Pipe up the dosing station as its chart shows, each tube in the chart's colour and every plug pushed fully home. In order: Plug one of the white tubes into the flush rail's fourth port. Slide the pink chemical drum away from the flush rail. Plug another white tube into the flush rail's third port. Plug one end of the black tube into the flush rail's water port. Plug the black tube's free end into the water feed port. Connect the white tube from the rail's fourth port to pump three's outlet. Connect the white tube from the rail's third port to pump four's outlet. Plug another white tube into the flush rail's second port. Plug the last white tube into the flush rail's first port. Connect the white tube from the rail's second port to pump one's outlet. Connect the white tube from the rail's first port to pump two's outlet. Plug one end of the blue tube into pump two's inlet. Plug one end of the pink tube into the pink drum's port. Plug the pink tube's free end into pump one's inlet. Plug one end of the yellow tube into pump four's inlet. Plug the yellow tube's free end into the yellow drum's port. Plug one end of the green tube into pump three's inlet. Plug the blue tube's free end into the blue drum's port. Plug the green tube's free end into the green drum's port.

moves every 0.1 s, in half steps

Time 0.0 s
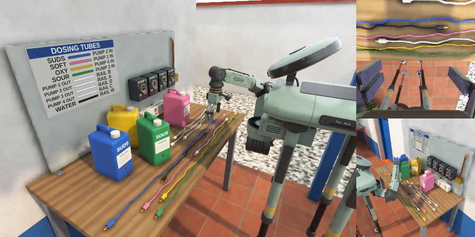C526 R548629507500600500552500586120e627602534

hold
R500494500
R500482500e500482500
R500466500e500464500
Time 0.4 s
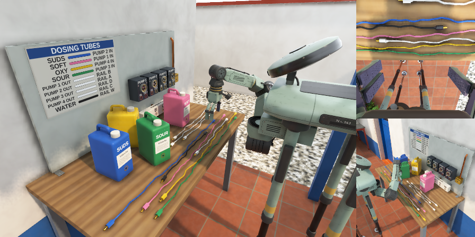C526 R547626507500600500552500586120e626601534

R500452500e500452500
R500446500e498452499
R500448500e498452499
R500454500e500456500
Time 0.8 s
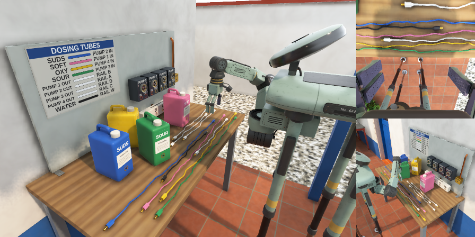C526 R548616507500600500552500586120e626591534

R500460500e500458500
R500470500e502464501
R500484500e502476501
hold
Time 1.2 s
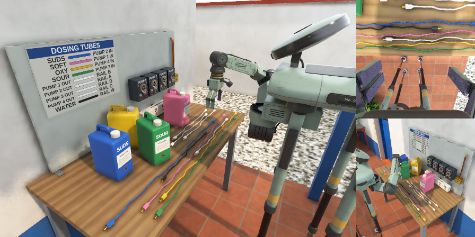C526 R548611507500600500552500586120e627583534

hold
hold
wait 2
R498500499
R493500497500496500500
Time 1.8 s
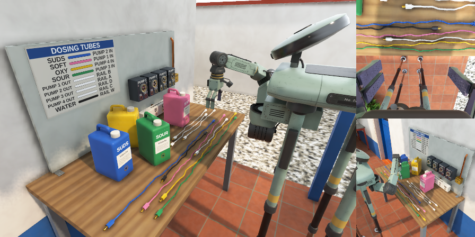C526 R547611507500600500552500586120e627583534

R483502493500494500500
R474502489500490500500e468502514
R468502484499486502500e455506518
R459502478499482502500e446506520
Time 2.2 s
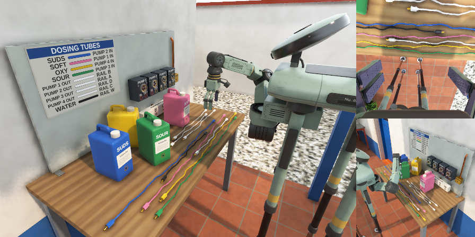C526 R543611504500600500546500589120e620584537

R453504473497480501500e436504518
R446506468497478501500e425506518
R441508459499474502500e415506515
R436508451499472502500e406504510
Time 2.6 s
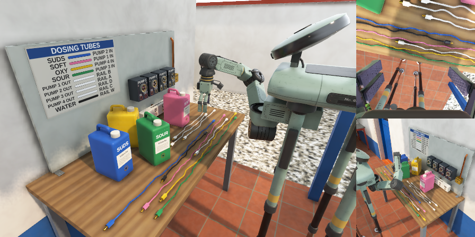C526 R532612498500600498531502595120e605585540

R436508442499470502500e400504505
R434510432499468502500e392506499
R434510426499466502500e388506491
R437512418500464500500e385506483
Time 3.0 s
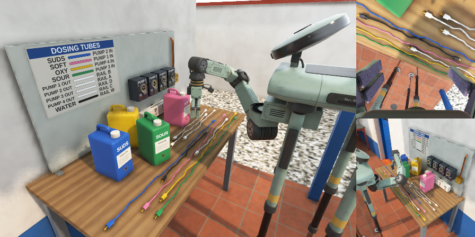C526 R518614484500600498508502600120e583585540

R440512411500464500500e385506474
R447514405499466502500e390508468
R452516399499464502500e393510460
R458516395499466502500e397508451
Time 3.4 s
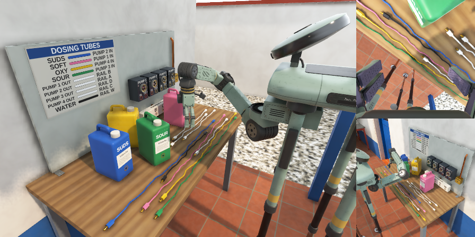C526 R507617465501600498483502599120e559586533

R465516394499466502500e402508445
R473514397499468502500e410508441
R482514401499470502500e420508439
R487514403499470502500e427506436
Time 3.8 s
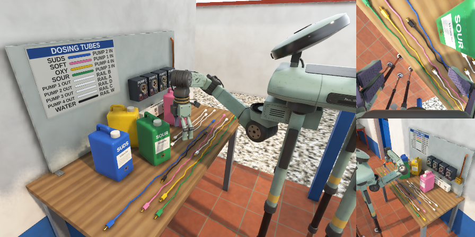C526 R501620443501600499461501592120e540588520

R493514410500472500500e437506438
R498514419502476501500e445506441
R501512426499480502500
R504510436499482502500
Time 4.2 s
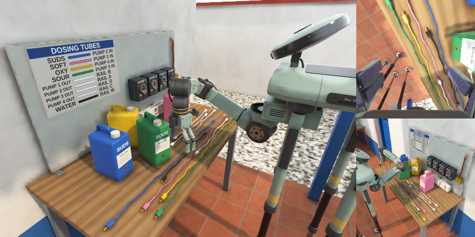C526 R501623426501600500445500583120e528589508

R504508450499486502500
R505506459500488500500
R503504473500492500500
R502502486
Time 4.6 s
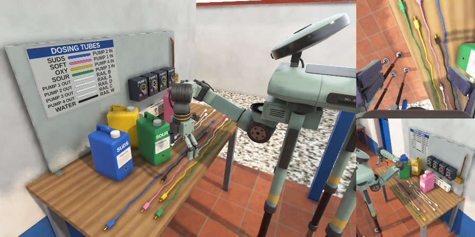C526 R501624417500600500438500578120e524589501

hold
hold
hold
B500499500
B501495500
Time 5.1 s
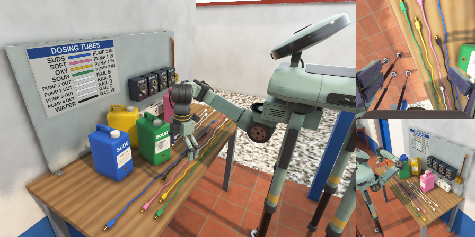C526 R502624417500600500437500578120e524589500

B502490500
B503485500
B504480500
B505476500
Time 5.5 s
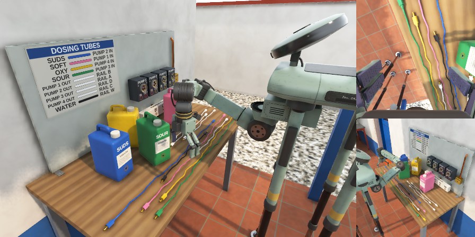C526 R503624422500600500437500578120e525589506

B506472500
B507469500
B507465500
B508462500
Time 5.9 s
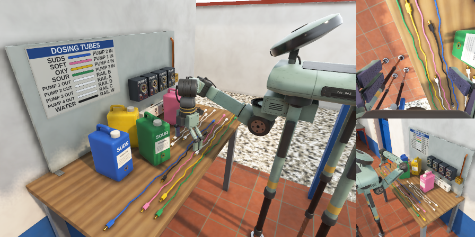C526 R508624434500600500437500578120e530589518

B508459500
B509457500
B509455500
B510455500
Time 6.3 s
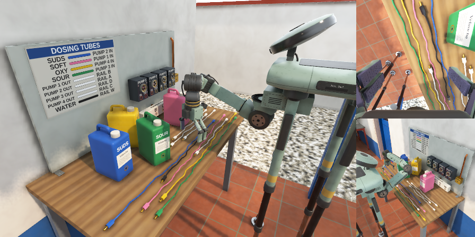C526 R514624451500600500437500578120e536589535

B510454500
B510454500
B509454500
B509455500
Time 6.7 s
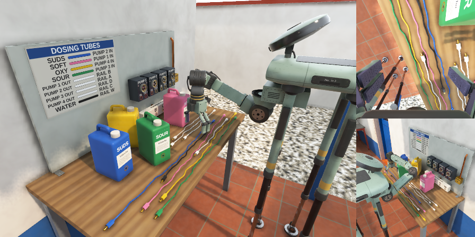C526 R520624469500600500437500578120e542589553

B509457500
B509459500
B508462500
B507465500
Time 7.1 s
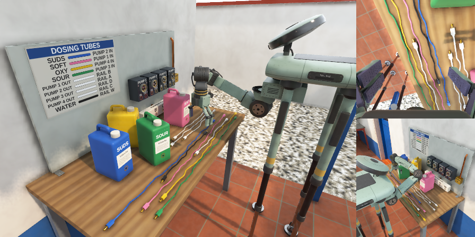C526 R526624486500600500437500578120e548589570

B506469500
B506472500
B505476500
B504481500
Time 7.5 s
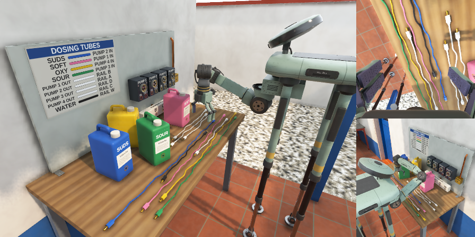C526 R530624497500600500437500578120e552589581

B503485500
B502490500
hold
hold
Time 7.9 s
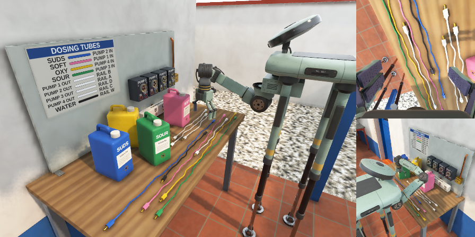C526 R532624502500600500437500578120e554589585

hold
hold
hold
R489508506497498501460
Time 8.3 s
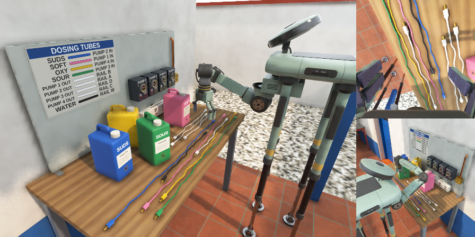C526 R531624501500600500437500578120e553589585

R474520515495494502460
R450540531490488502460
R430558542487482505460
R413568550485480509460e511572550
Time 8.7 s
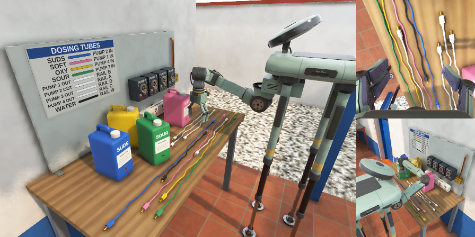C526 R522632507499600494431504573098e554598591

R408570556487478514460e519566552
R406570562498472519460e516548538
R408568561512468523460
R425568548518472519460
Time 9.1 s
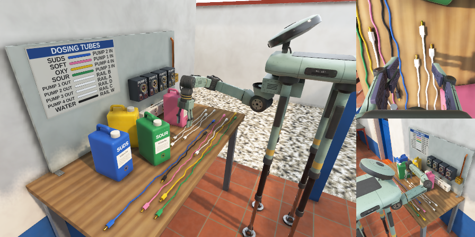C526 R503646519489599491419497558061e556609599

R442570534518480514466
R467556516511490509500
R482540505
R495518502
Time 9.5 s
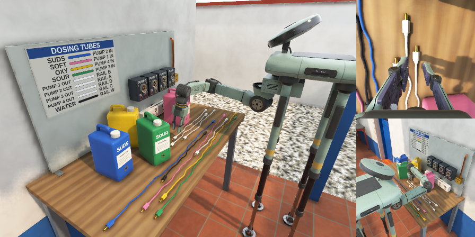C526 R495658523484599498414487549027e555614598

R497506501501500503500
hold
R501500498
hold
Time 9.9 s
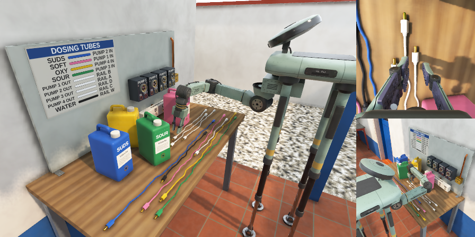C526 R495659524483598498414486549027e555614598

hold
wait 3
R500504500500500500494
R500510500
R498520504
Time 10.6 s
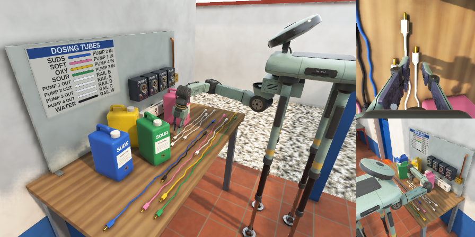C526 R495660523483598498414486549022e555615598

R499528506e504510506
R499534506e507510509
R499536506
R498534506
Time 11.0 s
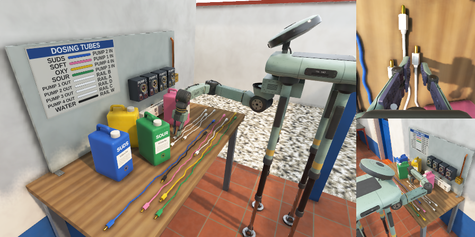C526 R494667525483598498414486549021e556617600

R498528506
R498520504
R499512502
hold
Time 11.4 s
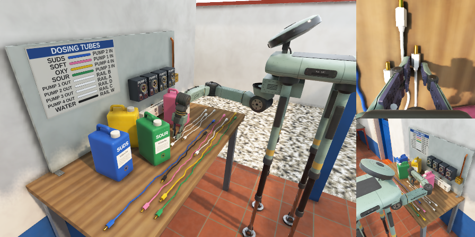C526 R494671525483598498414486549021e556620600

hold
R500502500498500499479
hold
hold
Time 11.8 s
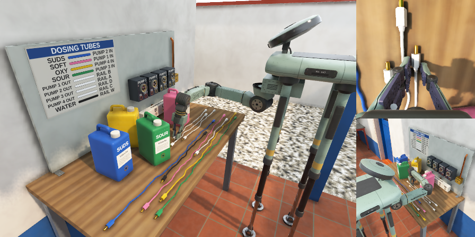C526 R494671525483599497414487549017e556620600

hold
hold
hold
hold
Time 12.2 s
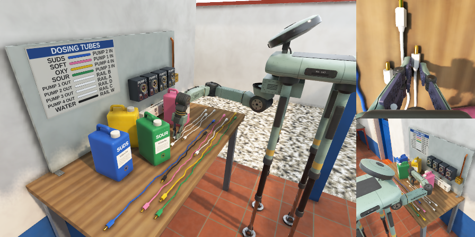C526 R494671525483598497414486549016e556620600

hold
R502488501
R503468499502502501500
R509434493502504501500
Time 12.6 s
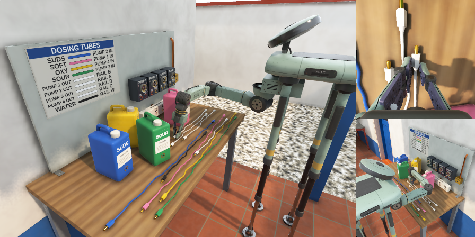C526 R494668526483598498414486550015e556619600

R520408489501508503500e499448493
R534390482503514503500e500432489
R545384476503518503500e498424480
R558386473506522502500e501424478
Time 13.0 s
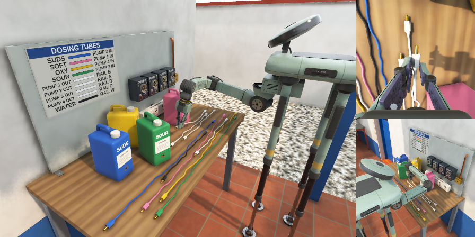C526 R501647522480598501420483557015e556606598

R564392482506528501500e506424481
R570408504505532498500e519434495
R573422532502538494500e533446514
R574446567501540492500e557454540
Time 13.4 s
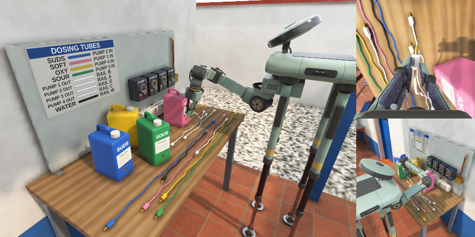C526 R515627523481598508434481573015e560593598

R573464593500542489500e585450561
R573478608498542488500e596468570
R570486611495538487500e595496572
R569492613494536489500e598514571
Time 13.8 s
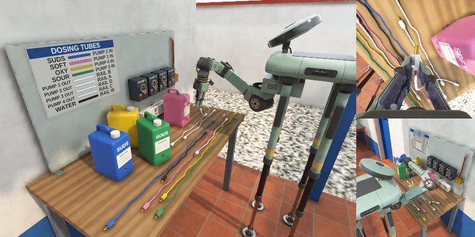C526 R529622543490599511456486589015e579587611

R568494614493534491500e622498566
R568498614492534492500e631500559
R561504616490534493500e638502549
R534514608487534494500e618506534
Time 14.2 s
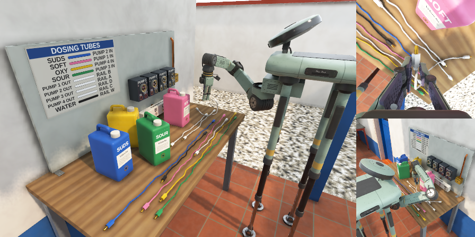C526 R543621566497600506478493597015e605588624

R504520602488538497500e586512522
R464530589489542500500e536520513
R433540580488544503500e502526510
R411550570489542506500
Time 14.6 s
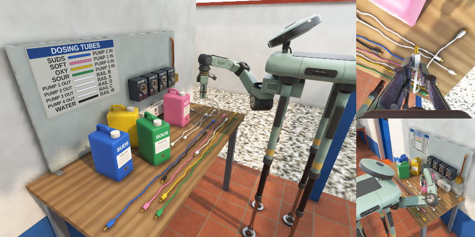C526 R537627585499600497506503600015e615591627

R403558563494540508500
R398566558498538510500
R400570555500534511500e457528499
R401572553502532512500e451530496
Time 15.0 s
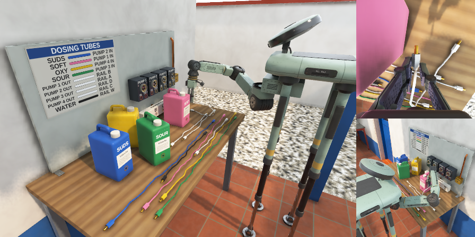C526 R517640597492600494533508594015e606598628

R405570548502528510500e450530494
R413564545503522508500e449540493
R424552539504516506500e449542491
R444536528e460530491
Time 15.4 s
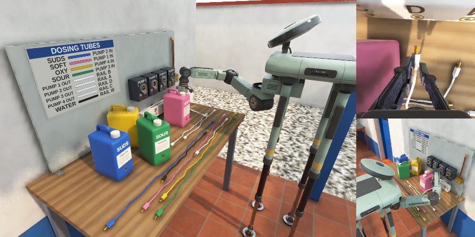C526 R500653607488599497547509588015e595606626

R464522517503504503500e475514493
R482508507e493502497
Re496502498
R498500499
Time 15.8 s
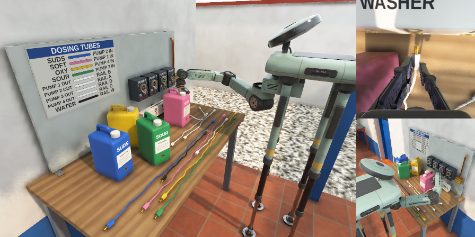C526 R495655609486599498549508587015e592607625

hold
R500500500
hold
hold
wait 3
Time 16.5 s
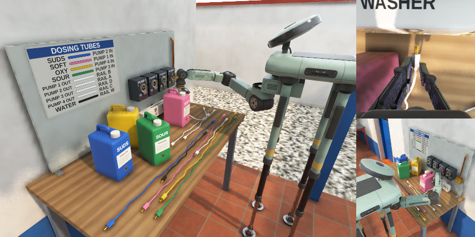C526 R495656609486599498549508587015e592608625

R496500500
R492498503501500503500
R489498504
R489500506501500503500
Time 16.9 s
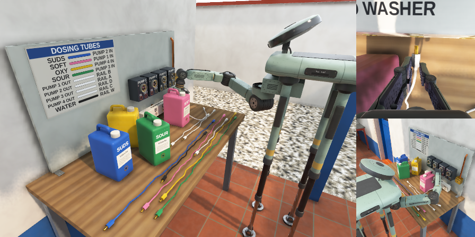C526 R493655610485599499549509587015e591608625

R489500506
R491500507
R491500507
R489500504
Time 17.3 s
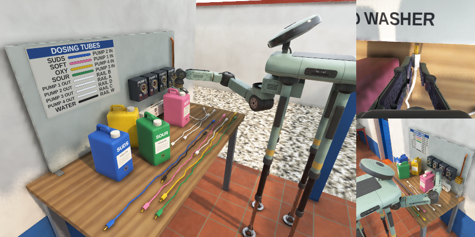C526 R491655611485599499549509587015e589608624

R489500504
R491500505
R491500507
R493500506
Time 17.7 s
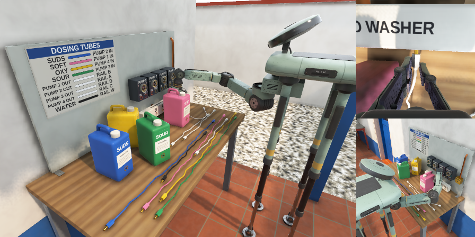C526 R489655612485599499549509587015e588608624

R494500504501500503500
R494500504502500505500
R491500505
R491500507496500505500
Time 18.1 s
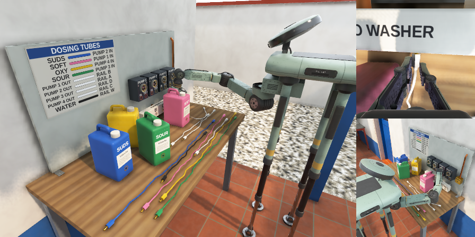C526 R488656613483599499549509587015e587609624

R490500509491500505500
R488500508489500504500
R485500509e494500498
R483500510504500500500e484486491
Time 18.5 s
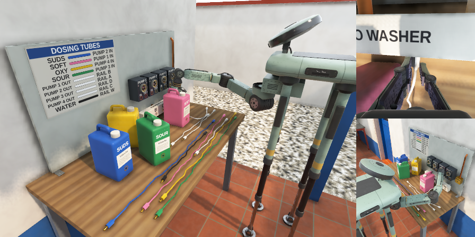C526 R487655613483598493548515586015e587610624

R483500510511500496500
R489500504511502496500
R495500502
R500502500505500504500
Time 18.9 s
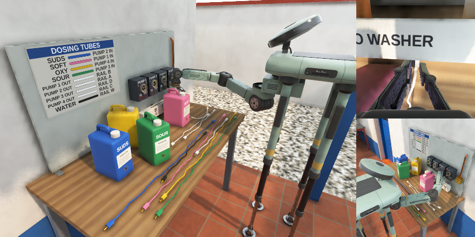C526 R487655614486599498549509587015e584608622

hold
R500502500501500503500
hold
hold
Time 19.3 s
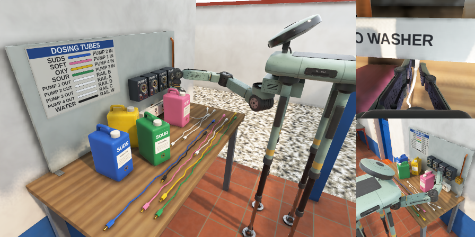C526 R487655614485599499549509587015e585608622

R500500500500500500513
hold
hold
hold
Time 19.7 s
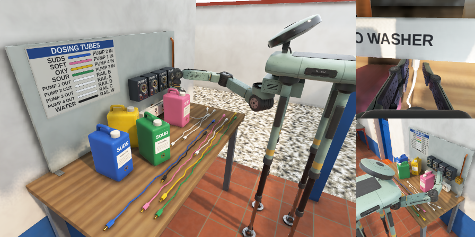C526 R487655614485599499549509587028e585608622

R500498500500500500516
R503486499
R507468499
R517440496
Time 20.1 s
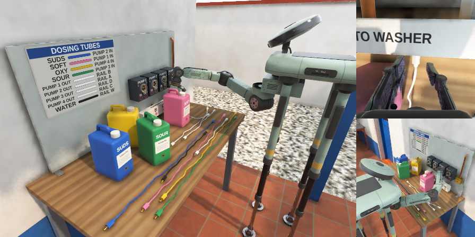C526 R488651613485599499549509587044e586607622

R526416496500502500500e516456498
R532398492498502499500e518444495
R533386488498502495500e510440487
R530384480498500490500e492440477
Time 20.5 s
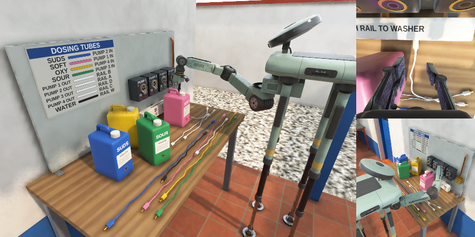C526 R494629612486599498550508586044e589596621

R521388468499498487500e476438464
R510398446497496486500e463442454
R501408428497498488500e457446449
R491418411498498490500
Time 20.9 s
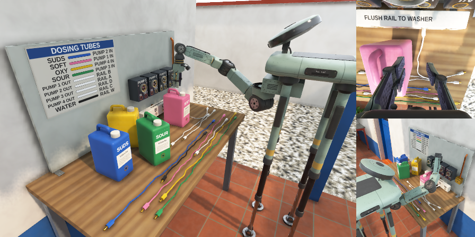C526 R496609600495600496549506587044e583584613

R486432402501500492500
R485450409503500493500
R487466420504498495500
R490494443503498497500
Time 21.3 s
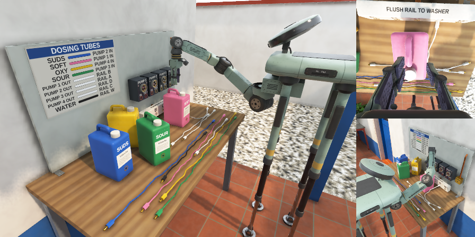C526 R493599582499600499548502588044e574578602

R493518460503498497500e488498488
R495530481
R500526491
R501516498
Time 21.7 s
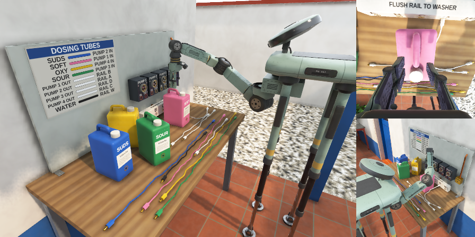C526 R493604578500600500548500588044e572579601

hold
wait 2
R499506502
R498514504
R496526505
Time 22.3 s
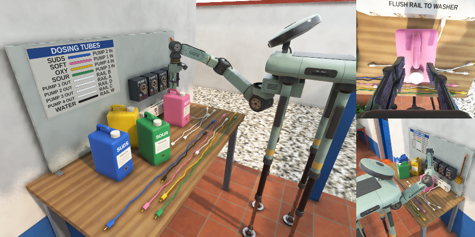C526 R492606578500600500548500588044e572580602

R496536505
R497540503
R499536502
R500526500
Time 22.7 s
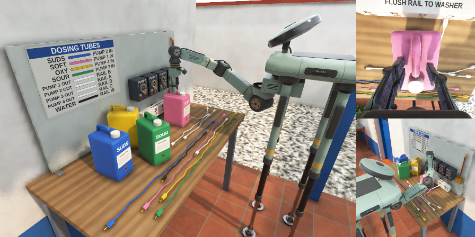C526 R492613579500600500548500588044e572584605

R501516498e505500504
Re504496500
hold
hold
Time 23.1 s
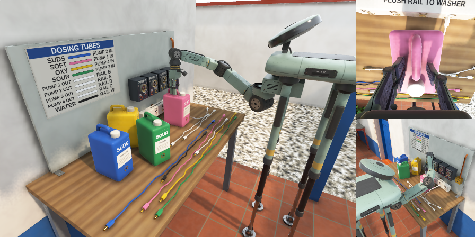C526 R492615579500600500548500588044e573584605

R499500502500500500460
R500500500500500500460
R500500500500500500460
R500500500500500500462
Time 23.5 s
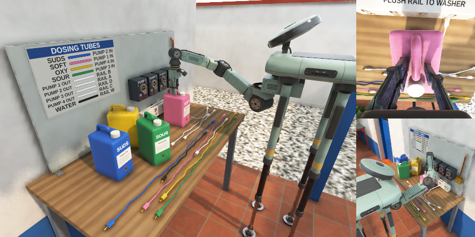C526 R492615579500600500548500588030e573584605

hold
hold
hold
hold
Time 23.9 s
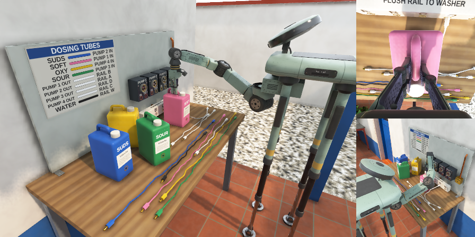C526 R492615579500600499548501588015e573584606

hold
R500492500
R501486498
R503484497503500499500
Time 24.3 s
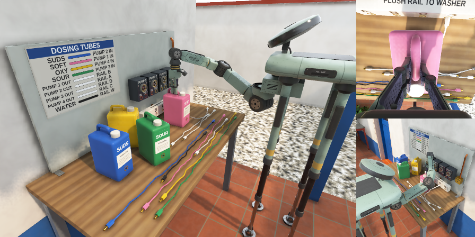C526 R492615579500600499548501587015e573584606

R507484494503502499500
R514484487503504499500
R522484479503506499500
R527484473503508499500
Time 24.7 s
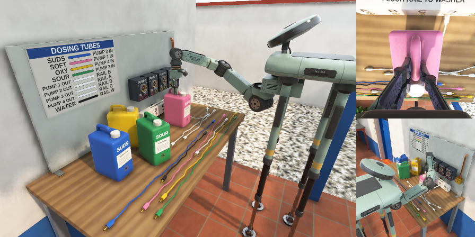C526 R494615578499600499551501586015e575584607

R528484471503508499500
R527484473503508499500
R523484477501506498500
R518484484
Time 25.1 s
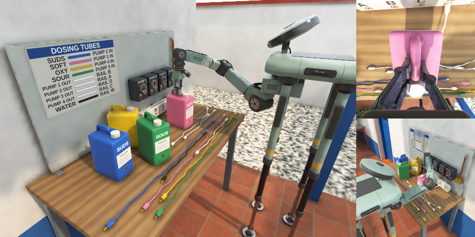C526 R498615573499600499557501582015e577583608

R514486488502502496500
R508492492
R504498495501500498519
R503500497e500492496
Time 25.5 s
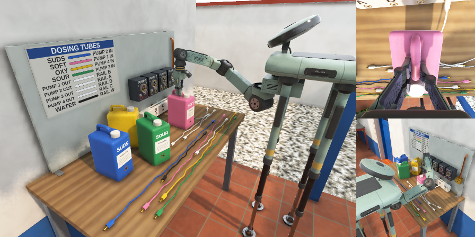C526 R500615572499600499557501582015e578583609

Re500492496
hold
R499504502501500498500
R500502500
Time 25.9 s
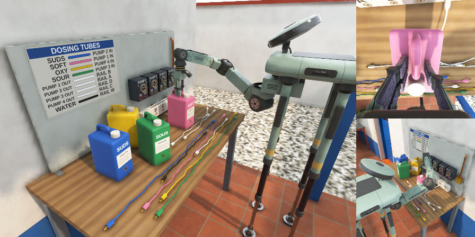C526 R500615572500600500557500582034e578582608

hold
hold
hold
hold
R500486500500500500494
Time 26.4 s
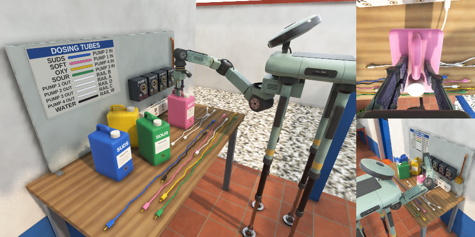C526 R500615572500600500557500582034e578582608

R500470500500498500500
R500450491500492500500
R498440484499486502500
R497452471501474503500
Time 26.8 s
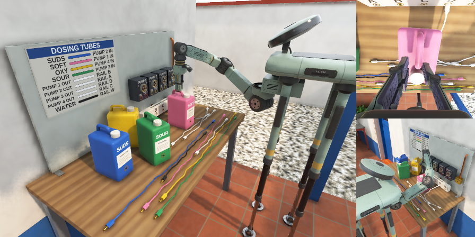C526 R500605569499600500551501586028e576579605

R498474460501464503500e486488481
R495502441501450503500e480502485
R493526430501440503500e472516488
R492546418500436500500e462530486
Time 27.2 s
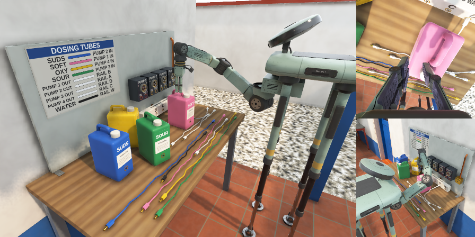C526 R499607557498600500516501599028e572579602

R493558416501434498500e458534482
R497568416502432501500e461540485
R504578421503434503500e466544492
R515588430501436507500e480548506
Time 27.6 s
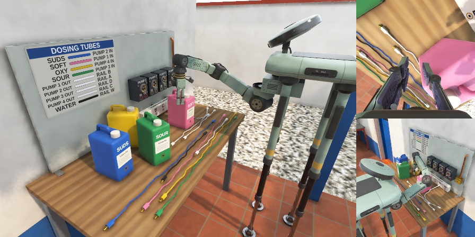C526 R499621540497600501469498595028e564587599

R525596437500436511500
R535598443500434515500
R540592448501436518500
R544580454508442517500e503538519
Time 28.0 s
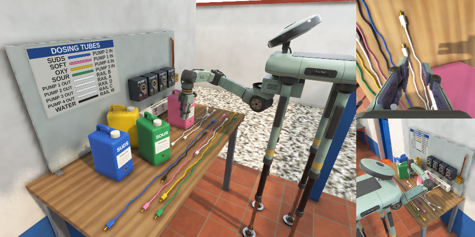C526 R506641528486599498430491571028e562599603

R543574460513448516500e500524509
R530568471512462514500e497522503
R515568480507474509500e495526502
R503554488503486503500
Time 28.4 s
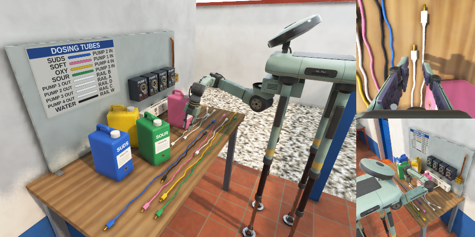C526 R512656523477597501416480550028e562604604

R498536495502494501500
R498518499
hold
hold
hold
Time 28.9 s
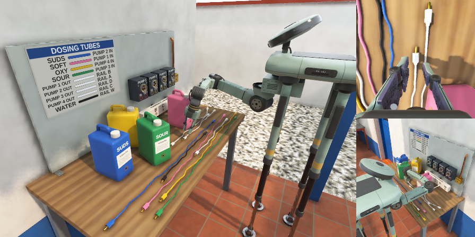C526 R511659522477597502415479549028e561606604

hold
hold
R499500502
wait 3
R499504502500500500494
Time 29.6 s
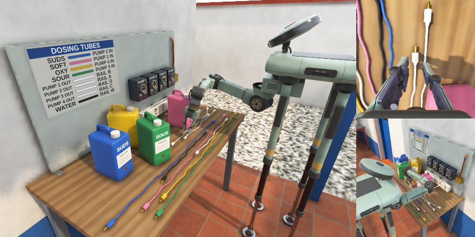C526 R511659522477597502415479549028e561606604

R498508504
R498518506499502502500
R499528506
R499536508500502500500
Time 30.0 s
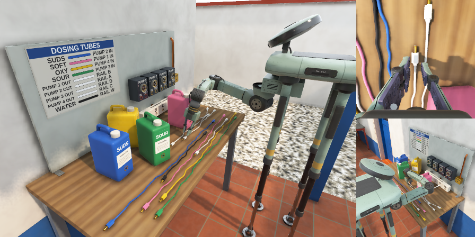C526 R511663524476597501416479550022e562609605

R496538509
R497534507
R498526506e504508506
R498518504
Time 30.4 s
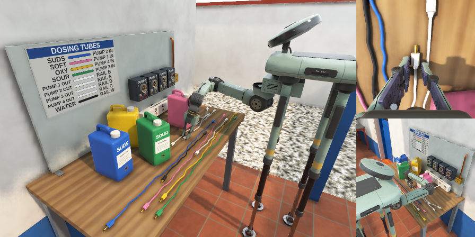C526 R510670525477597502416479550022e562612606

R498512504
hold
hold
R499504502500500500478
hold
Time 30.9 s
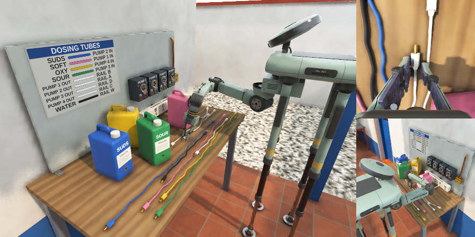C526 R510671525477597501416479550021e562612606

hold
hold
hold
hold
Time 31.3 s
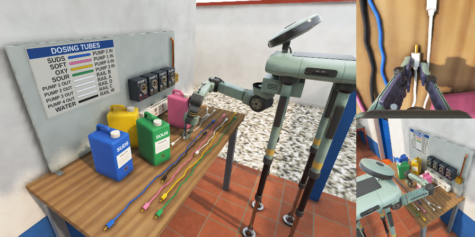C526 R510671525477597501416479550016e562613606

hold
hold
R500486500
R503466499498502499500
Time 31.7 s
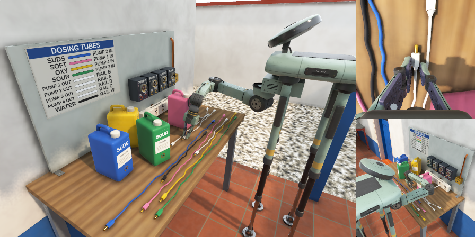C526 R510669525477597501416479550015e563612606

R507430499499504497500
R516402498498508495500e506450496
R528382497497512492500e509436493
R539376500494516489500e513440495
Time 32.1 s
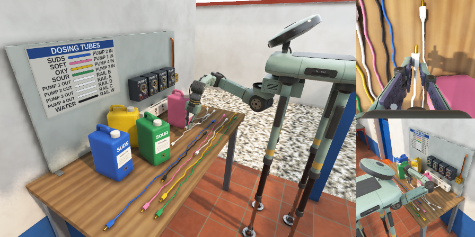C526 R514649525480598501419483556015e564603606

R549378502493520486500e517444496
R558382508492522483500e523446501
R570400526490526483500e540460519
R582414548487530484500e561476541
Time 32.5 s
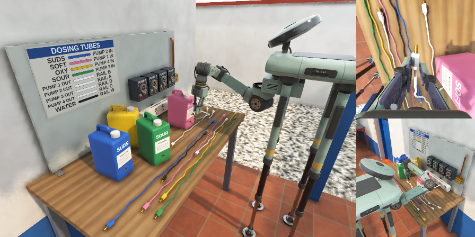C526 R527626529490599496429496570015e570593607

R589444571487530486500e582498562
R589468586488528488500e611498570
R586488598488528488500e634506573
R581498605486530487500e645518567
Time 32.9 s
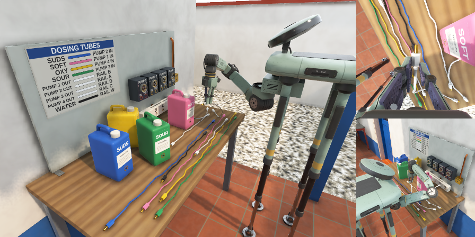C526 R545620547496599488444508583015e592593621

R564504613481532488500e651526554
R544506619480532487500e652518537
R513504621479532489500e624514521
R482506617479530489500e573522512
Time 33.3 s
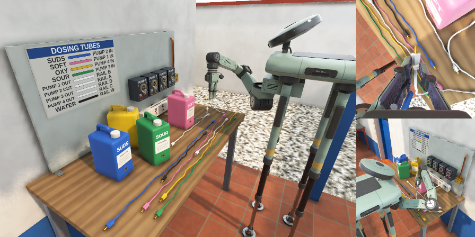C526 R552621571499596474465524590015e621597630

R448510610480530491500e520530509
R426512605482530492500e489526506
R414514602485528495500e466520503
R409516596488528497500e454514500
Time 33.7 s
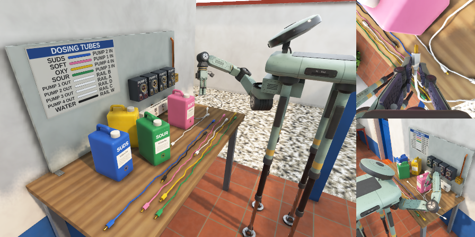C526 R537623592498592460485539591015e620603631

R402518591490528498500e441510496
R400518585490526498500e431508492
R394522583489528500500e429508489
R392526573488532502500e428510486
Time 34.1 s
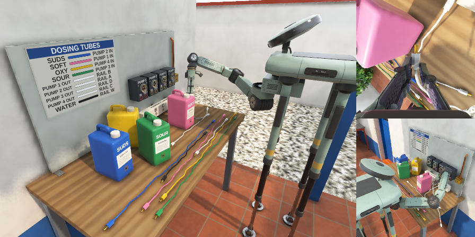C526 R516627610491588453503547588015e607605630

R389534555488536503500e430518485
R396542529488538503500e445528487
R411550494489540506500
R428558460487540510500
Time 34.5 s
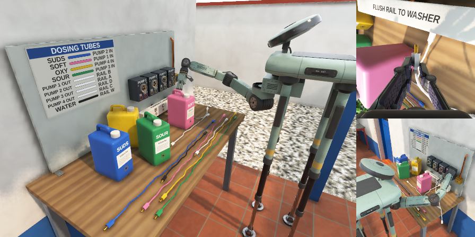C526 R496636613477583449524555580015e595610627

R438566432488538512500
R443574416488536512500
R446574418489528510500
R457566433492518508500
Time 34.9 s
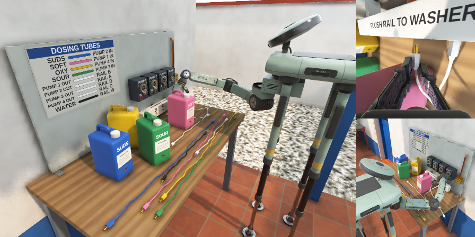C526 R485650598460577450537563568015e598623629

R469548456
R480532472499504502500
R489516484
hold
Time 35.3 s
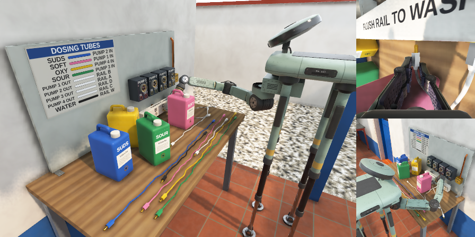C526 R482656593458576451538564567015e596628628

hold
hold
hold
hold
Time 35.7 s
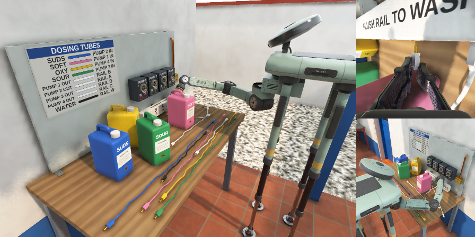C526 R482656593458576451538564567015e596628628

R501500498
hold
hold
hold
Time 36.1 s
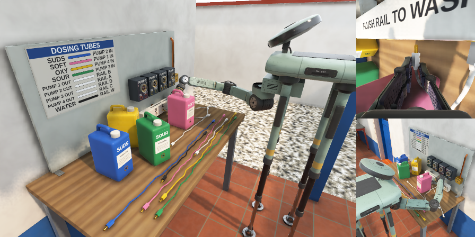C526 R482656593458576451538564567015e596628628

R498502499503504503500
R495504502506514511500e526496509
R492502503507516514500
R492500503
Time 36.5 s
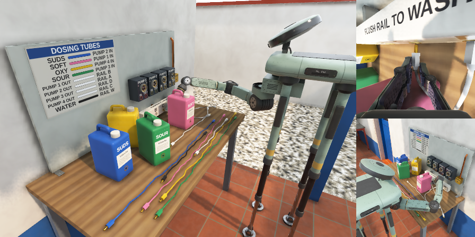C526 R481656594449575457538564566015e600628629

R490500502
R489500504
R489500504502502501500
R489502504
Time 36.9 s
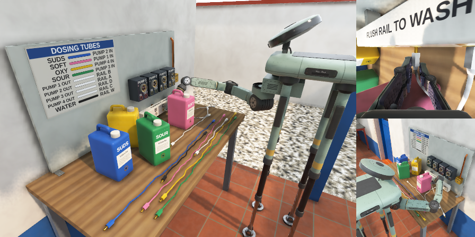C526 R479656594448574458538564566015e600628629

R490504502502502501500
R490504502501502503500
R489504504498502504500
R491502507492500503500
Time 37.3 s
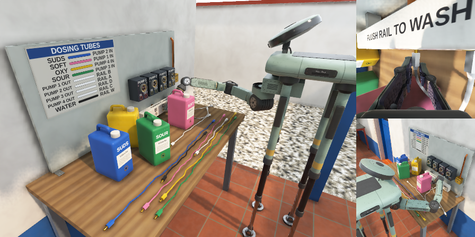C526 R478656595446573458538565566015e599628629

R490502509488498502500
R485502509490498502500
R483502508499500502500
R483500510508502497500
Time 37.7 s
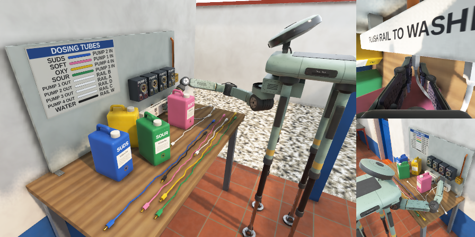C526 R477656596448571454537568564015e598631628

R485500509511502494500
R491500505
R497500501
R499502502502504505500
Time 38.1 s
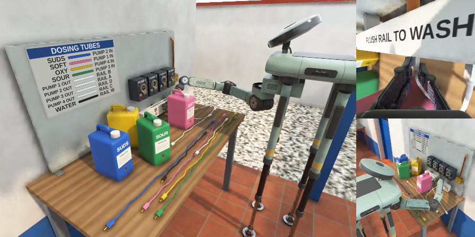C526 R477656596450575457539564566014e596628628

R499500502501502503500
hold
R497500501
R497500501502502501513
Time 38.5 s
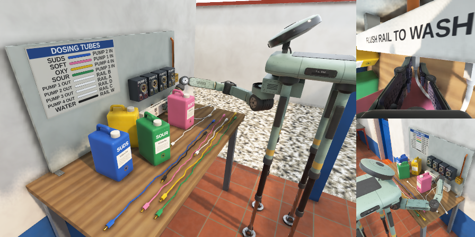C526 R477656596449575457538564566014e596628628

hold
hold
hold
hold
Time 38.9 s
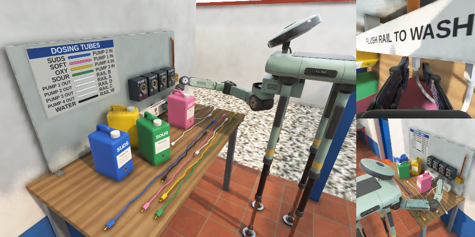C526 R476656596449575458539564567028e596628628

R507492505
R514482513500498500500e511486505
R531460524501486498500
R550440535505472498500
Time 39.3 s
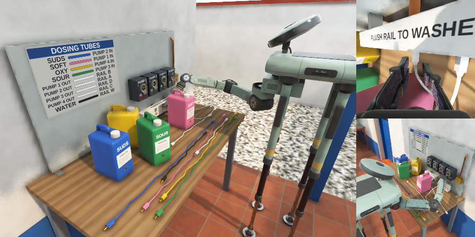C526 R481651599452575455535563569028e598625629

R563432540508456497500
R564438539512440497500
R560446533515430496500e462454486
R556456526517426496500e451450481
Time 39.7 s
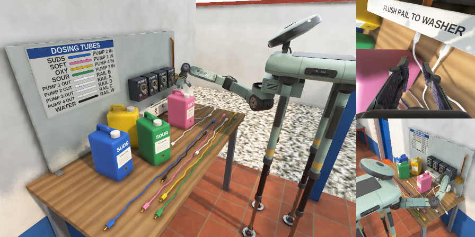C526 R494638607474581447503556583028e596619628

R554464517516428498500e456454481
R552472510515428500500e462458481
R554478501514428502500e479448484
R558482492514426502500e493436486
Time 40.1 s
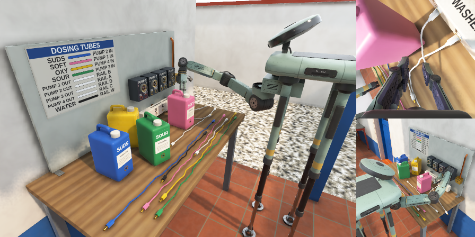C526 R505633609500586449460546579028e590609625

R560484482514426504500e509432489
R560488476513428506500e517436492
R564496469512428507500e525452498
R566500459510426507500e528468501
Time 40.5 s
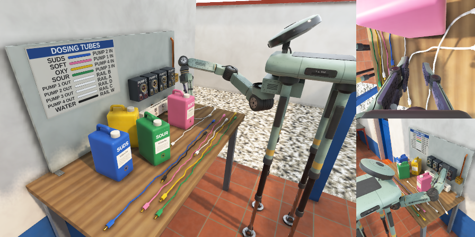C526 R518631603519591463423537552028e593597623

R567502451509428508500e530470502
R565504445508428508500e534470502
R564506443507428509500e530476502
R559508440505428509500e522494505
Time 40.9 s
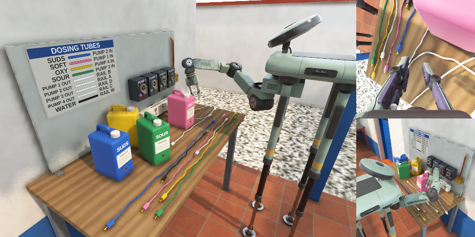C526 R531632592527594481405529508028e600591624

R554508441502428510500e515506506
R549508438500428509500e509504504
R544510438500428509500e508484497
R538512438499428508500e501484494
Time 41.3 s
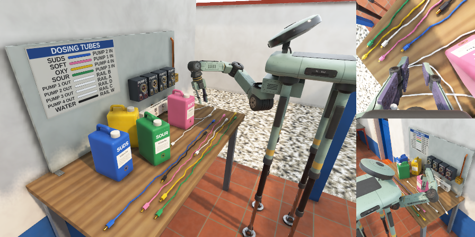C526 R541634579527596497412523459028e603590624

R530512435499426508500e486500496
R523514436497428507500e474520500
R520514434496428505500e466514494
R514514436497430503500e471488485
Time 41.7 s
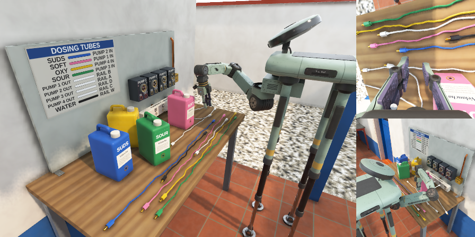C526 R546637566521597508443519420028e599591623

R509516439497430503500e468488484
R506518441495426502500e460506487
R500518444493428501500e452526490
R499518447493430501500e461508485
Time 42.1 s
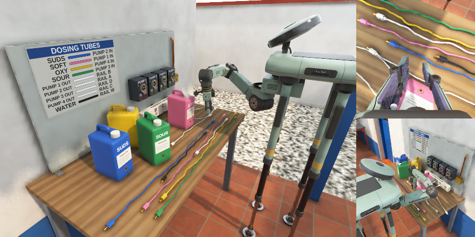C526 R547641554513598514491515402028e590591620

R494520447493428501500e467494481
R493520451495428502500e462506481
R489522454494426499500e453530484
R487524455494426498500e450538485
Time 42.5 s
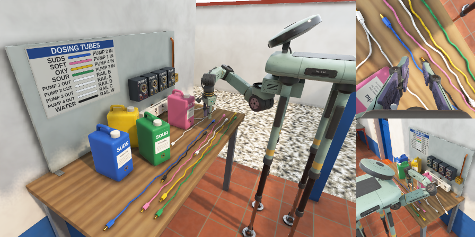C526 R545645544506599515541511410028e582593616

R485528459494428498500e454538485
R483532458494428498500e457538484
R485538465494436498500
R486546472496446498500
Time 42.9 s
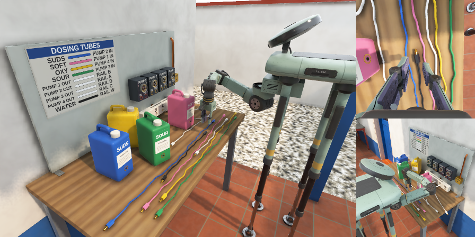C526 R542652536501599513579508439028e572601613

R490546483498462499500
R495538491498478499500
R499526497
hold
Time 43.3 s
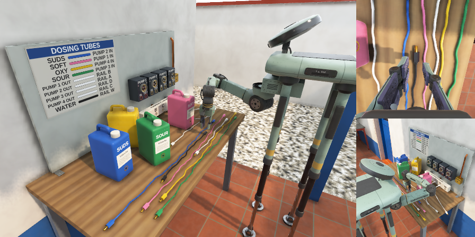C526 R541660534499599512587507451028e569608612

hold
hold
R500500500500500500494
R499504502
R497510501499500497500
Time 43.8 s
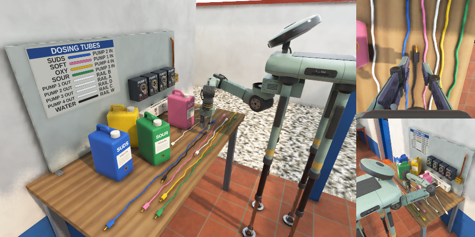C526 R541660534499599512587507451023e570608612

R496520500496500494500
R496528500495500491500e499518502
R496536500497502492500e499514502
R494536499e497518501
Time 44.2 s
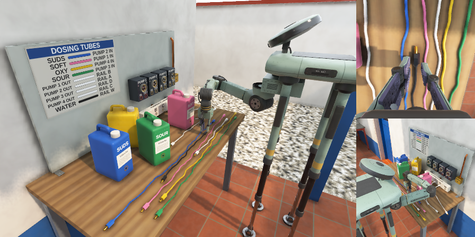C526 R540665534505599510587501451022e569612613

R496534498499500497500e497520501
R499528497
R499518497
R501512498
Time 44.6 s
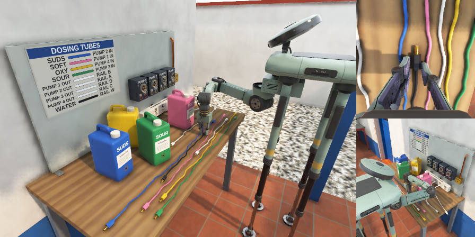C526 R540671534506599509587500451022e569615612

R500506500
hold
R500504500499500502478
hold
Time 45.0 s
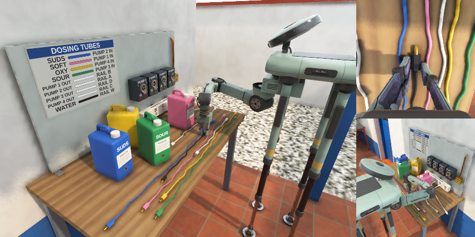C526 R540672534505599509587500451018e569615613

hold
R500502500
hold
hold
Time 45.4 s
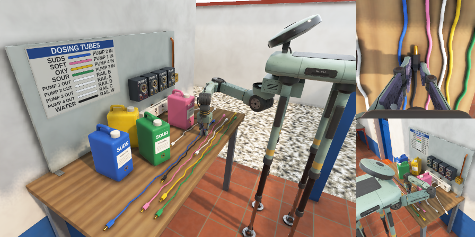C526 R540672534505599509587500451016e569615613

hold
hold
R500486500501502498500
R501466503501506498500
R502434505500520500500
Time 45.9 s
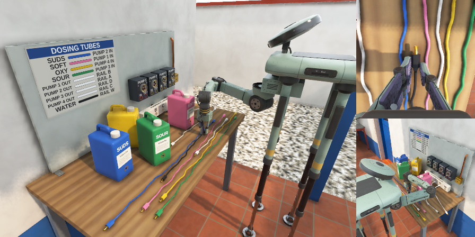C526 R540667534506599509585500448016e569614612

R504412511500536500500e515448505
R507404514503554499500e520436504
R508414517503566499500e526436505
R510428517501572498500e533446510
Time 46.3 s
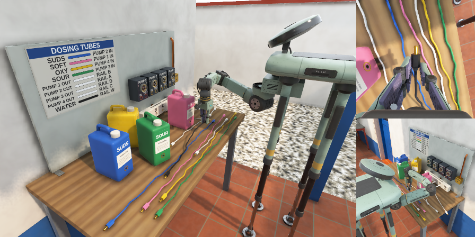C526 R541649537509599507558501419016e573603613

R511436520501572498500e536452511
R512442523502572496500e541452511
R515446526502572496500e551450513
R519446532501572498500e562454518
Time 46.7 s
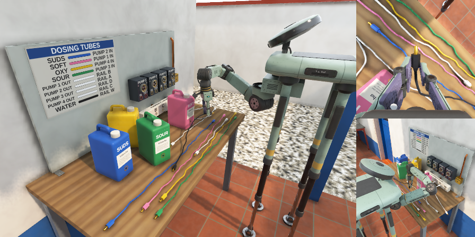C526 R544637542513599502510501400016e582592616

R523446543502572501500e574458521
R529448554503572499500e588460523
R537450566503572497500e602462522
R544456580505570498500e615468521
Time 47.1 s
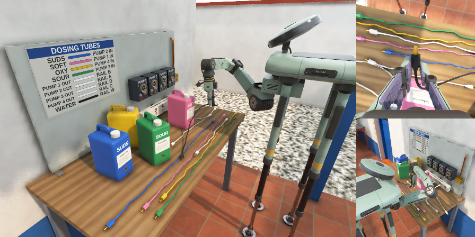C526 R551626554513599497459502409016e600584621

R545462592505572498500e623478518
R537474590504572500500e614488512
R526482585502572501500e603490503
R513490575500570500500e586490498
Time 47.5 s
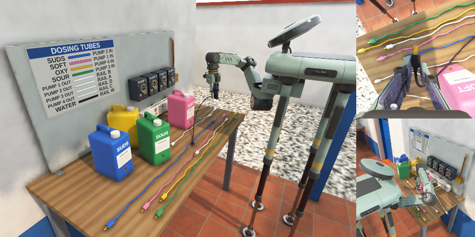C526 R558621572509599492419503441016e624581624

R505494570499570502500e565508502
R497500566500572504500e549522508
R494504565500572504500e549514502
R487508564500570504500e547496492
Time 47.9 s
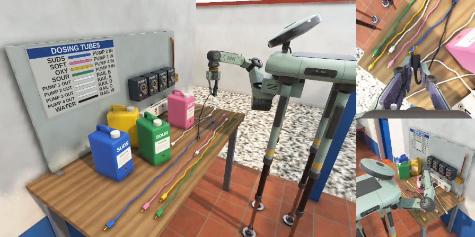C526 R557621586502599488401501488016e636583624

R482510566501572507500e537504496
R474512570501572507500e522516505
R466518573502570505500e508514506
R453526578503570503500e489522510
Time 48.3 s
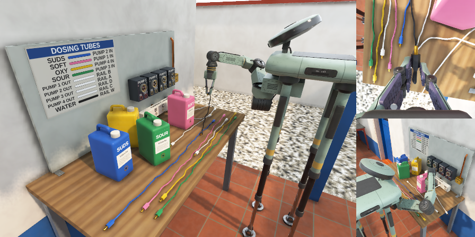C526 R551624601493599490408497538016e641585624

R441532581503572503500e476518511
R432538577501572503500e464508508
R433538565502570501500e456514511
R435538550502572501500e450516511
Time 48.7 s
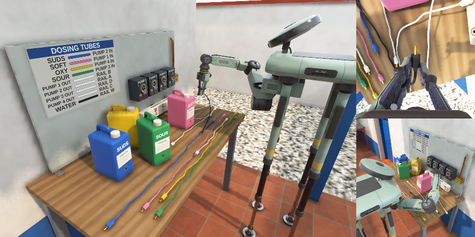C526 R537632616489599495439497579016e634589627

R438536537502572501500e449510506
R442534527502572501500e449514506
R445534522500572500500e447516506
R447536516498570499500e445506500
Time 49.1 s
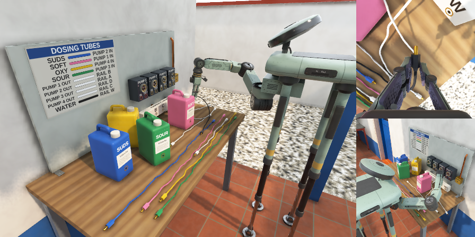C526 R526639622489599501486497599016e623592628

R446536514498572499500e445498496
R440540513498572499500e440500493
R438546517498568499500e436506492
R433554523497558501500e433516493
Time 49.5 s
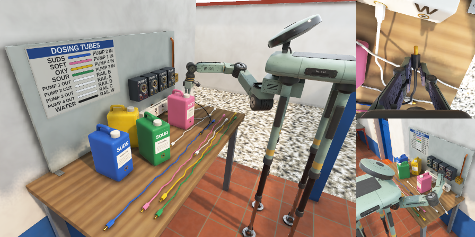C526 R514648625491600504536499593016e611592627

R437552525499542502500e440522493
R452542521499526502500e454522495
R468530512e471516496
R486514507
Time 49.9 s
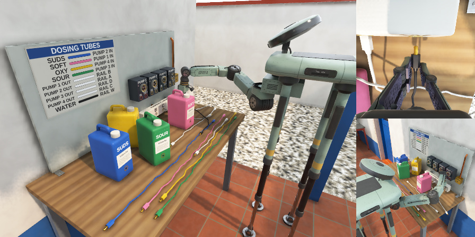C526 R505656629492600505550500586016e601596626

R495504502
R498500499500500500500
hold
hold
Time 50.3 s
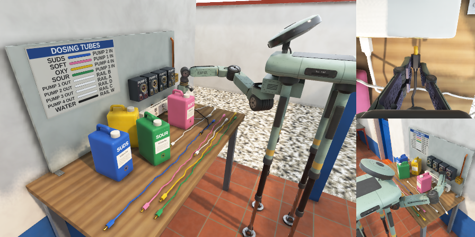C526 R504656629492600505550500586016e600597626

R496498500
R492498503
R489500504
R491500507
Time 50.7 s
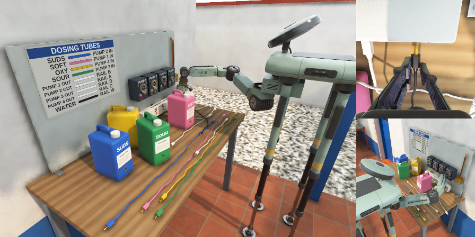C526 R503656630492600505550500586016e599597625

R491500507
R491500505
R489500504502500501500
R491500505
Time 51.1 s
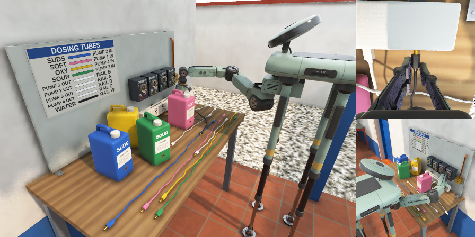C526 R501656631491599505550500586016e597598625

R493500506501500503500
R492502503
R492502503501500503500
R491502505500500504500
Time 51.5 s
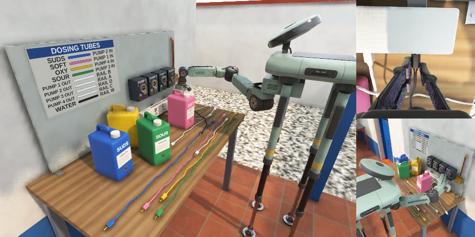C526 R500656632490599506550500586016e596598625

R491500507496500505500
R491500507490500502500
R488498508490500502500
R485500509494500504500
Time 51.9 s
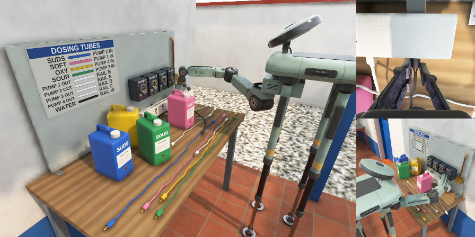C526 R499656632489599500550506586016e595600625

R483500508504500500500
R483500508511500494500
R489500504511500496500
R495502502
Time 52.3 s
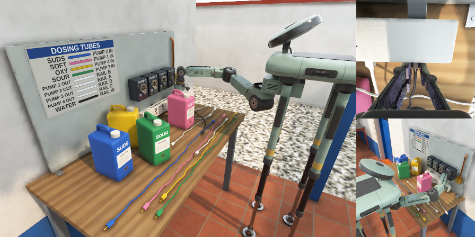C526 R498656633493600504550500586016e592600624

R498502499
R500500500
hold
hold
R498500499502500501511
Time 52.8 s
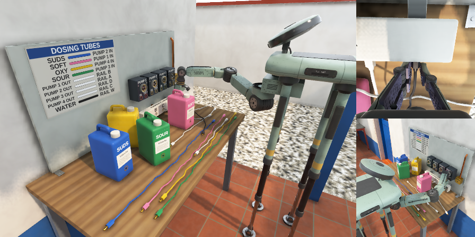C526 R498656633492600505550500586016e593599624

hold
hold
hold
R502496501e503490499
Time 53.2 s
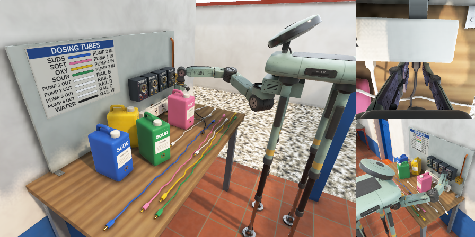C526 R498656633491599505550500586027e593599624

R505482498
R511466490500496500500
R525448474500488500500
R540444454500476500500
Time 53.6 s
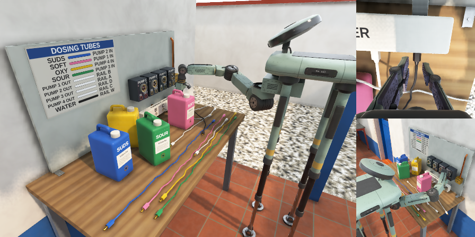C526 R500650630491599505547500588027e596595624

R554460430500458500500e553472508
R563486410501444498500e559482510
R567508400501436498500e557498514
R569520397500432500500e556512516
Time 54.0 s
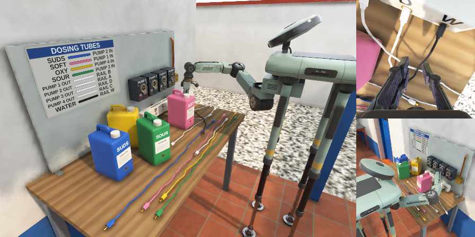C526 R512645613489599503513498599027e608591626

R574526395499430502500e556518516
R576524395500430504500e553524514
R577520394499430506500e550530515
R571516391499430508500e540532513
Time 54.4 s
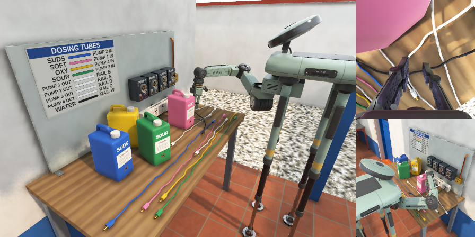C526 R528650592485599499465496593027e619596629

R561512385496428509500e523536512
R551510378494428508500e499534508
R536504372494430504500e462524503
R522502368498432499500e422510494
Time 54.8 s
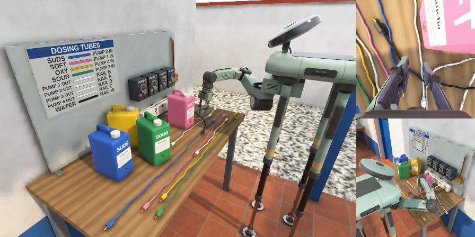C526 R539652568482598489425494566027e620601631

R508500371504434491500e381490479
R498506384508442486500e367478464
R494522408507454488500e384488461
R495536435506468492500e414502467
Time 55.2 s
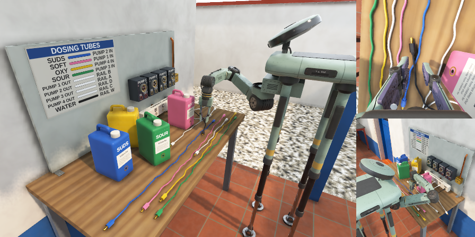C526 R539653544495599489404498529027e595598625

R496538463502484494500e451510483
R497528486501494498500
R499514497
hold
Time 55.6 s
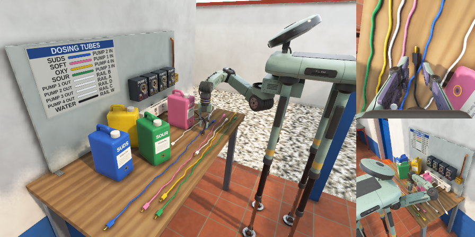C526 R539659539498600490402500522027e588600622

R500500500
hold
R500502500500500500494
R500506500
R499512502
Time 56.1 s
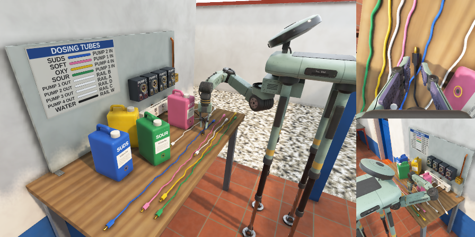C526 R539660539498599490402500522021e588600622

R501520503502502501500
R503524503503504499500
R503524503
R502524505
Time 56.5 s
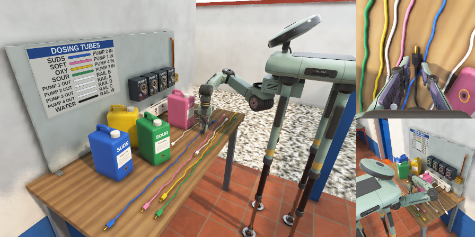C526 R539665540498600491403500523021e588602622

R500524504
R500522504
R501518503e502500501
R504510502e503494499
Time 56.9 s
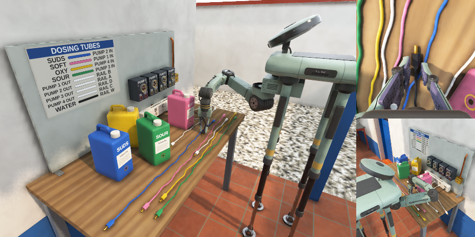C526 R539669541498600491403500523021e588604623

R509504500e506496502
R514502497e506500502
R518500495
R518500495
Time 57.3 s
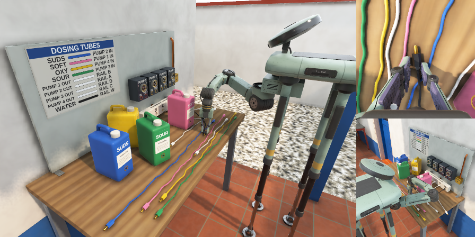C526 R542669540498600491403500523021e589603623

R510504498
R503510499
R500514500
R500512500
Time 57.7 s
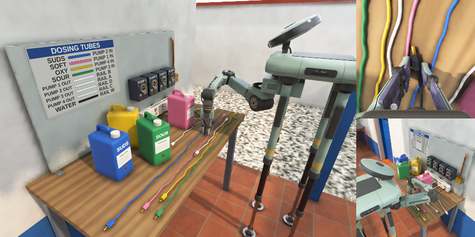C526 R543671540498600491403500523021e589604623

hold
R500506500502500501479
hold
hold
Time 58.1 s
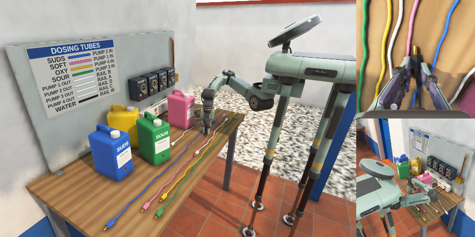C526 R543671540498600491403500523017e589604624

hold
hold
hold
hold
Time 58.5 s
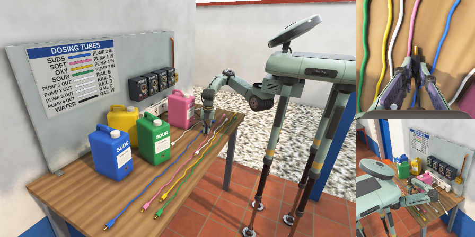C526 R544671540499600491403501523014e589604624

hold
R497490503
R497470507502504501500
R504436521500514500500
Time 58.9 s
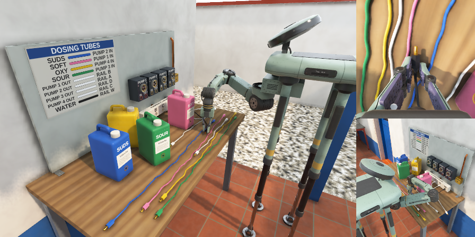C526 R543667541498600492403500525014e590603624

R510412542500524500500e560458513
R519410571499540497500e592458520
R524422595500554496500e610468522
R522432610500562496500e617474516
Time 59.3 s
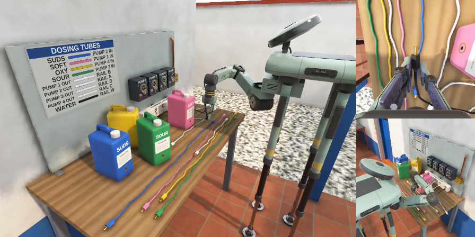C526 R547650556496600492415501553014e607596627

R515434617500566496500e611474506
R502434621502564494500e590470498
R493436621502560494500e568466490
R483440619504560495500e545464487
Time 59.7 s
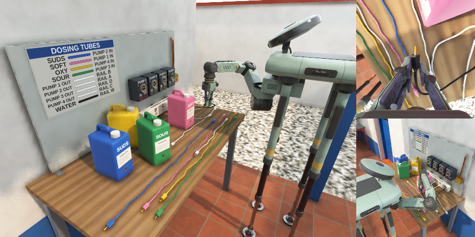C526 R547636581497600494446503584014e626590628

R474444620504560495500e526464485
R466448623504562495500e507464483
R461454620504562495500e488482493
R460460611503558497500e473500501
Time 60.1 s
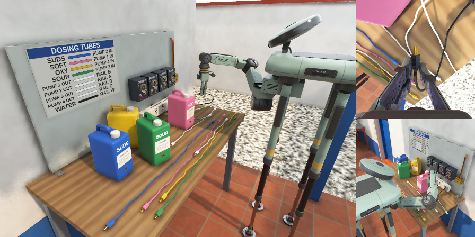C526 R540626605498600496487503599014e629584625

R464470593503550497500
R472480569503536499500
R482488542503522499500
R491494520502512501500
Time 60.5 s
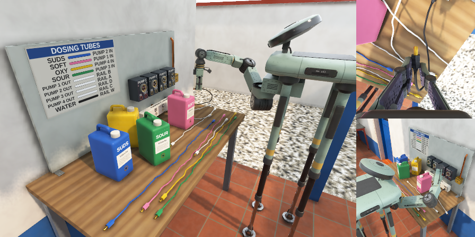C526 R535622618499600498510502599014e624584625

R497498507
hold
hold
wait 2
B504497500
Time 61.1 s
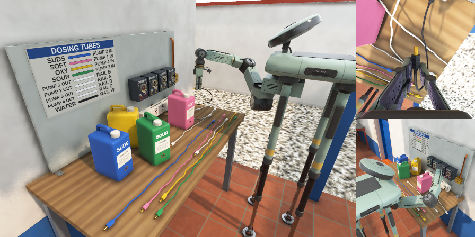C526 R535622618498600498511502599014e624584625

B514490500
B525482500
B530478500
B524482500
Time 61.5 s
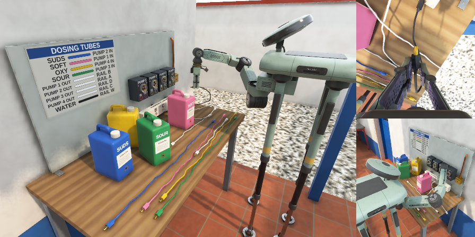C526 R531622630498600498511502599014e620584634

hold
hold
hold
hold
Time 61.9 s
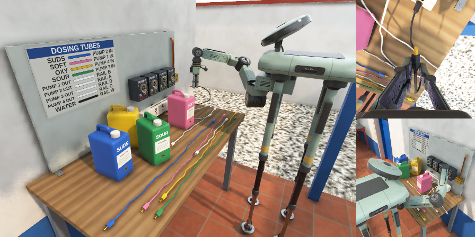C526 R530621630498600498511502599014e618584638

hold
hold
hold
hold
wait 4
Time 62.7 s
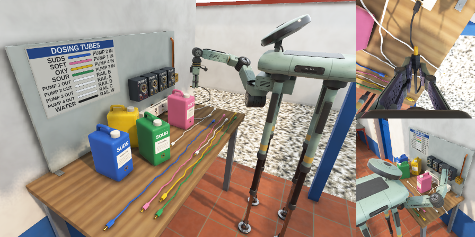C526 R530622631498600498511502599014e618584638

R493498512502506501500
R481498529502514501500
R462494553504524502500
R447492571505534504500e453492493
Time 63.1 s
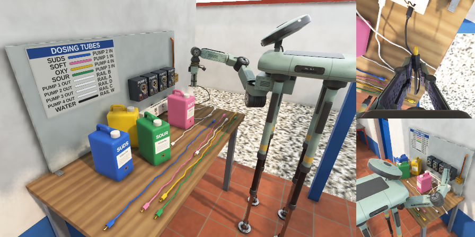C526 R526621636498600499521501598014e615584637

R436486581504540506500e444490489
R433484584503542508500e436494487
R433486575504534506500e428500484
R434490567505524504500e423502482
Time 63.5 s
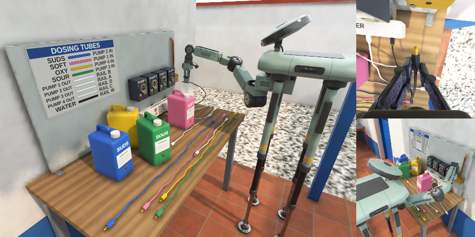C526 R513618653495600501546502589014e601583635

R447494547506512502500
R467498527
R484500511504502502500
R494500504
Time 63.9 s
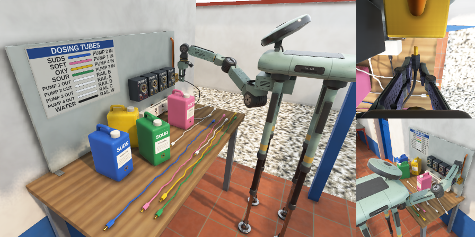C526 R505618659494600504551500586014e591584632

hold
hold
hold
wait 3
R497502503501500503500
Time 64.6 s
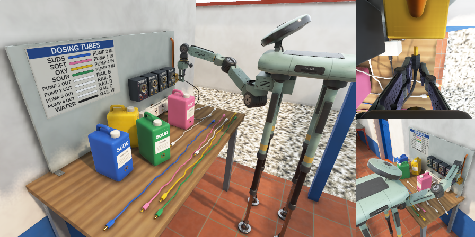C526 R505618659493600504551500586014e591584632

R491502505502498505500
R489502506504498506500
R491502507505500504500
R491502507
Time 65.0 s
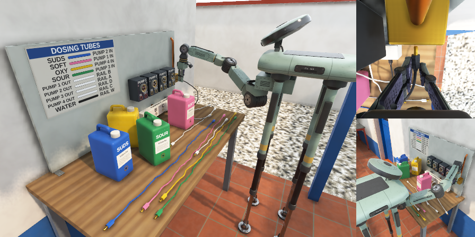C526 R503618661490599506551500586014e592584632

R491502507
R491500507
R491500505502500505500
R493500506505500509500
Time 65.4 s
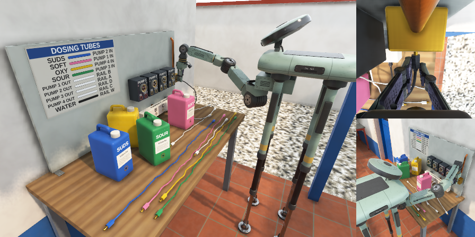C526 R501618662488599507551500586014e590585632

R494500504506500511500
R493498506508500512500
R491496507502500510500e509512508
R490496509493500506500e489522506
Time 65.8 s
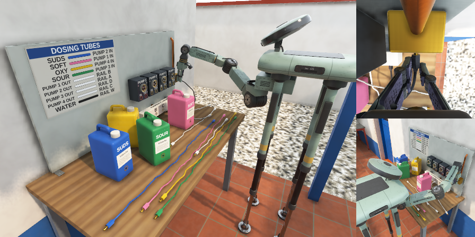C526 R500618662483598508551501586014e594586634

R487498510488500503500
R484498513490500502500
R484500513501502498500
R483500510511502494500
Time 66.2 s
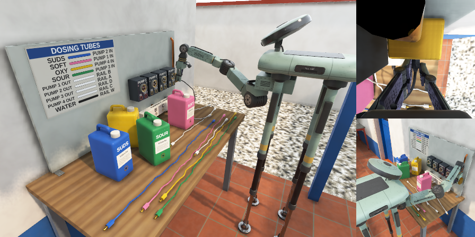C526 R499618663485599503551505586014e588588633

R489502506513500495500
R494502504509500500500
R499502502
R499502502
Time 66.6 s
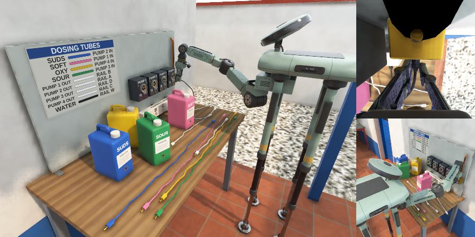C526 R499618663487599508550500586014e588587632

hold
hold
R497502501501502503513
hold
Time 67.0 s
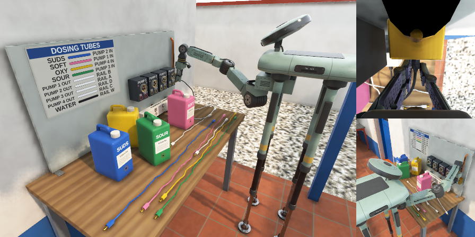C526 R499618663486599508551500586019e588587633

hold
hold
hold
hold
R503492499
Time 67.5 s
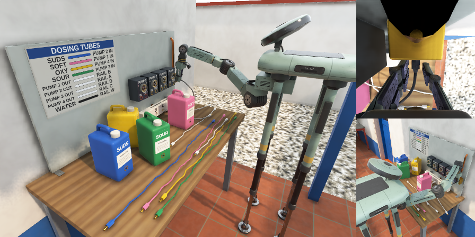C526 R498618663486599508551500586028e589587633

R508478497
R518458493500506500500
R536440487499516497500e520464489
R553440484499528497500e536458492
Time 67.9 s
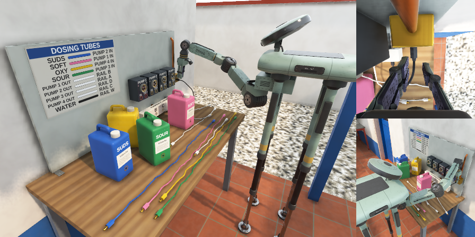C526 R504609661487599509557500582028e591583632

R569458482497544497500e555466500
R579486484495556496500e569478508
R584508486495564496500e578484512
R590526489494568498500e588490512
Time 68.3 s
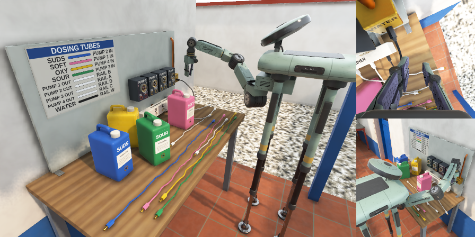C526 R520606658493599511585500553028e605577633

R595542493494568499500e594512519
R599560497495570502500e598532525
R598576501497570501500
R591588500497570501500
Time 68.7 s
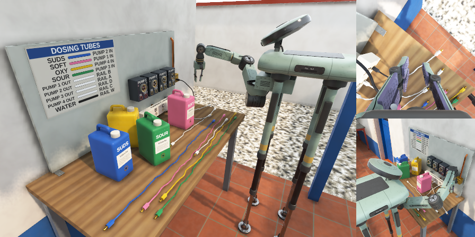C526 R540619658497599512600502506028e625581637

R582600501498570499500
R574604499497570497500e566522498
R566598498495568496500e552516496
R561586496496568498500e545514496
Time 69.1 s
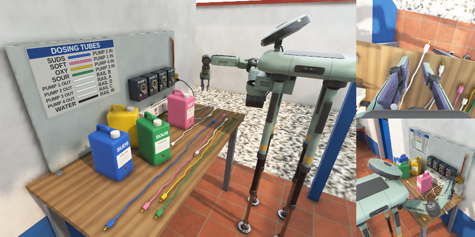C526 R555640657504599510591500458028e640586637

R550572495498566499500e540520498
R541568496500556500500e532544507
R531570498500542500500e526552511
R522564501500526500500
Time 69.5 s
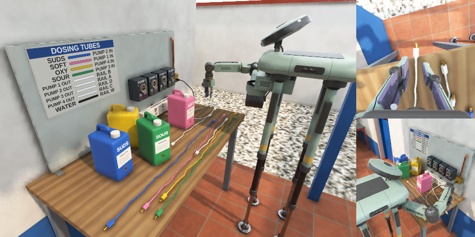C526 R563654657507599508570500428028e647594638

R512548503500514500500
R506528502
hold
hold
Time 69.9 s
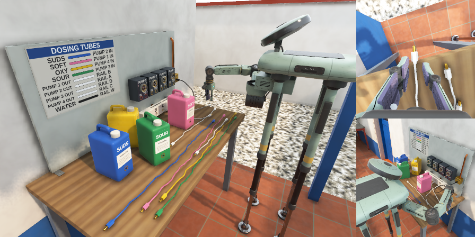C526 R564659657508599507567500426027e648597638

hold
hold
R501502494498498499494
R504502486498496499500
R507504475500490500500
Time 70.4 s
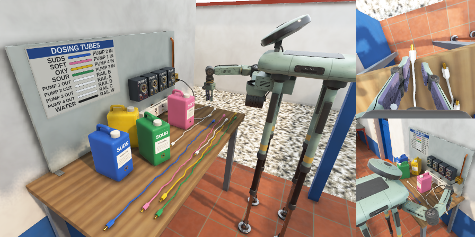C526 R564660655508599507569500427022e649597638

R509506465500486500500
R510508456499484502500
R512510453499484502500
R513510451500482500500
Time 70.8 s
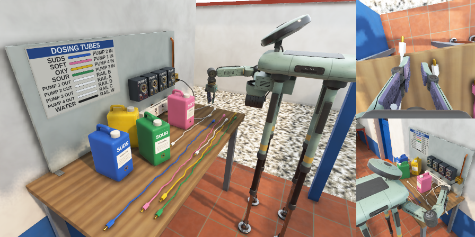C526 R566662646506599508577501436022e653598637

R513510451498482499500e516498494
R512510453497484501500
R512512453497484501500
R512512457498484499500
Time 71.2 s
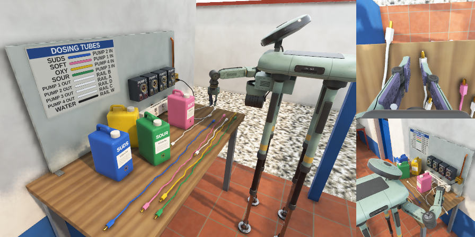C526 R569664636505600508584500446022e656599636

R510512463498486499500
R506514476498490499500
R503518488
R502524496500498500500
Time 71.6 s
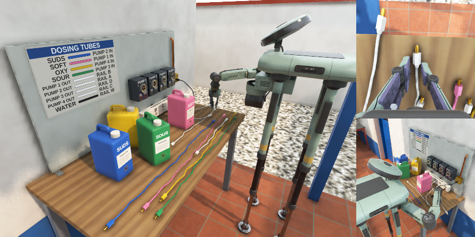C526 R570667632505600508587500451022e657600636

R502528501
R501524503
R501516503
R500508500
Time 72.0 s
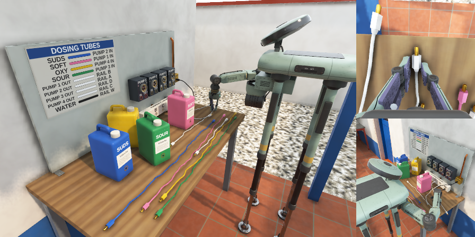C526 R570671632505600508587500451022e657603636

hold
hold
R500500500500500500478
hold
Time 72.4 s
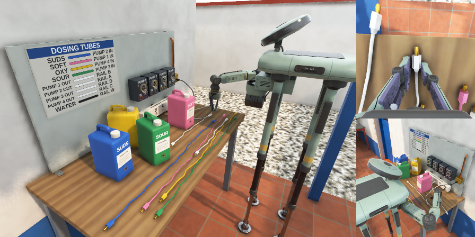C526 R570672632505600508587500451019e657603636

hold
hold
hold
hold
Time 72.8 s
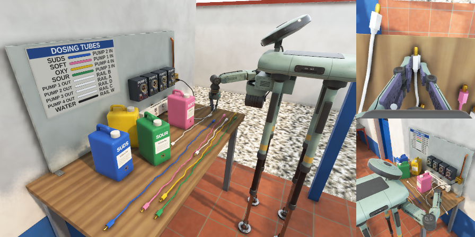C526 R570672632505600508587500451016e657603636

hold
hold
R500484500
R499466497500498500500e505476493
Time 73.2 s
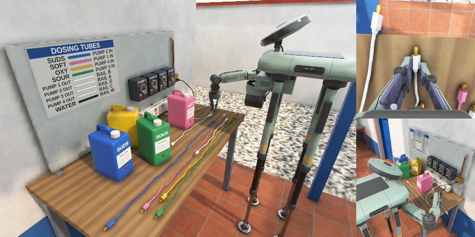C526 R570669632504600508587500451016e657603636

R496436485499490502500
R489414469498482504500
R478408445497466507500
R469414421496450509500
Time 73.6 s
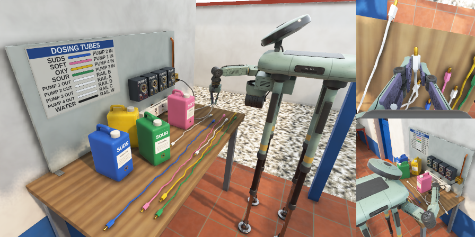C526 R567653624499600507594503467016e657596635

R459420408495442511500e466484509
R450420409493444510500e448482515
R443420416492448508500e429478517
R435418424491450505500e411476518
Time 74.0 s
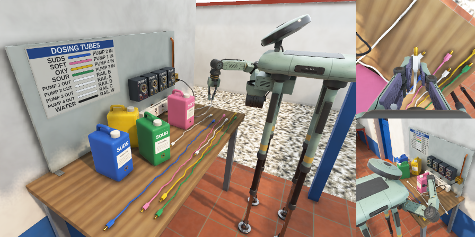C526 R557636606491600502599509505016e647592637

R425422433493448501500e391470514
R413424439495442496500
R402432453499438493500
R393440469502438494500
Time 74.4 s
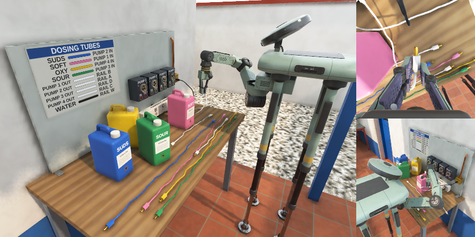C526 R539620595495600496589506545016e622586639

R386452496505444498500
R383464519507452503500e392492477
R379478537506458507500e406500477
R378492545508462508500e413504475
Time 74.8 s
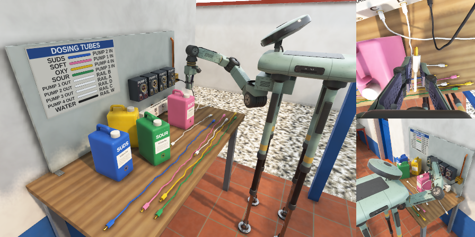C526 R515614599495600498569505572016e597584634

R379510548510466507500e415512474
R381522549511468505500e412518471
R394526548512476503500e424516469
R414520543510484502500e439510469
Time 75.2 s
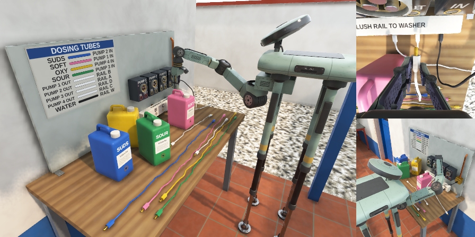C526 R492617608494600503553501585016e580587628

R439510535506490502500e458506477
R462506523e474504484
R482504512
R493502506
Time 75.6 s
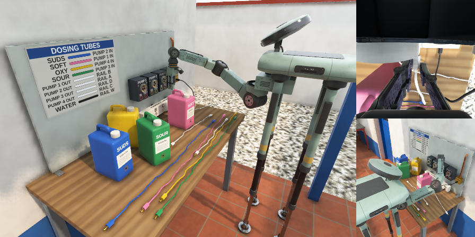C526 R485618612493600504550500586016e573588624

hold
hold
hold
R500500500
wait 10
R497500501501500503500
R492500503503500503500
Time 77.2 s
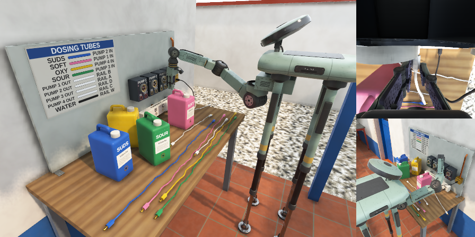C526 R484618612492600504550500586016e573588624

R489500506504498506500
R489502506
R491502505
R489500504
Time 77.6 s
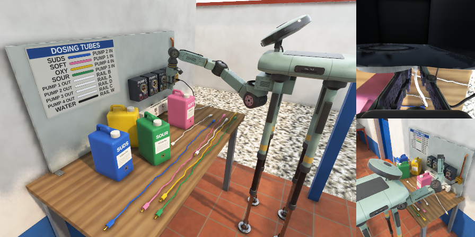C526 R482619613490599506550500587016e573588624

R489500504
R491500505503500503500
R496500505506500511500
R497500501510500517500
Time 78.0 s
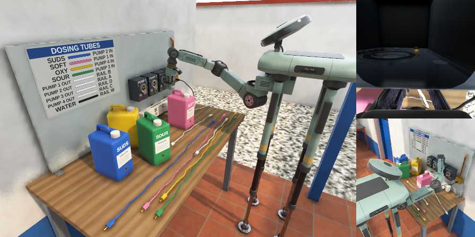C526 R481619614487599508550500587016e573588624

R497498501511500520500
R497496501511500520500
R497496503513500521500
R497496503512500523500e536492518
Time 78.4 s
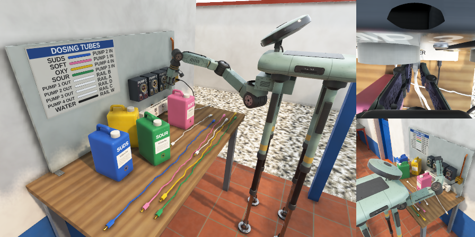C526 R481620614475596515549499587016e579589628

R496494505512500523500
R493494506507500518500
R490496509497502512500
R490498509489502504500
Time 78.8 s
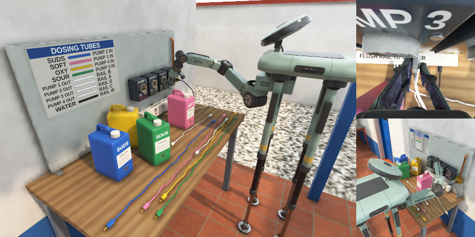C526 R480619614465592519549501587016e584589631

R487498510488500502500
R484500511496500498500
R484500511507500494500
R488502508511502494500
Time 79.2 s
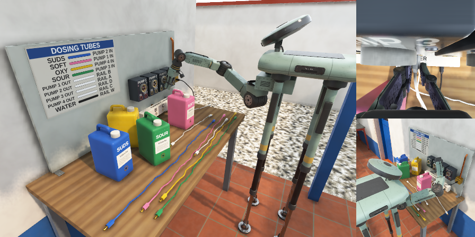C526 R479619615467593515549503587016e581589630

R494502504
R499502502504500502500
R500502500
hold
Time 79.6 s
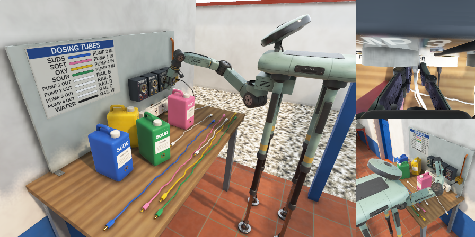C526 R479619615468593518549500587016e581588629

hold
R500500500502500501511
hold
hold
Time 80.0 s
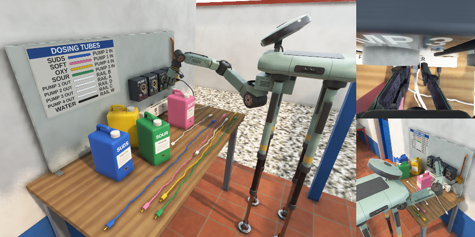C526 R479619615468593519549499587025e581588629

hold
R503496499
R508482497498502499500
R519466497498504499500
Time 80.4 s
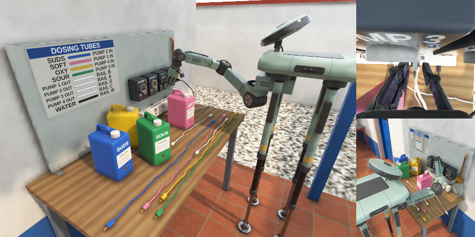C526 R480617615468593519550500587027e581588629

R539448500499510497500e524464495
R561446509498522495500
R583464525494536493500
R600494541491548492500
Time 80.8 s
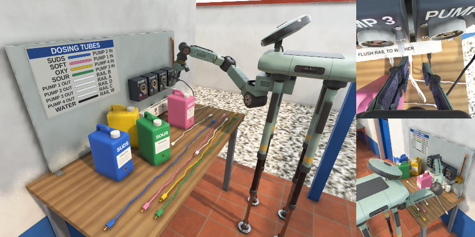C526 R494608618475594522565500576027e588581629

R612520553489558491500e578494525
R618536555487562490500e585500526
R619546552485564489500e589510526
R618552549482564492500e591520526
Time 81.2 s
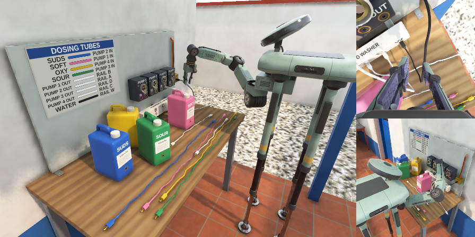C526 R518615629490597520591501541027e606581635

R616558548481566494500e593524523
R614562549483566495500e597526518
R612568553485570495500e597530512
R606568557486572496500e593530506
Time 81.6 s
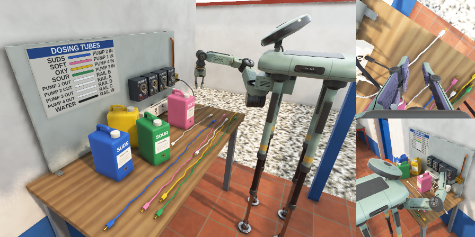C526 R541628639500599512600501493027e626587639

R598572560486572498500e591534500
R592574564487570501500e589538497
R586578568488568503500e585544495
R574580567489562506500e577550494
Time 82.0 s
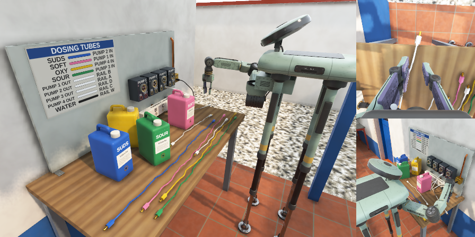C526 R559644653501600501585500447027e645595639

R555584554491548507500e557546494
R538582538496534505500e541544496
R518562519499518502500e522532499
R506538507
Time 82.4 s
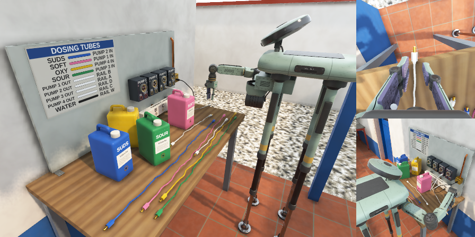C526 R566659659498600498571500430027e654604638

R500516500
R500504500
hold
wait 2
R496504498499500502494
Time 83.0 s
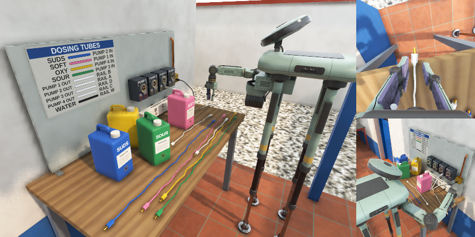C526 R566660660498600498571500430027e654605638

R494510498
R491520496497500503500
R488530493497500503500
R488538493497500503500
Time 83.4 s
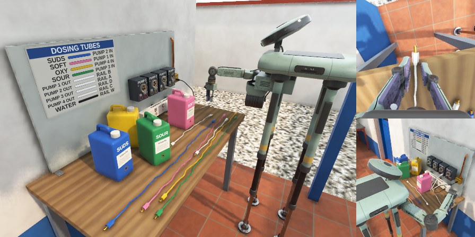C526 R564664659497600496571500430021e654608639

R490540493
R493538497499498502500
R496532498e499512502
R500522500
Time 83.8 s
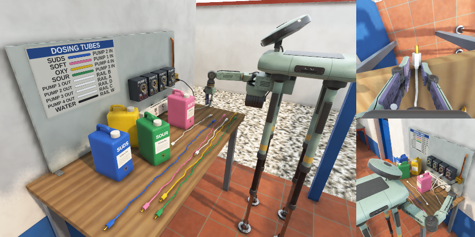C526 R563671658496600495572500430021e653612640

R501514498
hold
hold
R500506500500500500479
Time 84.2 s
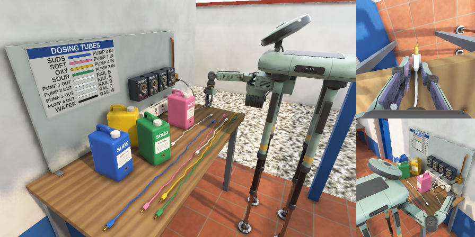C526 R563672658496600496572500430021e653612640

hold
hold
R497506501
hold
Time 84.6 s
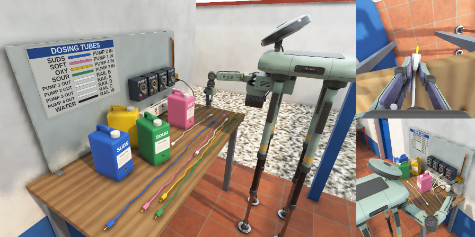C526 R563672658496600495572500431012e653612640

hold
hold
hold
hold
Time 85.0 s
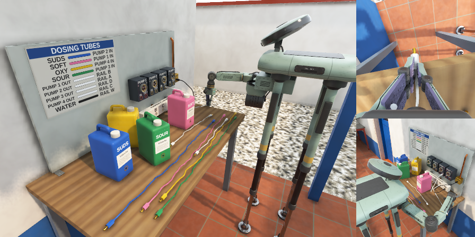C526 R563673658496600496572500430005e653612640

hold
R499496497
R499486497
R499470497502500496500
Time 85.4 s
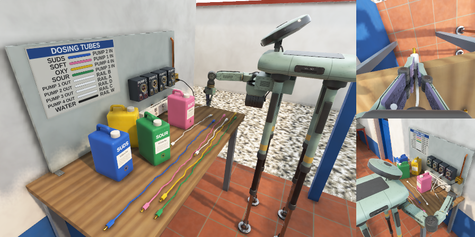C526 R563671658496600496572500430005e653612639

R500460496505502493500
R500466489511502490500
R498478475511504490500
R497486457511508490500e483464499
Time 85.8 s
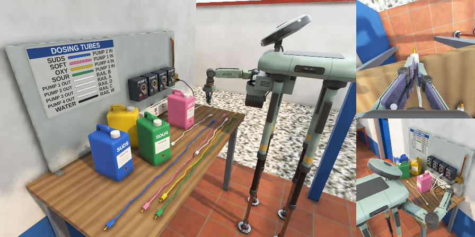C526 R563665654503600503570500429005e651606639

R497490442508512491500e481466498
R497494436507512490500e480472500
R496496433506512492500e478476501
R495498435505512493500e478476501
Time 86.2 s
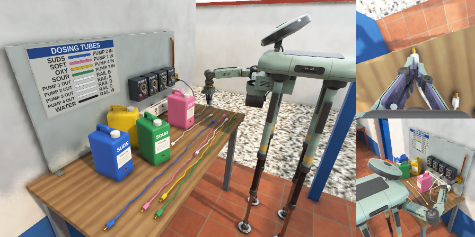C526 R562664641509599508564500423005e647600639

R497500437505512493500
R497506446503510493500
R498512460502508494500
R499522478
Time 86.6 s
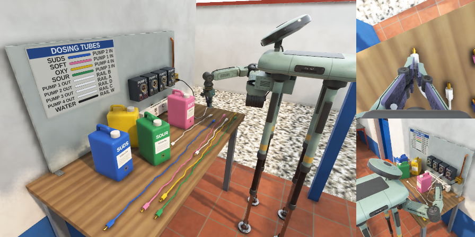C526 R561665631514598511559500419005e642596640

R500530491
R500528500
R501524503500500500522
hold
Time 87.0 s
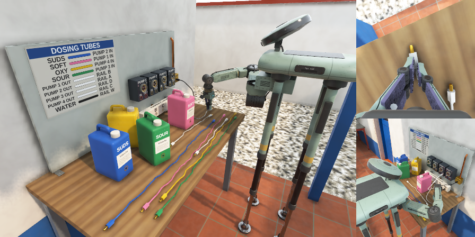C526 R561669630514598511558501419006e640598641

hold
R504512502
R504510502498500499500
hold
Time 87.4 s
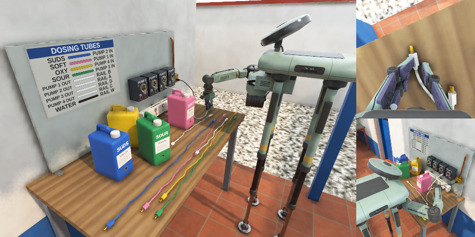C526 R561670631514598511559500419025e641599641

hold
R502500501
R502490501
R505474504499500502500
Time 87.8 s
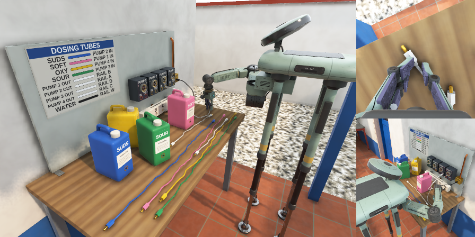C526 R562669631514598510558500419025e641599641

R508460506497500503500
R511458509495500507500e530486487
R514464513495500507500
R513476510496500505500
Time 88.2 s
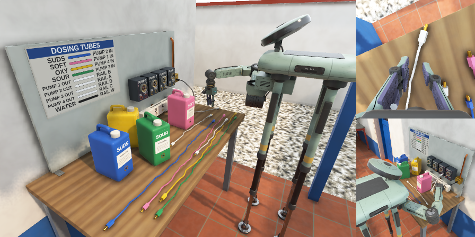C526 R564660633510599507559500419028e647596638

R508486506496500505500
R505496504
hold
R500500500
hold
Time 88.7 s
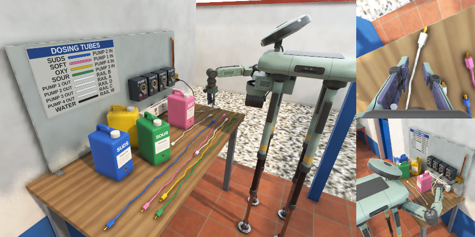C526 R565659633508599506558500419028e650597638

R500500500500500500496
R507500503500504500500
R517502505501508498500
R531504509501514498500
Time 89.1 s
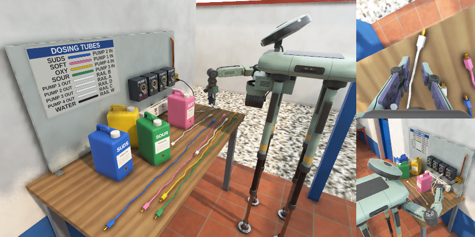C526 R567660634509599506555500417024e651597637

R542508514501520498500
R545512517500524500500
R538516514500520500500
R523522508501512498500
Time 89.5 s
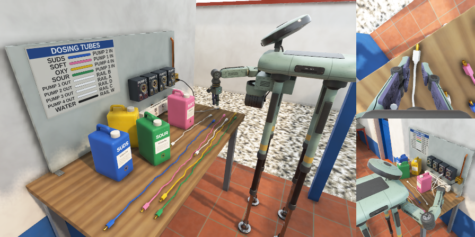C526 R576662637510599504542500409024e659598634

R508530501
R498538499e496508505
R496540498
R496532498
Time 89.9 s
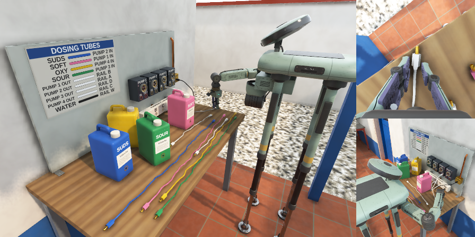C526 R576670637511599505542499409024e659600635

R496522498
hold
hold
R500502500500500500476
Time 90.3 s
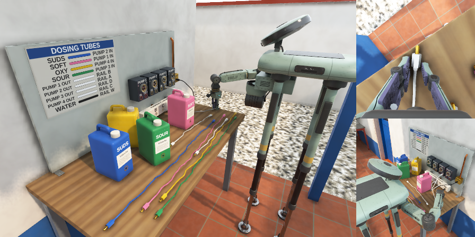C526 R575671637511599505542500409024e659601635

hold
hold
hold
hold
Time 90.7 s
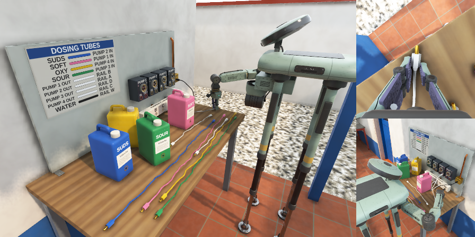C526 R575672637511599505542500409017e659601635

hold
hold
hold
R501486498
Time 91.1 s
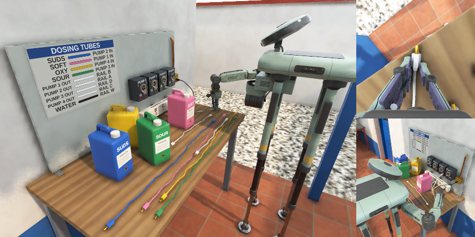C526 R575671637511599505542500409017e659601635

R500466496500498500500
R496436489499486502500
R491416481499472502500
R486418468498456504500
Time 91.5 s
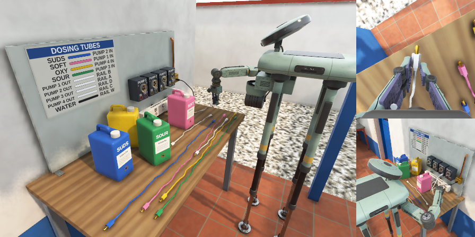C526 R574657634509599506554501416017e659597634

R480432455497442503500e492482499
R472438449497434503500e481486505
R464434447501430503500e469486511
R451422446503428503500e452482514
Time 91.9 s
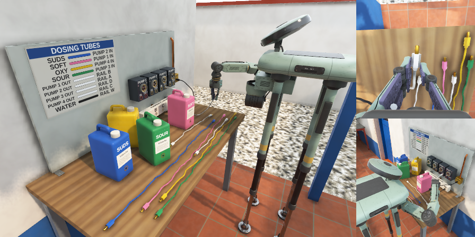C526 R568643623503600509587502450017e656594634

R439410454505428504500e433474514
R422406468503428503500e419474517
R409406484499428502500
R397412501496428498500
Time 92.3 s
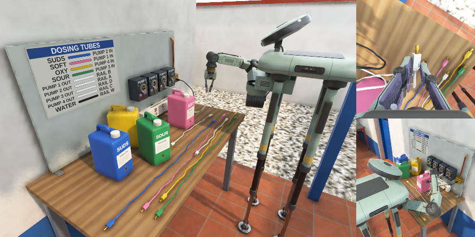C526 R552624617496599509600504499017e639589638

R392422512495428496500
R385436518499428493500
R381452523503428493500e373486491
R391472531505428498500e394496489
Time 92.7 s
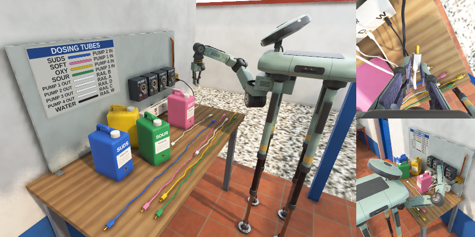C526 R529612621498600506587499549017e613586638

R403484539506428502500e415506489
R410496546505430504500e433516493
R415508550504436506500
R419526552502450505500
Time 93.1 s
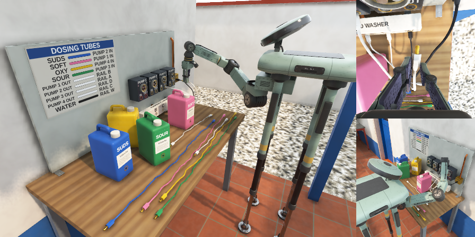C526 R511611630492600505555500584016e598589636

R425540548502466505500
R443538536503482503500
R466528524
R484516513
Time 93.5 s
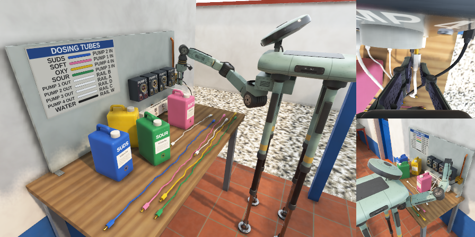C526 R500618636490599505544500590016e589594635

hold
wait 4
R502500501
hold
hold
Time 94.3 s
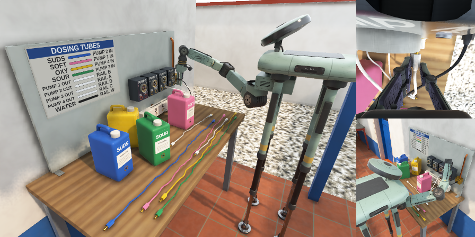C526 R500618637490599505545500589016e589594635

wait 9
R497500501
R494502504501502503500e503494499
R489502504
R489502504502502505500
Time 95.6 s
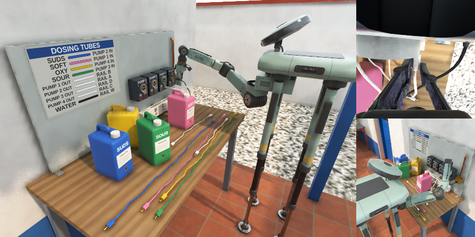C526 R499618637489599506545500589016e589593635

R489502504
R491500505
R491500505
R491500507502502501500
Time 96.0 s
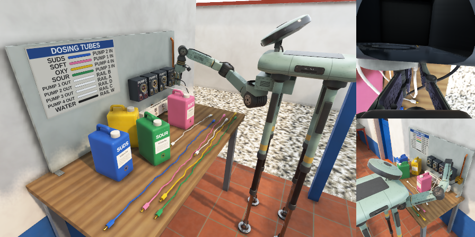C526 R497619638487599506546500589016e588594635

R491502505505502509500
R494502504512500518500
R494502504514500523500
R494500504513500525500
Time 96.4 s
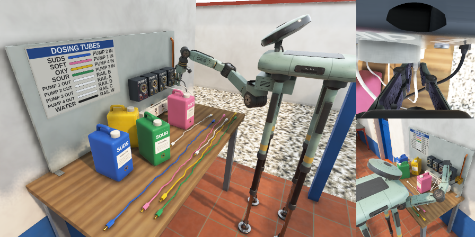C526 R496619639476596514546499589016e592595637

R491498507505500519500
R488498508493500510500
R485498509490500502500
R483498510491500500500
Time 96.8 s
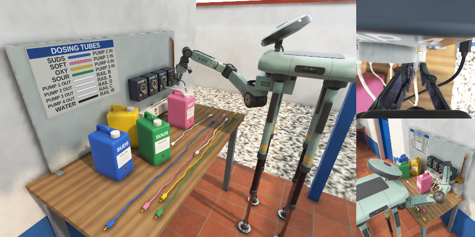C526 R495619639472596510546504589016e595598639

R483500510502502496500e482488490
R483500510509500493500e480480487
R489500506512500497500e491484492
R495502502
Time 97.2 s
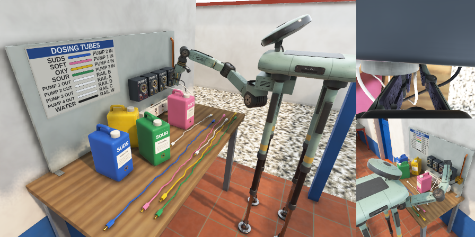C526 R494619640477596513547499589016e591595637

R497502501
R499502502
hold
hold
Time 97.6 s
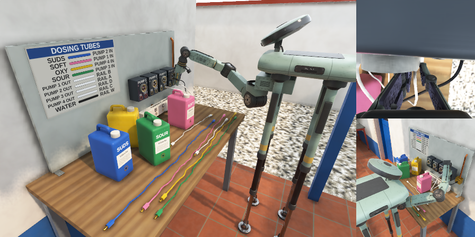C526 R494619640475596514546499589016e592595637

R497500501502500501511
hold
hold
hold
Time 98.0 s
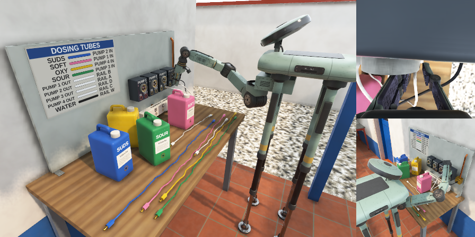C526 R494619640475596515546498589028e592595637

R503498499
R505486498
R512472498498498499500
R523452501497490501500
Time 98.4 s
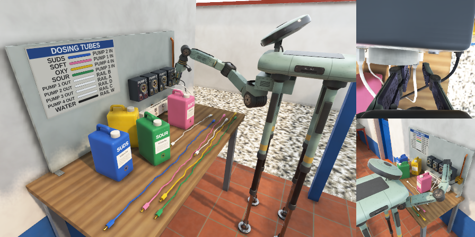C526 R496615640475596514545499589028e593594637

R538444508497482501500
R551454518497474503500e544492510
R554474526495470502500e550504515
R544494525496472500500
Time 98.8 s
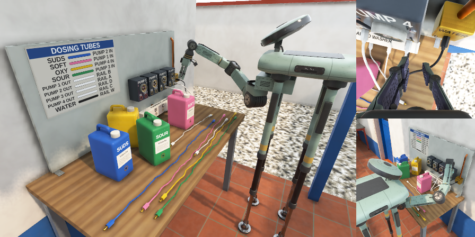C526 R506607644471596506528502596028e601592639

R526502516496482500500
R510504507498492499500
hold
hold
R500500500
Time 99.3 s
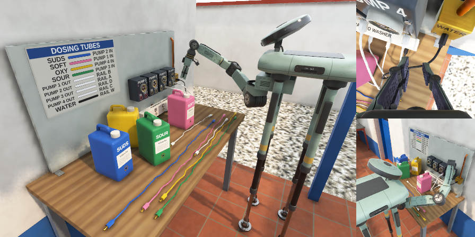C526 R508607645471596503522503597028e603594640

B500501500
B500503500
B499506500
B499509500
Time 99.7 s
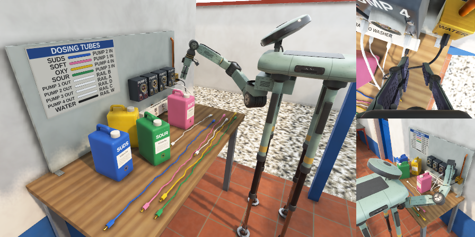C526 R507607644472596503522503597028e603594639

B499513500
B499516500
B498519500
B498521500
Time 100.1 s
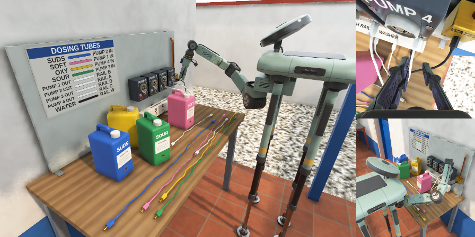C526 R504607637472596503522503597028e600594633

B498524500
B498527501
B498530501
B498532500
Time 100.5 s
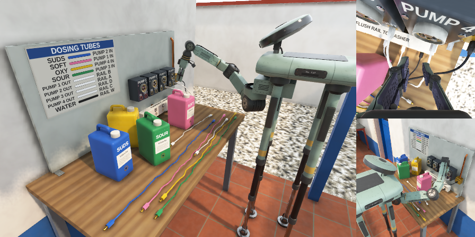C526 R499607627472596503522503597028e595594623

B497534500
B497536500
B497539501
B497541500
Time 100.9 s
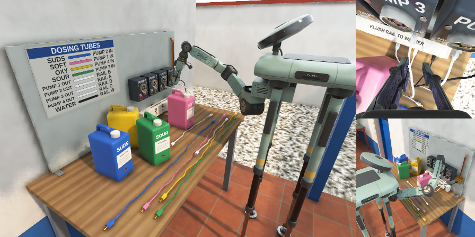C526 R492607613472596503522503597028e588594610

B497542500
B496543500
B496544501
B496546501
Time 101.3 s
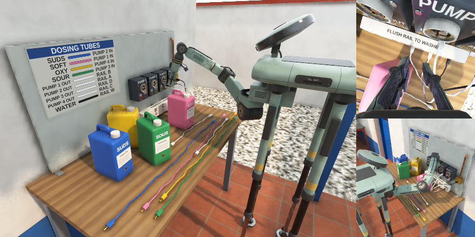C526 R484607597471596503522503598028e580594594

B497548501
B497547500
B496548500
B496548500
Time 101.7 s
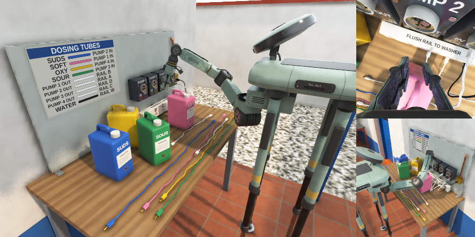C526 R475607579472596503522503598028e571594576

B496547501
B496548501
B496548500
B496548500
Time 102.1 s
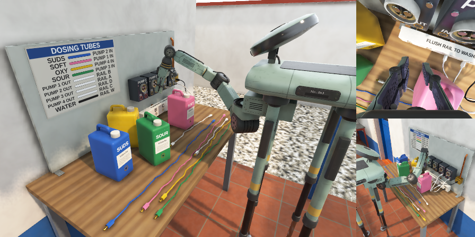C526 R466607561472596503522503598028e562594559

B497546500
B497545501
B497543501
B496543501
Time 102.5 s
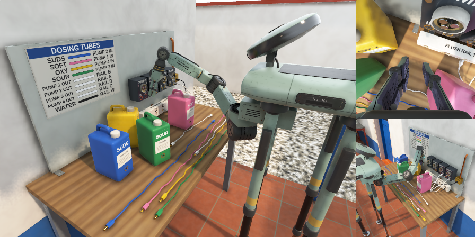C526 R457607544472596503522503598028e554594542

B497540500
B497538500
B497537500
B497536500
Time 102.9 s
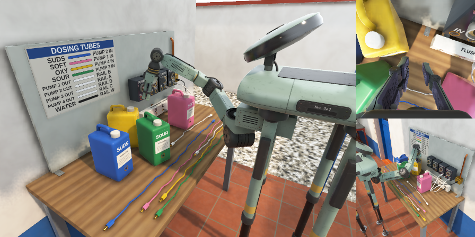C526 R450607530472596503521503598028e547594527

B497534500
B498531500
B498527501
B498525501
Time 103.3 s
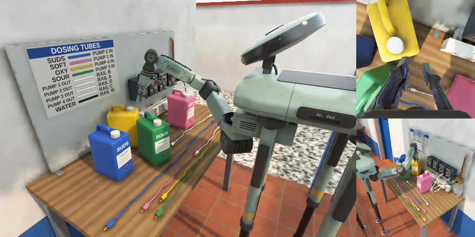C526 R445607518472596503521503598028e541594515

B498522500
B498519500
B499517500
B499514500
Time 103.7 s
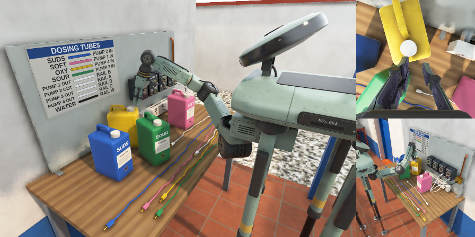C526 R441607511472596503521503598028e537594508

B499511500
B499507500
B500504500
hold
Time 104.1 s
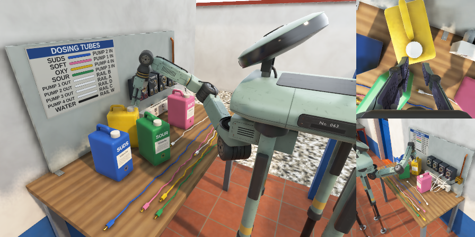C526 R440607509472596503521503598028e536594505

hold
hold
R512506503501494498500
R527516507500484496500
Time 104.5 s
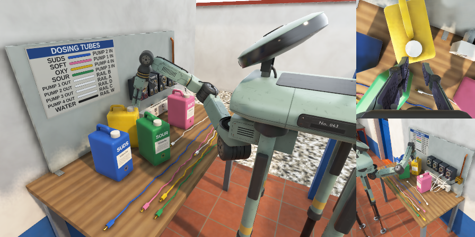C526 R442608509472596503519503598028e536594505

R553532514500468491500e548506510
R575546519501454487500e570496509
R591558522502444486500e581502509
R600568521504438486500e588512508
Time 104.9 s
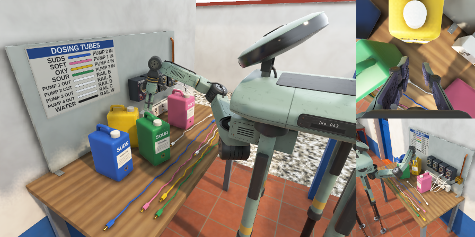C526 R457618513481598496485501599028e548595507

R596574515506438487500e585518504
R592578505508440491500e582526503
R583582490507438494500e584524497
R580590480504436495500e582536496
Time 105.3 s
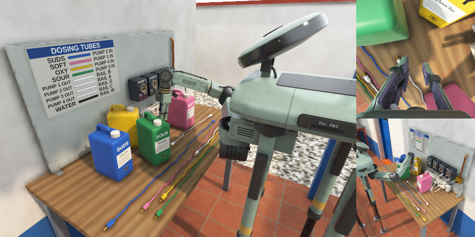C526 R476635513488599495444498583028e567600508

R574588471502436496500e571548496
R566586468500440496500e558558497
R549580473500454496500e538550497
R533574479500468496500
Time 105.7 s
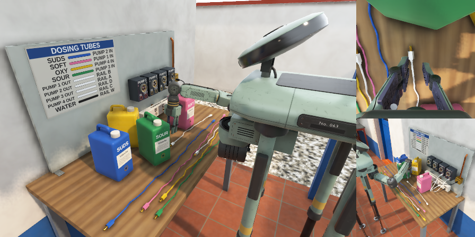C526 R488652507493599492417499556028e579611507

R516556487499482497500
R505538493
R499518497
hold
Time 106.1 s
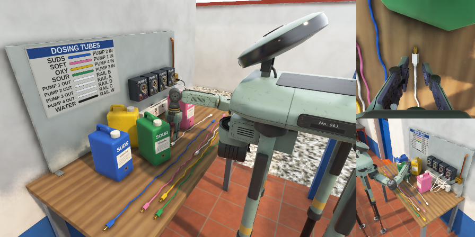C526 R489659506494599491414500551028e581616507

hold
hold
R502504501500500500494
R503510503
R505520504
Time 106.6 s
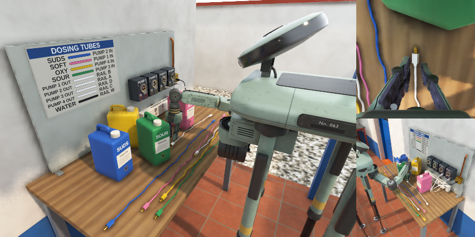C526 R489661506494599491414500551022e581617507

R504528506
R505536504
R503538503500502500500e504516500
R503534503e505510498
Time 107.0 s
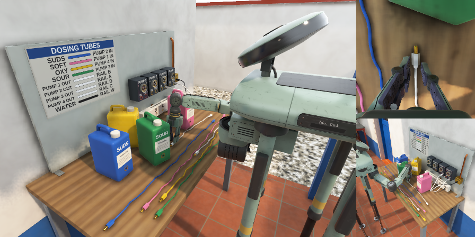C526 R490668507494599491415500552022e583621506

R501528503
R503522503
R501512503
hold
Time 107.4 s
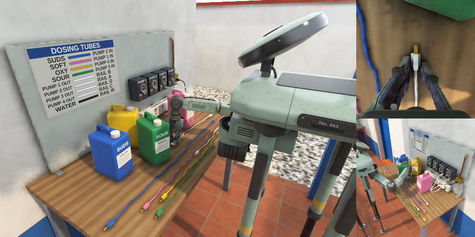C526 R491672508494599491415500552021e583623506

hold
R500502500500500500478
hold
hold
hold
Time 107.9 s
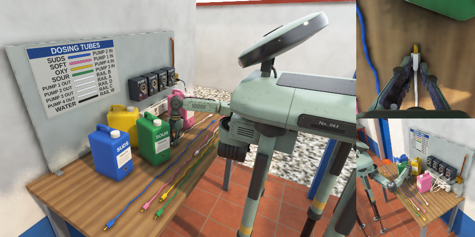C526 R491672508494599491415500552017e583623506

hold
hold
hold
hold
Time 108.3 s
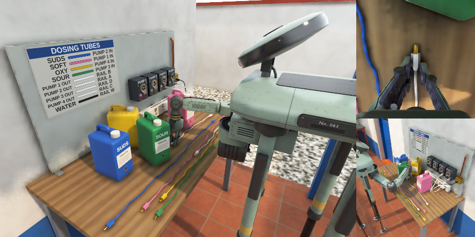C526 R491672508494599491415500552016e583623506

R498488499
R497468501500502500500
R491438505502510501500
R484420513506520502500e490454502
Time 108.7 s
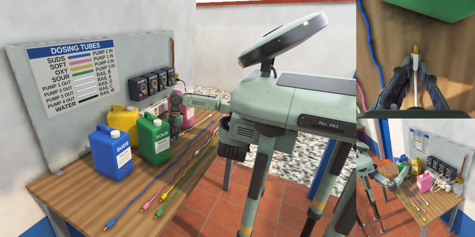C526 R489663508493599492417499556016e583620506

R472418520508536506500e484444502
R463428530512550507500e482446501
R457442538514558508500e473450501
R456450546516562509500e471452501
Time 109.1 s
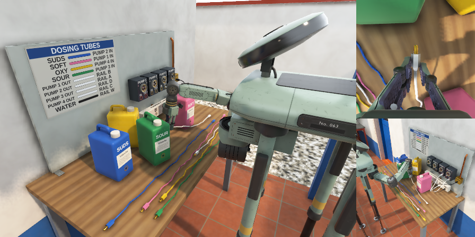C526 R482649515488599504443490581016e578609507

R464456558515560506500
R472462569513556506500
R481474583514558502500
R484486591518558499500e461466499
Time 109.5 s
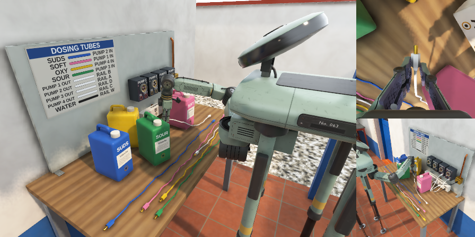C526 R476642530490598519481480596016e571601507

R471498598522560499500e443470501
R452508595522558501500e420482504
R448514591521556502500e413492504
R459516589521552502500
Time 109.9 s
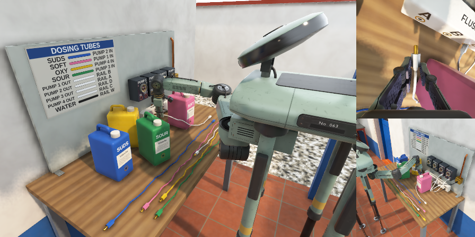C526 R467643550501594534521467592016e556597508

R484518587519548502500
R505524583515542500500
R516542574512530498500
R518558560507518499500e487528505
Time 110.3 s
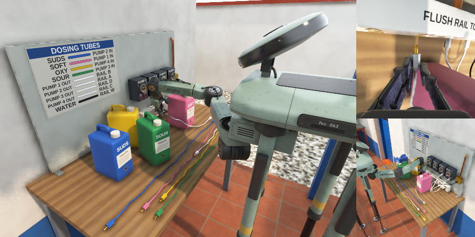C526 R468650566511591540544459580016e545600508

R512554538504508500500e496522505
R508536521
R503518508
hold
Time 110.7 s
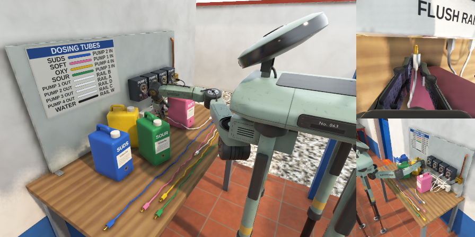C526 R469656570512590541546458578016e545604509

hold
hold
hold
hold
R497500501
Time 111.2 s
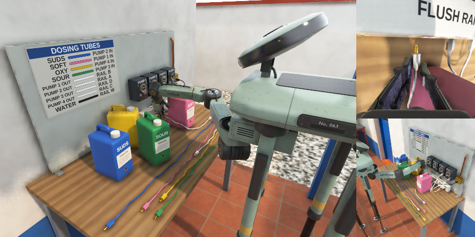C526 R469656570512590541546458578016e545604509

R494500504
R491500507
R491500507
R489500506
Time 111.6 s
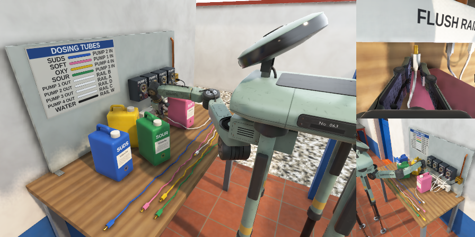C526 R467656571512590541546458578016e542604509

R489500506502500501500
R491500505
R491500505
R491500505
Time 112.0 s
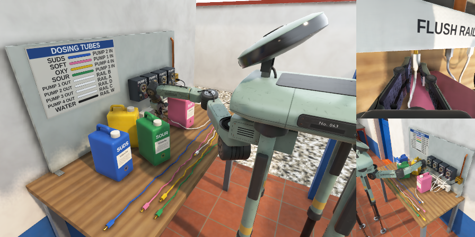C526 R465656572512590542546458578016e540605508

R491502505501498503500
R494502504503498503500
R493502506
R491500507497500503500
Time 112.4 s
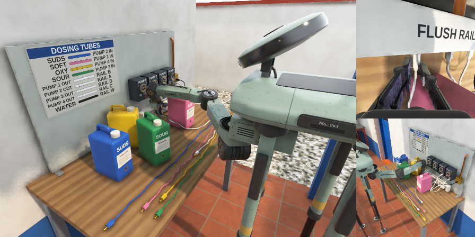C526 R464657573511590542546458578016e540605508

R489498506489502504500
R488498508489502504500
R485500509
R485500509504500500500
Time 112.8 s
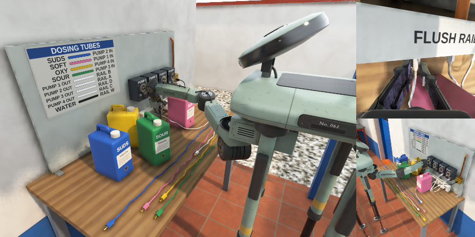C526 R463656574510593536547463580016e536606508

R483502510511500496500
R489500504511500496500
R495502502
R500502500506498502500
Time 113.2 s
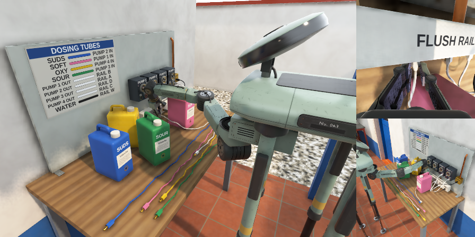C526 R463656574513590541546458578016e534606507

hold
hold
R497500501499500502511
hold
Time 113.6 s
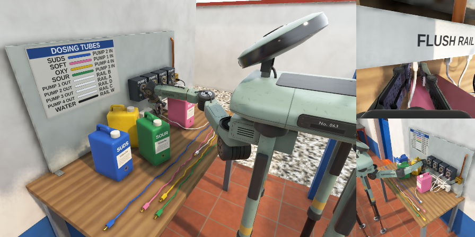C526 R462656574512590542546458578020e536606508

R500500500
hold
hold
R502492494
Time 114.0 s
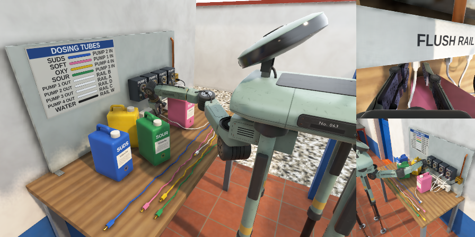C526 R463656574512590542546458578027e536606508

R504482486e509484500
R511464470498496499500e527472499
R520448448497490501500e553462499
R534450427494478504500e584466502
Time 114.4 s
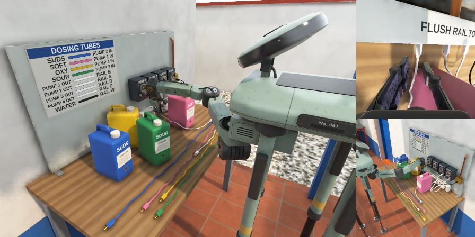C526 R465648566509590542543459581027e542601508

R548472418487466505500e608480501
R560498411482454507500e626502500
R570516404478446506500e633520494
R575522397475440502500e627532488
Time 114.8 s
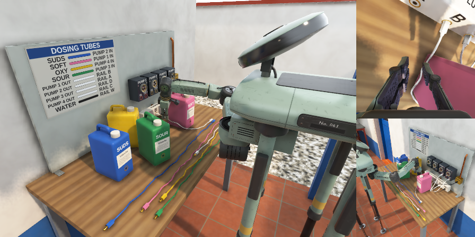C526 R478648547493595531514470594027e567600507

R574518395474438500500e613532481
R573514392475438498500e599532477
R573510392476438496500e585530476
R575510391475438493500
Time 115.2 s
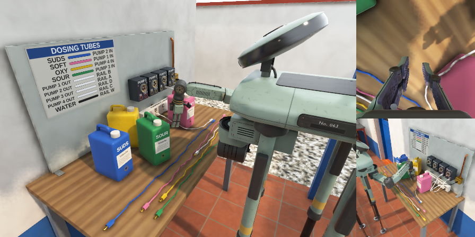C526 R493651525486598511472485595027e588606503

R575512391476440490500
R575512393479440489500e552524477
R577508392480440487500e545516476
R577502394482442486500e545490472
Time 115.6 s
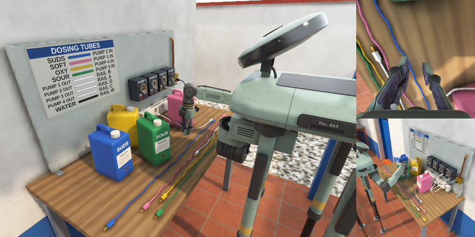C526 R509652503493599493435501576027e600611498

R572498398483444484500e541474472
R561508413487454486500e532464472
R549526432488466488500e524468475
R530536456492480492500e514488487
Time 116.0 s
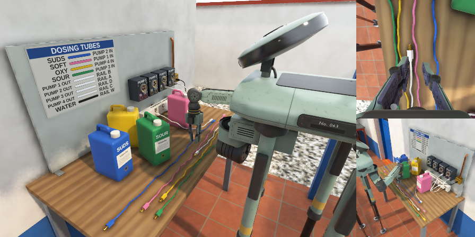C526 R521655487505599485416512553027e607605492

R515534476e504504495
R506522492
R503510497498500499500
R500502500
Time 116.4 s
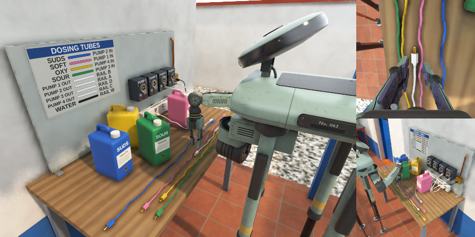C526 R522659485506598484415514552027e609606491

hold
hold
hold
R504504500502500501493
R508510501501500503500
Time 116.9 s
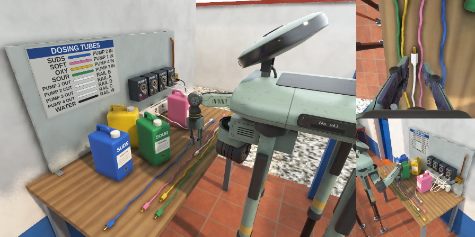C526 R522660485506599484415513551027e609606491

R514522502502500505500
R517532501504500506500
R513536501
R506534501
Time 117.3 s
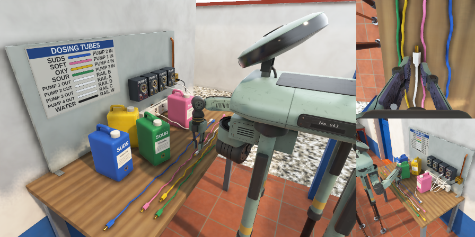C526 R525666485503599486415510552020e614611488

R502526501e503508499
R502518501
R505506498495500491500
R509502495490500483500
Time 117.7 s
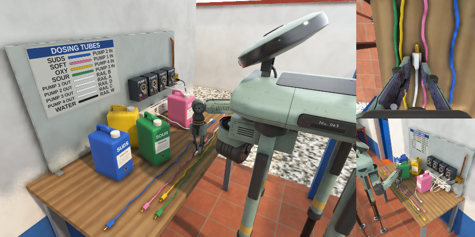C526 R526670485505599485415512552020e613612488

R506504496
R503510497
R501510498498500499500
R500510500500500500500
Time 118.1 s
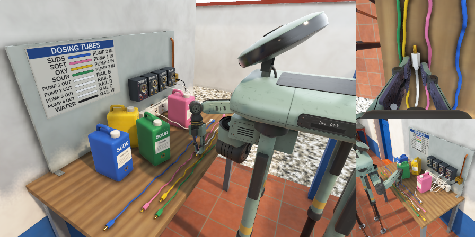C526 R527671484510598481416519551020e610612491

R497506501504500506500
R497504501508500512500
R497504503510500517500e529510473
R494506504510500517500
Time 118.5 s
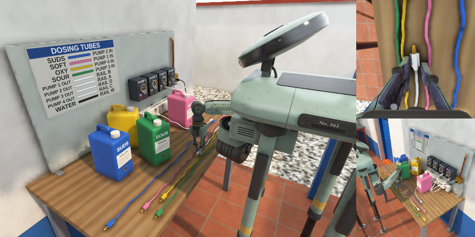C526 R527671485504599485415512552022e614613488

R494508504507500514500
R494508504503500508478
hold
R495510502
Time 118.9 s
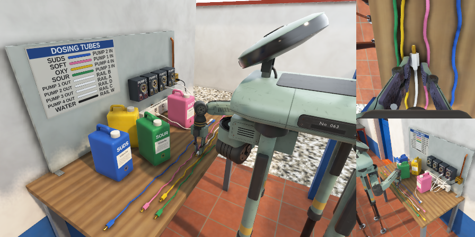C526 R526671485500599488415507552018e616614486

hold
hold
hold
hold
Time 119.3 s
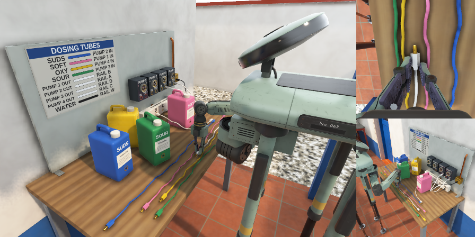C526 R526671485500599488415507552016e616614486

hold
R494496504
R491480505
R485452509501508503500
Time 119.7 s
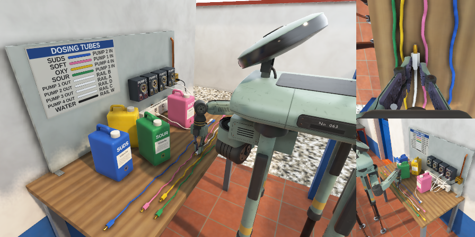C526 R525669485499599488415505552015e616614486

R474430515500518500500
R449434528497532501500e457450529
R427450543496544500500e439452541
R407464554496554500500e423454547
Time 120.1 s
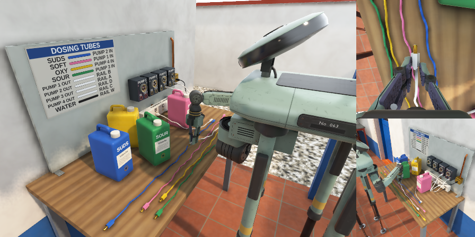C526 R516656491496599488428506569015e608605491

R398476558497560501500e417460545
R395478566498564499500e410460542
R398480569501564498500e411464535
R407486580503564497500e414468528
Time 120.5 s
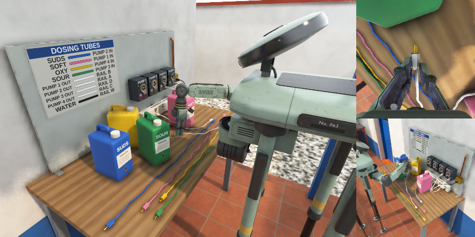C526 R495652504492599488464509593015e589597500

R419492591506564496500e416474523
R428494602510564498500e424474515
R432494608513564499500e425492518
R436492607515564500500e427508518
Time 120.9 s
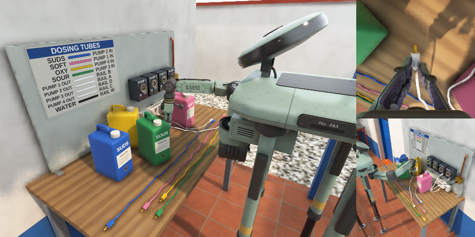C526 R479650524491600496508504600015e572593504

R439490606513562501500
R443494597508556501500
R446502585504546502500
R446520568502532501500e426514505
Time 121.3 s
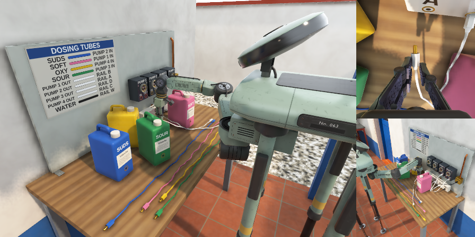C526 R467649544492600504546500589015e556595507

R449534552502520501500
R461534535502510501500
R473526521
hold
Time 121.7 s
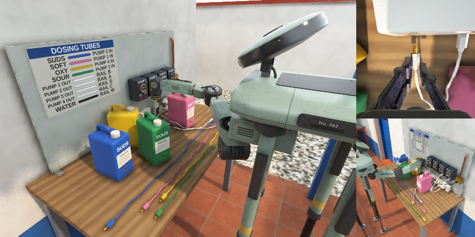C526 R458655552492600505554500584015e544599508

R497504503
hold
hold
hold
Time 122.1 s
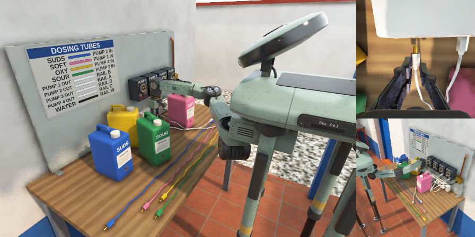C526 R458655552491599506554500584015e544600508

hold
hold
hold
hold
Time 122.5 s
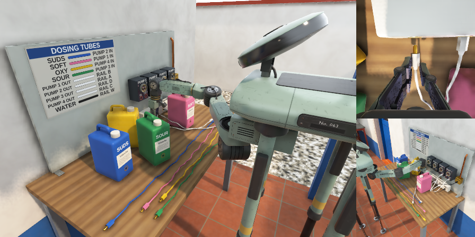C526 R458655552492599506554500584015e544600508

hold
R497500503
R491500505501500503500
R489500506503498503500
R489500504
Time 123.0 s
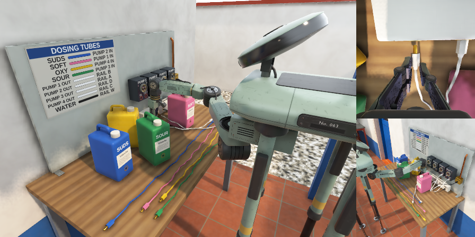C526 R457655553490599506554500584015e543600508

R491500505
R491500505
R491500507
R491500505
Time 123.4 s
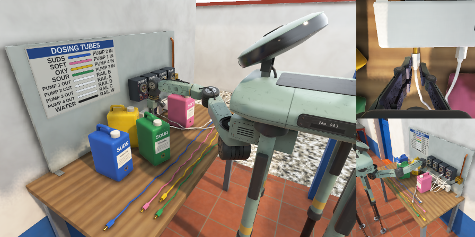C526 R455655554490599507553500585015e541601508

R492500503501500503500
R494502504
R493500506502500505500
R491500507498500504500
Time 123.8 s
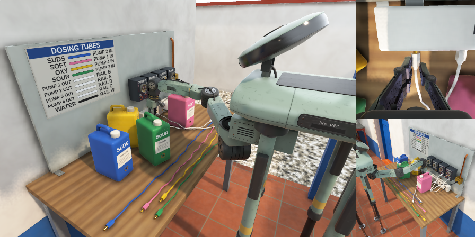C526 R454655554489599507553500585015e540601508

R490498509492500503500
R488498508490500502500
R487500510494500504500
R485500509501500503500
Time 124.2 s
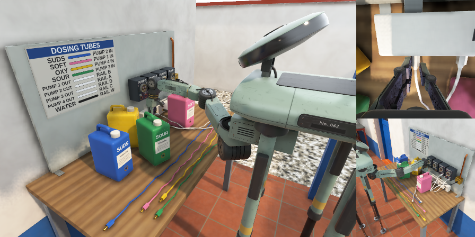C526 R453655555488599501553506585015e536603507

R483500510510500498500
R486500507513502495500
R495500502
R498502499e513490501
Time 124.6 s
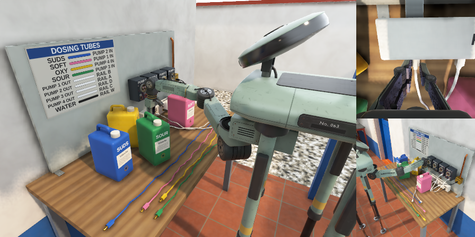C526 R452655556491599506553500585015e535602507

R500502500
R500502500501500503500
hold
hold
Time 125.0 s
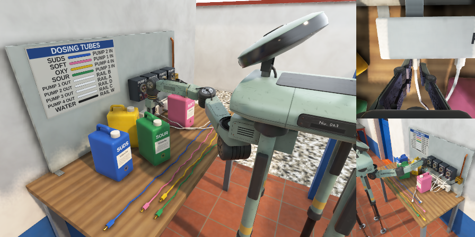C526 R452655556490599506553500585015e536601507

R498500499500500500512
hold
hold
hold
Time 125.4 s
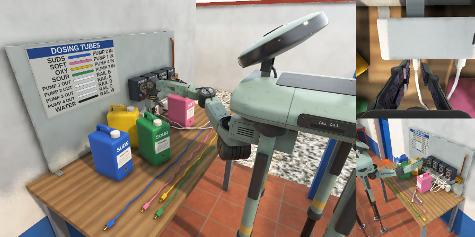C526 R451655556490599506553500585027e536601507

hold
hold
R502496501
R505484498
R516466494500502500500
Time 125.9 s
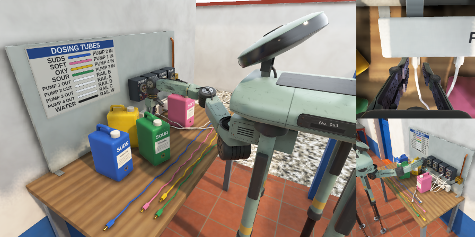C526 R452653555490599506553500585027e537600507

R535446485502508501500
R560440478504518502500e576454496
R585456469506530501500e604450491
R605480465508540501500e622478494
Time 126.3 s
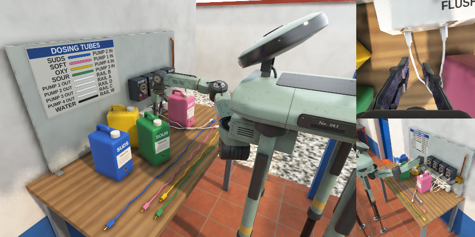C526 R466643550490599512566497575027e551592506

R614500462508544501500
R619510462506546501500e626512487
R621510461504546502500e616510478
R623506462499546502500
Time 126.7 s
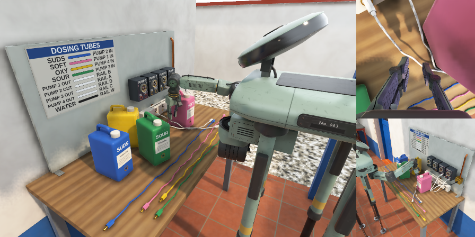C526 R491644542494598520587495550027e577593503

R623502464497544501500
R623500473496546500500e597490453
R625506489495552502500e590492448
R620512515497558503500e575498452
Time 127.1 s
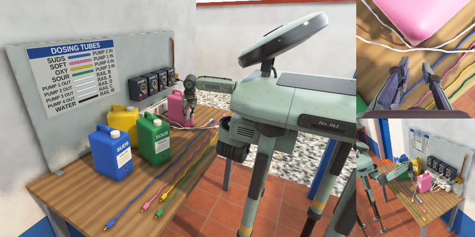C526 R516645538498598520598498518027e598591493

R613520547498562504500e554504465
R602524570499566502500e533506479
R593524586497568503500e510510498
R581520594495566502500e491512511
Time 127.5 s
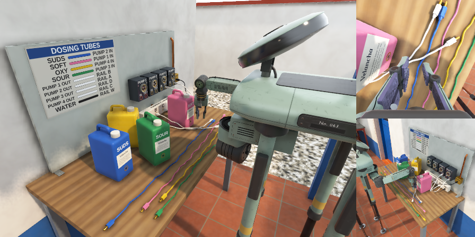C526 R537649553505598517596500471027e606593488

R571514598492562503500e474514526
R560518593491556505500e467520531
R545532576492544503500e470526529
R529542554497528503500e480528522
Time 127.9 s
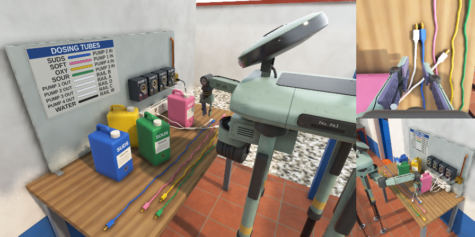C526 R548655571507599508579500439027e601597494

R513540530499514502500
R504526511
R501514503
hold
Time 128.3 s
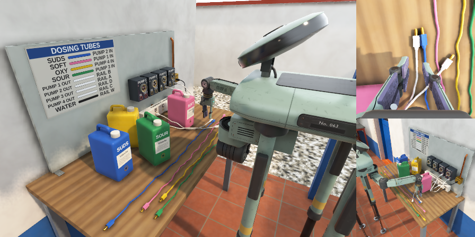C526 R549659573506599508577500436027e600601496

hold
hold
R499506502499500502500
R498514506497498503500
R498530510494496504500
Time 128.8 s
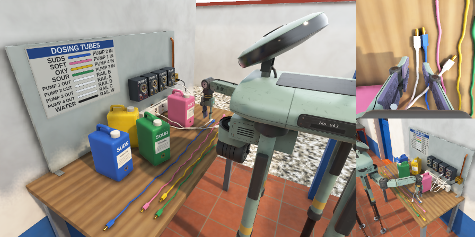C526 R549661574505600507577500437027e599602496

R499540513494494504500
R499546508497496503500
R498540504
R500532500e502510501
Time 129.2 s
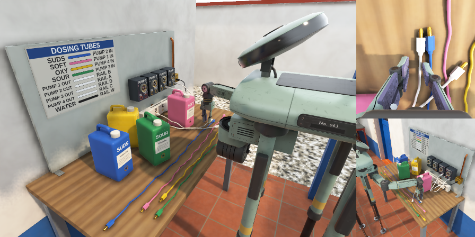C526 R549670575503600504579500438027e598608498

R499518502
R499510502
R493502506
R488500508
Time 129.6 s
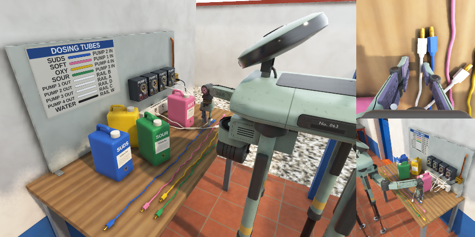C526 R548672576503600504579500438027e598608499

R482500512
R480500515
R483500514
R487500510
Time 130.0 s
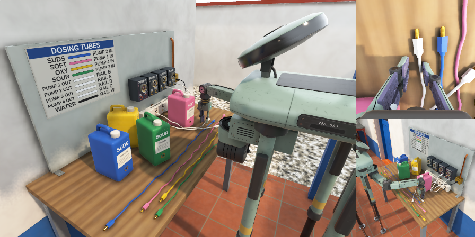C526 R545672579503600504579500438027e593609501

R493500506
R498494504
R506486502500498500500
R514472508503496499500
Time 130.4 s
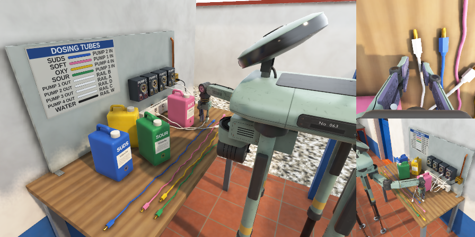C526 R545670580503600504579500439027e592609501

R521466516503494497500
R527466523504492495500
R526472525504492495500e494480498
R520478520503494497500
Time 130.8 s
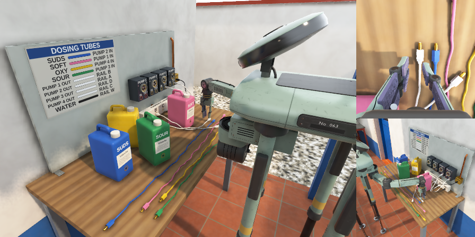C526 R550663584506600508582500443027e592606501

R512486512503496499500
hold
hold
hold
R503504497500500500494
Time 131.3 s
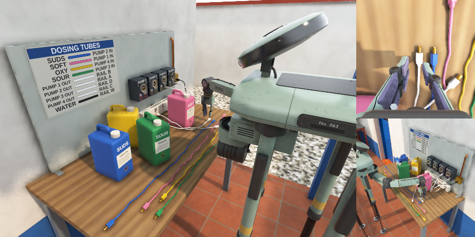C526 R551662585506599508583500444027e592604501

R506510496
R507522494
R506532492501500498500
R503536493
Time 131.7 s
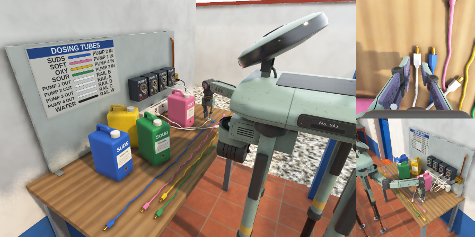C526 R552666584506599509583500444021e594606500

R500532496
R496524498
R498516499
hold
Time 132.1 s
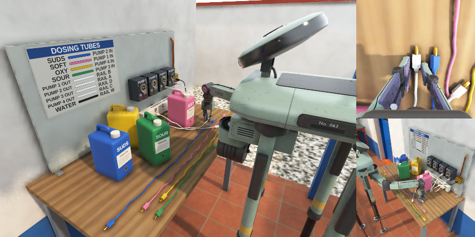C526 R552671583506599509583499444021e595609500

hold
R500502500500500500478
hold
hold
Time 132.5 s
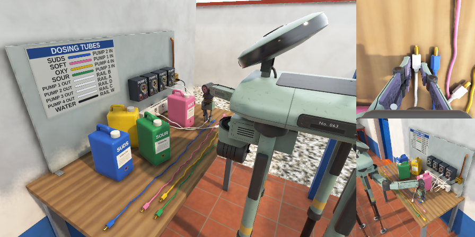C526 R552672583506599509583500444016e595609500

hold
hold
hold
hold
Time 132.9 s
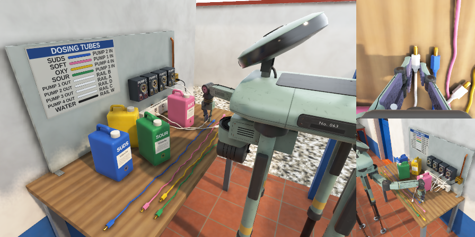C526 R552672583506599509583500444015e595609500

hold
R501486498
R498468495500498500500
R493442482499492502500e510464487
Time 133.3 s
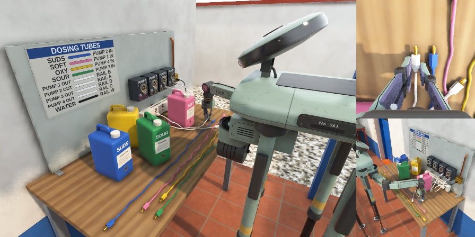C526 R552667582506599509584500445014e595608500

R485428463499482502500
R476428435497470501500
R465440411496460500500e538464467
R454452395494454499500e537466466
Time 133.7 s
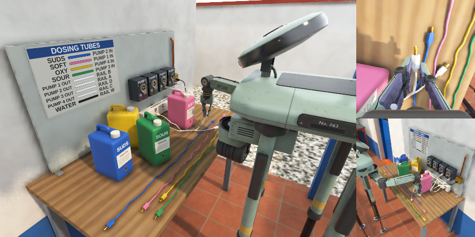C526 R546654568504599510594500466014e601599494

R449458391494454499500e531470468
R443460395496456498500e519472476
R437456399498460495500e505470485
R428450404500462491500e487464494
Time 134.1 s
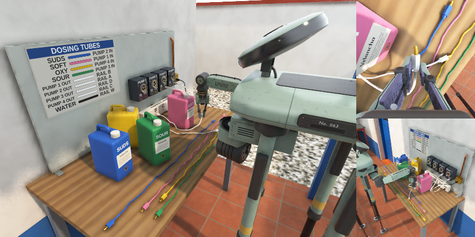C526 R534645546504599510600496495014e606593489

R426450414502464490500e473460501
R419444421502462486500e453466517
R415442429502460481500e433480534
R411442448501458477500e410488546
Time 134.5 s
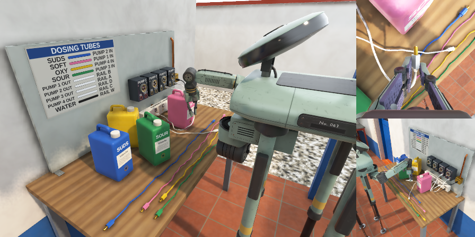C526 R518633531512598514596485522014e597586492

R411444474504456476500e397492547
R402444505506456481500e386490542
R396450534506456487500e389486530
R396458553508458492500e395484520
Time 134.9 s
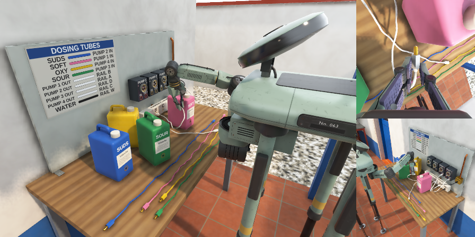C526 R497622533519596522582472550014e575584500

R396464564508460497500e402492514
R397474571510460498500e402496510
R397484573511460496500e403500504
R397494573514460493500e400504500
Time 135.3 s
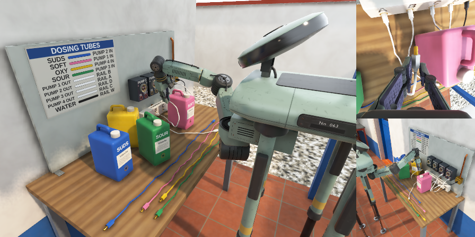C526 R476617547515594531564467570014e553582502

R397502573515460491500e399512498
R409508565514470493500e407514493
R419508556511478496500e415516489
R444504539507488499500
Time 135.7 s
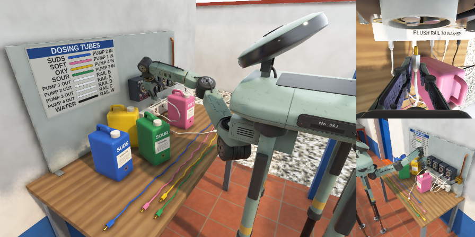C526 R458618559513591540547459578014e532585501

R466502524
R485502515
hold
R501500503502500501500
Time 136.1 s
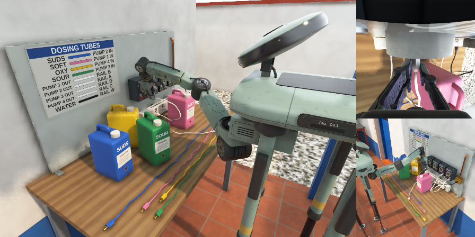C526 R455619561512590541547458578014e527586499

hold
hold
hold
R497504503504496506500
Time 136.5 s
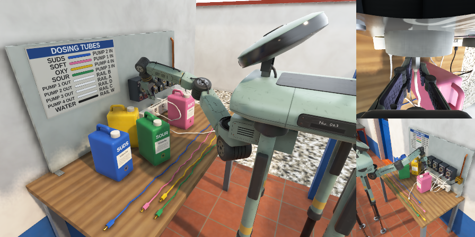C526 R455618561512590542547458578014e527586500

R495508507508492512500
R495510507509490515500
R495506507504494511500
R491502507
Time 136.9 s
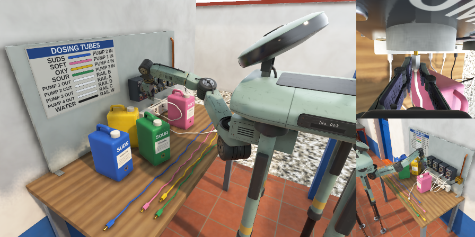C526 R454620563502588547546458578014e534587502

R489502506
R489502506
R491500505502500501500
R491500505
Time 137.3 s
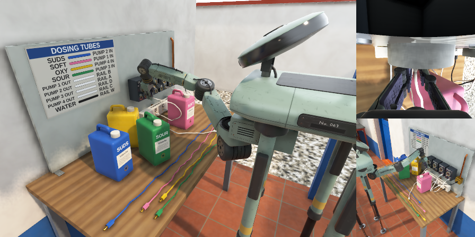C526 R452620564502588547546458578014e531588502

R491502507501498503500
R492502508508494512500
R492504508515488522500
R490502509519486528500e575526524
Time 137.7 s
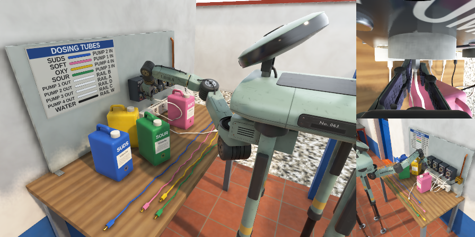C526 R451621564492585552546457578014e537589503

R488498508514486528500
R483496510504492521500
R479494513494498513500
R475494513493502506500
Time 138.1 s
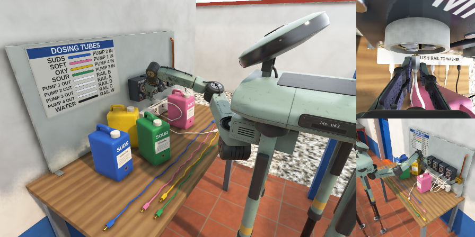C526 R451621565482585550546462580014e544593506

R472494514497502503500
R474498515507500499500
R474498515514500497500
R497504501500500500500
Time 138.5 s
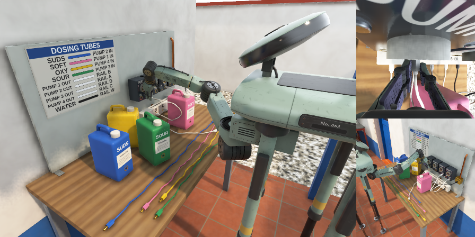C526 R450620565487585551546459579015e540592505

hold
hold
R497504503499500502500
hold
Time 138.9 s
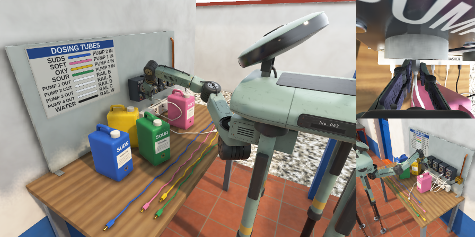C526 R450620565485586549546463580014e540593505

hold
R503506499497502497500
R506506496493504491500
R512506492491506485500
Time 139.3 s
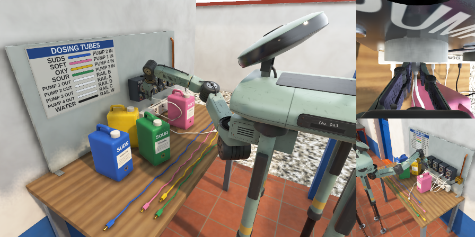C526 R450620565488588547547463580014e539592505

R517508490491506485500
R517506492493506486500
R514502493492506488500
R507500494
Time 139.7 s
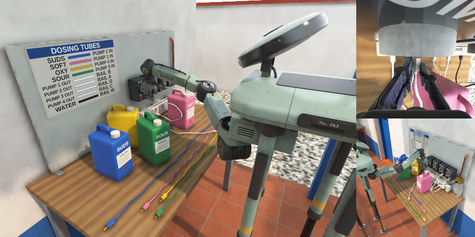C526 R453622563499591542546463581014e534592504

hold
hold
hold
hold
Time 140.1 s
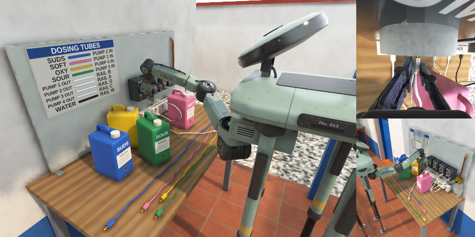C526 R453621563499591542546463581014e534591503

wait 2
R500498500498496499500
R501496498499492497500
R500496500499492497500
R497496503
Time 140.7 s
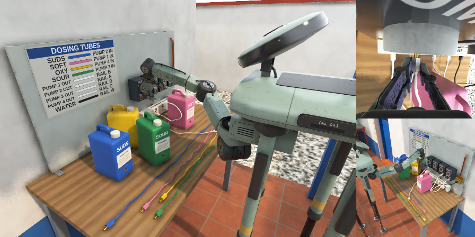C526 R454621563498591541543463583014e534591503

R491498505
R489500506
R489502506
R491502505
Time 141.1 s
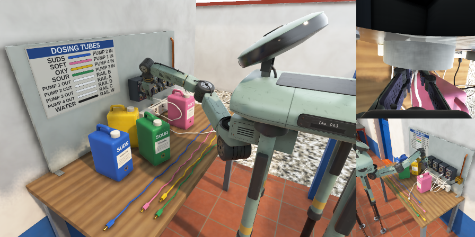C526 R452621564498591541542463583014e531591503

R493500506504496506500
R494500504510492517500e549500513
R494500504514490523500
R492496503515490526500
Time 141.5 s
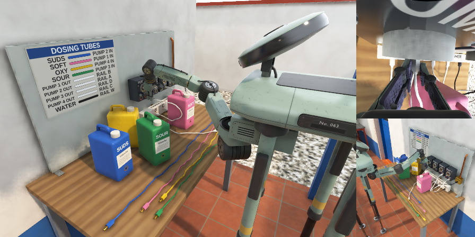C526 R452621565489588546542462583014e539592505

R490498502515488526500
R493500501515488526500
R494496499515488526500
R492494499515488526500
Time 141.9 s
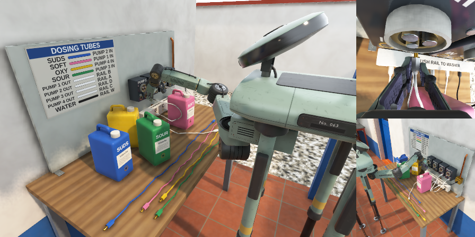C526 R451622566472580553542461582014e552597508

R489492500508490521500
R484490502496494514500
R479488504491500507500
R476490505492502503500
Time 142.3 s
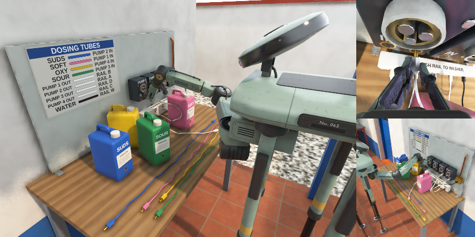C526 R451622566464579550543466584014e555600508

R473490508502500501500
R472492510512498498500e480486496
R497504501500500500500e500498500
Re506508502
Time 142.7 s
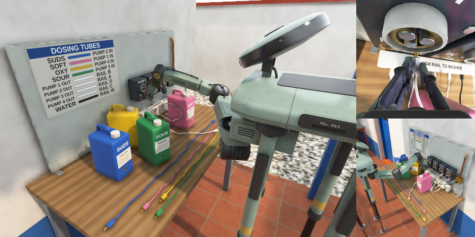C526 R451622566468580550543465583014e553598508

hold
R496502500
hold
hold
hold
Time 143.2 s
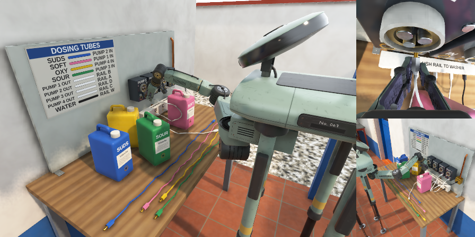C526 R451622566467581549543467584014e553599508

R496500498499504493500
R497496497496508483500
R497494497493512475500
R495494496494514473500
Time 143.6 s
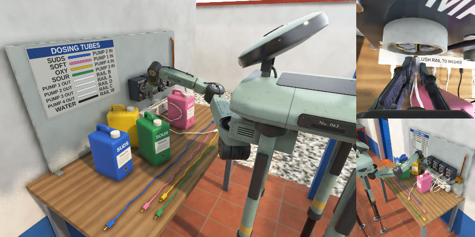C526 R451621565481586548544464582014e546595507

R495494496497514472500
R493494495497512472500
R493494497494510478500
R494496499497506488500
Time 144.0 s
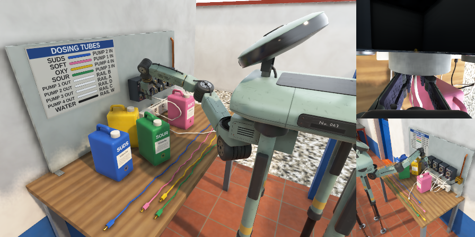C526 R450619564500589546545459579014e531591502

R493500501499502497500
R494500504497498503500
R491502505495498507500
R489502504495500507500
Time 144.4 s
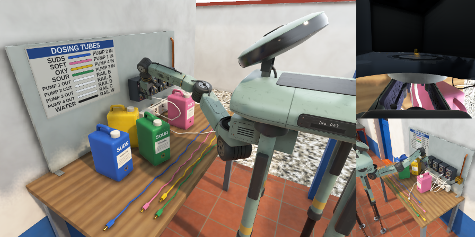C526 R449619565498590544545461580014e528591502

R492500503499500502500
R496500500505498498500
R496502498508498497500
R496502498505500498500
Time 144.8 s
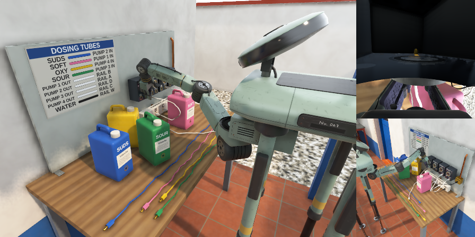C526 R449619565500589547545458579014e528591502

hold
hold
R497502501500498500510
R497502501500498500508
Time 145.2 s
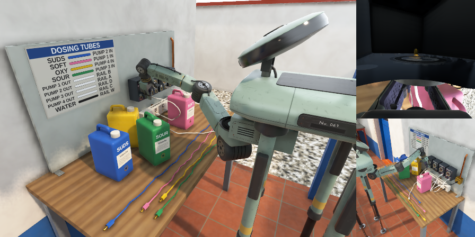C526 R449619565500588547544458579016e528591502

R503502499504500506500
R506502496506500511500e544496510
R509502495505500509500
R503500497
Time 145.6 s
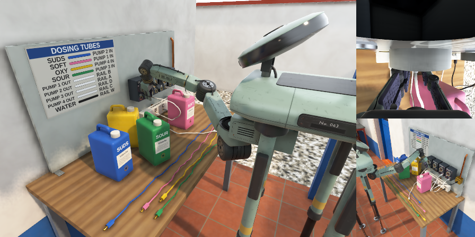C526 R450620564496587550547458578023e534590503

hold
R499500502497500501477
hold
R500500500500500500500
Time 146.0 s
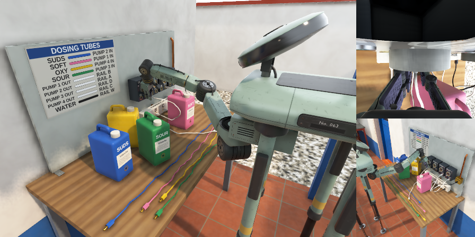C526 R450619565495587549547459578015e534591503

hold
hold
hold
hold
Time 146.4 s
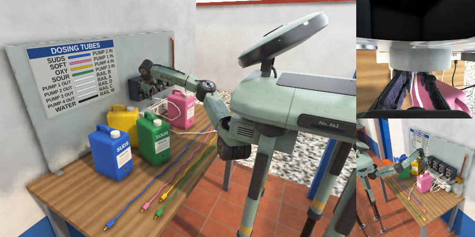C526 R450620565495587549547458578014e534591503

hold
R497502501497500501500
R497502503493500506500
R493502506491498507500
R488502508493498506500
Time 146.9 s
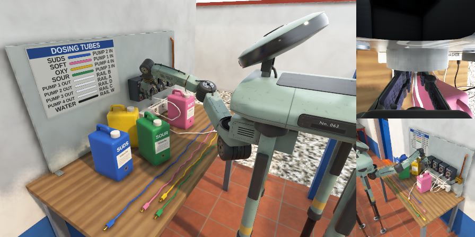C526 R450619565493589546548463580014e534591503

R485502509499500502500
R483502508509500495500
R484502506513500495500
R492502503
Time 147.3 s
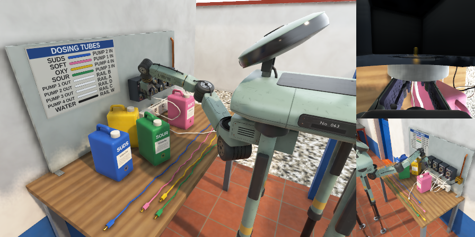C526 R448619565496588548547459578014e531591502

R498502499
hold
hold
R500500500500500500513
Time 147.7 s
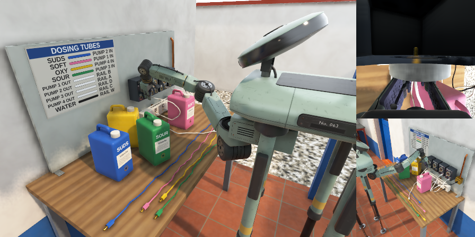C526 R448620565495587549547458578014e532591503

hold
hold
R500500500
R501498498
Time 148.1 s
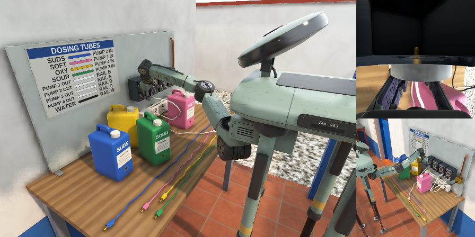C526 R448620565495587549547458578028e532591503

R501488494
R504474486500502500500
R517456470497508501500
R534444456494516504500e526464491
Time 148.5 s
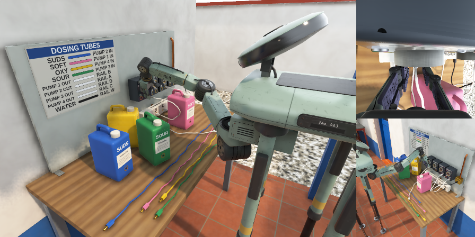C526 R450615562496587549549459577028e533589502

R558450451488530508500e542464494
R580468452484544511500e556476500
R598494455483556514500e570492509
R605514458483564514500e581504509
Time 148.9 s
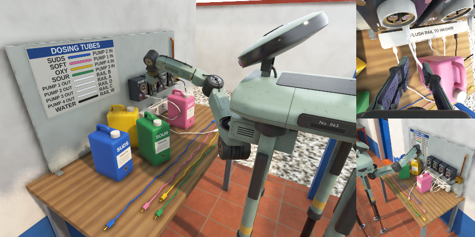C526 R465608552502591542572470563028e545584502

R610530458482568512500e581512509
R609540455483568510500e579516508
R607548455484568506500e581520504
R607552455484570506500e586502492
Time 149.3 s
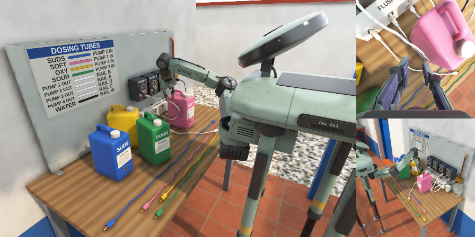C526 R487615543511595529595481525028e562587504

R607556459486570507500e592498483
R609558464488570508500e596508480
R609562475491570507500e595526482
R613566486495572507500e597530477
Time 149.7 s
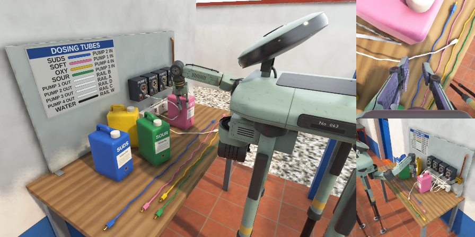C526 R509627536516597515597487478028e582589500

R612566498499570506500e593530471
R610564508502568505500e587526466
R609562515502568505500e579500454
R611560520501570507500e577498448
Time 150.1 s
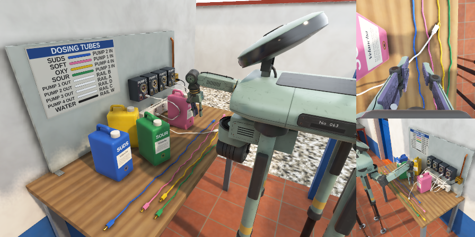C526 R531640537517598508576492435028e601593493

R610554523502570512500e574512449
R604552526503566514500e570530454
R586556522504554511500
R565562517503540508500
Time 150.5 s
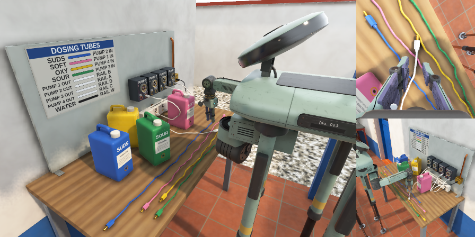C526 R552652542511599503539498408028e615597483

R536554511502522505500
R518538508
R504518502
R500508500501500498500
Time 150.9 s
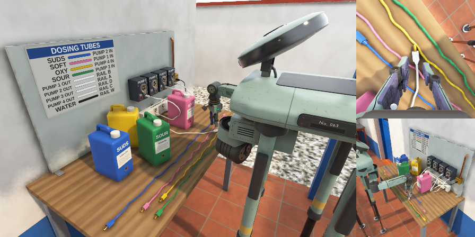C526 R557660544509600502529500404028e618603481

hold
R500498500
hold
hold
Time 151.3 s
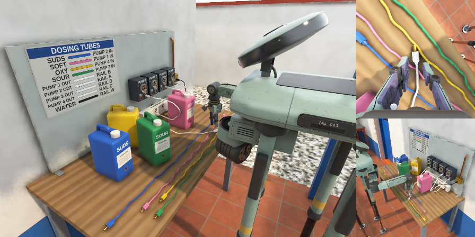C526 R557660544510599503529500404028e618602481

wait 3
R504502502496498498495
R507504503493496497500
R512510507485492494500
R515516511482488492500
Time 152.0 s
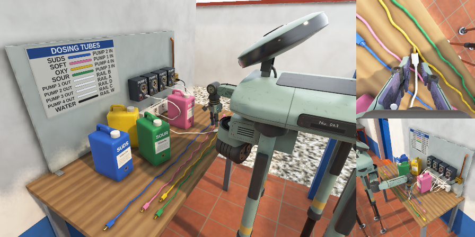C526 R559661545512599498532494405023e616603483

R515526511480488491500
R514532508483490493500e477508523
R507534503492494494500
R504532502497498497500
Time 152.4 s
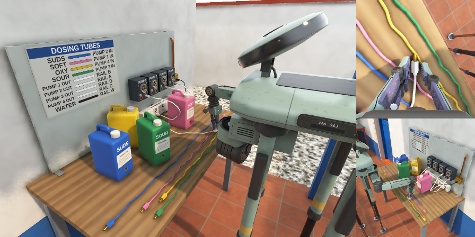C526 R561667546518598487538481409023e612605488

R500524500
R498516499
R491508496
R482504492
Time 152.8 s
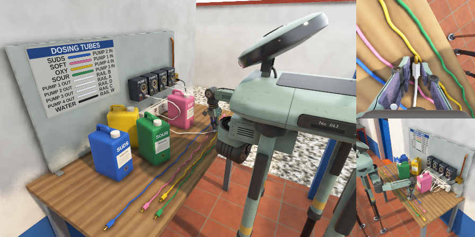C526 R561670546518598487538481409022e612606488

R472504488506500502500
R471506487511500505500
R484508491522500510500
R498508495528498512500e544500458
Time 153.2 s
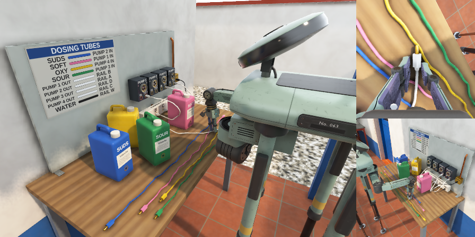C526 R557671544515599496538490408022e614607486

R501506498520498509500e533504469
R500504500
hold
hold
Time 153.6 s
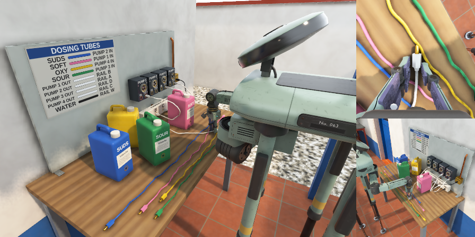C526 R557671544511599505539500408022e619607482

R500502500499500502478
hold
hold
hold
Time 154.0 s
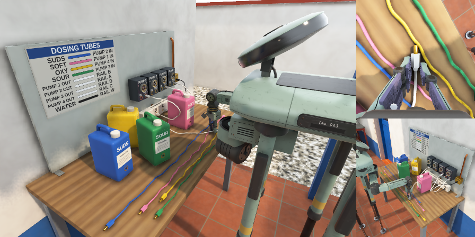C526 R557672544510599505539500408017e619608482

hold
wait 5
R500502500
hold
hold
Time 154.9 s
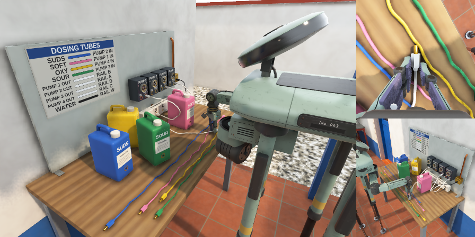C526 R557672544510599505539500408016e619608482

R500486500
R494468498500498500500
R482438490503488499500e495464496
R463418480503474499500e490454498
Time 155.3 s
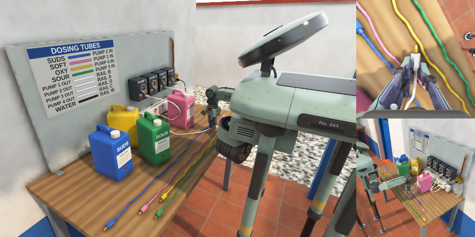C526 R554663543511599506544501410016e618605482

R436416466504456502500e483458504
R411428453504442502500e477472514
R396440448504434502500e468478523
R391444451503432499500e456474531
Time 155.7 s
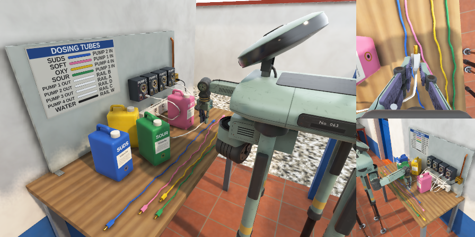C526 R536648533506599513576504435016e614597484

R390442457502434496500
R389434465501436492500
R391428481499438487500
R393424495496440483500e389454546
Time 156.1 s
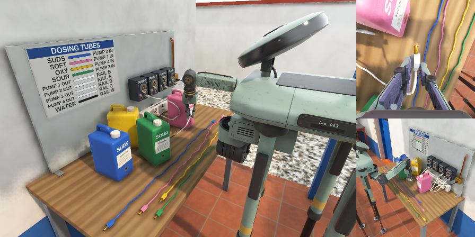C526 R514634527507599516597497476016e598590493

R398422510495442481500e379452539
R399420522496442479500e369454531
R402426540497444477500e363464524
R407436560501448478500e363472515
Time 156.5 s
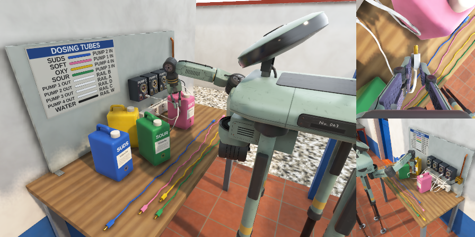C526 R493618533516597516597481517016e572582500

R412446582502454479500e364482507
R419456596505460483500e368490497
R428466606507462483500e369498491
R436474612512460483500e376504484
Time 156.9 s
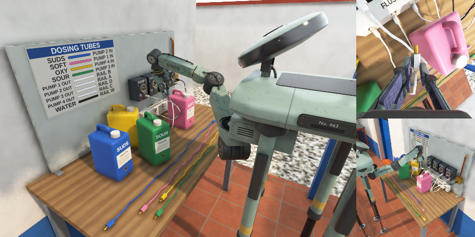C526 R476610552523595523585470543016e542579500

R454484606517452481500
R472494601520444478500
R490508589525444478500
R500520581525448482500
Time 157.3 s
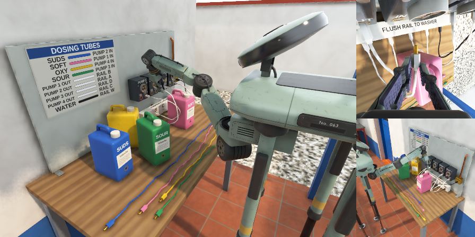C526 R471609571524587543558452565016e528581498

R502536577521458487500
R501548574515470491500
R497546558509484495500
R499532537e496514505
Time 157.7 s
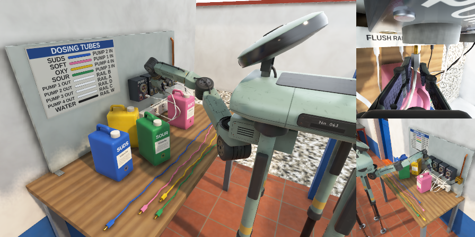C526 R470617584520582554542443570016e531586501

R499516517502498501500
hold
hold
hold
hold
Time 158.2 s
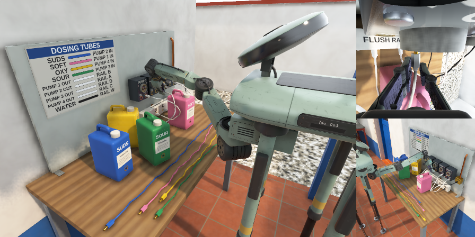C526 R470618585519581555542443570016e531587501

R498504504501496503500
R495506507502494505500
R492504508503494503500
R491502507
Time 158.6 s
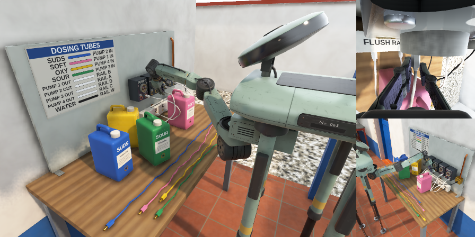C526 R469619587515581556541443571016e532587502

R489500506
R491500507
R491500505
R491500505
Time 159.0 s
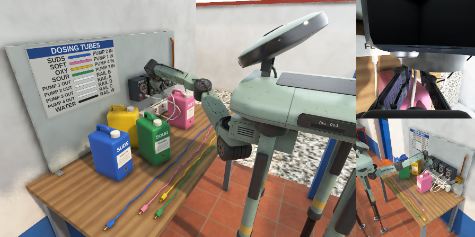C526 R467619588515581556541443571016e529588501

R493500506502498505500
R493500506505494509500
R495502507508492512500
R493500506508490512500
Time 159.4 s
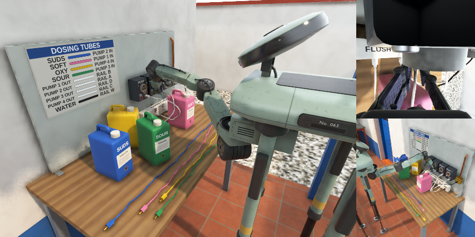C526 R466620588509580559541443571016e533588502

R491496507502494512500e518510508
R485496509494500508500e480516502
R483496510491504505500
R486500512494504499500
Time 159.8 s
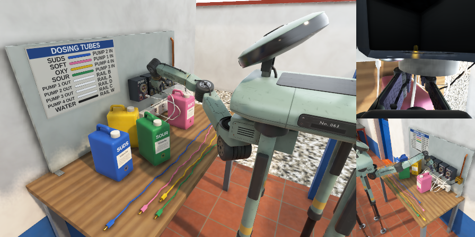C526 R465619589506583555543448574015e531591502

R484502511502502496500
R484502511511502494500
R491502507511502494500
R498502506507500499500
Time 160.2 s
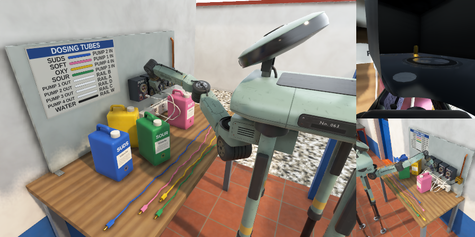C526 R463619589511581558541443571015e527591501

R501502503
R503502503503498503500
hold
hold
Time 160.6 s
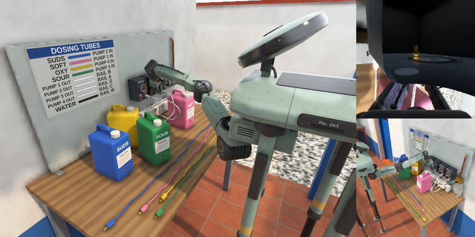C526 R463619589509580559541443571014e529591502

R501502503500502500513
hold
hold
hold
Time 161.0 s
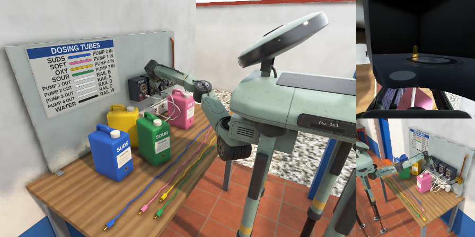C526 R464619590510580559542443571028e529591502

R501498498
R501492494
R502482486
R506464470501502503500
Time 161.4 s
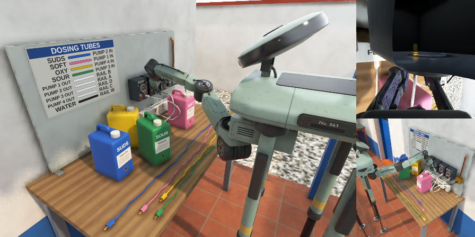C526 R464617588510580559542443571028e530590502

R512450457500504504500
R522448455499510506500e533478499
R529458463497516507500e530490500
R527476477497516507500e526494500
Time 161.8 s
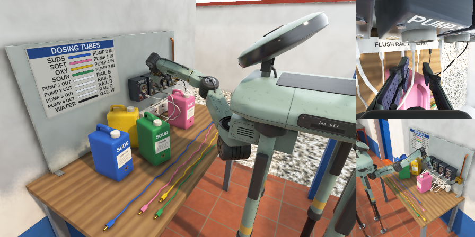C526 R469607579510581558550445567028e537586502

R523488488499512506500
R513496495498508504500
hold
hold
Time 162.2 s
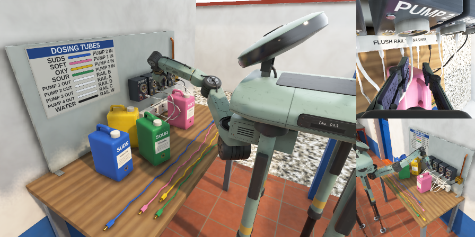C526 R471606578511581557554447565028e540585502

hold
hold
B499498500
B499493500
B498488500
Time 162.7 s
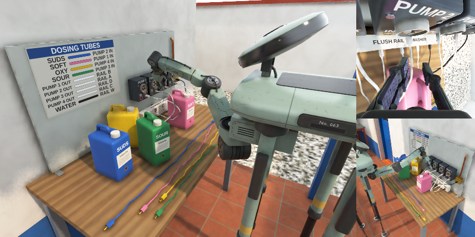C526 R471606579511581557554447565028e540585503

R501502503 B498483500
B498478500
B497474500
B496470500
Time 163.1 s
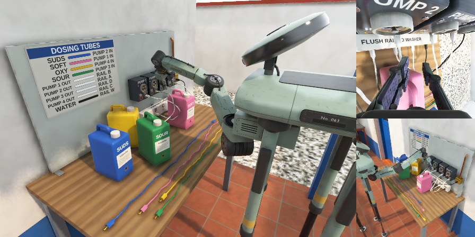C526 R476606586511581557554447565028e545585509

B496466500
B496463500
B496460500
B495459500
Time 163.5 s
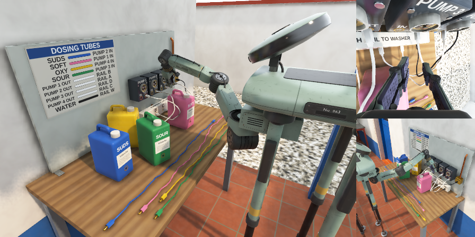C526 R486607598511581557554447565028e554585522

B495457500
B495455500
B495454500
B495454500
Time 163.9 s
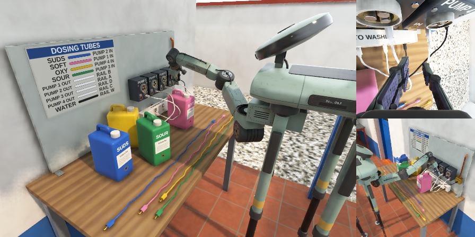C526 R497606613511581557554447565028e566585536

B495456501
B495457501
B495458500
B495460500
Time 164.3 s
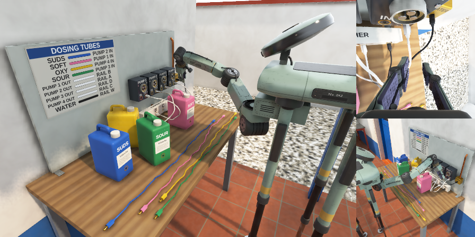C526 R508606627511581557554447565028e576585551

B496463500
B496466500
B496470500
B497474500
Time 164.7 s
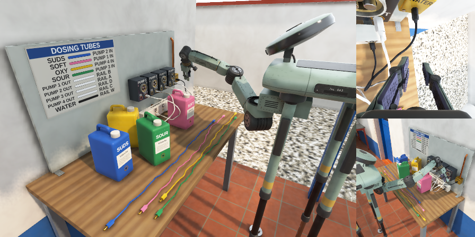C526 R517607639511581557554447565028e585585562

B498478500
B498483500
B498488500
B499493500
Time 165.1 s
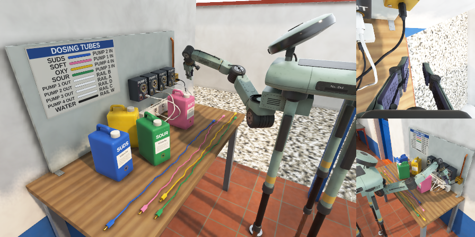C526 R521607645511581557554447565028e590585568

hold
hold
hold
hold
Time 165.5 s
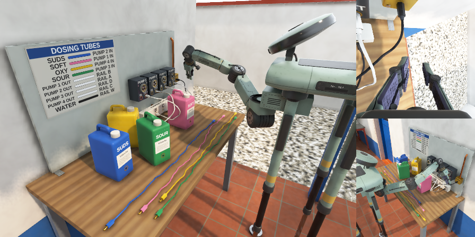C526 R521606645511581557554447565028e590585569

hold
hold
hold
R507508488497506503500
R516518472493516506500
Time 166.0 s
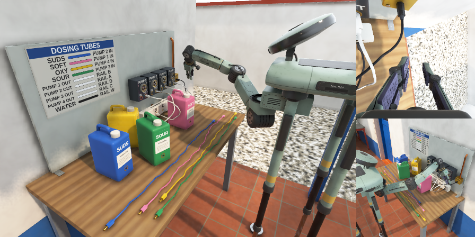C526 R522607644511582556555448565028e591585569

R531534448486530512500
R541546426480542515500
R552558409477552518500e560520513
R555562402478558521500e569526512
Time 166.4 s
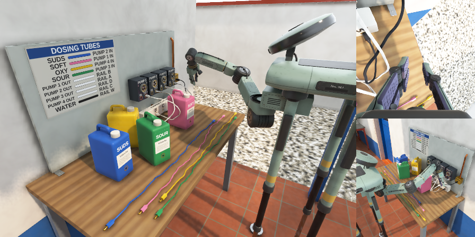C526 R530616631516589543576461552028e600588572

R556564400480560522500e576514505
R555566402480558522500e581512500
R554568399481558518500e579508495
R554568399483560514500e574504491
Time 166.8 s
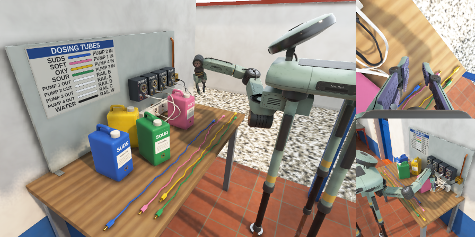C526 R542629610515596525596479520028e617591572

R553570399484562513500e573508488
R551566402487564516500e577520488
R552566405491566520500e586528483
R551566407496566520500
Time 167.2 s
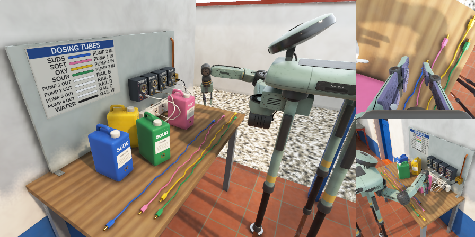C526 R552643590512599512597491477028e634594569

R543568427499554517500
R531572448499540513500
R518560473499522508500
R509540489498510504500
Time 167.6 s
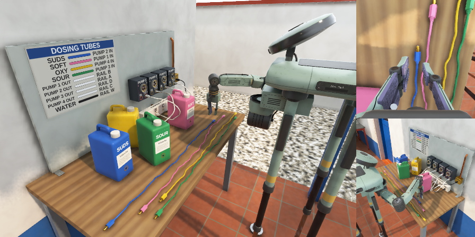C526 R559657579506599510586500449028e646601566

R501518498
R500506500
hold
hold
hold
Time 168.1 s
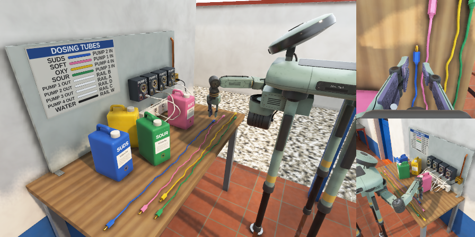C526 R560659578505599509586500448028e646602566

hold
R499500502
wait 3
R500504500500500500494e501494498
R500510500
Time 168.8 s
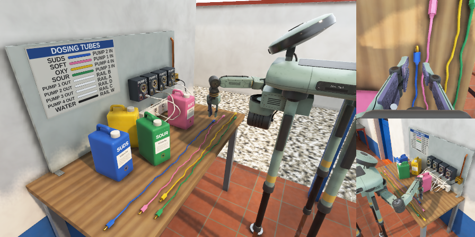C526 R560660578505599509586500448027e646602566

R501518498500502500500
R501524498
R499524497
R499522497
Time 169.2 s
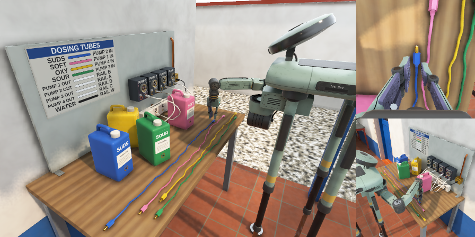C526 R560664578506599509585500447022e646604566

R499522497
R499524497
R499520497
R498512499
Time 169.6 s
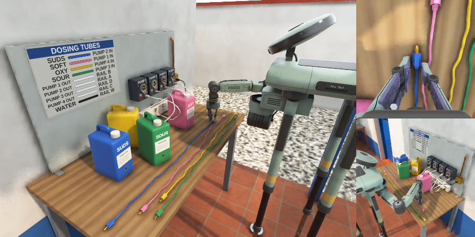C526 R559668578506599509585500447022e646606567

R496504500
R494502504
R491500505
R491500505
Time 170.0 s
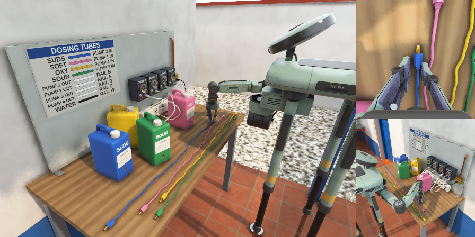C526 R558669578506599509585500447022e645607567

R494506504
R499510502
R500514500
R500514500
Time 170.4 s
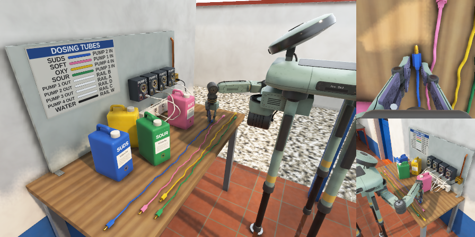C526 R558670578506599509585500447022e644608568

hold
hold
R500500500500502500478
hold
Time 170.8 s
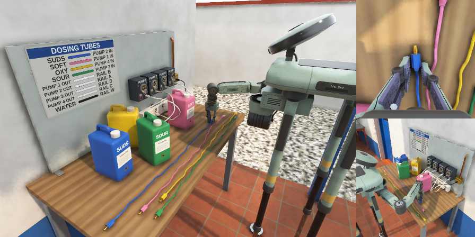C526 R557672578506599509585500447021e644608568

hold
hold
hold
hold
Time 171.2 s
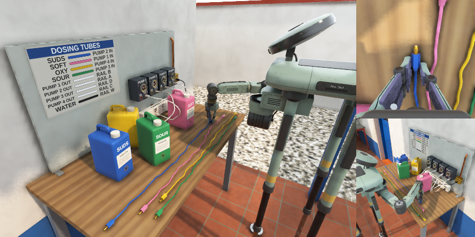C526 R557672579506599509585500447016e644608568

hold
hold
R502486501e499486497
R502466501500498500500e502476494
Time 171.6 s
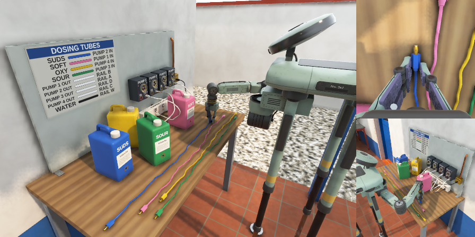C526 R558671579506599509585500447016e644607568

R503432499502490501500e507466490
R506404496499482502500e515462485
R510384491498470506500e520464480
R514376487495460507500e525468478
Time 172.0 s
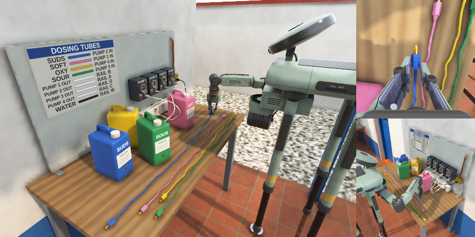C526 R559652578502600509591502458016e647600565

R509378474495450507500e516474483
R499384458493444506500e503480493
R478400434493446506500e481478503
R460420417491454505500e460474513
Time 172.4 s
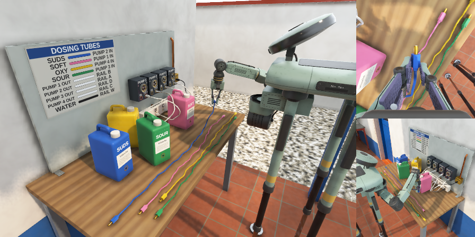C526 R559629569494600505600506493016e648595563

R441436405492458503500e438470521
R429446402494462504500e422466523
R419456406495464502500e410462522
R410458415497464503500e396460518
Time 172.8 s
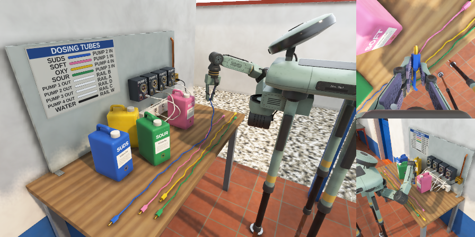C526 R545617550492600500598508520016e633587567

R401460427498462504500e385464514
R391462435501462503500e375466507
R383470458504462502500e372472499
R376474484504460502500e372480493
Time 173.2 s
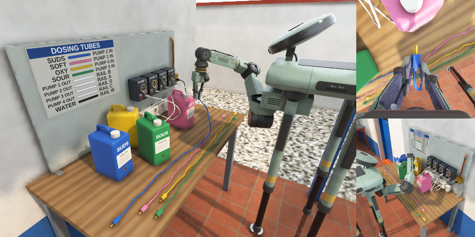C526 R523609537492600498589508546016e607580568

R376482514504462502500e382496490
R380490540504464502500e392506488
R384498561506464502500e400512485
R393504576508468501500e414514482
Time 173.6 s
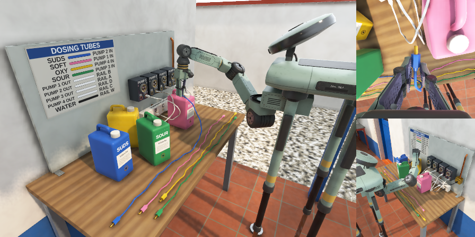C526 R498606543493600497573507568016e584580565

R403508589510470502500e419514480
R410512598510472502500e425512476
R414522602510474502500
R417530597510478502500
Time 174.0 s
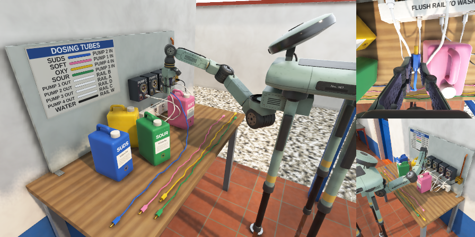C526 R479608562493600500558504582016e566583560

R424540585510484502500
R437544564508492501500
R455536544506496502500
R471526527
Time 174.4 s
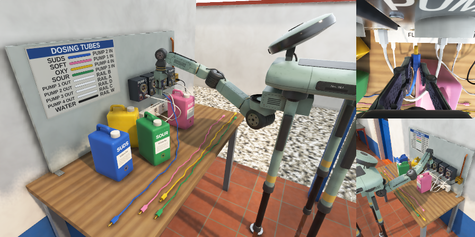C526 R466616575493600503550501586016e552588553

R487514514
R495506507502500501500
R501502503
hold
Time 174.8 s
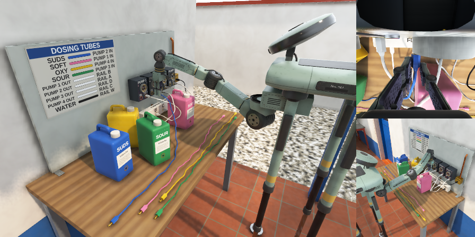C526 R464618576492600505550500586016e551589552

hold
hold
R498500499
R496502500501500503500
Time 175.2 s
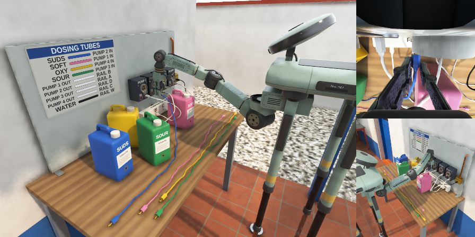C526 R464618576492600505550500586016e551589552

R490502502503498503500
R489502504503498503500
R489500504
R491500505
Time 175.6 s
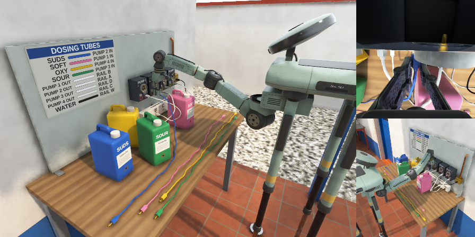C526 R462618577490599506550500587016e550590552

R491500507
R491500507
R491502505501500503500
R493502506505500509500e521494516
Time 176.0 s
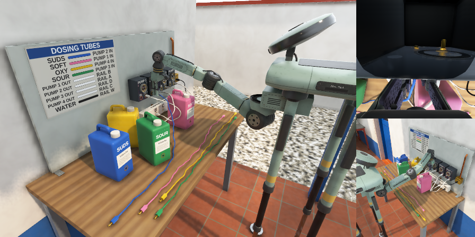C526 R460618578488599507550500587016e548590550

R494502504511500516500
R494500504512500518500
R494500504511500520500
R491498507500500515500
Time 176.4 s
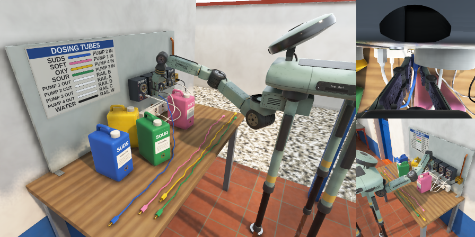C526 R460619579478597513550499587016e557589557

R488496508492500509500
R484496511489500504500
R483498510493500501500
R482500512502500496500
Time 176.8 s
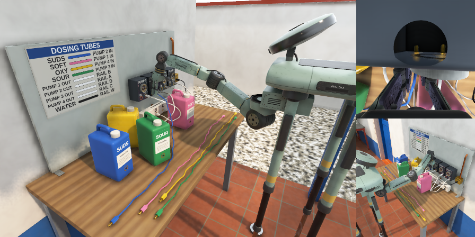C526 R458618580478597506549506587016e554590556

R483500510511500494500
R491500505512502497500
R495502502
R497502501
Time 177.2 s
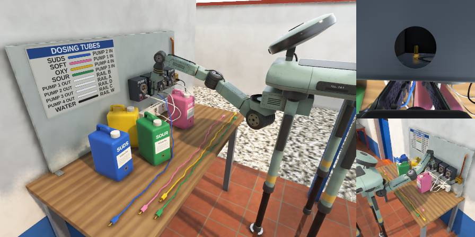C526 R458618580481598511550500587016e552590553

R499502502
hold
R497502501502500501500
hold
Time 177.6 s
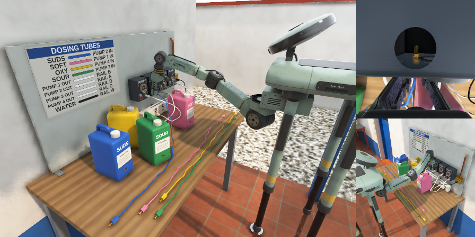C526 R458618580480597512550500587016e552590554

R497502501500500500511
hold
hold
hold
hold
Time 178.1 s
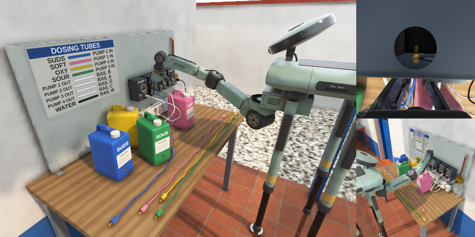C526 R458618580481597511550500587016e552590554

hold
R500500500
hold
R503494499
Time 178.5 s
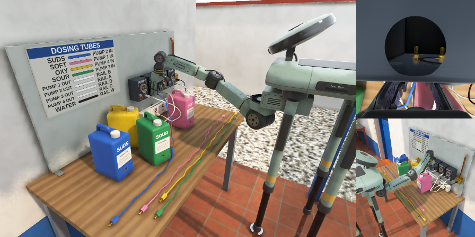C526 R457619580480597511550500587027e552590554

R507482499
R519464495500502500500
R541440496499508502500
R567426501497516501500e554458517
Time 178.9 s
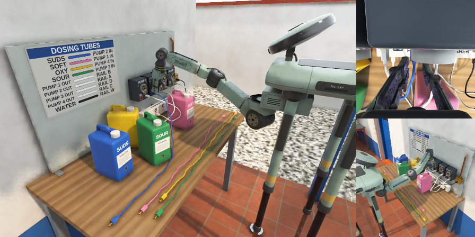C526 R461612579480597512552500586027e556586555

R594434514494526499500e576458526
R613452525492534499500
R623476534491540500500
R629496534490544498500
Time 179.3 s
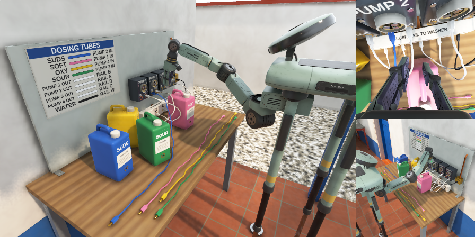C526 R483601584482598512569504572027e574580562

R629520530490546498500e621502537
R627538524493546497500e622508531
R624554521493544497500e622516525
R617564518493542497500e612524518
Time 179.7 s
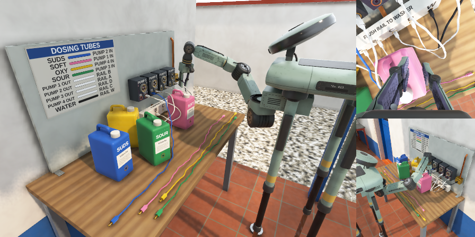C526 R509607589486598513588506547027e599582569

R617572516493544497500e611528511
R614572514494544498500e608528503
R613574516495544496500e605528495
R613576516495544496500e601528489
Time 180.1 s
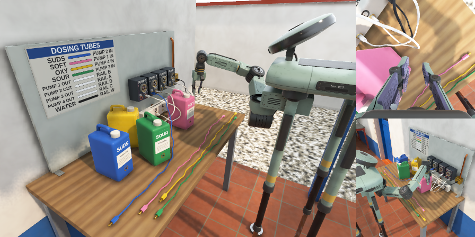C526 R532622592492599513598506517027e623587570

R611572515494544498500e597526481
R614572514495548496500
R616568513497552497500
R615566511497552497500
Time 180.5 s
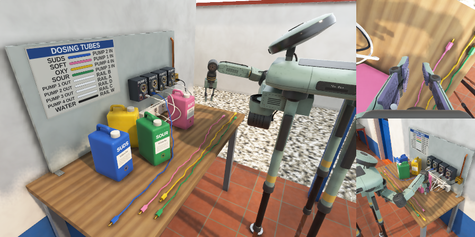C526 R555637595498599513598504483027e643593565

R615564511495554496500e580520461
R608566512495552496500e569516460
R589570510495544496500
R564568508497532497500
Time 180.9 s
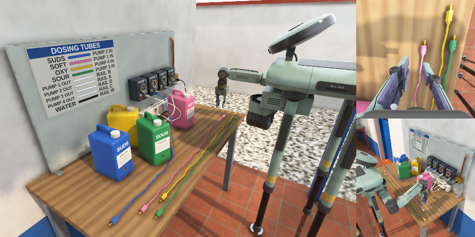C526 R577651597504599509586501449027e658598557

R535554504499516497500
R514534504501506498500
R502514501
R500504500
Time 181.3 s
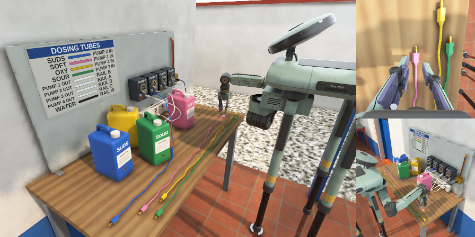C526 R582659598506599509582500443027e661602556

hold
hold
R500504500500500500494
R498510499
R496520498
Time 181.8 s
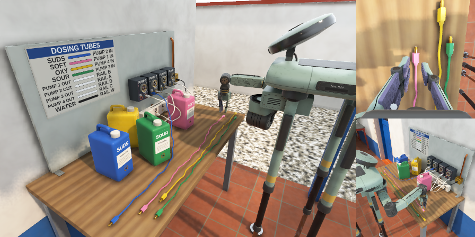C526 R582660598506599509582500443021e661603556

R496528498
R496534498
R496538498500502500500e498510504
R497534497
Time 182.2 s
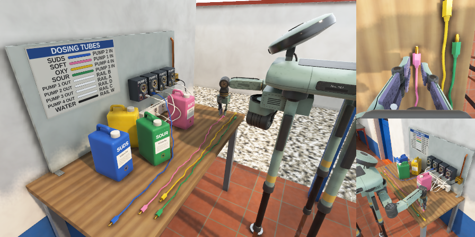C526 R581667598506599508582500442022e661606557

R499528497
R499518497
R499512497
hold
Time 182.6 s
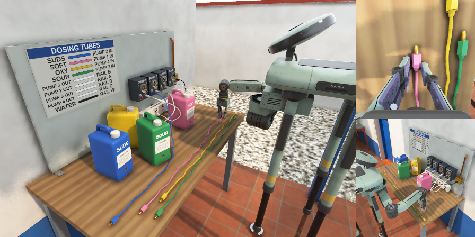C526 R581671597506599509581500442021e661607557

R500502500
R500502500500500500479
hold
hold
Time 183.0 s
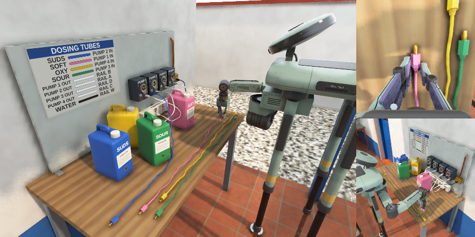C526 R581672597506599509581500442018e661607558

hold
R502500501
hold
hold
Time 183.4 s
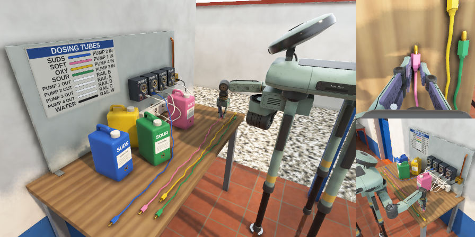C526 R581672597506599509581500442016e661608557

hold
R500486500
R500464500500498500500
R500430500500490500500
R500404500499482502500e501456487
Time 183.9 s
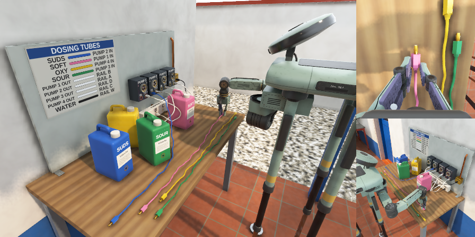C526 R581664597506599509583500444016e661605557

R500382500501470503500e503452484
R499374497500460504500e503458484
R493380486497450507500e500470489
R485394469496446509500e499478493
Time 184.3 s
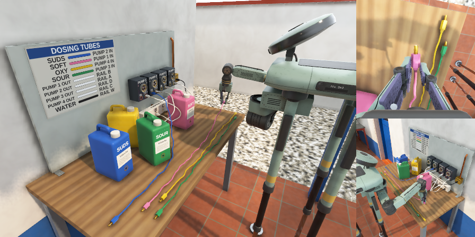C526 R581640596500600510595503468016e662596553

R472420444493448510500e496490498
R459446423490456509500e491498507
R446464403488460508500e483500514
R440472391491462507500e478494516
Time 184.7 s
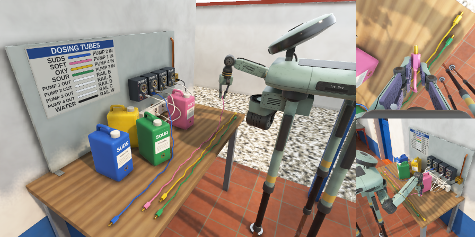C526 R573626581491600503600509501016e660595554

R437470388495464507500e471486518
R437466390498468504500e462474518
R437478394502466501500e451472522
R437500399503464499500e444478528
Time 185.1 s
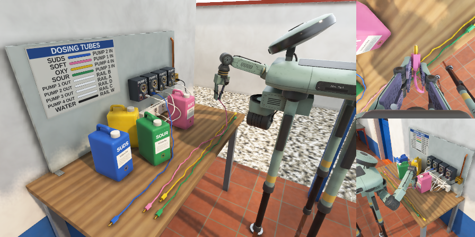C526 R560620559488599500596511525016e653590558

R441534415501460498500e439496535
R443564436500456496500e436514542
R445594461502452494500e436534547
R447612481508450497500e440546544
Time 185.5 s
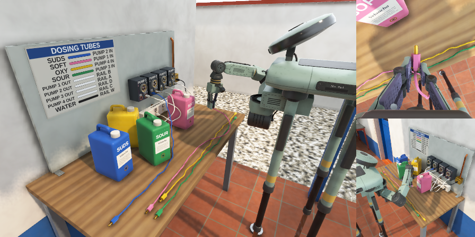C526 R549632545492600499584507553016e639591566

R448620499511452500500e447552538
R448618510513454501500e448554534
R446596520513460501500e449544528
R444576524510468502500e451538522
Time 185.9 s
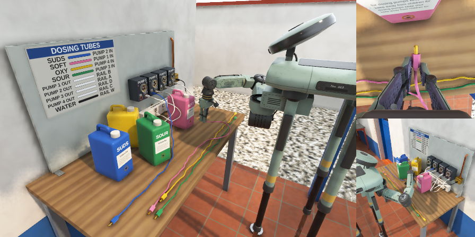C526 R538655547493600504563501578016e628601573

R454546526506482502500e466522514
R467522521
R482506512502498501500
hold
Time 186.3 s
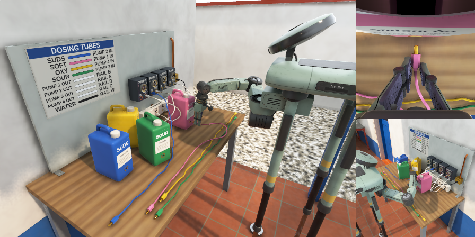C526 R531661551492600505556500583016e622604575

hold
hold
hold
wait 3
R497500503501500503500
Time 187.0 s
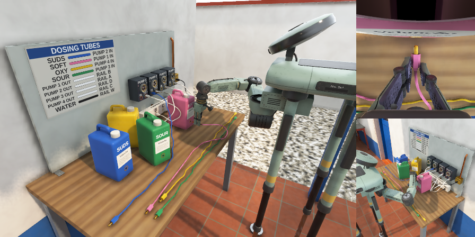C526 R531661551492600506556500583016e622604575

R491502505502498505500
R489502506
R490502509
R490500509502500501500
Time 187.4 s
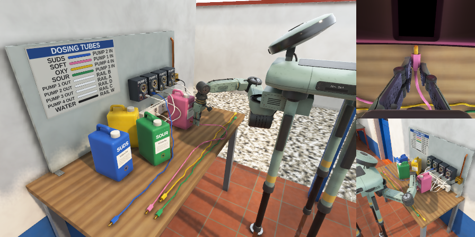C526 R529661552490599506555500583016e621605575

R491500507
R491500505
R491500505499500502500
R494500504499500513500
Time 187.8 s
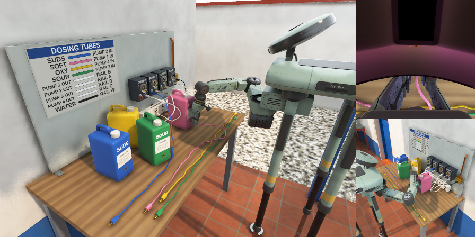C526 R527661553489599507555500584016e620605575

R496502505500500526500
R498502504498502534500
R498500504496504535500
R498496506490504528500e561548485
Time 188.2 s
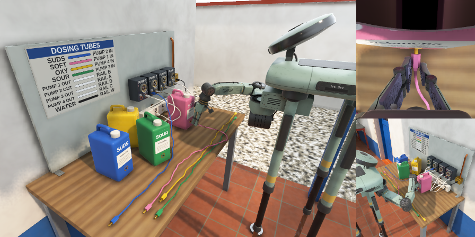C526 R527663553470595505554513583016e632614574

R495494507485502520500
R494494508485498504500
R492494509491498492500
R491496507508498482500
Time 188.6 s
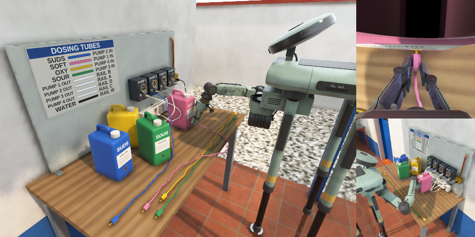C526 R526662554466594495553524581016e635619573

R492498503526500476500e434430513
R490500502538500473500
R490500502540500474500
R488500503539500475500e411426499
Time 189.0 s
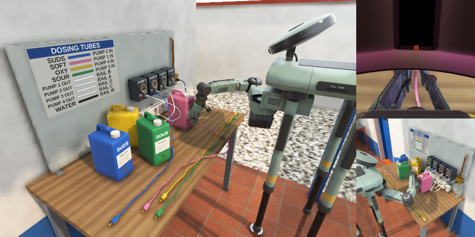C526 R525662554485598516555495584016e620604575

R487500505533500479500e420438494
R488500508511500496500e478482499
R492500509482500516500e544532504
R493500512466500529500
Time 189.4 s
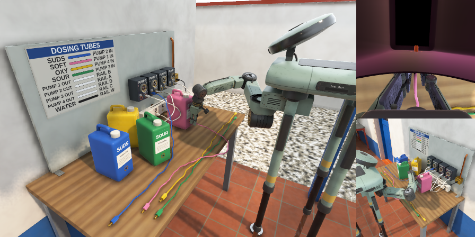C526 R524662554489597522554487583016e614599575

R493500512463500530500
R492500514464502528500
R493500512471502522500
R495500507495502507500
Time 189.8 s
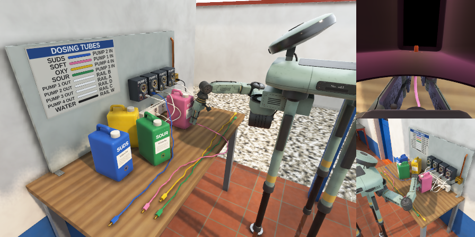C526 R524662556472596497553518583016e629615575

R497500501517502492500e473462501
R497500501520502489500
R499500502509500495500
hold
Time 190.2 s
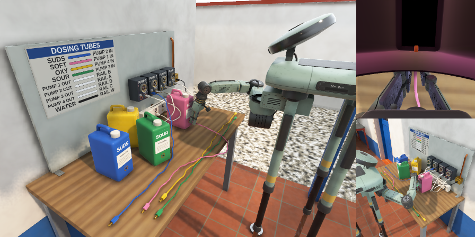C526 R523662556477597505555509583016e625609575

hold
R499500502498500504500
R499500502498500506500
R497500501507500499500
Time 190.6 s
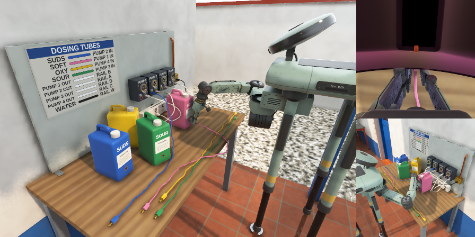C526 R524662556475597504554511584016e626611575

R496500500521500487500
R494500499530500480500
R493500501531500479500
R493500501528498481500e433444493
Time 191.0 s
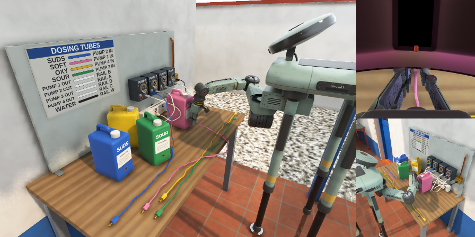C526 R523662555487597520554490583016e616601575

R492500503523498486500
R494500504504500500500
R495500507483500514500
R496500509470500524500
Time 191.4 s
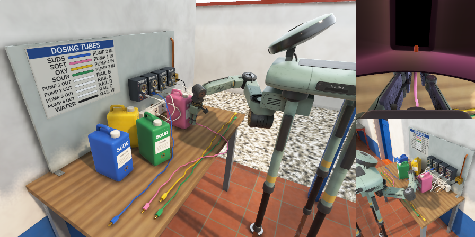C526 R523662555489597524553486583016e613599575

R496500509467500527500
R494500508467500527500
R494500508470502524500e559562495
R493500506492502508500e516510498
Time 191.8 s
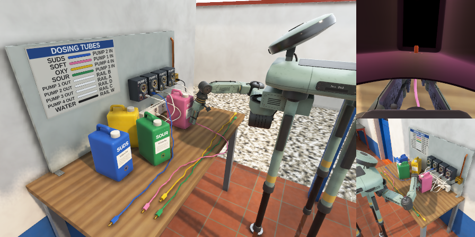C526 R523662556472596499553516583016e628613575

R492500503517502490500
R493500501532500481500
R493500501533500479500
R493500501533500479500
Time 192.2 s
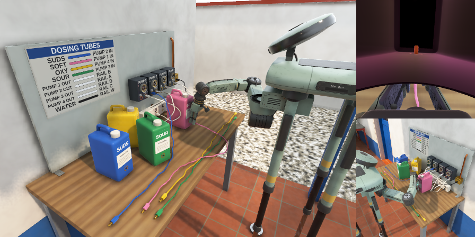C526 R522662556483597515554497584016e619604575

R493500501529500482500
R493500506508498497500
R494500508484498513500e538528503
R493500510470500524500e566550503
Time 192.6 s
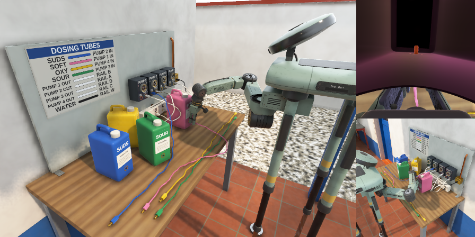C526 R522662556487597521553489584016e615601575

R493500510469502526500
R493502510470502524500
R493502510475502522500
R493502506495500507500
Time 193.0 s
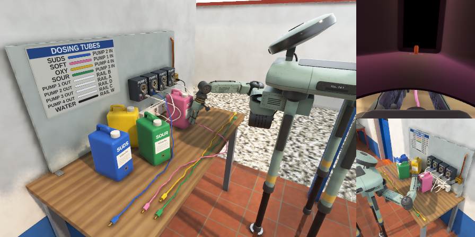C526 R522662557472596499553516583016e627613575

R495500502517500492500
R496500500520502489500
hold
hold
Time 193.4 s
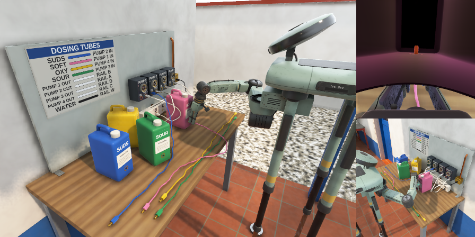C526 R522662557477597507554507584016e623609575

R500500500500500500500
hold
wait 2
R500500500500500500511
hold
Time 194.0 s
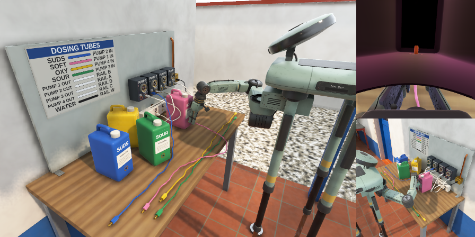C526 R522662557477597507554507584018e623609575

hold
hold
hold
R503490499
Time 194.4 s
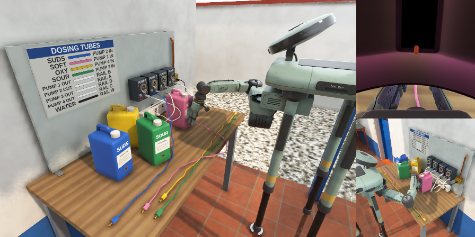C526 R522661557477597507554507584028e623609575

R506476496500498500500
R508456477500494500500
R506444455500488500500
R495452426503480499500e470464498
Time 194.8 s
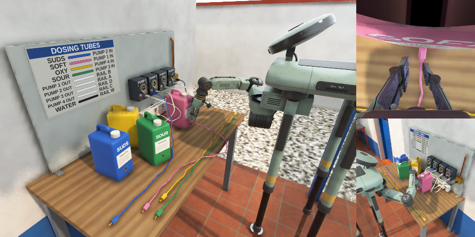C526 R523652550476597506549506587027e623605575

R482470401503472497500e445464502
R469492386502466494500e415472505
R461504379502464494500e396478503
R459512378504462495500e385484498
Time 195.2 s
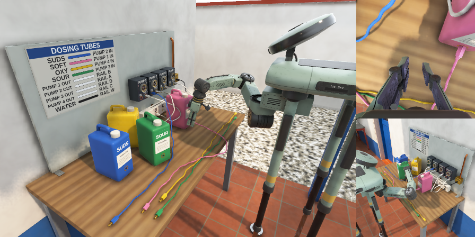C526 R517651527479598504527502596027e608599575

R457512377503462497500e380484490
R458510380503462497500e380484481
R460508376503462497500e376484470
R463504375504462500500e376486459
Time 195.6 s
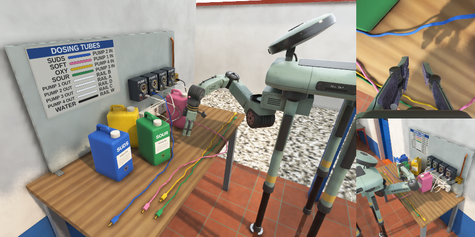C526 R508653501480598501501499600027e582595571

R464504377504462500500e381484448
R463502375504460500500e381486438
R462502377504462500500e388490432
R460500376502464501500e394494423
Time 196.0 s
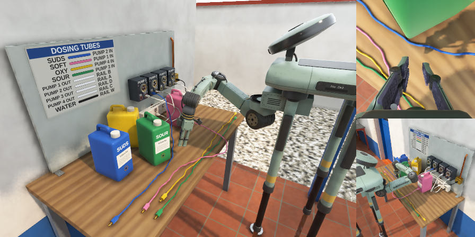C526 R501653475481598500473495596027e557592558

R457500377502464501500e400498418
R456500381502466501500e409502413
R454502380502466501500e414506406
R451502381500468500500e423510401
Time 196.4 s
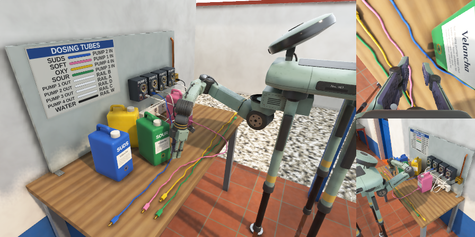C526 R492653450482598497450493587027e537592539

R451500383500470500500e432514401
R449498382502468501500e439514393
R449498380502468501500e446514387
R452496384504468502500e456514385
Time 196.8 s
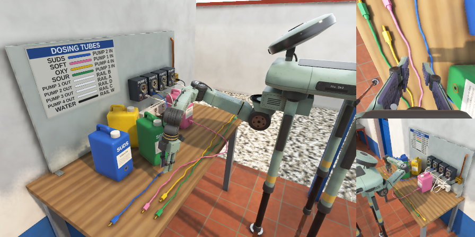C526 R482653425484599495432492573027e524594516

R453494382506466502500e465512378
R453494382507464503500e475512371
R455496382507462503500e483514368
R460510402506468502500e492518388
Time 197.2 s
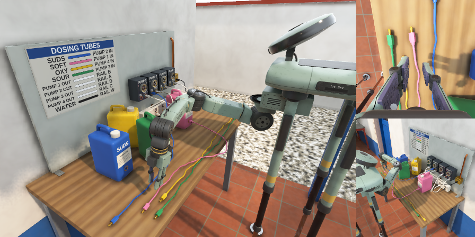C526 R473652401485599496416489553027e518597489

R463528423505476504500
R472534453502486505500
R484532478501492503500
R491520496
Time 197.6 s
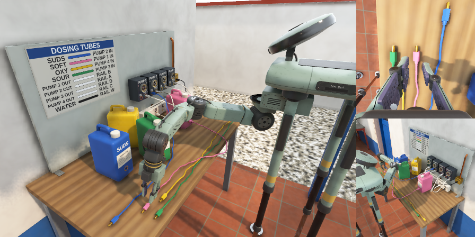C526 R469658391484599497411487544027e518602475

R495510502499500502500
R497502503
hold
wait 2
R499504502500500500494
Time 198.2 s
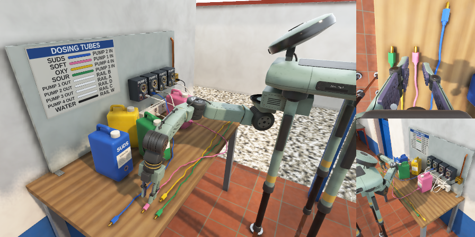C526 R468659392483598497411486544027e517603475

R499510502
R498520504
R498528506
R497534507
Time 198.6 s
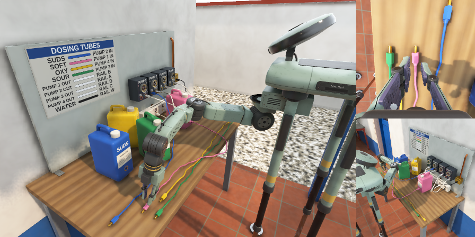C526 R468662393483598497411486544021e517605476

R497538507e499510513
R498536506497500501500e497510512
R498528506
R498520504500500500500
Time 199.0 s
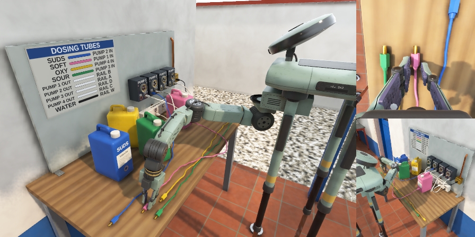C526 R468670394483598496411486544021e516607478

R499510502
R500504500
hold
R500502500500500500479
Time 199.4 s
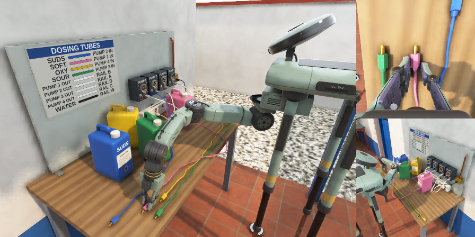C526 R467671394483598496411486544021e516608478

hold
hold
hold
hold
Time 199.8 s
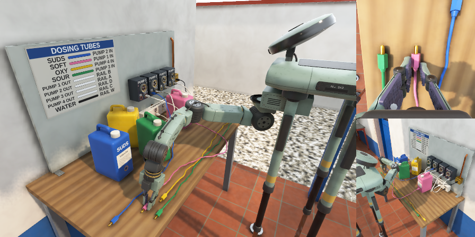C526 R467671394483598496411486544016e516608478

hold
hold
hold
R501486503
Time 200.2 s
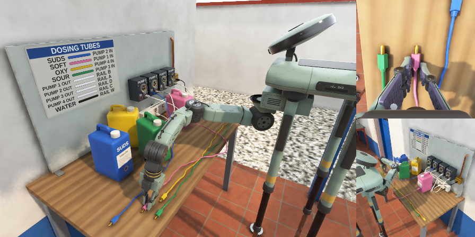C526 R467671394482598496411486544015e516608478

R504466506
R516438518499506497500
R531420533497514497500e506454542
R553422558498522495500e510444568
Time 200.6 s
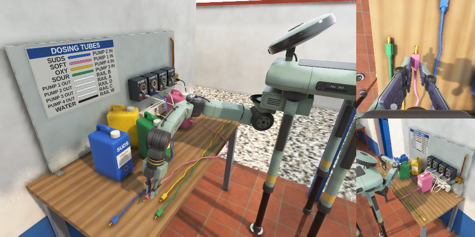C526 R472658399483598496414487550015e517602483

R569436578497528492500e514450589
R578448592497534492500e518462604
R578454597496534489500e526464605
R576454602498534488500e534464604
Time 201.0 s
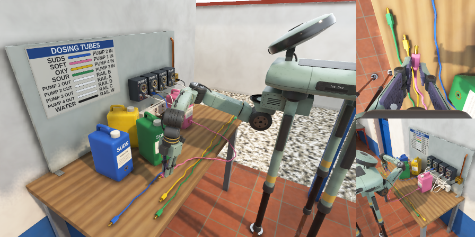C526 R487647418487599496427493568015e521593504

R571452607498534488500e532486601
R565450607500532489500e532502597
R562450609500532489500e542496594
R558450608502534490500e552480586
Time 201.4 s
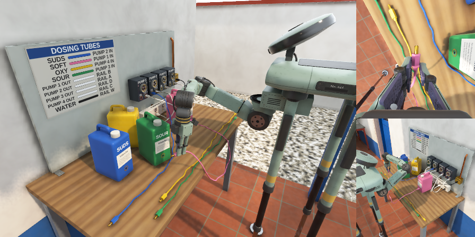C526 R501637440492600498445498583015e529591525

R559450610504538491500e563472586
R557452610504540491500e570472580
R556452613505542493500
R543454617504540495500
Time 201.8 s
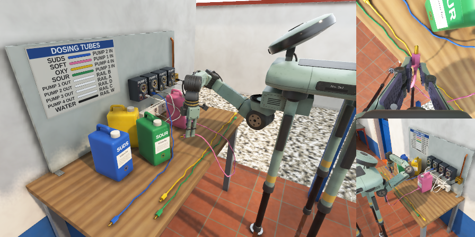C526 R512627463496600502470497595015e543585543

R529454624503540499500
R511460627502536501500e593496573
R495464628500532504500e599488563
R478466626499530506500e588494549
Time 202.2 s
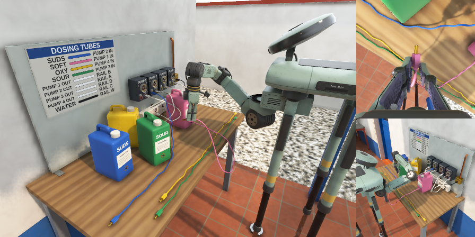C526 R513618489494600502494497600015e563584558

R464468624499528506500e567504536
R449472622501526503500e542508523
R438472617502524501500e521502511
R426474610504522502500e502498501
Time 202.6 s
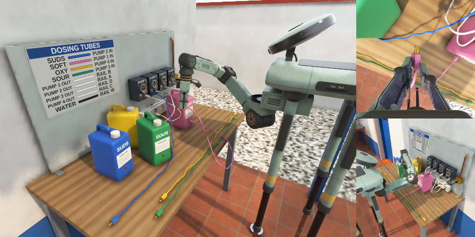C526 R503612513493600503512498599015e573585564

R414478602501522503500e484496491
R403484593501524503500e467496481
R395490586501526503500e451494472
R389494576501526503500e439496465
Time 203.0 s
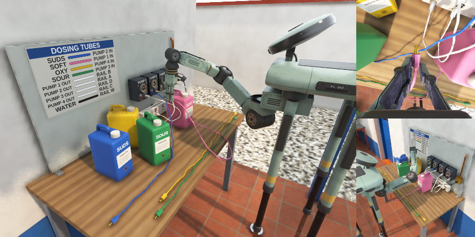C526 R483609532493600504529498596015e566584560

R384498572500526504500e430498456
R382508567501524507500e424504450
R383518565501524507500e417512440
R397528556502518505500e424516439
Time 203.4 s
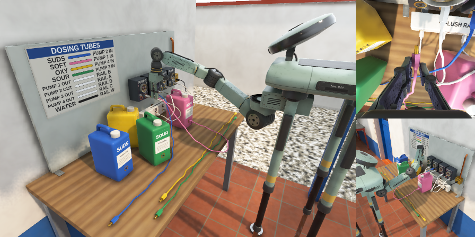C526 R460611545492600504545500589015e550585549

R415534546503512503500e432520440
R440532533503506503500e452516455
R463526521
R482514512
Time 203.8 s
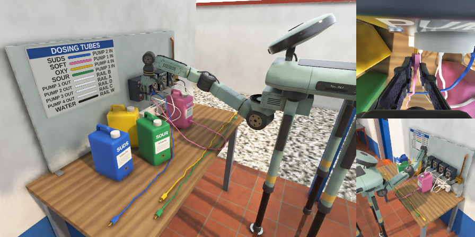C526 R449617552491599505549500587015e539588540

hold
hold
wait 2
R498500499
R496500500501502503500
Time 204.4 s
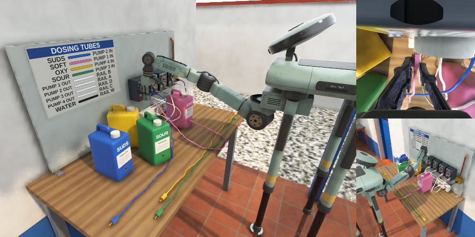C526 R449617552491599505549500587015e538589539

R490500502503502503500
R489500506503500503500
R489500506
R491500507
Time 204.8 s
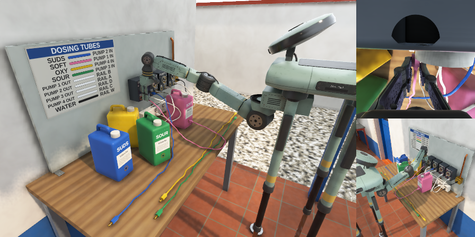C526 R446617553489599506549500587015e537589538

R491500507
R491500505501500503500
R492500503506500507500
R494500504507500514500
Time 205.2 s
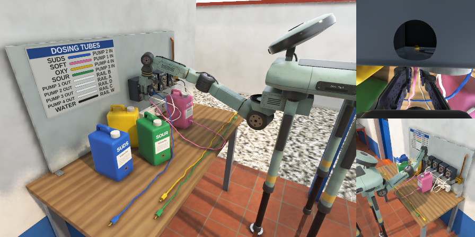C526 R445618554486599509549499587015e537589537

R494500504510500517500
R494500504509500519500
R491500505503500514500
R491498507492500508500
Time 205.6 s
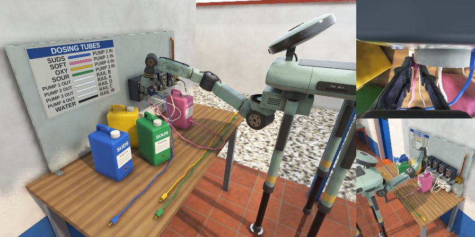C526 R444618554477597512549501587015e543590546

R488498508489500504500
R485500509491500500500
R483502508499500497500
R481502509509500495500
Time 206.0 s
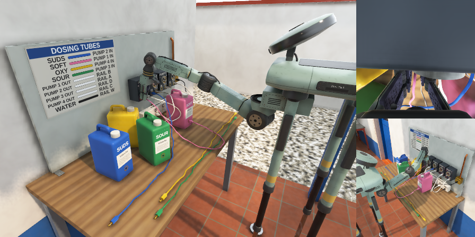C526 R443617555479597507549504587015e540590542

R487502505511500494500
R495502502507500499500
R498504499505500504500
R500502500
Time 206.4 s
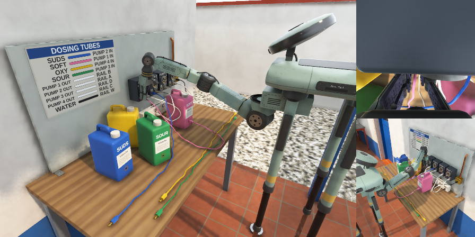C526 R443617555480597512549499587014e538590540

hold
hold
R498502499500500500513
hold
hold
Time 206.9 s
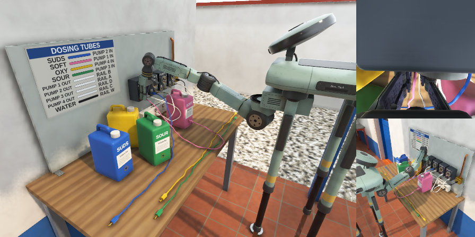C526 R443617555480597512549499587014e539590540

hold
hold
hold
hold
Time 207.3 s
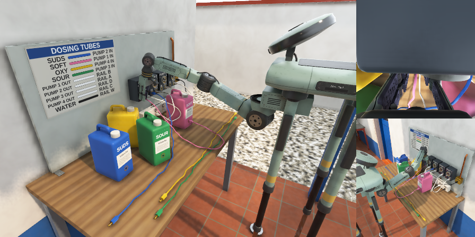C526 R442618555480597512549499587028e539590540

hold
R504492502
R510478498
R526458496497502501500
R551438498497508501500e544462525
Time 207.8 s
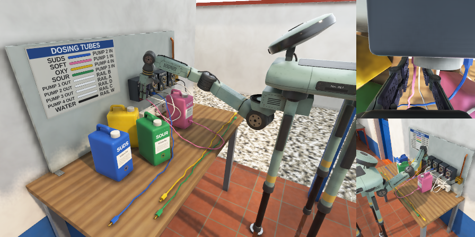C526 R445613555480597512550500587028e541588541

R580432506497514501500
R607444520496520500500
R622462531494524499500
R627480540494528499500e612488568
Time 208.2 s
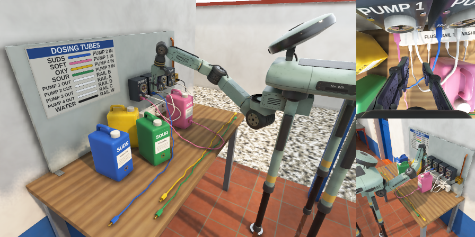C526 R465602558480597512561502579028e558581554

R629490540494532499500e618490560
R632498542491536500500e621494552
R629502540491540500500e620500541
R632508542492546499500e619502532
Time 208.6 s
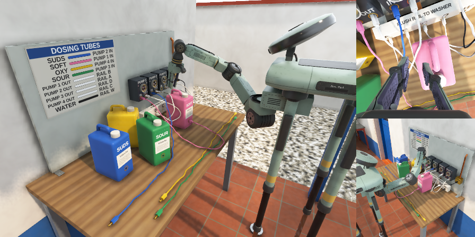C526 R491601566482597513578507562028e584580565

R631512539494550499500e619504523
R630520541496552500500e620508515
R629528540496552500500e619514508
R624536541496548498500e614520504
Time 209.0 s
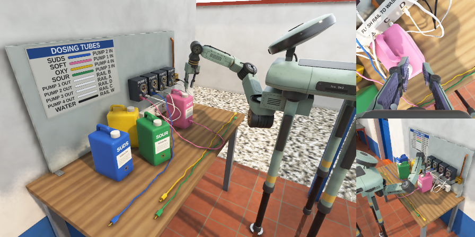C526 R518605575486598516595509530028e609582569

R620544541496542498500e608524497
R618554545496538498500e608532492
R616562544497534497500e603538488
R610564543497530497500e594540484
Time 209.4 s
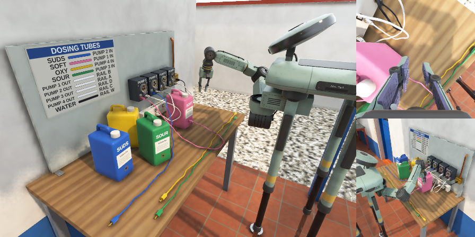C526 R542615583491598518600509503028e632588567

R612570544498528495500e594534473
R610568543498528495500e594512458
R612568544497528497500e588510453
R612564544495528496500e579524458
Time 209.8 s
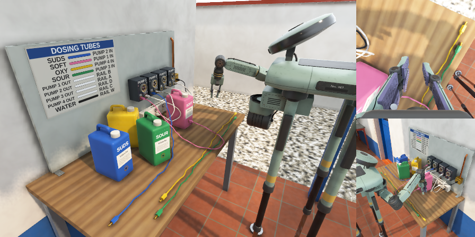C526 R565629593497598518598506483028e651593560

R612562544495528496500e571538463
R612558544495528496500e562532462
R614560545494528498500e559534460
R610560543493528497500e547534466
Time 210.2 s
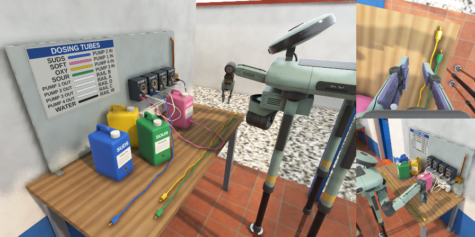C526 R588642602502599514593504463028e665601552

R603564540493526497500e539534471
R585568535495522496500
R559562525499514497500
R532550516
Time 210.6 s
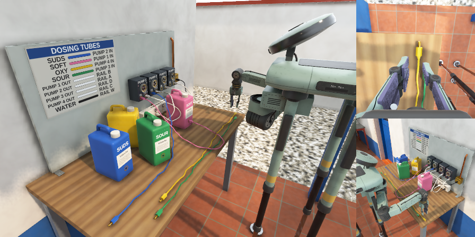C526 R606655609505599509586500449028e672608547

R514530508500502500500
R502512501
R500502500
hold
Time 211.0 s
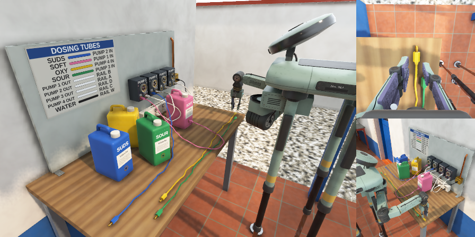C526 R608659610505599509586500449028e673611547

hold
R500506500500500500494
R498516499
R499530497501502498500
R499540497e503512499
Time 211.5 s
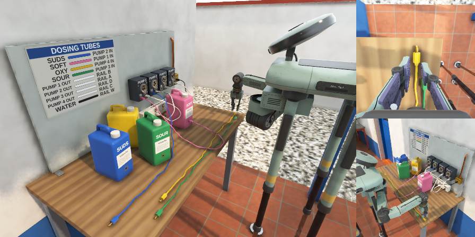C526 R608662610506599509586500448022e673612547

R500546496
R500542496
R497530497
R498518499
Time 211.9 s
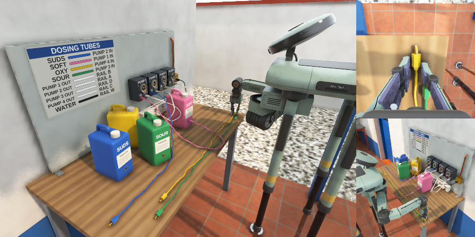C526 R607670609506599509585500448022e674616546

hold
hold
R500500500500500500478
hold
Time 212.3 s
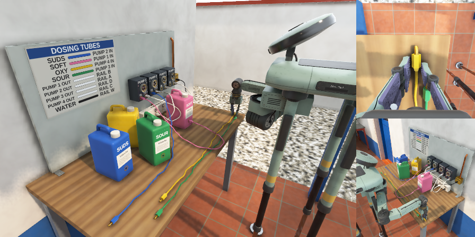C526 R607671609506599509585500448021e674616546

hold
hold
hold
hold
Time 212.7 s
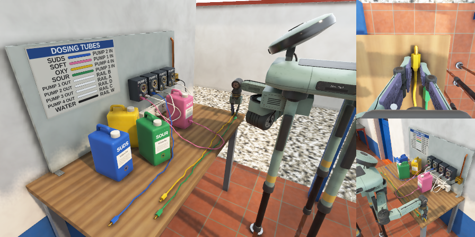C526 R607671609506599509585500448017e674616546

hold
hold
R500484500
R498464499500498500500
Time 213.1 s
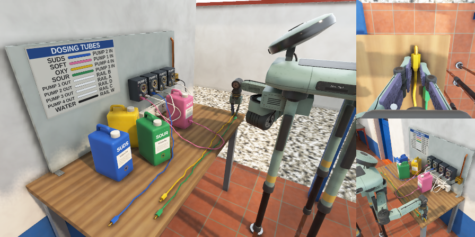C526 R607671609506599509585500448016e674616546

R490430498497488501500e491464505
R478404495497478501500e485452509
R463384490494462499500e473438517
R449384487491448500500e462418518
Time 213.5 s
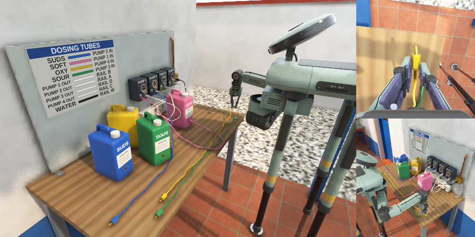C526 R603652608504600508592499462016e671607548

R433384484491440500500e454418521
R422392479493438501500e446438529
R407406473497446503500e444460534
R397420471500454504500e439466535
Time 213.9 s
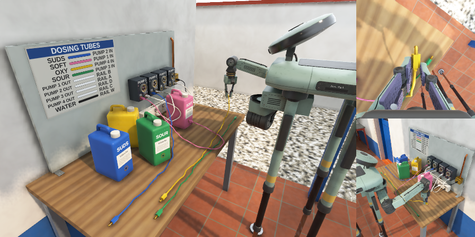C526 R587630604501600504600499503016e660593554

R388438471502460501500e427466538
R379450472504460495500e407462543
R372462478506460485500e385464548
R373472486509458480500e371472547
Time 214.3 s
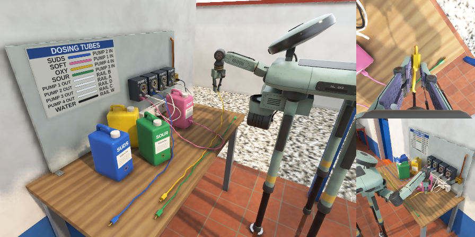C526 R563619598503600507595495531016e642585562

R368474502511456481500e359474539
R371476516512454483500e365478524
R375476531511454490500e372484514
R374476544511454494500e373490506
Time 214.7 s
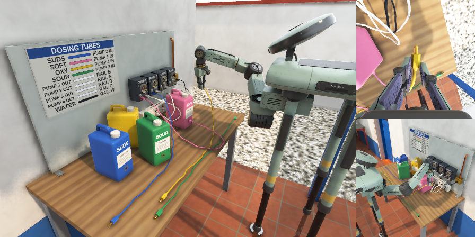C526 R536613600512598516578481559016e612581568

R377482553514458493500e374496498
R380488557517460490500e373498486
R381498559523462488500e374504478
R383510563525466487500e377512473
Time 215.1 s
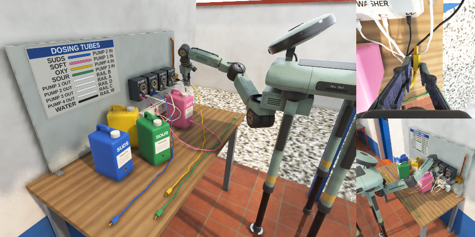C526 R511611611512595529557469576016e585581566

R401526564524476491500e393524475
R423536563518486495500e412530477
R453532549509492500500
R475524533
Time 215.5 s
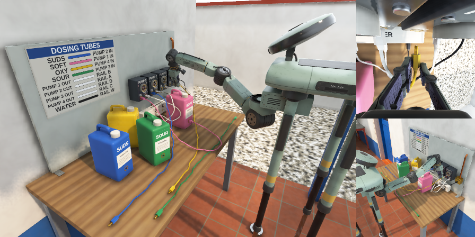C526 R494616622513591540545459579016e565586560

R492514518
hold
hold
R501500503
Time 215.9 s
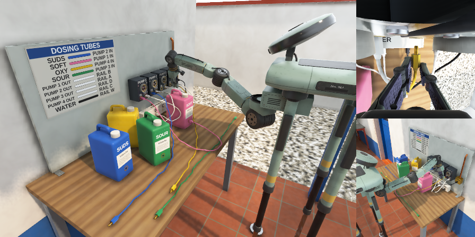C526 R493618624512590541545458579016e563587560

hold
hold
hold
R497502503502498501500
R494502504503496503500
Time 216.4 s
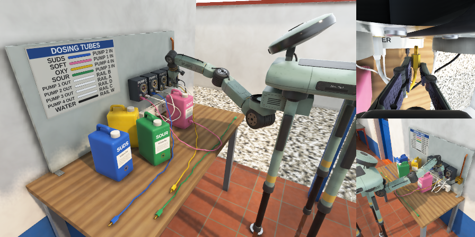C526 R493618625512590541545458579016e563587560

R491502505
R491500505
R489500506
R489500506
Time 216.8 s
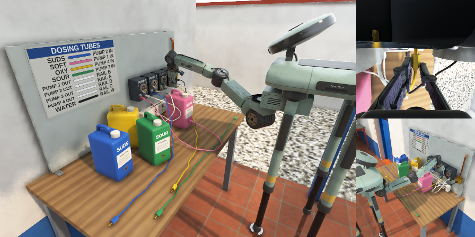C526 R491618626510590542544458579016e562588560

R489500504
R491500505502500501500
R493502506506496507500
R493502506508492512500
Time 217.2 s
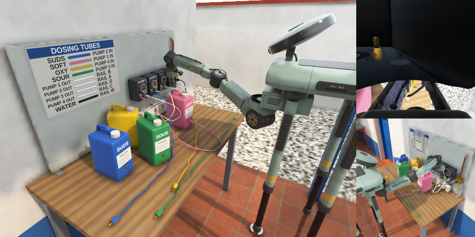C526 R489619627509590544544457579016e560589559

R496500505508490517500
R494498504508492517500
R491496505502496512500
R486496507494500508500
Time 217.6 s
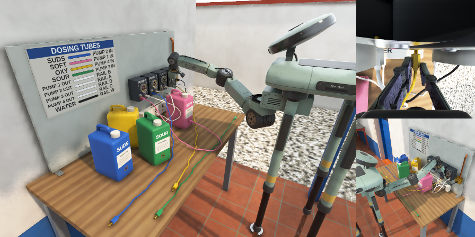C526 R489619627499589546544459580016e569588564

R483494510491502505500
R483498510495502502500
R483500510503502497500
R483500508511500494500
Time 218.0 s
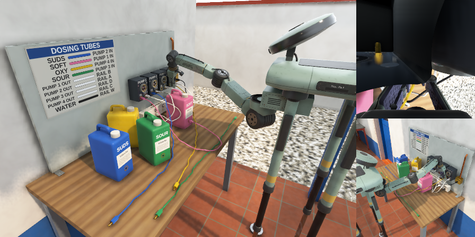C526 R487619628501591542545462581016e562589560

R489500504512498497500
R495500502508498501500
R499500502
hold
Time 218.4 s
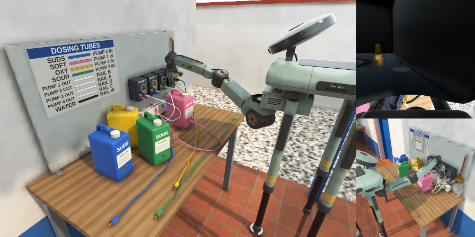C526 R487619628503589546544457579016e563589561

R499500502
hold
hold
R499500502501500503511
hold
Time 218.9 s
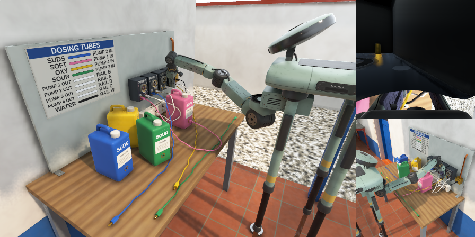C526 R487619628502588547544457579017e563589561

hold
hold
hold
hold
R499498497
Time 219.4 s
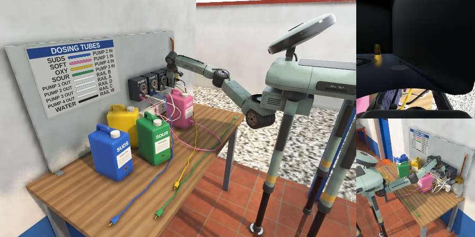C526 R487619628501588547545457579028e564589561

R502488490
R505474478498498499500
R512454462e522466494
R518440443498496499500
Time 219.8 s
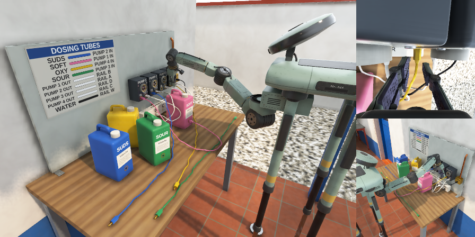C526 R488612623501589546544458579027e566586561

R526436424496492500500
R533442414493490501500
R534456421491490500500
R528470436492492499500
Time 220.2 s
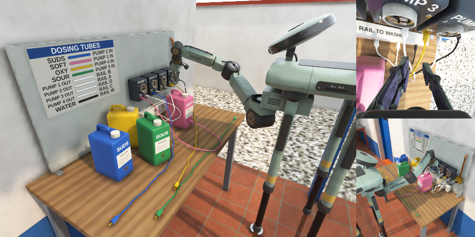C526 R494601606497590543538461584027e578578562

R518482453494494499500
R511492470496496500500
R505498489
R502500496
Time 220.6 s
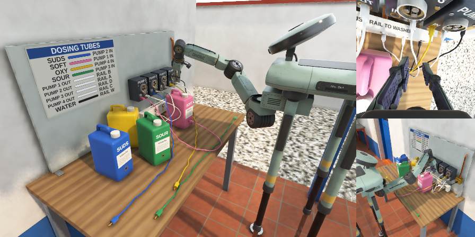C526 R497599601496591541536463585027e582576562

hold
hold
B500501500
B500505500
B501512500
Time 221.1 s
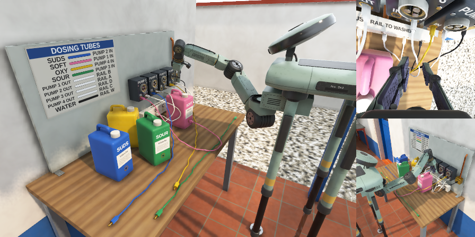C526 R496600600496591541536463586027e582576562

B502520500
B502527500
B503533500
B503537500
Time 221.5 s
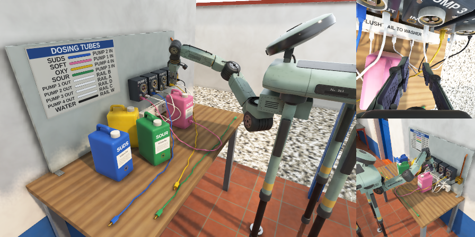C526 R489599591496591541536463586027e576576554

B503540500
B503541500
B503541500
B503538500
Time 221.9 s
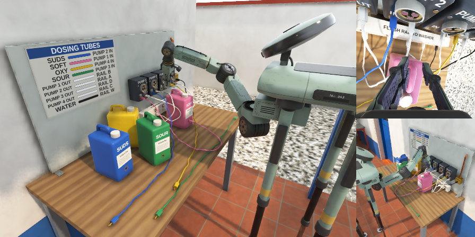C526 R479599576496591541536463586027e566576540

B502534500
B502529500
B502523500
B502515500
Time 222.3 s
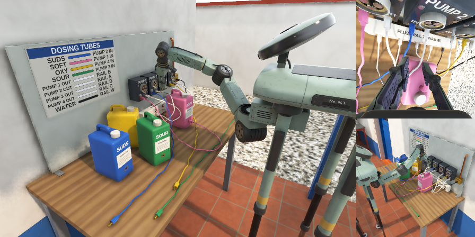C526 R473599567496591541536463586027e559576529

B501508500
hold
hold
hold
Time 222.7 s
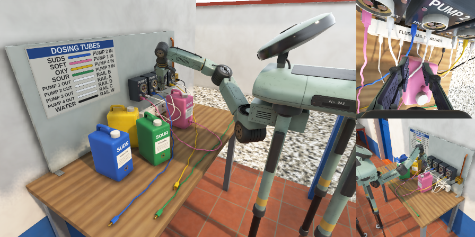C526 R472599566496591541536463586027e558576528

hold
hold
R504504486498496499500
R509510469497488501500
R517520440496478500500
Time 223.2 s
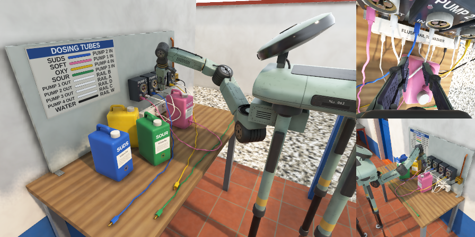C526 R473600563495592540533464587027e560576529

R524528414492470499500
R528534395490464498500e557514518
R530536385487460499500e556516518
R532538381488458497500e546522515
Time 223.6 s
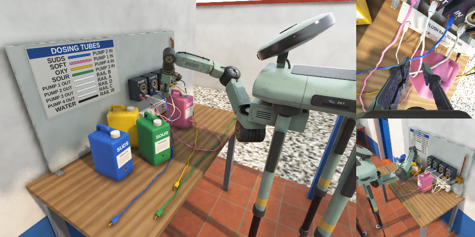C526 R478607543486593533511468594027e572579532

R533540379488458497500e534528517
R532540381487460494500e524528515
R531538378487460494500e513528514
R532538381489460495500e503528512
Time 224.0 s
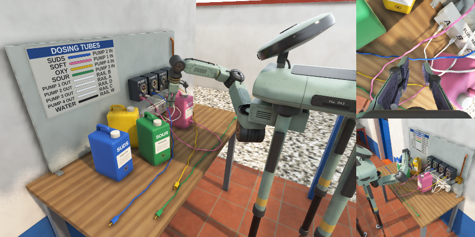C526 R485615519481596521482475595027e578585535

R532540376489460495500e497526512
R532540381489464495500e488524508
R532542376489464495500e479524508
R531540378489466495500e472518505
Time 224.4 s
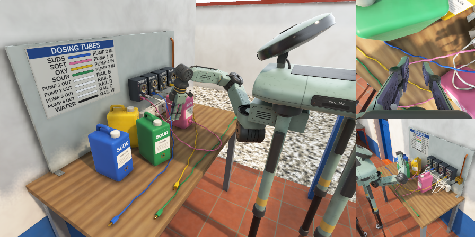C526 R492623494479597510457481588027e576589537

R529540377490466498500
R526542380490468498500
R523544377491468496500
R518544377492468494500e425502487
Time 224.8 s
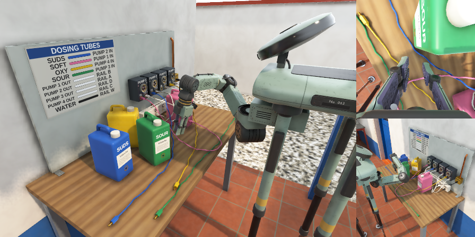C526 R498632469479598500438487577027e566592537

R512544377492466494500e414496478
R505546378492464492500e397498466
R497548381496462489500e384500456
R487554383498462488500e375502442
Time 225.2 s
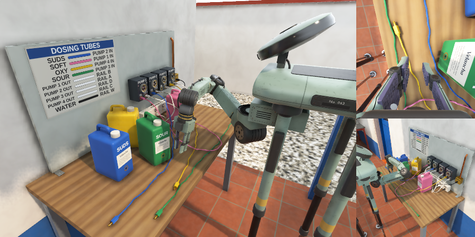C526 R499641444486599492420493560027e546591530

R481560387498462488500e375510431
R483564408500468491500e396520438
R485566428499476493500e421526451
R491552459499486497500
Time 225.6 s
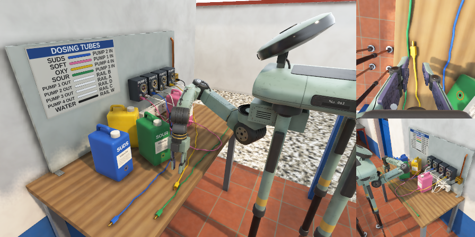C526 R496654425495599491409500540027e524594518

R495536481
R496518494
hold
hold
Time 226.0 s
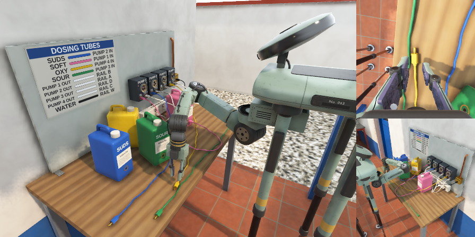C526 R496659422496599490407500538027e521596516

hold
R502506501500498500494
R503514503
R505524504500498500500
R506530507500498500500
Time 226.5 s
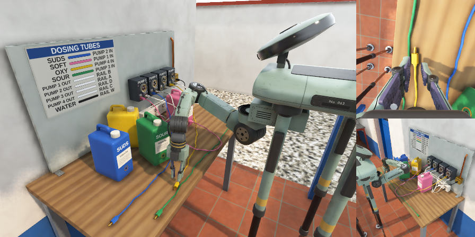C526 R496662423496599490407500537021e521597516

R504534506
R502532505
R500524504e502506505
R501516503e502504505
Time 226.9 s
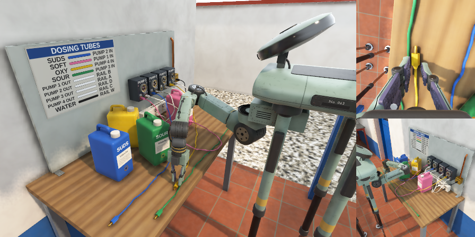C526 R497668424496599490407500536021e521600518

R494508504e501502503
R489502506e503500503
R484500506
R485500504
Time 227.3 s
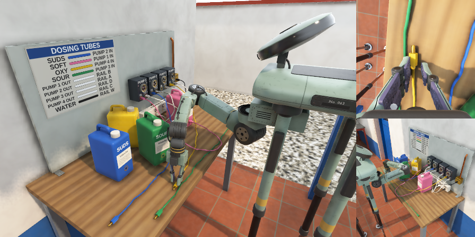C526 R495669425496599490407500536022e521601518

R490504502
R495510502
R499514502
R500514500
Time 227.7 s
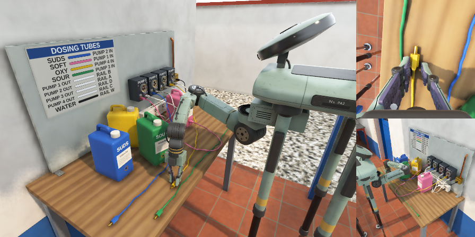C526 R494671426496599490407500536022e521602518

hold
hold
R500502500500498500479
hold
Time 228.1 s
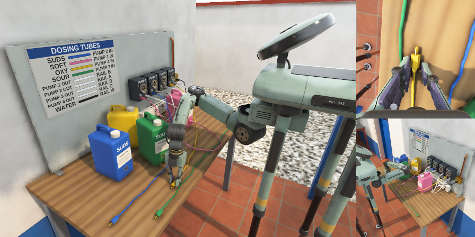C526 R494672425496599490407500536020e521602518

hold
hold
hold
hold
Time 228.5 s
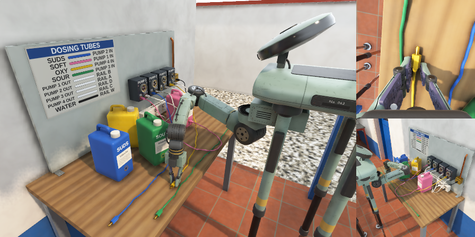C526 R494672425496599490406500535017e521602518

hold
hold
R499486502
R500468504500502500500
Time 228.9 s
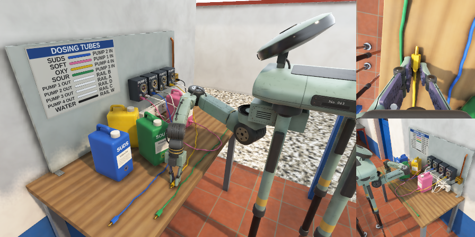C526 R494670426496599490407500536016e521602518

R506442516498506499500
R514428534497512497500e547472531
R525436563493518495500e578482551
R534454589492526492500e605500569
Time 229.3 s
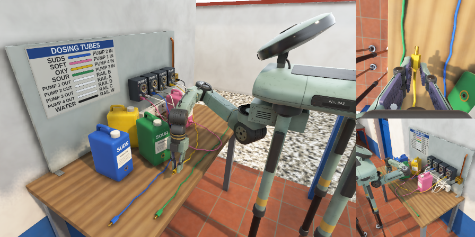C526 R497657435497599487411503545016e531597524

R538470608491534490500e630516578
R537478621492542488500e644522571
R531484625492546488500e643524553
R520486626494548489500e633518536
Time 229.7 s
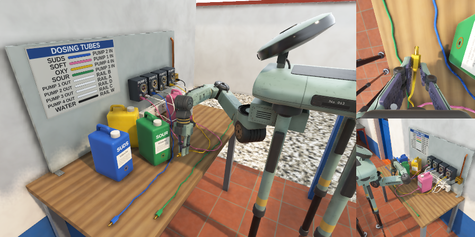C526 R504652459499598481428512569016e559602538

R502492627494546489500e610518522
R482494627491542490500e586522513
R462496623490540489500e551518507
R446496620490538487500e520512504
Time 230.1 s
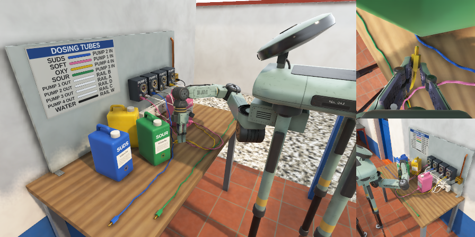C526 R499651485500597474453523585016e578606542

R434498611491536485500e487504501
R426500601492536488500e466502498
R411504590492534492500e447504497
R396510575494530499500e437508495
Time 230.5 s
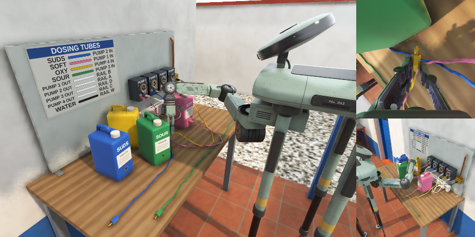C526 R482651505501594467477532592016e571608542

R388520558496524505500e430514491
R382530547497522507500e420522487
R390538527499516508500e424522485
R409542509499510506500e437522484
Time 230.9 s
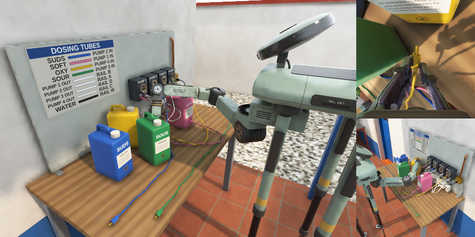C526 R460657513493593464488535593016e556611539

R438536497e454516486
R463526495
R483514495
R493504497
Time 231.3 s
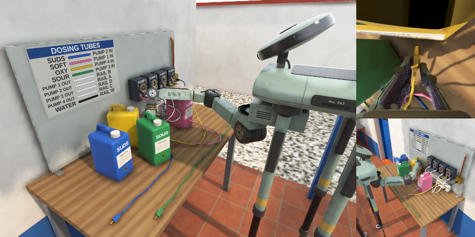C526 R453661512491593465489534593016e549614537

hold
hold
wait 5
Re505470498
Re505438493
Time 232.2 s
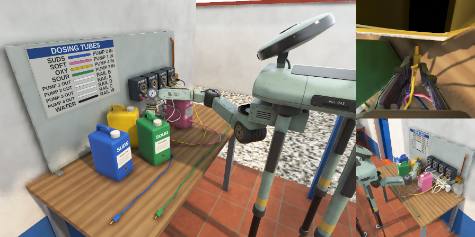C526 R453661512491593465489534593016e549612537

Re503424488
Re498428484
Re498428480
Re495432476
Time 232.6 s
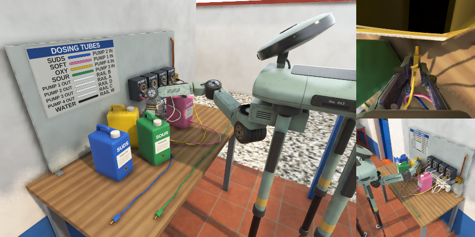C526 R453661512491593465489534593016e549597534

Re492434473
Re492450477
hold
hold
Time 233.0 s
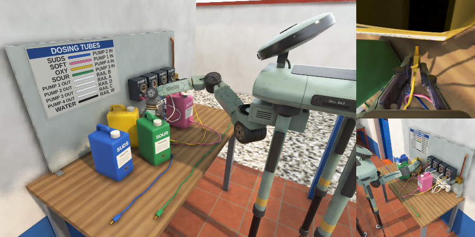C526 R453661512491593465489534593016e547587529

hold
hold
R494502498501504503500
R491504496500506504500e504510506
R489502495e501516507
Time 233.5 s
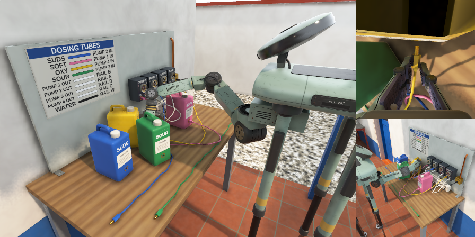C526 R452662512489593465491534594016e548587530

R490500498e495520507
R487500499e491520505
R487500501e492518503
R489500500e492518503
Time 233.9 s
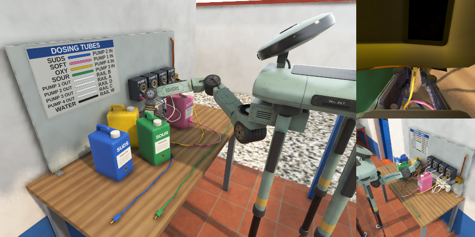C526 R450662512488593465491534594016e546591531

R489500500499500502500e498520506
R493502501493504512500e517522516
R496504500484508521500
R497502501478512525500
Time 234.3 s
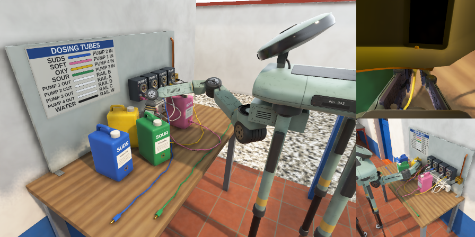C526 R449662512481590461491538592016e550596534

R495500502475512522500
R495498502474508515500
R492498503478504506500
R490496502486498496500
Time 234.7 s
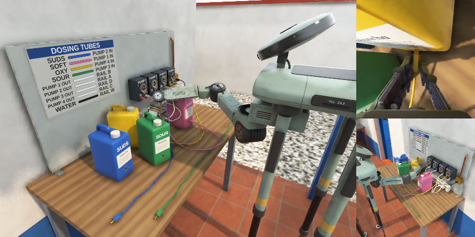C526 R449663512471580447491553584016e556606538

R487496501498494488500
R487496499517494490500e465464480
R490498498534498497500e483438479
R489498495545500502500e494432480
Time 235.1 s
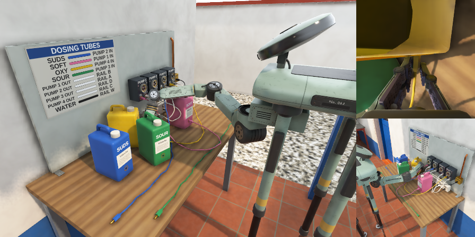C526 R448662512478586455491545589016e551600535

R489498495546500505500e496448483
R486498496546500505500e492470488
R486498496537500505500e492492494
R484500497509500504500e494532508
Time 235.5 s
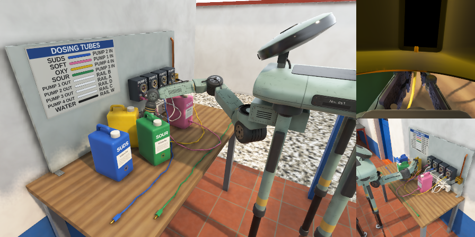C526 R447662511478596484491515599016e550592533

R482500501477500503500
R481502503455500502500
R483502504453500504500
R486502503455502502500
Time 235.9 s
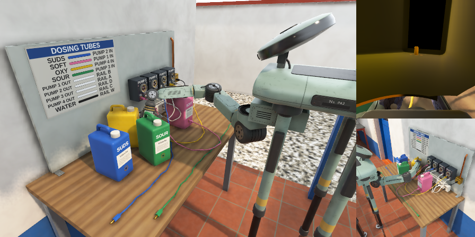C526 R446662512479590461491537592016e549606536

R484504502463502504500
R487504499491502505500
R490502498519504506500e507466499
R491500496522504505500e505464498
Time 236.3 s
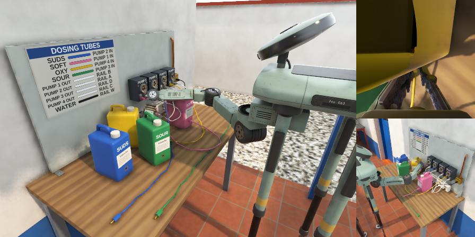C526 R446662512478586454491545589016e549610537

R492500499e501482498
R491502500501500503500e498500499
hold
hold
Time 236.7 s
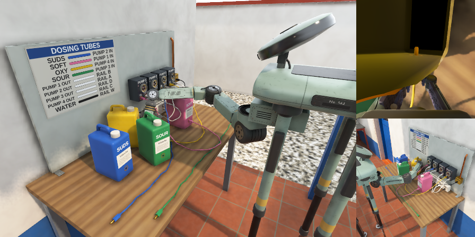C526 R446662512478588457491542590016e549608537

R500502500500500500500
hold
hold
R498502499
R498502499500500500511
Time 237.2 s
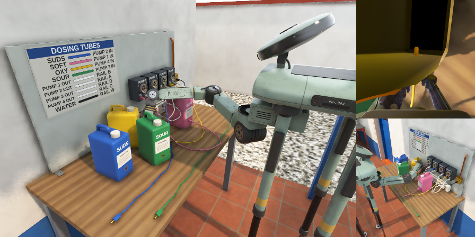C526 R446662512478588457491542590016e549608537

hold
hold
hold
hold
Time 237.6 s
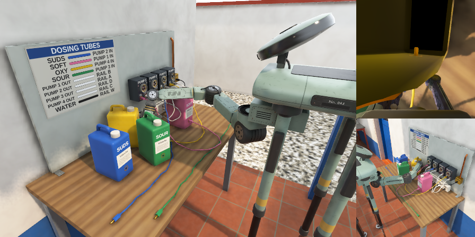C526 R446662512478588457491542590027e549608537

R502488505501502503500
R505474509
R520446515502508501500
R539422517503514499500e549446504
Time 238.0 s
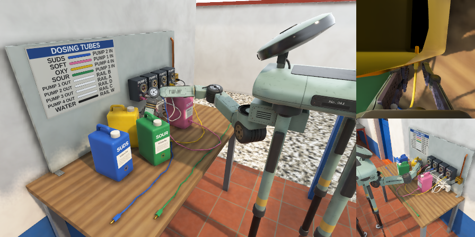C526 R447657513476588459493541591027e552605537

R558404512507524499500e578422501
R570396504510536498500e591428500
R580400497512548497500e598446499
R589408495513554495500e598470501
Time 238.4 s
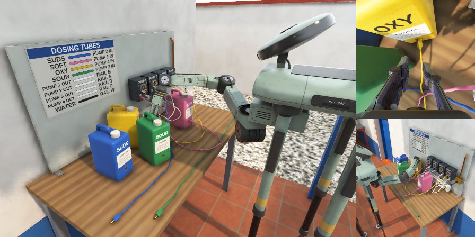C526 R461636515468590472516535592027e570591537

R601426504511560494500e595492502
R613444521510564491500e600506502
R621470537507562490500e605504493
R624490547504560491500e611490480
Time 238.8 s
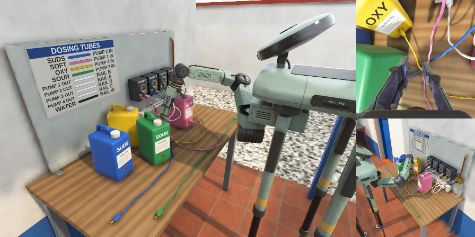C526 R483624518465593494555526579027e591590537

R620508554502556490500e613486470
R618518560501552492500e609490464
R613526562500548491500e599498462
R614528564500546491500e592502459
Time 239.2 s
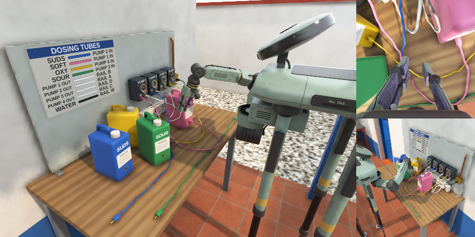C526 R507627530470595508582522553027e614588530

R613530566498544488500e584504458
R610530567498542488500e575506458
R610532567497540486500e566506459
R608534568497536486500e556506461
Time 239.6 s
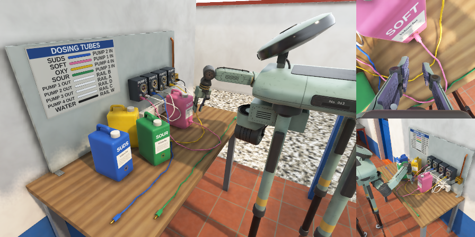C526 R531634544480597514595516526027e631590521

R607534570497534486500e548506464
R608534573497534486500e539506469
R606534572496532485500e533506475
R604534571495530487500e525506478
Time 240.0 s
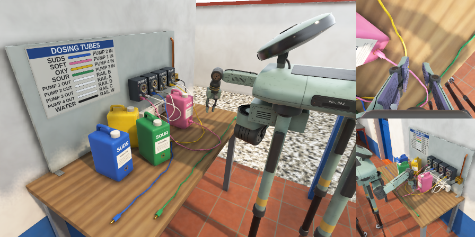C526 R553641558493599515600507502028e640592515

R603532573496530489500e521508481
R608530573496532489500e521510483
R605524569497534492500e519512486
R606522568497534497500e516510487
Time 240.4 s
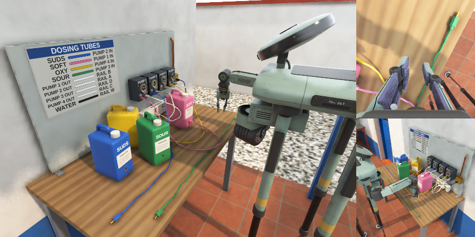C526 R574647573502599511598500479027e644594511

R610522569498536499500e517510486
R607522566500536500500
R596532559500532500500
R578542547502526501500
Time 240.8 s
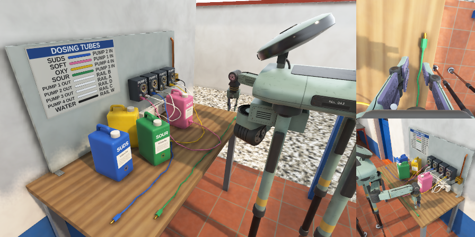C526 R597652587505600508589500455027e647598509

R546544531502514501500
R520536515503506499500
R504520506e499502502
R499508502
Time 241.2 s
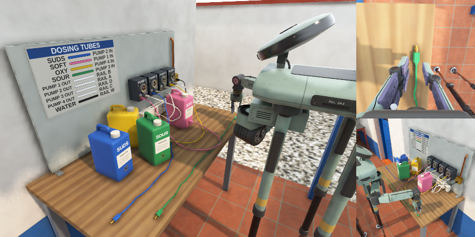C526 R603659591505599509586500449027e649602509

R497500501500500500500
hold
R500500500500500500494
R500502500
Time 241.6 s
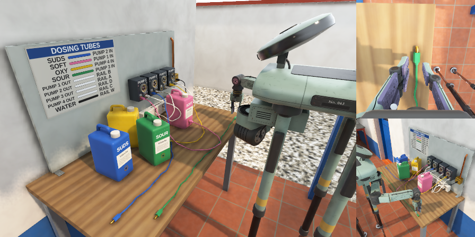C526 R603659591505599509586500449027e648601509

R500508500
R499518497
R499528497
R499534497500502500500
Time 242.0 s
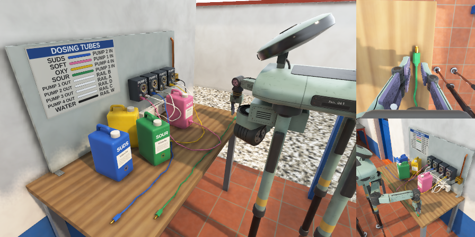C526 R603663590505599509586500449022e649603509

R499536497
R500536496
R500532496e503508499
R499522497
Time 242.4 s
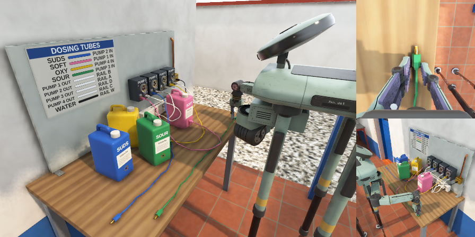C526 R603670590506599509586500448021e650607509

R498512499
hold
R500502500
R500502500500500500479
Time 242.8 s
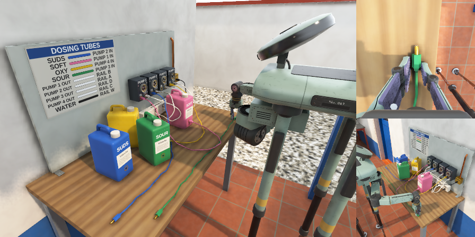C526 R602672590506599509586500448021e650607509

hold
hold
hold
hold
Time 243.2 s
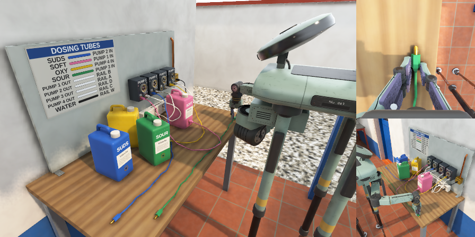C526 R602672590505599509586500448017e650607509

hold
hold
hold
R500486500
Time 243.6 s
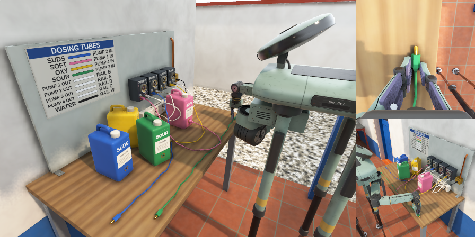C526 R602672590505599509586500448016e650607509

R498466499500498500500
R487432499501492498500
R477404497499482497500e483450504
R457388493497470497500e474442510
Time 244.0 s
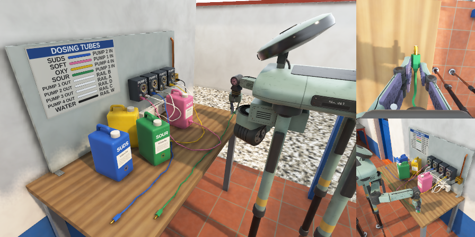C526 R599656589506599509590499456016e648601509

R444386489495460496500e464442517
R427392488496452494500
R414402491497446492500
R398420495498442490500
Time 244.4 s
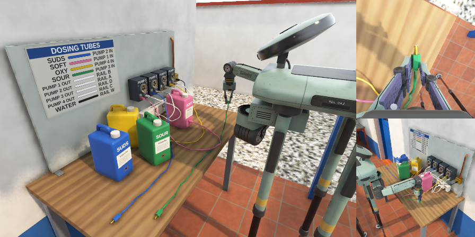C526 R584635587507599509599494490016e640591514

R387436499498442488500e426464544
R380454505500446489500e421482553
R374462509502450490500e411500560
R372468508502458490500
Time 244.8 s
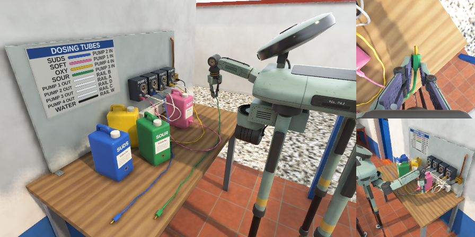C526 R558625588511599513595486528016e623587525

R374468509501464487500
R375466511504466486500e385476535
R373466517506466487500e380476526
R375468527510462491500e385482518
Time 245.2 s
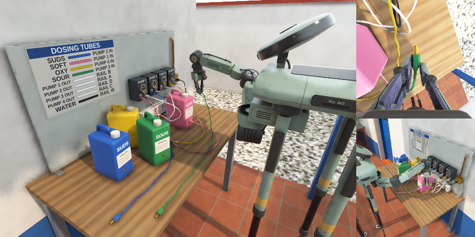C526 R532618591516597518584477549016e599583533

R375470533514458493500e389490511
R376472536516456494500e394494502
R371472531517456496500e394496498
R372474519515460496500e390496492
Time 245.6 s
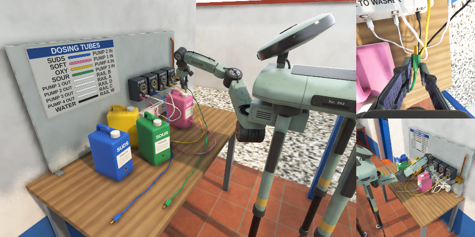C526 R506612597513594531564468570016e575582534

R375478507512468492500e382498480
R381484499511474490500
R390496498510480491500
R418520508509486493500
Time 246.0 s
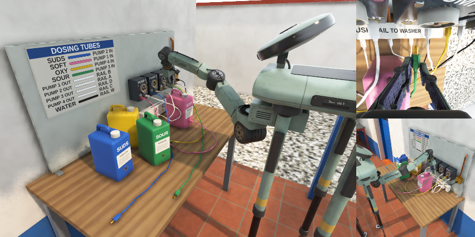C526 R482610596513591539549460578016e550583528

R451540518506492496500
R478544521503494499500
R493532517
R500518509
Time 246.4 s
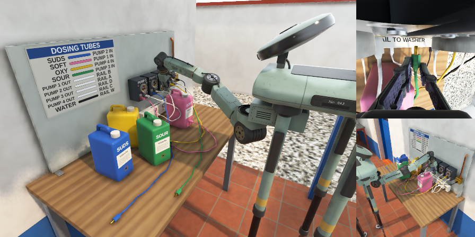C526 R478618600513590541545458579016e543588528

hold
hold
hold
R499502502502500501500
R496504505503498503500
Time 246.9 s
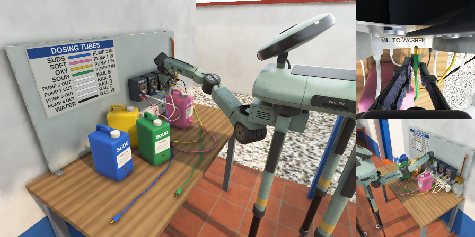C526 R478618600512590542546458578016e544588528

R491504505503496503500
R489502506
R489500506
R491500507
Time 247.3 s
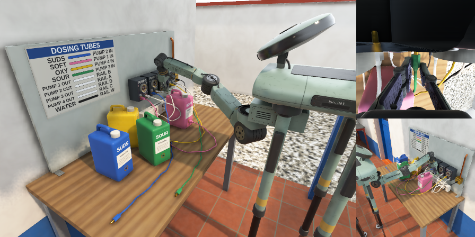C526 R476619601510590542545458579016e543589528

R491500505
R489500504
R491500505503498503500
R493500506506494511500
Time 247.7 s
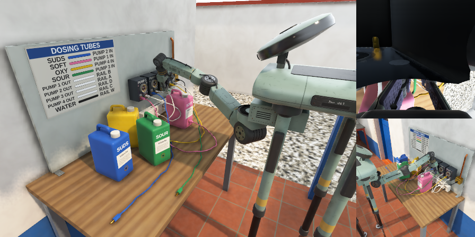C526 R474619602509590543545457579016e540590527

R496500505510492517500e571488528
R494500504512490518500
R491496505506494516500
R488494508497498512500
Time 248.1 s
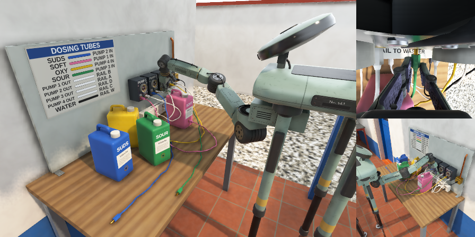C526 R474620603498589546545459579016e552588532

R483492508492500508500
R480494511494502504500
R480496511500502500500
R480500511509502495500
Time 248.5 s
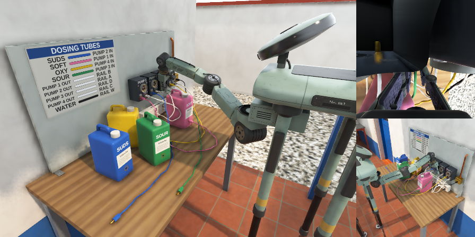C526 R473619603500591542546463581016e545589529

R483500510513500495500
R491500507
R499500502506498502500
R502500501
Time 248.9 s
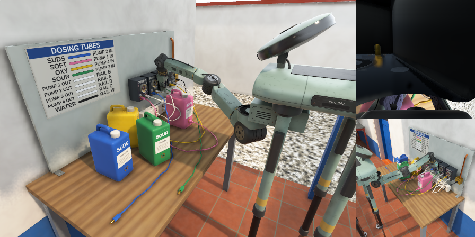C526 R472619604502588547545458579016e544589529

hold
hold
R500500500501500503512
hold
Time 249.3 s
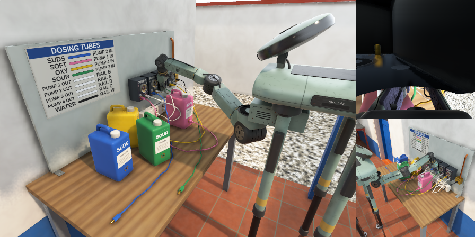C526 R472619604501588547545458579018e546589530

hold
hold
hold
R501492494
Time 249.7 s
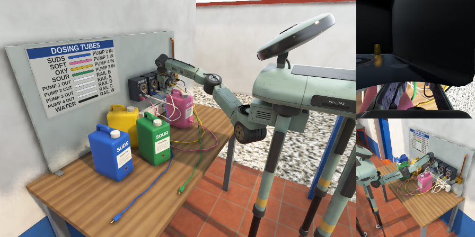C526 R472619604500588547545458578028e546589530

R502480486
R501460463500496500500
R498444440497494501500
R491442415497488503500
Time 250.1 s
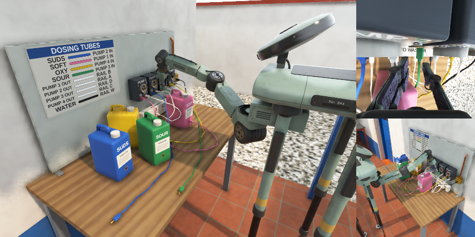C526 R472610594498588547543459580028e550585529

R484450397494484504500
R478464386494480504500
R469474380492476503500
R464484377490476502500
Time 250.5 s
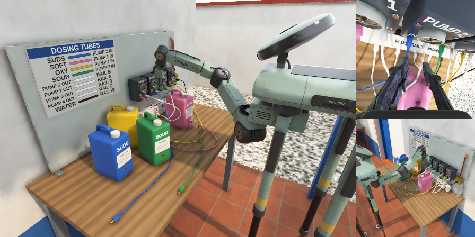C526 R466603571489590542531463587028e556580529

R464490377488476502500
R463494379488476502500e490494493
R463494375487476499500e481492489
R463494375486476496500e470492485
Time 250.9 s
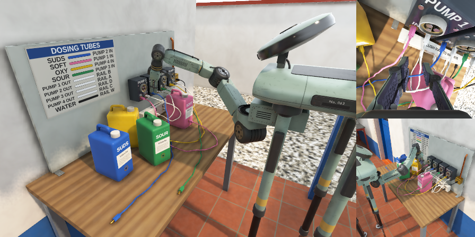C526 R459601546482593533516469594028e555579528

R461496374485474495500e461496483
R462498377485476494500e455498478
R465498380487476494500e447500477
R466498387488478493500e450500474
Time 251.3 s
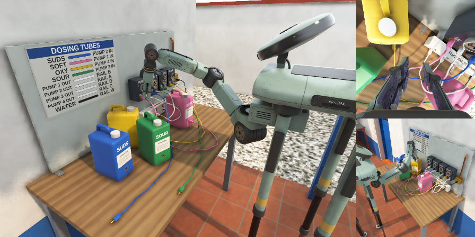C526 R452600520481596522498478597028e545578524

R473500406490482493500e455498474
R479500428492486494500e464498478
R486500452494490498500
R492500477
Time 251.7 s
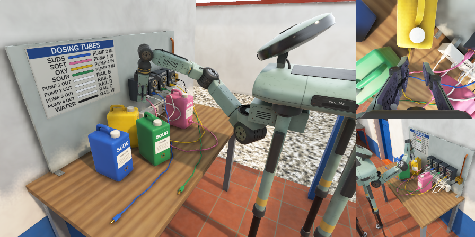C526 R448600507483597515489482598028e538578520

R499500493498498499500
hold
hold
hold
B495503500
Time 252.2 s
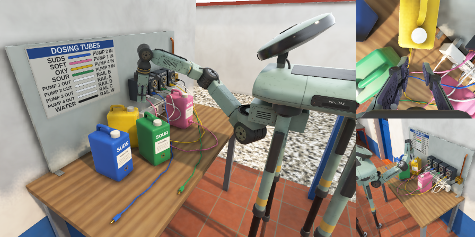C526 R448600507483597515488483598028e538578519

B484509500
B469517500
R502496494502500501500 B457523500
B451526499
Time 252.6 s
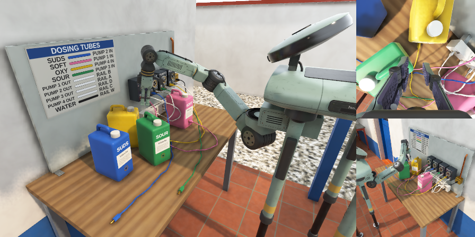C526 R456601494483597515488483598028e544578509

B452526499
B459522499
B469517500
B485508500
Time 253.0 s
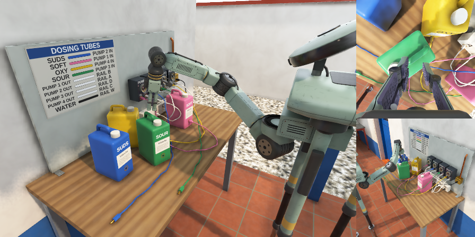C526 R465600478483597516489482598028e554578492

hold
hold
hold
hold
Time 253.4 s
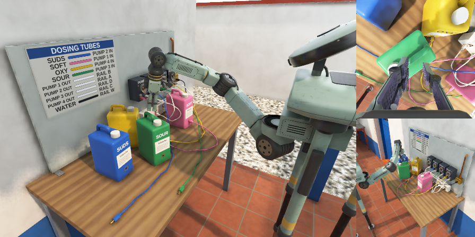C526 R465600479483597515489483598028e555578491

hold
hold
R497508488500496500500
R493516471498490499500
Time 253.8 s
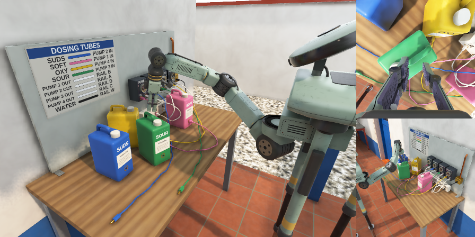C526 R465601477483597515487483598028e555578491

R484530445496482498500
R479544423495476496500
R474554404495470496500e460526487
R472560394495468496500e454524480
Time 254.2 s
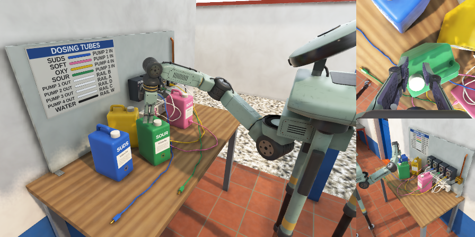C526 R460611460483598509469486594028e548583490

R473558392493468495500e452526475
R471560390493466495500e445530470
R471560390494466493500e443532465
R473558392495468496500e443532460
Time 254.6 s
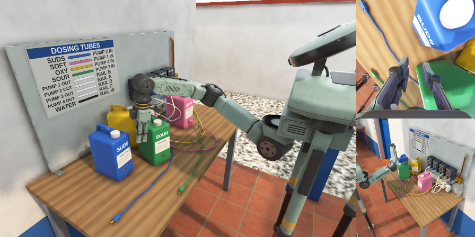C526 R454623438486599502447491584028e537589483

R473558392495470496500e444532454
R473558392495470496500e444532448
R471556390495470496500e443532440
R473556390497472497500e447532436
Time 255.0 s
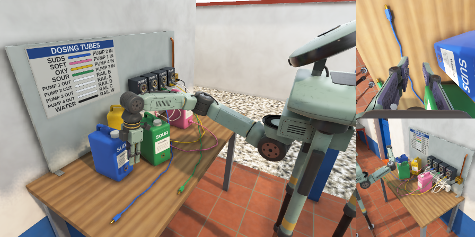C526 R449635415490599496430496571028e526595472

R473554390497476497500e451530431
R473552390496480498500e452530425
R474554393496482498500e458532425
R475560396496484498500e465536426
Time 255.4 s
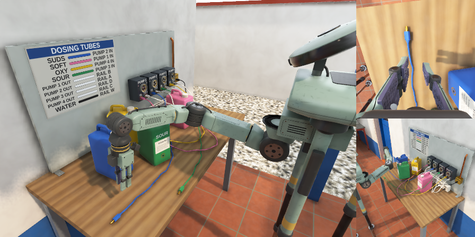C526 R443647392494600493420499560028e516602456

R479564412496488498500e473532436
R483562434497492501500
R489548465499496502500
R494534484499498502500
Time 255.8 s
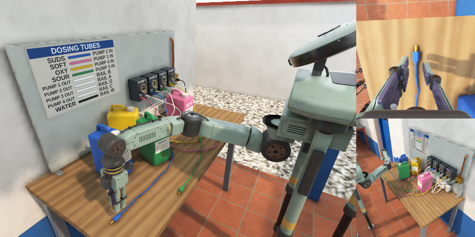C526 R440658380495600492417500556028e511608445

R497516497
R500504500
hold
hold
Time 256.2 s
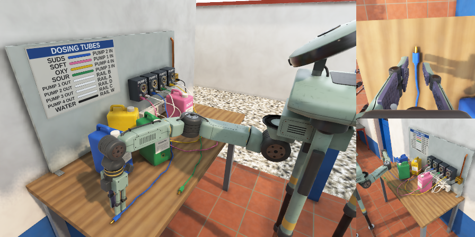C526 R440659380494599492417500556028e511609445

hold
R500500500
R500502500500500500494
R500506500
R501514503
R502524505498500499500
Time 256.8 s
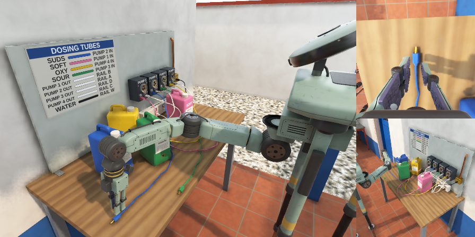C526 R440661380494599492417500556022e511610446

R502534505
R503538503
R503536503
R503532503
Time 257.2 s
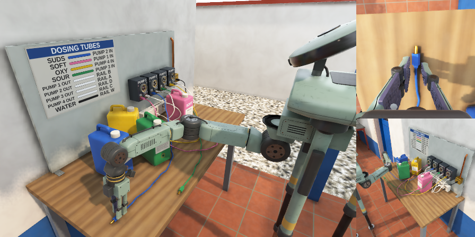C526 R441668381495599491417501556022e511614448

R501524503499500502500
R502516501e501502507
hold
R500502500
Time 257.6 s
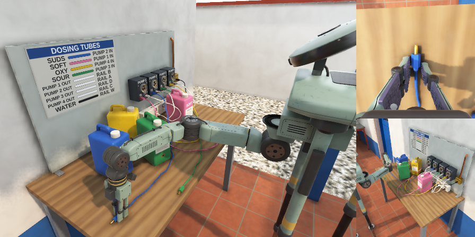C526 R441671382494599491417500556022e511615449

hold
R500504500500500500478
hold
hold
R497502501
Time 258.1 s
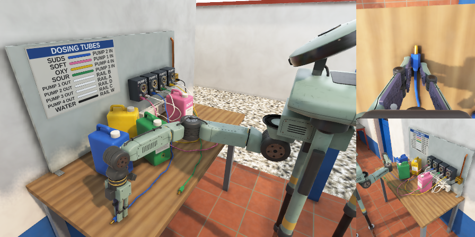C526 R441672381494599491417500556017e511616449

hold
hold
hold
hold
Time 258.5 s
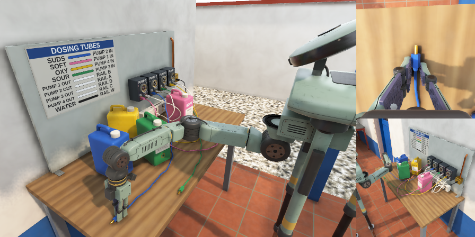C526 R441672381494599491417500556016e511616449

R499488502
R501470503500502500500
R502444510502510501500
R505430519502520501500
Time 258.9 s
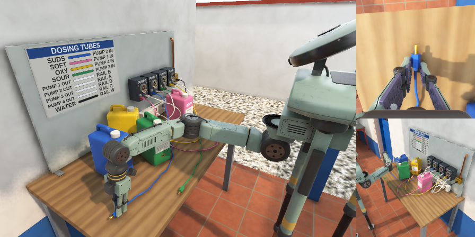C526 R441664383493599492420499559016e511613449

R509436534504532502500e514456523
R512458549504544502500e516462533
R516472564504556502500e521472546
R520480579504564500500e526476555
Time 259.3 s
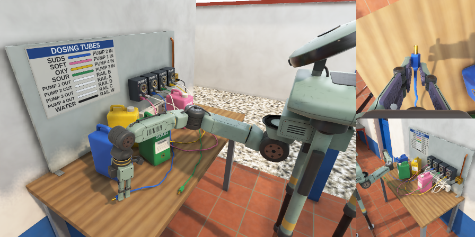C526 R444655394489599497444497583016e515606456

R526484590504568500500e532478562
R532490597503566499500e540482569
R532502597502562501500e542490570
R530516587503554499500e539496561
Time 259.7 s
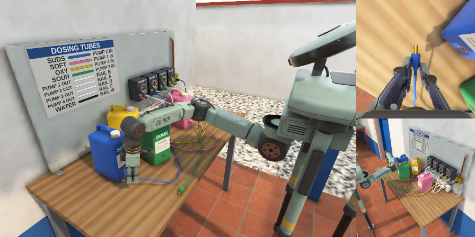C526 R450654413488599504487495599016e522602470

R524526571504550500500e527502542
R516528553505546498500e518502525
R512524542504550500500e510498513
R508518536503550499500
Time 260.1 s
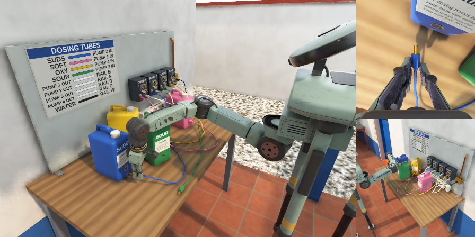C526 R454660424491599510521492597016e527602477

R495512533502542501500
R479508532500532500500
R472506525500518500500
R473502517502508501500
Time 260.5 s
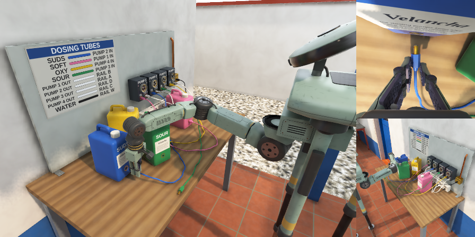C526 R450661430494599512540492591016e526603477

R483500508502502501500
hold
hold
hold
R494500499501506503500
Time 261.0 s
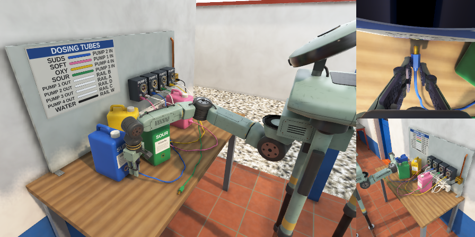C526 R448661431494599512541491591016e526604476

R485502500502512505500
R484502502502510505500
R488500503
R491498505e496492494
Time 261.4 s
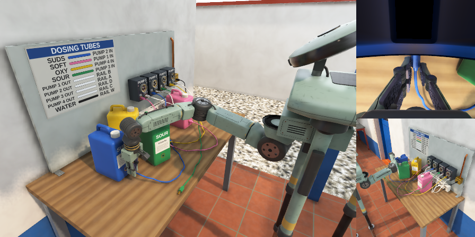C526 R446661431492599514546491588016e525604475

R491500505499500502500
R494500504499500513500
R496502505496500524500
R498502506493500532500
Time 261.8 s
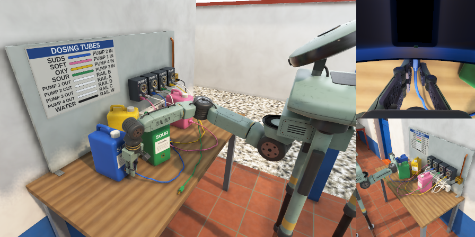C526 R445662432484598513547496588016e527603478

R498498504490500533500
R496496505486502527500
R496492505482502516500
R493492506484500502500
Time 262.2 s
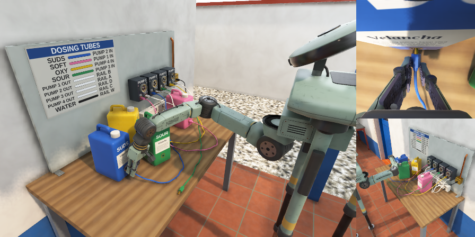C526 R445663432468595503546513588016e535607487

R491492507491498490500e492500492
R488496508510500482500e470480463
R489498506528500480500
R490500502541500481500
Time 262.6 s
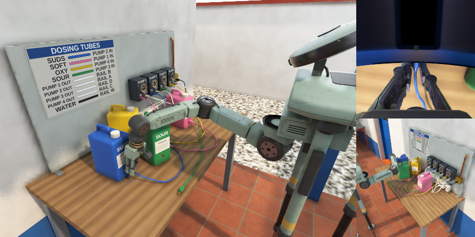C526 R444662432479598507547504588016e529604481

R488500503543500481500
R488500503543500481500
R487500505535500485500
R485500509510498498500e490492478
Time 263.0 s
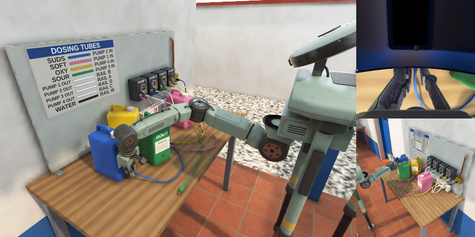C526 R443662432494594534545472585016e519601464

R486500512480498515500
R487500514465500526500
R487500514461502525500
R487500516462502523500
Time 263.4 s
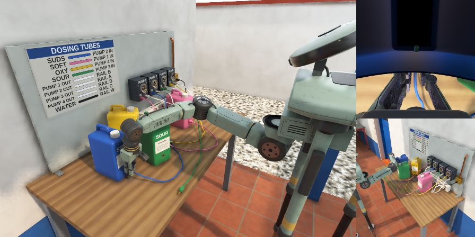C526 R442662433483597515546495588016e526603476

R485502515469502521500e545526563
R489502510494502508500e514502517
R494500504518502495500e483480473
R497500503521502492500
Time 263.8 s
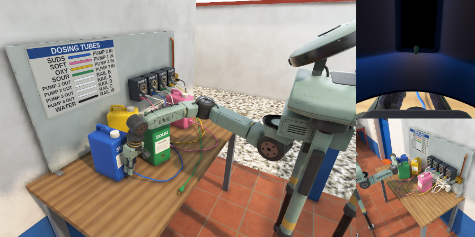C526 R441662433478597507547504588016e529604481

hold
hold
R500500500500500500500
hold
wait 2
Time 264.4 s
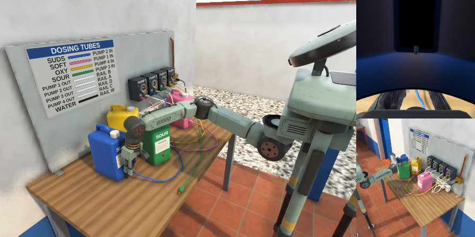C526 R441662433480597510546500589016e528603479

R499500502500500500511
hold
hold
hold
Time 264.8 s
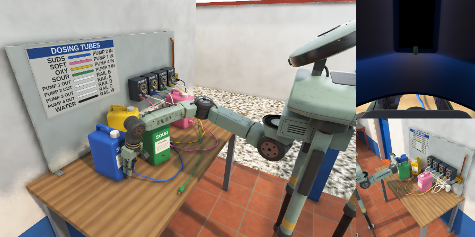C526 R441662434480597510546500589028e528603479

R501500498
R503488499502500501500
R507474499
R516444489500494500500
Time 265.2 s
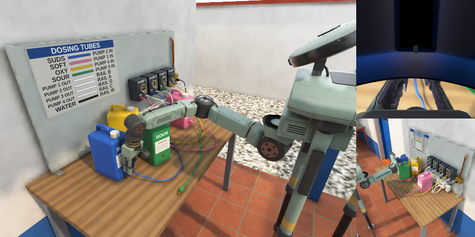C526 R442658433480597511546500589027e528602479

R527422477498486499500e514460502
R530412467498474499500e515458500
R530418461497460497500e512468498
R535438454495446496500e509484504
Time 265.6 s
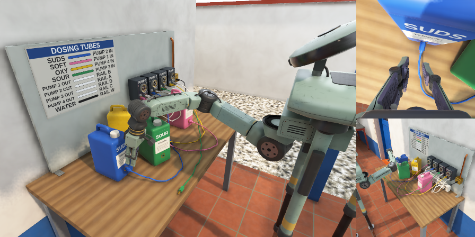C526 R449641426479598504525501597027e531595479

R547454453495436496500e512492512
R568480458495434496500
R589500465498432495500
R604522475501434494500e533526545
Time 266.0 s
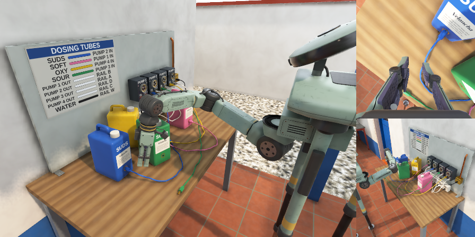C526 R464637418482598493477503597027e535596484

R615536482503432493500e539530550
R616542494505432493500e537532545
R616546500509432493500e536536542
R607542505509436495500e536534537
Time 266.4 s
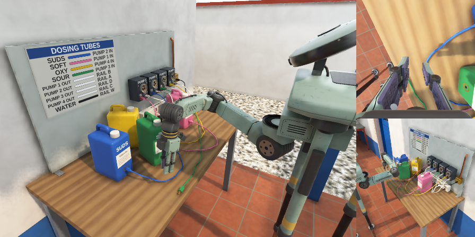C526 R488646416489599491435499576027e543602494

R598540505507438494500e532534531
R575544504502450494500e527536527
R554554501502462496500
R530552500502478496500
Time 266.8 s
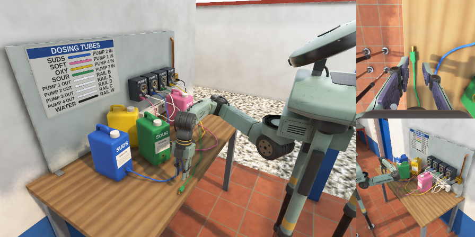C526 R502655417494599491414499550027e549609500

R513540499501490498500
R503524497
hold
hold
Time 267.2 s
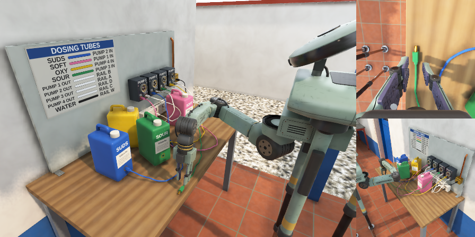C526 R503659417495599491413500549027e549613500

hold
R499504502500500500494
R499510502
R500520500
R500528500500498500500
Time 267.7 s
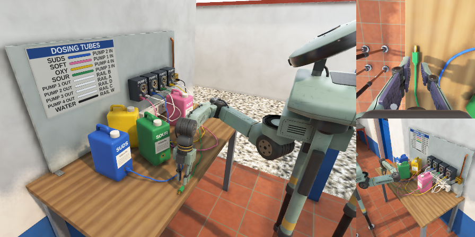C526 R503661417495599491413500549021e549614501

R501536503
R503538503
R501534503
R501528503e507506505
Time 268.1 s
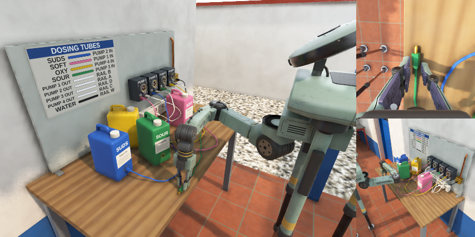C526 R503669417495599491412500548021e550618501

R501520503e504502502
R501510503
R500504500
hold
R500502500500500500478
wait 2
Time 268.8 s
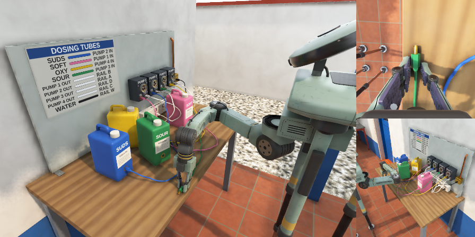C526 R503672418495599491412500548021e551618502

hold
hold
hold
hold
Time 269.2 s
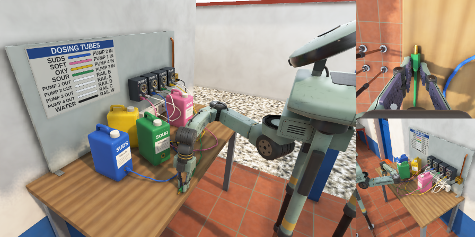C526 R503672418495599491412500548017e551618502

hold
hold
hold
R500486500
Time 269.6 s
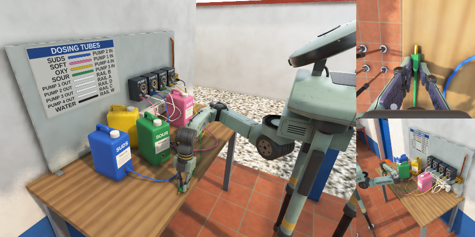C526 R503671418495599491412500548016e551618502

R499470502500502500500
R498448506500512500500
R494438513501524498500
R491444520499538497500
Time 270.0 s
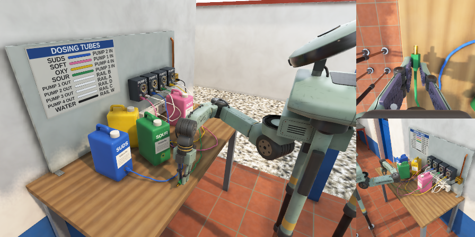C526 R502661419494599492418500558016e551614502

R489462526499552497500e515466505
R487478531499562497500e522470510
R484488537499564497500e524476510
R485490544500560500500e529480513
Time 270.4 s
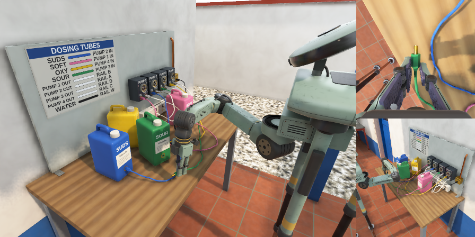C526 R499656426493600493451502587016e555608503

R484488547502556501500e529480513
R480490550502556501500e525482508
R476496551504558502500e521480507
R478506545504552500500e514484504
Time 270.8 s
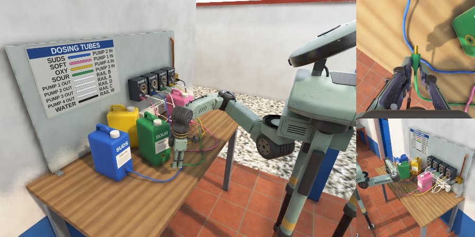C526 R495655437490599499489500599016e560604505

R483512539504544500500e508488501
R491518531503542499500
R495516522501544498500
R497514516500554500500
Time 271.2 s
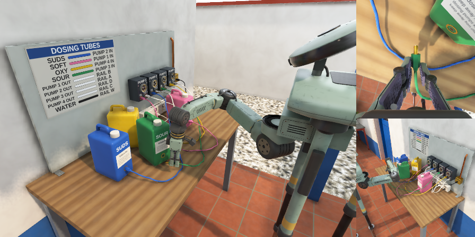C526 R493658442492600503520499598016e562603505

R496514514500564500500e503486499
R494512515501566503500e502482496
R491510516501562503500e498484495
R484508521499554502500
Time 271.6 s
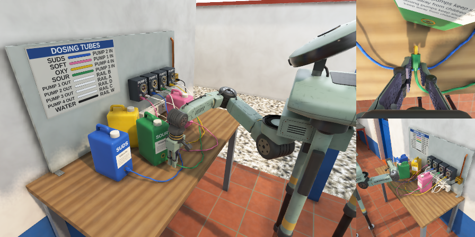C526 R492661446492599507562499579016e561600504

R479506528499540502500
R477504529499526502500
R481500524
R487500514502504501500
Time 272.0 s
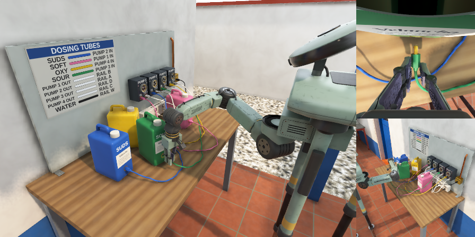C526 R487661451493599507573500568016e561600505

hold
R500500500500500500500
hold
hold
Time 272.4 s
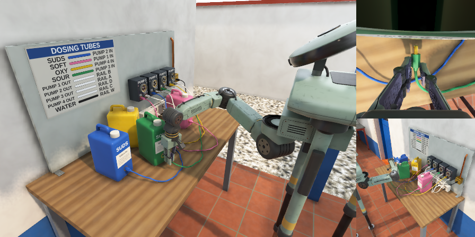C526 R487661451493599508573500568016e561600505

R494500504502502501500
R490500509504504502500
R491500511
R492500508
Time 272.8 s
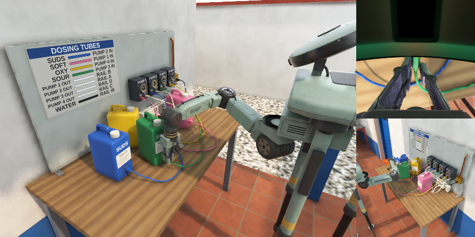C526 R486661453492599509575499567016e561600504

R492500508
R492500508501500503500
R495502507503500514500
R498502504506502527500e534492512
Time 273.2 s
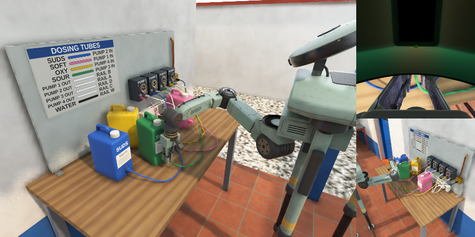C526 R485662454486598511575503566016e562601505

R500502504505502533500
R500498504505502535500
R500498504496502529500
R499494506490502522500
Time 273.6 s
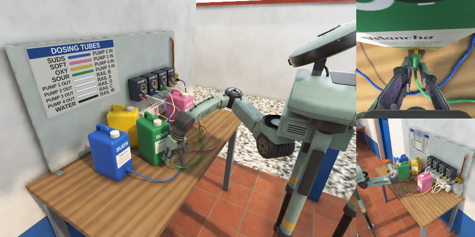C526 R485663454466594510573519566016e571602509

R497492507484500506500
R493494510487498494500
R492496509502500481500
R492498508519500471500e432452466
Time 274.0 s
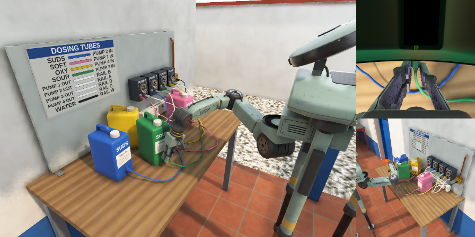C526 R484662455473596505573517566016e572605510

R491500505530502465500e413440454
R491500505534500467500e408450445
R489500506534500467500e412460442
R488500508527500473500e430474450
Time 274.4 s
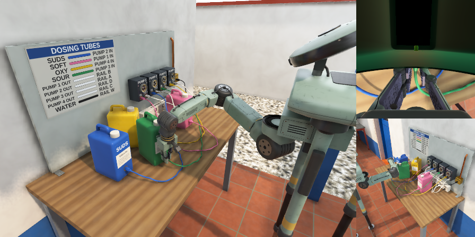C526 R483662455498596526573483566016e554595499

R491498511509500495500e484490487
R492500514487500520500e546510531
R493500517473500536500
R492500518471502537500
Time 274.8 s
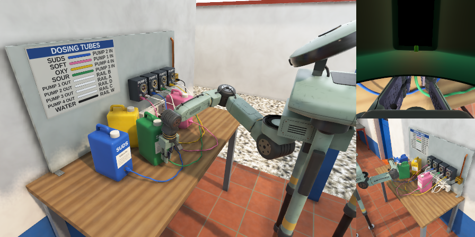C526 R483662455486598516574500567016e559596502

R490502518474502535500
R490502518478502530500
R492500514498502510500
R492500508514502488500
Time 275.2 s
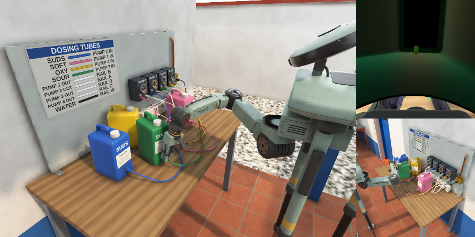C526 R483662457474596506573516567016e572604509

R494500504517504486500
R496500505509502495500e483478488
hold
hold
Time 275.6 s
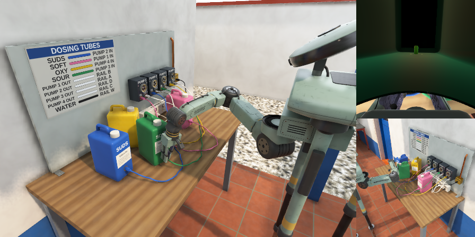C526 R483662456479597510574509567016e566600506

R500500500500500500500
hold
hold
hold
R500500500500500500511
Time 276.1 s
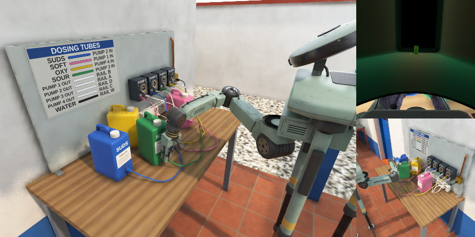C526 R483662456479597510574509567016e566600507

hold
hold
hold
R500500500500500500512
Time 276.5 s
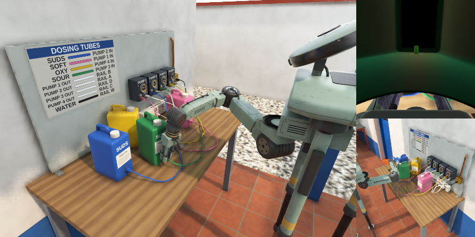C526 R483662456479597510574509567028e566600506

R502488501502502501500
R506472501
R516442494
R523416488501498498500e516460494
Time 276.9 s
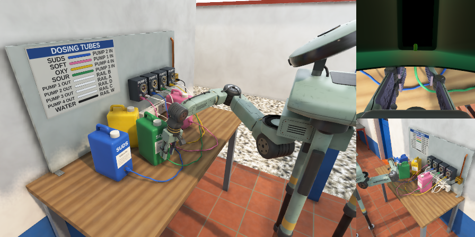C526 R485653456478597511574509566040e568597506

R523392486501494498500e516446487
R520378489500490496500e513446484
R515372491501484494500e504448480
R510370491501480492500e498448475
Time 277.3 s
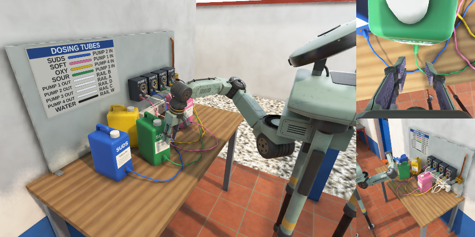C526 R489628454480597510568507573040e570586503

R508370491501480492500
R508372491503482493500
R509380493503482493500
R508396492503482493500e488456468
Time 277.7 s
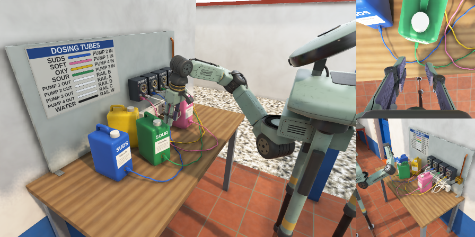C526 R491603452484598509558502581040e568577497

R505424493502484494500e490466474
R504452495502488496500e493478482
R501476498501492498500
hold
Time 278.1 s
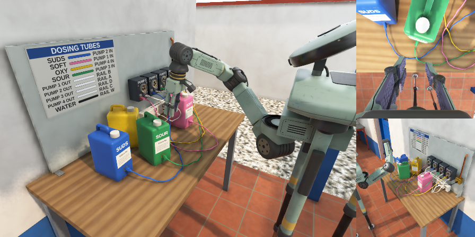C526 R491594451485598509552500586040e567572494

hold
hold
hold
hold
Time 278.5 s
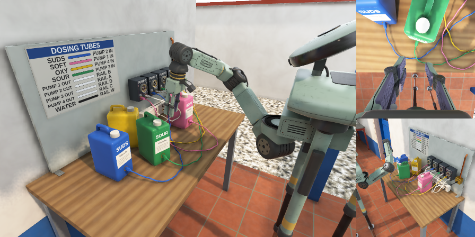C526 R491594451485598509552500586040e567572493

hold
hold
hold
hold
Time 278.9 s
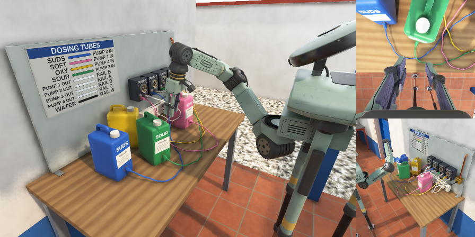C526 R491594451485598509552500586040e567572493

done
